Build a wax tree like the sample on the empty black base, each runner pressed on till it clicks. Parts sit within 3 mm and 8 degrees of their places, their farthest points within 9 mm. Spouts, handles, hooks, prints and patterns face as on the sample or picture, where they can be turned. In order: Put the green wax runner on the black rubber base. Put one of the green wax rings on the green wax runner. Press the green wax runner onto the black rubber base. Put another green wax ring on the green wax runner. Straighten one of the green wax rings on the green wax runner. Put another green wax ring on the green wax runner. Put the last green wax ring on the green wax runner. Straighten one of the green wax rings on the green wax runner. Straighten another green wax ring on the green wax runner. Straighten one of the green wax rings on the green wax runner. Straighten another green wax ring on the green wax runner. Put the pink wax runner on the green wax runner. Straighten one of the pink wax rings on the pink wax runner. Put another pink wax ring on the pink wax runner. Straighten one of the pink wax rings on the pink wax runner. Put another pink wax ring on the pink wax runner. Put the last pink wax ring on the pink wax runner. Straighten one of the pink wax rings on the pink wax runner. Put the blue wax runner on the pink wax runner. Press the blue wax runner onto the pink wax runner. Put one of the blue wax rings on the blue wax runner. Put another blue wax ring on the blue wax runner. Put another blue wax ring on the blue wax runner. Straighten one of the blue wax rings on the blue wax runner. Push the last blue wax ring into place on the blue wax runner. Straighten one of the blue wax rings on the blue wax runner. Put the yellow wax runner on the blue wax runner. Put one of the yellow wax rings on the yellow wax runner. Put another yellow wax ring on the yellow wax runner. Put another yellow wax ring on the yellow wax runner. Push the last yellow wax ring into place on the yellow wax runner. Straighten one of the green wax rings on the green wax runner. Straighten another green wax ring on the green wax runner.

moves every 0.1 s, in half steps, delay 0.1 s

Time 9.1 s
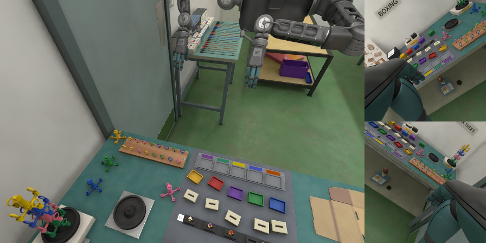C545 R496629499500600500469500405096t515488623i521606624m504606625r487607622e503513581 L572619437500600500530500595096t515512623i521394624m504394625r487393622e667576432

hold
Rm500498500
Ri498500500m500481499r500489501
Ri496500500m500456485r500458494
Ri495500500m502445462r502437467
Rm502460457r503451448
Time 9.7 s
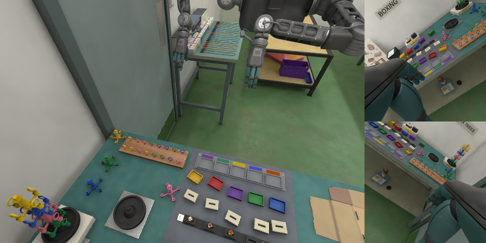C545 R496629499500600500469500405085t515488623i518605624m504571617r487575620e503513581 L572619437500600500530500595096t515512623i521394624m504394625r487393622e667576432

Ri498500500m502484470r502479458
Rr501497480
Rm500499494r500499493
Rt500501500i500499500m500500495r500500495
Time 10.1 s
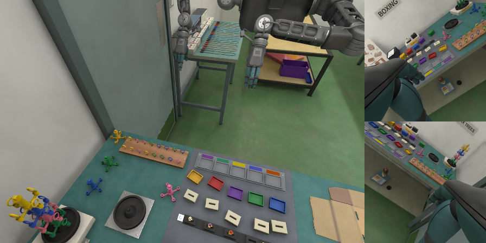C545 R496629499500600500469500405072t515488623i515605624m506544578r490540570e503513581 L572619437500600500530500595096t515512623i521394624m504394625r487393622e667576432

Rt500512501i500489501 L507492505
Rt500515501i500487501 L518476514
Rt500514501i500485501 L532458527
Rt500513500i500486500 L545442537e522472494
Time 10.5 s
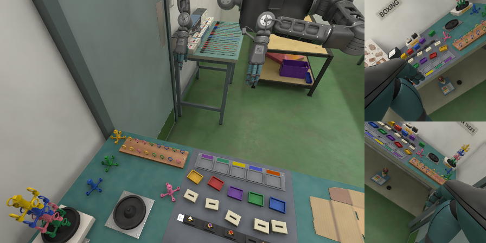C545 R496629499500600500469500405053t515501624i515593625m506544574r490540566e503513581 L574615439500600500530500595096t515512623i521394624m504394625r487393622e668575432

Rt500514500i500487500 L545442537e523448493
Rt500513500i500488500 L535452531e518436493
Rt500511500i500488500 L522472519e510456498
Rt500509500i500489500 L509488509e504480500
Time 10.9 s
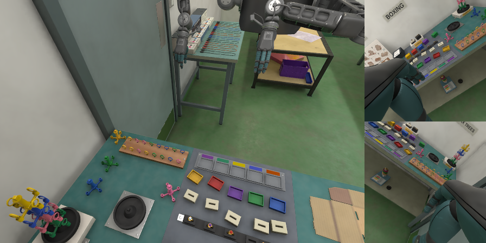C545 R496629498500600500469500405029t515516624i515576625m506544574r490540566e503513581 L582604446500600500530500595096t515512623i521394624m504394625r487393622e673566431

Rt500509500i500495500 Le500496500
Rt500502500i500496500
Rt500503500i499498500
Rt500505499i500494499
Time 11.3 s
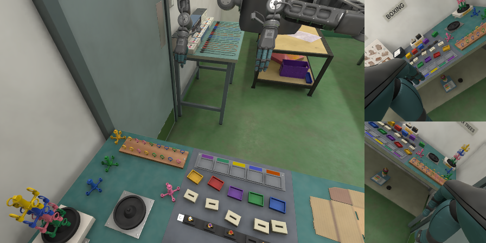C545 R496629498500600500469500405017t515524625i516568625m506544574r490540566e503513581 L583604446500600500530500595096t515512623i521394624m504394625r487393622e673564431

Rt500501500i500499500
R502502496500498500500t500510498i501490498m500500499r500500498
R503502488499496502500t500499500i500501500m500500501r500501500
R504502480498494504500m500500501
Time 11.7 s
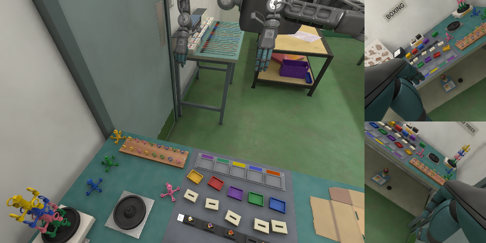C545 R497629498500600500470500405007t515531624i516562624m506544573r490540565e503513581 L583604446500600500530500595096t515512623i521394624m504394625r487393622e673563431

R507504475496492505500t500496501i499505501r500500501
R508506466495490507500e473532497
R512504457495488507500e468538494
R515504452494486508500
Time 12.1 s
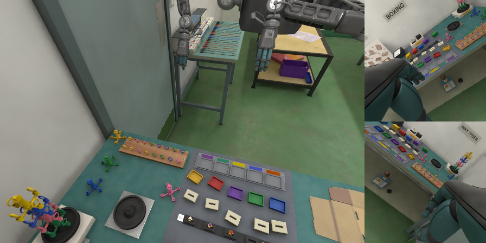C545 R498630492496600497476496403013t515527624i515566625m506544575r490540566e499517579 L583604446500600500530500595096t515512623i521394624m504394625r487393622e673563431

R517504446491486509500
R520502441491486509500e464556486
R522498435490486509500e464564486
R524494432489486510500e464570482
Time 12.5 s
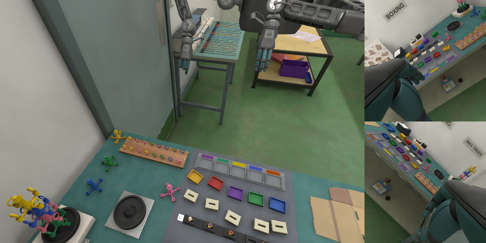C545 R501630480491599491487490401013t515527624i515566625m506544575r490540566e491527577 L583604446500600500530500595096t515512623i521394624m504394625r487393622e673563431

R525490430486488511500e466576483
R523486429486490511500e469582482
R520482430486492511500e473590482
R519478432487494510500
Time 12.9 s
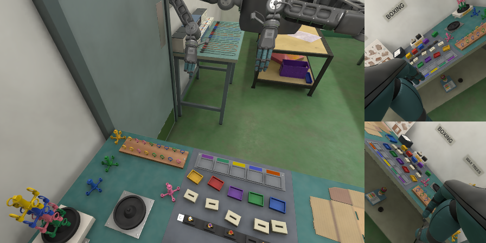C545 R506628464484597481496480402013t515527624i515566625m506544575r490540566e484543573 L583604446500600500530500595096t515512623i521394624m504394625r487393622e673563431

R513474436487496510500
R508472442488500508500
R501472448489502506500
R493472456491506505500e506606485
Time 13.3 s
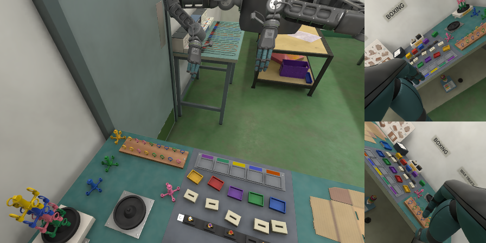C545 R508622451479594472499472404013t515527624i515566625m506544575r490540566e481563569 L583604446500600500530500595096t515512623i521394624m504394625r487393622e673563431

R486474463494508504500e515610487
R478482475497512501500e523608488
R474484484500512500500e529600489
R468492494503512499500e536598492
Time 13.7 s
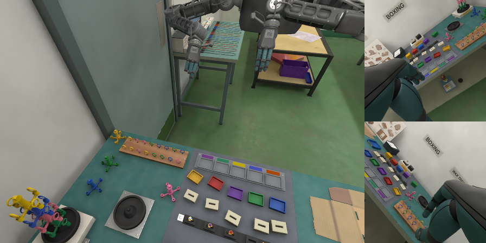C545 R505617444475592470494468405013t515527624i515566625m506544575r490540566e483585566 L583604446500600500530500595096t515512623i521394624m504394625r487393622e673563431

R463500503504514495500e543594493
R462508512507514494500e547590492
R463516519510512491500e551582494
R464524526511512490500e554574496
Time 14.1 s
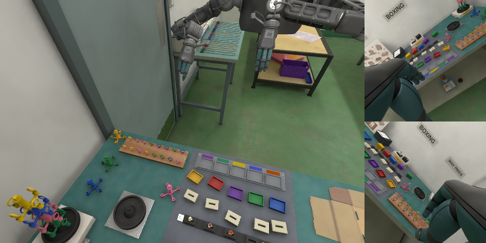C545 R497617445476594476484472405013t515527624i515566625m506544575r490540566e492605564 L583604446500600500530500595096t515512623i521394624m504394625r487393622e673563431

R467530531512512488500e556568496
R471534535512510488500e556562496
R475538537512508488500e555556498
R479540539513506486500e554548498
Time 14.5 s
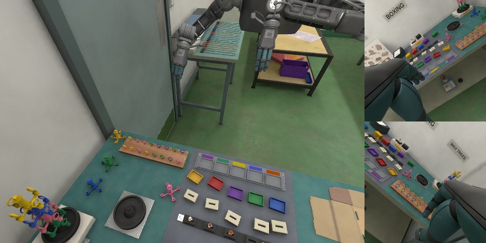C545 R491624452483598486475482405013t515527624i515566625m506544575r490540566e504620564 L583604446500600500530500595096t515512623i521394624m504394625r487393622e673563431

R485540539513504486500e549540498
R488538536512504488500e545534498
R492536534509504489500e540528498
R495532531509502489500e538522499
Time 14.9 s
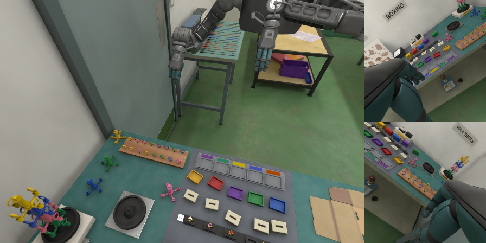C545 R488632460493600494470493405013t515527624i515566625m506544575r490540566e515629564 L583604446500600500530500595096t515512623i521394624m504394625r487393622e673563431

R499526526509502491500e531518499
R500522520506502492500e524514500
R498516514e515510500
R499508508503500497500e509506500
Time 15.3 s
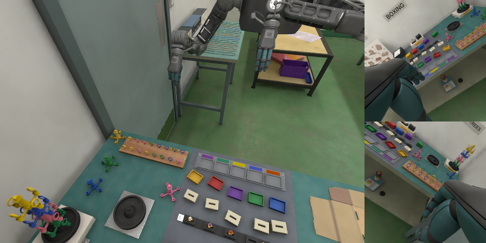C545 R487638466499600499469499405013t515527624i515566625m506544575r490540566e521633563 L583604446500600500530500595096t515512623i521394624m504394625r487393622e673563431

R500502504e503502499
R500500500500500500500
hold
hold
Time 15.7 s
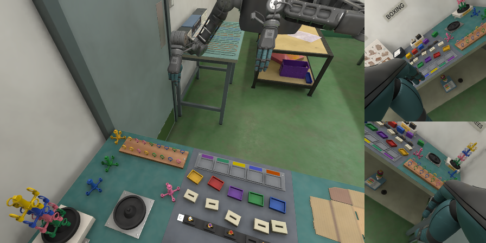C545 R487639467500600500469500405013t515527624i515566625m506544575r490540566e523633563 L583604446500600500530500595096t515512623i521394624m504394625r487393622e673563431

R500496500 L500496500
R500484500e500484500 L500484500e500484500
R500468500e500466500 L500468500e500468500
R498460499e500458500 L500462500e500460500
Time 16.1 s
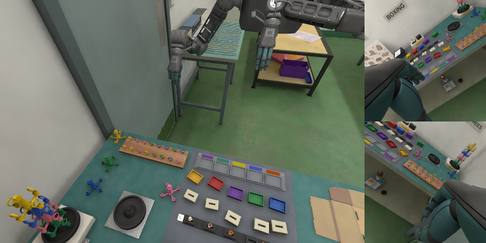C545 R488636467500600500469500405013t515527624i515566625m506544575r490540566e523633563 L583601446500600500530500595096t515512623i521394624m504394625r487393622e673562431

R498470499e500466500 L500470500e500468500
R500484500e500482500 L500484500
hold
hold
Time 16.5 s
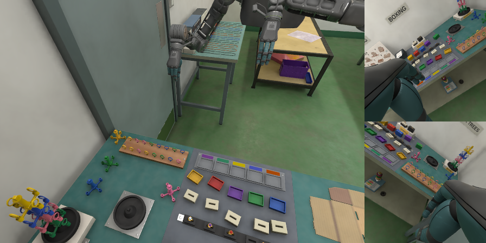C545 R487631467500600500469500405013t515527624i515566625m506544575r490540566e523626563 L583596446500600500530500595096t515512623i521394624m504394625r487393622e673556431

hold
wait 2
B503500500
B510500499
B519500498
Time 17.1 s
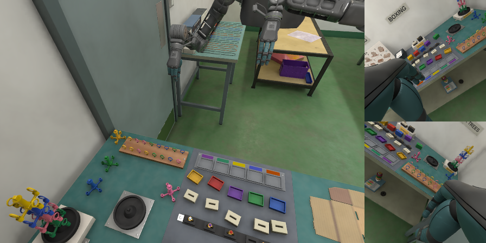C545 R487631466500600500469500405013t515527624i515566625m506544575r490540566e522626563 L583596446500600501530499595096t515512623i521394624m504394625r487393622e673556430

B527500498
B535500498
B543500497
B550500496
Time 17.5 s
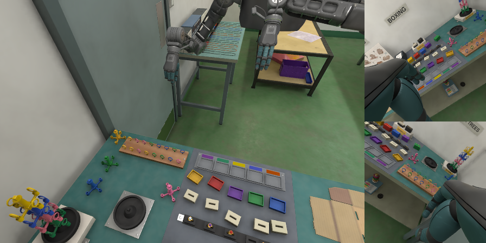C545 R483631455500600500468500405013t515527624i515566625m506544575r490540566e519626554 L578596435500600500531500595096t515512623i521394624m504394625r487393622e669556420

B555501495
B560501495
B565501495
B569501495
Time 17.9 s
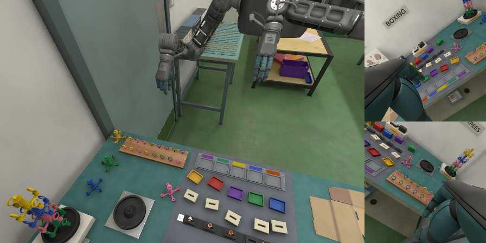C545 R475631434500600500467500406013t515527624i515566625m506544575r490540566e513626533 L569596412500600500532500595096t515512623i521394624m504394625r487393622e661556398

B571502494
B572502494
B573502494
B572503494
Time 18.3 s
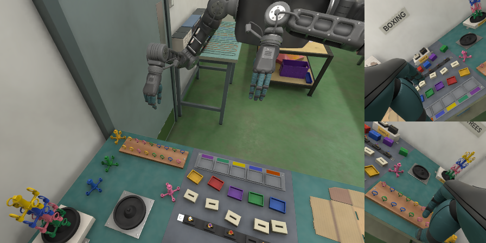C545 R464631408500600500466500406013t515527624i515566625m506544575r490540566e504626507 L558596384500600500534500594096t515512623i521394624m504394625r487393622e650556369

B570503494
B568503495
B564503495
B560503495
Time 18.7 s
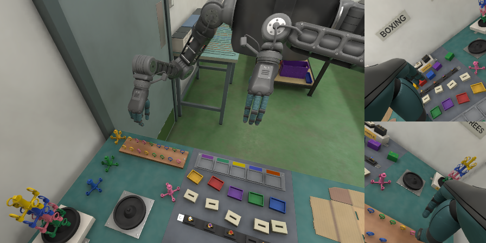C545 R453631382500600500464500407013t515527624i515566625m506544575r490540566e495626480 L548596356500600500536500593096t515512623i521394624m504394625r487393622e639556339

B554503496
B548503496
B541503497
B534502497
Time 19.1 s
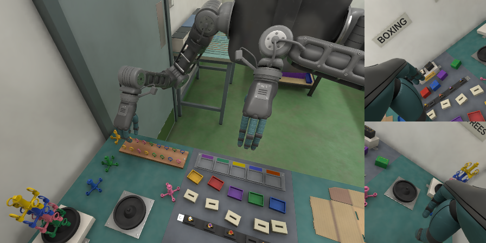C545 R446631362500600500463500407013t515527624i515566625m506544575r490540566e488626459 L539596336500600500537500593096t515512623i521394624m504394625r487393622e630556316

B526501498
B517501499
hold
hold
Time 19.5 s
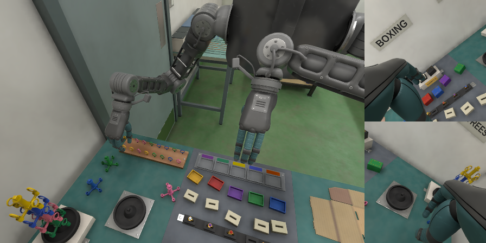C545 R442631353500600500462500407013t515527624i515566625m506544575r490540566e484626448 L536596326500600500537500593096t515512623i521394624m504394625r487393622e626556305

hold
hold
hold
hold
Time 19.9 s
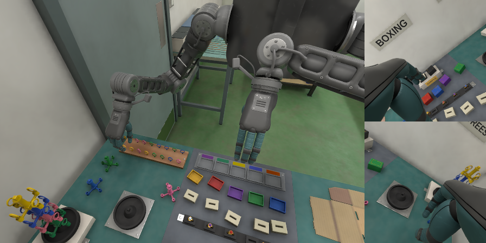C545 R442631354500600500462500407013t515527624i515566625m506544575r490540566e484626448 L536596327500600500537500593096t515512623i521394624m504394625r487393622e626556305

hold
R493488501500496500500
R482480505500494500500
R459494514500492500500
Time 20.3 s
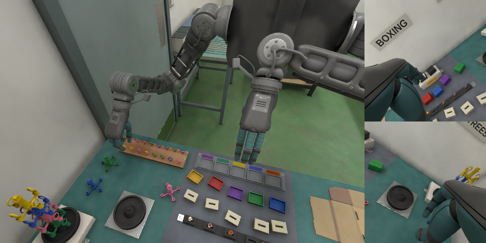C545 R442629354500600500464500407013t515527624i515566625m506544575r490540566e484625448 L536596327500600500537500593096t515512623i521394624m504394625r487393622e626556305

R437520523500490500500
R423544530500490500500
R419558530500490500500
R422568529500490500500
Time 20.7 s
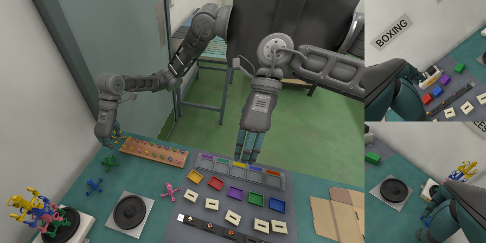C545 R428634359500600500470500404013t515527624i515566625m506544575r490540566e480623449 L536596327500600500537500593096t515512623i521394624m504394625r487393622e626556305

R425574526500490500500
R432580525500490500500
R441582520500490500500
R461572513499490502500
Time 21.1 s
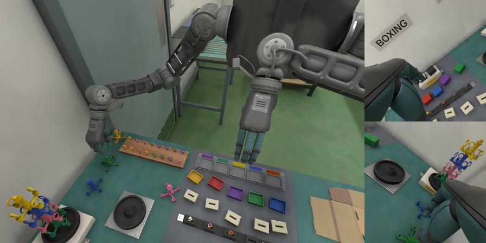C545 R412650364501600500478500403013t515527624i515566625m506544575r490540566e477621450 L536596327500600500537500593096t515512623i521394624m504394625r487393622e626556305

R479554508499492502500
R494530504
hold
R500502500
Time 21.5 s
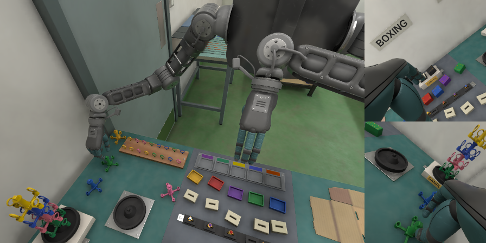C545 R408660366500600500482500402013t515527624i515566625m506544575r490540566e476621449 L536596327500600500537500593096t515512623i521394624m504394625r487393622e626556305

R500500500
hold
R497500497497500501500
R493504495
R493510495497502501500
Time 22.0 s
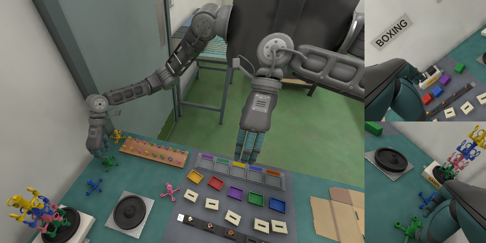C545 R408660366500600499482499402013t515527624i515566625m506544575r490540566e477621449 L536596327500600500537500593096t515512623i521394624m504394625r487393622e626556305

R496514498t500506500i500495500
R500518500
R502518501t500505500i500495500
Rt500505500i501495500
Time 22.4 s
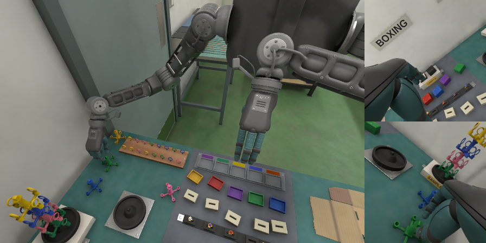C545 R407663365499600498481498402007t515531625i515563625m506544575r490540566e477621448 L536596327500600500537500593096t515512623i521394624m504394625r487393622e626556305

R500504500t500504500i501495500
Rt500505500i501495500
Rt499505500i500495500
Rt500504499i500496499
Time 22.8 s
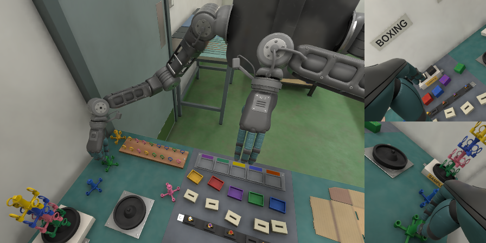C545 R407664365499600498481498402000t515536625i516558626m506544575r490540566e477622448 L536596327500600500537500593096t515512623i521394624m504394625r487393622e626556305

Rt501512495i502488495m500500497r500500498
Rt503519492i504481491r500500497
R500498500t503521491i504480491m500500497r500500497
R501484498i502480491m500500497r500500497e502502496
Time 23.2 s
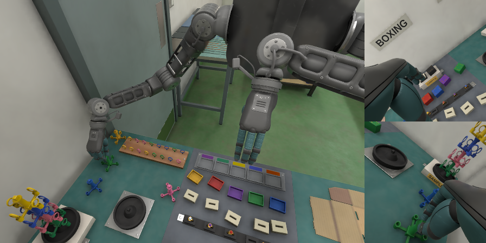C545 R407664365499600498481498402000t515537624i518556625m506544572r490540564e477622448 L536596327500600500537500593096t515512623i521394624m504394625r487393622e626556305

R506468492500502500500m500500497r500500497
R518456469500504500500m500500497r500500497
R534452447500506500500m500500497r500501497
R546456426500506500500
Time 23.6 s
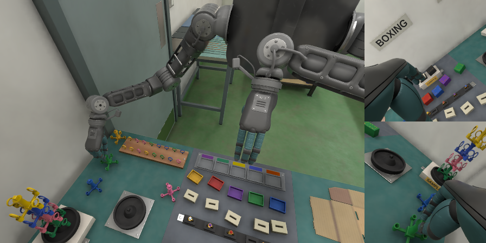C545 R409659363499600498480498402000t515538624i518556625m506544569r490540561e477622447 L536596327500600500537500593096t515512623i521394624m504394625r487393622e626556305

R552464418500508500500t504520492m500500497r500501497
R555470415500508500500
R555474415500506500500m500500497r500501498
R556480413500506500500
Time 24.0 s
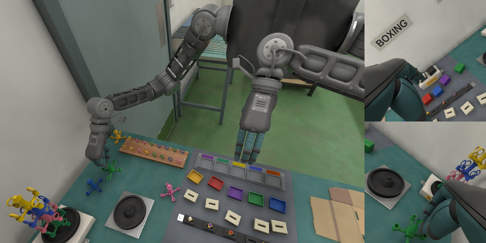C545 R419651346499600498474498403000t515538624i518556625m506544565r490542557e478623439 L536596327500600500537500593096t515512623i521394624m504394625r487393622e625556305

R556484413500506500500
R559488412500506500500e518508434
R556494413500508500500
R555504415500508500500
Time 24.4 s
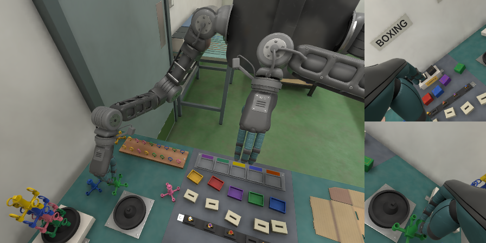C545 R431647328499600499470499405000t515538624i518556625m506544563r490542556e480625427 L536596327500600500537500593096t515512623i521394624m504394625r487393622e625556305

R550514426500506500500
R535524450500506500500
R518528473t505520492m500501499r500501499
R507522490498502499500
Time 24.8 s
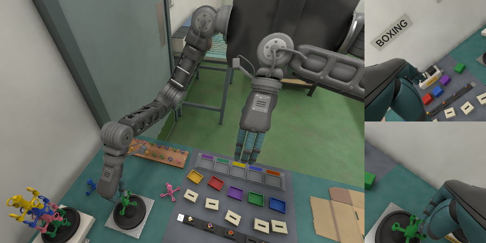C545 R441650313499600499465499406000t515538624i518556625m506544563r490542556e484625416 L536596327500600500537500593096t515512623i521394624m504394625r487393622e625556305

hold
hold
hold
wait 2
R499500502
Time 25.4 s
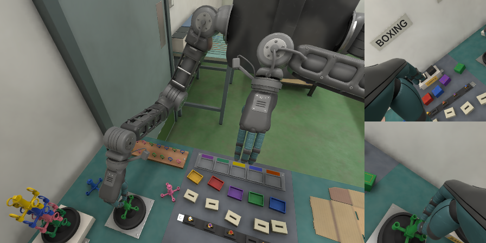C545 R442652311500600498464498407000t516538624i518556625m506545562r490543555e486626415 L536596327500600500537500593096t515512623i521394624m504394625r487393622e626556305

hold
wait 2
R499504502496510505500
R498508504490520507500
R503510503491516505500
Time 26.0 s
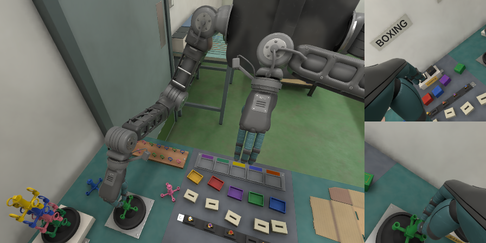C545 R441653312497600496460496408000t516538624i518556625m506545562r490543555e486626416 L536596327500600500537500593096t515512623i521394624m504394625r487393622e626556305

R502508501
R498510499
R498512499
R502516501t505520492
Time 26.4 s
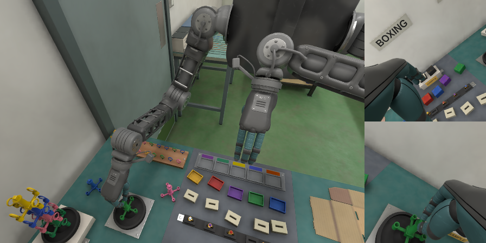C545 R441655312496600494456492411000t516538624i518556625m506545562r490543555e489628418 L536596327500600500537500593096t515512623i521394624m504394625r487393622e626556305

R502516501
R500510500
hold
hold
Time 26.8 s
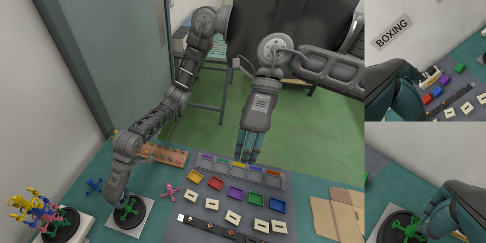C545 R442657312496600493456492411000t517538624i518556625m506545562r490543555e490628418 L536596327500600500537500593096t515512623i521394624m504394625r487393622e626556305

R501506503
R502512505
R504516506
R503518508
hold
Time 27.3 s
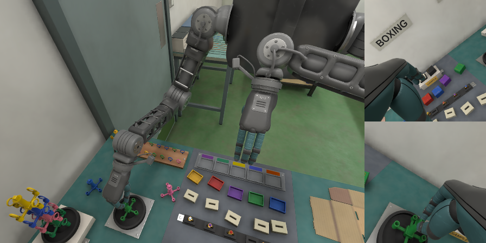C545 R442657312496600493456492411000t517538624i518556625m506545562r490543555e490629418 L536596327500600500537500593096t515512623i521394624m504394625r487393622e626556305

R503518508
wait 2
R505522509
R507526510
R507530510
R508534512t500520492
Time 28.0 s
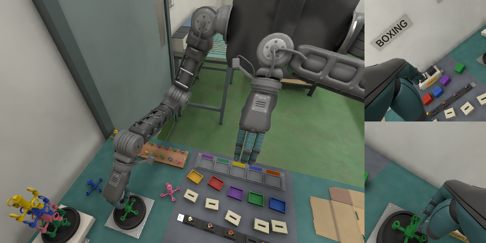C545 R442657312495600492456491411000t517538624i518556625m506545562r490543555e490629419 L536596327500600500537500593096t515512623i521394624m504394625r487393622e626556305

hold
hold
hold
R505524509
R502514505
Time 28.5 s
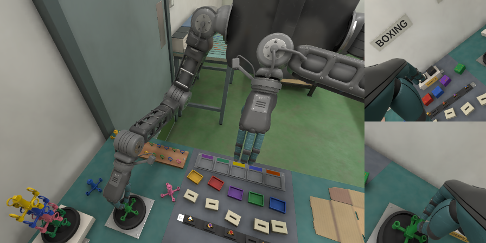C545 R442658312495600491456490411000t516538624i518556625m506545562r490543555e491629419 L536596326500600500537500593096t515512623i521394624m504394625r487393622e626556305

R500506504
R499498502
R497498501
R497498501
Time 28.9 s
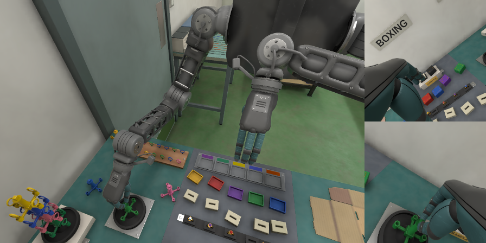C545 R442657312496600493456492411000t516538624i518556625m506545562r490543555e490629418 L536596327500600500537500593096t515512623i521394624m504394625r487393622e626556305

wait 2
Rt501510497i501489496
Rt500501500i500499500
Rt500498500i500502500
Rt500496500i500504500
Ri500504499
hold
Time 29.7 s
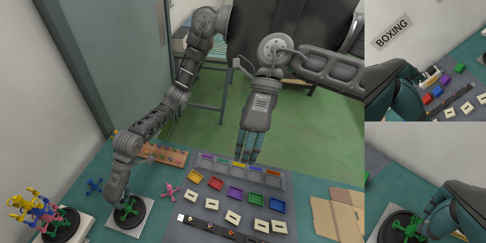C545 R442657312496600494456492411001t516536624i518559626m506545562r490543555e490628418 L536596327500600500537500593096t515512623i521394624m504394625r487393622e625556305

Rt500498500i499502500m500499504r500498504
Rt499498500i498501500m500498507r500497506
Rt499498500m500499508r500498508
Ri499500500m500498504
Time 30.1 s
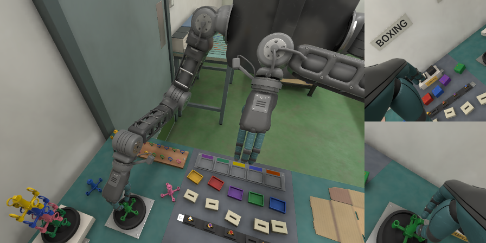C545 R442657312496600494456492411005t516533624i517562625m506544566r490541559e490628418 L536596327500600500537500593096t515512623i521394624m504394625r487393622e626556305

R500492500m500499503r500500504
R500478500m500500502
R502468516r500500502
R506468542502498501500m500501502
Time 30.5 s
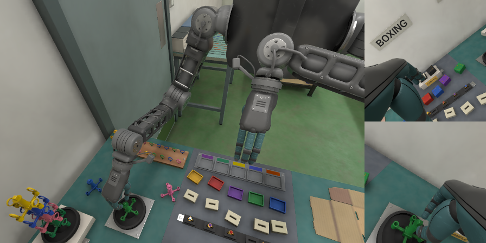C545 R442655312496600494456492411006t515532624i516563625m506542572r490540565e489628418 L536596327500600500537500593096t515512623i521394624m504394625r487393622e626556305

R510478572503498499500
R513488593503498499500m500501502
R516500603
R516506608503498499500e526506595
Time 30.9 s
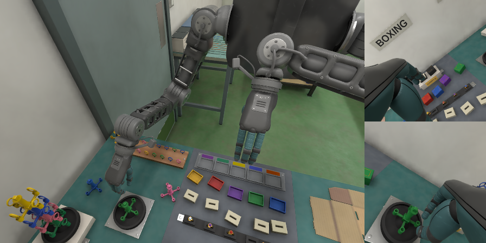C545 R444650325496600494457493410006t515532624i516563625m506543574r490541566e490630429 L536596327500600500537500593096t515512623i521394624m504394625r487393622e626556305

R514512607e533502593
R515514605502498496500
R517518606
R515520605503498499500
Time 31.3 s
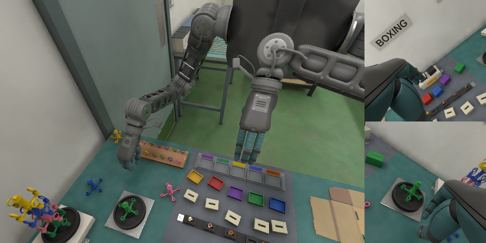C545 R447652348497600495458494409007t515532624i516563625m506544574r490541566e496630450 L536596327500600500537500593096t515512623i521394624m504394625r487393622e626556305

R516524603503498499500
R516528603503498499500
R516532601503498499500
R515538599
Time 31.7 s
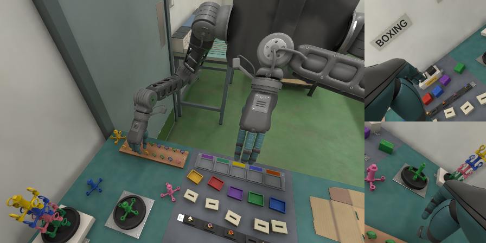C545 R451657370498600496460496409007t515532624i516563625m506544574r490541566e506625470 L536596327500600500537500593096t515512623i521394624m504394625r487393622e626556305

R513544584503498499500e551466558
R509548559503498497500
R506548531
R501544512
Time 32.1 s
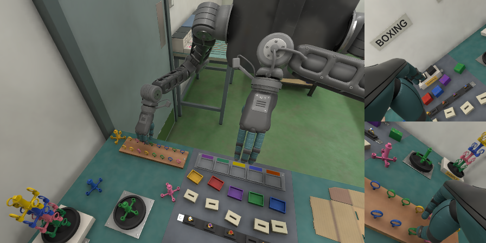C545 R454666387499600498461498408007t515532624i516563625m506544574r490541566e516618483 L536596327500600500537499593096t515512623i521394624m504394625r487393622e626556305

R501532503
R500516500
hold
hold
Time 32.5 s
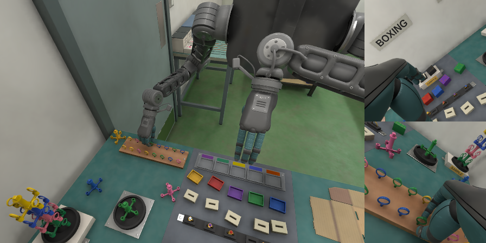C545 R454673389499600499461498408007t515532624i516563625m506544574r490541566e517618483 L536596327500600500537500593096t515512623i521394624m504394625r487393622e626556305

hold
hold
hold
R501500498
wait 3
R501500498500510500500e504500500
R504500495498520499500t500504500i500496500e509500500
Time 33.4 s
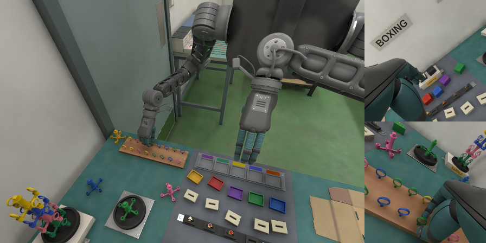C545 R454673388499600499460498408007t515532624i516563625m506544574r490541566e517618483 L536596327500600500537500593096t515512623i521394624m504394625r487393622e626556305

R504500495498516499500
Rt500504500i500495500
R500500500t500504500i501495500
Ri501495500
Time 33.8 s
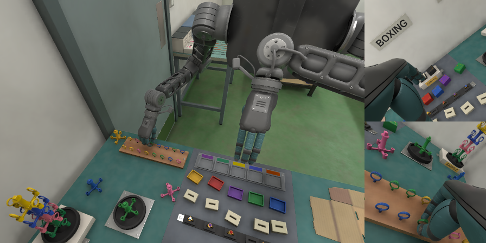C545 R454673388499600498452498412000t515536624i516558626m506544574r490541566e519619483 L536596327500600500537500593096t515512623i521394624m504394625r487393622e626556305

Rt500504500i501495500
Rt499504500i500495500
Rt500504500
R500496500t500502500
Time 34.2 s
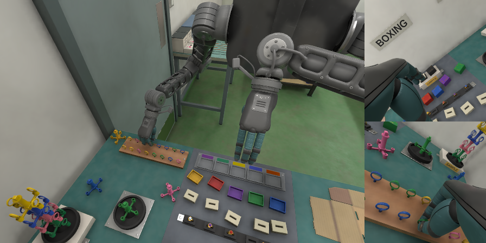C545 R454673388499600498452498412000t515540624i516553626m506544574r490541566e519618483 L536596327500600500537500593096t515512623i521394624m504394625r487393622e626556305

R500480500t501503499i501495499m500500499r500500499
R498460495500502500500m500500497r500500498
R493440475500504500500t500504499r500500497
R488426449500504500500i500498499m500500498
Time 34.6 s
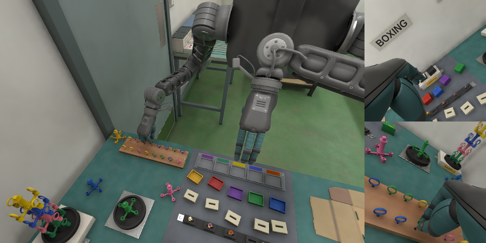C545 R454667387499600498451498413000t515540624i517549625m506544572r490541565e518618483 L536596327500600500537500593096t515512623i521394624m504394625r487393622e626556305

R482426422502504501500m500500499
R480434406502504501500m500500499r500500499
R480444397500506500500t501505499
R481454395
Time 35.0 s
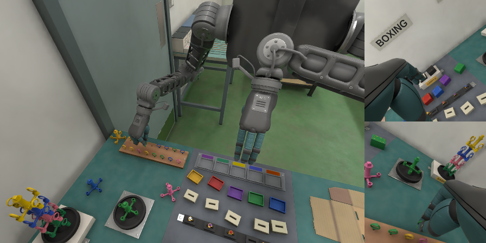C545 R451652370499600498449498414000t514539625i517548625m506544571r490541563e508625472 L536596327500600500537500593096t515512623i521394624m504394625r487393622e626556305

R480460393500504500500
R479464390500504500500
R480470388500506500500
R480478388
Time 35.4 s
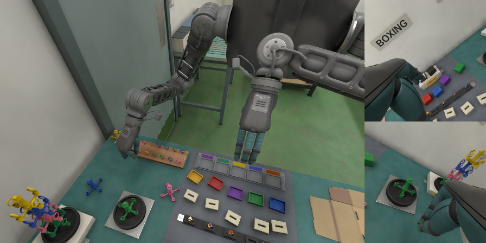C545 R446644348499600499446499416000t515539625i517548624m506544571r490541562e494629449 L536596327500600500537500593096t515512623i521394624m504394625r487393622e625556305

R478486387500504500500
R479494385498504499500
R480506386498506499500
R482522392
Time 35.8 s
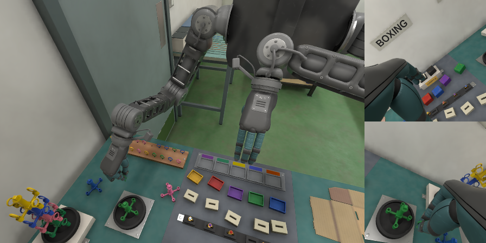C545 R441642324500600499443499418000t515539625i517548624m506544571r490541562e486628426 L536596327500600500537500593096t515512623i521394624m504394625r487393622e625556305

R483548405499504502500
R487568422499504502500
R494574454499504502500
R498564479497504501500
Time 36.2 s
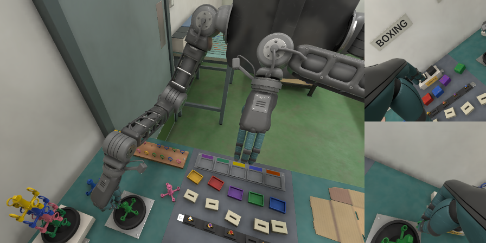C545 R438652305500600500440499420000t515539625i517548624m506544571r490541562e485624409 L536596327500600500537500593096t515512623i521394624m504394625r487393622e625556305

R499540497
hold
R500502500
hold
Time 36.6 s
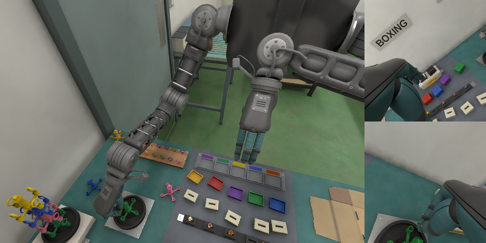C545 R437659304499600498439498421000t515539625i517548624m506544571r490541562e487624407 L536596327500600500537500593096t515512623i521394624m504394625r487393622e625556305

hold
hold
R503506499503496499500
R504512495504494500500
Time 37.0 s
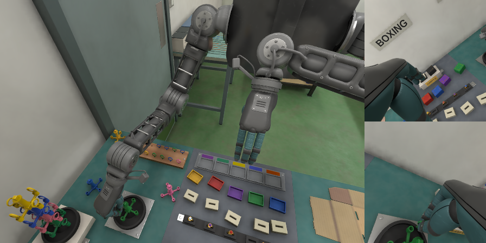C545 R438659304499600499439498421000t515539625i517548624m506544571r490541562e487624407 L536596327500600500537500593096t515512623i521394624m504394625r487393622e626556305

R505516493505494498500
R505516493503494497500
R502514496
R500514500502498501500
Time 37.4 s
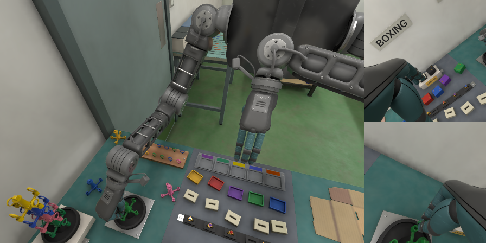C545 R439662303501600502443502418000t515539625i517548624m506544571r490541562e486623406 L536596327500600500537500593096t515512623i521394624m504394625r487393622e626556305

R500514500507498499500
R500512500511498494500
R501510498514498493500
R501510498513498495500
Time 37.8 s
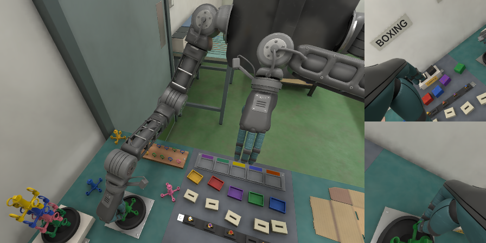C545 R438665303503600507444508418000t514539625i517548624m506544571r490541562e486622404 L536596327500600500537500593096t515512623i521394624m504394625r487393622e626556305

R502514501511498496500
R503516503509498495500
R502512505
hold
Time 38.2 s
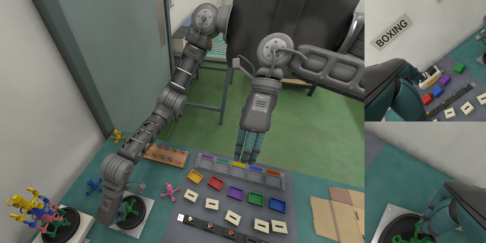C545 R439667303506599514445515418000t514538626i517548625m506544571r490541562e485620400 L536596327500600500537500593096t515512623i521394624m504394625r487393622e626556305

hold
R501502503t501503499
R499498502t500499500i500501500
R500498500503500499500t500498500i500502501
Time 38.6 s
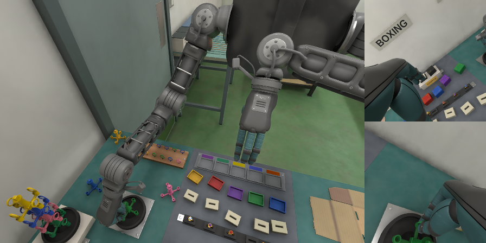C545 R439666303506599515445515418000t514537626i517548625m506544571r490541562e485619399 L536596327500600500537500593096t515512623i521394624m504394625r487393622e626556305

R498498499505500498500t500497500i499505502
R500498500508500497500t501495499i498515501m500500502r500500502
R500496500511500496500t501497499i498516500m500500503r500500503
R502494501513500495500t501499499i499511499
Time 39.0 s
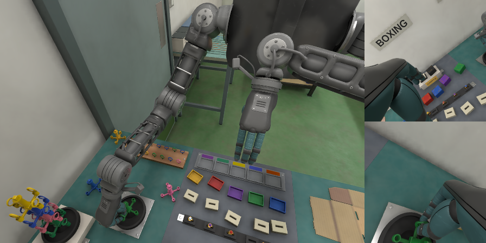C545 R439666303508598519446520419001t514534625i516557626m506544572r490540564e484618397 L536596327500600500537500593096t515512623i521394624m504394625r487393622e626556305

R502490501513500495500i500502500
R501486503i500497500m500500501r500500501
R499480502
R499474502i500498500
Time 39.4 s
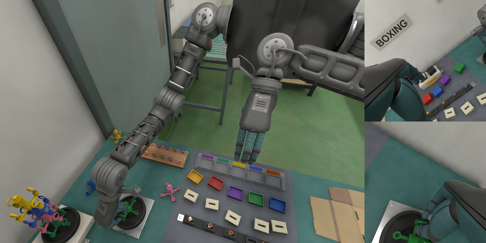C545 R439664303511596526446527420004t515533624i516562625m506544574r490540566e483615393 L536596327500600500537500593096t515512623i521394624m504394625r487393622e626556305

R500468500
R499468497
R500470500499500502500t500504500i501495500
R503466503494496508500
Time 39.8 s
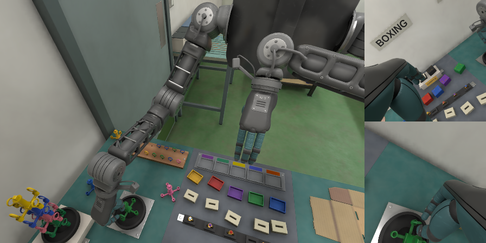C545 R439657303510596526446527420004t515533624i516560625m507544574r490540566e482614393 L536596327500600500537500593096t515512623i521394624m504394625r487393622e626556305

R507462510487494514500t500505500i500495500
R518464523482492521500t500504500i500495500
R528470536481490524500t500504500i501495500
R537490545480488526500t500504500i501496500
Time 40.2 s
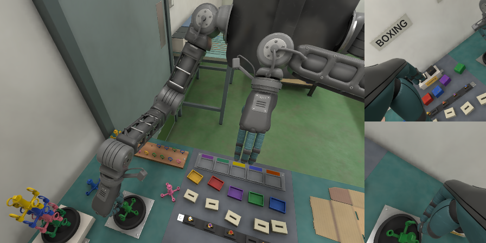C545 R441650306497599516448512416000t515539624i516554626m506544574r490540566e483619400 L536596327500600500537500593096t515512623i521394624m504394625r487393622e626556305

R539508546478490525500t500503499i501496499
R536528542478490525500t501510497i502488496m500500498r500500498
R529540537477490527500t501512496i502488496m500500497r500500497
R522550529477490527500t500505499i500496499m500500497r500500497
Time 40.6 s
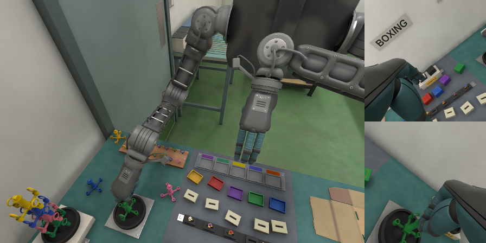C545 R448652315478597499455489412000t515540625i518550625m507544573r490541565e487628420 L536596327500600501537499593096t515512623i521394624m504394625r487393622e626556305

R517558521478488525500t500504499i499499499m500500497r500500497
R510562513480488526500r500500499
R506560507480490526500t500503499i500500499m500500501r500500501
R505552504482492521500i500502500m500500502r500500502
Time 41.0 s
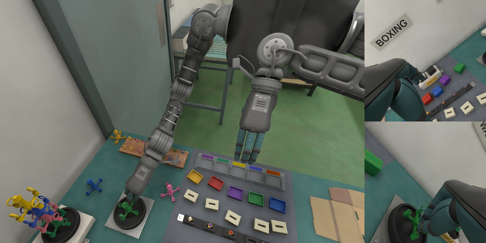C545 R451664318460590482466467412000t515539625i517550625m507544570r490541562e494631436 L536596327500600500537500593096t515512623i521394624m504394625r487393622e626556305

R504542502487494514500t500503499m500500503r500500503
R500524500492496508500
R500508500m500500502
Ri500501500r500500501
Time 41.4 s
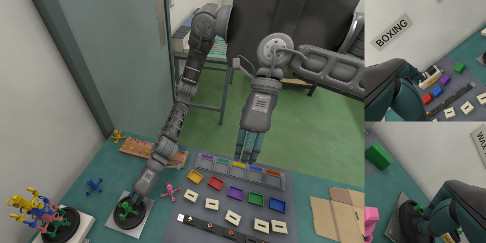C545 R451671318453584473473457414000t515539625i517550625m507544573r490540565e500633440 L536596327500600500537500593096t515512623i521394624m504394625r487393622e626556305

hold
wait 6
R495500502
R492502503
R491502505
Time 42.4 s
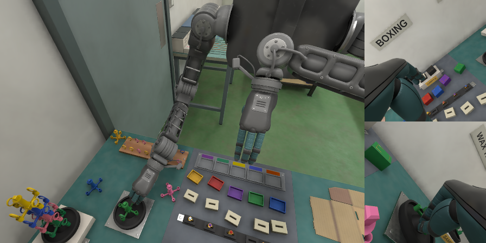C545 R451671318453584473473457414000t515539625i517550625m506544574r490540566e500633440 L536596327500600500537500593096t515512623i521394624m504394625r487393622e626556305

R491502505
R494500504i500502500
hold
Rt500507497i501496498m500500498r500500498
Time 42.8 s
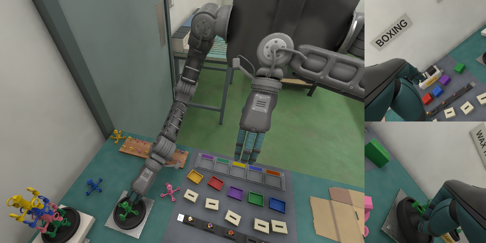C545 R449671319453584473473457414000t515539625i517550625m506544574r490540566e499633441 L536596327500600500537500593096t515512623i521394624m504394625r487393622e626556305

Rm500500497r500500497
Rm500500497r500500497
Rt500505499i500501500m500500498
hold
Ri500502500
Rt501507498i501498499
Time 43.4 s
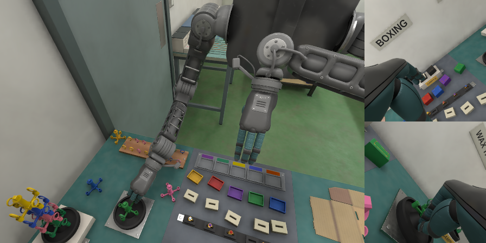C545 R449671319453584473473457414000t514539625i518549625m507544570r490540562e499633441 L536596327500600500537500593096t515512623i521394624m504394625r487393622e626556305

Rm500500499r500501499
Rt500506498
Rm500500499r500500499
Ri500499499m500500499r500500499
Rt500506498i500499499
Rt500505498i500499499
Ri500500499
Rt500503498i500504500
Rt500504498i500503500m500500501r500500501
R499500502t500505498i500502500
R497500503i500501500
hold
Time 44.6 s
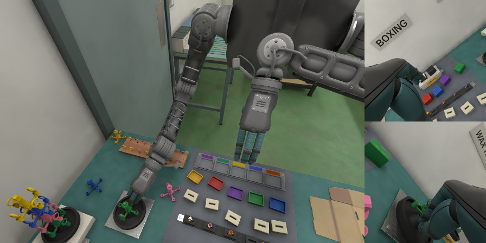C545 R449671319453584473473457414000t514538624i519549625m507544569r490541562e499632441 L536596327500600500537500593096t515512623i521394624m504394625r487393622e626556305

Ri500499499m500500499r500500499
R498500499t501509498i501495498
hold
Rt501510498i500495498m500500499r500500499
Rt501509498m500500499
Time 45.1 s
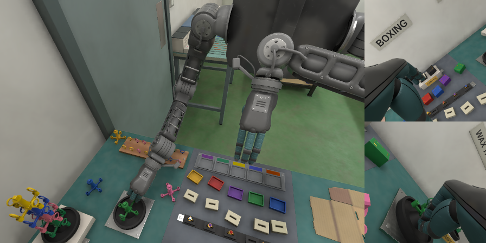C545 R449671319454584473473458414000t514540624i519545624m507544569r490541561e499632441 L536596327500600500537500593096t515512623i521394624m504394625r487393622e626556305

R493500501t502510498
Ri500497498
Rt503511497m500500501
Rr500500501
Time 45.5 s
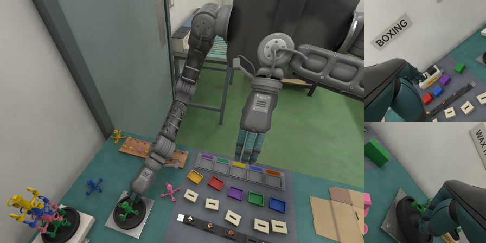C545 R449671319454584473473457414000t512539625i519546624m507544568r490541560e499632442 L536596327500600500537500593096t515512623i521394624m504394625r487393622e626556305

hold
Rt503508498i500499500
hold
Rt503507498i500499499
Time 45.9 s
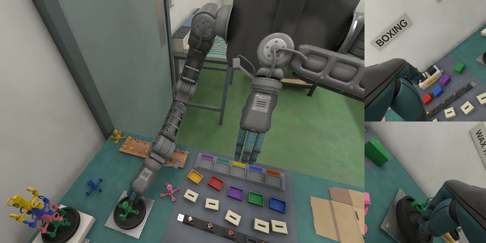C545 R449671319454584473473457414000t512539625i519547625m507544569r490541561e499632442 L536596327500600500537500593096t515512623i521394624m504394625r487393622e626556305

Rt502506498i500498499
hold
Ri500499499
Rt502506498i500500499
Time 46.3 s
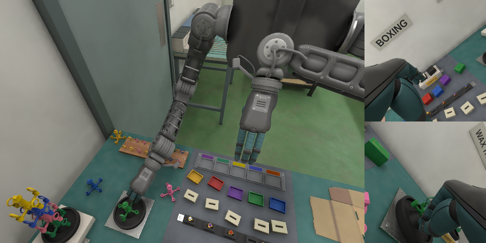C545 R448671319454584473473457414000t512539625i519547624m507544569r490541561e499632442 L536596327500600500537500593096t515512623i521394624m504394625r487393622e626556305

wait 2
Rt502505498i501501499
Ri501501499
Rt501505498
Ri500501499
Ri500502499
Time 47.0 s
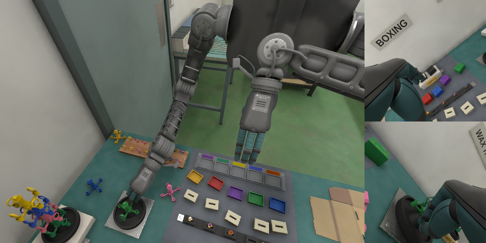C545 R448671320454584473473457414000t512539624i520547624m507544569r490541561e499632442 L536596327500600500537500593096t515512623i521394624m504394625r487393622e626556305

Rt501505498
Ri500501499
R501498498t501507498i501497499
R511498494t501506498
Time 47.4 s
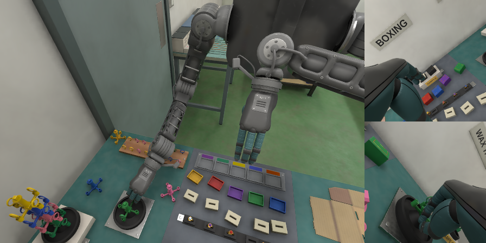C545 R448671320453584473473458414000t513540623i520550624m507544569r490541561e499632442 L536596327500600500537500593096t515512623i521394624m504394625r487393622e626556305

R523494488
R520478489t501502499i499502500
R508460497502500496500
R502450510506500492500
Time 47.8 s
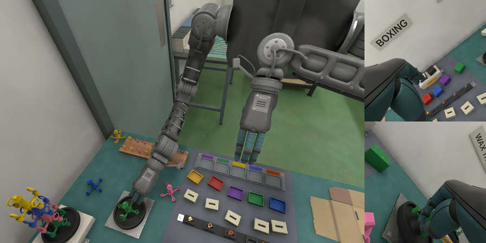C545 R452668318454584473473457414000t512541623i520551625m507544569r490541561e500633441 L536596327500600500537500593096t515512623i521394624m504394625r487393622e625556305

R507448523508500486500
R527458552510500483500t501498501i499502501m500500501r500500501
R540470581511500481500t501491501i499509502m500500504r500499503e483480573
R548484600510500483500t501486501i498513501m500500505r500499505
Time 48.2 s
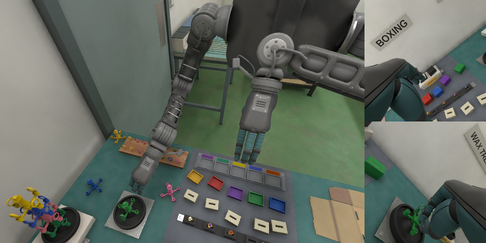C545 R456658326463590478469466411000t513540623i519553625m507544569r490541562e495630446 L536596327500600500537500593096t515512623i521394624m504394625r487393622e626556305

R549490603510500483500
R551498601510500483500t501494501i498506500
R549504601510500483500t501499501i498501500
R549510603510500483500
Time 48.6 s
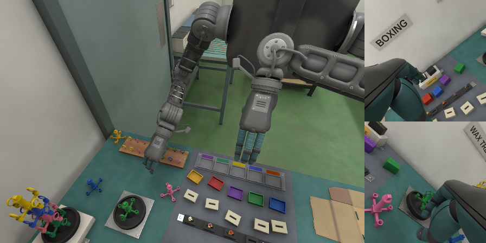C545 R467657347475595485466476409012t514528624i517565626m507544574r490540566e496625465 L536596327500600500537500593096t515512623i521394624m504394625r487393622e626556305

R549514601510500483500t500502500
R550522599510500483500t500502500
R546530595510502483500i499499500
R537540575510502483500
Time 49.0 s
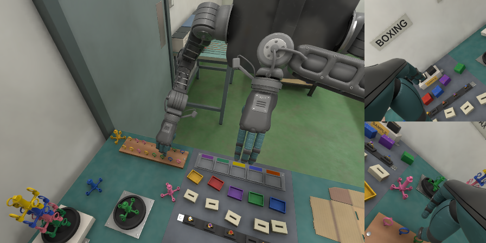C545 R478661369487599491464487408010t514530624i516565626m507544574r490540566e502615484 L536596327500600500537500593096t515512623i521394624m504394625r487393622e626556305

R527546553510500483500
R513548525508500486500t501501500
R501544507507500490500
R498528499e484504493
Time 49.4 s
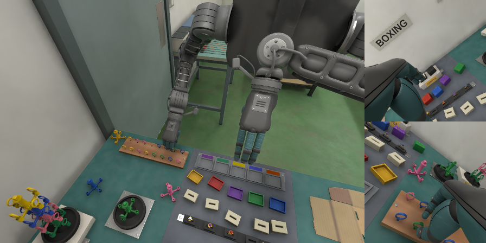C545 R483671379498600498462497408008t515530625i515564626m507544574r490540566e505608492 L536596327500600500537500593096t515512623i521394624m504394625r487393622e626556305

hold
R500500500
hold
hold
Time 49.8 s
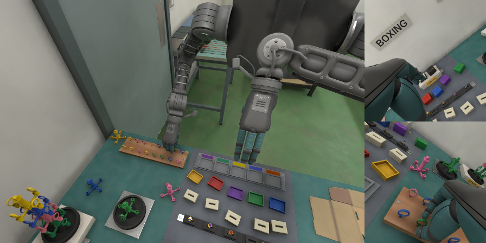C545 R483673378499600499462498407008t515531625i515564626m507544574r490540566e502609491 L536596327500600500537500593096t515512623i521394624m504394625r487393622e626556305

hold
R502500501
R504500502499498497500t500505500i501495500
R503500503
Rt500505500i501494500
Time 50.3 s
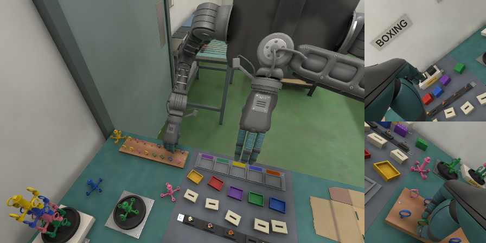C545 R484673378501600498463498407004t515533625i516561626m507544574r490540566e502608491 L536596327500600500537500593096t515512623i521394624m504394625r487393622e625556305

Rt500505500i500494500
Rt500505500i500494500
Rt500505500i501494499
R500496500t500503500i501496499
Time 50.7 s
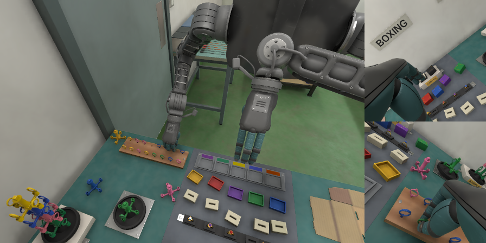C545 R484673379501600498463498407000t515539625i516555626m507544574r490540566e502608491 L536596327500600500537500593096t515512623i521394624m504394625r487393622e626556305

R501482498500498500500t500504499i501494499m500500499r500500499
R499464497500494500500m500500498r500500498
R490448483503482499500r500500497
R483440464505470498500m500500498
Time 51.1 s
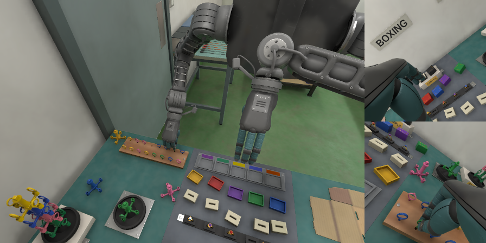C545 R484668378501600498466499406000t515540625i517551626m507544572r490540565e500606492 L536596327500600500537500593096t515512623i521394624m504394625r487393622e626556305

R473444442508462497500
R469454432509462495500
R466464424510462493500
R465470421510462493500m500500499
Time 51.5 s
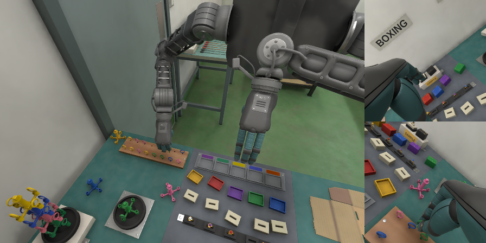C545 R478657367503600505492505400000t515539625i517551625m507544571r490540563e476602481 L536596327500600500537500593096t515512623i521394624m504394625r487393622e626556305

R463474420507462494500r500501499
R465476421505462493500e449500403
R466482419503462493500e473518403
R467484417501462494500e487528402
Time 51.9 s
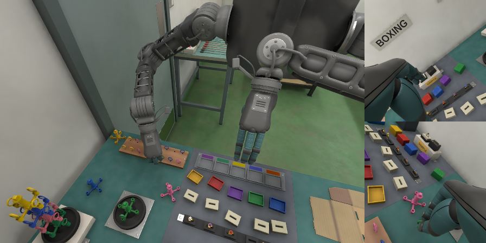C545 R470652350504599512520511403000t515539625i517551625m507544570r490541562e458598460 L536596327500600500537500593096t515512623i521394624m504394625r487393622e625556305

R467488417498462495500
R467490417495464496500
R466494419493464497500
R466498419490462498500
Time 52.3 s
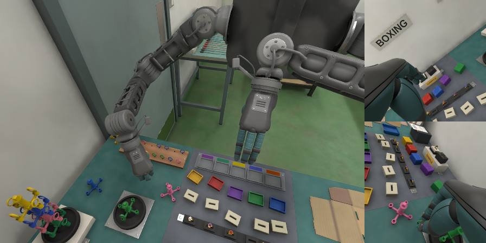C545 R463649333505599511545508411000t515539625i517551625m507544570r490541562e456604439 L536596327500600500537500593096t515512623i521394624m504394625r487393622e625556305

R465504421489462500500
R465510421488462501500
R467522426488462503500
R471532432488464503500
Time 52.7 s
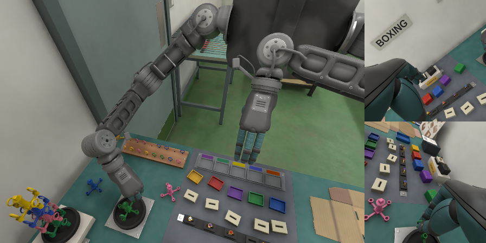C545 R455651316503600505568502427000t515539625i517551625m507544570r490541562e459605417 L536596327500600500537500593096t515512623i521394624m504394625r487393622e625556305

R479540454492468503500
R489540475495472502500
R494528493497484503500
hold
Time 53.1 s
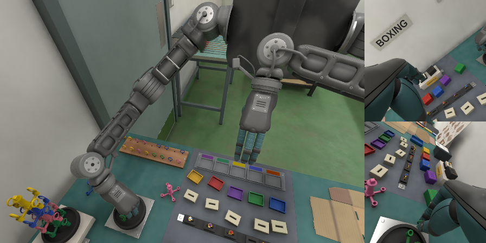C545 R451659308501600500582499443000t515539625i517551625m507544570r490541562e463602400 L536596327500600500537500593096t515512623i521394624m504394625r487393622e625556305

hold
R500500500500500500500
hold
hold
R498510505503502503500
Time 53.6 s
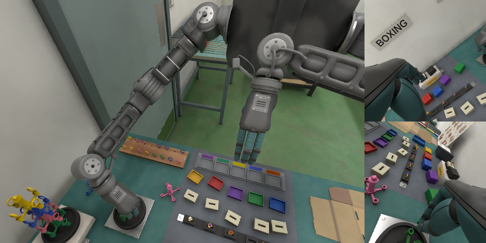C545 R451659308500600499583499444000t515539625i517551625m507544570r490541562e464602399 L536596327500600500537500593096t515512623i521394624m504394625r487393622e626556305

R498520510504502506500
R499522508
R501518503501500503500
R501514498501500507500
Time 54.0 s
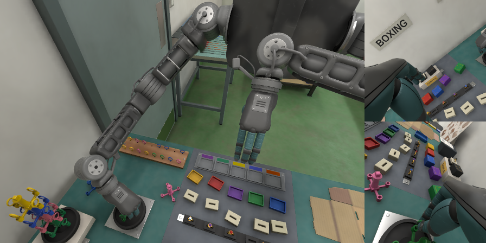C545 R450663309498600501582503443000t515539625i517551625m507544570r490541562e464603400 L536596327500600500537500593096t515512623i521394624m504394625r487393622e626556305

R503514499503500512500
R502512501504498515500
R502512501504498515500t500506499i500496499
R502512501503500512500
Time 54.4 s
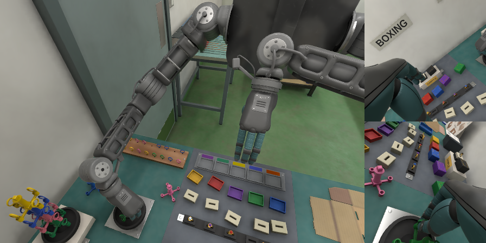C545 R450665309489599503582511444000t515540625i517550625m507544570r490541562e464604400 L536596327500600500537500593096t515512623i521394624m504394625r487393622e626556305

R501516503503500508500
Rt501504499
hold
hold
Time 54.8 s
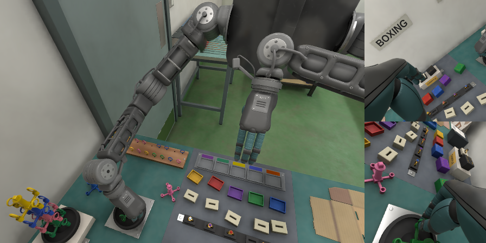C545 R451667309484599505582516444000t514541625i517550625m507544570r490541562e465604400 L536596327500600500537500593096t515512623i521394624m504394625r487393622e626556305

R497500501t500502499i500498499
R496496500t499500500i500499500
R498496499501500503500t500498500i500502500
R498498499501500507500t500496500i499504500
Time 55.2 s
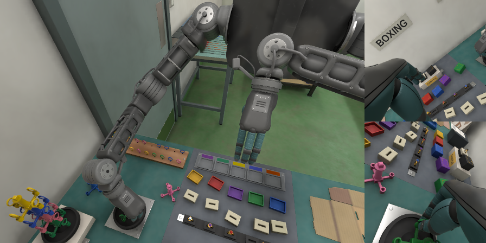C545 R450666309484599505582516444000t514540625i517552626m507544570r490541562e465604400 L536596327500600500537500593096t515512623i521394624m504394625r487393622e626556305

R500498500502500510500t501493500i499509500m500500501r500500501
R500498500504500511500i499509500m500500503r500499502
R500494500503500512500i500506500m500500502r500499503
R500490500503500512500t501499499i500502500m500500502
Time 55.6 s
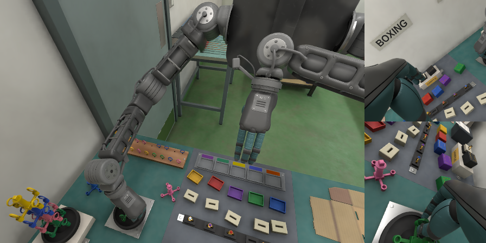C545 R450666309477597507580523445003t515534625i516560625m507544572r490541564e464604400 L536596327500600500537500593096t515512623i521394624m504394625r487393622e625556305

R499484502503500508500m500500502r500500502
R499476502501502503500
R498472499500514500500i500499500
R498472499501528498500
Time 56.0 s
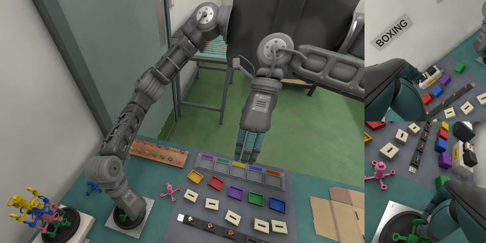C545 R450662309473596509578527444004t515533624i516561625m507544574r490540566e463603401 L536596327500600500537500593096t515512623i521394624m504394625r487393622e626556305

R495470496501536498500
R490470493501540498500
R486472492501540498500
R487476490503540499500
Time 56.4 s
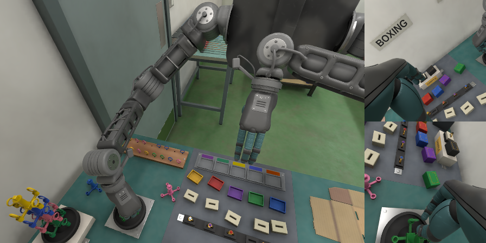C545 R449656308478596516561527425004t515533624i516560625m507544574r490540566e462602403 L536596327500600500537500593096t515512623i521394624m504394625r487393622e626556305

R483478488501540498500
R482480487500540500500
R477486488500540500500
R475492487500540500500
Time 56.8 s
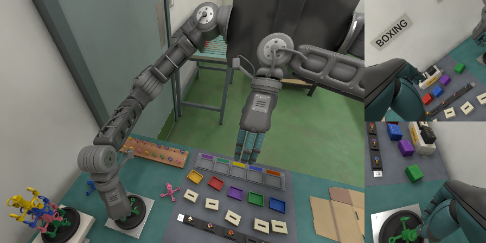C545 R445651306484596522537527411004t515533624i516560625m507544574r490540566e461602403 L536596327500600500537500593096t515512623i521394624m504394625r487393622e626556305

R477504488501540498500
R481516489501540498500
R486524492500540500500
R491528496500540500500
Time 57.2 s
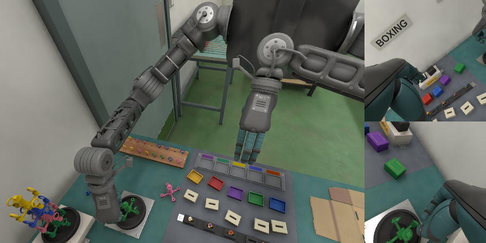C545 R441653304493596526510527404004t515533624i516560625m507544574r490540566e462601401 L536596327500600500537500593096t515512623i521394624m504394625r487393622e626556305

R493530497501540498500
R494530499501540498500
R498530499501540498500
R500530500500538500500
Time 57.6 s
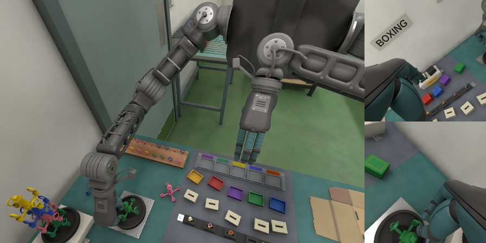C545 R440659304502596527482527406004t515533624i516560625m507544574r490540566e465604400 L536596327500600500537500593096t515512623i521394624m504394625r487393622e625556305

R500530500500532500500
R497526501500522500500t500504500i500495500
R499518502497512501500
R502508501493504501500t499503500i500495500
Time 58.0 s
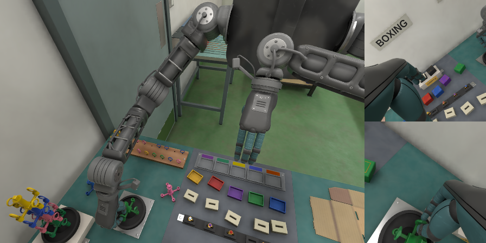C545 R440665303508596526463527411000t515536624i516558626m507544574r490540566e467606400 L536596327500600500537500593096t515512623i521394624m504394625r487393622e625556305

R500502500490500502500t500504500i501495500
R499502502492500503500i501495500
R500500500495500502500t500504500
Rt500504500
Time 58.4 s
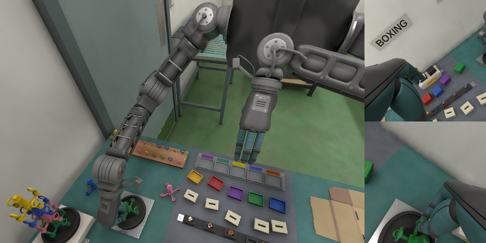C545 R440665303507598521462522410000t515539624i517553626m507544574r490540566e467608403 L536596327500600500537500593096t515512623i521394624m504394625r487393622e626556305

Rt500504499i500494498m500500499r500500499
Ri501494498m500500497r500500497
R500496500498504504500t500505498i501493498
R498492499496510505500i501495498m500500497r500500497e493498510
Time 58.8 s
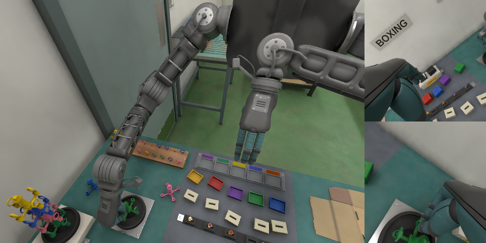C545 R440665303507598520461521410000t515539625i517550625m507544572r490540564e467608403 L536596327500600500537500593096t515512623i521394624m504394625r487393622e626556305

R498490499494514504500t501506498m500500497r500501498
R496490498494514504500r500501498
R498498499497512503500
R500504500499508502500
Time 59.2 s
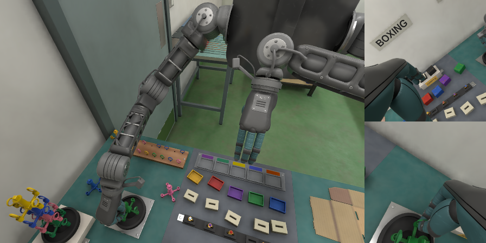C545 R439664303505599516453516413000t515541624i517551625m507544569r490541561e466608405 L536596327500600500537500593096t515512623i521394624m504394625r487393622e626556305

R500508500499504502500
R502512501m500500499
R503516503
R502518505
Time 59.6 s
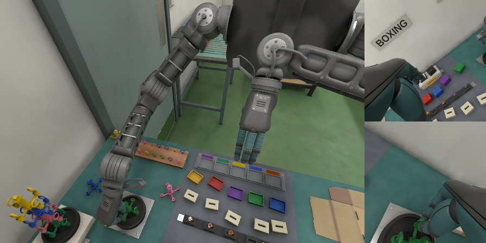C545 R439665303505599515450515415000t515540624i517550625m507544568r490541561e467609406 L536596327500600500537500593096t515512623i521394624m504394625r487393622e626556305

R502516505
hold
hold
R501502503
R500496500t500503499i500499499m500500502r500500501
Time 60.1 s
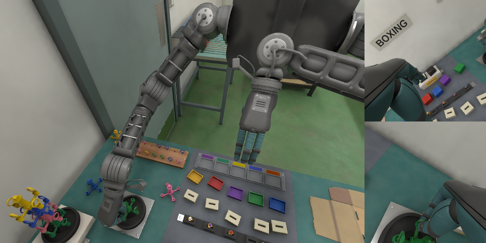C545 R439667303505599515450515415000t515539624i517550625m507544568r490541561e467610406 L536596327500600500537500593096t515512623i521394624m504394625r487393622e626556305

R498496499503500499500t500498500i499505501m500499504r500499503
R498498499505500498500t501494500i499509500m499500505r500499505
R499498497510500498500t500494500i499508500m499500504
R501496498512500497500t500496500
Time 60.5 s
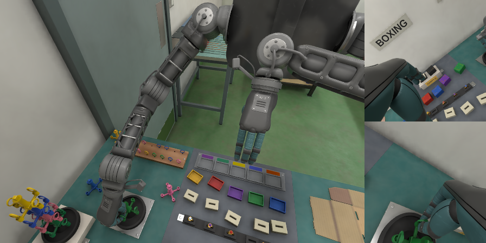C545 R439666303505598517450517415000t515538624i516555625m506543572r490540564e467609405 L536596327500600500537500593096t515512623i521394624m504394625r487393622e626556305

R501494498513500495500t500497500m500500501
R500492500512500497500
R500478500
R501460503t500497500i500503500
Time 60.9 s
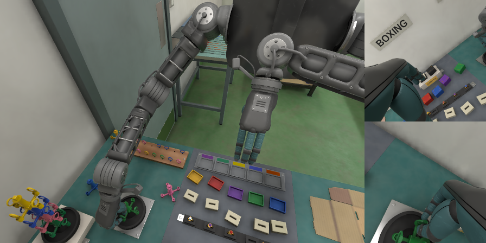C545 R439665303508596525451526417003t515534624i516560625m506544574r490540566e468607399 L536596327500600500537500593096t515512623i521394624m504394625r487393622e625556305

R503442512498498505500
R510430526494498508500
R525436553493498510500i499501500
R536452577496498509500
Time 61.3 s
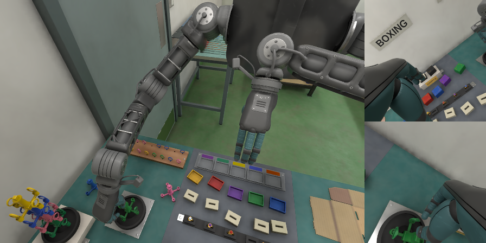C545 R440654306504597524451523416007t515531624i516562625m506544574r490540566e464606404 L536596327500600500537500593096t515512623i521394624m504394625r487393622e626556305

R542474593496498509500
R544488598494498508500
R545500601494498508500e479488611
R548508600496498509500e481478607
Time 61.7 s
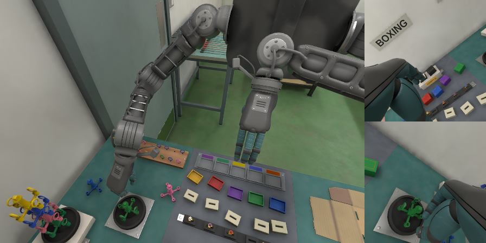C545 R449647323497598520451516414007t515531624i515562625m506544574r490540566e459607425 L536596327500600500537500593096t515512623i521394624m504394625r487393622e626556305

R546516599495498511500
R544524598495498511500
R543530596494498508500
R542536593494500508500
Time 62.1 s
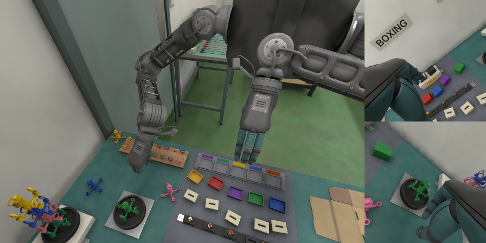C545 R458650344489598516451508413007t515531624i515562625m506544574r490540566e456602447 L536596327500600501537500593096t515512623i521394624m504394625r487393622e626556305

R544544589493498510500
R540554583495498511500
R532566567496498509500
R522570545496498509500
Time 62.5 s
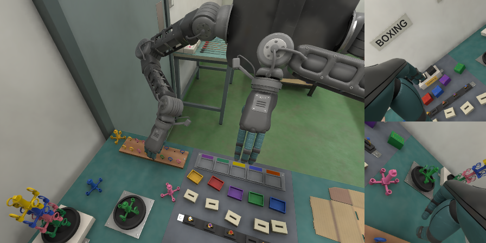C545 R467659363481598511452501412007t515531624i515562625m506544574r490540566e456594463 L536596327500600501537500593096t515512623i521394624m504394625r487393622e626556305

R513562521496498509500
R506546507
R500526500499500502500
hold
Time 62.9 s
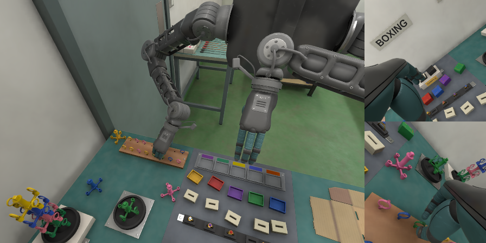C545 R470672369476597508453496412007t515531624i515562625m506544574r490540566e462598468 L536596327500600500537500593096t515512623i521394624m504394625r487393622e626556305

hold
hold
R499500502
R500502504t500504500i500496500
R500502504
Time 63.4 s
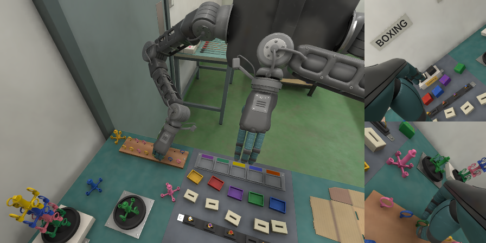C545 R470673369476597508453495412007t515531624i515562625m506544574r490540566e462598468 L536596327500600500537500593096t515512623i521394624m504394625r487393622e626556305

Rt500504500
Rt500503500i501496500
Rt500503500
Rt500503500i501496500
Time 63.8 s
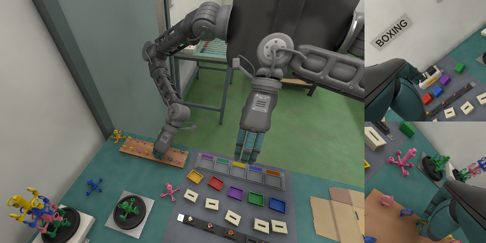C545 R470673369476597508453495412000t515535624i516558625m506544574r490540566e462598468 L536596327500600500537500593096t515512623i521394624m504394625r487393622e626556305

Rt500503500i500496500
Rt500503500i500496500
Rt500504500i500496500
Rt500501499i500498499
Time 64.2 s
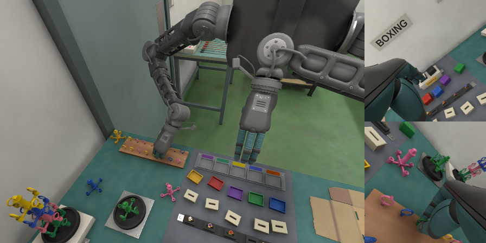C545 R470673369476597508453495412000t515539624i516553626m506544574r490540566e462598468 L536596327500600500537500593096t515512623i521394624m504394625r487393622e626556305

R500498500500498500500t500503499i501496499m500500498r500500498
R500484500m500500497r500500497e484482497
R496468498500494500500e476468496
R489458486497482501500m500500498e463448495
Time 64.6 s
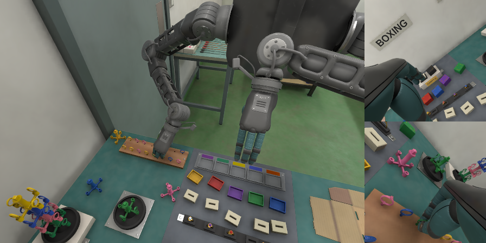C545 R470672369476597508454495411000t515540624i517552626m506544572r490540564e461597468 L536596327500600500537500593096t515512623i521394624m504394625r487393622e626556305

R482456477495470502500r500500499e458434490
R476460465492464503500
R471468457491462505500
R467476450491462505500
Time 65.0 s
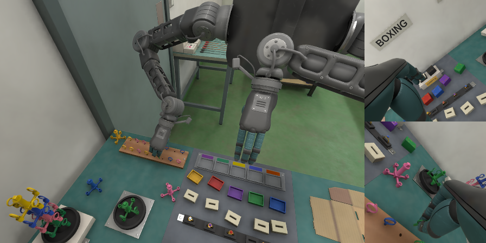C545 R467663365473596500471492405000t515540624i517551626m506544571r490540563e453584466 L536596327500600500537500593096t515512623i521394624m504394625r487393622e626556305

R465480450491462505500
R465482450493464506500
R467484450495464507500
R466486448496464505500
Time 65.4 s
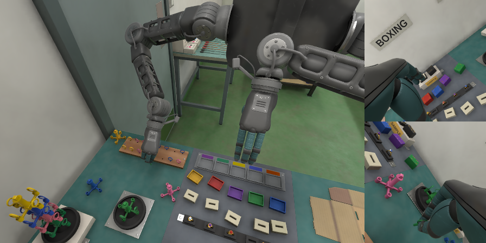C545 R460658354471595487499486401000t515540624i517551626m506544571r490540563e448576462 L536596327500600500537500593096t515512623i521394624m504394625r487393622e626556305

R466490448498462505500
R465490450500464504500
R469490451500466504500
R470492454503468503500
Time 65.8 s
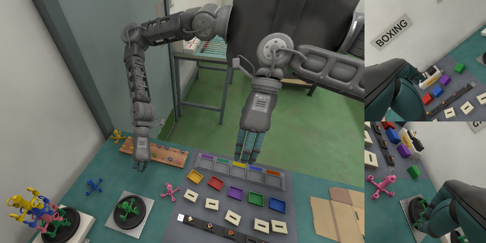C545 R452656343472593478525485404000t515540624i517551626m506544571r490540563e446575456 L536596327500600500537500593096t515512623i521394624m504394625r487393622e625556305

R473494457503470503500
R473494457504470502500
R474496456505468502500
R473496453506466501500
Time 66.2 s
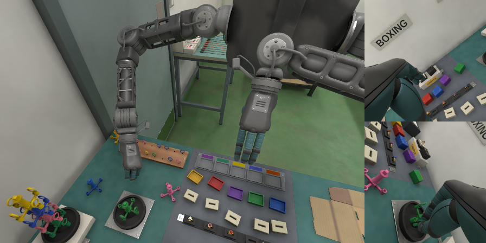C545 R446654333475593474545487412000t515540624i517551626m506544571r490540563e444576448 L536596327500600500537500593096t515512623i521394624m504394625r487393622e625556305

R470498449509466500500
R467498446509464500500
R466504443509462500500
R465512445512462499500
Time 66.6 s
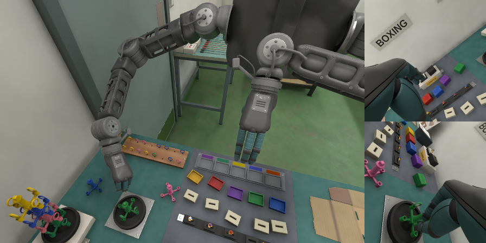C545 R439654323481595474565492425000t515540624i517551626m506544571r490540563e445584436 L536596327500600500537500593096t515512623i521394624m504394625r487393622e625556305

R473520457509466500500
R483528475504472500500
R491524491504482500500
R496510498502492501500
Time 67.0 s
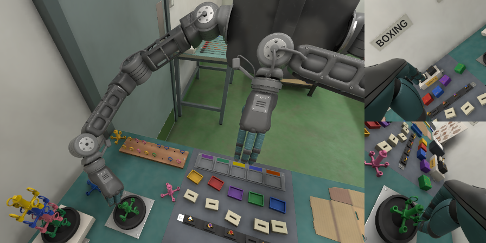C545 R434658314489596475582495443000t515540624i517551626m506544571r490540563e450591416 L536596327500600500537500593096t515512623i521394624m504394625r487393622e625556305

hold
hold
hold
hold
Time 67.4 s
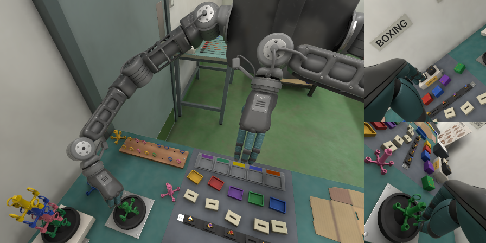C545 R433659314489596476584496446000t515540624i517551626m506544571r490540563e451592414 L536596327500600500537500593096t515512623i521394624m504394625r487393622e625556305

R498506504501508498500
R499510506499516497500
R499512508497520497500
R499512508498518495500
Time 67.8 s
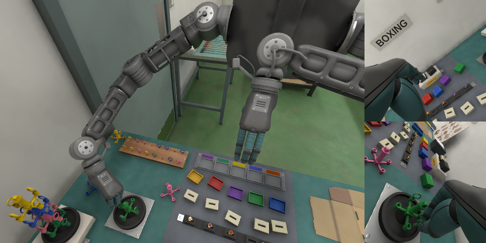C545 R433660314489596476580495440000t515540624i517551626m506544571r490540563e451592416 L536596327500600500537500593096t515512623i521394624m504394625r487393622e626556305

R500514504
R499514502
R503514499499500497500
R504514500499500493500
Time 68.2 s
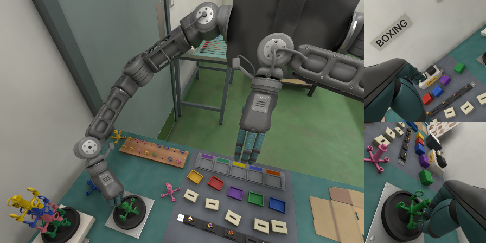C545 R433663315489597476576492435000t515540624i517551626m506544571r490540563e451594418 L536596327500600500537500593096t515512623i521394624m504394625r487393622e626556305

R504514500497500492500
R503514499499500493500
R502514501500500496500
R501514503500500496500
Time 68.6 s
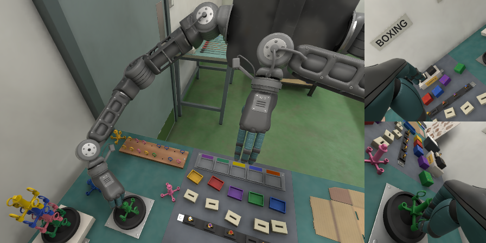C545 R434666315494597475575488435000t515541624i517550625m506544571r490540563e452596417 L536596327500600500537500593096t515512623i521394624m504394625r487393622e626556305

R503512503
hold
hold
R500500500
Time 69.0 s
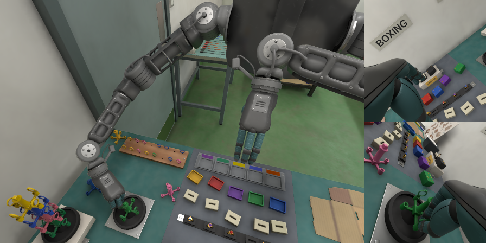C545 R434667315496597475575486435000t515541624i517550625m506544571r490540563e453597416 L536596327500600500537500593096t515512623i521394624m504394625r487393622e626556305

R501496498t500501500i500499500
R499496497499500497500t500499500i500501500
R498498499497500492500t500496500i500503500
R496498500495500487500t500495500i499509501
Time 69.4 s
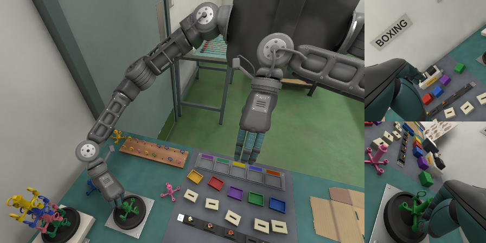C545 R434666315497597474575485435000t515539624i517549625m506544571r490540563e453596416 L536596327500600500537500593096t515512623i521394624m504394625r487393622e626556305

R495498502494500484500t500494500i498514500m500500502r500500502
R494494504495500482500t501497500i498516499m500500503
R494492504497500483500i499506498r500500503
R496476500499502488500t500499500i499503500
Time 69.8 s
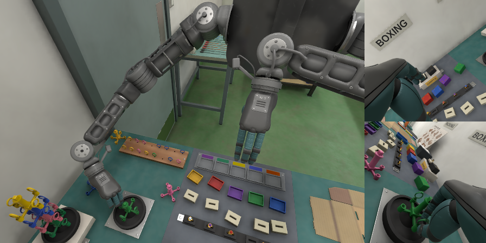C545 R433665316508595471572474436003t515534624i516560624m506544573r490540564e455598413 L536596327500600500537500593096t515512623i521394624m504394625r487393622e626556305

R502464501500508496500m500500501e482486527
R504456515504520500500i500499501
R512460536510532498500t500497500i500501500
R526470555510538498500i500501500
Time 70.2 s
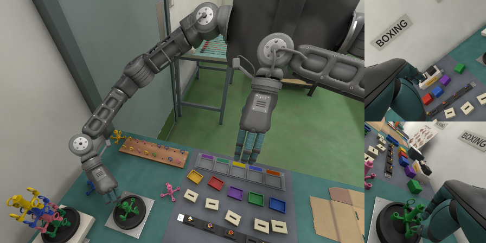C545 R433658317509595471565473429005t515533624i515562625m506544574r490540566e452595419 L536596327500600500537500593096t515512623i521394624m504394625r487393622e626556305

R535482568510538498500
R538492576511538496500
R538496576511538496500
R538502576511538496500
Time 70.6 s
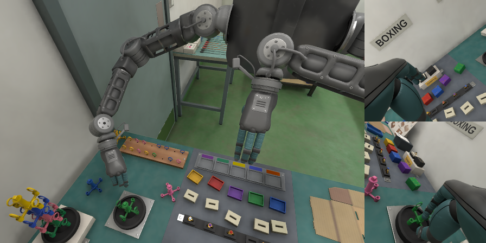C545 R440655332503597477541478412007t515531624i516562625m506544574r490540566e446585442 L536596327500600500537500593096t515512623i521394624m504394625r487393622e626556305

R537506573508536497500
R531506558506528496500
R523506543505522498500
R517506531505518498500
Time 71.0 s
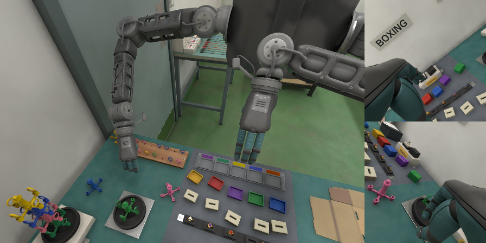C545 R447656346500598482519482403008t515531624i516562625m506544574r490540566e443568454 L536596327500600500537500593096t515512623i521394624m504394625r487393622e626556305

R517506531505518498500
R516508533505518498500
R516508533505516498500
R514508532504516500500
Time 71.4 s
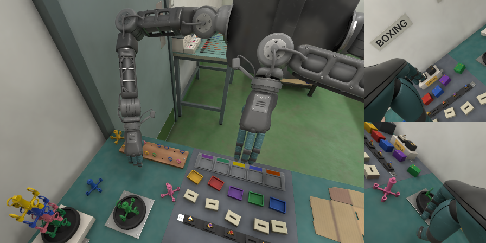C545 R451657353500599486507486401008t515531624i516562625m506544574r490540566e443562457 L536596327500600500537500593096t515512623i521394624m504394625r487393622e626556305

R515508531504518500500
R516508533503518499500
R524516545505526498500
R529526559508534497500
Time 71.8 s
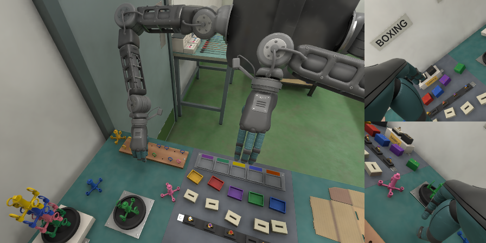C545 R455659361499599489495489401008t515531624i516562625m506544574r490540566e444558458 L536596327500600500537500593096t515512623i521394624m504394625r487393622e626556305

R528538554508538497500
R521546542510538498500
R512548523508532497500
R505544509506522496500
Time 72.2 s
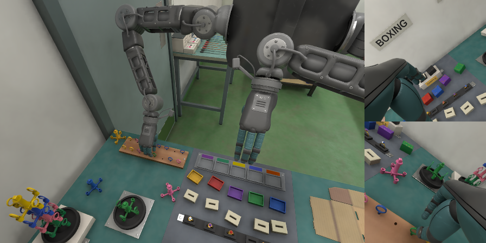C545 R460668371499600496468496405008t515531624i516562625m506544574r490540566e444559459 L536596327500600500537500593096t515512623i521394624m504394625r487393622e626556305

R499528502504512500500
hold
hold
hold
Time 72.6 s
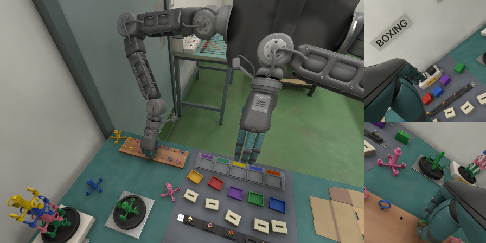C545 R460673372500600498461498408008t515531624i516562625m506544574r490540566e444565458 L536596327500600500537500593096t515512623i521394624m504394625r487393622e626556305

R499500502501500498500
R499502506t500504500i500496500
hold
Ri500496500
Rt500503500i500496500
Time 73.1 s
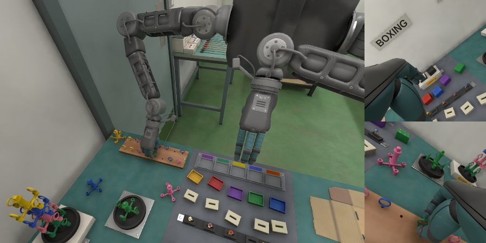C545 R460673373500600499461499408003t515533624i516560625m506544574r490540566e444564458 L536596327500600500537500593096t515512623i521394624m504394625r487393622e626556305

Rt500503500i500496500
Rt500503500i501495500
Rt500503500i501495500
Rt500503501i501496500
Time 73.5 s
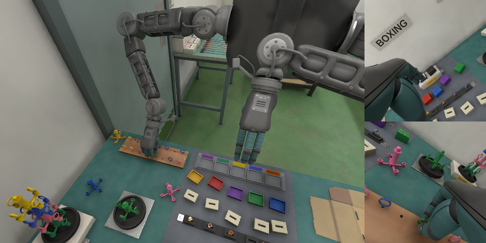C545 R460673373500600499461499408000t515537624i516555626m506544574r490540566e444564458 L536596327500600500537500593096t515512623i521394624m504394625r487393622e626556305

R500498500t500503501
R500482500501502498500t500504500
R498464495t500504499i500495499
R492450474500504500500t500504498i500494498m500500498r500500498
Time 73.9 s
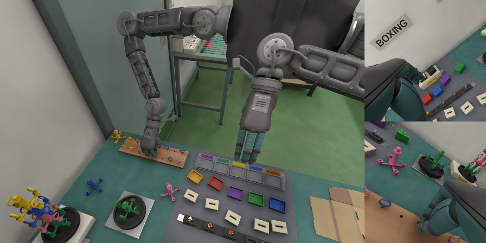C545 R460672373501600499460499408000t515539625i517552626m506544574r490540566e444563458 L536596327500600500537500593096t515512623i521394624m504394625r487393622e626556305

R484444451499506502500m500500497
R479448425502508501500r500500498
R471454406502508501500m500500498r500500498
R469464397500508500500
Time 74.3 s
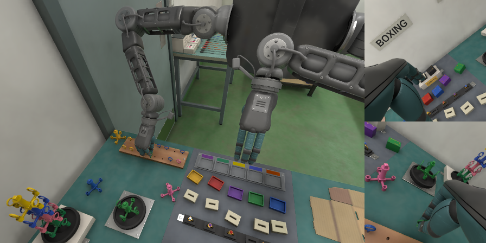C545 R457661364500600499457499410000t515539624i517551625m506544572r490540564e444562457 L536596327500600500537500593096t515512623i521394624m504394625r487393622e626556305

R470472395499508502500
R470480395499508502500
R469486392500508500500
R468500394500508500500
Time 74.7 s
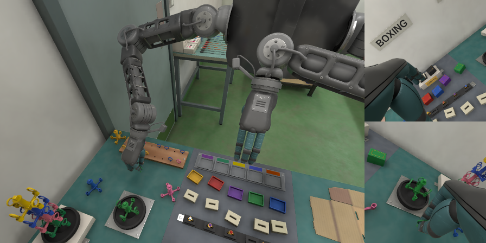C545 R450654342500600499451499413000t515539624i517551625m506544571r490540562e444577448 L536596327500600500537500593096t515512623i521394624m504394625r487393622e625556305

R470510404499508502500
R481524435499508502500
R489532465499506502500
R497526488
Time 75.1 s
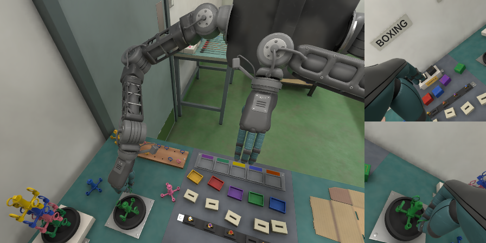C545 R444656322500600499446500416000t515539624i517551625m506544571r490540562e448591433 L536596327500600500537500593096t515512623i521394624m504394625r487393622e625556305

R499510497497502501500
hold
hold
R505510502497496501500
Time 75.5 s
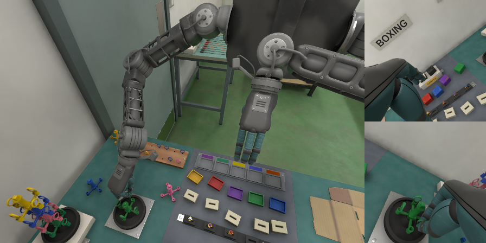C545 R444659320499600498445498417000t515539624i517551625m506544571r490540562e449593431 L536596327500600500537500593096t515512623i521394624m504394625r487393622e625556305

R511520505492494503500e500498511
R509522504
R504518502497498501500
R500514496496498500500
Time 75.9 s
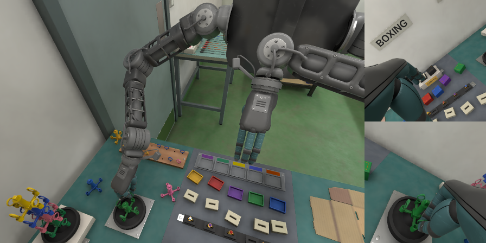C545 R445662321498600495447495415000t515539624i517551625m506544571r490540562e449593432 L536596327500600500537500593096t515512623i521394624m504394625r487393622e626555305

R500512496493500501500
R499512497493500501500
R499512497495500502500i501497499
R500514500495500502500i501496499
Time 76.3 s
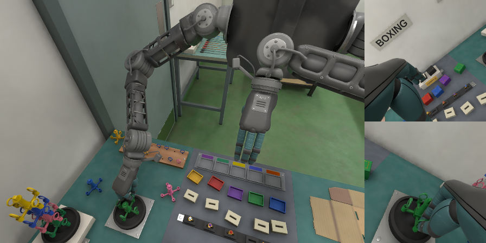C545 R445665320498600491448491415000t515539624i517551625m506544571r490540562e450595433 L536596327500600500537500593096t515512623i521394624m504394625r487393622e626556305

R501516503
R500512504497500501500
R501508503
hold
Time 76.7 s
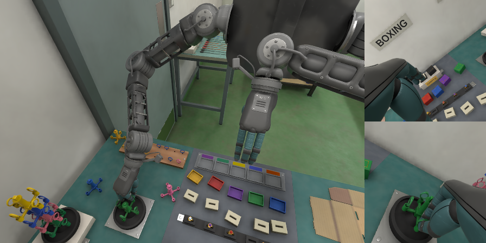C545 R445667320496599488448488415000t515540624i517549625m506544571r490540562e451596433 L536596327500600500537500593096t515512623i521394624m504394625r487393622e626556305

hold
R500500500t500501500i500499500
R499496497t501500500i500499500
R499496497497500501500t500498500i500502501
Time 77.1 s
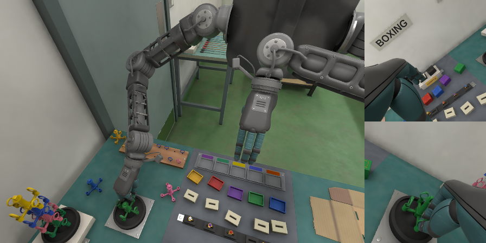C545 R445667320496599488448488415000t515540624i517549625m506544571r490540562e451596434 L536596327500600500537500593096t515512623i521394624m504394625r487393622e626556305

R500496500492500503500t500496500i500505501
R500498504488500503500t500492500i498514502m500500501r500500501
R499498506485500504500t500495500i498514501m500500502r500500502
R501496507482500505500t500498500m500500503r500500503
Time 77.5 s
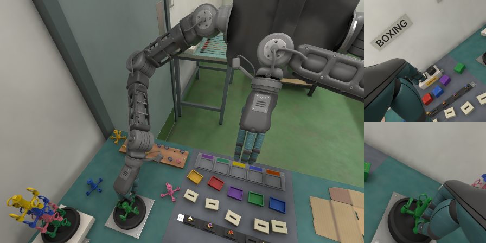C545 R445666320495598483448483416000t515535624i517552626m506544571r490540563e451596435 L536596327500600500537500593096t515512623i521394624m504394625r487393622e626556305

R503492508482500507500i499503498
R502486505
R502480501495498502500i500499499
R498476499497490501500i500499500
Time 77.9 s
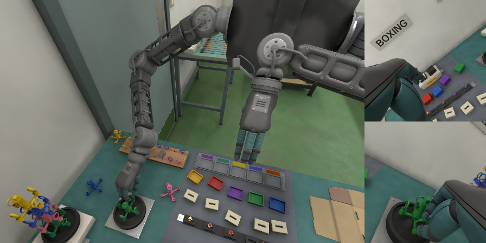C545 R445664321491596473449472418004t515533624i515561625m506544574r490540565e452597440 L536596327500600500537500593096t515512623i521394624m504394625r487393622e626556305

R500476500499480502500
R497476501500472504500
R496476498499468506500
R495476498502464505500
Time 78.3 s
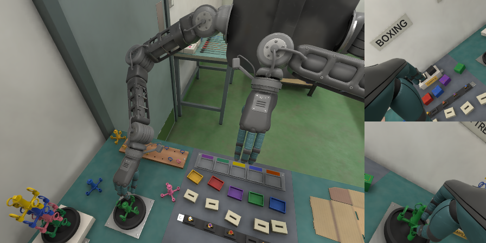C545 R445659321493595471461470413004t515533624i516560625m506544574r490540566e449591442 L536596327500600500537500593096t515512623i521394624m504394625r487393622e626556305

R493478497503462503500
R489480495504464502500
R487484494505468502500
R490486493504472502500
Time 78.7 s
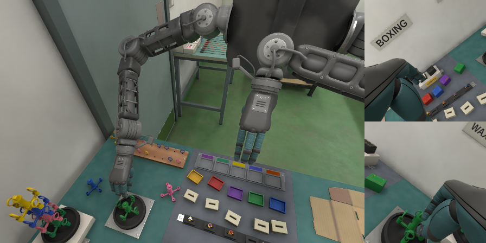C545 R444655320497596471485471405004t515533624i516560625m506544574r490540566e444581440 L536596327500600500537500593096t515512623i521394624m504394625r487393622e626556305

R493492495503478499500e485454474
R490494498502484501500e489462475
R489496500504486502500
R492496499503486499500
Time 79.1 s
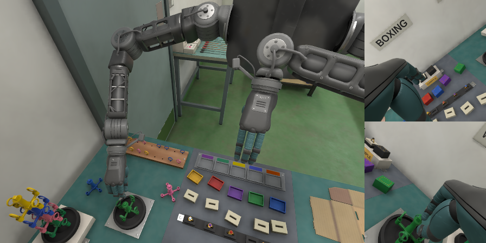C545 R441652319501596472501472404004t515533624i516560625m506544574r490540566e441572435 L536596327500600500537500593096t515512623i521394624m504394625r487393622e626556305

R492498494502482501500
R488498492499476502500
R485500494497474501500
R484504493495470502500
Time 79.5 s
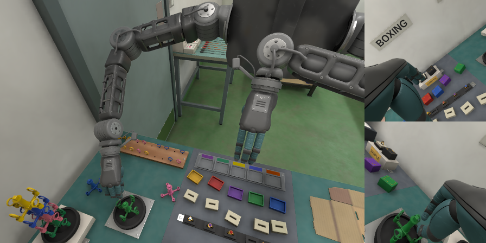C545 R439652318503596474513474404004t515533624i516560625m506544574r490540566e441573433 L536596327500600500537500593096t515512623i521394624m504394625r487393622e626556305

R482510492491466505500
R482514492489464506500
R483516495489464506500
R486520496490464507500
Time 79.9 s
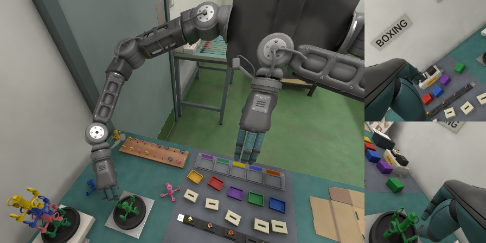C545 R435653317507595470536470412004t515533624i516560625m506544574r490540566e444581430 L536596327500600500537500593096t515512623i521394624m504394625r487393622e626556305

R490522498491464509500
R493524497492464508500e516520450
R495526498495464507500
R496524498497464507500
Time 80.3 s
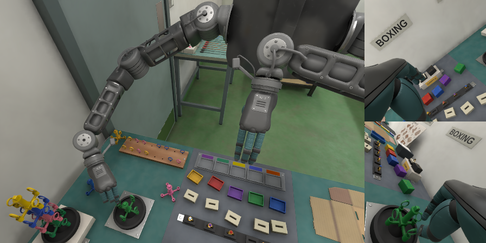C545 R433658316510594466559467426004t515533624i516560625m506544574r490540566e447588422 L536596327500600500537500593096t515512623i521394624m504394625r487393622e625556305

R500524500497464507500
R500524500498470505500
R500524500500480504500t500503500i500497500
R501516498503488508500t500505500i500495500
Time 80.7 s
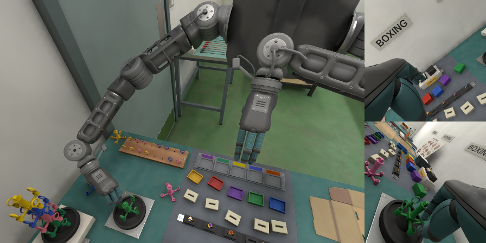C545 R433663316514593466577468444004t515533624i516560625m506544574r490540566e452591408 L536596327500600500537500593096t515512623i521394624m504394625r487393622e625556305

R503508499505496513500
R505502498506500516500t500505500i500495500
R504502500506500516500t500504500i500495500
R504500500502500510500t500504500
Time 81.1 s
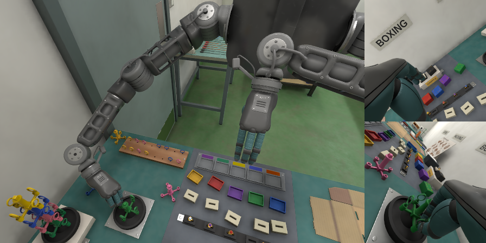C545 R433665316508595470582476447000t515538624i516555626m506544574r490540566e453591407 L536596327500600500537500593096t515512623i521394624m504394625r487393622e626556305

R503500499500500504500t501503499i501495499
Rt501506498i501493498m500499498r500500498
R500500500m500500497r500500497
R500496500501502503500m500500497
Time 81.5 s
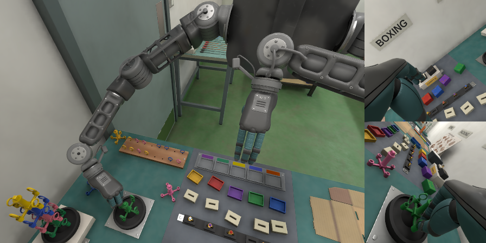C545 R433666315504596471583481447000t515541624i517552626m506544573r490540565e451590409 L536596327500600500537500593096t515512623i521394624m504394625r487393622e626556305

R501492498m500500497r500501497
R502490496500502504500
R502490496502500505500m500500498
R501496498502500505500
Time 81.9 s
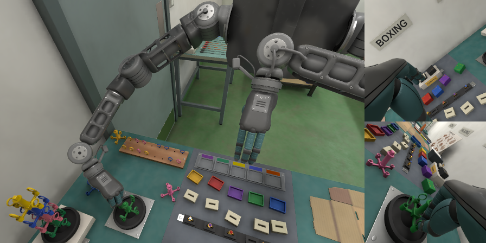C545 R434665315502596472583483446000t515540624i517551625m506544569r490541561e451589410 L536596327500600500537500593096t515512623i521394624m504394625r487393622e626556305

R501502498
R501508498
R502510501
R501514503
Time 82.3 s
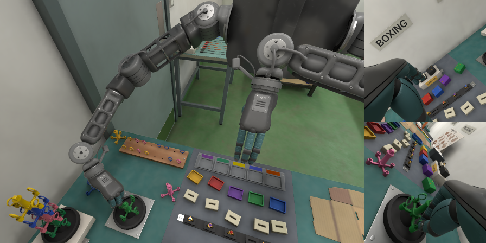C545 R434665315499596473583485446000t515541624i517551625m506544568r490541561e450589410 L536596327500600500537500593096t515512623i521394624m504394625r487393622e626556305

R503516503
R503514503502500501500
R504510502
hold
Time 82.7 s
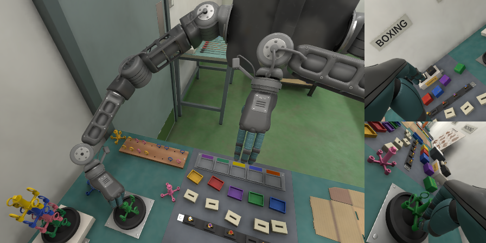C545 R434667315499596473583485446000t514542624i517550625m506544568r490541561e451589410 L536596327500600500537500593096t515512623i521394624m504394625r487393622e626556305

R504506502500500500500
hold
Rt501503499
R502502501t500501500i500499500
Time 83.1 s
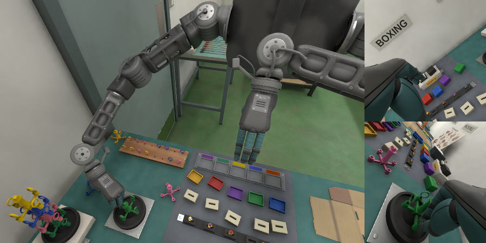C545 R434667315499596473583486446000t514542624i517550625m506544568r490541561e451590410 L536596327500600500537500593096t515512623i521394624m504394625r487393622e626556305

R501496498t500499500i500501500
R501496498499500497500t500497500i499503501
R498496499497500492500t500496500i499505501
R497498501497500488500t501491500i498516502m500500502r500499502
R496498500496500485500t501494500i498512501m500500504r500499503
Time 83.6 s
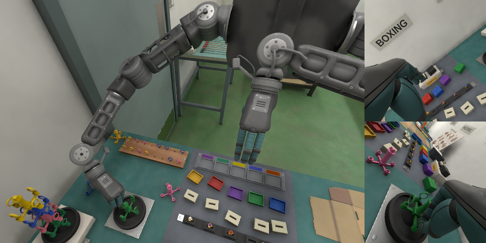C545 R434666315501596472582483446000t514539624i517551625m506544568r490541561e451590409 L536596327500600500537500593096t515512623i521394624m504394625r487393622e626556305

R495496502495500482500t501497500i499510500m500500505r500499504
R492492503495500482500
R495480502497502488500i500503499r500500502
R500466500500504496500t500499500i500501499m500500501e481482522
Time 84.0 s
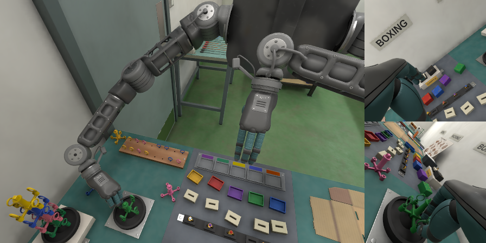C545 R433665315513594469580471447004t515533624i515561626m506544573r490540565e454592405 L536596327500600500537500593096t515512623i521394624m504394625r487393622e626556305

R509450504506510501500t500496500i499503499
R521438507512518503500
R535442511513520501500t500497500
R544460513511518500500
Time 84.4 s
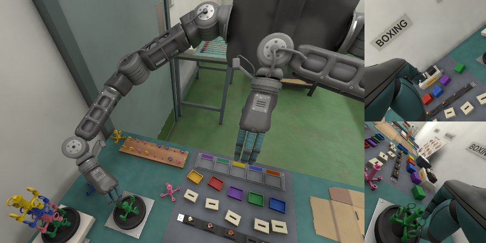C545 R435655316511595471575473440008t515530624i515563625m506544574r490540566e448586415 L536596327500600500537500593096t515512623i521394624m504394625r487393622e626556305

R539478511506512501500i500501500
R521490507
hold
hold
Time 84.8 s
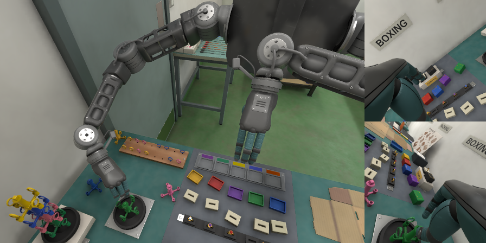C545 R442650318508597475569477432010t515529624i515564625m506544574r490540566e444581424 L536596327500600500537500593096t515512623i521394624m504394625r487393622e626556305

R501500498
hold
R498498499t500504500i500496500
R496488498498496499500
R490482498496492498500t501500500i500501500
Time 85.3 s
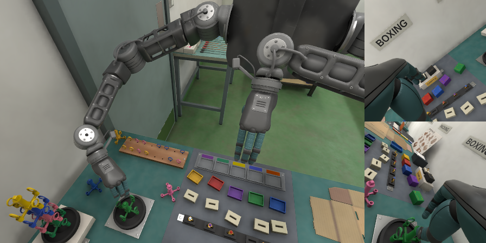C545 R442649318509596475570476432007t515531624i515563625m506544574r490540566e444581424 L536596327500600500537500593096t515512623i521394624m504394625r487393622e626556305

R473502492494488499500t500504499i500497499m500500499r500500499
R459532488492486499500t500499500i500501500m500499500r500500501
R460562487492484499500t500503499i500496499m500500499r500500499
R467576490492484499500i500498500m500500497r500500498
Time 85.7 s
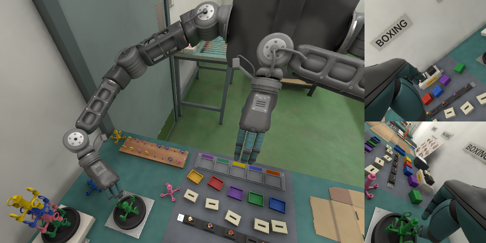C545 R436652316512595471575472440004t515533624i516561625m506543574r490540566e446584419 L536596327500600500537500593096t515512623i521394624m504394625r487393622e625556305

R483570495492488499500m500500497r500500497
R494552499495492502500t500500501i500500501m500500502r500500501
R499530502499496508500t500501501i500498501m500500503
R502510501503500512500i500497501e486490516
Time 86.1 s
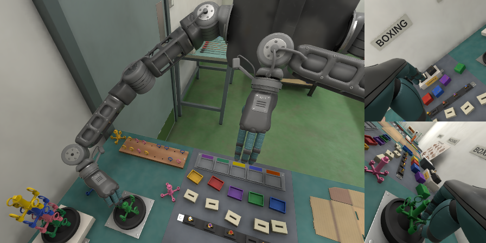C545 R433665315514594468580470448002t515534624i516559625m506543573r490540565e454592404 L536596327500600500537500593096t515512623i521394624m504394625r487393622e625556305

R503502499506500516500t500503500i501495500r500500501e481484524
R503500499506500516500t500504501i501494500
R505500498504500511500t500504500i501494499
Rt499504500i500496499
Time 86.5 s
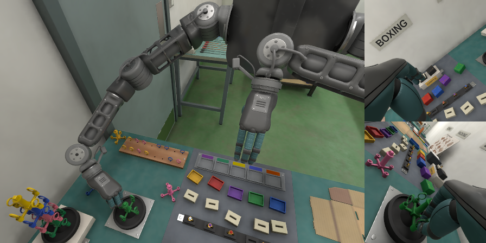C545 R433666315505596471583480447000t515538625i517554626m506544574r490540566e452590407 L536596327500600500537500593096t515512623i521394624m504394625r487393622e626556305

Rt500502499
R498498499t500504499i501495499m500500498r500500498
R500496500499498502500m500500497r500500497
R500492500500496504500t500504499m500500497r500500497
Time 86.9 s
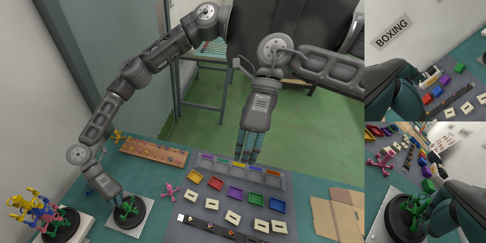C545 R433666315504596472583481447000t515540624i517551626m506544573r490540565e451589408 L536596327500600500537500593096t515512623i521394624m504394625r487393622e626556305

R500490500500494504500t500505499m500500497r500500497
R501490498500494504500m500500497r500501498
R503496499500494504500r500501498
R502504501500496504500
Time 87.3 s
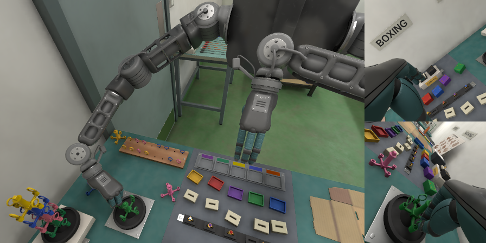C545 R434664315502596472585484451000t515540625i517551625m506544569r490541561e451588408 L536596327500600500537500593096t515512623i521394624m504394625r487393622e626556305

R500510500
R502512501
R501514503i501495498
R502514505
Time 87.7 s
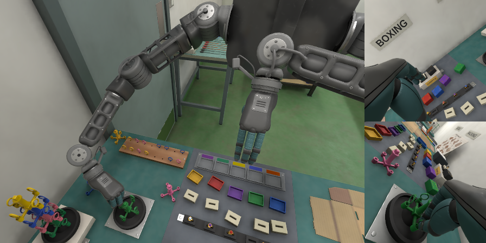C545 R434666315501596472586485452000t514541624i517549625m506544569r490541561e451589408 L536596327500600500537500593096t515512623i521394624m504394625r487393622e626556305

R503514503
hold
Ri500496499
R504506502502498501500
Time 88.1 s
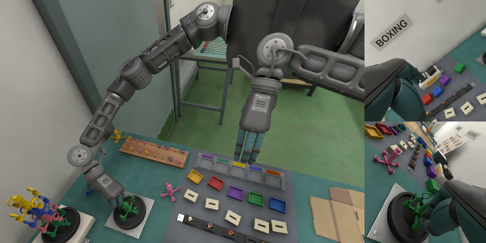C545 R433667315501596472586485452000t514542624i518549625m506544568r490541561e452590407 L536596327500600500537500593096t515512623i521394624m504394625r487393622e625556305

hold
R504506502
Ri500497499
R502502501t500501500i500499500
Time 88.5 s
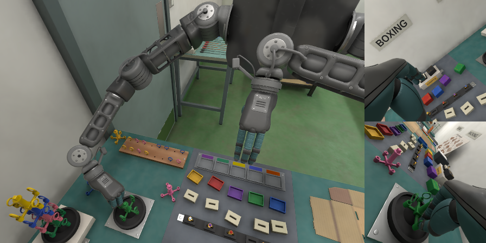C545 R433667315501596472587486452000t514542624i517549625m506543568r490541561e452589407 L536596327500600500537500593096t515512623i521394624m504394625r487393622e626556305

R501496498t500499500i500501500
R501496498500500496500t500497500i500503501
R499496497497500492500t500495500i499506501
R496498500497500488500t501491500i498515501m500500503r500499502
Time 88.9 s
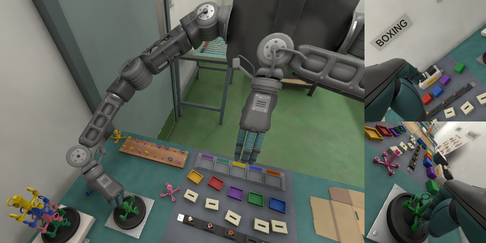C545 R434666315503596472586484452000t514539624i517550625m506544568r490541561e452589406 L536596327500600500537500593096t515512623i521394624m504394625r487393622e626556305

R495498502496500485500t501493500i498511500m500500504r500499504
R495496502495500482500t501498500i499506499m500500504r500499504
R495494502495500482500r500500503
R497488501496500489500m500500502
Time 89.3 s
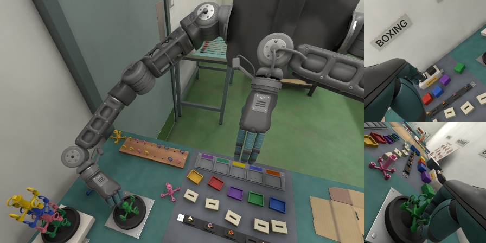C545 R433666315513594468584472453004t515532624i516560625m506544573r490540565e455591402 L536596327500600500537500593096t515512623i521394624m504394625r487393622e625556305

R498480499498502495500r500500501
R497476503501510498500
R499476502502520496500
R501476503502528495500
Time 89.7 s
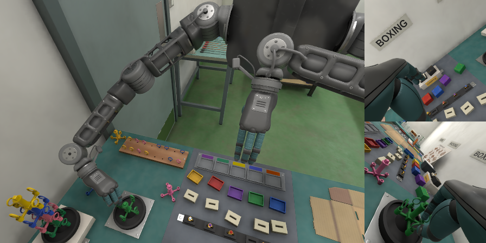C545 R432661315516593467580469450004t515533624i515560625m506544574r490540566e454591403 L536596327500600500537500593096t515512623i521394624m504394625r487393622e626556305

R504474502503534493500e470482572
R506474501505538493500
R507476503508538492500
R513478506510538491500
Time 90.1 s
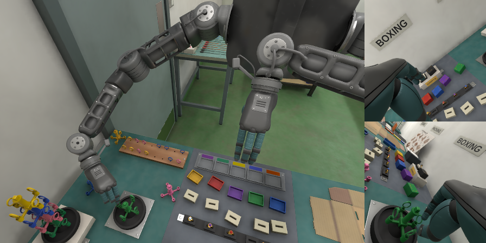C545 R433656315512594467564467430004t515533624i515560625m506544574r490540566e448588418 L536596327500600500537500593096t515512623i521394624m504394625r487393622e626556305

R515480506510538491500
R519484506511538494500
R521488507511538494500
R523492508509538495500
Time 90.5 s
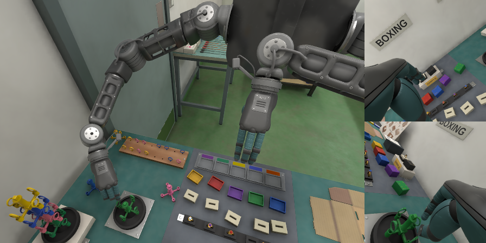C545 R437652317508596472540471413004t515533624i515560625m506544574r490540566e444582429 L536596327500600500537500593096t515512623i521394624m504394625r487393622e626556305

R522496510506538496500
R520500509501530498500e490466513
R515502506498520499500
R509504504498514499500
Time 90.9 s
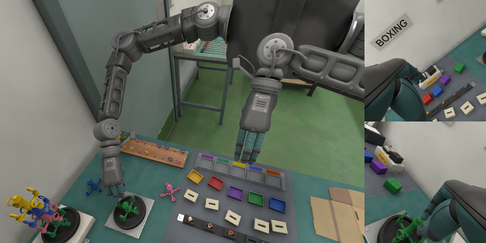C545 R441652319503596473517472405004t515533624i515560625m506544574r490540566e442574434 L536596327500600500537500593096t515512623i521394624m504394625r487393622e626556305

R507504503500514500500
R505504504500516500500
R505504502498514499500
R507506503499512497500
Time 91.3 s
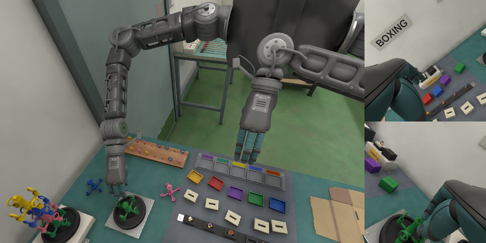C545 R442653320501596472507472404004t515533624i515560625m506544574r490540566e441569434 L536596327500600500537500593096t515512623i521394624m504394625r487393622e626556305

R509506504498512499500e503516512
R505506502498512499500e505522513
R502504501496512498500
R504506502498512499500
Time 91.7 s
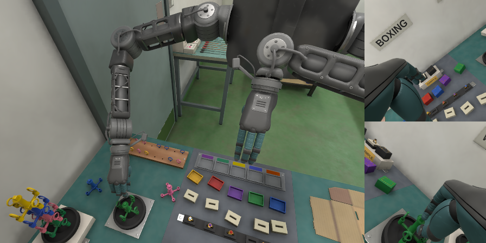C545 R444654320500596470499470404004t515533624i515560625m506544574r490540566e441572436 L536596327500600500537500593096t515512623i521394624m504394625r487393622e626556305

R504506502497512501500
R505508502498516499500
R507516503497526497500
R507520503497534497500
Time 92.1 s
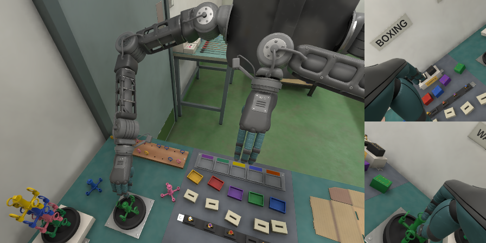C545 R445655321497595469489469405004t515533624i515560625m506544574r490540566e443578439 L536596327500600500537500593096t515512623i521394624m504394625r487393622e626556305

R505524504498538495500
R499522502501538494500
R500524500501538494500
R503524499502536495500
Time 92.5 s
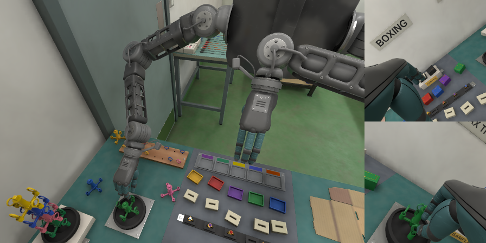C545 R446660321493595470463470412004t515533624i515560625m506544574r490540566e448589442 L536596327500600500537500593096t515512623i521394624m504394625r487393622e626556305

R503526499502528496500
R501520498503516497500t500505500i500495500
R497512497508506497500
R498504495515502496500t500505500i501495500
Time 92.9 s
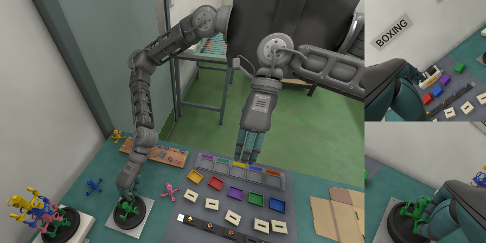C545 R446665321492596473448473419000t515536625i516558626m506544574r490540566e451596440 L536596327500600500537500593096t515512623i521394624m504394625r487393622e625556305

R497500492518500495500t500505500i501494500
R501500494513500495500t500505500
R499500497508500497500t500504499i500496499
Rt501506498i501494498m500500497r500500498
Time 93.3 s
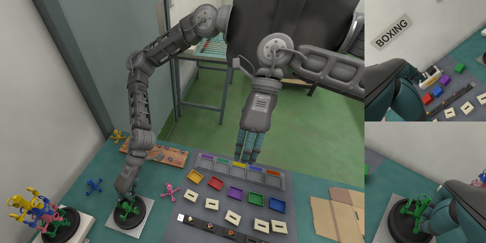C545 R445665320495598483446483417000t515540625i516553626m506544574r490540566e450595436 L536596327500600500537500593096t515512623i521394624m504394625r487393622e626556305

Ri501494498r500500497
R500498500500498500500m500500497r500500497
R500494500502496501500m500500497r500501497
R498490499504496500500m500500497
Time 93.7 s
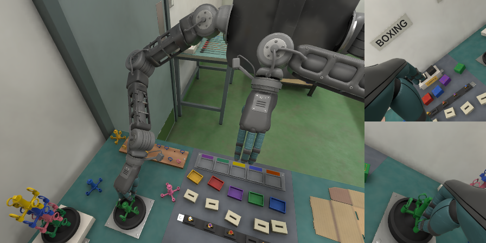C545 R445665320495599484447484417000t515542624i517553626m506544571r490540563e450595435 L536596327500600500537500593096t515512623i521394624m504394625r487393622e626556305

R497490497505496498500
R498492495505496498500
R499498497
R500506500503498499500
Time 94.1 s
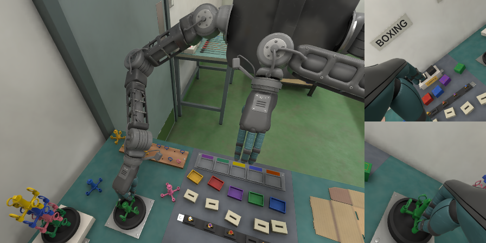C545 R445664320496599488449488415000t515541624i517552626m507544568r490541561e450594434 L536596327500600500537500593096t515512623i521394624m504394625r487393622e626556305

R500510500
R500512500
R501514503
R502514505
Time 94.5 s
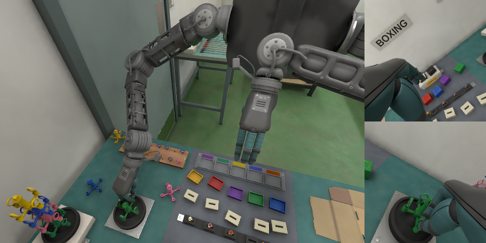C545 R445666320497599489450488414000t515543624i517551625m507544568r490541561e450594433 L536596327500600500537500593096t515512623i521394624m504394625r487393622e626556305

hold
hold
hold
R500502500t500502499i500498499
R498498499500500500500t500501500i500499500
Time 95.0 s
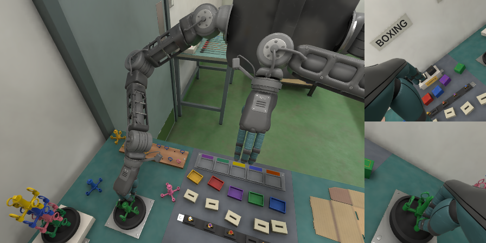C545 R445667320497599488450488414000t515543624i517551625m507544568r490541561e450595434 L536596327500600500537500593096t515512623i521394624m504394625r487393622e626556305

R498496499497500503500t500498500i500502500e496494500
R500496500492500503500t500496500i499504500
R499498502488500503500t500492500i499508500m500500501r500500501
R500498504484500506500t500492500i498514500m500500503r500499503
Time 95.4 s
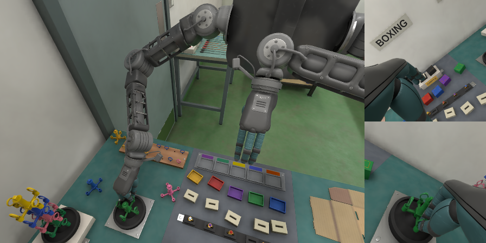C545 R445666320495599486450486415000t515540624i517551626m507544568r490541561e449594434 L536596327500600500537500593096t515512623i521394624m504394625r487393622e626556305

R501496507482500507500t500495500i499508499m500500504r500499504
R503492508482500505500i500503499m500500502
R501478503489498504500m500500502r500500502
R502466501497494501500m500500502
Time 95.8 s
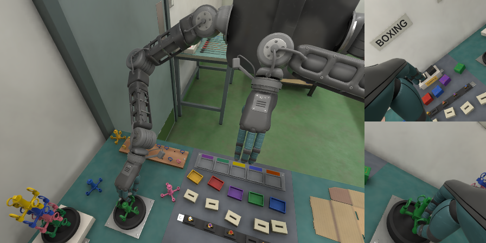C545 R445665321492596474451473417004t515533624i516561625m507544572r490540565e450595439 L536596327500600500537500593096t515512623i521394624m504394625r487393622e626556305

R508454501504482500500
R520450504511472500500t500496500i499504500
R535456509513466501500
R549468513513464501500
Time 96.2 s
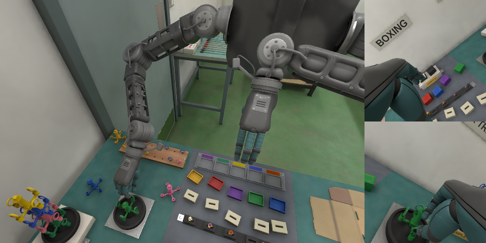C545 R447656321493597475461475411005t515532624i516562625m507544574r490540566e447588441 L536596327500600500537500593096t515512623i521394624m504394625r487393622e626556305

R556480516511464500500
R557486514511464500500
R559492515513464501500
R560496513513464501500
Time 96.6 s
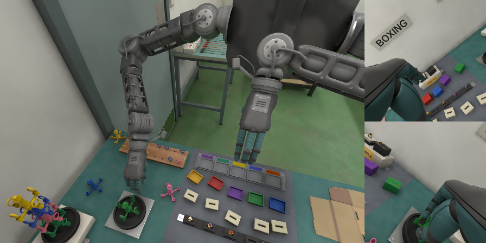C545 R459651325498598482486482403010t515529624i515564625m507544574r490540566e444581441 L536596327500600500537500593096t515512623i521394624m504394625r487393622e626556305

R559504515513466501500
R559508515513466501500
R559516515511464500500
R553524513511464500500
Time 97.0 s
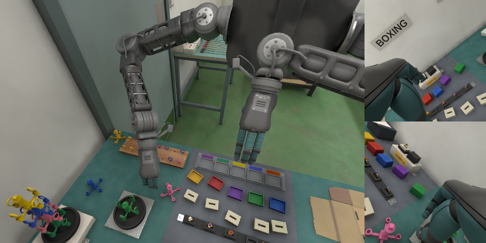C545 R471652328500600491511491401010t515529624i515564625m507544574r490540566e444580439 L536596327500600500537500593096t515512623i521394624m504394625r487393622e625556305

R537534510511468500500
R522536505508474501500
R510526502504486500500
hold
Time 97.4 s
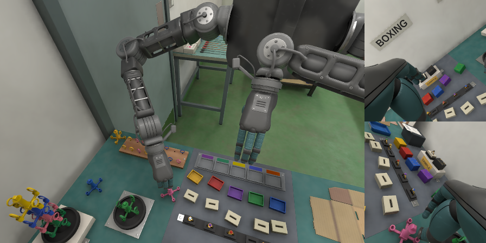C545 R480658330500600498533498406010t515529624i515564625m507544574r490540566e444582435 L536596327500600500537500593096t515512623i521394624m504394625r487393622e625556305

hold
hold
R496480500497492501500t500504501i500497501
R487460499494482499500
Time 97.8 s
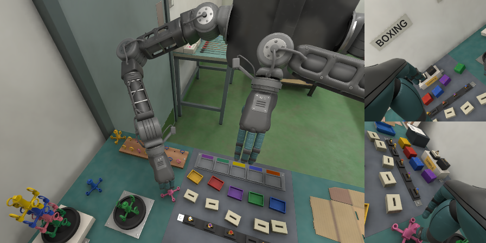C545 R480659331501600499535498406010t515529624i515564625m507544574r490540566e444583434 L536596327500600500537500593096t515512623i521394624m504394625r487393622e625556305

R468452493490474498500t500501500i500498500
R450458484488468497500t501506498i501494498m500500499r500500499
R437466479488466497500t500501500i500498500m499500500r500500501
R427472477488464497500
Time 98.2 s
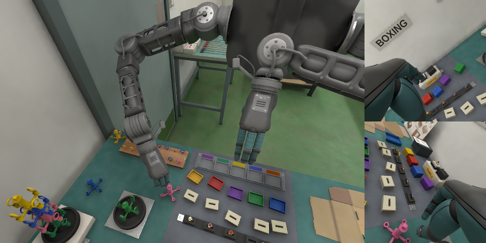C545 R474651329502600493550492414004t515533624i516560625m507544574r490540566e443578436 L536596327500600500537500593096t515512623i521394624m504394625r487393622e626556305

R419482475486466496500m500500501r500500501
R412492472485468495500
R406506469484474497500e511526455
R405518469486480498500e515528441
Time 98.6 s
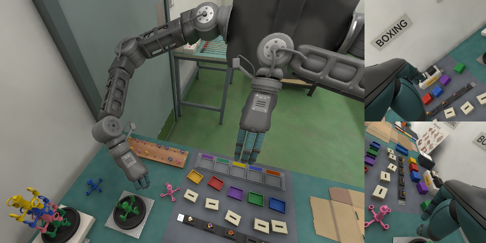C545 R457647323507598484569484430003t515533625i515560626m506544574r490540567e444581431 L536596327500600500537500593096t515512623i521394624m504394625r487393622e625556305

R408532470486486498500e521532433
R417546474486488498500
R437560483486488498500
R457566488486486498500
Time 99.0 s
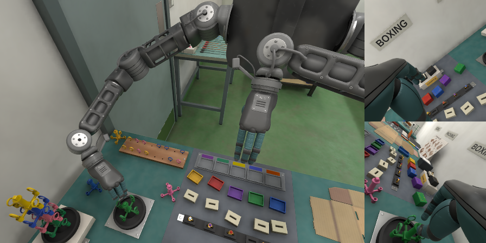C545 R438652317512596475577475441004t515533625i515560626m506544574r490540567e448588417 L536596327500600500537500593096t515512623i521394624m504394625r487393622e625556305

R478560495488486501500
R492548499490488502500t500506500i501494500
R497530501497492507500t500507500
R503512499503498512500t500507500i501493500
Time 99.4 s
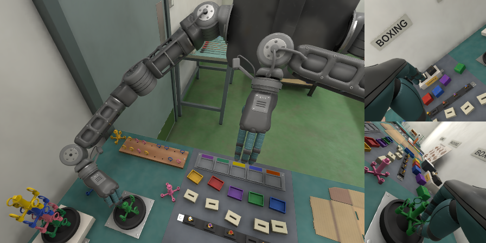C545 R433664315516593467582469452002t515535625i516559626m506544574r490540567e457593400 L536596327500600500537500593096t515512623i521394624m504394625r487393622e625556305

R503502499508500517500t500504499
R504500500506500516500t501506498i501493498m500500498r500500498
R504500500502500510500t501506498i501493498m500500497r500500497
Rm500500497r500500497
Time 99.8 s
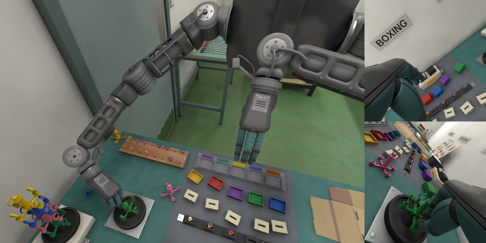C545 R433666315507595470585479452000t515541625i517553626m506544574r490540566e455593404 L536596327500600500537500593096t515512623i521394624m504394625r487393622e626556305

R500500500m500500497r500500497
Rm500500497
R501496498501502503500r500501498
R501492498502504505500
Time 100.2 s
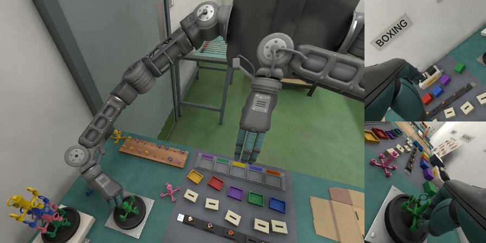C545 R433666315506595471585480452000t515541625i517552626m506544570r490540562e455593406 L536596327500600500537500593096t515512623i521394624m504394625r487393622e626556305

R502490501502504505500m500500499
R503490499502504505500
R503498499
R501506498501502503500
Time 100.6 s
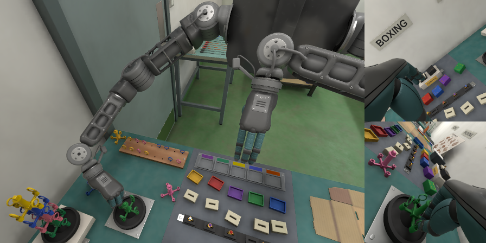C545 R434665315501596472585484449000t515540625i517551626m506544568r490541561e453592409 L536596327500600500537500593096t515512623i521394624m504394625r487393622e626556305

R500510500
R502512501
R501512503
R503514503
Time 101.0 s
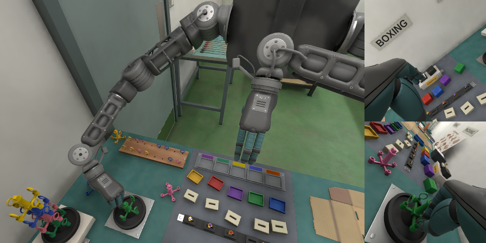C545 R434666314500596472584485448000t515541625i517551626m506544568r490541561e453593409 L536596327500600500537500593096t515512623i521394624m504394625r487393622e626556305

R503512503
hold
hold
R503502499t501503499i500498499
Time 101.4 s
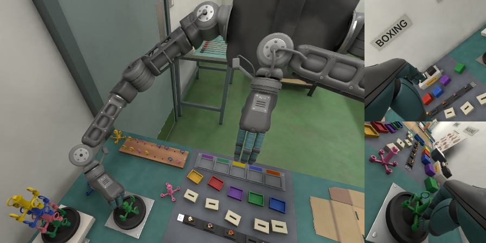C545 R434667315500596472584485448000t514542624i517550625m506544568r490541561e453593409 L536596327500600500537500593096t515512623i521394624m504394625r487393622e626556305

R501498498t500501500i500499500
R501498498499500497500t500498500i500502501
R500500500497500492500t500497500i499505501
R497500501497500488500t500491500i498513501m500500501r500500501
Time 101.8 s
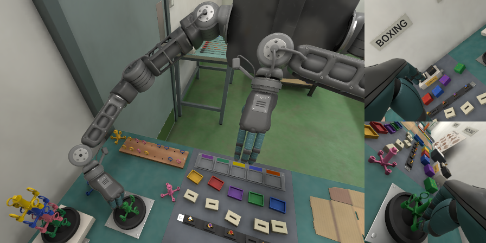C545 R434667314501596472584484448000t514540624i517551625m506544568r490541561e453593408 L536596327500600500537500593096t515512623i521394624m504394625r487393622e626556305

R495498502496500485500t501490500i499509500m500500504r500499503
R493494501495500482500t501493500m500500502r500499504
R496492500493498482500t501500500i499504500m500500502
R497486501i500503500m500500502r500500502
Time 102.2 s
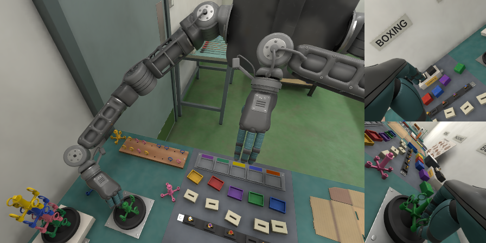C545 R433666315512594469582472449005t514531624i516559625m506544571r490540564e456594404 L536596327500600500537500593096t515512623i521394624m504394625r487393622e625556305

R497480501500502496500i500502500
R497476501501510498500m500500502e477492542
R499476502502520496500e471494560
R503476503502530495500i499500500e472494573
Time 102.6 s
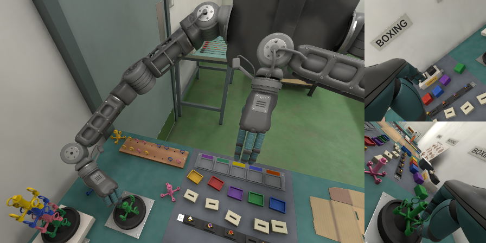C545 R433662315515593467578469446004t515533624i516561625m507544573r490540566e455593405 L536596327500600500537500593096t515512623i521394624m504394625r487393622e626556305

R504474502502536495500
R505476502504536495500i500499500
R507476503506536496500
R511478505506538496500
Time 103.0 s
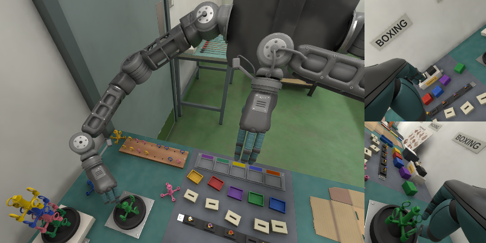C545 R433656315510594467561468428004t515533624i516561625m507544574r490540566e449591420 L536596327500600500537500593096t515512623i521394624m504394625r487393622e626556305

R515480506508538497500
R520484509507538499500
R523488508505536498500
R524494511503536497500
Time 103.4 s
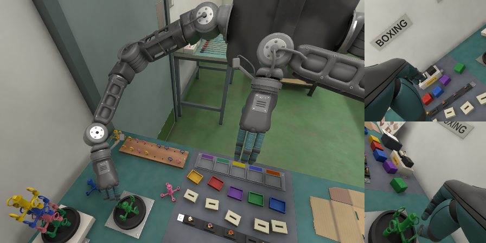C545 R437653317502595470538471412004t515533624i516560625m507544574r490540566e445585431 L536596327500600500537500593096t515512623i521394624m504394625r487393622e626556305

R522498510502536496500
R517500510500530496500
R513502506498524495500e491470505
R511506505499520497500e495482502
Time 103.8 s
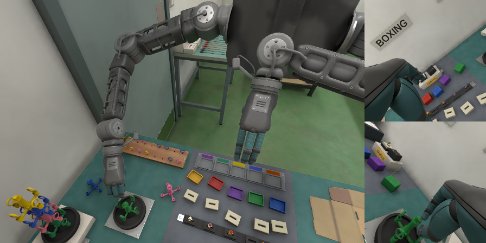C545 R441652319498596471516471406004t515533624i516560625m507544574r490540566e443578437 L536596327500600500537500593096t515512623i521394624m504394625r487393622e626556305

R509506504499518497500e499496506
R511508505498518495500e506518516
R511510505496522494500e512534523
R508514506496526494500
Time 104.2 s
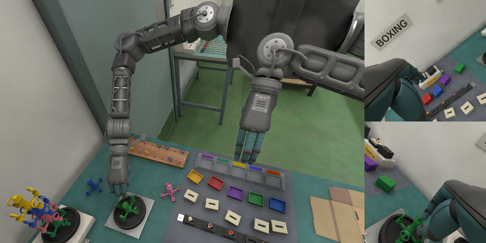C545 R443654320497595469503469405004t515533624i516560625m507544574r490540566e443577438 L536596327500600500537500593096t515512623i521394624m504394625r487393622e626556305

R507514505498530495500
R507518505499534493500
R505522504499538493500
R504524502499538493500
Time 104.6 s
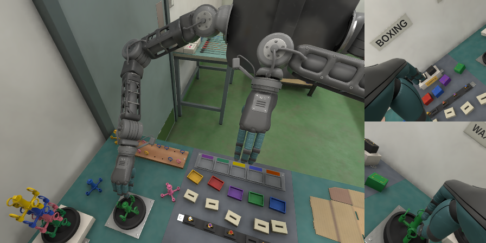C545 R445657321495595469481469407004t515533624i516560625m507544574r490540566e447587443 L536596327500600500537500593096t515512623i521394624m504394625r487393622e626556305

R502524501501538494500
R500524500501538494500
R500526500502532496500
R502526501502522496500t500501500
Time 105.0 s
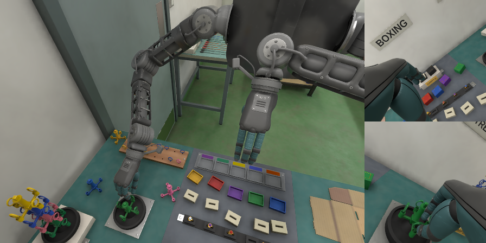C545 R445662321492595471455471416004t515533624i516560625m507544574r490540566e454599444 L536596327500600500537500593096t515512623i521394624m504394625r487393622e626556305

R499518497505512498500t500505500i500496500
R498508495511506496500
R497502492515502496500t500505500i500495500
R497500492516500494500t500505500i500495500
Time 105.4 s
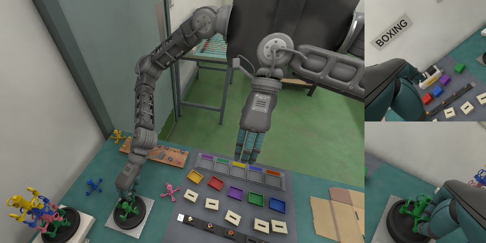C545 R445666321492597477447476419000t515538624i516557625m507544574r490540566e457604441 L536596327500600500537500593096t515512623i521394624m504394625r487393622e625556305

R498500495512498497500t500505500i501495500
Rt500502499i500498499
Rt501505498i501494498m500500498r500500498
Rm500500497r500500497
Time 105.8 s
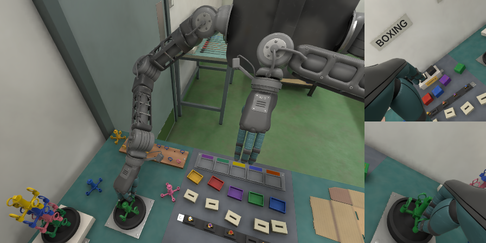C545 R445666320494598484447483417000t515541624i516553625m507544574r490540566e456603438 L536596327500600500537500593096t515512623i521394624m504394625r487393622e625556305

R500496500503498499500m500500497r500500497
R499494497504496500500t500505499m500500497r500500497
R497492497505494498500r500501498
R499492497505492498500m500500498
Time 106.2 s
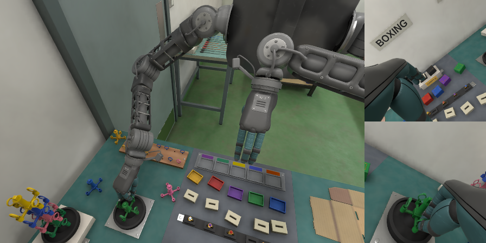C545 R445665320495599486449485416000t515541624i517552625m507544570r490540562e455602437 L536596327500600500537500593096t515512623i521394624m504394625r487393622e626556305

R499494497504492500500
R499500497504494500500
R498506499
R498510499
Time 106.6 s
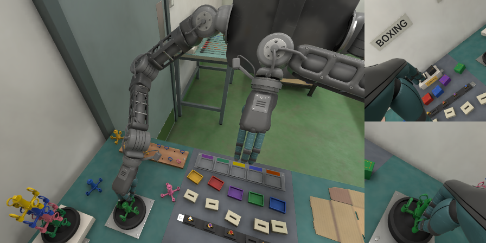C545 R445665320496599489453488413000t515541624i517552625m507544568r490541561e454601436 L536596327500600500537500593096t515512623i521394624m504394625r487393622e626556305

R501514503
R503514503
hold
R502508501
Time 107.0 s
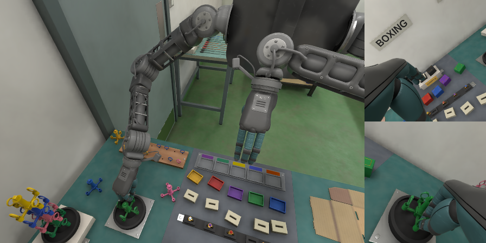C545 R444667320496599489453488413000t514543624i517551625m507544568r490541561e454601436 L536596327500600500537500593096t515512623i521394624m504394625r487393622e626556305

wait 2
Rt501502499
R501502498t500501500i500499500
R501498498t500499500i500501500
R501498498496500500500t500498500i500502500
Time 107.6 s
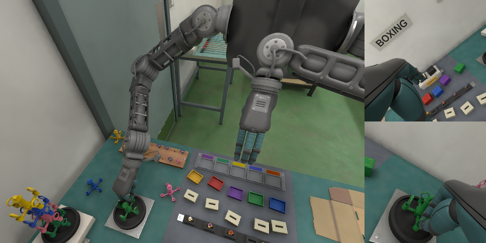C545 R444667320496599489453488413000t514543624i517551625m507544568r490541561e454601435 L536596327500600500537500593096t515512623i521394624m504394625r487393622e626556305

R500498500492500503500t500496500i499505500
R501500503487500505500t501492500i499507500m500500502r500500502
R502498505482500505500t501492500i499507500r500499503
R501494507482500507500t501495500i499508501m500500502r500499504
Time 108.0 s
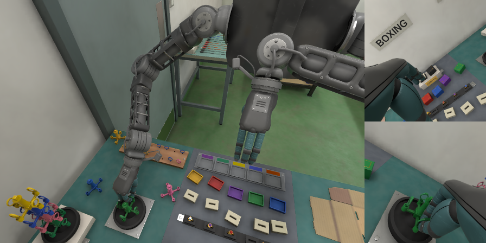C545 R445667320495599484453483413000t514538624i516554625m507544569r490541561e455602437 L536596327500600500537500593096t515512623i521394624m504394625r487393622e626556305

R501490507484500506500i499507501m500500502
R502480505490498502500i499503501m500500502e495490517
R502468501497494501500i500500501m500500502r500500501e483474508
R506454501504484502500i500498500m500500502e471456502
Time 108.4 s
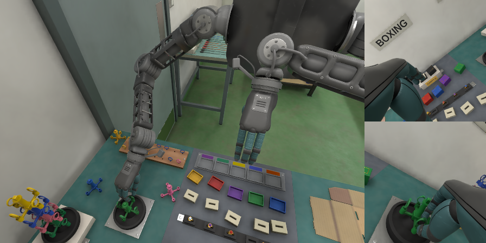C545 R445664321491596473454472416004t515534624i515562626m507544572r490540565e456602443 L536596327500600500537500593096t515512623i521394624m504394625r487393622e626556305

R518450504508474501500t500495500i500503499
R535456509513466501500
R547466512513464501500
R555478514513466501500
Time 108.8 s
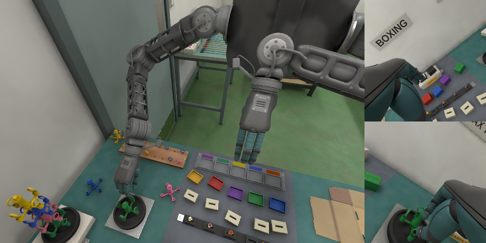C545 R449655322494597477469476408009t515530624i515563625m507544574r490540566e449592443 L536596327500600500537500593096t515512623i521394624m504394625r487393622e626556305

R559486515512466499500
R562492514512466499500
R561496516513466501500
R561502516513466501500
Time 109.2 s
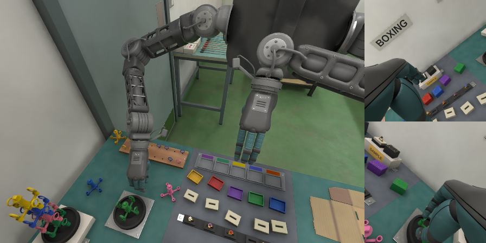C545 R461651325499599484493484401011t515529624i515565625m507544574r490540566e446585443 L536596327500600500537500593096t515512623i521394624m504394625r487393622e626556305

R559508515511466500500
R558518513511466500500
R553526513513466501500
R540534509511470500500
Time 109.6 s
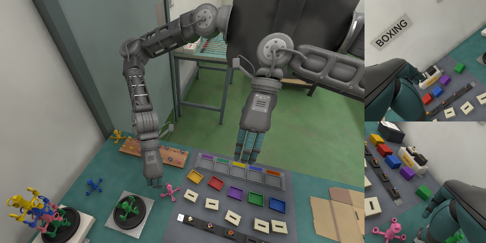C545 R474653329500600492518492402011t515529624i515565625m507544574r490540566e446585440 L536596327500600500537500593096t515512623i521394624m504394625r487393622e625556305

R523536503509476500500
R508524501504486500500
hold
hold
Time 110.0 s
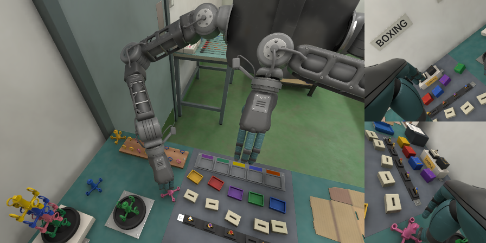C545 R480660330501600499535499406011t515529624i515565625m507544574r490540566e447588436 L536596327500600500537500593096t515512623i521394624m504394625r487393622e625556305

hold
R500500500
R499506502
R499518502
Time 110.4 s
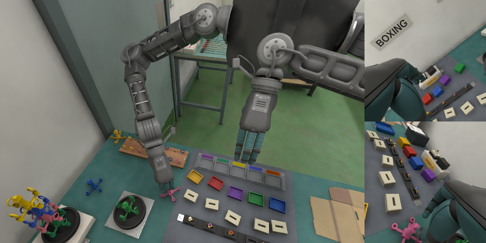C545 R480660330501600498535498406011t515529624i515565625m507544574r490540566e447588436 L536596327500600500537500593096t515512623i521394624m504394625r487393622e626556305

R499526502t500504500i500496500
R500526500
R500518500t500504500
Rt500503500i500496500
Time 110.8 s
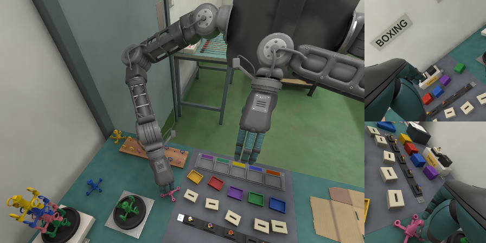C545 R479665330501600499535498406006t515532624i515562625m507544574r490540566e447590436 L536596327500600500537500593096t515512623i521394624m504394625r487393622e626556305

Rt500503500
Rt500503500i501496500
Rt500503500i501496500
Rt500503500i501496500
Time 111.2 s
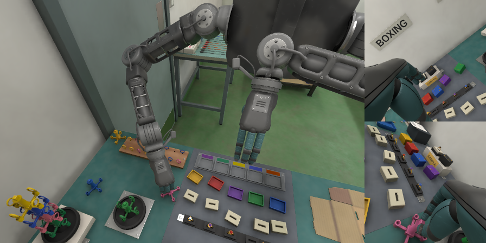C545 R479665331501600498535498406001t515535624i516558625m507544574r490540566e448590436 L536596327500600500537500593096t515512623i521394624m504394625r487393622e626556305

Rt500502499i500497499
Rt501510497i501490496m500500498r500500498
R498490499500504500500t502518493i503483492m500500497r500500497
R495468498500512500500t502520492i503481492m500500497r500500497
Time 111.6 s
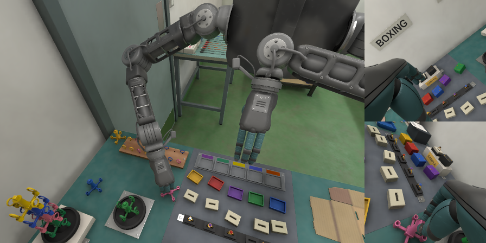C545 R479665331501600499535498406000t515536624i516556625m507544573r490540565e448590436 L536596327500600500537500593096t515512623i521394624m504394625r487393622e626556305

R479446488500522500500t502520492m500500497r500500497
R453428477500532500500m500500497r500500497
R432422466499538502500m500500497r500500497
R422424459499538502500m500500497r500501497
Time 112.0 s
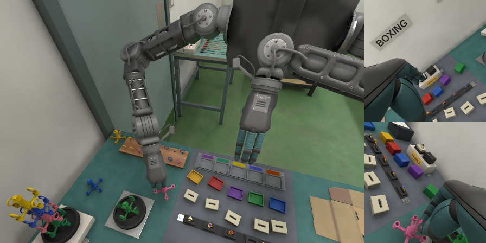C545 R473653327500600498517498401000t515537624i516556625m507544569r490540561e446587437 L536596327500600500537500593096t515512623i521394624m504394625r487393622e626556305

R416434456500538500500
R411440454498540499500m500500497r500501497
R411452454497540501500
R414468457499540502500m500500497r500501498
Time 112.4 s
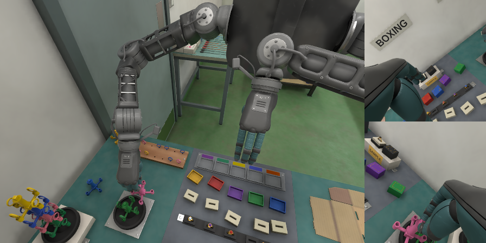C545 R455639318500600497488498401000t515538623i516556625m507544565r490542557e445585434 L536596327500600500537500593096t515512623i521394624m504394625r487393622e626556305

R430490465499536502500
R457514479499532502500e506510476
R483522490499524502500
hold
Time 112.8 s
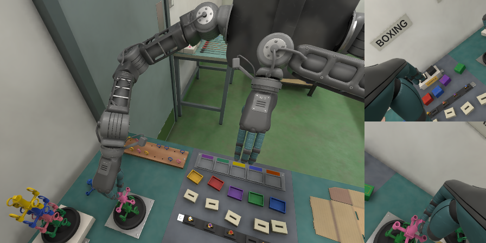C545 R442638312499600497464497407000t515538623i516556625m507544563r490542556e446587427 L536596327500600500537500593096t515512623i521394624m504394625r487393622e625556305

R500504500
hold
hold
hold
R500504500495502502500
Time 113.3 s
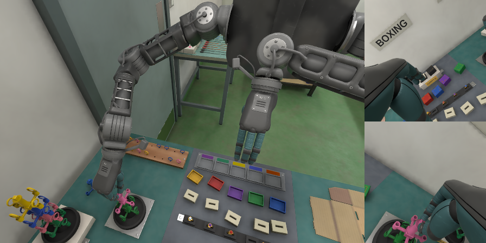C545 R442639312498600497462497408000t515538623i516556625m507544563r490542556e447587426 L536596327500600500537500593096t515512623i521394624m504394625r487393622e626556305

R500508500492502503500
R502510501
R502510501
R500510500
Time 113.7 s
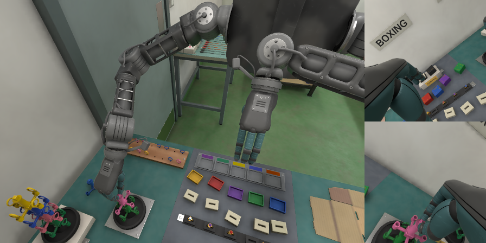C545 R442641312497600494461493408000t515538623i516556625m507544563r490542556e447588428 L536596327500600500537500593096t515512623i521394624m504394625r487393622e626556305

R500512500
R500514500
R500516500
R500510500
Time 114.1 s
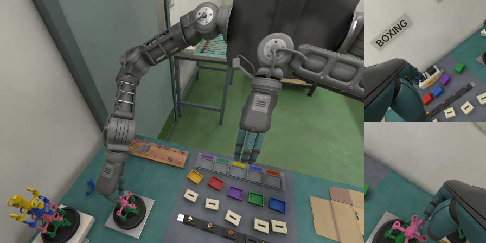C545 R442643312497600494461493408000t515538623i516556625m507544563r490542556e447589428 L536596327500600500537500593096t515512623i521394624m504394625r487393622e626556305

hold
hold
R501508503
R503514503
R505518504
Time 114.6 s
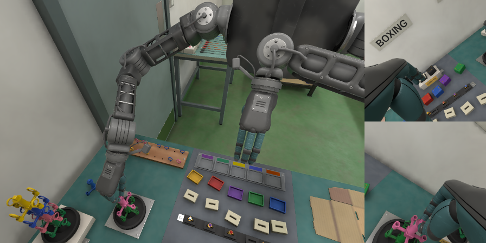C545 R442644312497600493461492408000t515538623i516556625m507544563r490542556e447589428 L536596327500600500537500593096t515512623i521394624m504394625r487393622e626556305

R506522507
R506526507t504518493m500501499r500501500
R507530510
R508530508t503518493i504480491
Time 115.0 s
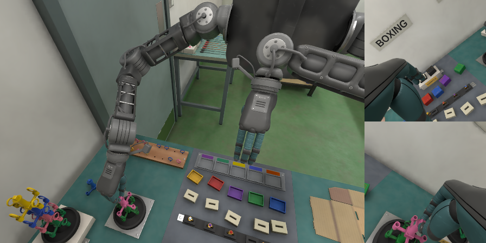C545 R442645312497600492461492408000t515538623i516556625m507545563r490543556e448590428 L536596327500600500537500593096t515512623i521394624m504394625r487393622e626556305

hold
hold
R504522506
R502514505
R501506503
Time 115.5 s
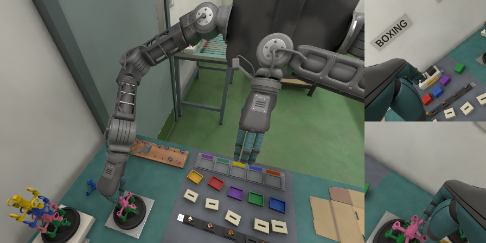C545 R442645312497600493461492408000t515538623i516556625m507545562r490543556e448590428 L536596327500600500537500593096t515512623i521394624m504394625r487393622e626556305

R500498500
R500498500
hold
hold
Rt501510497i502490497
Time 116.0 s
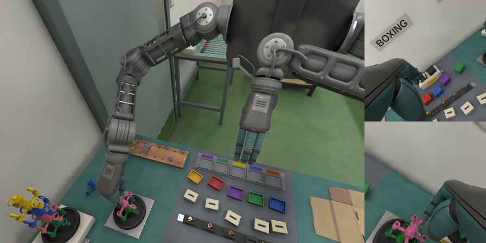C545 R442644312497600494461493408000t515537624i516556625m507545562r490543556e447589428 L536596327500600500537500593096t515512623i521394624m504394625r487393622e626556305

Rt499500500i500499500
Rt500498500i500502500
Rt500496500i499504500
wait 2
R498500499i500502500m500499504r500498504
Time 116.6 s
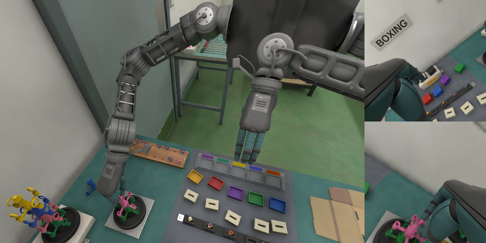C545 R442644312497600494461493408004t514533624i516560626m507545562r490543556e447589428 L536596327500600500537500593096t515512623i521394624m504394625r487393622e626556305

Rt501499501i500502500m500500505r500499505
Rt501498501m499499508r500499505
Rm499500504r500499505
R500488500t500499500m499501503r500499504
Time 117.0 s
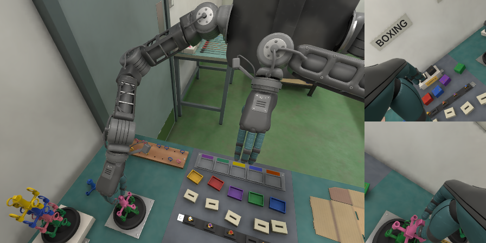C545 R442644312497600494461493408007t515532625i516562626m506544569r490542561e447589428 L536596327500600500537500593096t515512623i521394624m504394625r487393622e626556305

R499470502m500500502r500499504
R497460521500502500500m500500502
R496460549501504498500m500500502
R491474579501506498500m500500502
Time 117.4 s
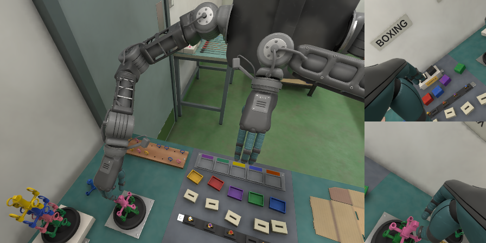C545 R442638315497600494460493409007t515531624i516562626m506544572r490540566e446587429 L536596327500600500537500593096t515512623i521394624m504394625r487393622e626556305

R489492600503506499500
R490510611503506499500
R491518614501506498500m500499501
R489526613501506498500
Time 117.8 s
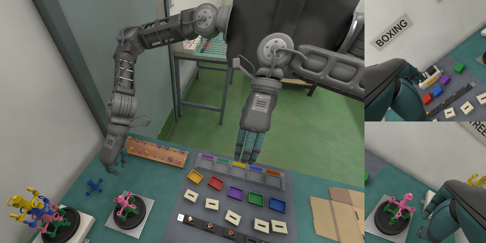C545 R440637336497600495456494410007t515531624i516562626m506544573r490540566e443574447 L536596327500600500537500593096t515512623i521394624m504394625r487393622e626556305

R488532611503504499500
R489536609503504499500
R491538610503506499500e515416535
R492544608501506498500
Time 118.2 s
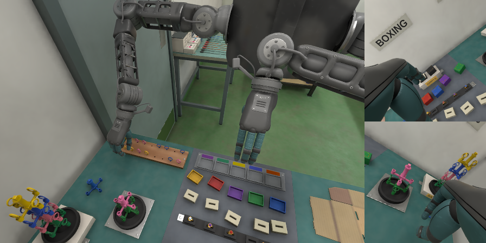C545 R438644359498600496453495412007t515531624i516562626m506543574r490540566e444552459 L536596327500600500537500593096t515512623i521394624m504394625r487393622e626556305

R491548603501506498500
R490554601503506499500
R490560596503506499500
R492568586501506498500
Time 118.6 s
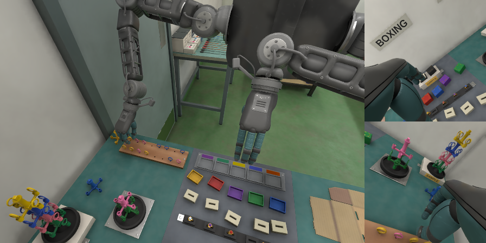C545 R436655381498600497449497414007t515531624i516562626m506543574r490540566e447541465 L536596327500600500537500593096t515512623i521394624m504394625r487393622e626556305

R494576567501506498500
R497574542
R499560517502504501500
R501540503
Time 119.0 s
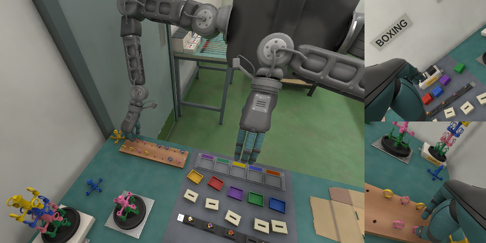C545 R435670394500600498446498416007t515531624i516562626m506543574r490540566e447547466 L536596327500600500537500593096t515512623i521394624m504394625r487393622e626556305

hold
hold
hold
R500502504501502498500
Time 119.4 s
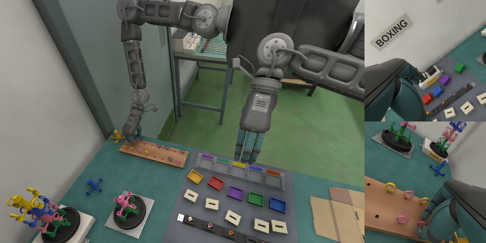C545 R435673394499600499445498417007t515531624i516562626m506543574r490540566e446551465 L536596327500600500537500593096t515512623i521394624m504394625r487393622e626556305

R501506507t500505500i500495500
R501504507
Rt500505500i501494500
Rt500505500i501494500
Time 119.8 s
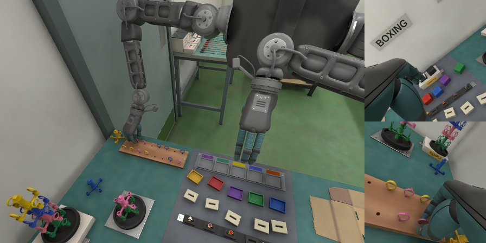C545 R435674395500600499444499417001t515535624i516558626m506543574r490540566e446551465 L536596327500600500537500593096t515512623i521394624m504394625r487393622e625556305

Rt500505500i501494500
Rt500505500i501495500
R500498500i500497499
R500482500t500504499i500495499m500500499r500500499
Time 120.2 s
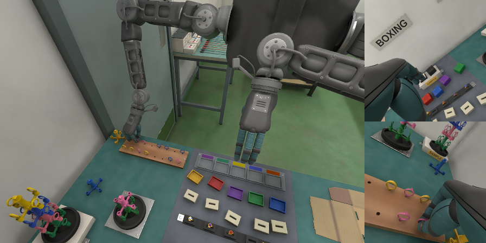C545 R435674395500600499444499417000t515540625i517552626m506543574r490540566e446551465 L536596327500600500537500593096t515512623i521394624m504394625r487393622e626556305

R499460497m500500498r500500498
R499432482500504500500m500500497r500500497
R500414461496506500500
R503412438492508503500
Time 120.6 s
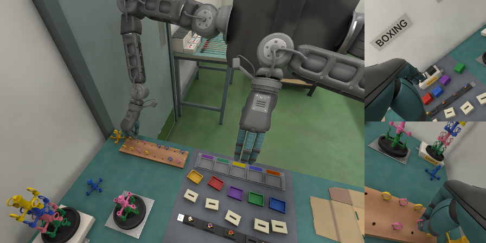C545 R435663393500600498443498418000t515540625i517552626m506543572r490540564e448545467 L536596327500600500537500593096t515512623i521394624m504394625r487393622e626556305

R504420423489510504500m500500499
R504430412490510502500
R503438405490510502500r500500499
R504444401490510502500
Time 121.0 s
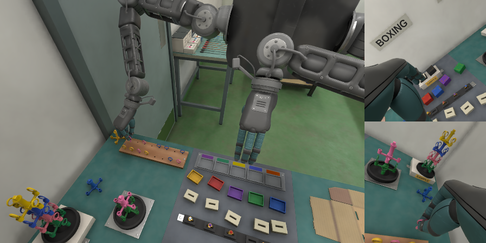C545 R436647376497600492437492422000t515540625i517552626m506544570r490540563e448540467 L536596327500600500537500593096t515512623i521394624m504394625r487393622e625556305

R503450399492508503500
R502456396495504502500
R504460392497502501500
R505466391
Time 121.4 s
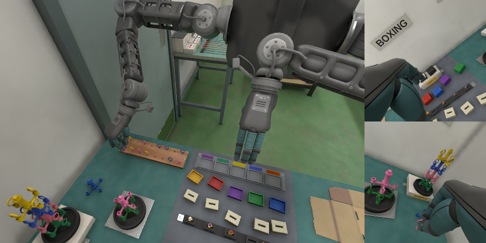C545 R436637354495599487434487426000t515540625i517552626m506543570r490540562e445551461 L536596327500600500537500593096t515512623i521394624m504394625r487393622e625556305

R504472388502498501500
R502480387504494500500
R505486386508490497500e501580404
R505500386511488496500e508568392
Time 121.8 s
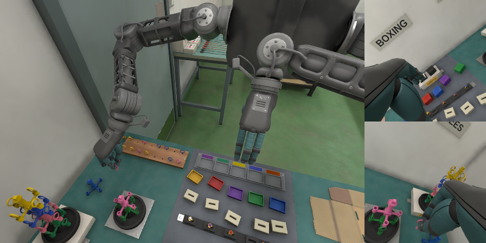C545 R437631330496599489436489424000t515540625i517552626m506543570r490540562e442570446 L536596327500600500537500593096t515512623i521394624m504394625r487393622e625556305

R504516388512486499500
R506542402510488498500
R506560422508490497500
R502566455505494498500
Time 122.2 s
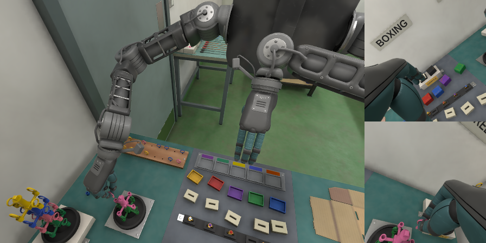C545 R438637308500600497443498418000t515540625i517552626m506543570r490540562e445584423 L536596327500600500537500593096t515512623i521394624m504394625r487393622e625556305

R500560480502496501500
R497538497
hold
hold
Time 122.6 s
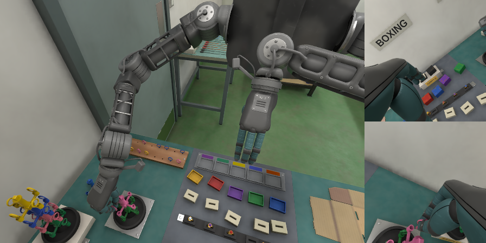C545 R438646304500600499445499417000t515540625i517552626m506543570r490540562e449589416 L536596327500600500537500593096t515512623i521394624m504394625r487393622e625556305

hold
hold
Re508516501
R500500500e519538502
Re528550501
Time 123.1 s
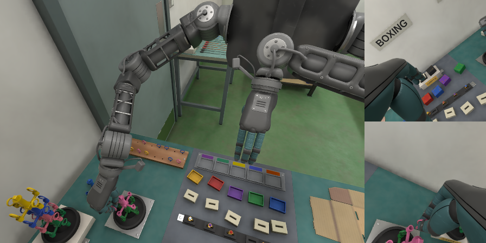C545 R438646304500600499445499417000t515540625i517552626m506543570r490540562e450590416 L536596327500600500537500593096t515512623i521394624m504394625r487393622e626556305

R502502501e532554501
Re536552498
Re539554495
Re545552492
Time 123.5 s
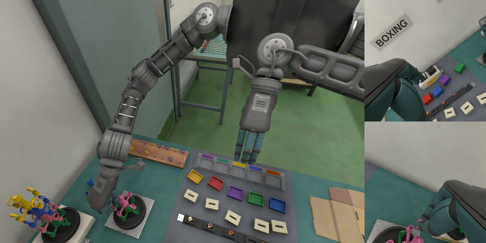C545 R438646304500600499445499416000t515540625i517552626m506543570r490540562e456601416 L536596327500600500537500593096t515512623i521394624m504394625r487393622e626556305

Re549552489
Re553548484
R499502502e556548481
Re560542478
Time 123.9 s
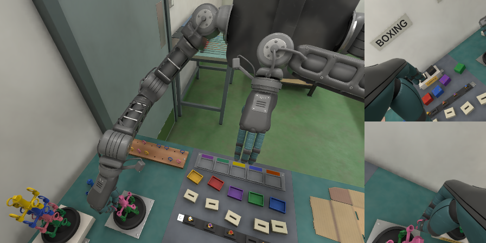C545 R438646304500600499445499416000t515540625i517552626m506543570r490540562e466612414 L536596327500600500537500593096t515512623i521394624m504394625r487393622e626556305

Re562538473
Re564534469
R503500499e566530466
R502500501501500498500e561522466
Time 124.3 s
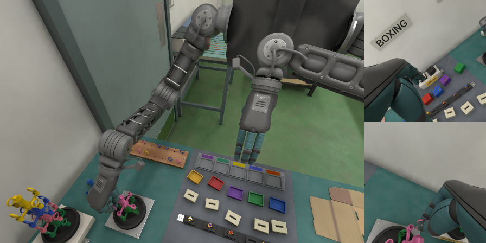C545 R438646304500600498445499416000t515540625i517552626m506543570r490540562e479620409 L536596327500600500537500593096t515512623i521394624m504394625r487393622e625556305

Re538510479
hold
hold
hold
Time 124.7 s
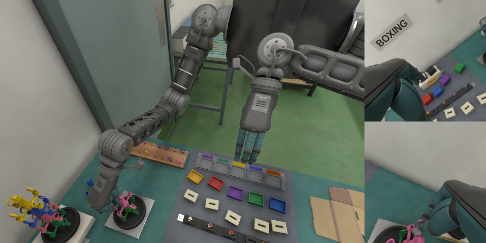C545 R438646304501600499445499416000t515540625i517552626m506544570r490540562e488623404 L536596327500600500537500593096t515512623i521394624m504394625r487393622e625556305

hold
R504506491504492502500
R508514486506486501500
R508516488504488500500
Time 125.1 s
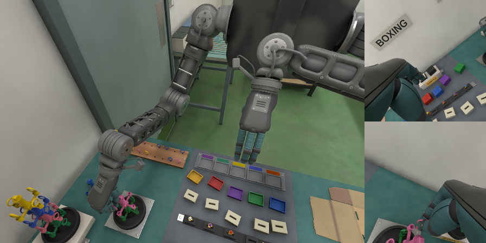C545 R438647304500600500447500415000t515540625i517552626m506543570r490540562e487623404 L536596327500600500537500593096t515512623i521394624m504394625r487393622e626556305

R502516495503496499500
R500516500507500499500
R501516503512500497500
R500514500515500496500
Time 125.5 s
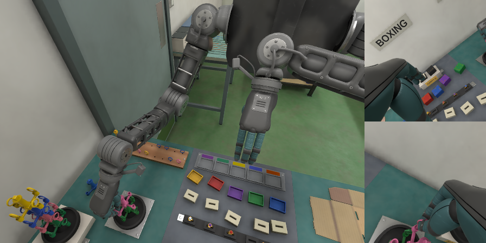C545 R439650302500600504451504413000t515540625i517552626m506543570r490540562e486622402 L536596327500600500537500593096t515512623i521394624m504394625r487393622e626556305

R500512500513500495500i501496499
R501516503511500496500
R502518505508500497500
hold
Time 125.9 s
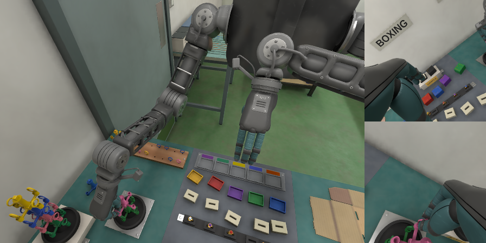C545 R439652303504599513451513414000t515541624i517550625m506543570r490540562e485619398 L536596327500600500537500593096t515512623i521394624m504394625r487393622e626556305

R503510503i500497499
R503508503502500501500
hold
Rt501502499i500498499
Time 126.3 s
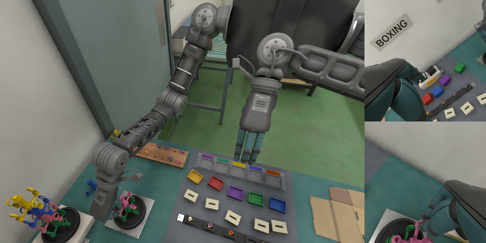C545 R439653303504599514451515414000t515541624i517550625m506543570r490540562e485619398 L536596327500600500537500593096t515512623i521394624m504394625r487393622e626556305

R501502503t500501500i500499500
R501498503t500499500i500501500
R501498503503500497500t500498500i499504501
R500498500505500498500t500496500i499506501
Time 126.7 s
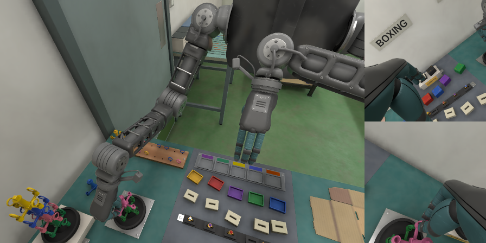C545 R439653303504599515451515414000t514539625i517550625m506543570r490540562e485619398 L536596327500600500537500593096t515512623i521394624m504394625r487393622e626556305

R499498497510500498500t501495499i498516501m500500502r500500502
R501498498512500497500i498517500m500500503r500500503
R501494498513500495500i499514499m500500503r500500503
R500490500511500496500i500501499
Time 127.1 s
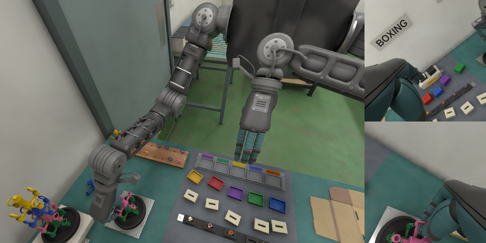C545 R439653303506598521451522415003t515534624i515561626m506543572r490540564e484616394 L536596327500600500537500593096t515512623i521394624m504394625r487393622e626556305

R500474500t500499501i500495500m500500501r500500501
R500456504t500499500i500499499
R500432515497500501500t500498500i500499500
R501420533495500502500
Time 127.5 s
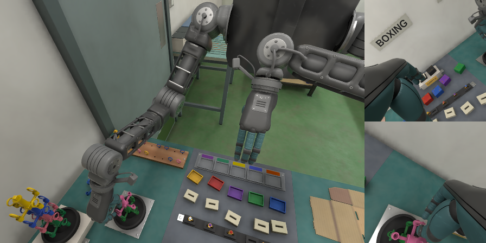C545 R439647303508596526452526416005t515533624i515563625m506543574r490540566e483614392 L536596327500600500537500593096t515512623i521394624m504394625r487393622e626556305

R502430564492500503500
R505454592492500503500
R508482611493500501500
R507500617493500501500
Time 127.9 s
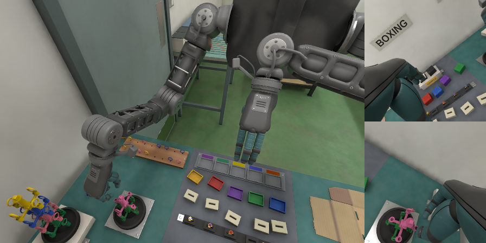C545 R440633315505598521452520415007t515531624i515563625m506544574r490540566e481618401 L536596327500600500537500593096t515512623i521394624m504394625r487393622e626556305

R506516619493500501500
R505526616493500501500
R506534614493502501500
R506538614493502501500e552526609
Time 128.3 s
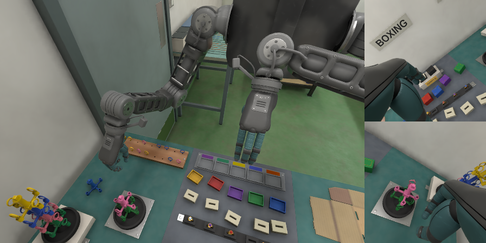C545 R442636339504599515452514414007t515531624i515563625m506544574r490540566e486627424 L536596327500600501537499593096t515512623i521394624m504394625r487393622e626556305

R507544612493500501500
R507548608493500501500
R506552605495500502500
R507558604495500502500
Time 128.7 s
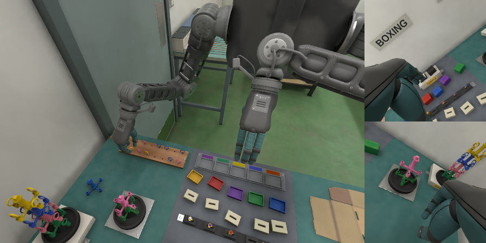C545 R443644362502600509451509413007t515531624i515563625m506544574r490540566e498631448 L536596327500600501537500593096t515512623i521394624m504394625r487393622e626556305

R506564599492500503500e565472610
R506570595492502503500e558460607
R503576578492500503500e539454594
R504580556492500503500e531462568
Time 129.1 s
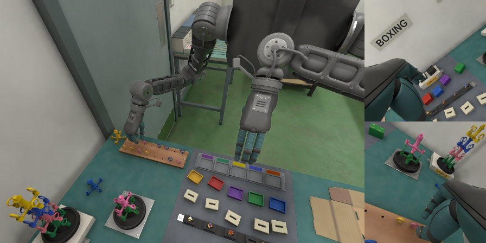C545 R445657383500600503451503413007t515531624i515563625m506544574r490540566e512626470 L536596327500600501537499593096t515512623i521394624m504394625r487393622e626556305

R502570529495500502500e514474541
R501554512496500500500e506490516
R500528500497500501500e503498503
hold
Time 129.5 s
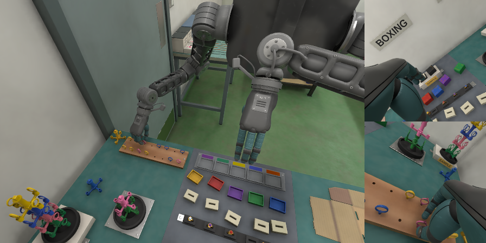C545 R445672391499600499451499413007t515531624i515563625m506544574r490540566e516621480 L536596327500600500537500593096t515512623i521394624m504394625r487393622e626556305

hold
R500500500
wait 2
R500498500500502500500t500504500i500495500
hold
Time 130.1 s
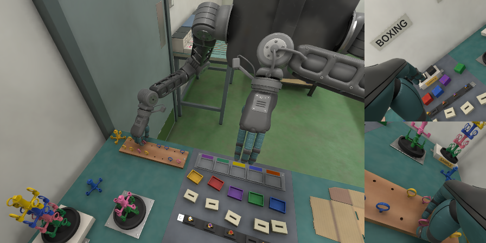C545 R445673391499600498451498413007t515531624i515563625m506544574r490540566e517621480 L536596327500600500537500593096t515512623i521394624m504394625r487393622e626556305

Rt500504500i501494500
Rt500504500i501494500
Rt500504500i501495500
Rt500504500i501494499
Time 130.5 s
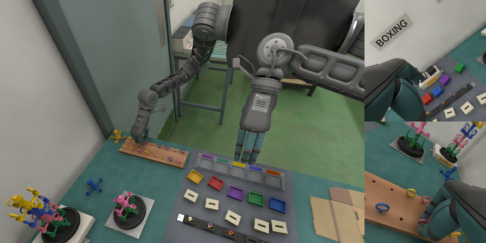C545 R445673391499600498450498413000t515536624i516556626m506544574r490540566e517621480 L536596327500600500537500593096t515512623i521394624m504394625r487393622e626556305

R500498500t500504500
R500482500500498500500t500504500i500498500
R499464497500494500500
R499446482500480500500t500503499i500497499m500500499r500500499
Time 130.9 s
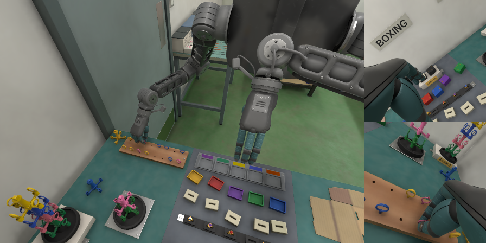C545 R445672391499600498450498413000t515540625i517552626m506544574r490540566e517621480 L536596327500600500537500593096t515512623i521394624m504394625r487393622e626556305

R500438465500468500500i500496499m500500498r500500498
R500438445500464500500t500504499i501495499m500500497
R501446433500462500500r500500498
R503454425500462500500m500500498
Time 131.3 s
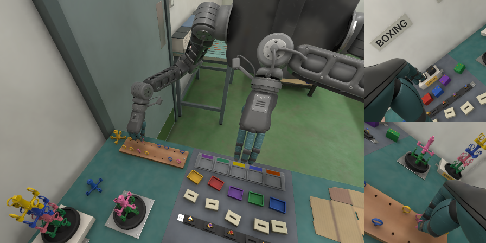C545 R445660384499600499468498405000t515540624i517551626m506544572r490540564e505618481 L536596327500600500537500593096t515512623i521394624m504394625r487393622e626556305

R504458423500462500500i500498500
R504462421500462500500
R505466419500462500500
R506470417501462498500
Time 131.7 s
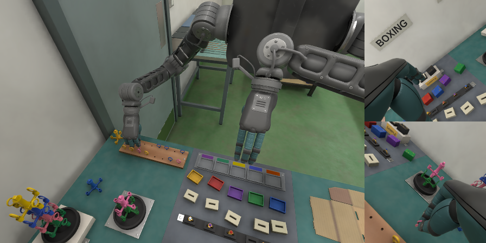C545 R446651368499600499496499400000t515541625i517550625m506544570r490540563e486617472 L536596327500600500537500593096t515512623i521394624m504394625r487393622e625556305

R506472417499462497500
R504474417498464499500e442492418
R506476417500464500500e452492411
R507478416500462500500
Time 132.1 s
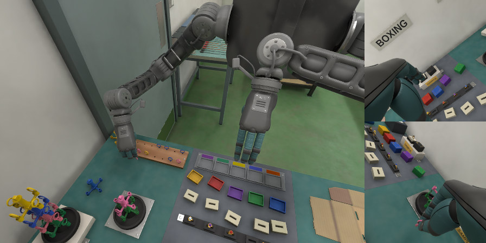C545 R447645351499600499523499403000t515541625i517551625m506544570r490540563e471614456 L536596327500600500537500593096t515512623i521394624m504394625r487393622e625556305

R505480415498462499500
R505484415498462499500
R508488414500462500500
R508490412500462500500
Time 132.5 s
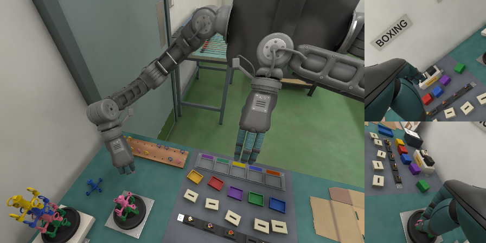C545 R448641333500600499548499413000t515541625i517551625m506544570r490540563e463611436 L536596327500600500537500593096t515512623i521394624m504394625r487393622e625556305

R506496413500462500500
R507506416498462499500
R508518423498464499500
R506528448500468500500
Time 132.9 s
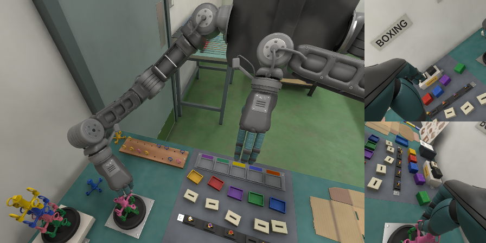C545 R449640315500600499571499429000t515541625i517551625m506544570r490540563e462607411 L536596327500600500537500593096t515512623i521394624m504394625r487393622e625556305

R503534473500472500500
R500524491500484500500
hold
R500502500499500502500
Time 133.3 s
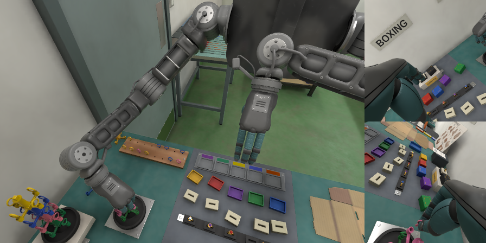C545 R450646307501600499583499444000t515541625i517551625m506544570r490540563e465602398 L536596327500600500537500593096t515512623i521394624m504394625r487393622e625556305

hold
hold
R500510504502496505500
R499518506502494510500
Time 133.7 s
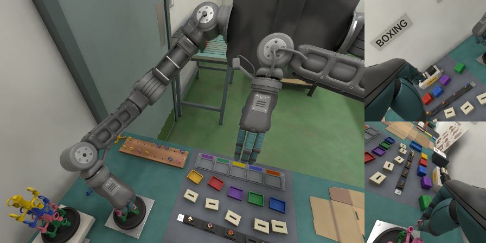C545 R450646307500600499583499444000t515541625i517551625m506544570r490540563e465602398 L536596327500600500537500593096t515512623i521394624m504394625r487393622e626556305

R500520504503496508500
R501518503
R502514501501500507500
R504514502503500512500
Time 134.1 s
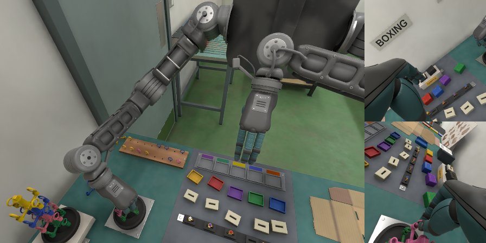C545 R450650308495600501585505447000t515541625i517551625m506544570r490540563e465603399 L536596327500600500537500593096t515512623i521394624m504394625r487393622e626556305

R506512501505500513500
R504512500504500511500
R504516502502500510500t501503499
R503516503503500508500
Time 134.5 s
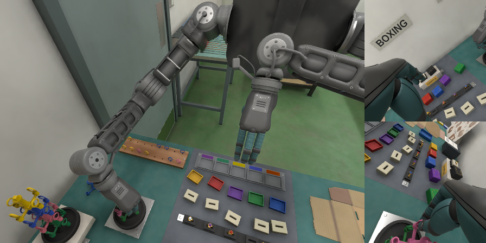C545 R450652308487599503584513447000t515541625i517550625m506544570r490540563e465604399 L536596327500600500537500593096t515512623i521394624m504394625r487393622e626556305

R500512504
hold
hold
hold
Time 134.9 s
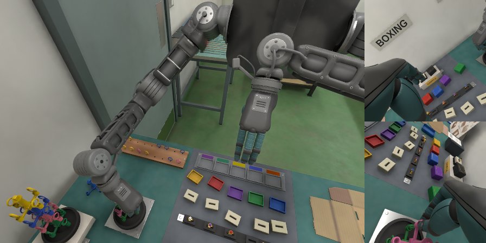C545 R451654308483599504583516447000t515541624i517550625m506544570r490540563e465604400 L536596327500600500537500593096t515512623i521394624m504394625r487393622e626556305

R497502501t500501500i500499500
R497498501t500499500i500501500
R497498501501500503500t500498500i500502500
R498498499502500505500t500496500i499506501
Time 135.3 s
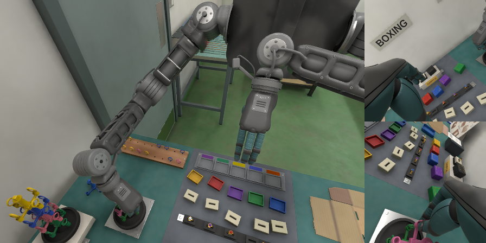C545 R451653309483598505583517447000t514539625i517550625m506544570r490540563e465604400 L536596327500600500537500593096t515512623i521394624m504394625r487393622e626556305

R500498500502500510500t500495500i498513501m500500501r500500501
R500498500503500512500i498516500m500500502r500500502
R500496500503500512500i499513499m500500503r500500502
R500490500504500511500i500502499r500500502
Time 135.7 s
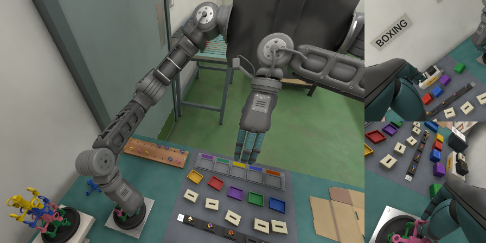C545 R450653309476597507582524448004t514534625i515562625m506544572r490540564e465604400 L536596327500600500537500593096t515512623i521394624m504394625r487393622e626556305

R500482500503500508500i500497500m500500502
R500476500501502503500
R500472500500514500500
R498470499500528500500i500499500
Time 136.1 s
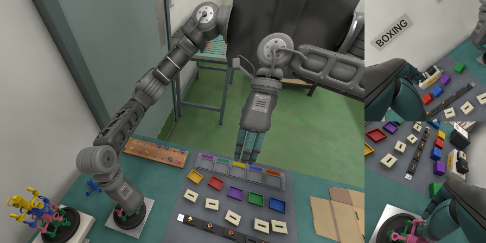C545 R450649309472596509580528447004t514534625i515561625m506544574r490540566e464603400 L536596327500600500537500593096t515512623i521394624m504394625r487393622e626556305

R497472497500536500500
R495470496501538498500
R493470495501540498500
R490472493500540500500
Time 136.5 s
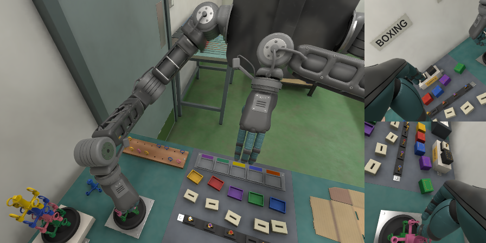C545 R450642308476596516564528428003t514534625i516560625m506544574r490540566e464603401 L536596327500600500537500593096t515512623i521394624m504394625r487393622e626556305

R486474492500540500500
R483476490500540500500
R481480489500540500500
R479488488499540502500
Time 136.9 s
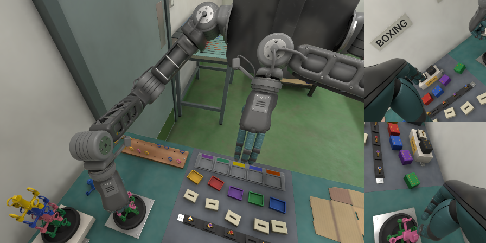C545 R447637307482596522540527413003t514534625i516560625m506544574r490540566e463602401 L536596327500600500537500593096t515512623i521394624m504394625r487393622e626556305

R477498488499540502500
R475506487500540500500
R479516488500540500500
R484524493500540500500
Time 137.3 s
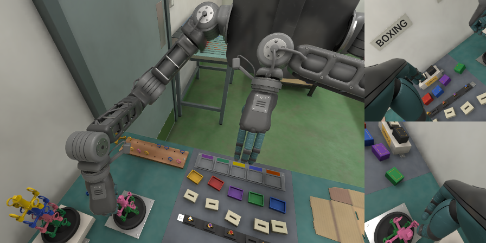C545 R442637304489596526513527405003t514534625i516560625m506544574r490540566e464602399 L536596327500600500537500593096t515512623i521394624m504394625r487393622e626556305

R489528495500540500500
R493530497500540500500
R495530498500540500500
R496530500500540500500
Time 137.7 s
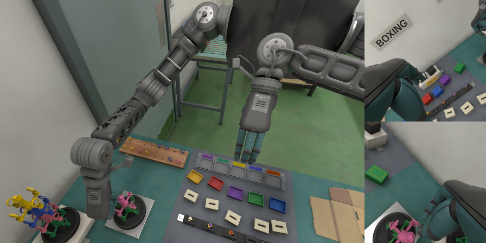C545 R440643303498596528484527405003t514534625i516560625m506544574r490540566e466604398 L536596327500600500537500593096t515512623i521394624m504394625r487393622e626556305

R496528500500540500500
R498530499500538500500
R500530500499532502500
R499528502499522502500t501507499i501496500
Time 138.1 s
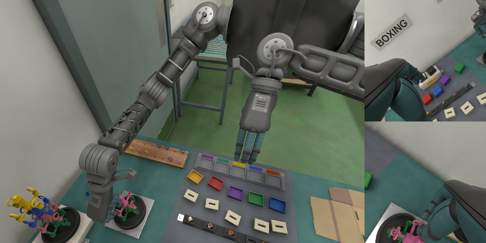C545 R440649303507596527458528413003t514534625i516560625m506544574r490540566e469606398 L536596327500600500537500593096t515512623i521394624m504394625r487393622e626556305

R500516500496512500500
R500506500493504501500t500506500i500495500
R500502500492500503500t500504500i500495500
R498502499492500503500t500504500i500495500
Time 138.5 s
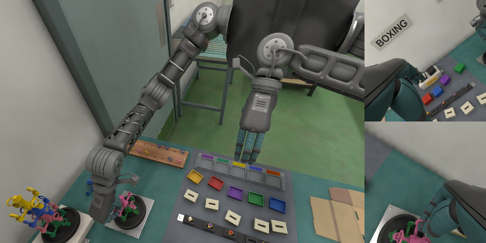C545 R440652303508597523451524416000t515540624i516556626m506544574r490540566e470609399 L536596327500600500537500593096t515512623i521394624m504394625r487393622e626556305

R498502499495500502500t500501500
R500500500497500501500t500505498i501496498m500500498r500500499
Rt500507498i501495498m500500497r500500497
Rm500500497
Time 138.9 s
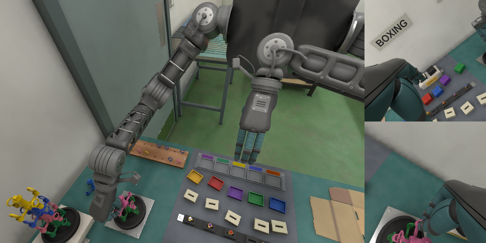C545 R440652303506598520451521415000t515541624i516553625m506544573r490540565e470610401 L536596327500600500537500593096t515512623i521394624m504394625r487393622e626556305

R498496499497502501500m500500497r500500497
R498492499497506503500m500500497r500501498
R498490499496508505500r500501498
R498492499494508504500
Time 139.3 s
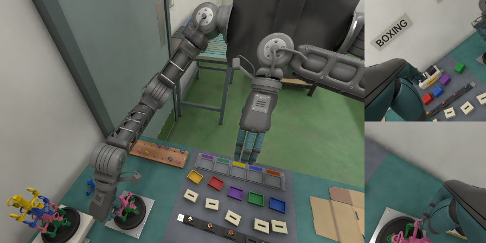C545 R439652303506598518448519416000t515543624i517553625m506544569r490541561e470610402 L536596327500600500537500593096t515512623i521394624m504394625r487393622e626556305

R498498499495506502500t501504499
R500504500497504501500
R500508500499502502500
R500512500
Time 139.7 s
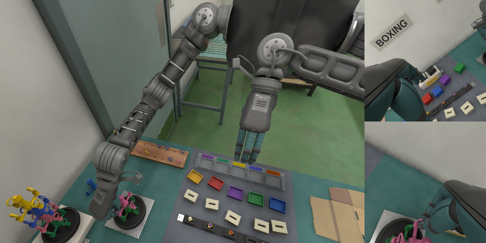C545 R439652303505599515445515418000t515544624i517552625m506544569r490541561e470611403 L536596327500600500537500593096t515512623i521394624m504394625r487393622e626556305

R501514503
R503516503
hold
hold
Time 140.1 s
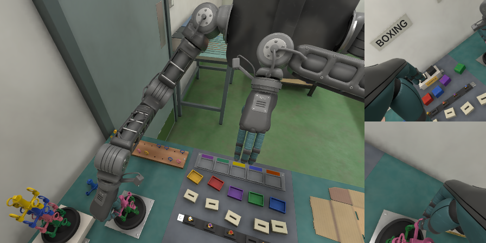C545 R439653303504599515445515418000t515543625i517551625m506544569r490541561e471612404 L536596327500600500537500593096t515512623i521394624m504394625r487393622e626556305

R502510505
hold
R502508505t500503499i500498500
R501504503t500501500i500499500
R499500502t500499500i500501500
R500500500503500497500t501497500i500503500
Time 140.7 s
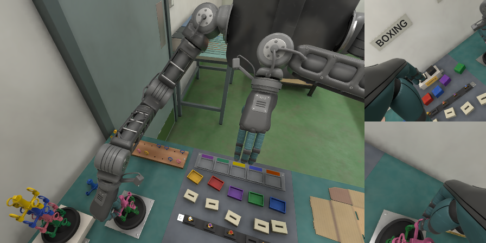C545 R439653303504599515445515418000t514541625i517551625m506544569r490541561e471612404 L536596327500600500537500593096t515512623i521394624m504394625r487393622e626556305

R500500500505500498500t501496500i500506500
R501500498510500498500t501493500i499509500m500500503r500499502
R500498500512500497500m500500502r500499504
R501494498513500495500t500496499i499503500m500500502r500499504
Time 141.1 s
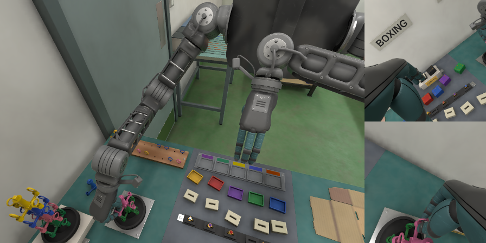C545 R439653303506598520445520419000t515536625i516559625m506544570r490541562e471611401 L536596327500600500537500593096t515512623i521394624m504394625r487393622e626556305

R500490500511500496500m500500502r500500503
R502478501507500499500
R501464503502500501500t500497500i499502500m500500502
R507446510494494504500m500500502
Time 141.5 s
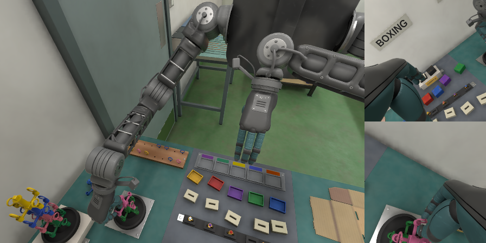C545 R440650303508596526445526420004t515533624i516560625m507544572r490540566e471608397 L536596327500600500537500593096t515512623i521394624m504394625r487393622e626556305

R515436520487490505500i500502500
R529442539481484504500
R540456553475480502500
R548470565472476503500
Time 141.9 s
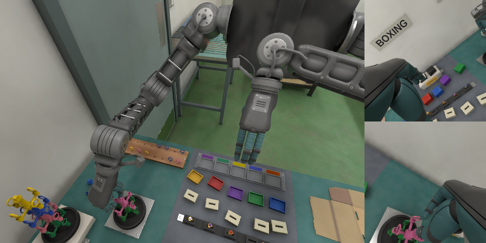C545 R444638308502599516452515413007t515531624i516563625m507544574r490540566e468610406 L536596327500600500537500593096t515512623i521394624m504394625r487393622e626556305

R552480571472476503500
R556490575472478503500
R561498580475482502500
R565508581481486504500
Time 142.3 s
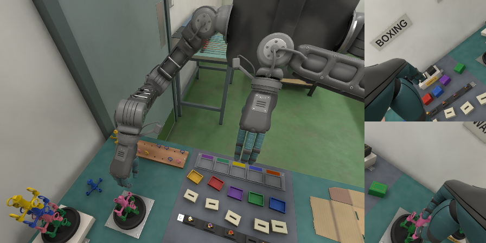C545 R455634323498600496467495406007t515531624i516563625m507544574r490540566e467615430 L536596327500600501537500593096t515512623i521394624m504394625r487393622e626556305

R564516579487492505500
R564524577495500507500
R563530576501506507500
R562538573507510510500
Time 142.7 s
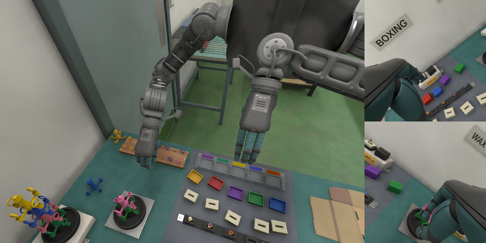C545 R469638339494599487472486405007t515531624i516563625m507544574r490540566e473617454 L536596327500600501537500593096t515512623i521394624m504394625r487393622e626556305

R560546568513516510500
R558554563517518510500
R555562557519520511500
R547572552517518512500
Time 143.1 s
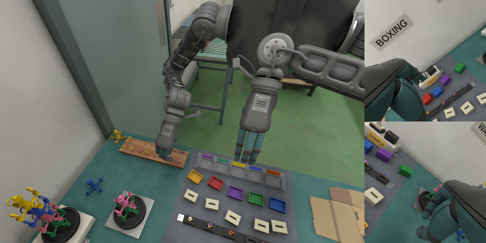C545 R481648353486599498462493408007t515531624i516563625m507544574r490540566e483619465 L536596327500600500537500593096t515512623i521394624m504394625r487393622e626556305

R540580544515514511500
R528586530510510511500
R518584519504506511500
R509570509501500507500
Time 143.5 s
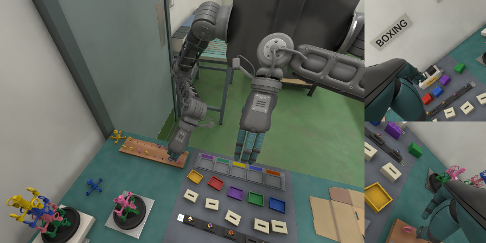C545 R488665362478597508453497412007t515531624i516563625m507544574r490540566e494622469 L536596327500600500537500593096t515512623i521394624m504394625r487393622e626556305

R503548503500498504500
R498524499
hold
hold
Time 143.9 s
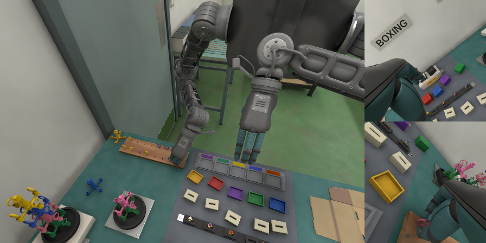C545 R489674362475597508454496411007t515531624i516563625m507544574r490540566e497622471 L536596327500600500537500593096t515512623i521394624m504394625r487393622e626556305

hold
R500500500498502499500
Rt500505500i500496500
hold
Rt500505500i500496500
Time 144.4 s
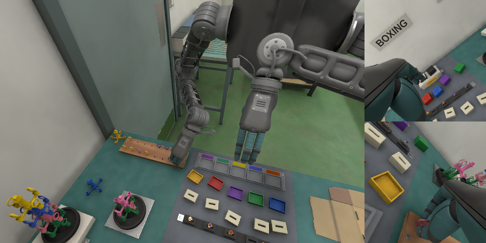C545 R489674362476597508453495412004t515533624i516561625m507544574r490540566e497622471 L536596327500600500537500593096t515512623i521394624m504394625r487393622e626556305

Rt500504500i500496500
Rt500504500i500496500
Rt500504500i501495500
Rt500504500i501495500
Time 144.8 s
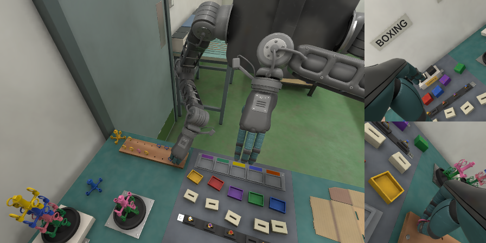C545 R489674362476597508453495412000t515538624i516556626m507544574r490540566e497622471 L536596327500600500537500593096t515512623i521394624m504394625r487393622e626556305

Rt500504500i501495500
R500496500t500503499i500497499m500500499r500500499
R500482500500498500500t500504499i500496499m500500498r500500498
R498464499500494500500t500504499m500500497r500500498
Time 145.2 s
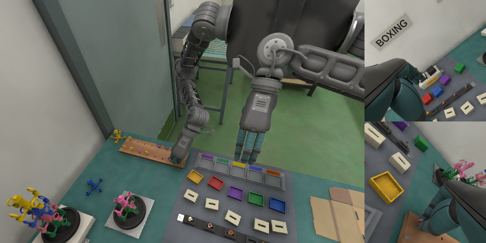C545 R489673362476597508453495412000t515541625i516553626m507544574r490540565e497622471 L536596327500600500537500593096t515512623i521394624m504394625r487393622e626556305

R489448491499482502500r500500498e454482499
R478440481499470502500i501496499m500500498
R463440470500464500500t501504499
R457446463500462500500
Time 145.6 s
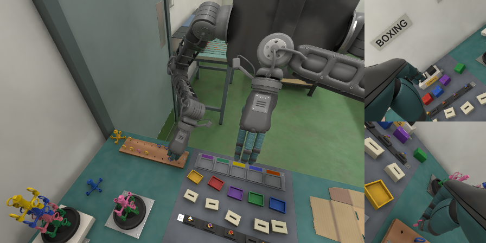C545 R486662360474597503468495406000t515541625i517552626m507544571r490540563e489619471 L536596327500600500537500593096t515512623i521394624m504394625r487393622e626556305

R452454459500462500500
R450460456500464500500t500504499
R448464455501464498500
R449466453501462498500
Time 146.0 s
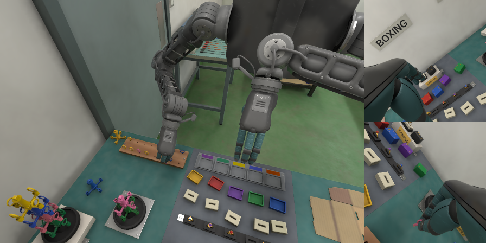C545 R476653351474596497494495400000t515541625i517552626m507544570r490540563e471610466 L536596327500600500537500593096t515512623i521394624m504394625r487393622e626556305

R446468454500462500500i500496499
R446470454500464500500
R447474452501464498500
R445476452501462498500
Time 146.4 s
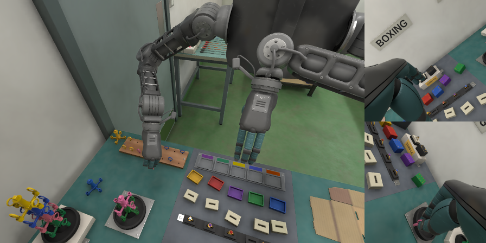C545 R464646341475596491521496402000t515541625i517552626m507544570r490540563e457598459 L536596327500600500537500593096t515512623i521394624m504394625r487393622e626556305

R445478452498462499500
R445480452498464499500
R445484452500464500500
R444486449500462500500
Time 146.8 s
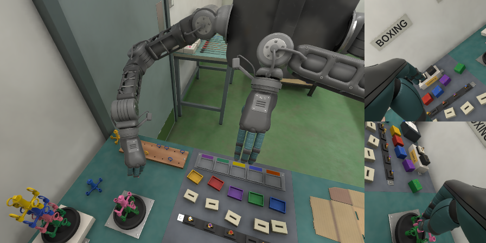C545 R452641330479596484546496411000t515541625i517552626m507544570r490540563e450592449 L536596327500600500537500593096t515512623i521394624m504394625r487393622e625556305

R444492449500460500500
R444498449500462500500
R446508450500462500500
R449518453500462500500
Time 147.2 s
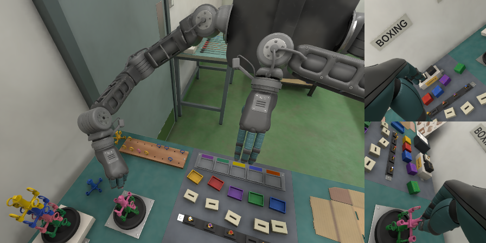C545 R440640319484596479568496427000t515541625i517552626m507544570r490540563e451596434 L536596327500600500537500593096t515512623i521394624m504394625r487393622e625556305

R464530467500466500500
R481536483499474502500
R493526497501484503500
R497510501
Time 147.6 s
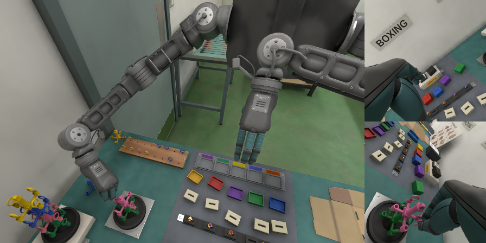C545 R434646313489596476583495444000t515541625i517552626m507544570r490540563e454598417 L536596327500600500537500593096t515512623i521394624m504394625r487393622e625556305

R497500501500500500500
hold
hold
R499504502498508499500
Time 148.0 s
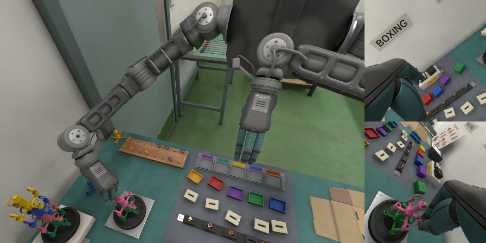C545 R433646314489596476583495445000t515541625i517552626m507544570r490540563e454598416 L536596327500600500537500593096t515512623i521394624m504394625r487393622e626556305

R499508506499514497500
R500512509498516495500
R499512506497514497500
R498514504499510497500
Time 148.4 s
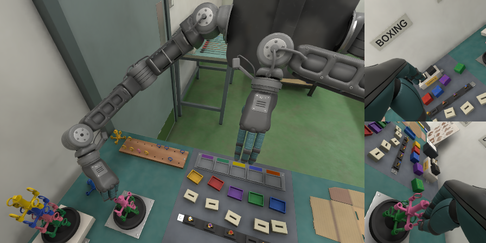C545 R433648315489596476578493438000t515541625i517552626m507544570r490540563e454599419 L536596327500600500537500593096t515512623i521394624m504394625r487393622e626556305

R499514502
R503514499497500497500
R505514498496498494500
R504514500499500493500
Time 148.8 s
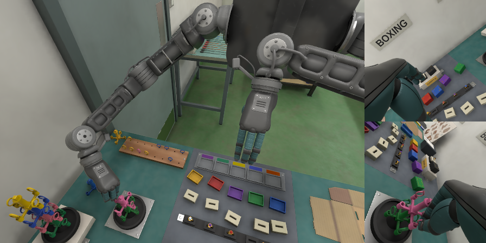C545 R433651315491596475576490436000t515541625i517552626m507544570r490540563e455600420 L536596327500600500537500593096t515512623i521394624m504394625r487393622e626556305

R502512501499500493500
R502514501
R504516502500498496500
R504514502
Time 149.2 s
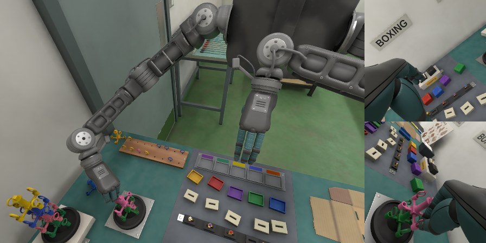C545 R434652315495596473576487436000t514542624i517550625m507544570r490540563e456601419 L536596327500600500537500593096t515512623i521394624m504394625r487393622e626556305

R504508502501500498500
R504506502
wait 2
R502502501t502500500i500501500m500500501
R501498498t501495500i499506500m500500503r500500502
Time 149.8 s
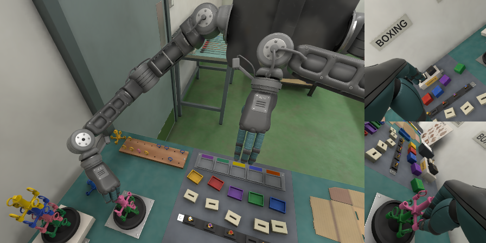C545 R434653315496596474575486436000t514542624i517550625m507544570r490540563e456602419 L536596327500600500537500593096t515512623i521394624m504394625r487393622e626556305

R501498498500500496500t501491500i498511501m500500504r500500503
R500498500497500492500t501491500i499509500
R500498500495500487500t501495500i499509501
R501496498494500484500t500498500i499508501
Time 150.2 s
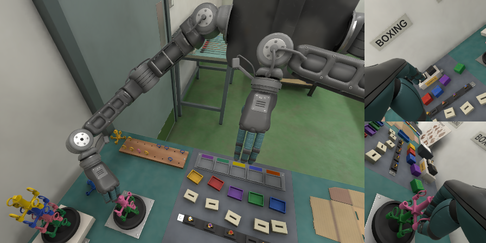C545 R433653315498596473575483436000t515535624i516555625m507544574r490540565e456602418 L536596327500600500537500593096t515512623i521394624m504394625r487393622e625556305

R499494497495500482500i499508501
R498490499495500482500i499507501
R499478497497502488500i499506501
R500464500500506496500
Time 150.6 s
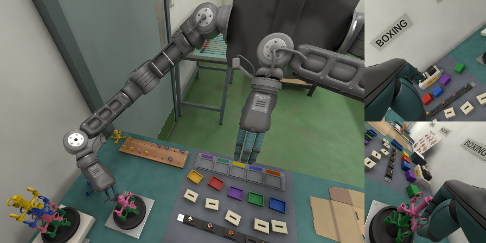C545 R433652315510595469572472437004t515533624i516560625m507544575r490540566e457602416 L536596327500600500537500593096t515512623i521394624m504394625r487393622e626556305

R501460513504518495500
R501468533508532492500t500498500i500501500
R504484556508536488500i500499500
R505496572507536484500
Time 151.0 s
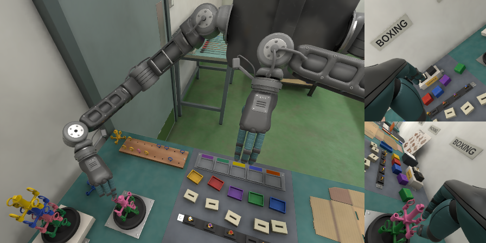C545 R433645318511595470562470428006t515533624i515564626m507544575r490540566e455602424 L536596327500600500537500593096t515512623i521394624m504394625r487393622e626556305

R506508579507536484500e496484612
R508514580509536484500i500499500e497472610
R508518580510536487500
R507522578511536490500
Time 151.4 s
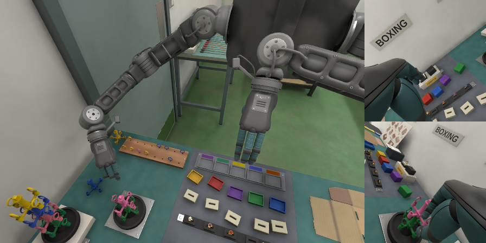C545 R435645334514595472537469413007t515531624i515563626m507544575r490540566e454599447 L536596327500600500537500593096t515512623i521394624m504394625r487393622e626556305

R507526578512536492500
R507528578515536496500
R509530578516534498500
R510532577517534501500
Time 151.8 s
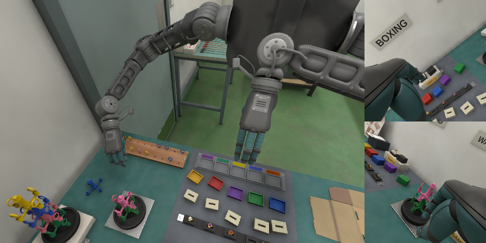C545 R437650350512597477511476404007t515531624i515563626m507544575r490540566e455589466 L536596327500600500537500593096t515512623i521394624m504394625r487393622e626556305

R511534575516536503500
R511536573517536505500
R510542570516536507500
R509546568516538507500
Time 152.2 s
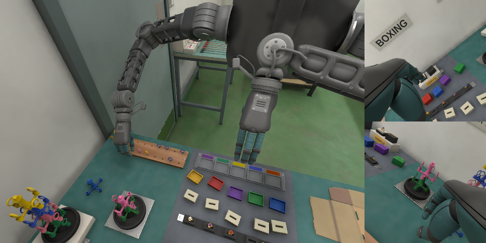C545 R439657365506599486487487402007t515531624i515563626m507544575r490540566e458580478 L536596327500600500537500593096t515512623i521394624m504394625r487393622e626556305

R507552553515538506500
R505554537514536504500
R503550519510530502500
R501542507506522501500
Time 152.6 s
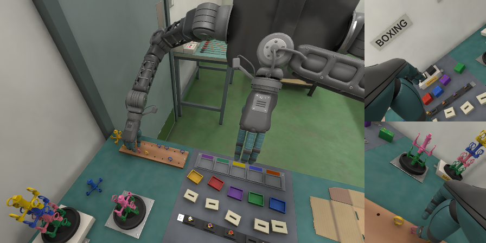C545 R441668377500600495462496408007t515531624i515563626m507544575r490540566e472593486 L536596327500600500537500593096t515512623i521394624m504394625r487393622e626556305

R500526500503512499500
hold
hold
hold
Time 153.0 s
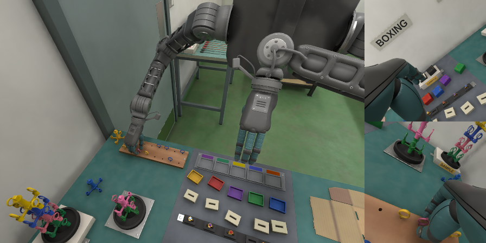C545 R441673378500600498452498412007t515531624i515563626m507544575r490540566e477600484 L536596327500600500537500593096t515512623i521394624m504394625r487393622e625556305

R501498498
R501496498500502500500t500505500i501494500
hold
R501500498t500505500i501493500
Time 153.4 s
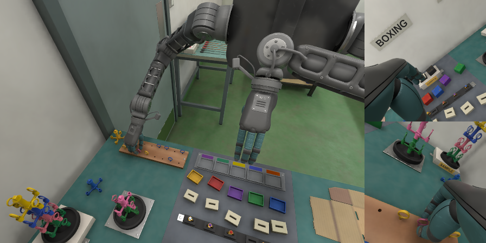C545 R441673378500600498451498413003t515534624i516560626m507544575r490540566e477600484 L536596327500600500537500593096t515512623i521394624m504394625r487393622e626556305

Rt500505500i500493500
Rt500504500i500494499
Rt500505500
R500496500
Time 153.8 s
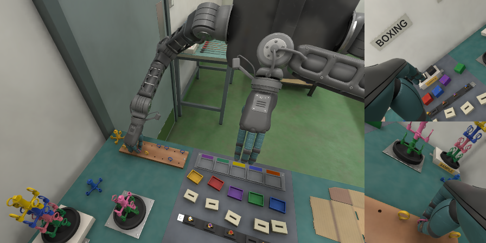C545 R441673378500600498451498413000t515539625i516552626m507544575r490540566e478601484 L536596327500600500537500593096t515512623i521394624m504394625r487393622e626556305

R500482500t500503499i500496499m500500499r500500499
R499466497499502502500i501495499m500500497r500500498
R500450480t501503499
R503440460502502501500m500500497r500500498
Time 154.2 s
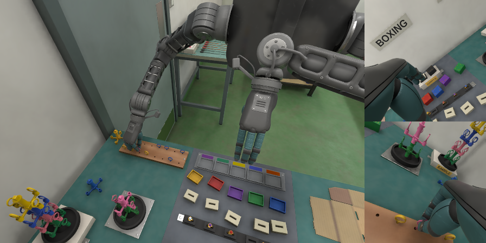C545 R441668377499600498451498413000t515539625i517551626m507544572r490540564e477600485 L536596327500600500537500593096t515512623i521394624m504394625r487393622e626556305

R501436433
R502440416500504500500t500504499
R505446406
R507450405i500496499
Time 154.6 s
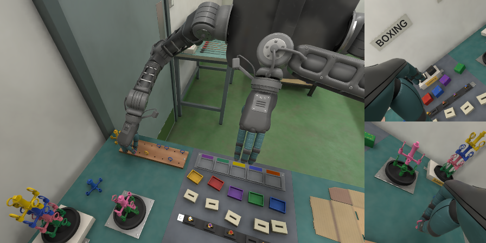C545 R441655363499600498449498414000t515540625i517551625m507544570r490540563e471601477 L536596327500600500537500593096t515512623i521394624m504394625r487393622e625556305

R506456402500502500500
R507460400
R509464397500502500500
R506470398500502500500
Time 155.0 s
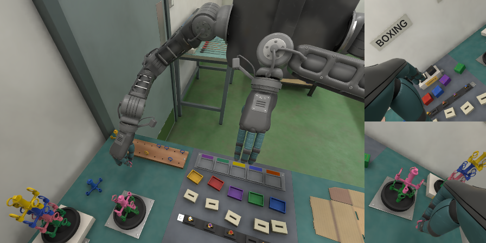C545 R443646342499600499448498415000t515540625i517550625m507544570r490540563e463606457 L536596327500600500537500593096t515512623i521394624m504394625r487393622e625556305

R505480399498504499500
R506492408
R506510437
R503522469500502500500
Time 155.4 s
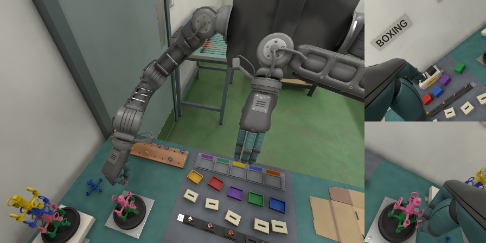C545 R444643322499600499446499416000t515540625i517550625m507544570r490540563e462611435 L536596327500600500537500593096t515512623i521394624m504394625r487393622e625556305

R501518492
hold
hold
hold
R504508500497500503500
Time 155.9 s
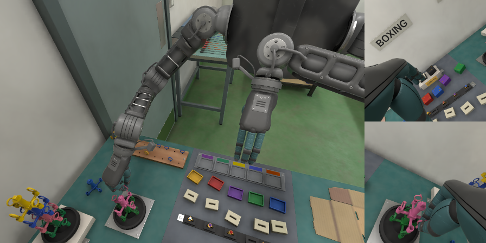C545 R444646320499600499445499417000t515540625i517550625m507544570r490540563e464613431 L536596327500600500537500593096t515512623i521394624m504394625r487393622e625556305

R510516498492500503500
R509520500
R503516499497500501500
R499516497497500503500
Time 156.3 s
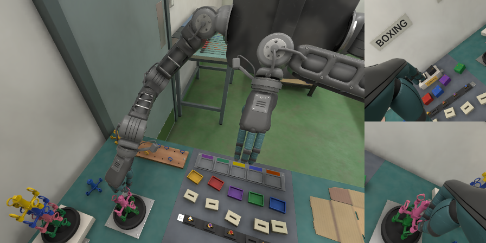C545 R445649320498600495445495417000t515540625i517550625m507544570r490540563e465614433 L536596327500600500537500593096t515512623i521394624m504394625r487393622e626556305

R499516497493500501500
R500516500493500501500
R497512501493500501500
R499514502495500502500
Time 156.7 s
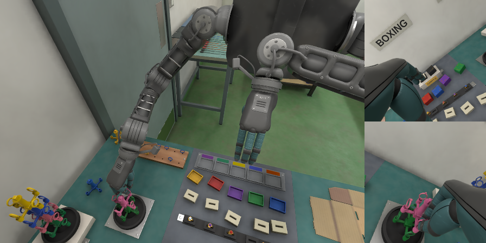C545 R445652319497600492445491417000t515540625i517549625m507544570r490540563e467615435 L536596327500600500537500593096t515512623i521394624m504394625r487393622e626556305

R501516503
R502512501497502501500
R502508501
R502508501500500500500
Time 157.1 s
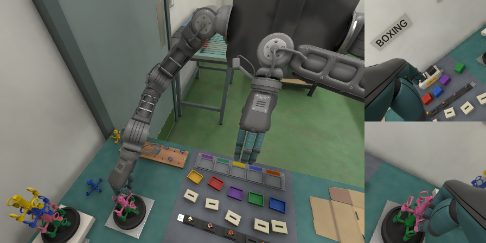C545 R445653319496599488445488417000t515540625i517549625m507544570r490540563e468616436 L536596327500600500537500593096t515512623i521394624m504394625r487393622e626556305

hold
R500506500i500499499
R500502500t500501500i500499500
R498498499t500499500i500501500
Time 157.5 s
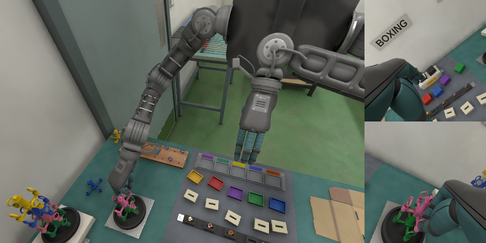C545 R445653319496599488445488417000t514540625i517549625m507544570r490540563e468616436 L536596327500600500537500593096t515512623i521394624m504394625r487393622e626556305

R498498499497500501500t500496500i500503500
R500500500492500503500t500495500i499505500
R501500503487500505500t501492500i499509501m500500502r500500502
R502498505482500505500i499509501m500500503
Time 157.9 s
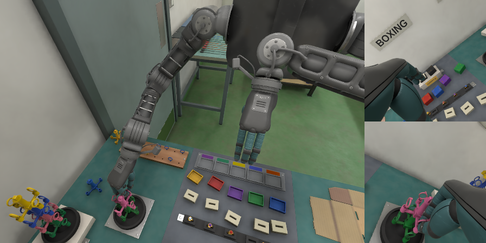C545 R445653319495599486445485418000t514537625i517552625m507544570r490540563e468616437 L536596327500600500537500593096t515512623i521394624m504394625r487393622e626556305

R501496507482500505500t501498500i499509501r500500502
R504490506484500506500t500501500i499507501m500500502r500500502
R503478503i499505500
R499464502i500502500
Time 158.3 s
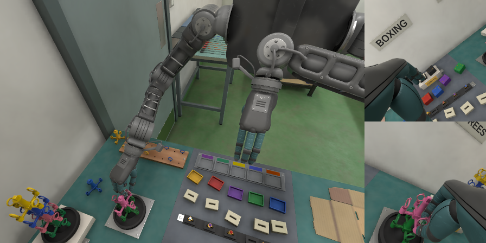C545 R445652320491596474446473420005t515532625i516561626m507544573r490540565e470618443 L536596327500600500537500593096t515512623i521394624m504394625r487393622e626556305

R483456503505500498500i500499500
R467458510511500496500t500496500i500502500
R438474521513498495500e455456504
R415490530512498497500e454452510
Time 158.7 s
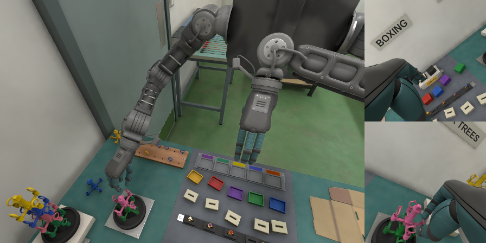C545 R442644321492597476446476420006t515532625i516563626m507544574r490540566e466614443 L536596327500600500537500593096t515512623i521394624m504394625r487393622e626556305

R417500529510500498500e465460511
R440506522506500496500
R471506511
hold
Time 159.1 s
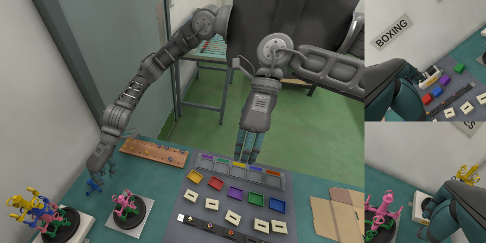C545 R427643327494598483446483418010t515529625i515565625m507544574r490540566e459606445 L536596327500600500537500593096t515512623i521394624m504394625r487393622e626556305

hold
hold
hold
R500492500499494502500t500504500i500496500
R501484498498486504500t500506499i500496499m500500499r500500499
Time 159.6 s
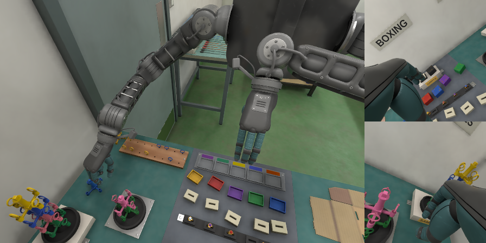C545 R426643328495599484446483418010t515529625i515565625m507544574r490540566e459606445 L536596327500600500537500593096t515512623i521394624m504394625r487393622e626556305

R502482495497474503500t500504500i500496500m499500500r500499500
R504486491496466505500t500504499i500497499r500500499
R506490487496462505500t500499500i500501500m500500501r500500501
R509492484494462504500t500499500i500500501
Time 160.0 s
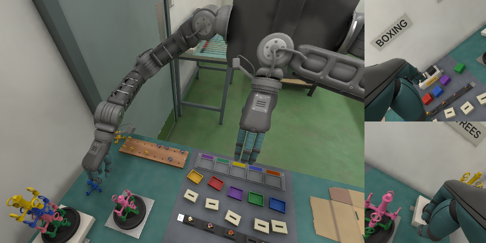C545 R426640327495598481461480410003t515534624i516560625m506544574r490540566e455601447 L536596327500600500537500593096t515512623i521394624m504394625r487393622e626556305

R511496485494462504500i500501501
R511502485493462506500
R510504483495462507500
R510504483496460505500
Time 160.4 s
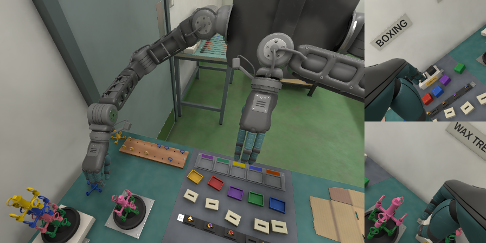C545 R428639323497597476488476404004t515533624i516561626m506544575r490540567e452596446 L536596327500600500537500593096t515512623i521394624m504394625r487393622e626556305

R512506483494460504500
R511508485494462504500
R511510485496462505500
R509510484495460507500
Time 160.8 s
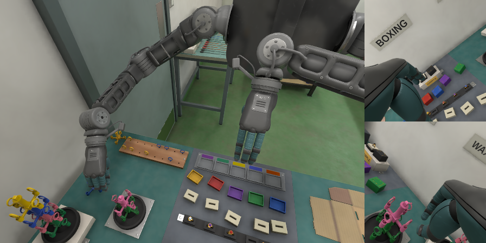C545 R430641320501596472515472405004t515533624i516561626m506544575r490540567e452598440 L536596327500600500537500593096t515512623i521394624m504394625r487393622e625556305

R509512484493460506500
R508514486494462504500
R507516490496462505500
R504518491495462507500
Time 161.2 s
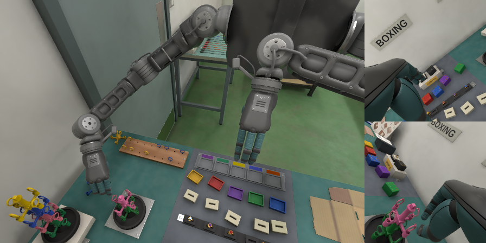C545 R432643316505595469542470414004t515533624i516561626m506544575r490540567e454602431 L536596327500600500537500593096t515512623i521394624m504394625r487393622e625556305

R503520493493460506500
R502520496493460506500
R501520498495462507500
R500520500496464505500
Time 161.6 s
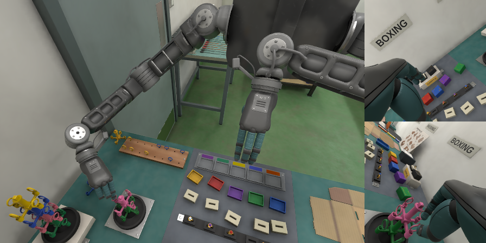C545 R433647315511594467566468431004t515533624i516561626m506544575r490540567e456602420 L536596327500600500537500593096t515512623i521394624m504394625r487393622e625556305

R500522500497472503500
R500520500498482504500t500505500i500494500
R503514499502492510500
R503504499505498513500t500505500i501494500
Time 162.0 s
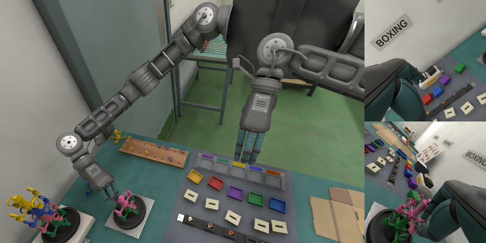C545 R433652315515593467579469447002t515534624i516559626m506544575r490540567e457601410 L536596327500600500537500593096t515512623i521394624m504394625r487393622e625556305

R505502498506500516500t500505500i501494499
R505500498504502515500t500504500
R505500498502502510500t500502500i500498500r500500499
Rt500505498i501494498m500500498r500500498
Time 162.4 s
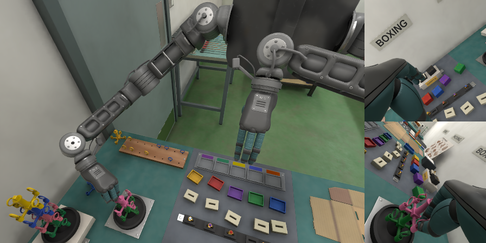C545 R434652315505595470582479447000t515540625i517553626m506544575r490540567e457601412 L536596327500600500537500593096t515512623i521394624m504394625r487393622e626556305

Rm500500497r500500497
Ri501494498m500500497r500500497
R500496500501498503500m500500497r500500497
R500492500502498505500m500500497r500501498
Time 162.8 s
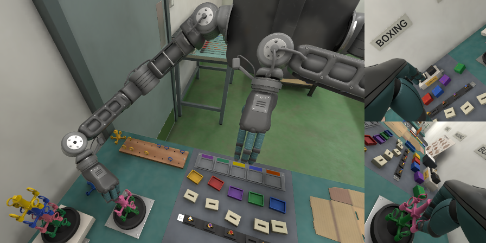C545 R434652315503596471582481447000t515540624i517551625m506544571r490540563e457601413 L536596327500600500537500593096t515512623i521394624m504394625r487393622e626556305

R501490498502498505500r500501498
R501492498502498505500
R500498500m500500499
R500504500501500503500
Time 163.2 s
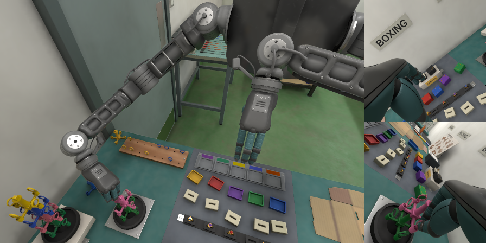C545 R434651314500596473584485448000t515540624i517549625m506544569r490541561e456600413 L536596327500600500537500593096t515512623i521394624m504394625r487393622e626556305

R500510500
R500512500
R502512501
R503514503
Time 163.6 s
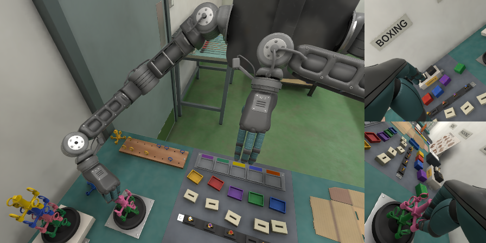C545 R434653314499596473584486447000t514542624i517549625m506544568r490541561e456600413 L536596327500600500537500593096t515512623i521394624m504394625r487393622e626556305

hold
hold
hold
R502504501t501502500i500498500
R500500500t501497500i499503500m500500502r500499502
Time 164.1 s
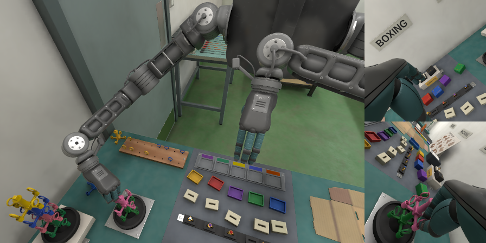C545 R434653314499596473584486447000t514542623i517549625m507544568r490541561e457601413 L536596327500600500537500593096t515512623i521394624m504394625r487393622e626556305

R501500498499500497500t502492501i499509501m500500505r500499504
R500500500497500492500t501491501i498513501m500500505r500499505
R497500501495500487500t501492501i498514501m500499504
R495498502494500484500i499506499m500500502
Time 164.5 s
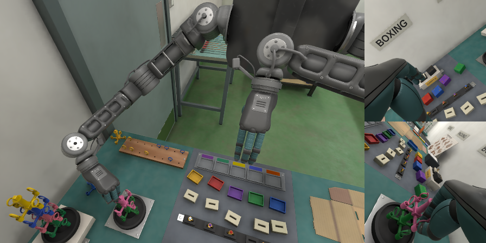C545 R434653315503596471583482448000t515535624i516556626m507544573r490540565e457601412 L536596327500600500537500593096t515512623i521394624m504394625r487393622e626556305

R496494498495500482500t500499500
R496488498495500482500i500504500
R498478499496502489500t500501500
R497468501500506496500
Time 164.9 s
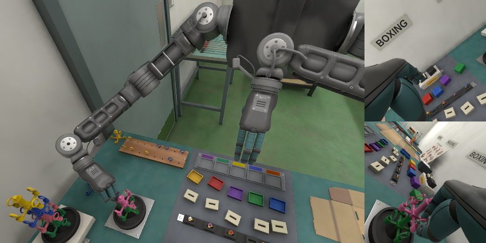C545 R433652315514594468580470448004t515533624i516560625m507543574r490540566e458600409 L536596327500600500537500593096t515512623i521394624m504394625r487393622e626556305

R494462504505518498500
R488462508508532497500i499500500
R478472514510538498500i500499500e483496563
R469482521510538498500t500496500i500503500
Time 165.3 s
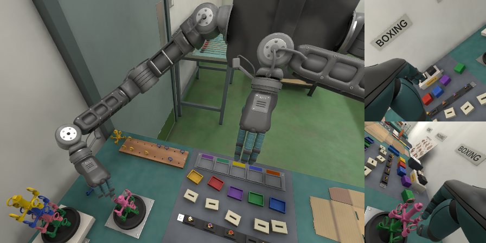C545 R431644316511594469570470435004t515533624i515562625m507543574r490540566e456601416 L536596327500600500537500593096t515512623i521394624m504394625r487393622e626556305

R463492523508538497500i500503500
R463498523508538497500t500496500
R465504524510538498500
R463504523510538498500
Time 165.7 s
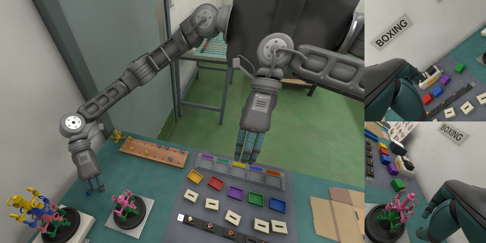C545 R424642321505596473549474416010t515529624i516564625m507544574r490540566e453599427 L536596327500600500537500593096t515512623i521394624m504394625r487393622e626556305

R463508523508538497500
R463510523508538497500
R466512522508538497500
R464512521510540498500
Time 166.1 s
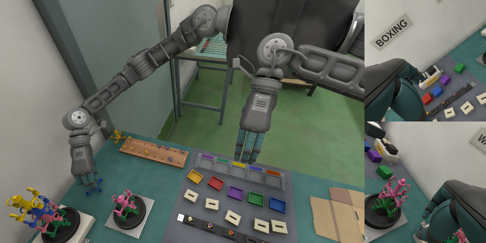C545 R416644326501598479523479405010t515529624i516564625m507544574r490540566e451597435 L536596327500600500537500593096t515512623i521394624m504394625r487393622e626556305

R466514522511540496500
R466516522509538495500
R466518522508538497500
R467520520510538498500
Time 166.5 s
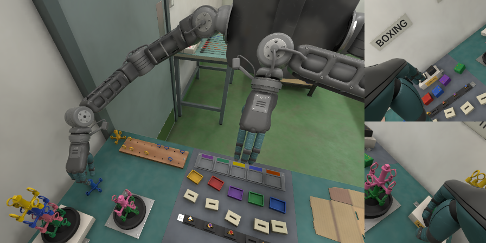C545 R409647331499599485495485401010t515529624i516564625m507544574r490540566e450594440 L536596327500600500537500593096t515512623i521394624m504394625r487393622e626556305

R468522519510538498500
R470522517510536498500
R476520515508530497500
R484516511505522498500
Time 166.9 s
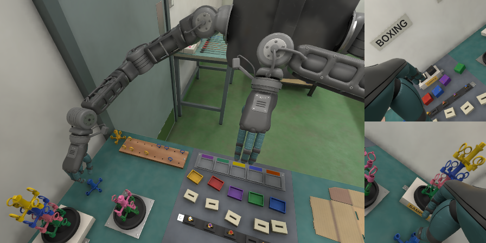C545 R402652335498600493469492405010t515529624i516564625m507544574r490540566e450593441 L536596327500600500537500593096t515512623i521394624m504394625r487393622e626556305

R492510503503512499500
R497504501
hold
hold
R496506505502508501500
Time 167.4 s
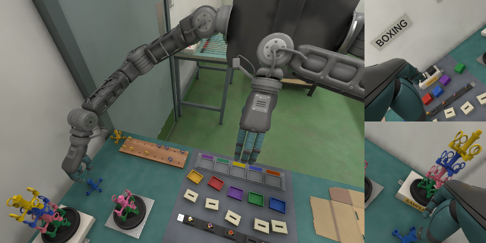C545 R400653336498600494461494408010t515529624i516564625m507544574r490540566e450594441 L536596327500600500537500593096t515512623i521394624m504394625r487393622e626556305

R490516507504518500500
R490526507505524498500
R492530503505524498500
R495522502504516500500
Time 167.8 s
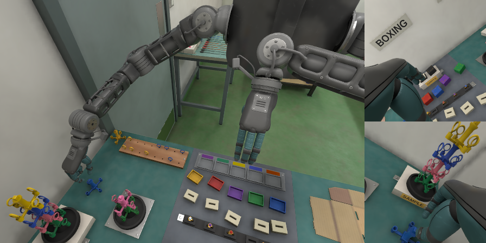C545 R399656337498600497452496412010t515529624i516564625m507544574r490540566e451595440 L536596327500600500537500593096t515512623i521394624m504394625r487393622e626556305

hold
hold
hold
R500512500498500499500
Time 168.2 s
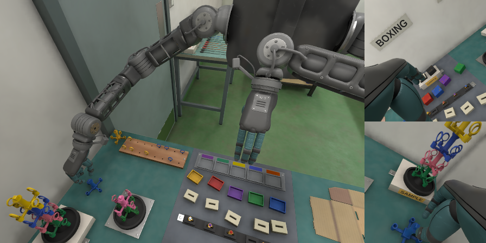C545 R398659338499600499446498416010t515529624i516564625m507544574r490540566e451596439 L536596327500600500537500593096t515512623i521394624m504394625r487393622e626556305

R499522502t500506500i500496500
R501526503
R499520502t500506500i500496500
R500512500t500505500i500496500
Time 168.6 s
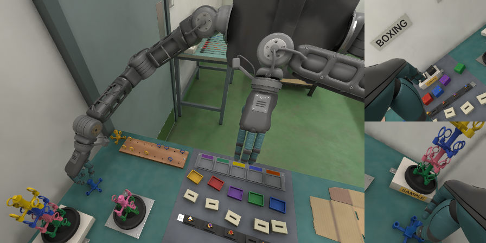C545 R398663338499600498446498416005t515533625i516562625m507543574r490540566e452598438 L536596327500600500537500593096t515512623i521394624m504394625r487393622e626556305

Rt500505500i500496500
Rt500505500i501495500
Rt500503499i500496499
Rt501511496i502489496m500500498r500501498
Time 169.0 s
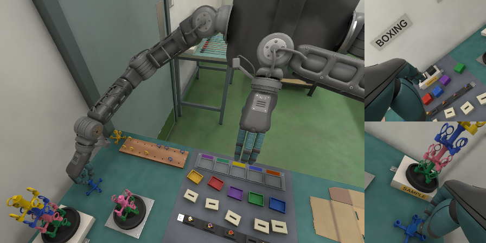C545 R398664338499600498446498416000t515537625i516558626m507543574r490540566e452598438 L536596327500600500537500593096t515512623i521394624m504394625r487393622e626556305

R500502500t502519492i503482492m500500497r500500497
Rt503521491i504481491m500500497r500500497
R500496500t503521491i504480491m500500497r500500497
R501480498500498500500m500500497r500500497e491486505
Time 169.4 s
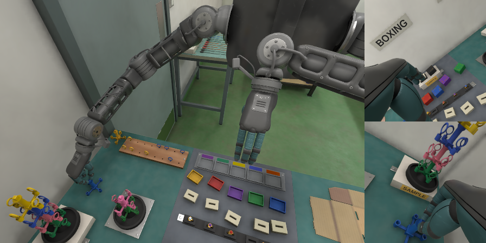C545 R398664338499600498446498416000t515539624i517557625m507544572r490540563e452599438 L536596327500600500537500593096t515512623i521394624m504394625r487393622e626556305

R506460496m500500497r500500497
R518432488502496505500i504480492m500500497r500500497
R536416479502494510500
R551412468502494514500m500500497r500501497
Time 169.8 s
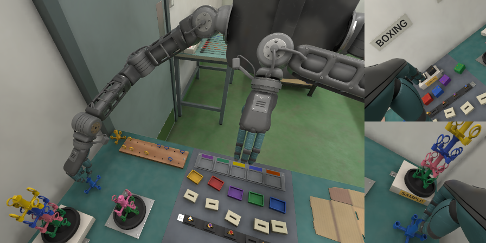C545 R400656337498600498447497415000t515539624i516557625m507544568r490540560e450595440 L536596327500600500537500593096t515512623i521394624m504394625r487393622e626556305

R560416463504494515500
R568422460503494512500t503520492m500500497
R571426459503492508500r500501499
R574432456503492503500
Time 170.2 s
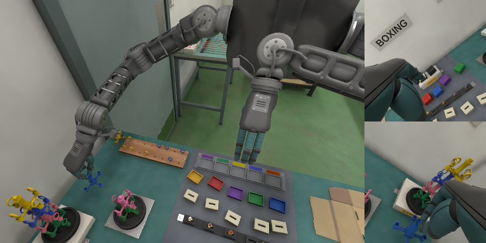C545 R412639330487599500451494413000t515539624i516557625m507544565r490541557e449591440 L536596327500600500537500593096t515512623i521394624m504394625r487393622e626556305

R576436453500494500500m500501499r500501499
R580442452498494495500
R580452452497492488500
R574472456496492485500
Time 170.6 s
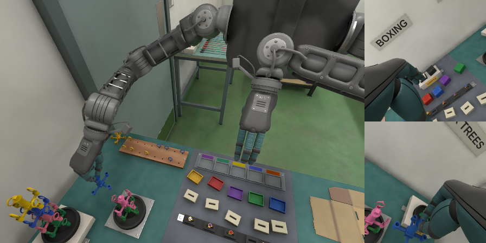C545 R428625320487599500456494411000t515539624i516557625m507545563r490543556e449593432 L536596327500600500537500593096t515512623i521394624m504394625r487393622e625556305

R563492462494492484500
R544516476496494489500
R521530487498496495500
R506526496499498497500
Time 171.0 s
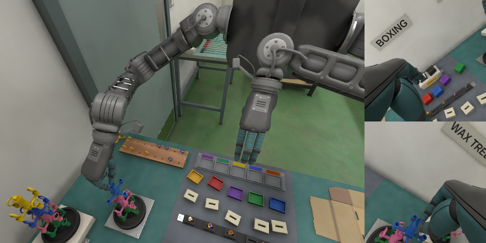C545 R441623312497600496460495408000t515539624i516557625m507545563r490543556e451597425 L536596327500600500537500593096t515512623i521394624m504394625r487393622e625556305

R500510500498498499500
hold
hold
R502504501497502501500
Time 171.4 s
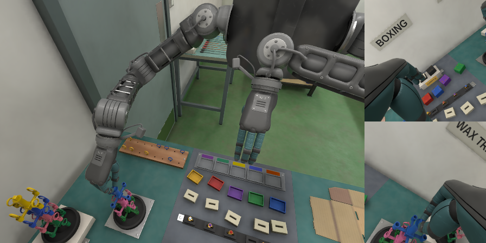C545 R442626312498600495461495408000t515539624i516557625m507545563r490543556e452598425 L536596327500600500537500593096t515512623i521394624m504394625r487393622e626556305

R503508503495504502500
R501512503
R499514502t505520492
R500516500
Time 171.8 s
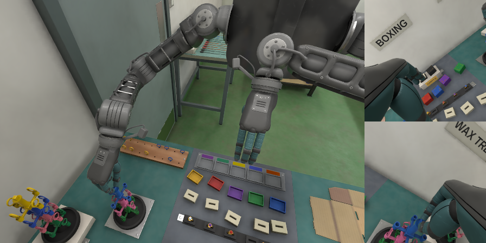C545 R443627312497600493460492409000t515539624i516557625m507545563r490543556e452599427 L536596327500600500537500593096t515512623i521394624m504394625r487393622e626556305

R500516500
R500512500
hold
hold
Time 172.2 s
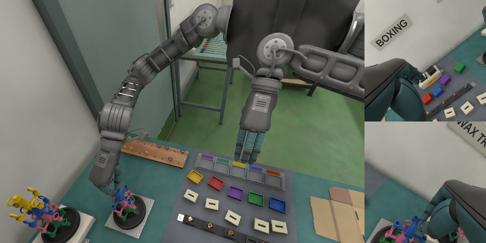C545 R442630312497600493460492409000t516539624i516557625m507545563r490543556e453599427 L536596327500600500537500593096t515512623i521394624m504394625r487393622e626556305

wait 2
R504506502
R503512503
R505516504
R507520505
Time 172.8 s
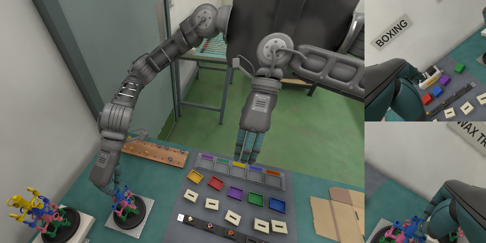C545 R442630312497600493460492409000t516539624i516557625m507545563r490543556e453599428 L536596327500600500537500593096t515512623i521394624m504394625r487393622e626556305

R506524507
R508528508t503519492i504479491
hold
R508528508t502520492
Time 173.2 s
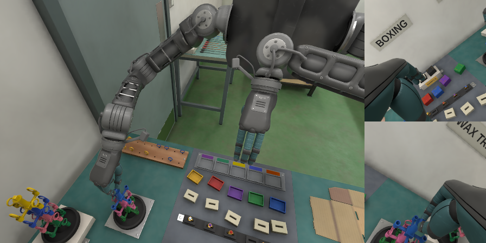C545 R443631312496600492460491409000t516539624i516557625m507545563r490543556e453600429 L536596327500600500537500593096t515512623i521394624m504394625r487393622e626556305

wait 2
R507518505
R503510503
R502502501
R501496498
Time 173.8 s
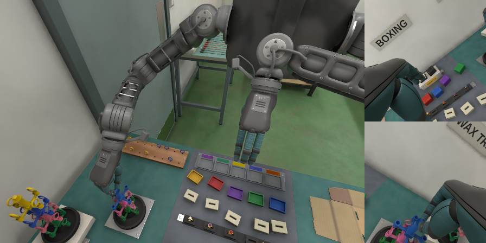C545 R443631312496600492460491409000t515539624i516557625m507545563r490543556e453600428 L536596327500600500537500593096t515512623i521394624m504394625r487393622e626556305

R501496498
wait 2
Rt501511496i502489496
Rt500500499i500499500
Rt500498500i500502500
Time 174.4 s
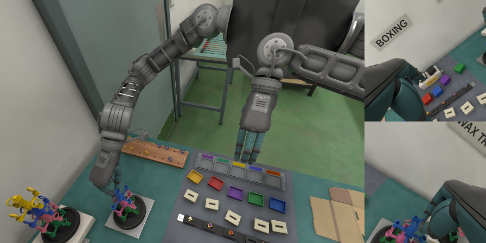C545 R443630312497600493460493409000t515539624i516557625m507545563r490543556e453599427 L536596327500600500537500593096t515512623i521394624m504394625r487393622e626556305

Rt500496500i499504500
Rt500496500i499504499
hold
Rt500497500i500501500m500498503r500498504
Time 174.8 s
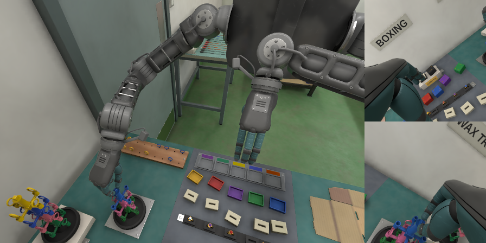C545 R443630312497600493460492409003t515535624i515561625m507545563r490543556e453599427 L536596327500600500537500593096t515512623i521394624m504394625r487393622e626556305

Rm500497505r500499505
Rm499499507r500500507
Rt500499501r500499506
R500496500m500500504r500499505
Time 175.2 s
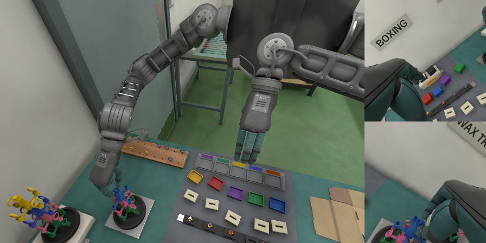C545 R443630312497600493460492409005t515532624i515563625m507542568r490541561e453599427 L536596327500600500537500593096t515512623i521394624m504394625r487393622e626556305

R500486500m500500502
R500478500m500500502
R498476499m500501502
R495474498502500496500t500506500i500495500m500501502e492486492
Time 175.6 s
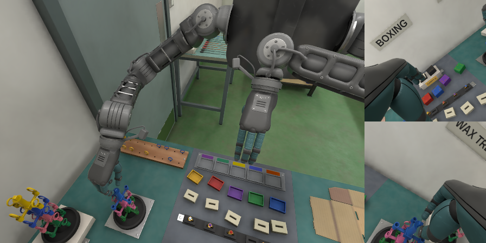C545 R443628312497600493460492409006t514531625i515562625m506543572r490540566e453599427 L536596327500600500537500593096t515512623i521394624m504394625r487393622e626556305

R490470493504500491500m500501502
R478486481509498484500t501507500i501495500
R465520469511498481500t501506500i501494500
R463558466512498479500t500506500
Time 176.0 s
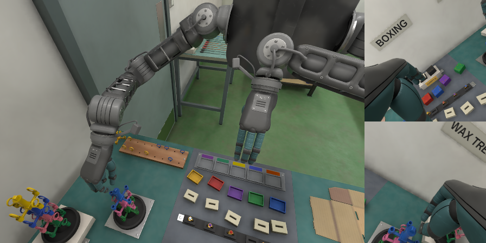C545 R440623311503600496460498408000t515537625i516558626m506544574r490540566e452596423 L536596327500600500537500593096t515512623i521394624m504394625r487393622e626556305

R470588474513498480500i501494499
R480592485513498482500t500507498i500494498m500500499
R492574494508498486500t501514495i502487495m500500497r500500498
R496544498504498491500t501506497i501495498r500500497
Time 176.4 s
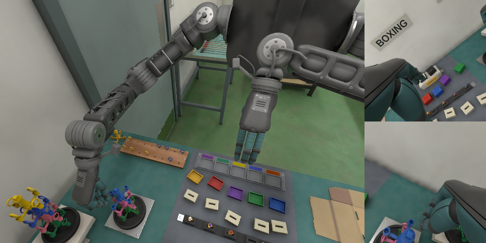C545 R434638305518598506462512408000t515542625i516553626m506544574r490540566e456599412 L536596327500600500537500593096t515512623i521394624m504394625r487393622e625556305

R498518499t501505498m500500497r500500497
Rt501504498i501496499m500500497r500500497
Ri501496499m500500497
Rr500501498
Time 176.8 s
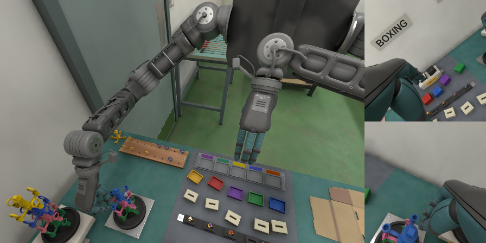C545 R434644305522597508464516408000t515542624i517553626m506544570r490540562e457600410 L536596327500600500537500593096t515512623i521394624m504394625r487393622e625556305

R503500499i500496499
R508500497
R513500495
R513500495
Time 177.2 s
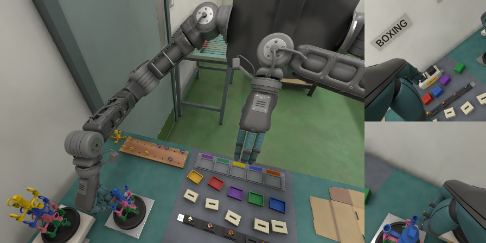C545 R435644305522597508463515408000t515542624i516553626m506544568r490541560e457600410 L536596327500600500537500593096t515512623i521394624m504394625r487393622e626556305

R511500496t501507498i502494498
Rt502514495i503487494m500500499
Rt503521491i504479490m500500498r500500498
Rt503520491m500500497
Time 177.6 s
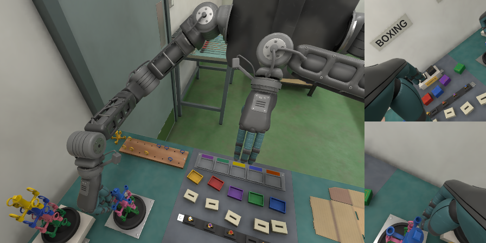C545 R436644304522597508463515408000t514544624i517553626m506544568r490541560e457600410 L536596327500600500537500593096t515512623i521394624m504394625r487393622e625556305

Rm500500497r500501497
Rt505519492m500500497
R504500500m500501498r500501498
Rm500501498
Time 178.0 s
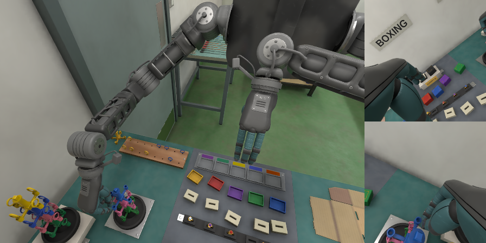C545 R436644304522597508463515408000t512546623i516553625m506544565r490542557e457600410 L536596327500600500537500593096t515512623i521394624m504394625r487393622e626556305

R504500500
hold
hold
R492500503
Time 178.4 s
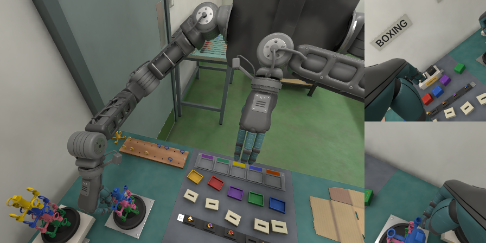C545 R437644304522597508463515408000t512546623i516554626m506545563r490543556e457600410 L536596327500600500537500593096t515512623i521394624m504394625r487393622e626556305

R482498507
R483480508
R491456505
R500426504497500501500t505511496i503486494m500500502r500499502
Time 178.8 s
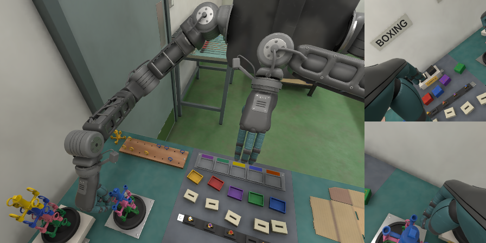C545 R434642305522597508463515408000t512546623i516553625m506545563r490543556e457599410 L536596327500600500537500593096t515512623i521394624m504394625r487393622e626556305

R505406513494498504500t503497500i500499498m500499505r500498506
R512406538490498502500t503487501i499508500m500497508r500498508
R520420564487498499500t502487501i498509500m500499509r500498507
R528452589484498497500m500500505r500500504e473482619
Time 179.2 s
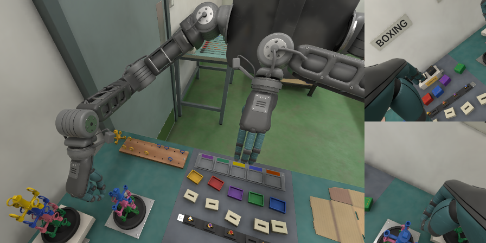C545 R435625308520598503464511407000t514541624i517555625m507543568r490541562e453596415 L536596327500600500537500593096t515512623i521394624m504394625r487393622e626556305

R532480602482498496500m500500502r500500502e473464645
R530502590486498498500m500500501e481454632
R525510572490498498500
R522516560492498499500
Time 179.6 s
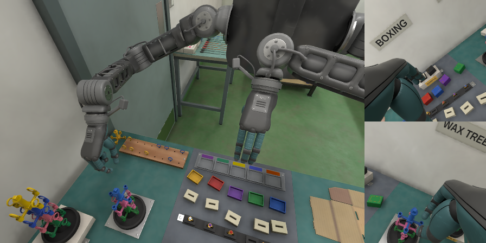C545 R442619327521598492465500406006t515531624i516562625m507543573r490540566e448589442 L536596327500600501537499593096t515512623i521394624m504394625r487393622e626556305

R522520560494498499500e506466579
R523524561496498500500e524504570
R523530561496500500500e545548561
R524536565497500501500e566578562
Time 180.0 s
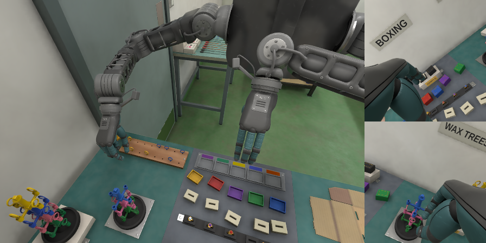C545 R447622339521597488467495406006t515531624i516562625m507543574r490540566e449584459 L536596327500600501537500593096t515512623i521394624m504394625r487393622e626556305

R529546578500500504500e579576568
R533556589503500508500e584552577
R533564593507498510500
R533566589509498510500
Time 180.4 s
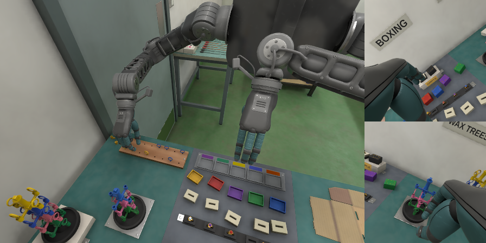C545 R453632355518597487467493406006t515531624i516562625m507543574r490540566e465598473 L536596327500600500537500593096t515512623i521394624m504394625r487393622e626556305

R533572584510498511500
R533578578510498511500
R531584573512498512500
R528590565510498511500
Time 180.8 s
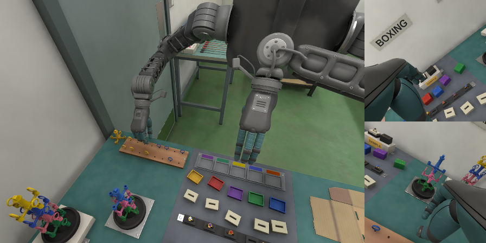C545 R460647373510599493469496405006t515531624i516562625m507543574r490540566e481599488 L536596327500600500537500593096t515512623i521394624m504394625r487393622e626556305

R523596552508496512500
R518596539505496509500
R509576519502498505500
R504552506500498504500
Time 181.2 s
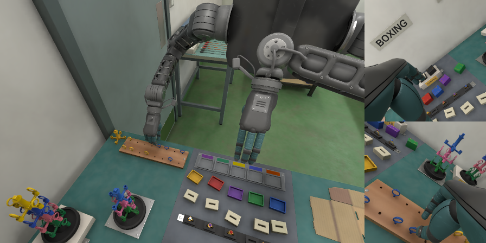C545 R464667384502600499471499404006t515531624i516562625m507543574r490540566e492600494 L536596327500600500537500593096t515512623i521394624m504394625r487393622e626556305

R501526498
hold
hold
hold
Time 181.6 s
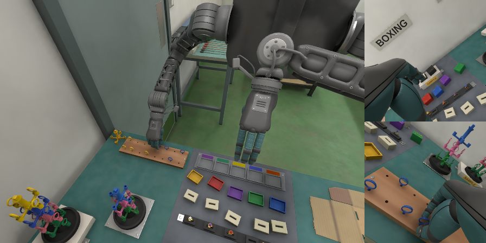C545 R464674385500600499472499404006t515531624i516562625m507543574r490540566e494602493 L536596327500600500537500593096t515512623i521394624m504394625r487393622e626556305

R499498497
R498498495498500499500t500506500i500496500
hold
Ri500496500
Rt500505500i501495500
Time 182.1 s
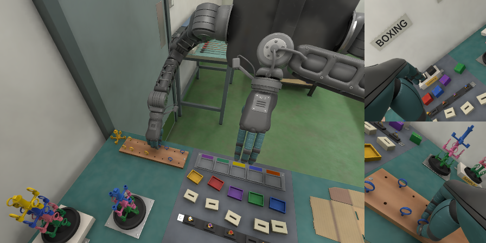C545 R464673384500600498472498404001t515535625i516560625m507543574r490540566e493602493 L536596327500600500537500593096t515512623i521394624m504394625r487393622e626556305

Rt500505500
Rt500505500i501495500
R500496500t500504500i500495500
R500480500t500503499i500498499
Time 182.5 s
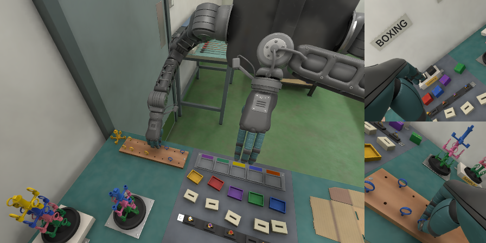C545 R464673384500600498472498404000t515541625i517555626m507543574r490540566e493602493 L536596327500600500537500593096t515512623i521394624m504394625r487393622e626556305

R499460497t500505499i500496499m500500499r500500498
R495434487500504500500t500506499m500500498
R491416472500506500500i500497499m500500497r500500498
R485408454500508500500r500501498
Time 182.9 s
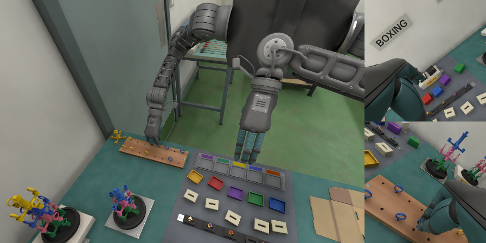C545 R464665384500600498471498404000t515541625i517552626m507543573r490540565e492600494 L536596327500600500537500593096t515512623i521394624m504394625r487393622e626556305

R480410441500508500500
R475414432500508500500
R476420426500508500500
R476424421500508500500e418506422
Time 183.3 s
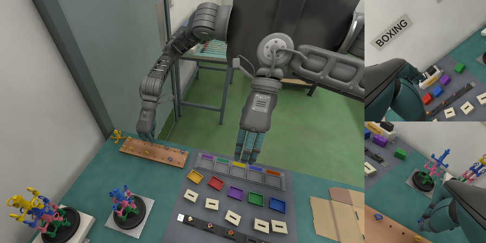C545 R460647372500600498466498406000t515541626i516552626m507543571r490541563e483604486 L536596327500600500537500593096t515512623i521394624m504394625r487393622e626556305

R475428419500506500500
R473432418500506500500m500500499
R475436414500508500500
R474440410499508502500
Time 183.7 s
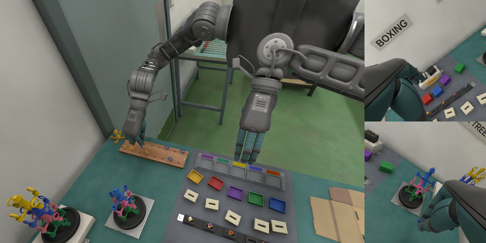C545 R455631356500600498461499408000t515541626i516552626m507543571r490541563e466603468 L536596327500600500537500593096t515512623i521394624m504394625r487393622e625556305

R471444406499508502500
R470448404498506499500
R471454402498506499500
R473464398497506501500
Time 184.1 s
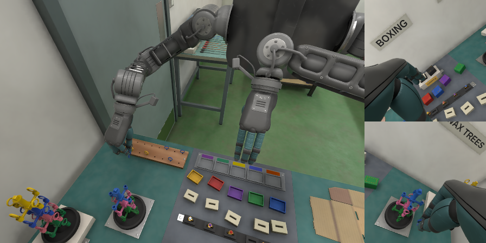C545 R449620337500600499455499410000t515541626i516552626m507543570r490541563e455601446 L536596327500600500537500593096t515512623i521394624m504394625r487393622e625556305

R471476397499508502500
R470498399499508502500
R471520406499508502500
R478552427499506502500
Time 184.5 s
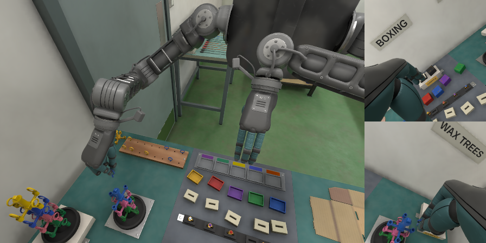C545 R442615316500600499450499413000t515541626i516552626m507543570r490541563e455601422 L536596327500600500537500593096t515512623i521394624m504394625r487393622e625556305

R486576448497506501500
R492578473497506501500
R497562492498506499500
R498534499500504500500
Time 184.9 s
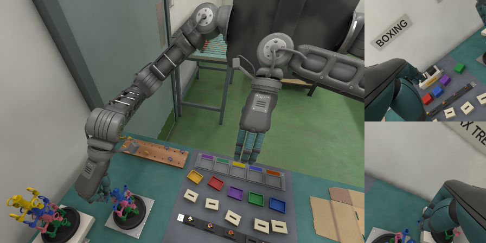C545 R438628304499600499446499416000t515541626i517552626m507543570r490541563e460604412 L536596327500600500537500593096t515512623i521394624m504394625r487393622e625556305

hold
R500502500
hold
hold
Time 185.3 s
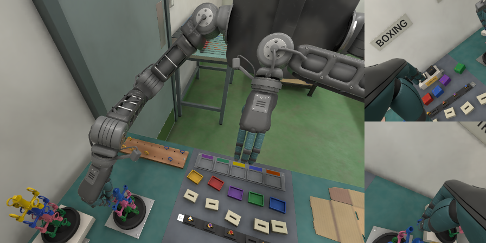C545 R438632303499600499445499416000t515541626i516552626m507543570r490541563e461606412 L536596327500600500537500593096t515512623i521394624m504394625r487393622e626556305

hold
R503504499505498498500
R505510498511496494500
R507512499514494493500
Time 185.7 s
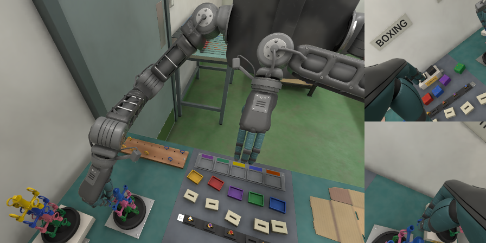C545 R439633304500600502446502416000t515541626i516552626m507543570r490541563e461606412 L536596327500600500537500593096t515512623i521394624m504394625r487393622e626556305

R507512499514494493500
R504512500511496496500
R501512498
R500512500
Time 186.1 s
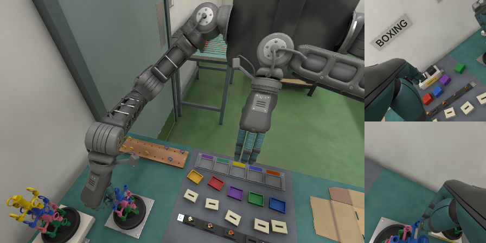C545 R440636304504599510449511415000t515541626i516552626m507543570r490541563e461604408 L536596327500600500537500593096t515512623i521394624m504394625r487393622e626556305

R500512500503500499500
R501510498
R499510497504500500500t501507498
R500514500506502501500
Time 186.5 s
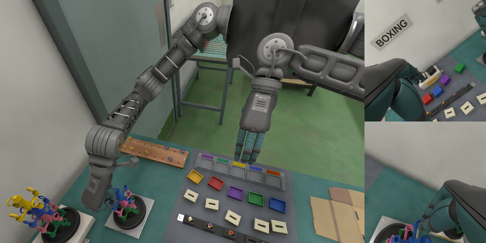C545 R440638303505599511449512415000t515541626i516552626m507543570r490541563e462605407 L536596327500600500537500593096t515512623i521394624m504394625r487393622e626556305

R500514500506502501500
R502516501504500500500
R503516503
R502512505
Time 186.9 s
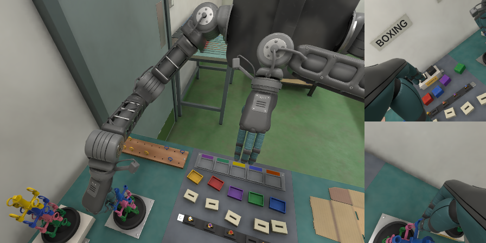C545 R439640303504599515448515416000t515541625i517552626m507543570r490541563e463604405 L536596327500600500537500593096t515512623i521394624m504394625r487393622e626556305

R502512505
hold
hold
R502506505t500505499
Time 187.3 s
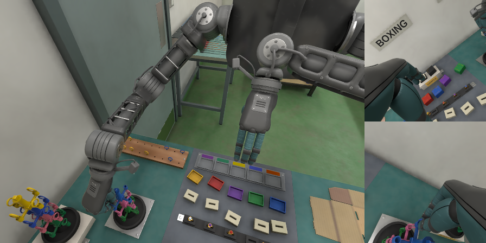C545 R439640303504599514448515416000t515542625i517551625m507543570r490541563e463605405 L536596327500600500537500593096t515512623i521394624m504394625r487393622e626556305

R501500503t500502500i500499500
R501500503503500499500t500499500i500501500
R500502500505500498500t501497500i500503501
R500500500511500496500t500495499i499504500
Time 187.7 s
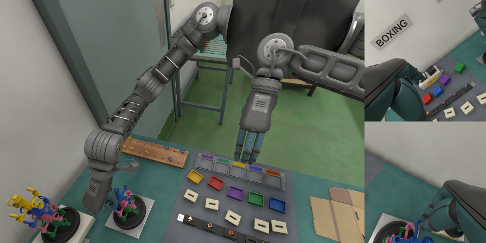C545 R439639303505599516448516416000t514540626i516553626m507543570r490541563e463604405 L536596327500600500537500593096t515512623i521394624m504394625r487393622e626556305

R500498500512500497500t501493499i499510499m500500502r500500502
R501496498512500497500i499510498m500500503r500499502
R501492498512500497500i499510497m500500503r500499503
R500476500i499503500m500500502
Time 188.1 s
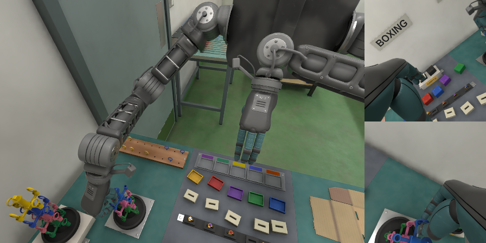C545 R440639303508597524449525418003t515534625i516561625m507543572r490540564e463602401 L536596327500600500537500593096t515512623i521394624m504394625r487393622e625556305

R501458503501498498500t500496499i500501501
R506436511496496500500t500498499i500499501
R516422523493492501500t500498500
R532434547493490501500
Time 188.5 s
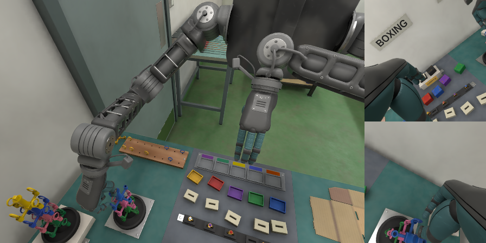C545 R441629305507597524451525417007t515531624i515563625m507543574r490540566e462600399 L536596327500600500537500593096t515512623i521394624m504394625r487393622e626556305

R548458569494490499500
R561484584494492499500
R565502590494492499500
R564520592494490499500
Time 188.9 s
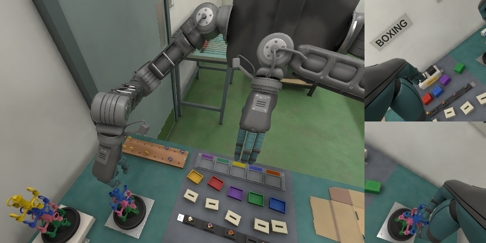C545 R451621319505598519457520412007t515531624i515563625m507543574r490540566e458602413 L536596327500600500537500593096t515512623i521394624m504394625r487393622e626556305

R562530591494490499500
R563538589494492499500
R562542587494492499500e503496611
R561548584494492499500
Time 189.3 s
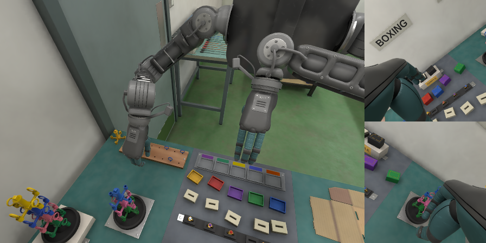C545 R465628338503599514463515408007t515531624i515563625m507543574r490540566e458606435 L536596327500600501537500593096t515512623i521394624m504394625r487393622e626556305

R559552583494490499500
R558558581493490501500
R555562579493490501500
R554566576494492499500
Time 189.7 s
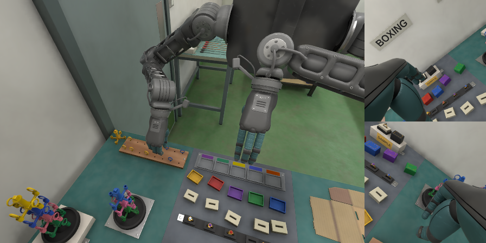C545 R478639355502600509470509405007t515531624i515563625m507543574r490540566e460603458 L536596327500600501537500593096t515512623i521394624m504394625r487393622e626556305

R553572574494492499500
R550578570493492501500
R546584564493490501500
R536592551493490501500
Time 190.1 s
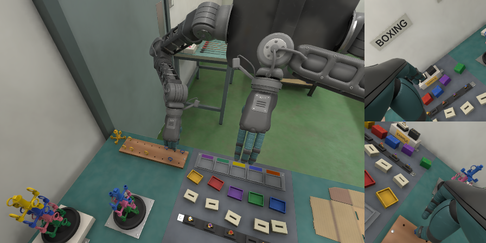C545 R489654369501600504476504403007t515531624i515563625m507543574r490540566e470599478 L536596327500600501537500593096t515512623i521394624m504394625r487393622e626556305

R525594537494492499500
R513576519494494499500
R504552506496494500500
R500528500
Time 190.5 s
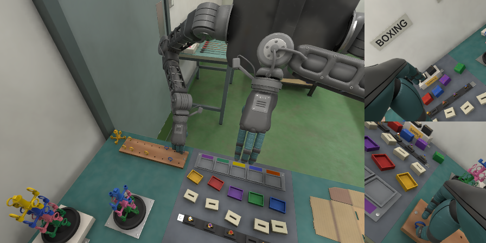C545 R493671376501600499481499402007t515531624i515563625m507543574r490540566e479599486 L536596327500600500537500593096t515512623i521394624m504394625r487393622e626556305

hold
hold
hold
hold
R500498500498502499500t500505500i500496500
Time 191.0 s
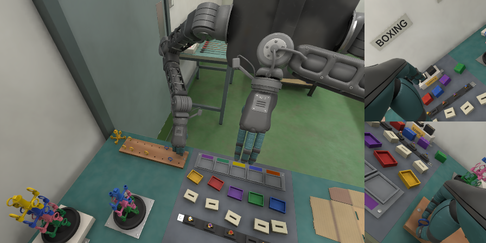C545 R493674376501600499482499402007t515531624i515563625m507543574r490540566e480600486 L536596327500600500537500593096t515512623i521394624m504394625r487393622e626556305

hold
Rt500505500i501495500
Rt500505500i501495500
Rt500505500i501495500
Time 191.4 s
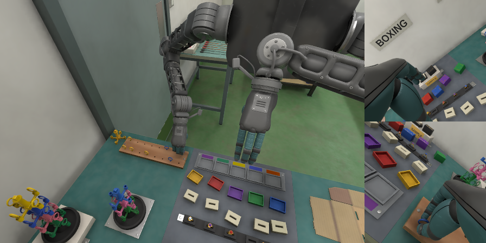C545 R493673376501600498481498402000t515536625i516558625m507543574r490540566e480600487 L536596327500600500537500593096t515512623i521394624m504394625r487393622e626556305

Rt499505500i500495500
R500496500t499505500i500495500
R500480500500496500500t500503499i500497499
R497462497502492501500t501504499i501496499m500500499r500500498
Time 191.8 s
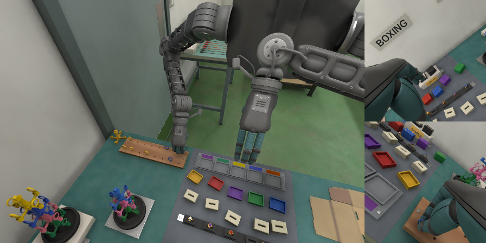C545 R493673376501600498482498402000t515541625i516554626m507543574r490540566e480600487 L536596327500600500537500593096t515512623i521394624m504394625r487393622e626556305

R485438480505482502500t501505499i501495499m500500498
R474424460509470504500r500500498
R465422441511464505500i500497499m500500498r500501498
R461428430515466505500e405454403
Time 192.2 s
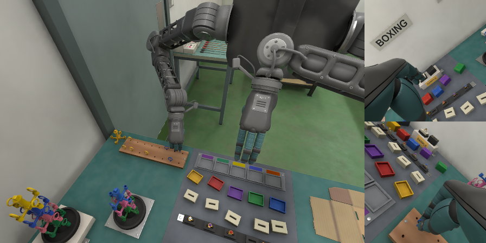C545 R490660370499600502498502400000t515541625i517552626m507543572r490540564e467592480 L536596327500600500537500593096t515512623i521394624m504394625r487393622e626556305

R456436426515468505500e447496413
R456442426514468502500e484542423
R456446421513466499500e506574417
R454446416512464499500e505566399
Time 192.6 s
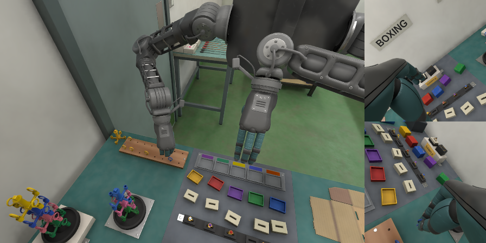C545 R480647356494599513521514403000t515542625i517551626m507543571r490541563e454590462 L536596327500600500537500593096t515512623i521394624m504394625r487393622e625556305

R452446411508462497500t500504499e498540392
R448448411504464495500e494520390
R445452412499464493500e498512392
R445456412495464491500
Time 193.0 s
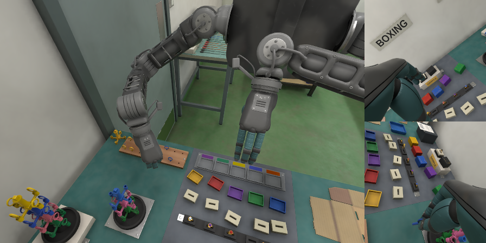C545 R469636338492598516546518413000t515542625i517551626m507543571r490541563e454600440 L536596327500600500537500593096t515512623i521394624m504394625r487393622e625555305

R444462409491464491500
R441468411487464490500
R444482414485464489500
R447498422484466491500
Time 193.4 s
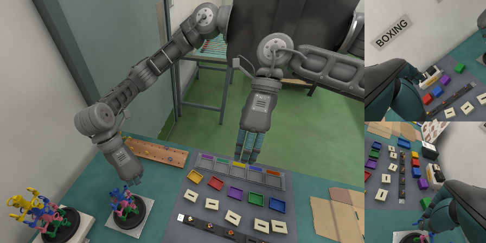C545 R457628319497600508568508427000t514542625i517551626m507543571r490541563e455600418 L536596327500600500537500593096t515512623i521394624m504394625r487393622e625556305

R462516442485468494500
R479530469491472496500
R490528489496482500500
R497514497499492502500
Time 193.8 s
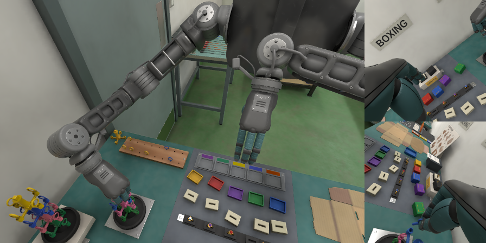C545 R450632308501600499582498443000t514543625i517551626m507543571r490541563e458596402 L536596327500600500537500593096t515512623i521394624m504394625r487393622e625556305

hold
hold
R499502502488500508500
R501502503476498514500
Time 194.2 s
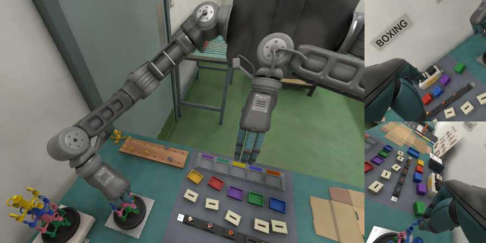C545 R450632308500600498583499445000t514542625i517552626m507543571r490541563e459596400 L536596327500600500537500593096t515512623i521394624m504394625r487393622e626556305

R502504505473498516500
R503502503473498516500
R501502503473496516500
R501502503474496515500
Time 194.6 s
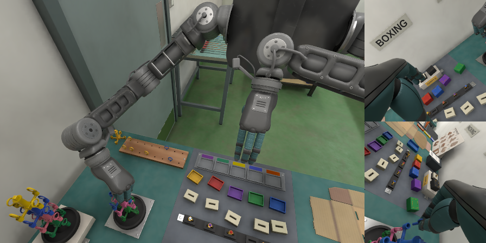C545 R450633308488597479585499447000t514542625i517552626m507543571r490541563e457600410 L536596327500600500537500593096t515512623i521394624m504394625r487393622e626556305

R501502503483498510500
hold
R501500498
hold
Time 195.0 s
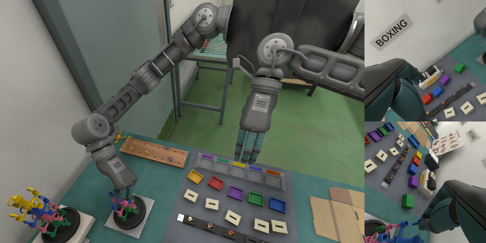C545 R450633308482593469585499448000t514543625i517551626m507543571r490541563e457603417 L536596327500600500537500593096t515512623i521394624m504394625r487393622e626556305

hold
hold
R502510505498506499500
R505520509499512497500
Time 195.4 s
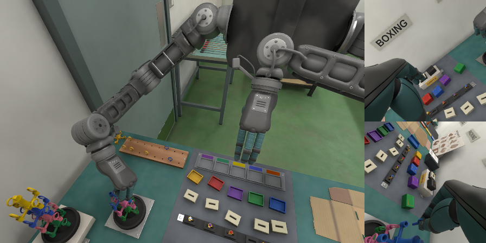C545 R450633307483593469585499448000t514542625i517552626m507543571r490541563e457603417 L536596327500600500537500593096t515512623i521394624m504394625r487393622e626556305

R505522509501510498500
R502514501500504500500
R501510498499500502500
R500510500500500504500
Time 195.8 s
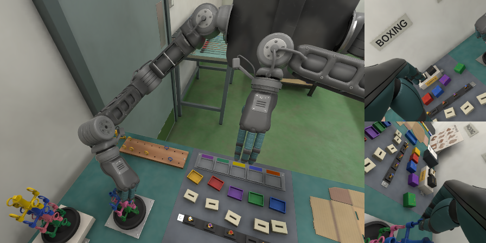C545 R451637308481593470582498443000t514542625i517552626m507543571r490541563e458605420 L536596327500600500537500593096t515512623i521394624m504394625r487393622e626556305

R501510503502500510500
R502508505504500515500
R503510503505500518500
R503512503507500514500
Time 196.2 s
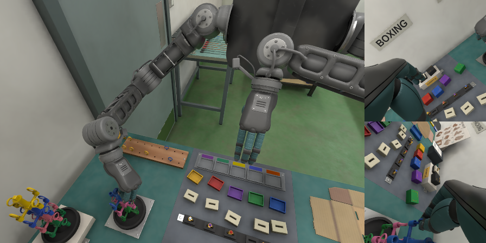C545 R451638309474592471582505443000t514543625i517552626m507543571r490541563e458605420 L536596327500600500537500593096t515512623i521394624m504394625r487393622e626556305

R502510501511502505500
R498506499514502498500
R498502499517502492500
R498502499519504491500
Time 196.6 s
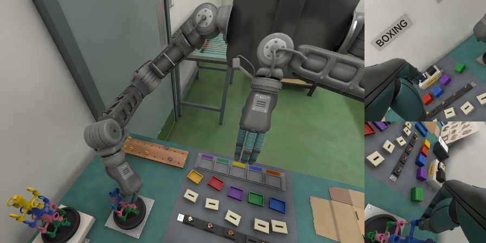C545 R451639309471593479581512443000t514543625i516552626m507543571r490541563e458604418 L536596327500600500537500593096t515512623i521394624m504394625r487393622e626556305

R498502499519504491500
R499502497517504490500
R499502497517502490500
R498502499518502493500
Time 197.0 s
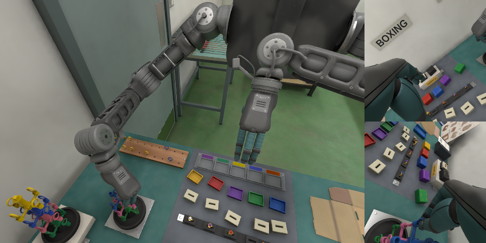C545 R451639309478597492581513442000t514543625i516552626m507543571r490541563e458602411 L536596327500600500537500593096t515512623i521394624m504394625r487393622e625556305

R500508500518504493500
R500512500517504492500
R499510502511502494500
hold
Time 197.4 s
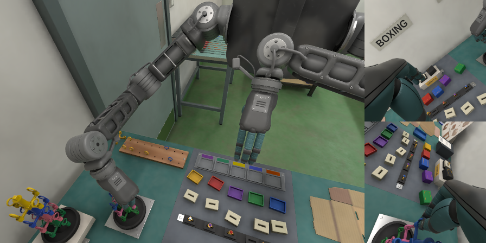C545 R451640309483599503580515442000t515543625i516552626m507543571r490541563e459599404 L536596327500600500537500593096t515512623i521394624m504394625r487393622e625556305

hold
R498504504t501503499i501497499
R499498502t500501500i500499500
R499498502501500503500t500499500i500501500
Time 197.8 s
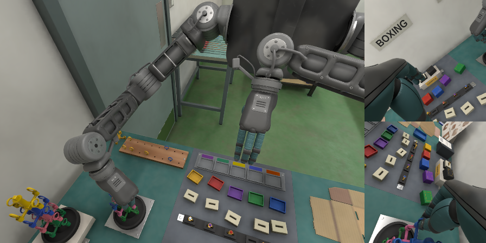C545 R451640309484599504580516442000t515543625i517552626m507543571r490541563e460599403 L536596327500600500537500593096t515512623i521394624m504394625r487393622e626556305

R500500500502500505500t500497500i500503500
R500500500502500510500t500495500i500505500
R501498498503500512500t500491500i499508499m500500502r500500502
R500494500503500512500i498508499r500499503
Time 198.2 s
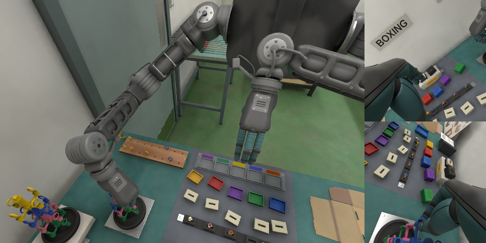C545 R451640309479598506579521443000t515539625i516556626m507543571r490541563e459599402 L536596327500600500537500593096t515512623i521394624m504394625r487393622e626556305

R503490499503500512500i499504500m500500502
R500476500501502507500i500500501m499500502
R501464503498506504500r500500501
R502464514492516499500i500499500
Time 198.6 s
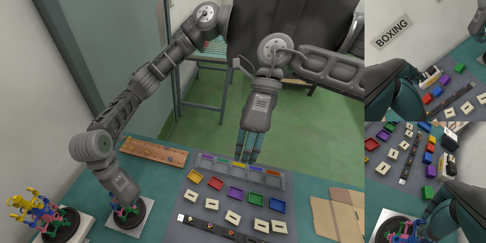C545 R451636309473596508577527442004t515533625i515561626m506543574r490540565e459598402 L536596327500600500537500593096t515512623i521394624m504394625r487393622e626556305

R508476532485526495500t501498499i500502499
R512494556481530494500
R519508572477528492500t500498500
R523520582477528492500
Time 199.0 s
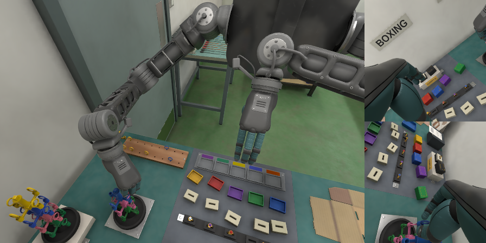C545 R453632317476597502566517427006t515531624i516562625m506543574r490540566e456600414 L536596327500600500537500593096t515512623i521394624m504394625r487393622e626556305

R525526587478528490500
R524528583482526492500e493476635
R522530580486524492500e497464621
R522534578488524492500
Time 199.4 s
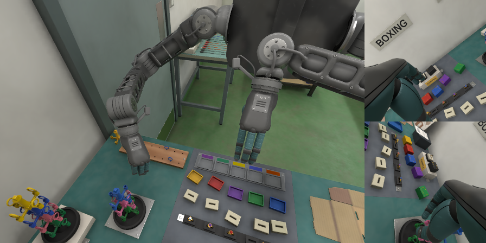C545 R459637334481598491551502414007t515530625i516562625m506543574r490540566e454600443 L536596327500600501537499593096t515512623i521394624m504394625r487393622e626556305

R526538579490526493500e529488603
R528542580493526495500e564530596
R527546586496528498500e596554595
R529552592500532500500e605544595
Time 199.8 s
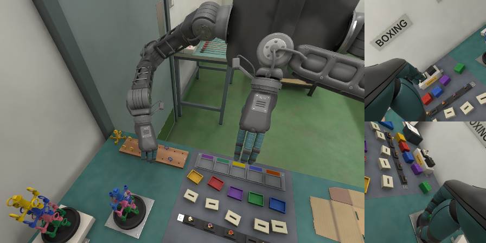C545 R464645350483598487534493406007t515531625i516562625m506543574r490540566e461598465 L536596327500600501537500593096t515512623i521394624m504394625r487393622e626556305

R529554594504532502500e603526587
R528556591505532504500
R528560585506532507500
R530562577506532507500
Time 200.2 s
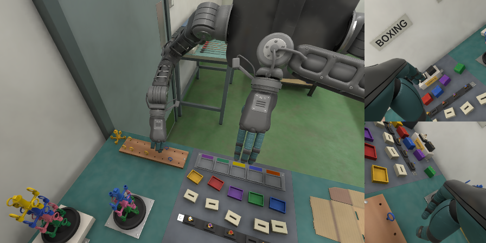C545 R470656369479597492512495401007t515531625i516562625m506543574r490540566e483605484 L536596327500600500537500593096t515512623i521394624m504394625r487393622e626556305

R523562561504530506500
R517560545500530504500
R509554524498524504500
R503544508497518501500
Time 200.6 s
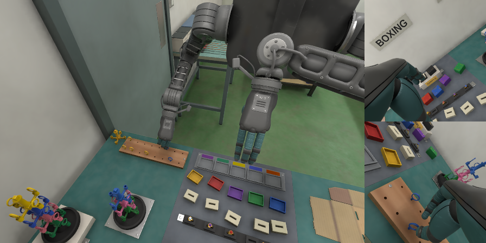C545 R474669381475597499489496401007t515531625i516562625m506543574r490540566e507608492 L536596327500600500537500593096t515512623i521394624m504394625r487393622e626556305

R498524499497510501500
hold
R500502500
hold
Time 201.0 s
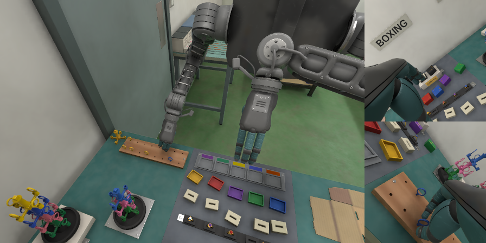C545 R474673382474597499483495402007t515531625i516562625m506543574r490540566e516611491 L536596327500600500537500593096t515512623i521394624m504394625r487393622e626556305

hold
R500498500500502500500
R500498500500504500500t500506500i500497501
R500500500500504500500
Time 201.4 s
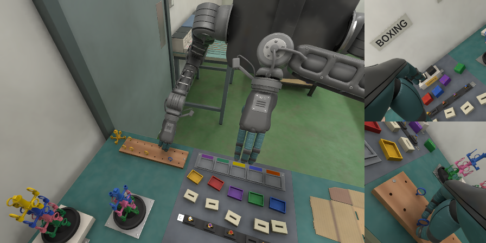C545 R474673382474597499483495402007t515531625i516562625m506543574r490540566e516611491 L536596327500600500537500593096t515512623i521394624m504394625r487393622e626556305

R500500500t500506500i500496500
Rt500506500i500493500
Rt500505500
Rt500506500i501493500
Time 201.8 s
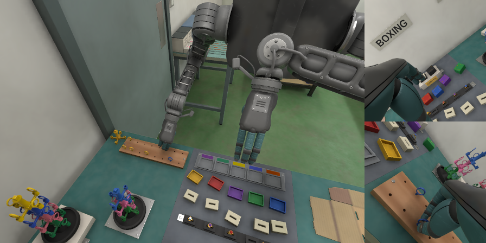C545 R474673382474597500481495402000t515539625i516557626m506543574r490540566e517612490 L536596327500600500537500593096t515512623i521394624m504394625r487393622e626556305

R500498500t500505498i501495498m500500499r500500499
R500482500500498500500t500505498i501495498m500500498r500500498
R497460497500492500500t500505499
R488438484500482500500t500507499i500496499m501500498r500500498
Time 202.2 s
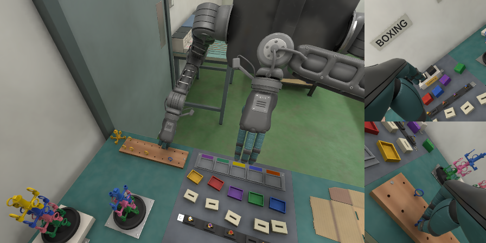C545 R474671381474597499482495402000t515540625i517551625m506543573r490540565e516611491 L536596327500600500537500593096t515512623i521394624m504394625r487393622e626556305

R476424465500470500500m501500498
R463420444500464500500t501508498i501496499
R456426430500464500500m500500499r500501499
R453432422500464500500
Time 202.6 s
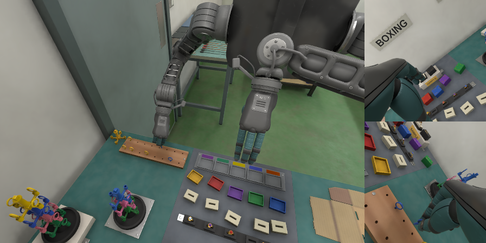C545 R469655373474597494504495400000t515541625i517552626m507543571r490540563e496607490 L536596327500600500537500593096t515512623i521394624m504394625r487393622e626556305

R454438421500464500500
R451442419498464499500
R451446417498464499500e398454420
R450450415500462500500e410454412
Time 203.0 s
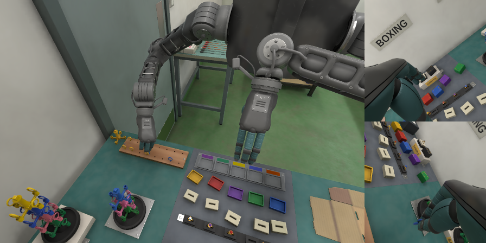C545 R459642356476596488530495405000t515541625i517552626m507543571r490541562e468599476 L536596327500600500537500593096t515512623i521394624m504394625r487393622e626556305

R451454413500462500500e419446407
R451458419498468499500e446472410
R454462427498472499500e483526409
R460470423499470497500e508566392
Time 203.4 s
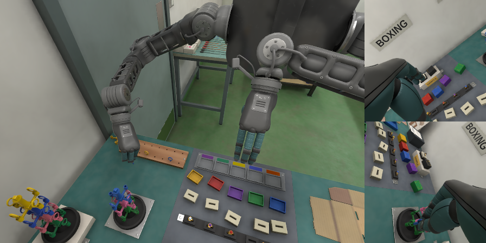C545 R447633339479596483552496415000t515541625i517552626m507543571r490541562e452590457 L536596327500600500537500593096t515512623i521394624m504394625r487393622e626556305

R456472413501466498500e513558368
R451478408500462500500e507526361
R450488410499462502500
R463508431499466502500
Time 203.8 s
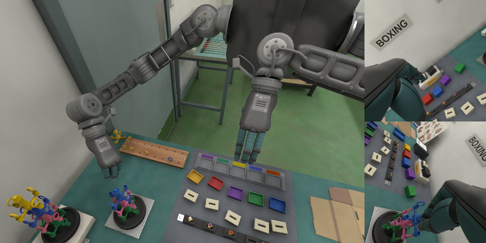C545 R438628321486597479572495431000t515541625i517552626m507543571r490541562e453600432 L536596327500600500537500593096t515512623i521394624m504394625r487393622e625556305

R478524460499470502500
R489528484499478502500
R495516496
hold
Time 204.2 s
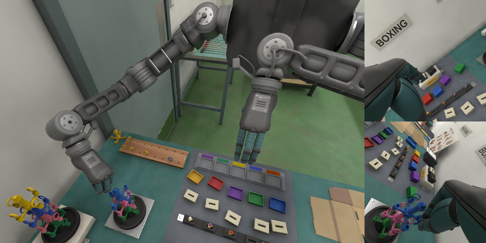C545 R434632313489596476584496446000t515541625i517552626m507543571r490541562e455598414 L536596327500600500537500593096t515512623i521394624m504394625r487393622e625556305

hold
hold
R495510507497492497500
R493518510497486492500
R495520507498488495500
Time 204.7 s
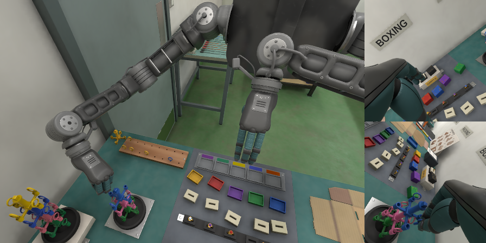C545 R433633314490596475585495447000t515541625i517552626m507543571r490541562e455598414 L536596327500600500537500593096t515512623i521394624m504394625r487393622e626556305

R499516502499496497500
R504516502499500497500
R505514502499500493500
R504512500497500492500
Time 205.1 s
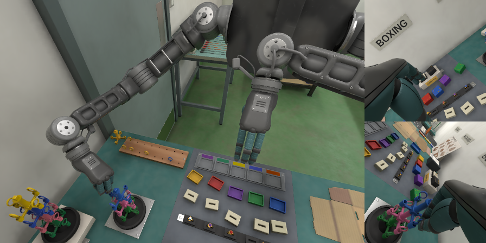C545 R433637315495596473587491452000t515541625i517552626m507543571r490541562e456599413 L536596327500600500537500593096t515512623i521394624m504394625r487393622e626556305

R504512500499500493500
R504516502500500496500
R504516502500500496500i500497499
hold
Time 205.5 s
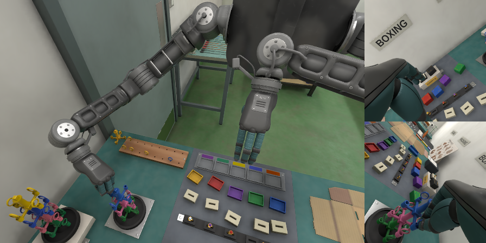C545 R434639315499596472587487452000t514542625i517550625m507543571r490541562e456600412 L536596327500600500537500593096t515512623i521394624m504394625r487393622e626556305

hold
R504508500
hold
Rt502504499i501498499
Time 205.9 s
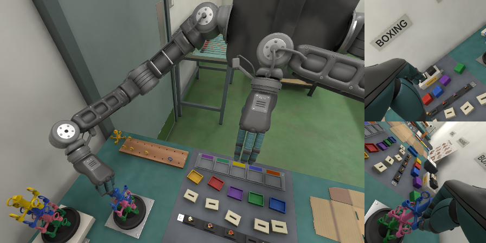C545 R434640315501596472586485452000t514542625i517550625m507543570r490541562e457600412 L536596327500600500537500593096t515512623i521394624m504394625r487393622e626556305

R504502500t501501500i500499500
R503500499t500499500i500501500
R503500499499498497500t500497500i499504501
R500500500497500492500t500496500i499506501
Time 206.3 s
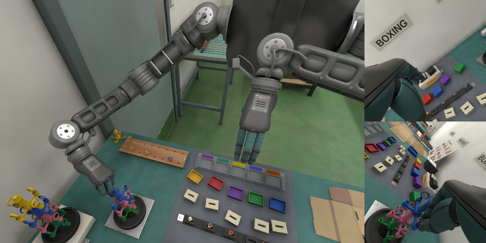C545 R434639314501596472586485452000t514541625i517549625m507543570r490541562e457600412 L536596327500600500537500593096t515512623i521394624m504394625r487393622e626556305

R499498502495500487500t501491499i498514500m500500502r500499502
R497498501494500484500t501491499i498512500m500500503
R493496501495500482500t501494499i499507499r500499503
R494490499495500482500t501500500m500500502
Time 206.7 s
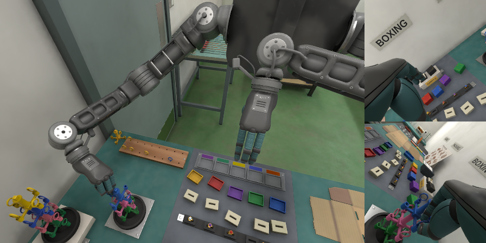C545 R434639315509595469585477453002t514533625i516556625m507543572r490540564e457600410 L536596327500600500537500593096t515512623i521394624m504394625r487393622e626556305

R498478499498500490500i500503501
R501462498504500502500i500502501
R508436497513502515500
R519420491521504522500
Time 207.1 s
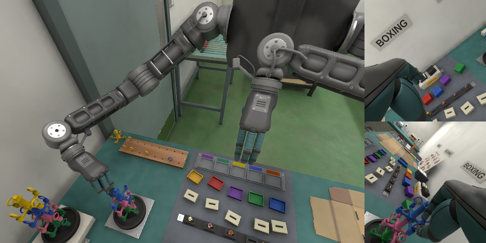C545 R433635315515593468583470453004t515533625i516561626m507543574r490540566e457599409 L536596327500600500537500593096t515512623i521394624m504394625r487393622e626556305

R540430485524504526500i500499500
R557454479524504526500
R567492477526504525500
R564526478526502525500
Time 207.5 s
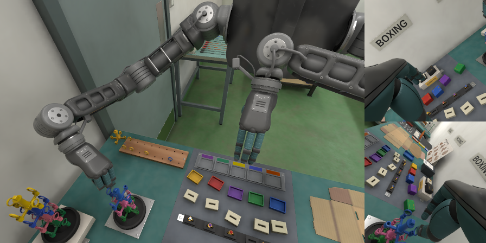C545 R440621312498599483585493448004t515533625i516561626m507543574r490540566e454595409 L536596327500600500537500593096t515512623i521394624m504394625r487393622e626556305

R549562482524502526500
R532580488522504525500
R516572494520502520500
R506548496513502515500t500506500i501494500
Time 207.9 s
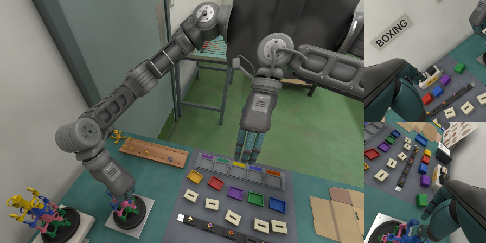C545 R450632309479598501583518447004t515533625i516561626m507543574r490540566e457596403 L536596327500600500537500593096t515512623i521394624m504394625r487393622e625556305

R501524498505500504500
R500510500500500496500t500506500i501493500
R500504500498500490500t500506500i500494499
R501502498498500490500t500502499i500496499
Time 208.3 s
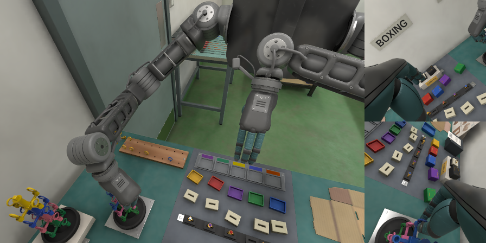C545 R451639309475597507581525447000t515538625i517555626m507543574r490540566e459597401 L536596327500600500537500593096t515512623i521394624m504394625r487393622e625556305

Rt500506498i501493498m500500498r500501498
Rm500500497r500500497
Rm500500497r500500497
Rm500500497r500500497
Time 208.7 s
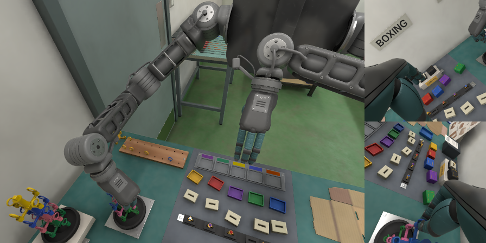C545 R451639309479598506582521447000t515540624i517551626m507543572r490541564e459597401 L536596327500600500537500593096t515512623i521394624m504394625r487393622e626556305

R500496500499500497500
R497492501498498495500m500501498r500501499
R497490501498498495500r500501499
R496490498498498495500
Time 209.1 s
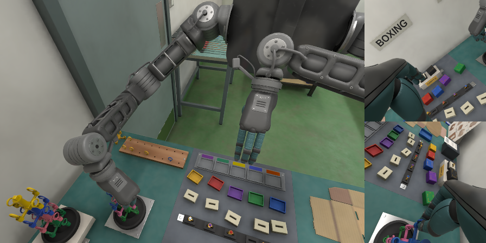C545 R451639309481598506583519448000t515540624i517551625m507544569r490541561e459597401 L536596327500600500537500593096t515512623i521394624m504394625r487393622e626556305

R498496499
R500504500499500497500
R500510500
R499512502
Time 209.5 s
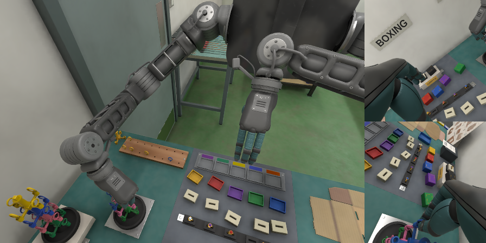C545 R451638309483599504584516448000t515541624i517551625m507544569r490541561e459597401 L536596327500600500537500593096t515512623i521394624m504394625r487393622e626556305

R501514503
R501516503
hold
hold
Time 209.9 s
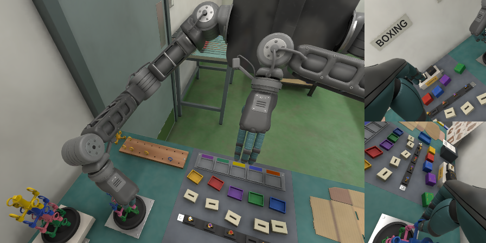C545 R451640309484599504584516448000t515540624i517551625m507544569r490541560e459598401 L536596327500600500537500593096t515512623i521394624m504394625r487393622e626556305

R498506504
hold
Rt501504499i500497499
R499502502t500501500i500499500
R497496501t500499500i500501500
R498496499501500503500t500497500i500503501
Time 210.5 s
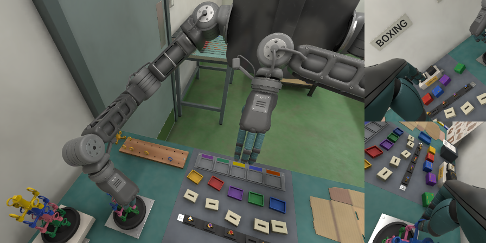C545 R451640309484599504584516448000t514541624i517550625m507544569r490541560e459598401 L536596327500600500537500593096t515512623i521394624m504394625r487393622e626556305

R498498499502500505500t500495500i499505501
R500500500503500508500t501495500i498516501m500500503r500499502
R502498501504500511500i498517500m500499504r500499504
R502496501505500513500i499510498m500499504r500499504
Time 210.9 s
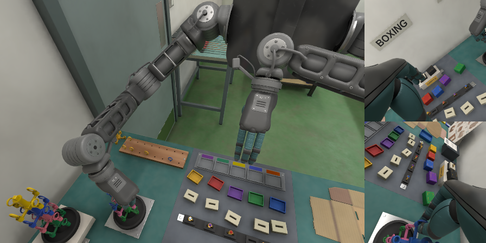C545 R451639309481598505583519448000t514536625i516555627m507544569r490541561e459597401 L536596327500600500537500593096t515512623i521394624m504394625r487393622e626556305

R500490500503500512500i500500499m500500502r500500503
R498478499501502507500i500495500m500500502
R499462502499506502500
R504454511496518498500r500500501
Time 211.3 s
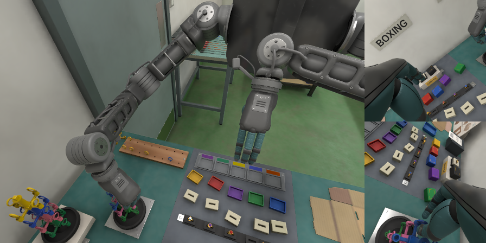C545 R450637309473596508581527448004t515534625i515563625m507543573r490540565e459596401 L536596327500600500537500593096t515512623i521394624m504394625r487393622e626556305

R511456525495530496500t500497500i500501500e480500546
R522476549493538495500i500502500
R531498568493538495500
R538516578492536494500
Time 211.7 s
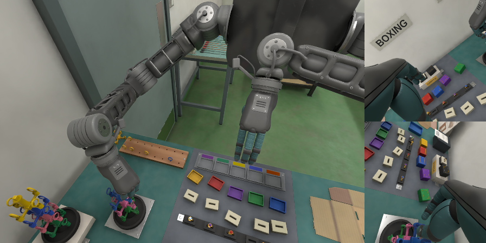C545 R453629314477597509570523433006t515532625i515562625m507543574r490540566e455597409 L536596327500600500537500593096t515512623i521394624m504394625r487393622e626556305

R538526578492536494500
R534534576492538492500
R533538574494538493500
R534542572493536495500
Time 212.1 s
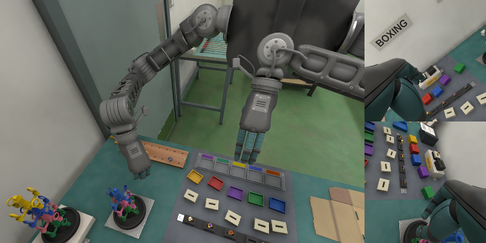C545 R461634330483598509550516415007t515531625i516562625m507543574r490540566e453599433 L536596327500600500537500593096t515512623i521394624m504394625r487393622e626556305

R534544572492536494500
R532548571492538494500
R531552568493538495500
R532556567493536495500e534502581
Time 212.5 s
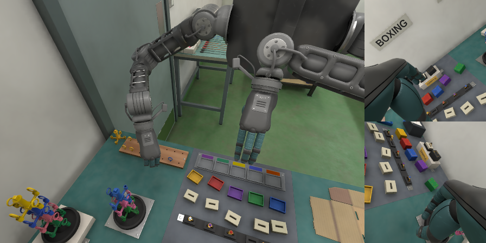C545 R469643345489599507527509404007t515531625i516562625m507543574r490540566e454596454 L536596327500600501537500593096t515512623i521394624m504394625r487393622e626556305

R531558564494536493500e548518578
R529564563494538493500e565532575
R525568557493538495500
R521574546493536495500
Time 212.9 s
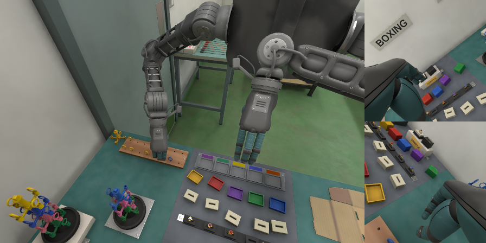C545 R475655358496600504501504400007t515531625i516562625m507543574r490540566e463598470 L536596327500600501537500593096t515512623i521394624m504394625r487393622e626556305

R516576533493534495500
R510566517495528498500
R506548507496522498500
R500526500498512499500
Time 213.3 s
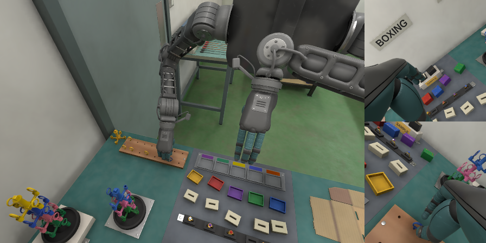C545 R479670366500600499476499403007t515531625i516562625m507543574r490540566e481608479 L536596327500600500537500593096t515512623i521394624m504394625r487393622e626556305

hold
hold
hold
hold
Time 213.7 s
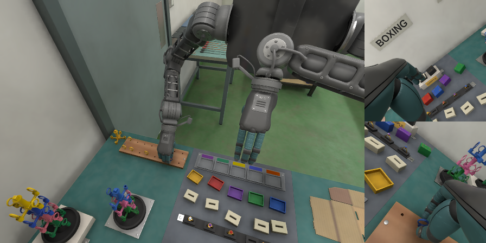C545 R479673366500600498471498404007t515531625i516562625m507543574r490540566e485611480 L536596327500600500537500593096t515512623i521394624m504394625r487393622e626556305

R497498501498500499500t500506500i500495500
hold
Rt500506500i500494500
Rt500506500i501494500
Rt500505500i501494500
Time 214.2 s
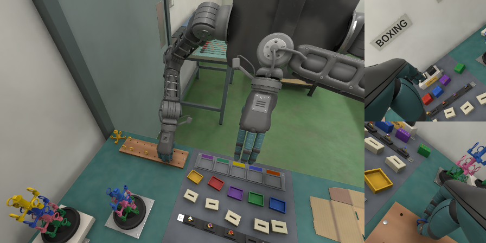C545 R479673366500600498471498404000t515536625i516558626m507543574r490540566e485610480 L536596327500600500537500593096t515512623i521394624m504394625r487393622e626556305

Rt500505500i501495500
R500498500t501504499i501495499m500500499r500500499
R500482500t500505498i500495498m500500497r500500498
R497462497500502500500r500500497
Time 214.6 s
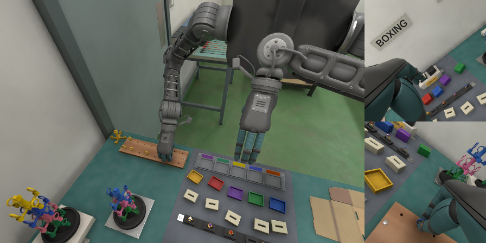C545 R479673366500600498471498404000t515541625i517553626m507543574r490540566e485610480 L536596327500600500537500593096t515512623i521394624m504394625r487393622e626556305

R486442483500506500500m500500498
R472428464500510500500i501496499m500500499
R459420445500512500500m500500499
R452422435502512501500r500500499
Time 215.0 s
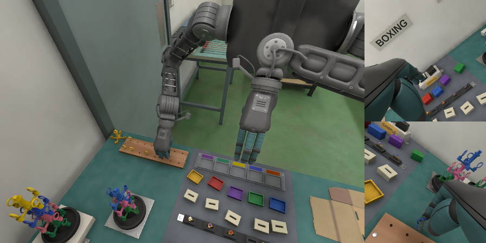C545 R476662362500600497468498405000t515541624i516553626m507543571r490540563e482610477 L536596327500600500537500593096t515512623i521394624m504394625r487393622e626556305

R448426429502510501500
R446432426500510500500
R444436425500510500500
R442438424500512500500
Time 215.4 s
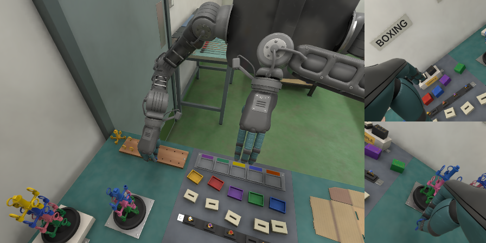C545 R465646348500600498460498408000t515541624i517552626m507543571r490540562e473614461 L536596327500600500537500593096t515512623i521394624m504394625r487393622e625556305

R441442421500512500500
R442448419500510500500
R443458422500510500500
R447470428500510500500
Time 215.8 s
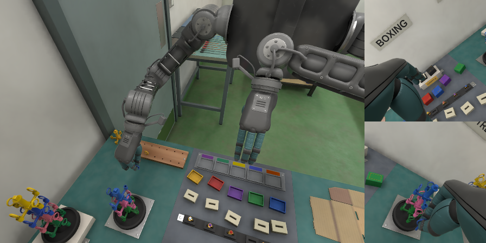C545 R452634331500600499452499412000t515541624i517552626m507543571r490540562e466614440 L536596327500600500537500593096t515512623i521394624m504394625r487393622e625556305

R464494449499510502500
R482514472499508502500
R495518491
R498508499
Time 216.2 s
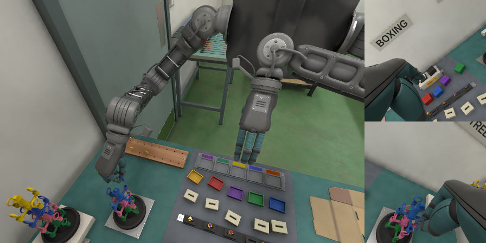C545 R444632320500600499446499416000t515541624i517552626m507543571r490540562e464613428 L536596327500600500537500593096t515512623i521394624m504394625r487393622e625556305

hold
hold
R503508499489498504500
R503516497481498509500
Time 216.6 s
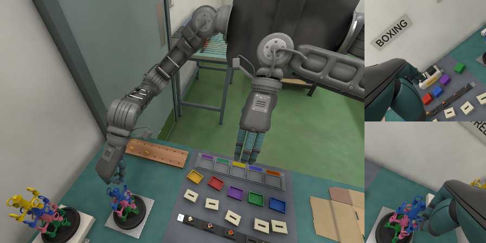C545 R444633320499600499446499416000t515541624i517552626m507543571r490540562e465613428 L536596327500600500537500593096t515512623i521394624m504394625r487393622e626556305

R504520500486498507500
R503518499
R501514498
R502514501498500499500
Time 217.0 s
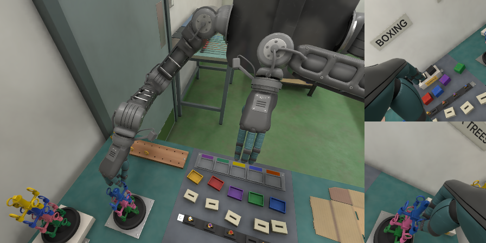C545 R444636319495599490447489416000t515541624i517552626m507543571r490540562e467616432 L536596327500600500537500593096t515512623i521394624m504394625r487393622e626556305

R501514503
R501514503
R502514501
R502516501
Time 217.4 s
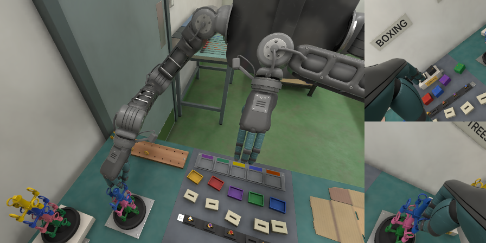C545 R444638320496599489448488416000t515541624i517553626m507543571r490540562e468616434 L536596327500600500537500593096t515512623i521394624m504394625r487393622e626556305

hold
hold
R502506501
hold
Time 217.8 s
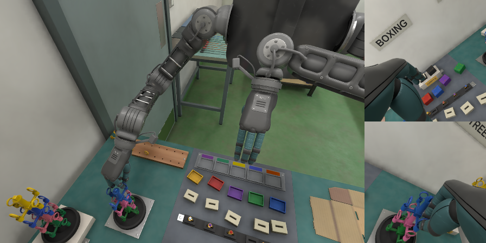C545 R445640320496599489447488416000t514542624i517551625m507543571r490540562e468617434 L536596327500600500537500593096t515512623i521394624m504394625r487393622e626556305

Rt501502500
R501500498t500501500i500499500
R499498497498500499500t500499500i500501500
R498498499496500500500t500497500i500503500
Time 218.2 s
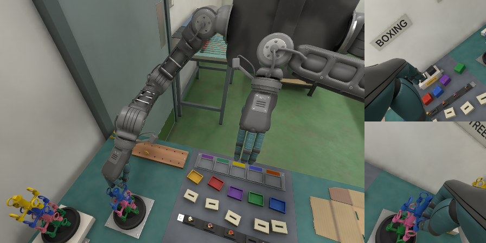C545 R445640320496599489447488416000t514542624i517551626m507543571r490540562e468617434 L536596327500600500537500593096t515512623i521394624m504394625r487393622e626556305

R499498502493500501500t500495500i499505500
R501500503488500503500t501492500i498513501m500500502r500500502
R502498505482500505500t501494500r500500503
R503496508482500507500t501497500i499506499m500500503
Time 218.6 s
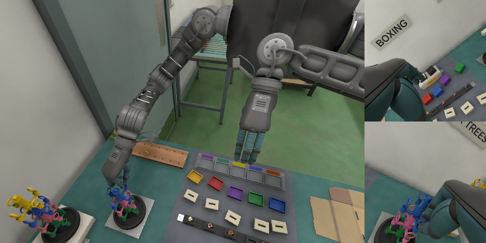C545 R445639319495598483448483416000t514536624i516555626m507543571r490540563e469617436 L536596327500600500537500593096t515512623i521394624m504394625r487393622e626556305

R501492507482500505500r500500502
R501486503489500504500
R502480501495498502500
R500476500499490502500
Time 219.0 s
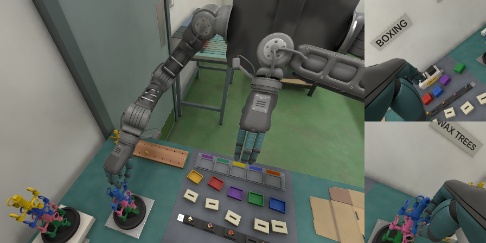C545 R445638320491596472449472419004t515533624i515560625m507543574r490540566e472619442 L536596327500600500537500593096t515512623i521394624m504394625r487393622e626556305

R497476501498480504500
R496474500498470505500
R497476501498464505500
R494476499497462507500
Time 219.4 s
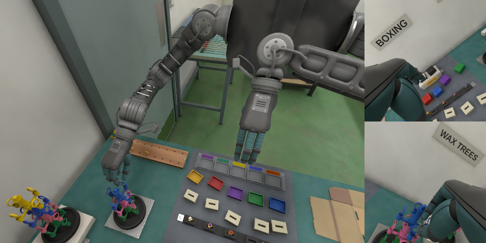C545 R445632320492595470461469413004t515533624i515560625m507543574r490540566e467614445 L536596327500600500537500593096t515512623i521394624m504394625r487393622e626556305

R490478498497460507500
R489480495498460505500
R485480494498460505500
R482484492497460507500
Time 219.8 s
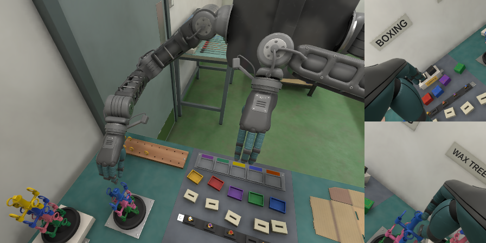C545 R444628320496594467488466407004t515533624i515560625m507543574r490540566e457602448 L536596327500600500537500593096t515512623i521394624m504394625r487393622e626556305

R480488491497462507500
R478494490498462505500
R478498490498460505500
R479506488498460505500
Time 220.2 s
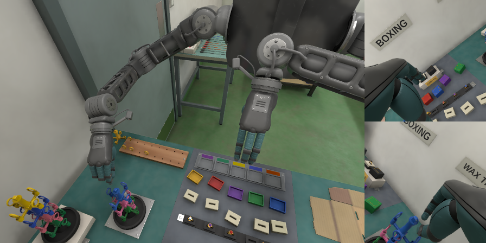C545 R439625318501593465516465408004t515533624i515560625m507543574r490540566e452596444 L536596327500600500537500593096t515512623i521394624m504394625r487393622e626556305

R481510489497460507500
R483516490497460507500
R486518492497460507500
R490520493497462507500
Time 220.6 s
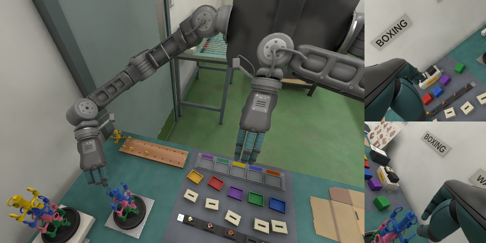C545 R435627316507593464543465417004t515533624i515560625m507543574r490540566e452599434 L536596327500600500537500593096t515512623i521394624m504394625r487393622e625556305

R491522496497462507500
R495524498497460507500
R496524498497460507500
R498524499497460507500
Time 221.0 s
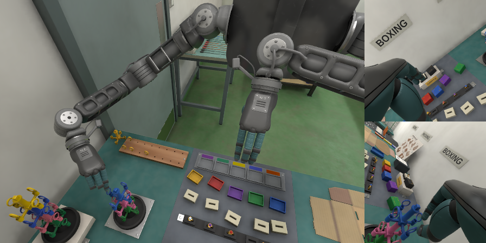C545 R433631315512592464566465434004t515533624i515560625m507543574r490540566e454599422 L536596327500600500537500593096t515512623i521394624m504394625r487393622e625556305

R498524499497462507500
R499524497498472505500
R501524498499482506500t500505500i500495500
R503516499502490510500
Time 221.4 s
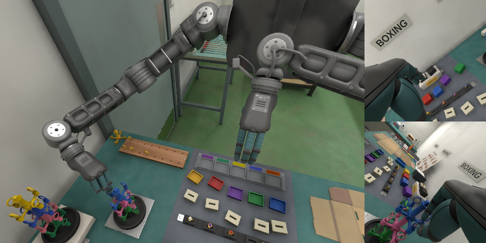C545 R432636315517592465583467454004t515533624i515560625m507543574r490540566e455597410 L536596327500600500537500593096t515512623i521394624m504394625r487393622e625556305

R504506500505496513500t500505500i501494500
R505500498506500516500t500504500i501494500
R507500499506500516500t500504500i501495500
hold
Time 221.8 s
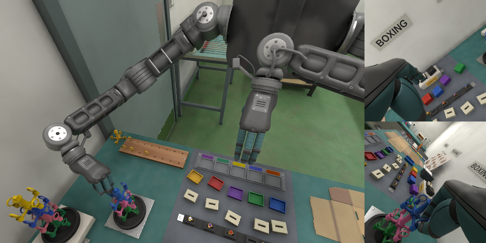C545 R433639315510594469587476457000t515539624i516554626m507543574r490540566e455596410 L536596327500600500537500593096t515512623i521394624m504394625r487393622e626556305

Rt501505498i501494498m500500499r500500499
Rt501505498i501493498m500500497r500500497
R500500500500502500500
R501496498501508503500m500500497r500500497
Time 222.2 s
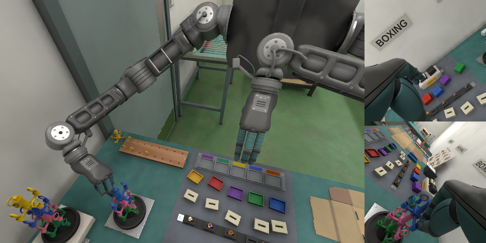C545 R434639315507595470588480457000t515541624i517551626m507544572r490540564e454596411 L536596327500600500537500593096t515512623i521394624m504394625r487393622e626556305

R503492499503514503500m500500497r500501498
R502490501505516504500r500501498
R502490501504516506500
R501498498503514503500
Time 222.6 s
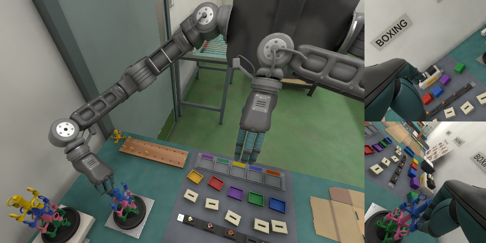C545 R434638315501596472584484448000t515540624i517550625m507544569r490541561e454597414 L536596327500600500537500593096t515512623i521394624m504394625r487393622e626556305

R503506499501510503500
R502508501
R501512503
R499514502
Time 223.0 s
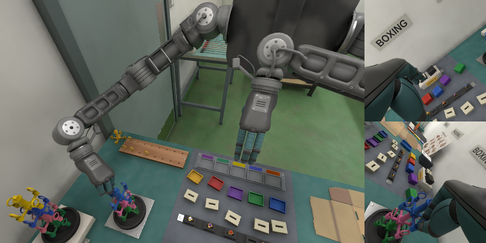C545 R434638314498596473581486443000t515540624i517550625m507544569r490541561e454598417 L536596327500600500537500593096t515512623i521394624m504394625r487393622e626556305

R502514501
R504512502t501504499
hold
hold
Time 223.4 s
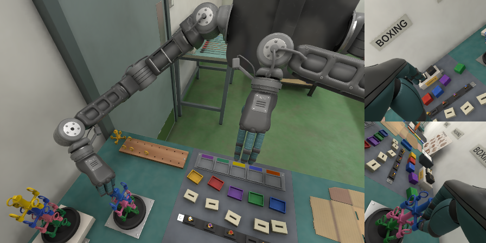C545 R434640314498596472581486443000t514542624i517549625m507544569r490541561e454598417 L536596327500600500537500593096t515512623i521394624m504394625r487393622e626556305

R502502501t501502500i500498500
R500498500501500498500t500499500i500499500
R500498500500500496500t500498500i500502501
R498500499497500492500t500496500i499504501
R498498499497500488500t500491500i498515501m500500501r500500501
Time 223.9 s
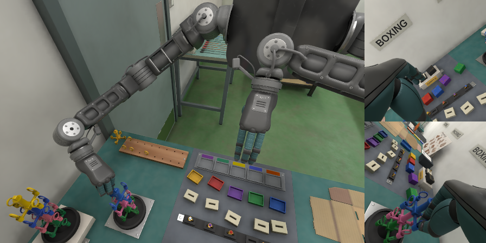C545 R434639315499596473581485443000t514540624i517550625m507544569r490541561e454598417 L536596327500600500537500593096t515512623i521394624m504394625r487393622e626556305

R496498500494500484500t501489500i498513501m500500503r500499503
R493494501493500482500t501494500i499507499m500500504r500499504
R495492502495500482500t501501500
R497478501499502488500i500502500m499500502r500500502
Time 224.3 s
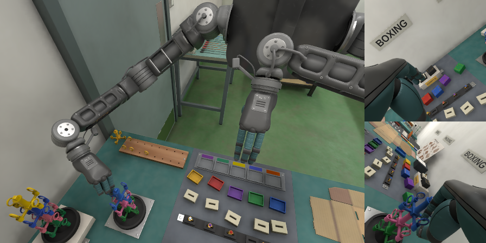C545 R433639315509595469578474444006t515530624i516559625m507543572r490540564e455599415 L536596327500600500537500593096t515512623i521394624m504394625r487393622e625556305

R497466503500508496500
R494456513501522498500m500500501e484494550
R492460523502532496500i500499500m500500501
R493472530500530496500
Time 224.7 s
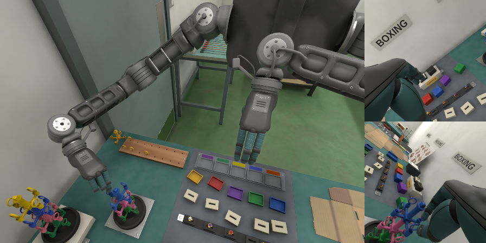C545 R433632315512594467573469438004t515533624i516561625m506544574r490540566e453598419 L536596327500600500537500593096t515512623i521394624m504394625r487393622e626556305

R495486526499522497500
R498494514498512499500
R498498504
hold
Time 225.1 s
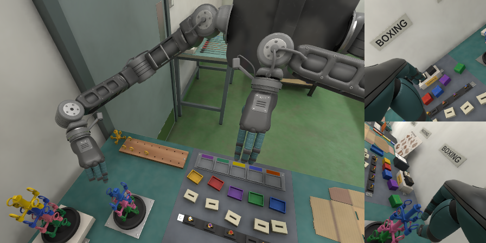C545 R432628321508593465561468427003t515533624i516560625m506544574r490540566e452598431 L536596327500600500537500593096t515512623i521394624m504394625r487393622e626556305

hold
R497498512501508498500t500495500i499505500
R491496525499516497500
R486498542499528497500
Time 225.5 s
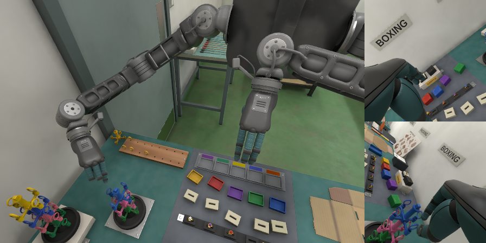C545 R431628321508593465559467426005t515533624i516561625m506544574r490540566e452598432 L536596327500600500537500593096t515512623i521394624m504394625r487393622e626556305

R486500551498536495500
R486502557498538495500
R484502556496538494500
R485504554497538492500e511472584
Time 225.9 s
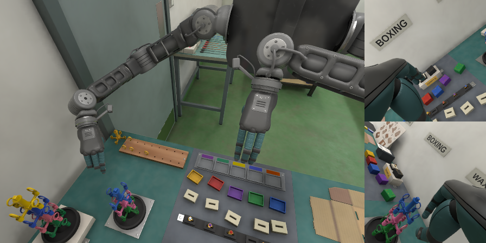C545 R428628331502593463539465415010t515529624i515564625m506544574r490540566e452595449 L536596327500600500537500593096t515512623i521394624m504394625r487393622e626556305

R485508554499538493500e514474576
R485510554499538493500
R485510554500538491500
R486512555501538492500
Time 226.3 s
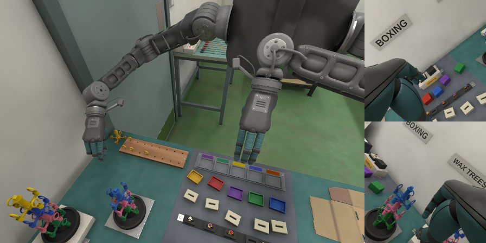C545 R425629342497592461513461409010t515529624i515564625m506544574r490540566e456591465 L536596327500600500537500593096t515512623i521394624m504394625r487393622e626556305

R485512554501538492500
R485514554502538490500
R485516553502540490500
R485516553502540490500
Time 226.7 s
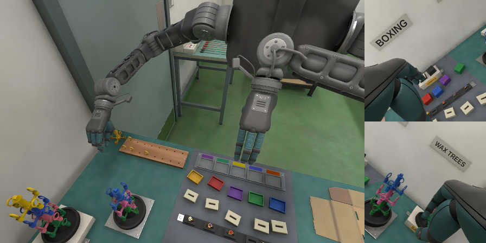C545 R422631353493592463485462409010t515529624i515564625m506544574r490540566e462591477 L536596327500600500537500593096t515512623i521394624m504394625r487393622e626556305

R486516551502538490500
R486516551503538488500
R484516550505538489500
R484516550505538489500
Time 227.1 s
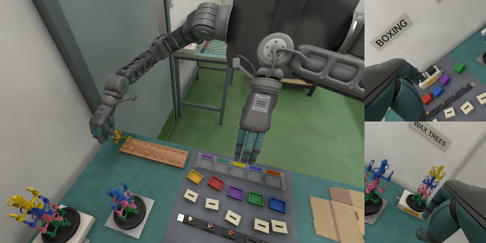C545 R419634364490594466457465417010t515529624i515564625m506544574r490540566e474598482 L536596327500600500537500593096t515512623i521394624m504394625r487393622e626556305

R487518549505538489500
R487520549507538490500
R485520548507538490500
R485520548507538490500
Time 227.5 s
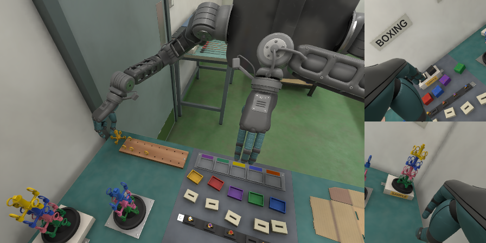C545 R416638375489596473433473431010t515529624i515564625m506544574r490540566e484607483 L536596327500600500537500593096t515512623i521394624m504394625r487393622e626556305

R487522549509538489500
R488522547509538489500
R486522546509538491500
R487524544510538491500
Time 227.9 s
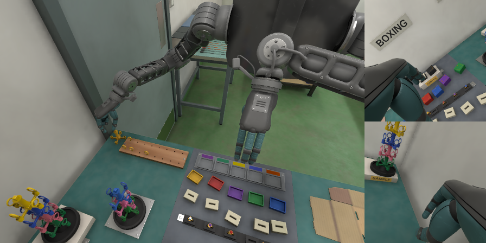C545 R413643386491598481415482451010t515529624i515564625m506544574r490540566e491613481 L536596327500600500537500593096t515512623i521394624m504394625r487393622e626556305

R487526544511538490500
R488528543510538491500
R486532542510538491500
R489536539510538491500
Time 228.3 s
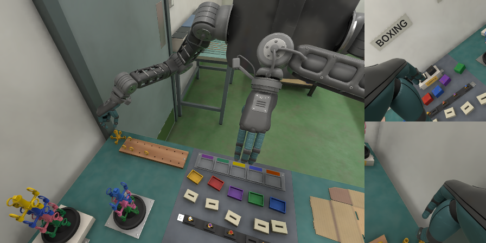C545 R410648395493599489403491476010t515529624i515564625m506544574r490540566e494617477 L536596327500600500537500593096t515512623i521394624m504394625r487393622e626556305

R489538535510538493500
R493540525507534494500e500514476
R495540515507528494500
R499526506503516497500
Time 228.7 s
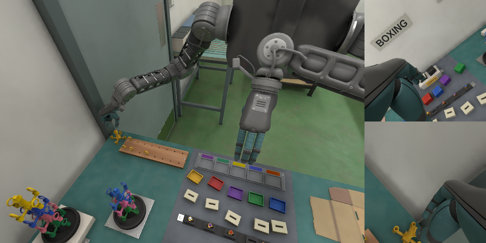C545 R408656403497600497400497503010t515529624i515564625m506544574r490540566e495621472 L536596327500600500537500593096t515512623i521394624m504394625r487393622e625556305

hold
R500502500500502500500
hold
hold
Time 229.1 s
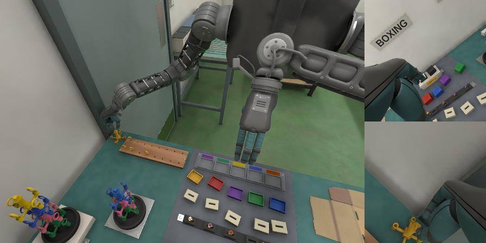C545 R408660404498600498401499510010t515529624i515564625m506544574r490540566e495622470 L536596327500600500537500593096t515512623i521394624m504394625r487393622e625556305

R501510503
R500522504t500504500i501495500
R501526503
R500522500t500504500i501495500
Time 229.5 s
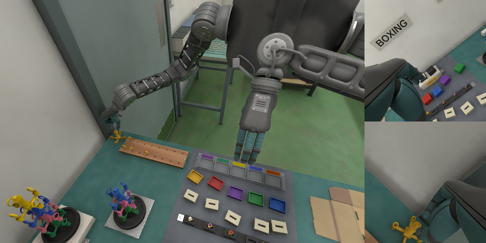C545 R407662404499600498401499510009t515529624i515563625m506544574r490540566e496622470 L536596327500600500537500593096t515512623i521394624m504394625r487393622e626556305

R498514499t500504500i500495500
Ri500495500
Rt500503500i500495500
Rt500499500i501494500
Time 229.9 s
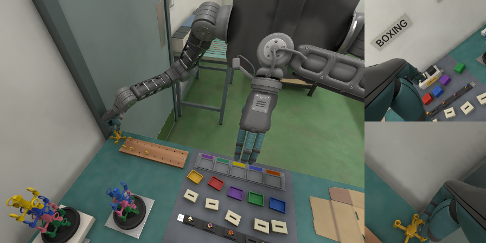C545 R407665404498600498401499510001t515534624i516557626m506544574r490540566e496623469 L536596327500600500537500593096t515512623i521394624m504394625r487393622e626556305

R502500501t500504499i501495498
Rt501513496i502488495m500500497r500500498
Rt502522492i503483491r500500497
R500496500t502522491i503481491m500500497
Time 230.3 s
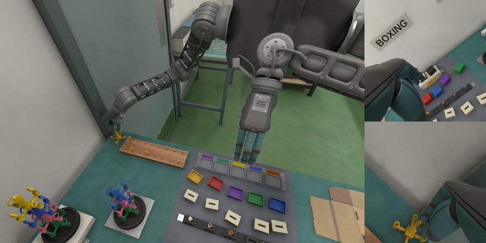C545 R407665404498600498401499510000t515534624i516554625m506544574r490540565e497623469 L536596327500600500537500593096t515512623i521394624m504394625r487393622e626556305

R500478496500494500500i504480491m500500497r500500497
R503456488499486502500t503520493m500500497r500500497
R511436465499478502500m500500497e477484512
R522424440500470500500m500500497r500500497e463484503
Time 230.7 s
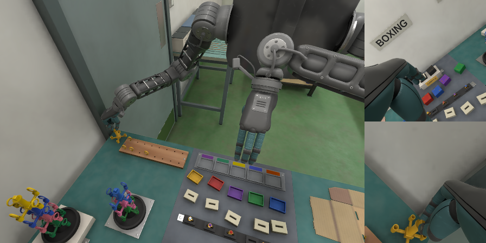C545 R408660403498600498400498506000t514537623i516555625m506544569r490541561e496622471 L536596327500600500537500593096t515512623i521394624m504394625r487393622e626556305

R529422421500466500500e456486491
R530428413500466500500m500500497r500501497e453488482
R533434410499466502500
R534438408499466502500t504520492m500500497
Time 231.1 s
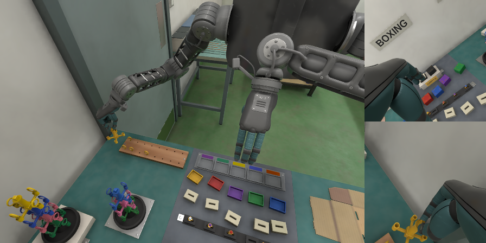C545 R413645388498600498402497483000t514536624i516554625m506544566r490541558e487619469 L536596327500600500537500593096t515512623i521394624m504394625r487393622e626556305

R535442406500466500500m500501498r499501499
R534444404500466500500
R535446402498466499500
R537448402498466499500
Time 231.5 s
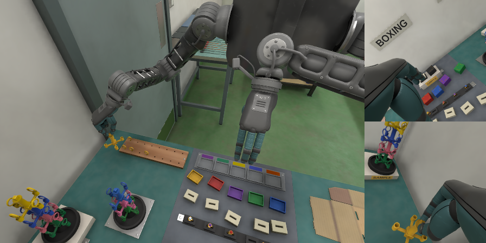C545 R421632369497600498409496459000t514537624i516555625m506545563r490542556e476616460 L536596327500600500537500593096t515512623i521394624m504394625r487393622e625556305

R537448402497466501500e448478440
R537450401499466502500
R537454401499466502500
R538456399498464499500
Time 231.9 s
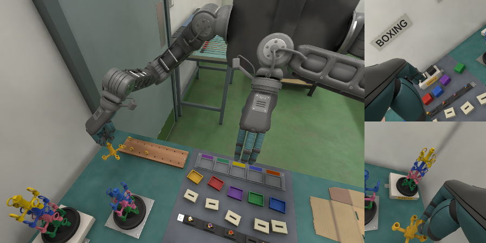C545 R429621348497600497422495438000t515537624i516555625m506545563r489542556e465612447 L536596327500600500537500593096t515512623i521394624m504394625r487393622e625556305

R541458398498464499500
R541460398497466501500
R540470400497466501500
R537480407499466502500
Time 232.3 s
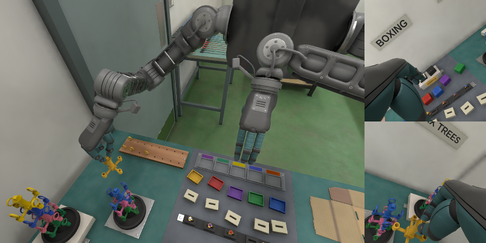C545 R437613327497600496440495420000t515537624i516555625m506545563r489542556e460608429 L536596327500600500537500593096t515512623i521394624m504394625r487393622e625556305

R526498433500470500500
R514512463498476499500t505519493m500500499r500501500
R506516487498486499500
hold
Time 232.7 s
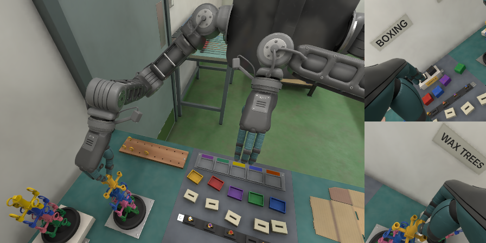C545 R442611312498600495458495409000t515537624i516555625m506545563r489543556e460606417 L536596327500600500537500593096t515512623i521394624m504394625r487393622e625556305

hold
hold
R498502499499492502500
R497506497501484503500
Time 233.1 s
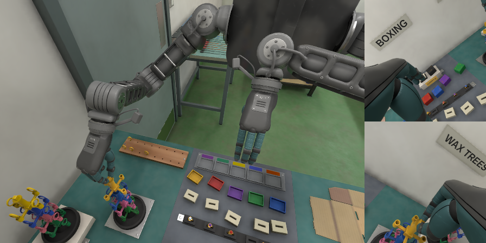C545 R443612312498600495460494408000t517536624i516554625m506545563r489543556e460607417 L536596327500600500537500593096t515512623i521394624m504394625r487393622e626556305

R496508498502488501500
R498508499
R500510500
R502514501
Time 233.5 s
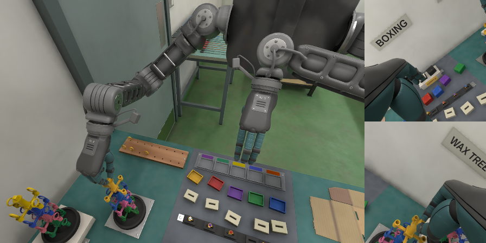C545 R442614311497600495467494406000t517536624i516554625m506545563r489543556e460606418 L536596327500600500537500593096t515512623i521394624m504394625r487393622e626556305

R500516500
R500514500
R500510500
Rt502520492
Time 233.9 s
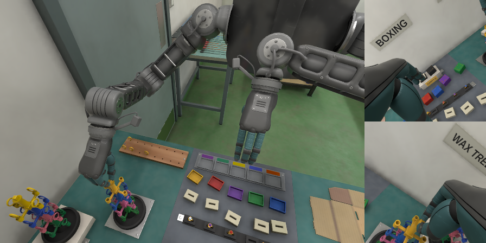C545 R442617311497600495467495406000t517536624i516554625m506545563r489543556e460607419 L536596327500600500537500593096t515512623i521394624m504394625r487393622e626556305

hold
hold
R502506501
R503512503
R503516503
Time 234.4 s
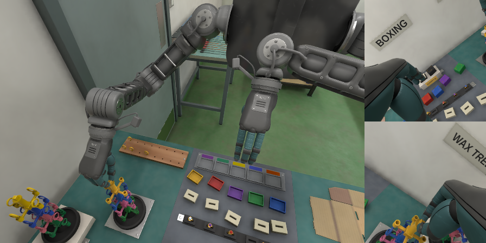C545 R442617311497600495467494406000t516537624i516555625m506545563r489543556e460607419 L536596327500600500537500593096t515512623i521394624m504394625r487393622e626556305

R505522504
R505526504
R506530507
hold
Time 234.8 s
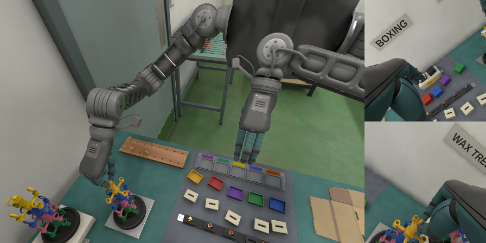C545 R442617311497600494467493406000t516537624i516555626m506545563r489543556e461608420 L536596327500600500537500593096t515512623i521394624m504394625r487393622e626556305

Rt501519493
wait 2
R505522504
R504512502
R503504499
R501498498
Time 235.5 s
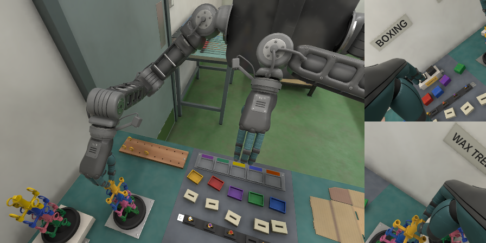C545 R442617312497600494467494406000t516537624i516555626m506545563r489543556e460608420 L536596327500600500537500593096t515512623i521394624m504394625r487393622e626556305

hold
R501498498
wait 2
Rt502515495i503484494
Rt501505498i501495498
Rt500499500i500501500
Rt500497500i499503500
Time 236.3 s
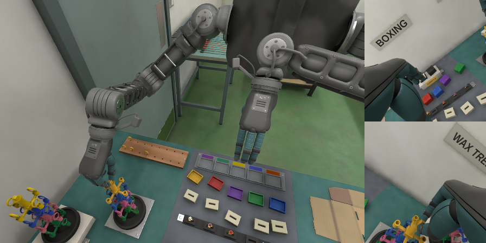C545 R442617311497600495467495406000t516536624i517555626m506545563r489543556e460607419 L536596327500600500537500593096t515512623i521394624m504394625r487393622e625556305

Rt500495500i499505500
R500500500t500495500i499507499m500499505r500498504
Rt500498500i500505500m500499504r500499505
Ri500503500m500499507r500499505
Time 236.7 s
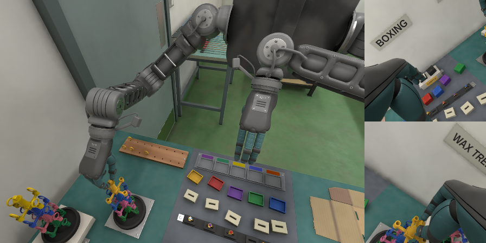C545 R442617311497600495467494406006t515531624i516560625m506545564r489543557e460607419 L536596327500600500537500593096t515512623i521394624m504394625r487393622e626556305

Rm500500504r501499505
Rm500501504r501499504
R500498500m500500502r500499504
R499482502m500500502
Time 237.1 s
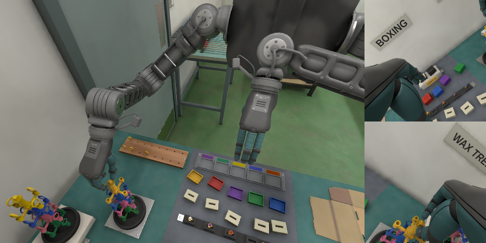C545 R442617311497600495467494406008t515531624i516563625m506544570r490541564e460607419 L536596327500600500537500593096t515512623i521394624m504394625r487393622e626556305

R498468505m500500502
R492468523m500500502
R487480544501502498500m500500502
R478506574
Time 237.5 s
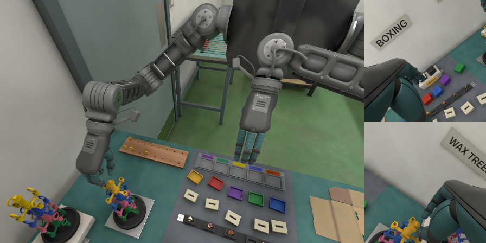C545 R442612313497600495467494406008t515531624i516563625m506544573r490540566e459606419 L536596327500600500537500593096t515512623i521394624m504394625r487393622e626556305

R473530591503502499500
R472546597
R471552594500502500500
R472558593501504498500e530514596
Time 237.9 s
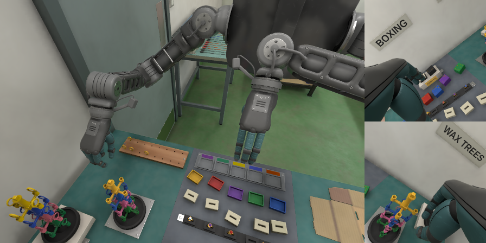C545 R437616330498600496466496406008t515531624i516563625m506544574r490540566e458606437 L536596327500600500537500593096t515512623i521394624m504394625r487393622e626556305

R473562591e538518587
R474566587
R474568587502502501500
R477568586503504499500
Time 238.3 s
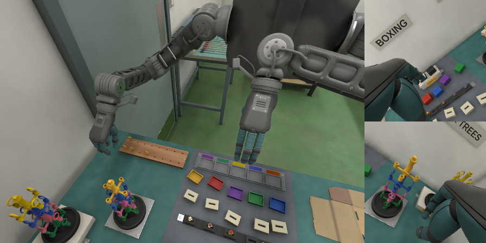C545 R431629349498600496465496407008t515531624i516563625m506544574r490540566e466610456 L536596327500600500537500593096t515512623i521394624m504394625r487393622e626556305

R478570584
R478574580
R479578578502502501500
R480580574
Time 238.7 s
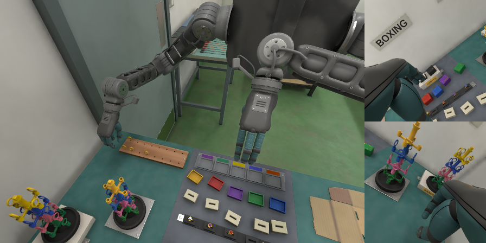C545 R426644367499600497463497407008t515531624i516563625m506544574r490540566e476612470 L536596327500600500537500593096t515512623i521394624m504394625r487393622e626556305

R481582568501502498500
R484586556501502498500
R488586541
R497572521502502501500
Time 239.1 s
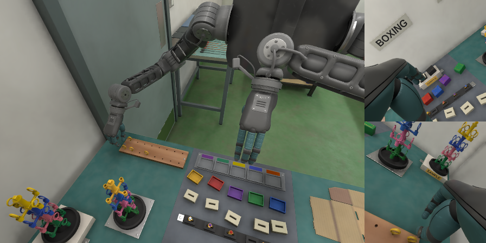C545 R422661381499600497462497408008t515531624i516563625m506544574r490540566e485613477 L536596327500600500537500593096t515512623i521394624m504394625r487393622e626556305

R499550506
R499526497
hold
R500500500
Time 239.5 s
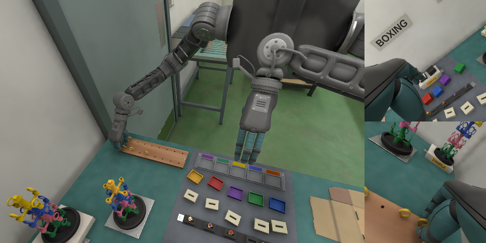C545 R421673384499600498461498408008t515531624i516563625m506544574r490540566e487615476 L536596327500600500537500593096t515512623i521394624m504394625r487393622e626556305

hold
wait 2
R500500500501502498500
R499500502499504497500t500504500i500495500
hold
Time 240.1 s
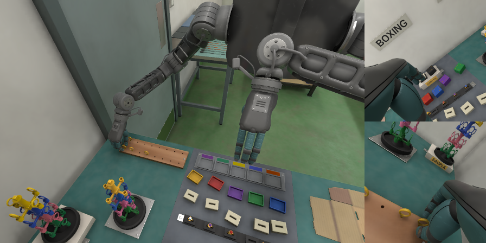C545 R421673384500600498460498408008t515531624i516563625m506544574r490540566e487615476 L536596327500600500537500593096t515512623i521394624m504394625r487393622e626556305

Ri500495500
Rt500504500i501495500
Ri501495500
Rt500504500i501495500
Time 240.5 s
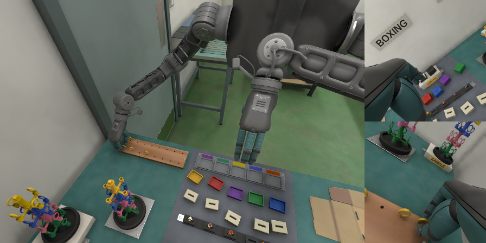C545 R421673384500600498459498409000t516535624i516557626m506544574r490540566e488615476 L536596327500600500537500593096t515512623i521394624m504394625r487393622e626556305

Rt499504500i500495499
Rt499504500
R500496500t500504500i500498500
R500480500t500501500
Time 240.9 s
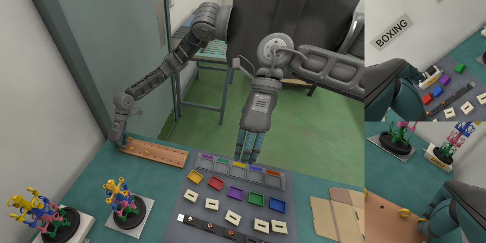C545 R421673384500600498459498409000t515539624i517552625m506544574r490540566e488615476 L536596327500600500537500593096t515512623i521394624m504394625r487393622e626556305

R499458497t501503499i501496499m500500499r500500498
R501428487502502501500t500504499i501495499m500500498
R502406475502504501500m500500497r500500497
R508398458500506500500
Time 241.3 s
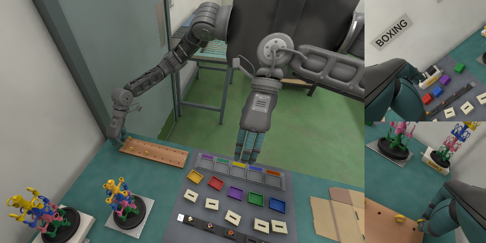C545 R422664383500600498459498409000t515540625i517552626m506544573r490540565e486613477 L536596327500600500537500593096t515512623i521394624m504394625r487393622e626556305

R510400443500506500500i500496499
R513408431500506500500t500506499m500500499
R514414423500504500500
R517420418500504500500
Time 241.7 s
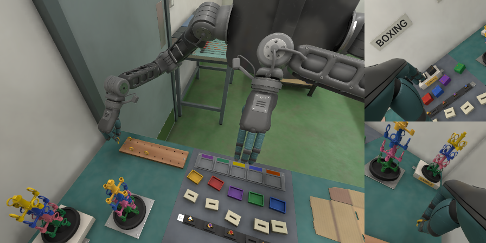C545 R424644372500600498455498411000t515540625i517551625m506544571r490540563e478612472 L536596327500600500537500593096t515512623i521394624m504394625r487393622e626556305

R517424413500504500500
R518430410498506499500
R520436406
R521442402500504500500
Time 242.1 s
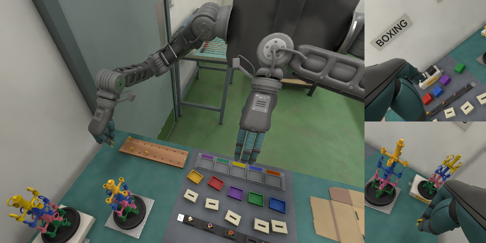C545 R428627354500600498452498412000t515540625i517552626m507544570r490540563e466609459 L536596327500600500537500593096t515512623i521394624m504394625r487393622e625556305

R520444400500504500500e462484398
R522450396500506500500e477490389
R525456393e487492385
R526464391499504502500
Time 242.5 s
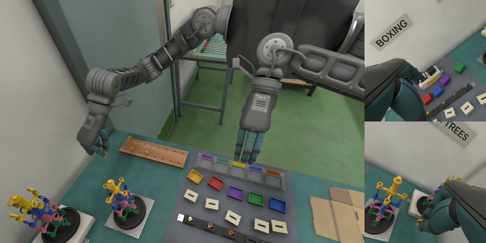C545 R432616334500600499448499414000t515540625i517552626m507544570r490540563e457605437 L536596327500600500537500593096t515512623i521394624m504394625r487393622e625555305

R524474392499504502500
R523496399500506500500
R521518413
R514538445497504501500
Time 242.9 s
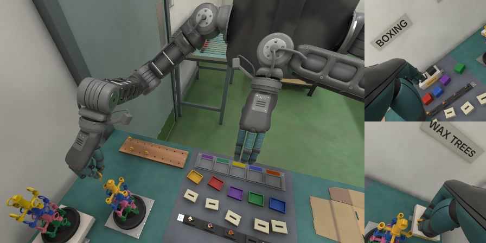C545 R436611312500600499445499416000t515540625i517552626m507544570r490540563e458603414 L536596327500600500537500593096t515512623i521394624m504394625r487393622e625556305

R507544475497504501500
R502534495
R501512498
hold
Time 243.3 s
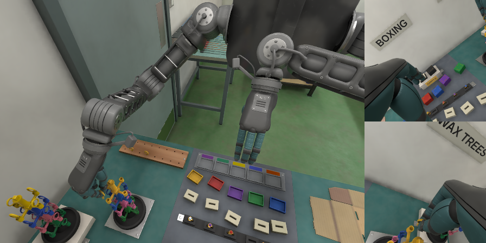C545 R438619304500600499443499418000t515540625i517552626m507544570r490540563e462605408 L536596327500600500537500593096t515512623i521394624m504394625r487393622e625556305

hold
R503504499505494498500
R503510497509490495500
R503510497511488494500
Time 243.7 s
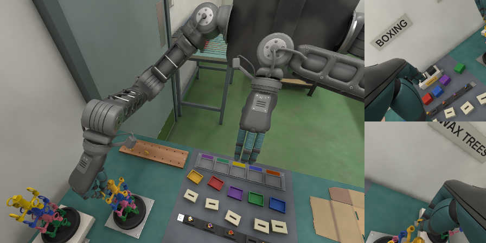C545 R439619304500600500444500417000t515540625i517552626m507544570r490540563e462605408 L536596327500600500537500593096t515512623i521394624m504394625r487393622e626556305

R504512500511488494500
R503514499
R501516498503498499500
R500516500504500500500
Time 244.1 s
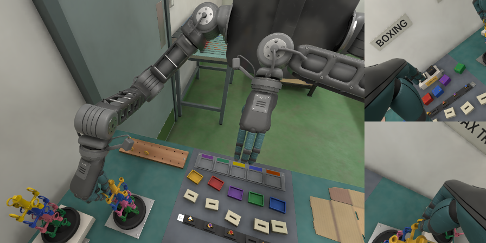C545 R439622303503600507451508413000t515540625i517552626m507544570r490540563e462604405 L536596327500600500537500593096t515512623i521394624m504394625r487393622e626556305

R499514497507500499500
R499512497508500497500
R501514498508500497500
R502516501507500499500
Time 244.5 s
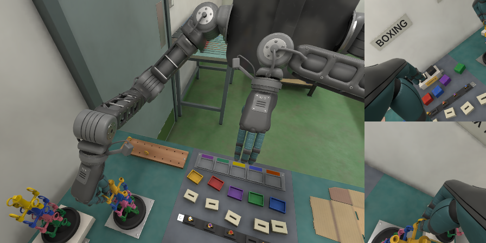C545 R439624303504599511451512414000t514540625i517551626m507544570r490540563e462603404 L536596327500600500537500593096t515512623i521394624m504394625r487393622e626556305

R501518503505500498500
R501516503
hold
R502510505502500501500
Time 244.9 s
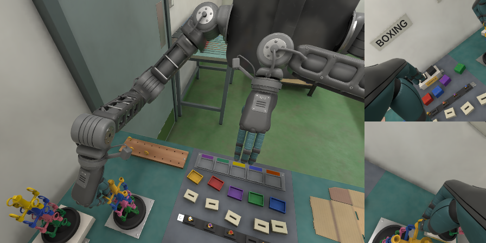C545 R439626303506599514451515414000t514541625i517550625m507544570r490540563e463603402 L536596327500600500537500593096t515512623i521394624m504394625r487393622e626556305

hold
R502508505t501503499
R501504503t500501500i500499500
R501500503t500499500i500501500
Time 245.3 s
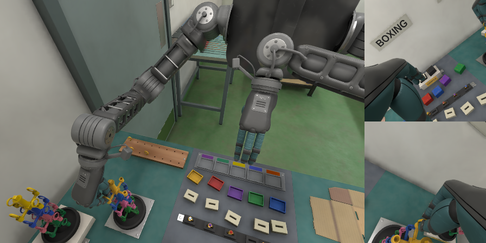C545 R439626303505599514451515414000t514540625i517550625m507544570r490540563e463603402 L536596327500600500537500593096t515512623i521394624m504394625r487393622e626556305

R500500500503500499500t500497500i500503500
R500500500505500498500t500496499i499506500
R500498500510500498500t501495499i498516501m500500502r500500502
R500498500512500497500i497519500m500500503
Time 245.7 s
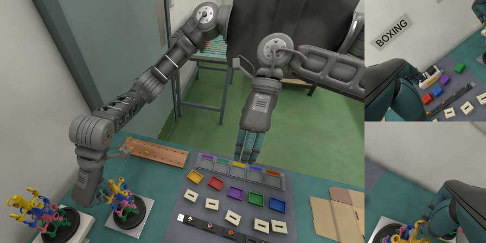C545 R439626303506598517451518415000t514536625i517551625m507544570r490540563e463602401 L536596327500600500537500593096t515512623i521394624m504394625r487393622e626556305

R501496498513500495500r500500502
R501490498511500494500i500501499m500500502
R500476500i501495500r500500501
R499460502t500498500i500497500
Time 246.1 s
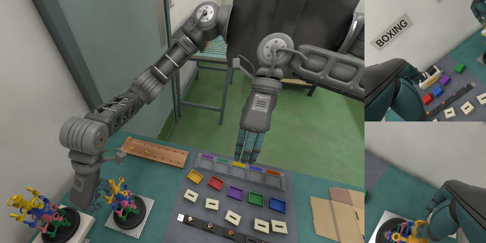C545 R439624303510596525452527416006t515533625i515565625m507544574r490540565e463599396 L536596327500600500537500593096t515512623i521394624m504394625r487393622e626556305

R497438512497496501500i500499500
R495428526495494502500
R491442555493494501500
R488468582493494501500
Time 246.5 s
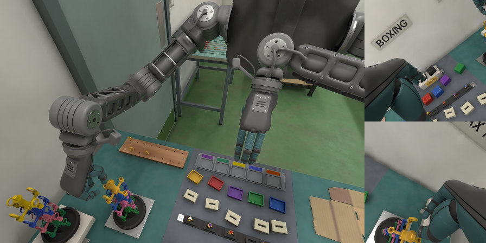C545 R439612307508597523454524414007t515531624i515563625m507544574r490540566e461596397 L536596327500600500537500593096t515512623i521394624m504394625r487393622e626556305

R483496602495494502500
R483514608495494502500
R483530606494494499500
R484538605494494499500
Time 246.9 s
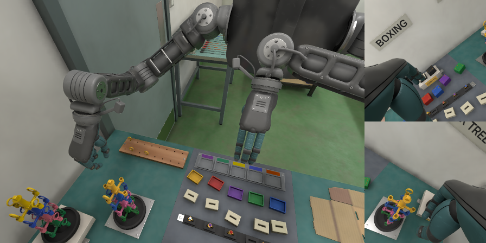C545 R436611328505598518458519411007t515531624i515563625m507544574r490540566e455600416 L536596327500600500537500593096t515512623i521394624m504394625r487393622e626556305

R485544603494496499500
R485548603496496500500
R486556601496494500500
R488560597493494501500
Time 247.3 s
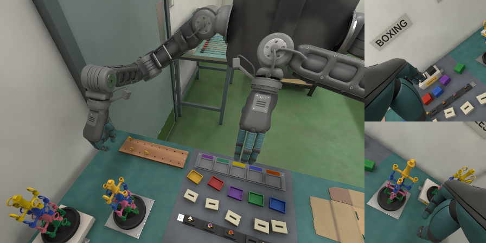C545 R433620349504599514461514409007t515531625i515563625m507544574r490540566e457604443 L536596327500600501537500593096t515512623i521394624m504394625r487393622e626556305

R486564595493494501500
R486564595495494502500
R487566593496494500500e577530573
R488570591496494500500
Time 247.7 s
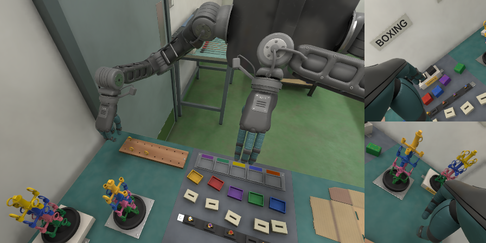C545 R430633368502600509466509406007t515531625i515563625m507544574r490540566e469609464 L536596327500600501537500593096t515512623i521394624m504394625r487393622e626556305

R488576587495494502500
R490578583495494502500
R490582577493494501500
R491586570493494501500
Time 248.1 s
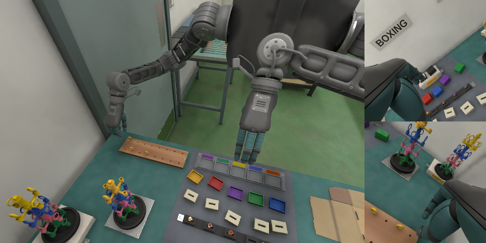C545 R427649386501600504470504405007t515531625i515563625m507544574r490540566e485613477 L536596327500600500537500593096t515512623i521394624m504394625r487393622e626556305

R495592555495494502500
R496592540495496502500
R498574519495496502500
R501552507496496500500
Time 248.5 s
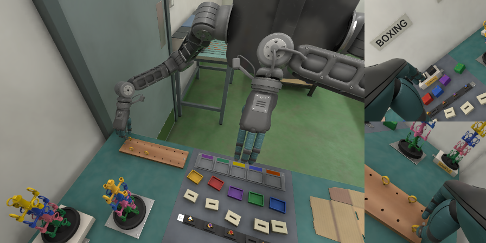C545 R426668397500600499473500404007t515531625i515563625m507544574r490540566e495615481 L536596327500600500537500593096t515512623i521394624m504394625r487393622e626556305

R500526500
hold
hold
hold
R500498500501502503500
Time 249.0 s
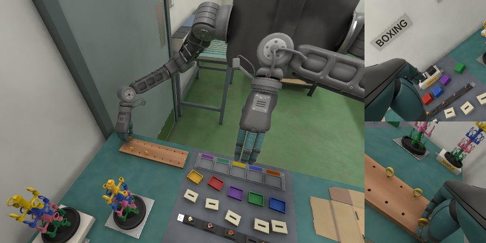C545 R426673397500600498475498403007t515531625i515563625m507544574r490540566e497616480 L536596327500600500537500593096t515512623i521394624m504394625r487393622e626556305

R498498499t500505500i500496500
hold
R498500499499500502500t500505500i500495500
Rt500505500i500495500
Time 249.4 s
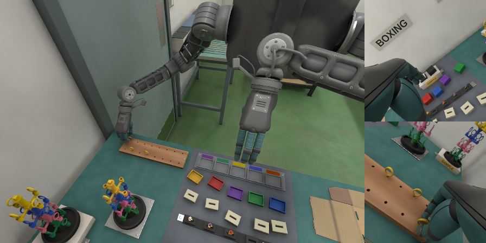C545 R425673397499600498474498403002t515535625i516560625m507544574r490540566e497616480 L536596327500600500537500593096t515512623i521394624m504394625r487393622e626556305

Rt500505500i500495500
Rt500505500i500495500
R500496500t500504500i501495500
R500480500500498500500t501504499i501496499m500500499r500500499
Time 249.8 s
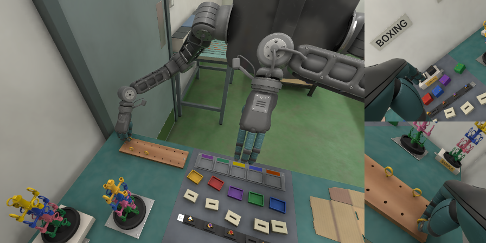C545 R425673397498600498474498403000t515540625i516555626m507544574r490540566e497616480 L536596327500600500537500593096t515512623i521394624m504394625r487393622e626556305

R501460498502494501500t501505499i501496499m500500498r500500498
R502434486502484501500i500496499m500500497
R506416468500476500500r500500498
R512412448501470498500
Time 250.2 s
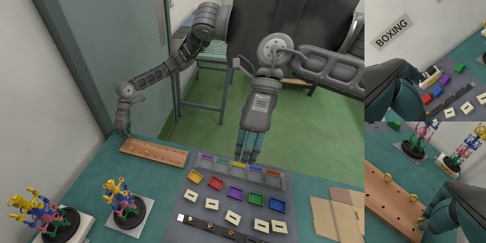C545 R426665396498600499479498402000t515542625i516554626m507544572r490540564e495614482 L536596327500600500537500593096t515512623i521394624m504394625r487393622e626556305

R516414435501468498500t500505498i501495498m500500499
R520420426500470500500
R520426421498470499500
R522432416499470497500
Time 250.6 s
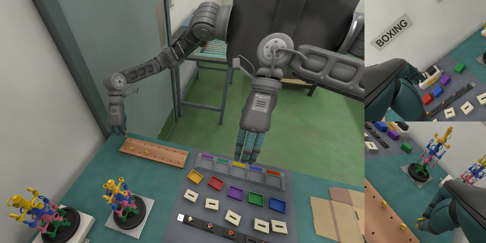C545 R429647383498600499501499400000t515542625i516553626m507544570r490540563e481609478 L536596327500600500537500593096t515512623i521394624m504394625r487393622e626556305

R521434413501470498500
R524438410500470500500
R524440410500468500500
R525444408498468499500
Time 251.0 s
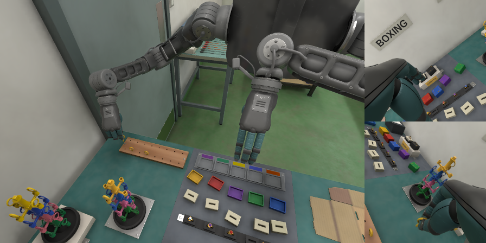C545 R434633365499600499523499403000t515542624i516553626m507544570r490540563e465604467 L536596327500600500537500593096t515512623i521394624m504394625r487393622e625556305

R523446408498470499500
R525452408500472500500
R524454410500472500500
R526458407498470499500
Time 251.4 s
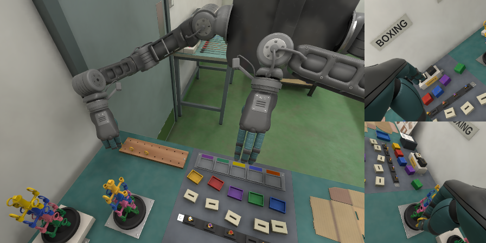C545 R439622346499600499544500410000t515542624i516553626m507544570r490540563e453596449 L536596327500600500537500593096t515512623i521394624m504394625r487393622e625556305

R529460401498470499500
R531466396498470499500
R531472396500470500500e508484372
R528490403500468500500e515478382
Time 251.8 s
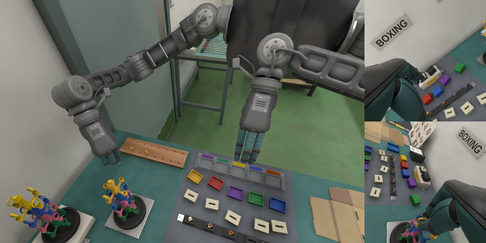C545 R445614326500600499562499422000t515542624i517553626m507544570r490540563e451595424 L536596327500600500537500593096t515512623i521394624m504394625r487393622e625556305

R524508417498470499500
R519528443498472499500
R511540470500476500500
R502530490499486502500
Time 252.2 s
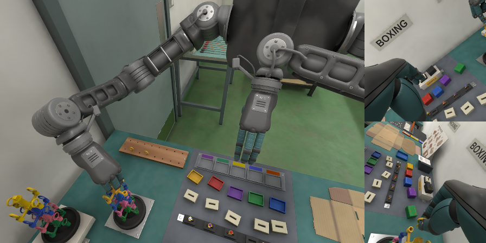C545 R450615309501600499578499437000t515542624i516553626m507544570r490540563e455591402 L536596327500600500537500593096t515512623i521394624m504394625r487393622e625556305

R501512498
hold
R499500502500500500500
hold
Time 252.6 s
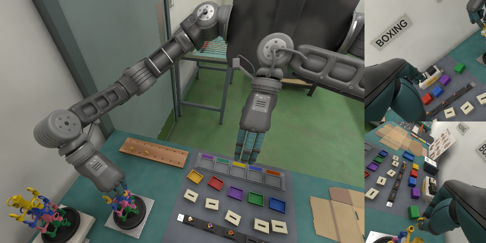C545 R450619308500600499582500443000t515542624i516553626m507544570r490540563e456592400 L536596327500600500537500593096t515512623i521394624m504394625r487393622e625556305

hold
R499508502501496503500
R499516506502490505500
R502520505503490503500
R501518503503496503500
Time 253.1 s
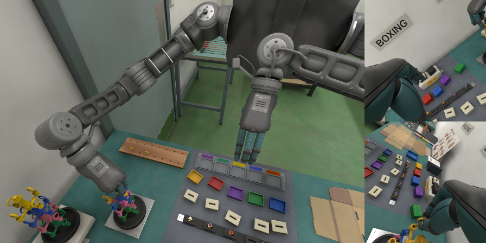C545 R450621308498600500584502446000t515542624i516553626m507544570r490540563e456592400 L536596327500600500537500593096t515512623i521394624m504394625r487393622e626556305

R502516501501500507500
R504514502503500512500
R504514502505500513500
R502514501505500513500
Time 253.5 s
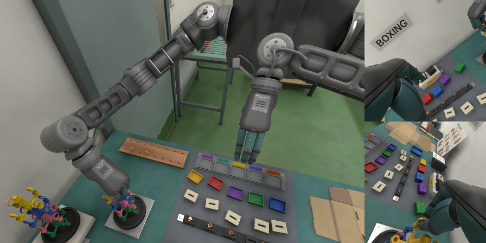C545 R450624309492600502584508447000t515543624i517552625m507544570r490540563e456592400 L536596327500600500537500593096t515512623i521394624m504394625r487393622e626556305

R502516501504500511500
R501516503502500510500
R501514503
R498510504
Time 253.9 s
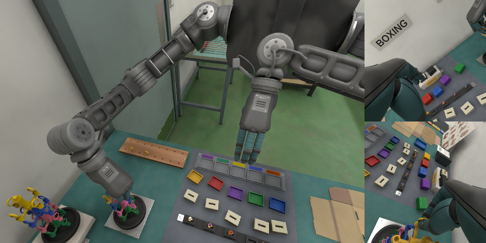C545 R451626308484599504584515447000t515543624i517552625m507544570r490540563e456592400 L536596327500600500537500593096t515512623i521394624m504394625r487393622e626556305

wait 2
R498504504i500497499
R497500501502500501500t500501500i500499500
R497500501503500503500t500499500i500501500
R500502500504500506500t500497500i500502500
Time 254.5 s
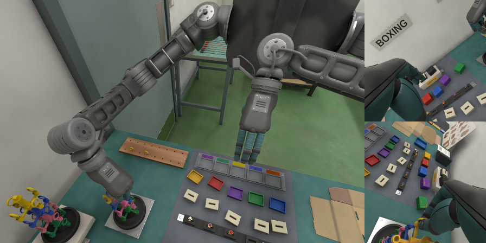C545 R450626309484599505584516447000t515543624i516553626m507544570r490540563e456592400 L536596327500600500537500593096t515512623i521394624m504394625r487393622e626556305

R500500500503502508500t500495500i499504500
R500498500504502511500t500492500i499508500m500500502r500500501
R502496501505500513500i499508499m500500503r500500502
R503490499503500512500r500500503
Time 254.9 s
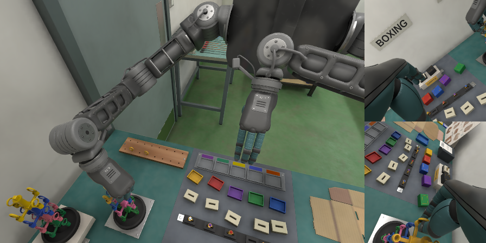C545 R450626309479597507582522447000t514537624i516557626m507544571r490540563e456592400 L536596327500600500537500593096t515512623i521394624m504394625r487393622e626556305

R501476498501502507500i500501500
R499464502498506504500t501499500i500499501m500500501
R496458514494518499500
R491464529491528496500t501497500i500501500
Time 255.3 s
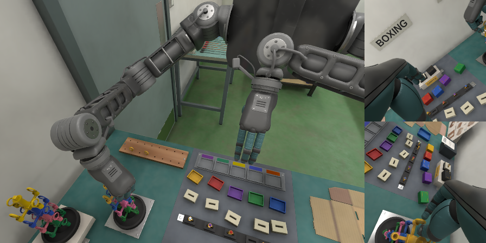C545 R450621309473596509579528446004t515534624i516561625m507544573r490540566e456590399 L536596327500600500537500593096t515512623i521394624m504394625r487393622e626556305

R480486559488534492500t500498500
R473510585485536489500t500498500
R471532599486536487500
R472542597488536488500
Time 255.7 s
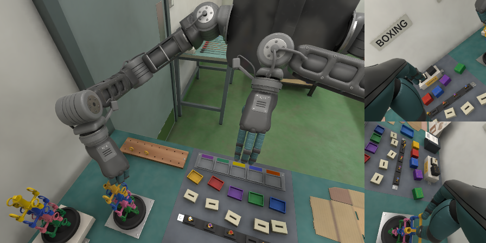C545 R447618320479598506566519427007t515531624i516562625m507544574r490540566e451592416 L536596327500600500537500593096t515512623i521394624m504394625r487393622e626556305

R474546587491534491500e485472633
R477546582493530495500e486450621
R478544574495526498500
R483542563495524498500
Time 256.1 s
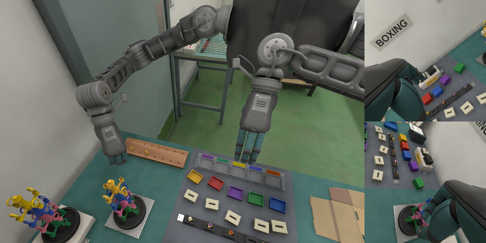C545 R442627339486599503547509412007t515531624i516562625m507544574r490540566e447588445 L536596327500600500537500593096t515512623i521394624m504394625r487393622e626556305

R486540555496522498500e509472568
R487542558497524501500e531520564
R484554571496530505500e554554574
R480568585497534507500e570560584
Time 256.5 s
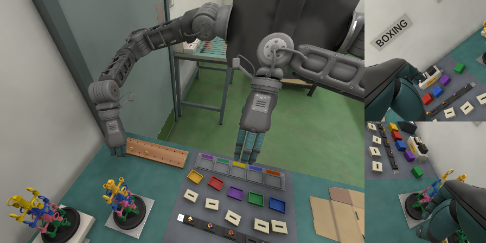C545 R439635350487599501532505405007t515531624i516562625m507544574r490540566e450583460 L536596327500600500537500593096t515512623i521394624m504394625r487393622e626556305

R478572589498536510500
R478574584497536512500
R480578579494536513500
R484582571494536513500
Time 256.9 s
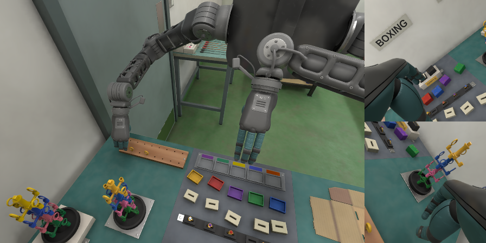C545 R435649368481598502507503400007t515531624i516562625m507544574r490540566e465594477 L536596327500600500537500593096t515512623i521394624m504394625r487393622e626556305

R488586556493536510500
R495584537492532508500
R499568517494526504500
R500546504495518502500
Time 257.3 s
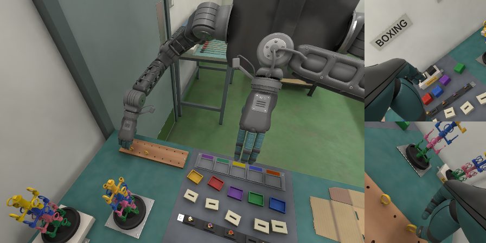C545 R432667380475597502481497402007t515531624i516562625m507544574r490540566e483605484 L536596327500600500537500593096t515512623i521394624m504394625r487393622e626556305

R498522499497510501500
hold
R500500500
hold
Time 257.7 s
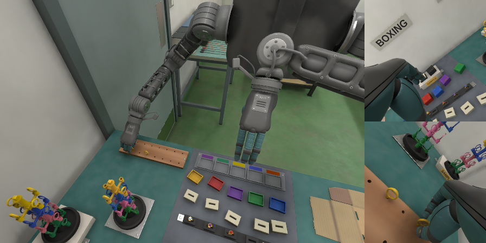C545 R431673380475597502472495404007t515531624i516562625m507544574r490540566e489611482 L536596327500600500537500593096t515512623i521394624m504394625r487393622e626556305

Rt500505500i500496500
hold
Rt500505500i500496500
Rt500505500i501495500
Rt500504500
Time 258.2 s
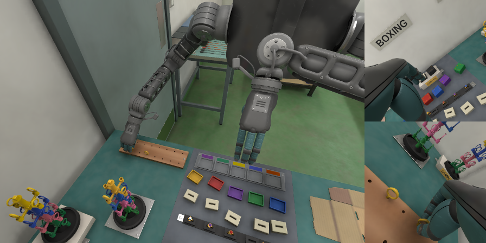C545 R432673381475597502473495404001t515535624i516558625m507544574r490540566e489610482 L536596327500600500537500593096t515512623i521394624m504394625r487393622e626556305

Rt500504500i501495500
Rt499505500i500495500
Rt500502499i500498499
R500494500t500504499i500496499m500500498r500500499
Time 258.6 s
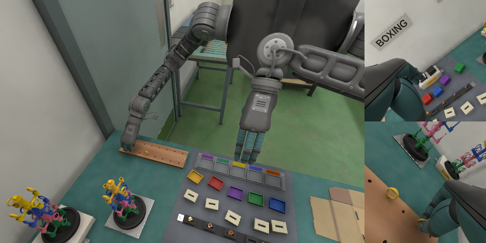C545 R432673381475597502473495404000t515540625i516553626m507544574r490540566e489610482 L536596327500600500537500593096t515512623i521394624m504394625r487393622e626556305

R500478500500496500500t501505499i501495499r500500498
R500456496502490501500m500500497r500500497
R498430479504478500500
R498414460505468498500
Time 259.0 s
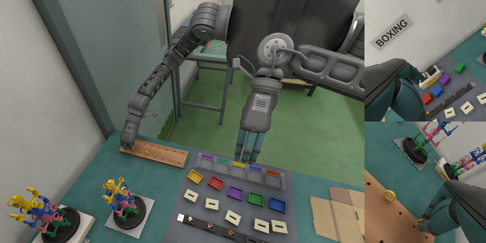C545 R432669380474597501476495403000t515541625i517552626m507544572r490540564e487608484 L536596327500600500537500593096t515512623i521394624m504394625r487393622e626556305

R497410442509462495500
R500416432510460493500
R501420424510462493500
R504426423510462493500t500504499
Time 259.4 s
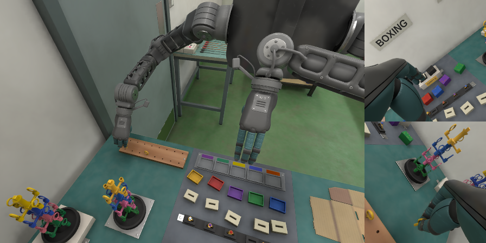C545 R432651369476597501501501400000t515541625i517553626m507544571r490540563e468595479 L536596327500600500537500593096t515512623i521394624m504394625r487393622e626556305

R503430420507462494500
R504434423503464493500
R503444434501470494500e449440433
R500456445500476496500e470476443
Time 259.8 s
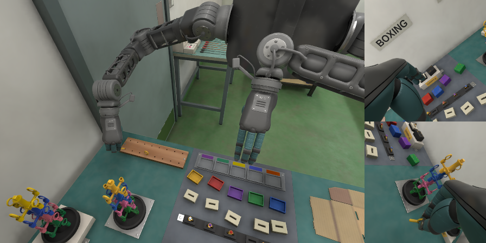C545 R433636353480598500528506404000t515542625i517551626m507544571r490540563e450581463 L536596327500600500537500593096t515512623i521394624m504394625r487393622e625556305

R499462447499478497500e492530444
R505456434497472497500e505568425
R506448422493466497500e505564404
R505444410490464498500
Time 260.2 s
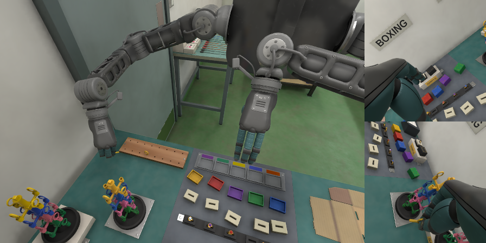C545 R433627342483598497545505411000t515542625i517552626m507544571r490540563e447584450 L536596327500600500537500593096t515512623i521394624m504394625r487393622e625556305

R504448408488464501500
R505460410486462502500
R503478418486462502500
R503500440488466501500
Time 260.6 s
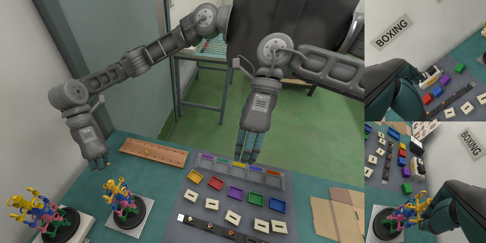C545 R433616322485598485568499426000t515542625i517551626m507544571r490540563e448591427 L536596327500600500537500593096t515512623i521394624m504394625r487393622e625556305

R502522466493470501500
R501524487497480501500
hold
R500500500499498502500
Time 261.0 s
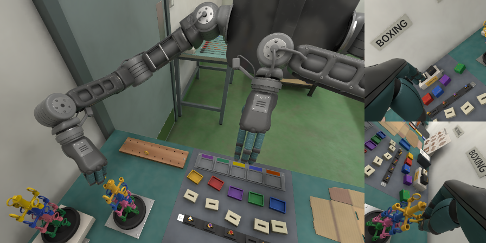C545 R434619313489597477582496443000t514542625i517551626m507544571r490540563e451592415 L536596327500600500537500593096t515512623i521394624m504394625r487393622e625556305

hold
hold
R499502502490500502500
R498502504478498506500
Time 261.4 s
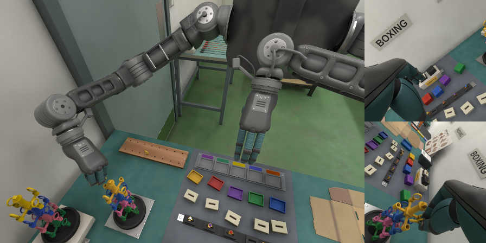C545 R434619313488596476582496443000t514542625i517551626m507544571r490540563e451592415 L536596327500600500537500593096t515512623i521394624m504394625r487393622e626556305

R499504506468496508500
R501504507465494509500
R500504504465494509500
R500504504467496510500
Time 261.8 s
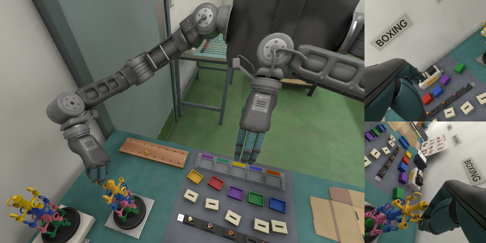C545 R434619314484589457584490447000t514542625i517551626m507544571r490540563e451596424 L536596327500600500537500593096t515512623i521394624m504394625r487393622e626556305

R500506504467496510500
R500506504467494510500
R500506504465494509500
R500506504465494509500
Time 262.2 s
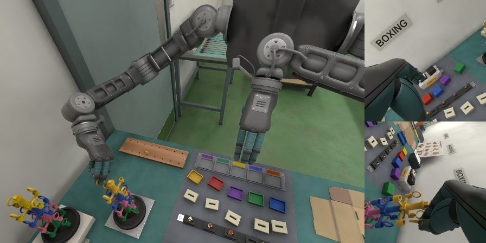C545 R434620314480575437587484454000t514542625i517551626m507544571r490540563e455602433 L536596327500600500537500593096t515512623i521394624m504394625r487393622e626556305

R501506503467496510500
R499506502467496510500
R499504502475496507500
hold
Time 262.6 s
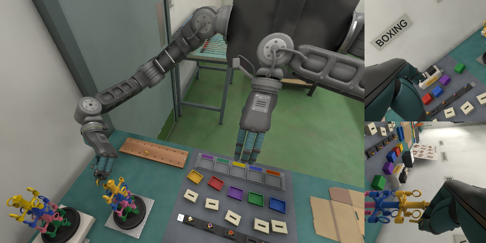C545 R434620314479556420590480462000t514542625i517551626m507544571r490540563e461610437 L536596327500600500537500593096t515512623i521394624m504394625r487393622e626556305

hold
R500508504496500498500
R502516510492500499500
R503518508
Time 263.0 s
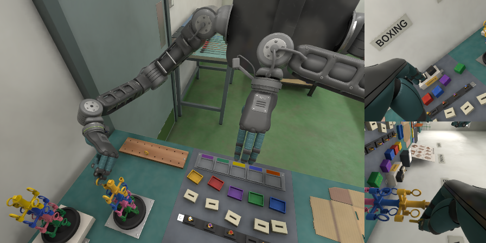C545 R433620314479551416591478464000t514542625i517551626m507544571r490540563e463612438 L536596327500600500537500593096t515512623i521394624m504394625r487393622e626556305

R501512503
R501510498
R503510499499502497500
hold
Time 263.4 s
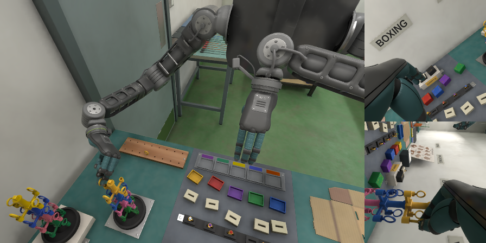C545 R434623315479549415591477464000t514542625i517551626m507544571r490540563e466614438 L536596327500600500537500593096t515512623i521394624m504394625r487393622e626556305

hold
hold
R502504501499500497500
R504506502501502494500
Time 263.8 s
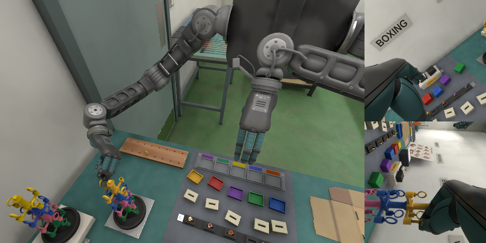C545 R434624315479548415590476464000t514542625i517551626m507544571r490540563e466615439 L536596327500600500537500593096t515512623i521394624m504394625r487393622e626556305

R504504500512502488500
R502500496523498482500
R497498497530496481500e460462482
R497498497531496483500
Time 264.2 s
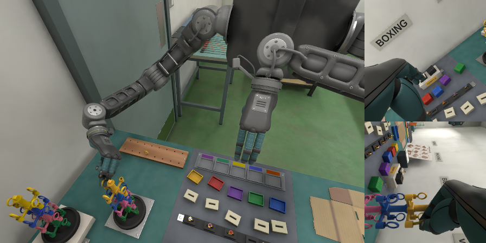C545 R435625315483556419588471461000t513543624i517551625m507544571r490540563e464613438 L536596327500600500537500593096t515512623i521394624m504394625r487393622e626556305

R499498497532496486500
R500498496534496487500
R500498496535494489500
R500498496535494491500
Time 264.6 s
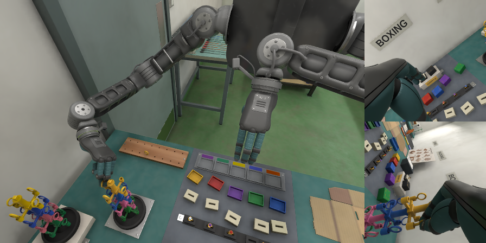C545 R435625314492575435586471457000t512543624i517551625m507544571r490540563e457605432 L536596327500600500537500593096t515512623i521394624m504394625r487393622e626556305

R500498496536496494500
R500500496537496497500t504503499
R500500496536496498500
R502500496533496499500
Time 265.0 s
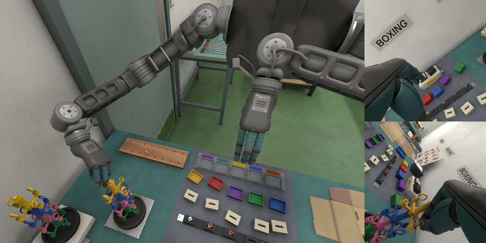C545 R434625314498590456586479453000t512543624i517551625m507544571r490540563e453598422 L536596327500600500537500593096t515512623i521394624m504394625r487393622e625556305

R501502498522498499500
R502506501
R503512503
R503514503
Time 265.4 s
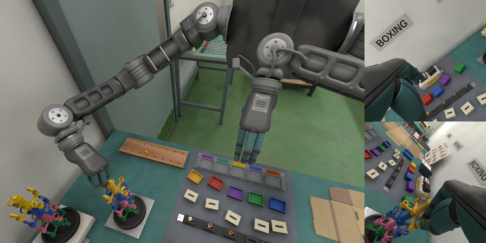C545 R434625314500596471586486452000t512544624i517551626m507544571r490540563e452594415 L536596327500600500537500593096t515512623i521394624m504394625r487393622e625556305

hold
R503512503
hold
hold
R503504503495504498500
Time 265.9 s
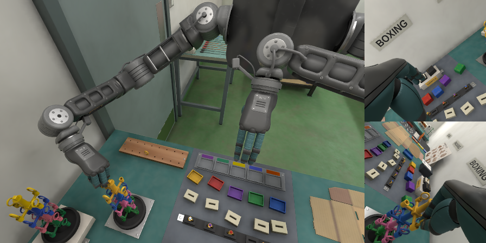C545 R434626314500596470586485452000t512544624i517552626m507544571r490540563e452595415 L536596327500600500537500593096t515512623i521394624m504394625r487393622e626556305

R500496504489508495500
R499494508485508494500
R499492508485508494500
R500498504491506496500
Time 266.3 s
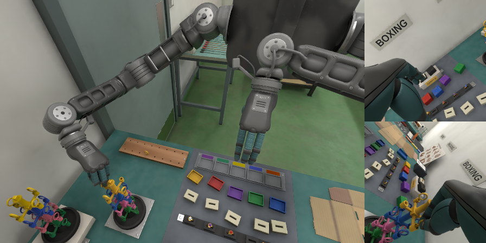C545 R434625315501593463583479449000t513544624i517551625m507544571r490540563e452596419 L536596327500600500537500593096t515512623i521394624m504394625r487393622e626556305

R502504501
R501506498502500496500
R501510498506498496500
R500512500
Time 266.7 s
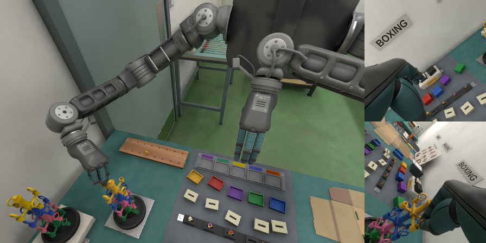C545 R434625315503592462582476448000t513544624i517551625m507544571r490540563e453598421 L536596327500600500537500593096t515512623i521394624m504394625r487393622e626556305

R502514501503500499500
hold
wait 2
R503504499t502501500i500499500
R501500498t501500500i500499500
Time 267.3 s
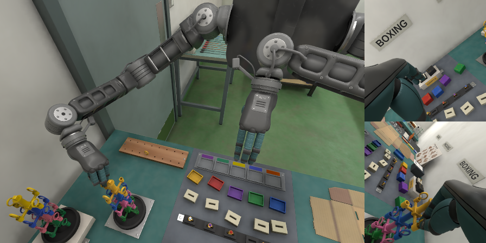C545 R434626315503593463582476448000t513544624i517551625m507544571r490540563e453597420 L536596327500600500537500593096t515512623i521394624m504394625r487393622e626556305

R501500498501500498500t500498500i500502500
R501502498502498495500t500496500i500504500
R500500500502498490500t501491500i499510500m500500501r500500501
R498498499503498488500t502489501i499508500m500500502r500500502
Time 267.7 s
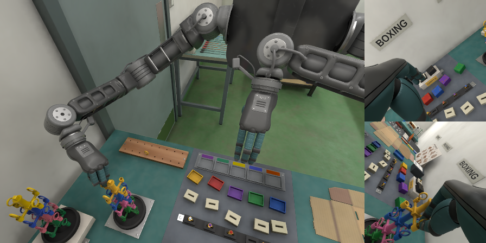C545 R434626315505593464582475448000t513542624i517553625m507544571r490540563e453597418 L536596327500600500537500593096t515512623i521394624m504394625r487393622e626556305

R496496500503498488500t503489501i499505500m500500503r500500502
R494490499502500490500t501497500i499504500r500500502
R496476498502502495500
R499464502503506497500t500502500
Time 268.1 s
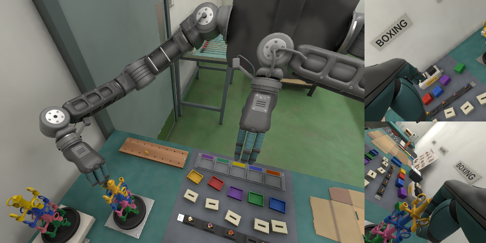C545 R433625315513593466580470448006t515531624i516559625m507544574r490540565e453596415 L536596327500600500537500593096t515512623i521394624m504394625r487393622e625556305

R501458512505518498500i499502501e486490536
R504464526508530497500t500499500i499502500e483492567
R511486549510536498500
R518510567511538496500i500501500
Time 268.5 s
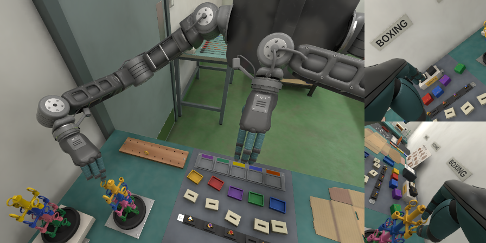C545 R434617317511594468572470437005t515533624i515562626m507544574r490540566e451594422 L536596327500600500537500593096t515512623i521394624m504394625r487393622e626556305

R521528575509538495500t500499500
R521538575508538497500
R520544572508536497500e512482606
R521548571511536496500e528504591
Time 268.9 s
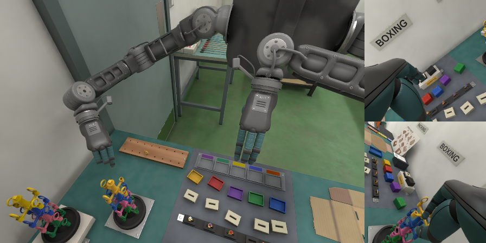C545 R438622332505596472551474418007t515531624i515563625m507544574r490540566e450592447 L536596327500600501537500593096t515512623i521394624m504394625r487393622e626556305

R520552568511536496500e539516581
R518556567511536496500
R517558566511536496500
R517558565511536496500
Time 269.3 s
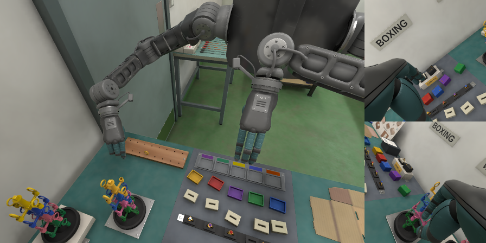C545 R442632346501598478528478406007t515531624i515563626m507544574r490540566e457593465 L536596327500600500537500593096t515512623i521394624m504394625r487393622e626556305

R518558563510538498500
R517560560510538498500
R516562557511536496500
R517564556511536496500
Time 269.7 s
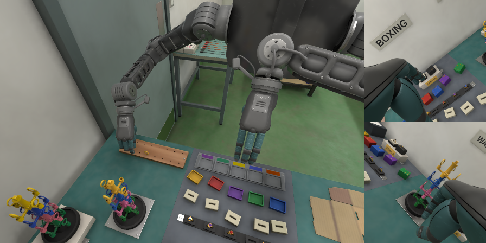C545 R446644360499599484501484401007t515531624i515563626m507544574r490540566e468597478 L536596327500600500537500593096t515512623i521394624m504394625r487393622e626556305

R516568553510536498500
R516570549510536498500
R512576538511536496500
R508576526511536496500
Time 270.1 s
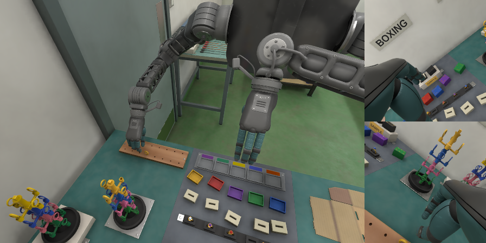C545 R449659371499600492474492404007t515531624i515563626m507544574r490540566e482604484 L536596327500600500537500593096t515512623i521394624m504394625r487393622e626556305

R506564511507530499500
R503548503507520499500
R500524500504510500500
R498508499
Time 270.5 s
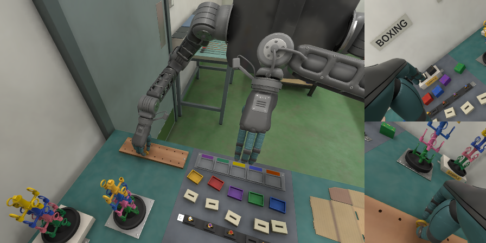C545 R450672375500600498454498411007t515531624i515563626m507544574r490540566e494613482 L536596327500600500537500593096t515512623i521394624m504394625r487393622e625556305

hold
hold
Rt500505500i500495500
hold
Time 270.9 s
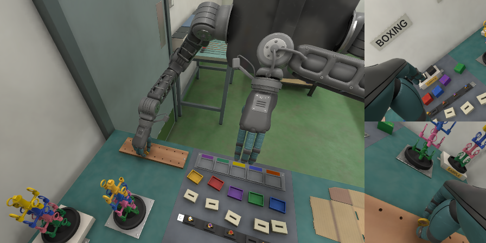C545 R450673375500600498453498412007t515531624i515563626m507544574r490540566e494614481 L536596327500600500537500593096t515512623i521394624m504394625r487393622e626556305

Ri501494500
Rt500504500i501494500
Rt500504500i501494500
Rt500504500i501494499
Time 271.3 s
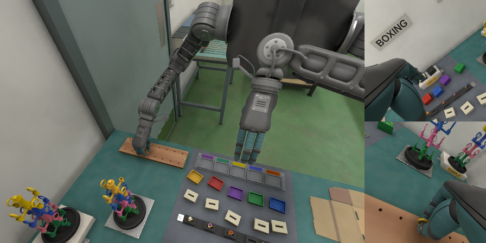C545 R450673375500600498453498412000t515537624i516555626m507544574r490540566e494614481 L536596327500600500537500593096t515512623i521394624m504394625r487393622e626556305

R500496500t500504500
R500480500t500504500
R499460497500502500500t500503499i500497499
R494436478500504500500i500496499m500499498r500500498
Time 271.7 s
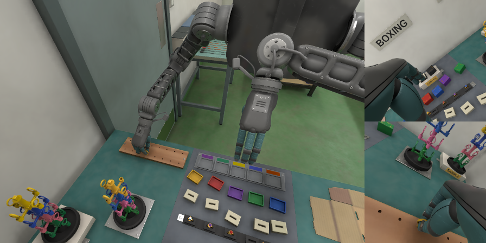C545 R450670375500600498453498412000t515540625i517552626m507544574r490540566e494614481 L536596327500600500537500593096t515512623i521394624m504394625r487393622e626556305

R494420454500504500500
R492412433500504500500m500500497r500500498
R492412424500504500500
R490416419500504500500r500500499
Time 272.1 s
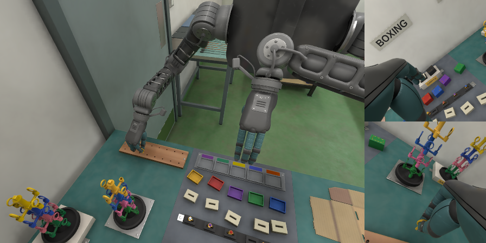C545 R449654364500600498450498413000t515539624i517551625m507544571r490540563e488616475 L536596327500600500537500593096t515512623i521394624m504394625r487393622e626556305

R492418415500504500500
R491420413500504500500
R491422411500504500500
R492424409500504500500
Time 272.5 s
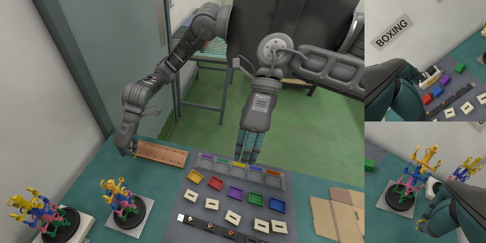C545 R447637347499600499448499415000t515539624i517551625m507544571r490540563e475618456 L536596327500600500537500593096t515512623i521394624m504394625r487393622e625556305

R490426408500504500500
R490432408498504499500
R493440412497504501500
R495466432499504502500
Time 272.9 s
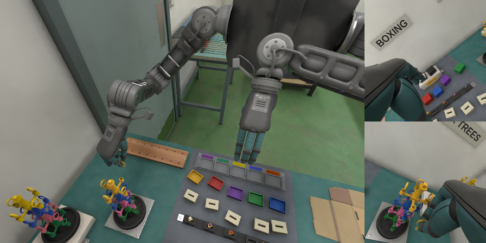C545 R445622328500600499445499417000t515539624i517551625m507544571r490540563e467615433 L536596327500600500537500593096t515512623i521394624m504394625r487393622e625556305

R496490459500504500500
R498502484
hold
hold
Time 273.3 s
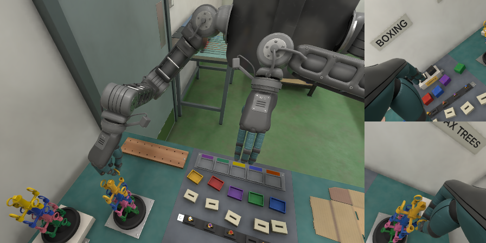C545 R444619320499600499443499418000t515539624i517551625m507544571r490540563e465613421 L536596327500600500537500593096t515512623i521394624m504394625r487393622e625556305

hold
R504508495495494502500
R506516492492490503500
R504520495495492502500
R501518498
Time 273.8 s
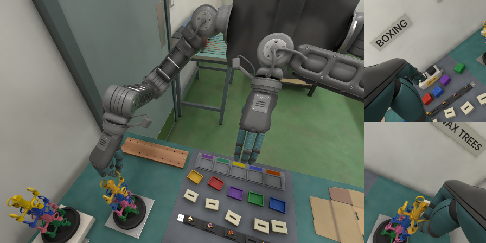C545 R445621319498600496446496416000t515539624i517551625m507544571r490540563e466614423 L536596327500600500537500593096t515512623i521394624m504394625r487393622e626556305

R500516500497500501500
R501514503495500502500
R501514503492500503500
R501514503492500503500
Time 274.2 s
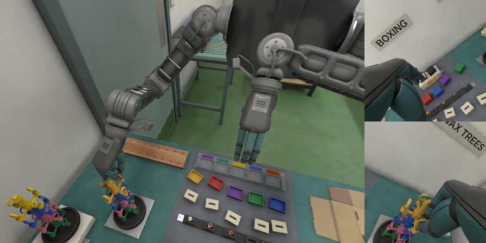C545 R445624319497600493447493415000t515540624i517551625m507544571r490540563e467615426 L536596327500600500537500593096t515512623i521394624m504394625r487393622e626556305

R501516503
R501516503496500500500
hold
R502508501
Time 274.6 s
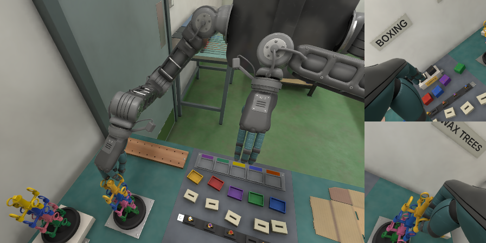C545 R445626319496599489447488416000t515540624i517550625m507544570r490540563e469617429 L536596327500600500537500593096t515512623i521394624m504394625r487393622e626556305

hold
hold
R501502498t500501500i500499500
R499498497t501500500i500499500
R499498497497500501500t500498500i500502500
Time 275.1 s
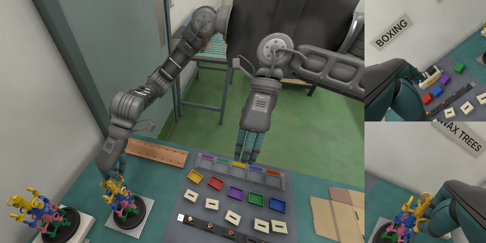C545 R445626319496599488447488416000t514539624i517550625m507544570r490540563e469617429 L536596327500600500537500593096t515512623i521394624m504394625r487393622e626556305

R500500500492500503500t500496500i499505500
R501500503487500505500t500493500i499509500m500500501r500500501
R502500505484500506500t501493500i499508500m500500502r500500502
R501496507482500505500t501497500i499509501m500500503r500500502
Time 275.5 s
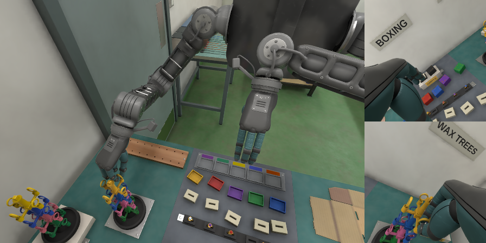C545 R445626319493598482448481417000t514534624i516554624m507544571r490540563e470618431 L536596327500600500537500593096t515512623i521394624m504394625r487393622e626556305

R501490507482500505500t501500500i499508501r500500502
R500478504t500502500i499506501
R501464503499498502500i499504500
R494448508509492500500i499500500
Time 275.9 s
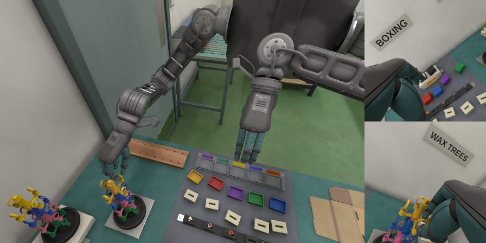C545 R446623320491596473449472419005t515533624i515562625m507544574r490540566e472620437 L536596327500600500537500593096t515512623i521394624m504394625r487393622e626556305

R488442521514486498500i500498500m499500501
R476454549518484495500
R468474573519482496500t500493500i500505500
R464504582519482496500t500485500i500514500
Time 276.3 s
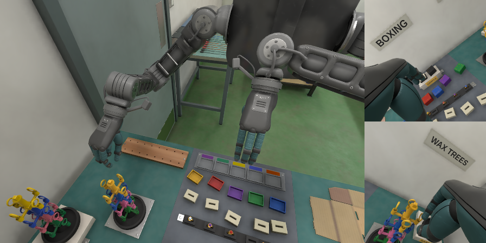C545 R442613328495598482456482412004t515533624i515561626m506544574r490540566e465613436 L536596327500600500537500593096t515512623i521394624m504394625r487393622e626556305

R467528575519484496500
R478542549519486496500
R489542526517486497500
R497526507
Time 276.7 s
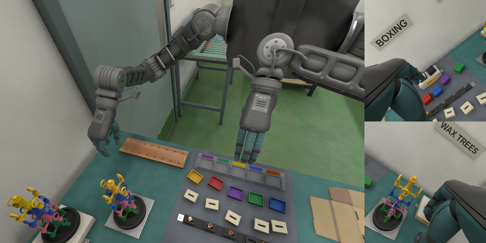C545 R437618341499600496467495406025t515519624i515575626m506544575r490540566e462609447 L536596327500600500537500593096t515512623i521394624m504394625r487393622e626556305

R499510502
hold
hold
R502512496495512496500t500504500i499496500
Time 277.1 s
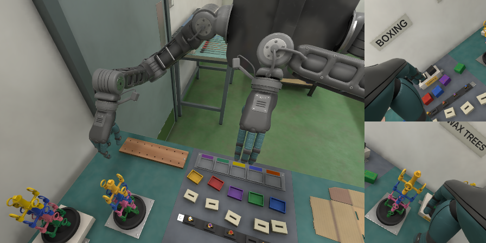C545 R437621342499600498469498405026t515519624i515575626m506544575r490540566e461608448 L536596327500600500537500593096t515512623i521394624m504394625r487393622e626556305

R506528492490526493500i500497500m500500499r500500499
R509538491486534492500i500496500r500500501
R509538489486534492500t500503499i500496499r501500500
R507538490486534492500t500499500i500499500m500500501r500500501
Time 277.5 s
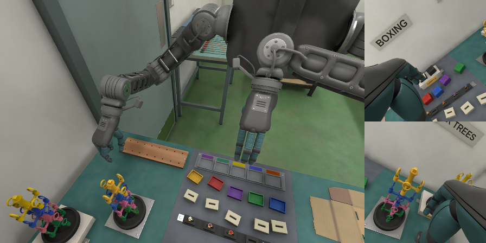C545 R438626340503599490452493413021t515522624i515572626m506544574r490540566e466613448 L536596327500600500537500593096t515512623i521394624m504394625r487393622e626556305

R508538488487534494500t500500501
R509538489487534494500t500499500
R509538489486534492500i500499500
R509540489486534492500
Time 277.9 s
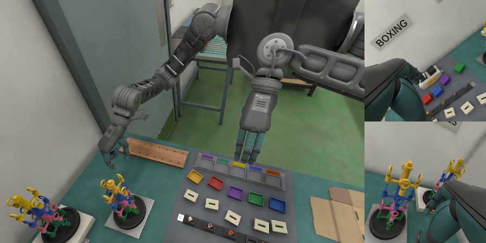C545 R439634337505598480432488428020t515522624i515572626m506544574r490540566e476621448 L536596327500600500537500593096t515512623i521394624m504394625r487393622e625556305

R509540489487534494500
R509538489487534494500
R509538491486534492500
R511540490486534492500
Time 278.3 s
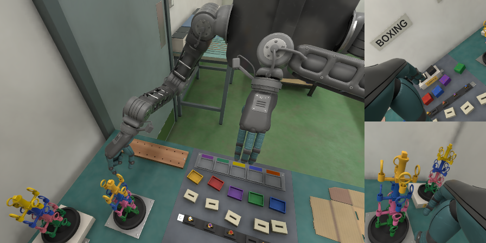C545 R441642335504595469415487448020t515522624i516571626m506544574r490540566e488628445 L536596327500600500537500593096t515512623i521394624m504394625r487393622e625556305

R511540490487532494500
R509540489487532494500
R508538488486534492500e548516482
R509538489486534492500e532510486
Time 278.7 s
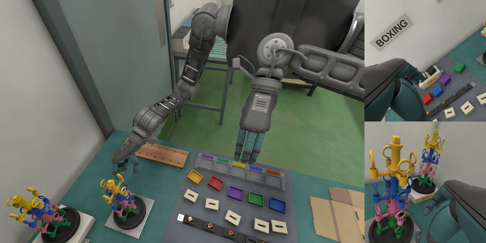C545 R443651332501591458405488471020t515522624i516571626m506544574r490540566e501633441 L536596327500600500537500593096t515512623i521394624m504394625r487393622e625556305

R509538489487534494500e522506490
R509540489487534494500e518504488
R510538487486534492500e515504485
R509536489486534492500e514504482
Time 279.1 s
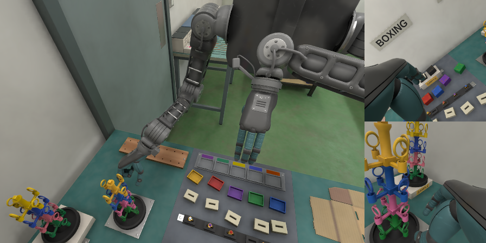C545 R444659329494586450400492497020t515522624i516571626m506544574r490540566e506634439 L536596327500600500537500593096t515512623i521394624m504394625r487393622e625556305

R509532491488532492500e512502483
R507520494493520497500e507502490
hold
hold
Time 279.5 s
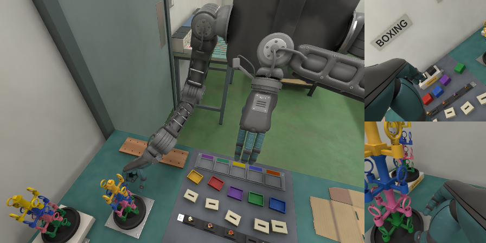C545 R446664327488583445401496515020t515522624i516571626m506544574r490540566e509635435 L536596327500600500537500593096t515512623i521394624m504394625r487393622e625556305

hold
R500502491500500500500e492498494
R499504482500502500500t500502500i500497499m500500499r500500499e484496486
R497504477500504500500i500498500m501500500r501500500e479496482
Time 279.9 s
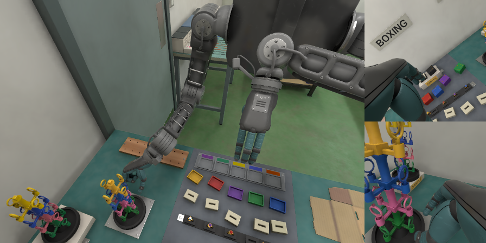C545 R446664326488583445401496516020t515522624i516571626m506544574r490540566e508635435 L536596327500600500537500593096t515512623i521394624m504394625r487393622e626556305

R497504477500504500500i500497500m500500499r500500499e480496480
R496506479t500501500m500500498r500500498e480496480
R497504481500502500500m499500500r499500500e481496483
R499502488500502500500t500502500i500498499m500500499r500500499e489498491
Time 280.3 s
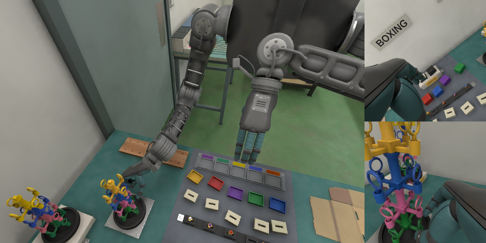C545 R445665321487583446402496518017t515524624i516568625m506544573r490540565e504634431 L536596327500600500537500593096t515512623i521394624m504394625r487393622e626556305

Rt500501500i499501500m500500502r500500501
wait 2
Rr500500501
Rt500504500i500495500
R500502500
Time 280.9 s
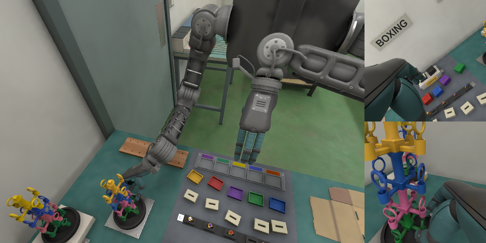C545 R445666320487583446402496519016t515525624i515569625m506543574r490540566e503634430 L536596327500600500537500593096t515512623i521394624m504394625r487393622e626556305

hold
Rt500502500i500496499m500500499r500500499
Rt500504499i501494498m500500497r500500497
hold
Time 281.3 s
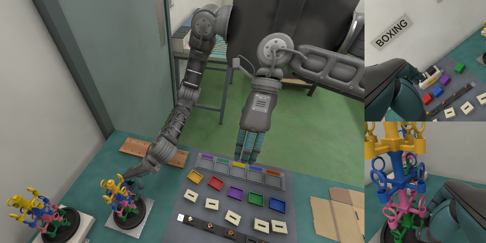C545 R445666321487583446402496519010t515529624i515564625m506543574r490540566e503634430 L536596327500600500537500593096t515512623i521394624m504394625r487393622e626556305

Rt500504499m500500497r500500497
Rt500504499m500500497r500500497
R501500498500502500500m500500497
R501500498500508500500m500500497r500501498e500500491
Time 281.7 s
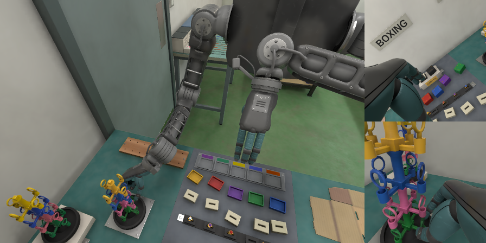C545 R445666321487583446402496519008t515530624i516563625m506544570r490540562e503634430 L536596327500600500537500593096t515512623i521394624m504394625r487393622e626556305

R503500499500514500500m500500497r500501498e498498486
R503500499500518500500e497498483
R502500501500518500500
R500500500500512500500e499500488
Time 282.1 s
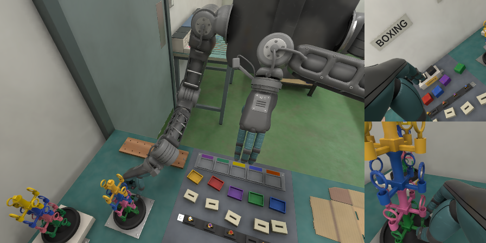C545 R445666320482583447404496527008t515530624i516563625m506544567r490541559e502634427 L536596327500600500537500593096t515512623i521394624m504394625r487393622e626556305

R500500500
hold
hold
R501500498500508500500e500498491
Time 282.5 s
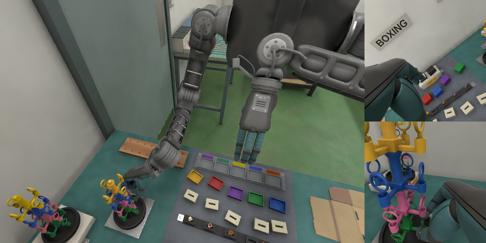C545 R445666320479583448405496532008t515530624i516563625m506544566r490541559e502634426 L536596327500600500537500593096t515512623i521394624m504394625r487393622e626556305

R503500499500516500500t502504500i500497500e497496483
R503500499500520500500
R503500499500518500500e496498479
Rt501504499i500495499
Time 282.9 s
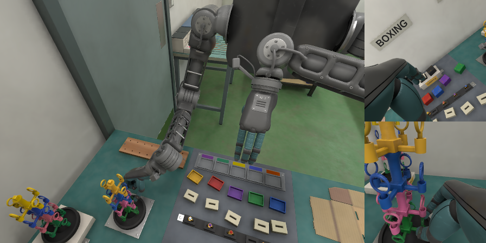C545 R445666320474583450409496541008t515530624i515563625m506544566r490541559e502633423 L536596327500600500537500593096t515512623i521394624m504394625r487393622e626556305

R498500499500504500500t501503499i500496499
Rt501502499i500497499m500500501r500500501
Rt500501500m500500503r500500502
Ri500498500r500500503
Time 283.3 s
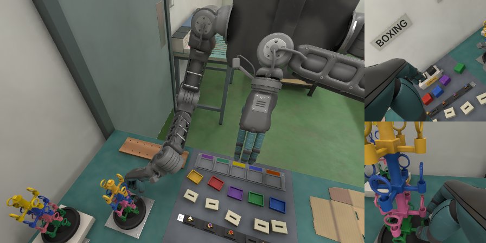C545 R445666320472583451411497546008t516530624i515563625m506543566r490541559e502633421 L536596327500600500537500593096t515512623i521394624m504394625r487393622e626556305

Rt500503499i500496499m500500503e492498503
R502502501i500497499m500500501r500500501
Rt500501500i500499500m500500499r500500499e488496503
Rt500498500i500501500
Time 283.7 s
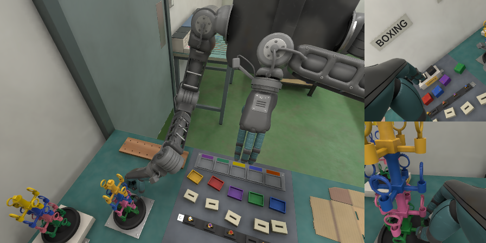C545 R445666320472583451411497546008t516530624i515563625m507543570r490541562e501633421 L536596327500600500537500593096t515512623i521394624m504394625r487393622e626556305

Rt500496500i500503500
Rt500494500i500505500
Rt500494500i500506500m500500502r500499502
Rr500499503
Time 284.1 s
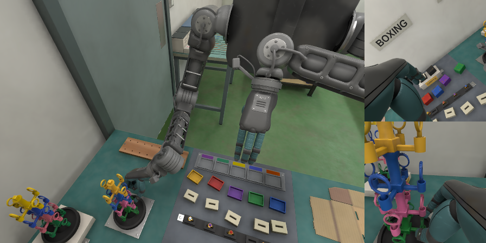C545 R445666320472583451411497545013t515526624i515566625m507543568r490541561e499632422 L536596327500600500537500593096t515512623i521394624m504394625r487393622e626556305

Rm500501503r500499504
Rm500500502
Rm500500502
Rm500500502
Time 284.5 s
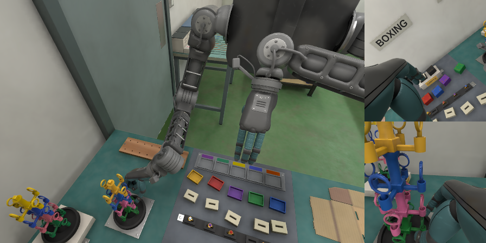C545 R445666320472583451411497545020t515522624i515571625m507543572r490540565e500632422 L536596327500600500537500593096t515512623i521394624m504394625r487393622e626556305

Rm500500502
R499500502
R502496514r500500501
R508492527
R511492535
R510492533
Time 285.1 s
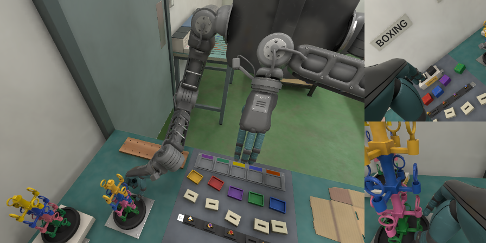C545 R446665323472583451411497545020t515522624i515571625m507543574r490540566e500633425 L536596327500600500537500593096t515512623i521394624m504394625r487393622e626556305

R504494519
hold
hold
hold
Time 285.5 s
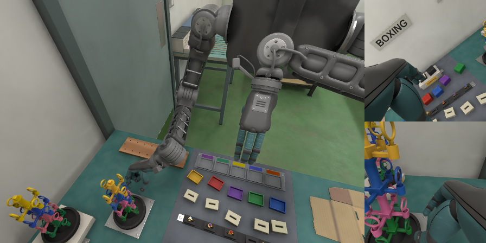C545 R447664328472583451411497545020t515522624i515571625m507543574r490540566e501633429 L536596327500600500537500593096t515512623i521394624m504394625r487393622e626556305

R491500505500484500500
R481502509502468501500
R474502515502462501500
R476500509500460500500e452480555
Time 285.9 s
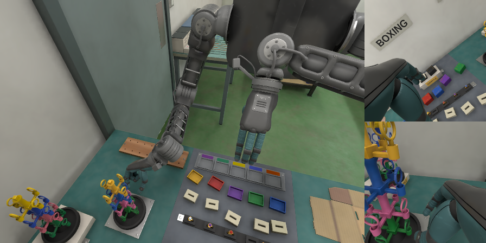C545 R446664328477583449407496535020t515522624i515571625m507543574r490540566e498633434 L536596327500600500537500593096t515512623i521394624m504394625r487393622e626556305

R478500506500460500500e447476551
R476498505502462501500e447472546
R476500505502462501500
R476500500500460500500
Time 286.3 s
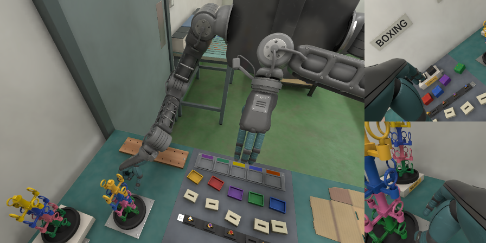C545 R441664330492584446400495508020t515522624i515571625m507543574r490540566e487628444 L536596327500600500537500593096t515512623i521394624m504394625r487393622e626556305

R474500499500460500500
R475498498500462500500
R476500494502462501500
R478502490502462501500
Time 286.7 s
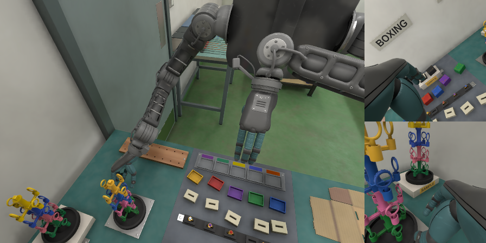C545 R437664330507584446402495479020t515522624i515571625m507543574r490540566e476620451 L536596327500600500537500593096t515512623i521394624m504394625r487393622e626556305

R476500489502462501500e432440500
R479498488501460498500
R480498487501460498500
R483500484500462500500
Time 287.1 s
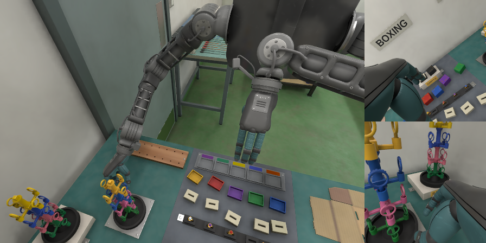C545 R433664328521585451412495452020t515522624i515571625m507543574r490540566e462608451 L536596327500600500537500593096t515512623i521394624m504394625r487393622e626556305

R486502483502462501500
R486500483502462501500
R483498484502466501500
R486500483503468499500e490492463
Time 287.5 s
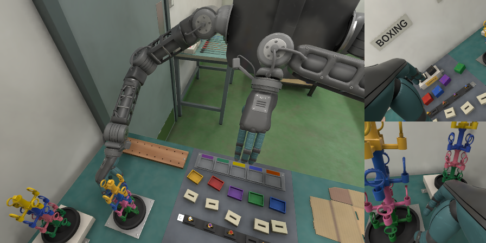C545 R430665325533585460429495430020t515522624i515571625m507543574r490540566e451595444 L536596327500600500537500593096t515512623i521394624m504394625r487393622e626556305

R492500479503464499500e506518461
R497500477500462500500
R498498475500460500500
R498500475500460500500
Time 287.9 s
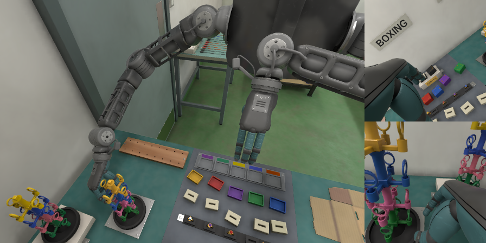C545 R427664321541586470448496415020t515522624i515571625m507543574r490540566e451596436 L536596327500600500537500593096t515512623i521394624m504394625r487393622e625556305

R501500474500460500500
R502500477502460501500
R502498481501470503500
hold
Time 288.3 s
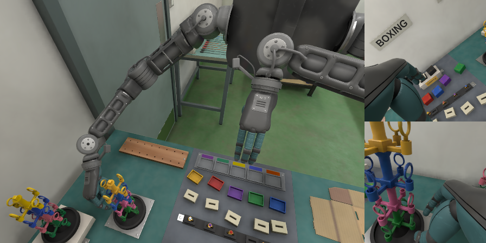C545 R427665317548586484474496404020t515522624i515571625m507543574r490540566e454600420 L536596327500600500537500593096t515512623i521394624m504394625r487393622e625556305

hold
R500502504500500500500
hold
Ri500499500
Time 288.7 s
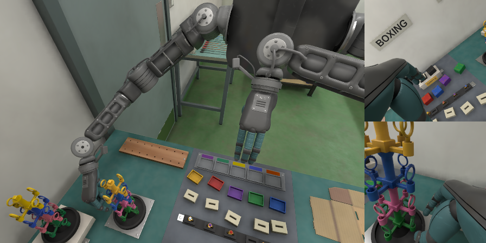C545 R427664316548587487480496402020t515522624i515571625m507543574r490540566e455600417 L536596327500600500537500593096t515512623i521394624m504394625r487393622e625556305

R505502498t500502500i500497500r500500499
R516506498500502500500t500505500i500494499m500500498r500500497
R523508497t500502500i500498500m499500500r500500499
R527508499501502498500t500505499i500495499m500500498r500501499
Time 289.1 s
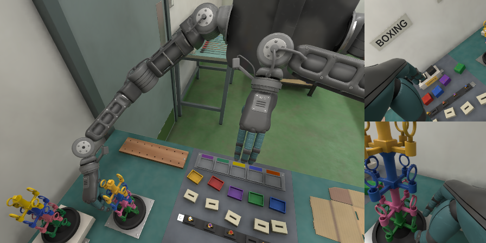C545 R429665315548587486479496402016t515524624i515568625m507543573r490540565e455601418 L536596327500600500537500593096t515512623i521394624m504394625r487393622e626556305

R519504497t500499500i500502500m500500502r500500502
R510502498500502500500
Ri499504501
Ri500501501
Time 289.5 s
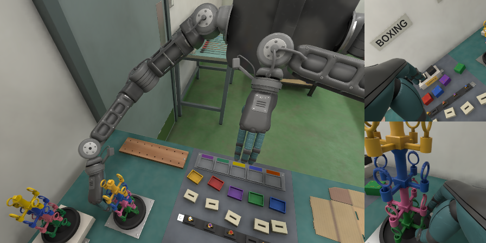C545 R432666315548586486478496402014t515526624i515568625m506543574r490540566e456602420 L536596327500600500537500593096t515512623i521394624m504394625r487393622e626556305

Rt500504500i500496500
Ri500494500
hold
Ri500496499m500500499r500500499
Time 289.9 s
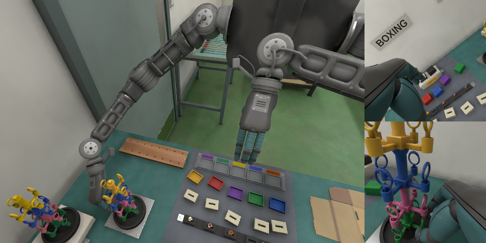C545 R433666315548586486478496403012t515528624i515566626m506543574r490540566e456602420 L536596327500600500537500593096t515512623i521394624m504394625r487393622e626556305

Rt500503499i501495498m500500497r500500497
hold
Rt500504499i501495499m500500497r500500497
Rm500500497r500500497
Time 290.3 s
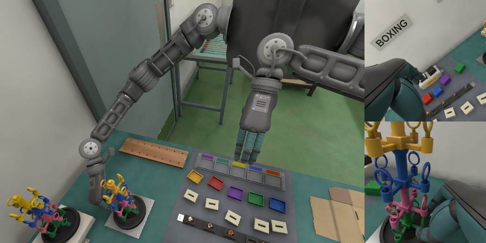C545 R433666315548586486478496403009t515529624i516563625m507543572r490540564e456602420 L536596327500600500537500593096t515512623i521394624m504394625r487393622e626556305

Rm500500497
Ri500496499m500500497r500501498
Rr500501498
Rm500501498
Rr500501499
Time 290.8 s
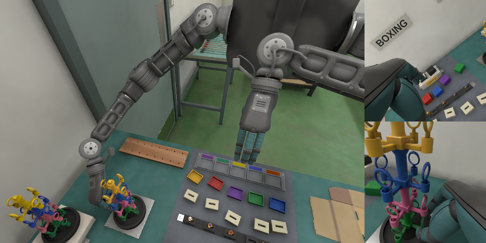C545 R433666315548586486478496403009t515529624i515563625m507543567r490541560e456602420 L536596327500600500537500593096t515512623i521394624m504394625r487393622e626556305

hold
hold
R499502502500506500500
R499502502500512500500
R499502502500516500500
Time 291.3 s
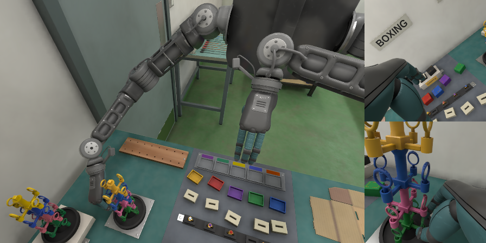C545 R432666315548586484475496403009t515530624i515562625m507544566r490542559e455602421 L536596327500600500537500593096t515512623i521394624m504394625r487393622e626556305

R499502502500514500500
R501500503500508500500
hold
hold
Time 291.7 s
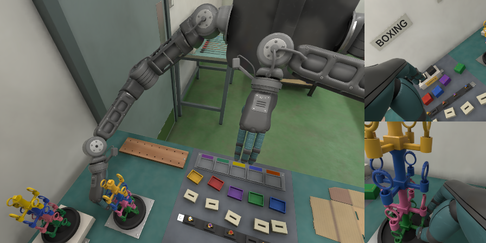C545 R432666315546586480468496405009t515530624i515562625m507544566r490542559e455602424 L536596327500600500537500593096t515512623i521394624m504394625r487393622e626556305

R500502500
hold
R500500500500502500500
R500500500502508501500
R500502500502516501500
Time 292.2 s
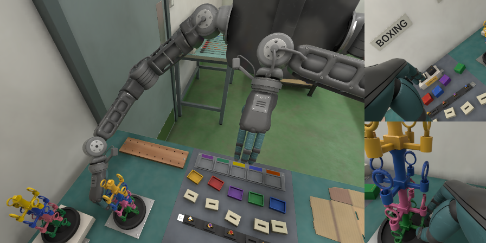C545 R432666315546586480467496406009t515530624i515562625m507544566r490542559e455602425 L536596327500600500537500593096t515512623i521394624m504394625r487393622e626556305

R499502502500520500500
R501500503498518499500t501504499
R502500501500510500500e493490510
R501500498500504500500t500501500i500499500
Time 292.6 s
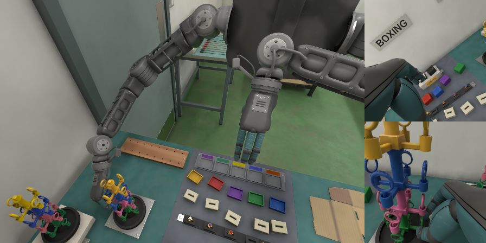C545 R432666315544586475456496410006t516531623i516561624m507544566r490542559e454601429 L536596327500600500537500593096t515512623i521394624m504394625r487393622e626556305

Rm500500501r500500501
hold
hold
Rt500499500i500502500m500500502r500499502
Rt499495501i499506501m500499505r500499504
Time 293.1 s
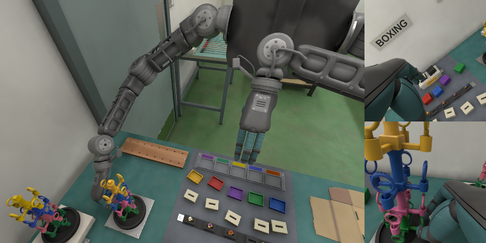C545 R432666315543586474454496411005t516532623i516560625m507544567r490542560e453600429 L536596327500600500537500593096t515512623i521394624m504394625r487393622e626556305

Rt499492501i499509501r500499505
Rm499500505r500499504
Ri500504500m499500502
Rm500500502
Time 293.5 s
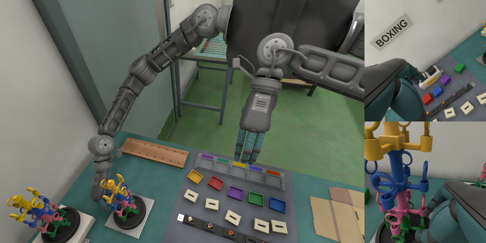C545 R432666315543586474454496411016t515525624i515569625m506543573r490540565e453600429 L536596327500600500537500593096t515512623i521394624m504394625r487393622e626556305

Rm500500501
R500500500500498500500
R500500500501486503500
R499498497500472504500
R500498496499466506500
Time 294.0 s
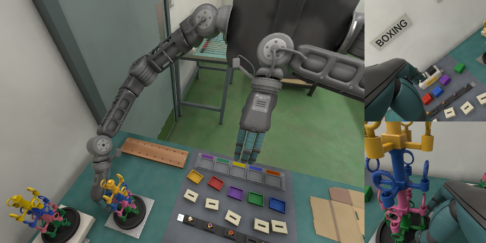C545 R432666315544587478461496408018t514524624i515570625m506543574r490540566e453600428 L536596327500600500537500593096t515512623i521394624m504394625r487393622e626556305

R500498496499464506500
R500500496502464505500
R500498496502464505500
R502498496499464506500
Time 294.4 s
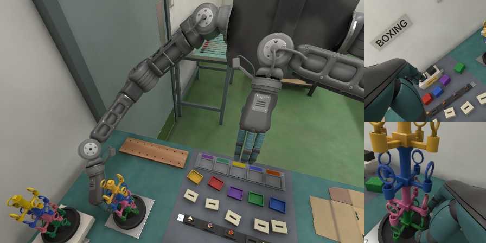C545 R432666314544589489486495401018t514524624i515570625m506543574r490540566e455601419 L536596327500600500537500593096t515512623i521394624m504394625r487393622e625556305

R502500496499464506500
R502500496502464505500
R500498496502468505500
R499498497500480504500
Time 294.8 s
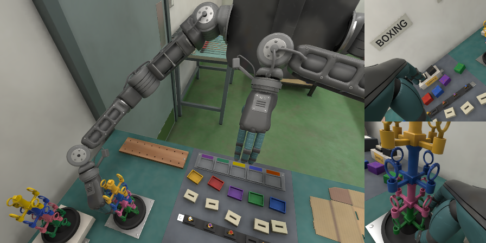C545 R432666314542591501512496401018t514524624i515570625m506543574r490540566e458599406 L536596327500600500537500593096t515512623i521394624m504394625r487393622e625556305

R500500500501492503500
hold
hold
R502498501500488504500
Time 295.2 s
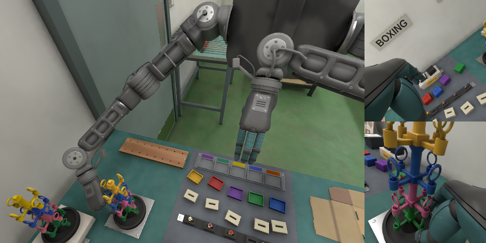C545 R432666314540591504518496402018t514524624i515570625m506543574r490540566e459597401 L536596327500600500537500593096t515512623i521394624m504394625r487393622e625556305

R504498502498478510500t501505500i500495500
R503498499499482508500
Ri500495500
Rt500503499i500497499m500500499
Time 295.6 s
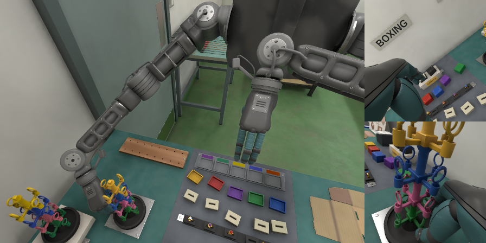C545 R433666314535593508529497404012t515528624i515566626m506543574r490540566e459596398 L536596327500600500537500593096t515512623i521394624m504394625r487393622e626556305

R500500500t500505499i500494499m500500497r500501498
Rr500500497
Rt500502500i500497499m500500497r500500497
Rt500502500i500497499m500500497r500500497
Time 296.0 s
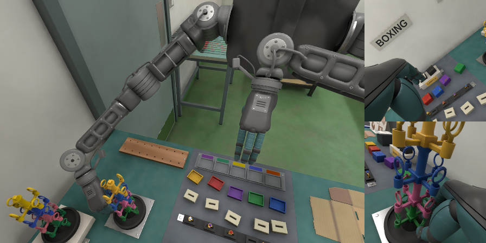C545 R433666314535593508529497404007t515531624i515562625m506543571r490540563e460595398 L536596327500600500537500593096t515512623i521394624m504394625r487393622e626556305

Rt500502500m500500497
Rt500502500i500499500r500501498
Ri500499500
hold
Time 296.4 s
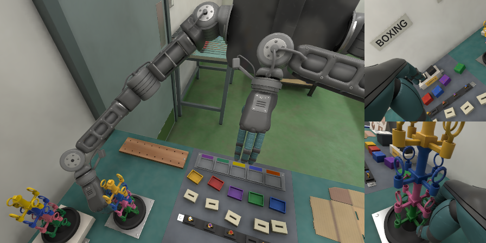C545 R433666314535593508529497404005t515532624i516560625m506544568r490541561e460595398 L536596327500600500537500593096t515512623i521394624m504394625r487393622e626556305

Rr500500501
Rm500500501
Rt500499500i500501500m500500502r500500502
hold
Ri500502500m500500502r500499502
Rt500499500m500500502
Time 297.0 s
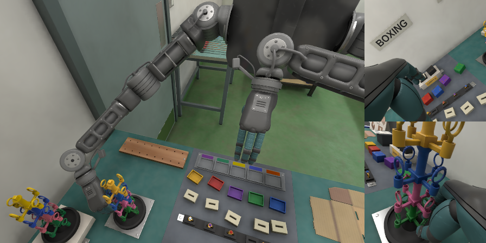C545 R433666314535593508529497404006t515532624i516561625m506543571r490541563e459595398 L536596327500600500537500593096t515512623i521394624m504394625r487393622e626556305

Rt500498501i499503501m500499503r500499503
Rm500500502r500500503
Rt500499500m500500502
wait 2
R500500500500504500500
R500500500500508500500
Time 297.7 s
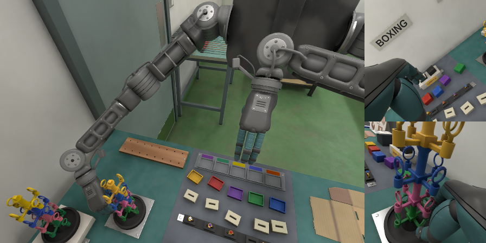C545 R433666314535593508529497404009t515530624i515564626m507543574r490540566e459595398 L536596327500600500537500593096t515512623i521394624m504394625r487393622e626556305

R499500502500510500500
R499500502500512500500
R499500502500510500500
R499500502500508500500
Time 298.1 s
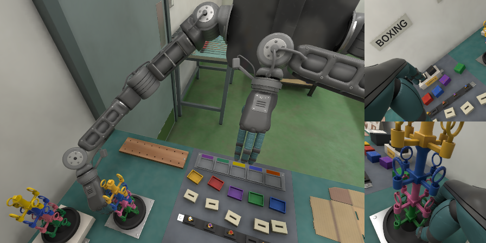C545 R433666314536593505522497403009t515530624i515564626m507543574r490540566e458597403 L536596327500600500537500593096t515512623i521394624m504394625r487393622e626556305

R500500500500506500500
hold
hold
hold
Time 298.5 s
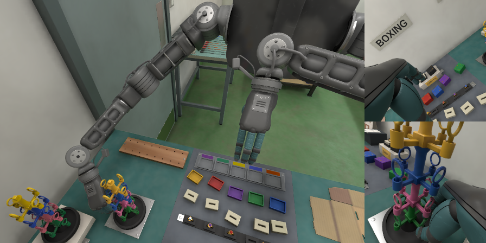C545 R433666314536593504518497402009t515530624i515564626m507543574r490540566e458598405 L536596327500600500537500593096t515512623i521394624m504394625r487393622e626556305

R500500500500504500500
R500500500500508500500
R499500502500510500500
R499500502500510500500
R499500502500508500500
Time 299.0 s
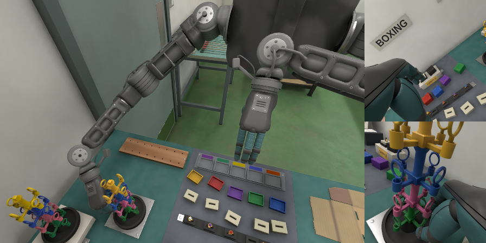C545 R433666314536593502513497401009t515530624i515564626m507543574r490540566e457599408 L536596327500600500537500593096t515512623i521394624m504394625r487393622e626556305

R500500500500508500500
hold
hold
hold
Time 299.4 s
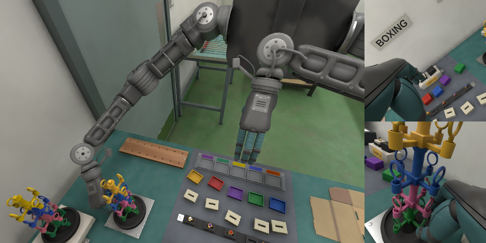C545 R433666314536593500508497400009t515530624i515564626m507543574r490540566e456599411 L536596327500600500537500593096t515512623i521394624m504394625r487393622e626556305

hold
R499500502500504500500
R499500502500508500500
R499500502500512500500
R500500500500512500500
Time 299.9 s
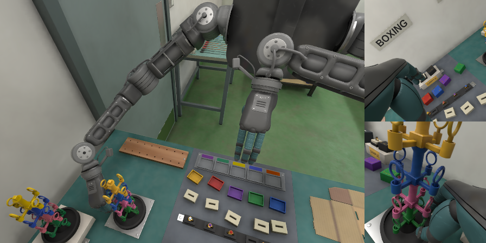C545 R433666315536593499504497400009t515530624i515564626m507543574r490540566e456600412 L536596327500600500537500593096t515512623i521394624m504394625r487393622e626556305

R500500500500510500500
R499500502500508500500
hold
Ri500499499
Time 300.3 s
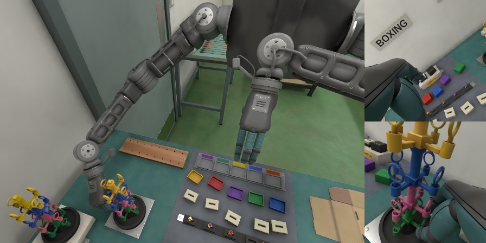C545 R433666315536593497497497400009t515530624i515565626m507543574r490540566e455600415 L536596327500600500537500593096t515512623i521394624m504394625r487393622e626556305

hold
hold
R500500500500504500500i500499500
R500500500500506500500
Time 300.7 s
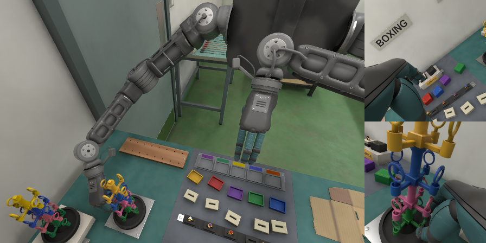C545 R433666315536593496497497400009t515530624i515564625m507543574r490540566e455600416 L536596327500600500537500593096t515512623i521394624m504394625r487393622e626556305

R500500500500508500500
R500500500499508502500
R502500501500508500500
R502500501500506500500
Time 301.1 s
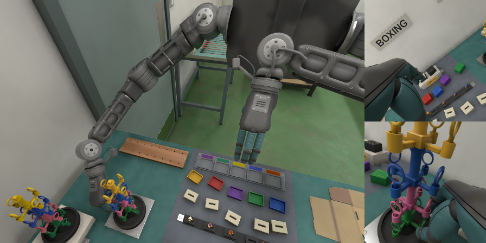C545 R433666314535593494492497400009t515530624i515564625m507543574r490540566e455600418 L536596327500600500537500593096t515512623i521394624m504394625r487393622e626556305

R500500500500504500500
hold
hold
Rt500494500i500506500
Ri500507500
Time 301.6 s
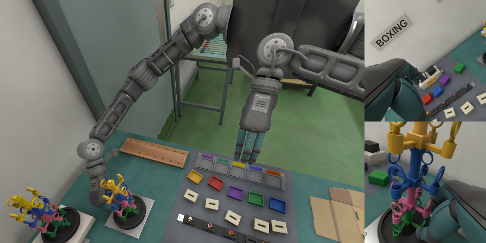C545 R433666314536593493489497401009t515530624i515564625m507543574r490540566e455600419 L536596327500600500537500593096t515512623i521394624m504394625r487393622e626556305

hold
Ri500502500
hold
hold
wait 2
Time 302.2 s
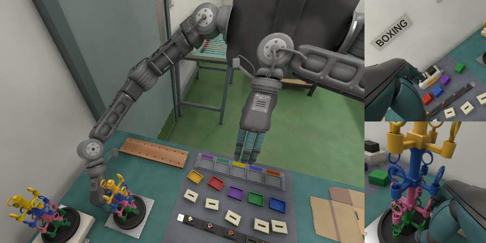C545 R433666314536593493489497401018t515524624i515570625m507543574r490540566e455600419 L536596327500600500537500593096t515512623i521394624m504394625r487393622e626556305

R493498501499510497500
R487498505498520495500
R482498507498524495500
R484496506496522494500
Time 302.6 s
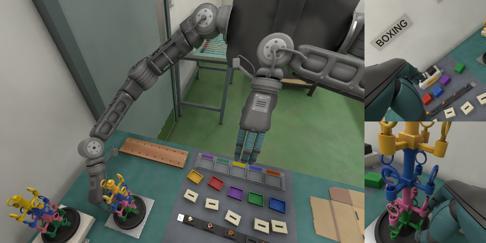C545 R431666315537592489480497402018t515524624i515570625m507543574r490540566e454600421 L536596327500600500537500593096t515512623i521394624m504394625r487393622e626556305

R490496502498514495500
hold
R498500499
Rt500506500i500495500
Rt500512500i500489500
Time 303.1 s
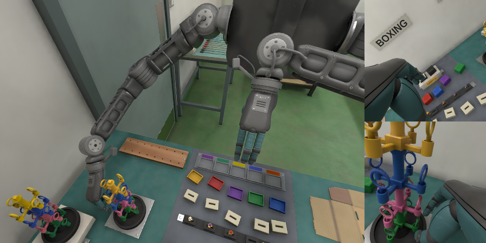C545 R429665315538591485472496404018t515524624i515570625m507543574r490540566e454600424 L536596327500600500537500593096t515512623i521394624m504394625r487393622e626556305

Ri500489500
Rt500501500i500498500
Rt501505499i501495499m500500498r500500497
Rt500500499i500498500m500501500r501500500
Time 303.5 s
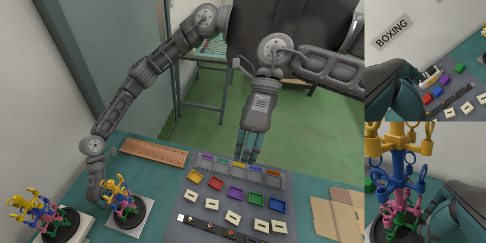C545 R429665315538591485472496404003t515534624i516560625m507543574r490540566e454600424 L536596327500600500537500593096t515512623i521394624m504394625r487393622e626556305

Rt501505499i501494499m500500499r500500499
Rt500503499m500500497r500500497
Rt500498501i500501500m500500501r500500501
Rt500501500i500498500m499500500r500500501
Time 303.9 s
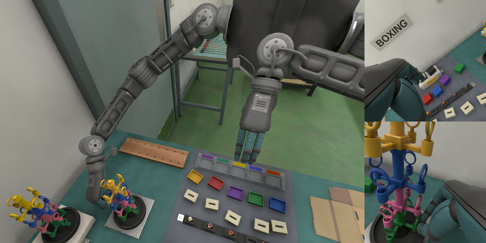C545 R429665315538591485472496404000t516537623i517555624m507543572r490540564e454600424 L536596327500600500537500593096t515512623i521394624m504394625r487393622e626556305

Rt499498501i499502501m500500502r500500502
Rt500503499i500497499m500500499r500500499
Rt499500500i500499500m500500501r500500501
Rt500504499i500496499m500500499r500500499
Rm500500497r500500497
Rt500499500i500501500m500500501r500500501
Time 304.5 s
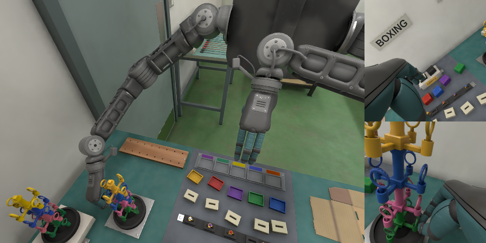C545 R429665315538591485472496404000t515539623i517553624m506543573r490540565e454600424 L536596327500600500537500593096t515512623i521394624m504394625r487393622e626556305

Rt500497501i499505501
hold
hold
R503500499
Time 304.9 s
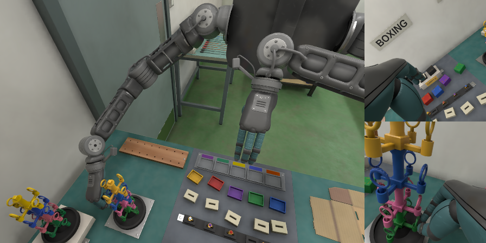C545 R429665315538591485472496404000t515536624i516557625m506543574r490540566e454600424 L536596327500600500537500593096t515512623i521394624m504394625r487393622e626556305

R504502500
R504502500
hold
R501500498
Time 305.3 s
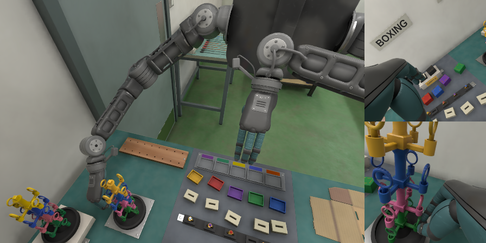C545 R430665315538591485472496404000t515536624i516557625m506543574r490540566e454600424 L536596327500600500537500593096t515512623i521394624m504394625r487393622e626556305

R503500499
hold
hold
hold
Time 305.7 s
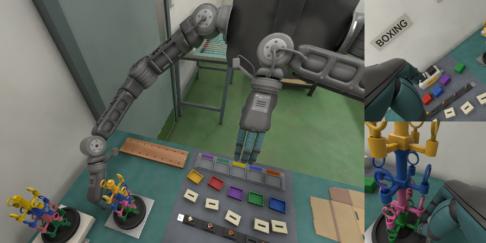C545 R430665315538591485472496404000t515536624i516557625m506543574r490540566e454600424 L536596327500600500537500593096t515512623i521394624m504394625r487393622e626556305

R500500500500504500500t501505499i501496499m500500498r500500498
R500500500500508500500i501495499m500500497r500500497
R501500503500508500500t500504499m500500497r500500497
R499500502500508500500t499497501i499503501m500500502r500500502
R492500503i499504501m500500502e494492504
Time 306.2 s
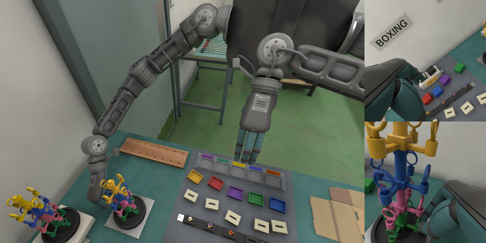C545 R430665315538591484468496405000t516540623i517553624m506544571r490540563e454600426 L536596327500600500537500593096t515512623i521394624m504394625r487393622e626556305

R484496506500500500500m500500502
R468492514499494502500m500500501
R454490525500488500500t500494500i499506500
R450488535500482500500t500487500i499513500
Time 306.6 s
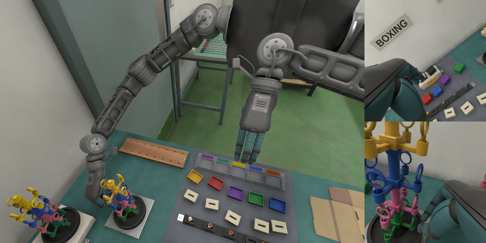C545 R427664317537591483468496405000t515537624i516557625m506544574r490540566e453599426 L536596327500600500537500593096t515512623i521394624m504394625r487393622e626556305

R452486540500480500500
R460490541500480500500
R470494537500482500500
R484496521
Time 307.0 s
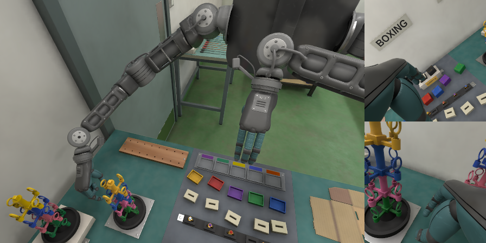C545 R417662325539591489481496402017t515525624i515569625m506544574r490540566e452597424 L536596327500600500537500593096t515512623i521394624m504394625r487393622e626556305

R494498508500496500500
hold
hold
R505488513504504506500
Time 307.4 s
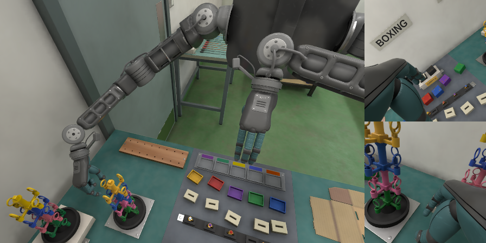C545 R415662328539591490486496401018t515524624i515570625m506544574r490540566e452597423 L536596327500600500537500593096t515512623i521394624m504394625r487393622e626556305

R511472529505508513500t500494500i500506500
R519454546505508518500t500489500i500510500
R530442551504508519500i500509500
R536432547505508518500e471404590
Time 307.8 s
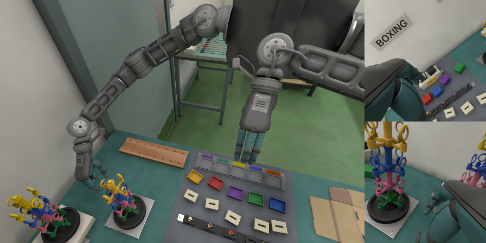C545 R417656333532595492482497402026t515519624i515575625m506544574r490540566e448592436 L536596327500600500537500593096t515512623i521394624m504394625r487393622e626556305

R540428542505508518500
R542424534505508518500
R544424528506506516500
R544424524506506516500
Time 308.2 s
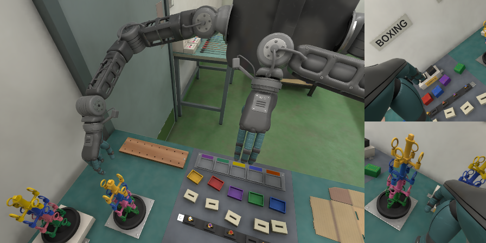C545 R425642343517598494476498403034t515513624i515580625m506544574r490540566e443570452 L536596327500600500537500593096t515512623i521394624m504394625r487393622e626556305

R544426519505508518500
R538436513503508517500
R529452509504508515500
R515474505
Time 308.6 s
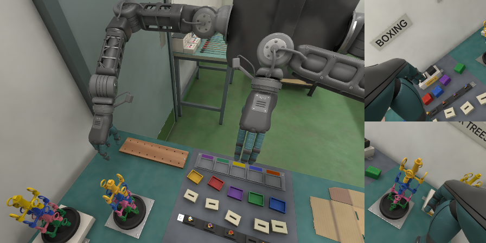C545 R433627347504600497472498404034t515513624i515580625m506544574r490540566e443552458 L536596327500600500537500593096t515512623i521394624m504394625r487393622e626556305

R504492500501502503500
hold
hold
R500500500
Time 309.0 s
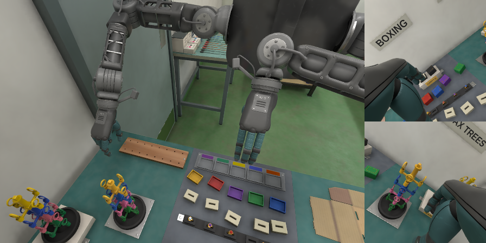C545 R435624347500600498469498405034t515513624i515580625m506544574r490540566e444550458 L536596327500600500537500593096t515512623i521394624m504394625r487393622e626556305

hold
hold
hold
hold
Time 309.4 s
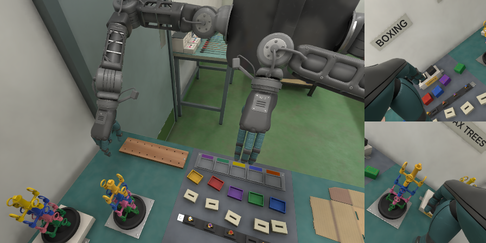C545 R435624347500600498469498405034t515513624i515580625m506544574r490540566e444550458 L536596327500600500537500593096t515512623i521394624m504394625r487393622e626556305

hold
hold
hold
hold
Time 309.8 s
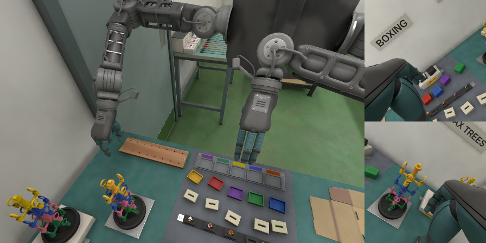C545 R435624347500600498469498405034t515513624i515580625m506544574r490540566e444550458 L536596327500600500537500593096t515512623i521394624m504394625r487393622e626556305

done
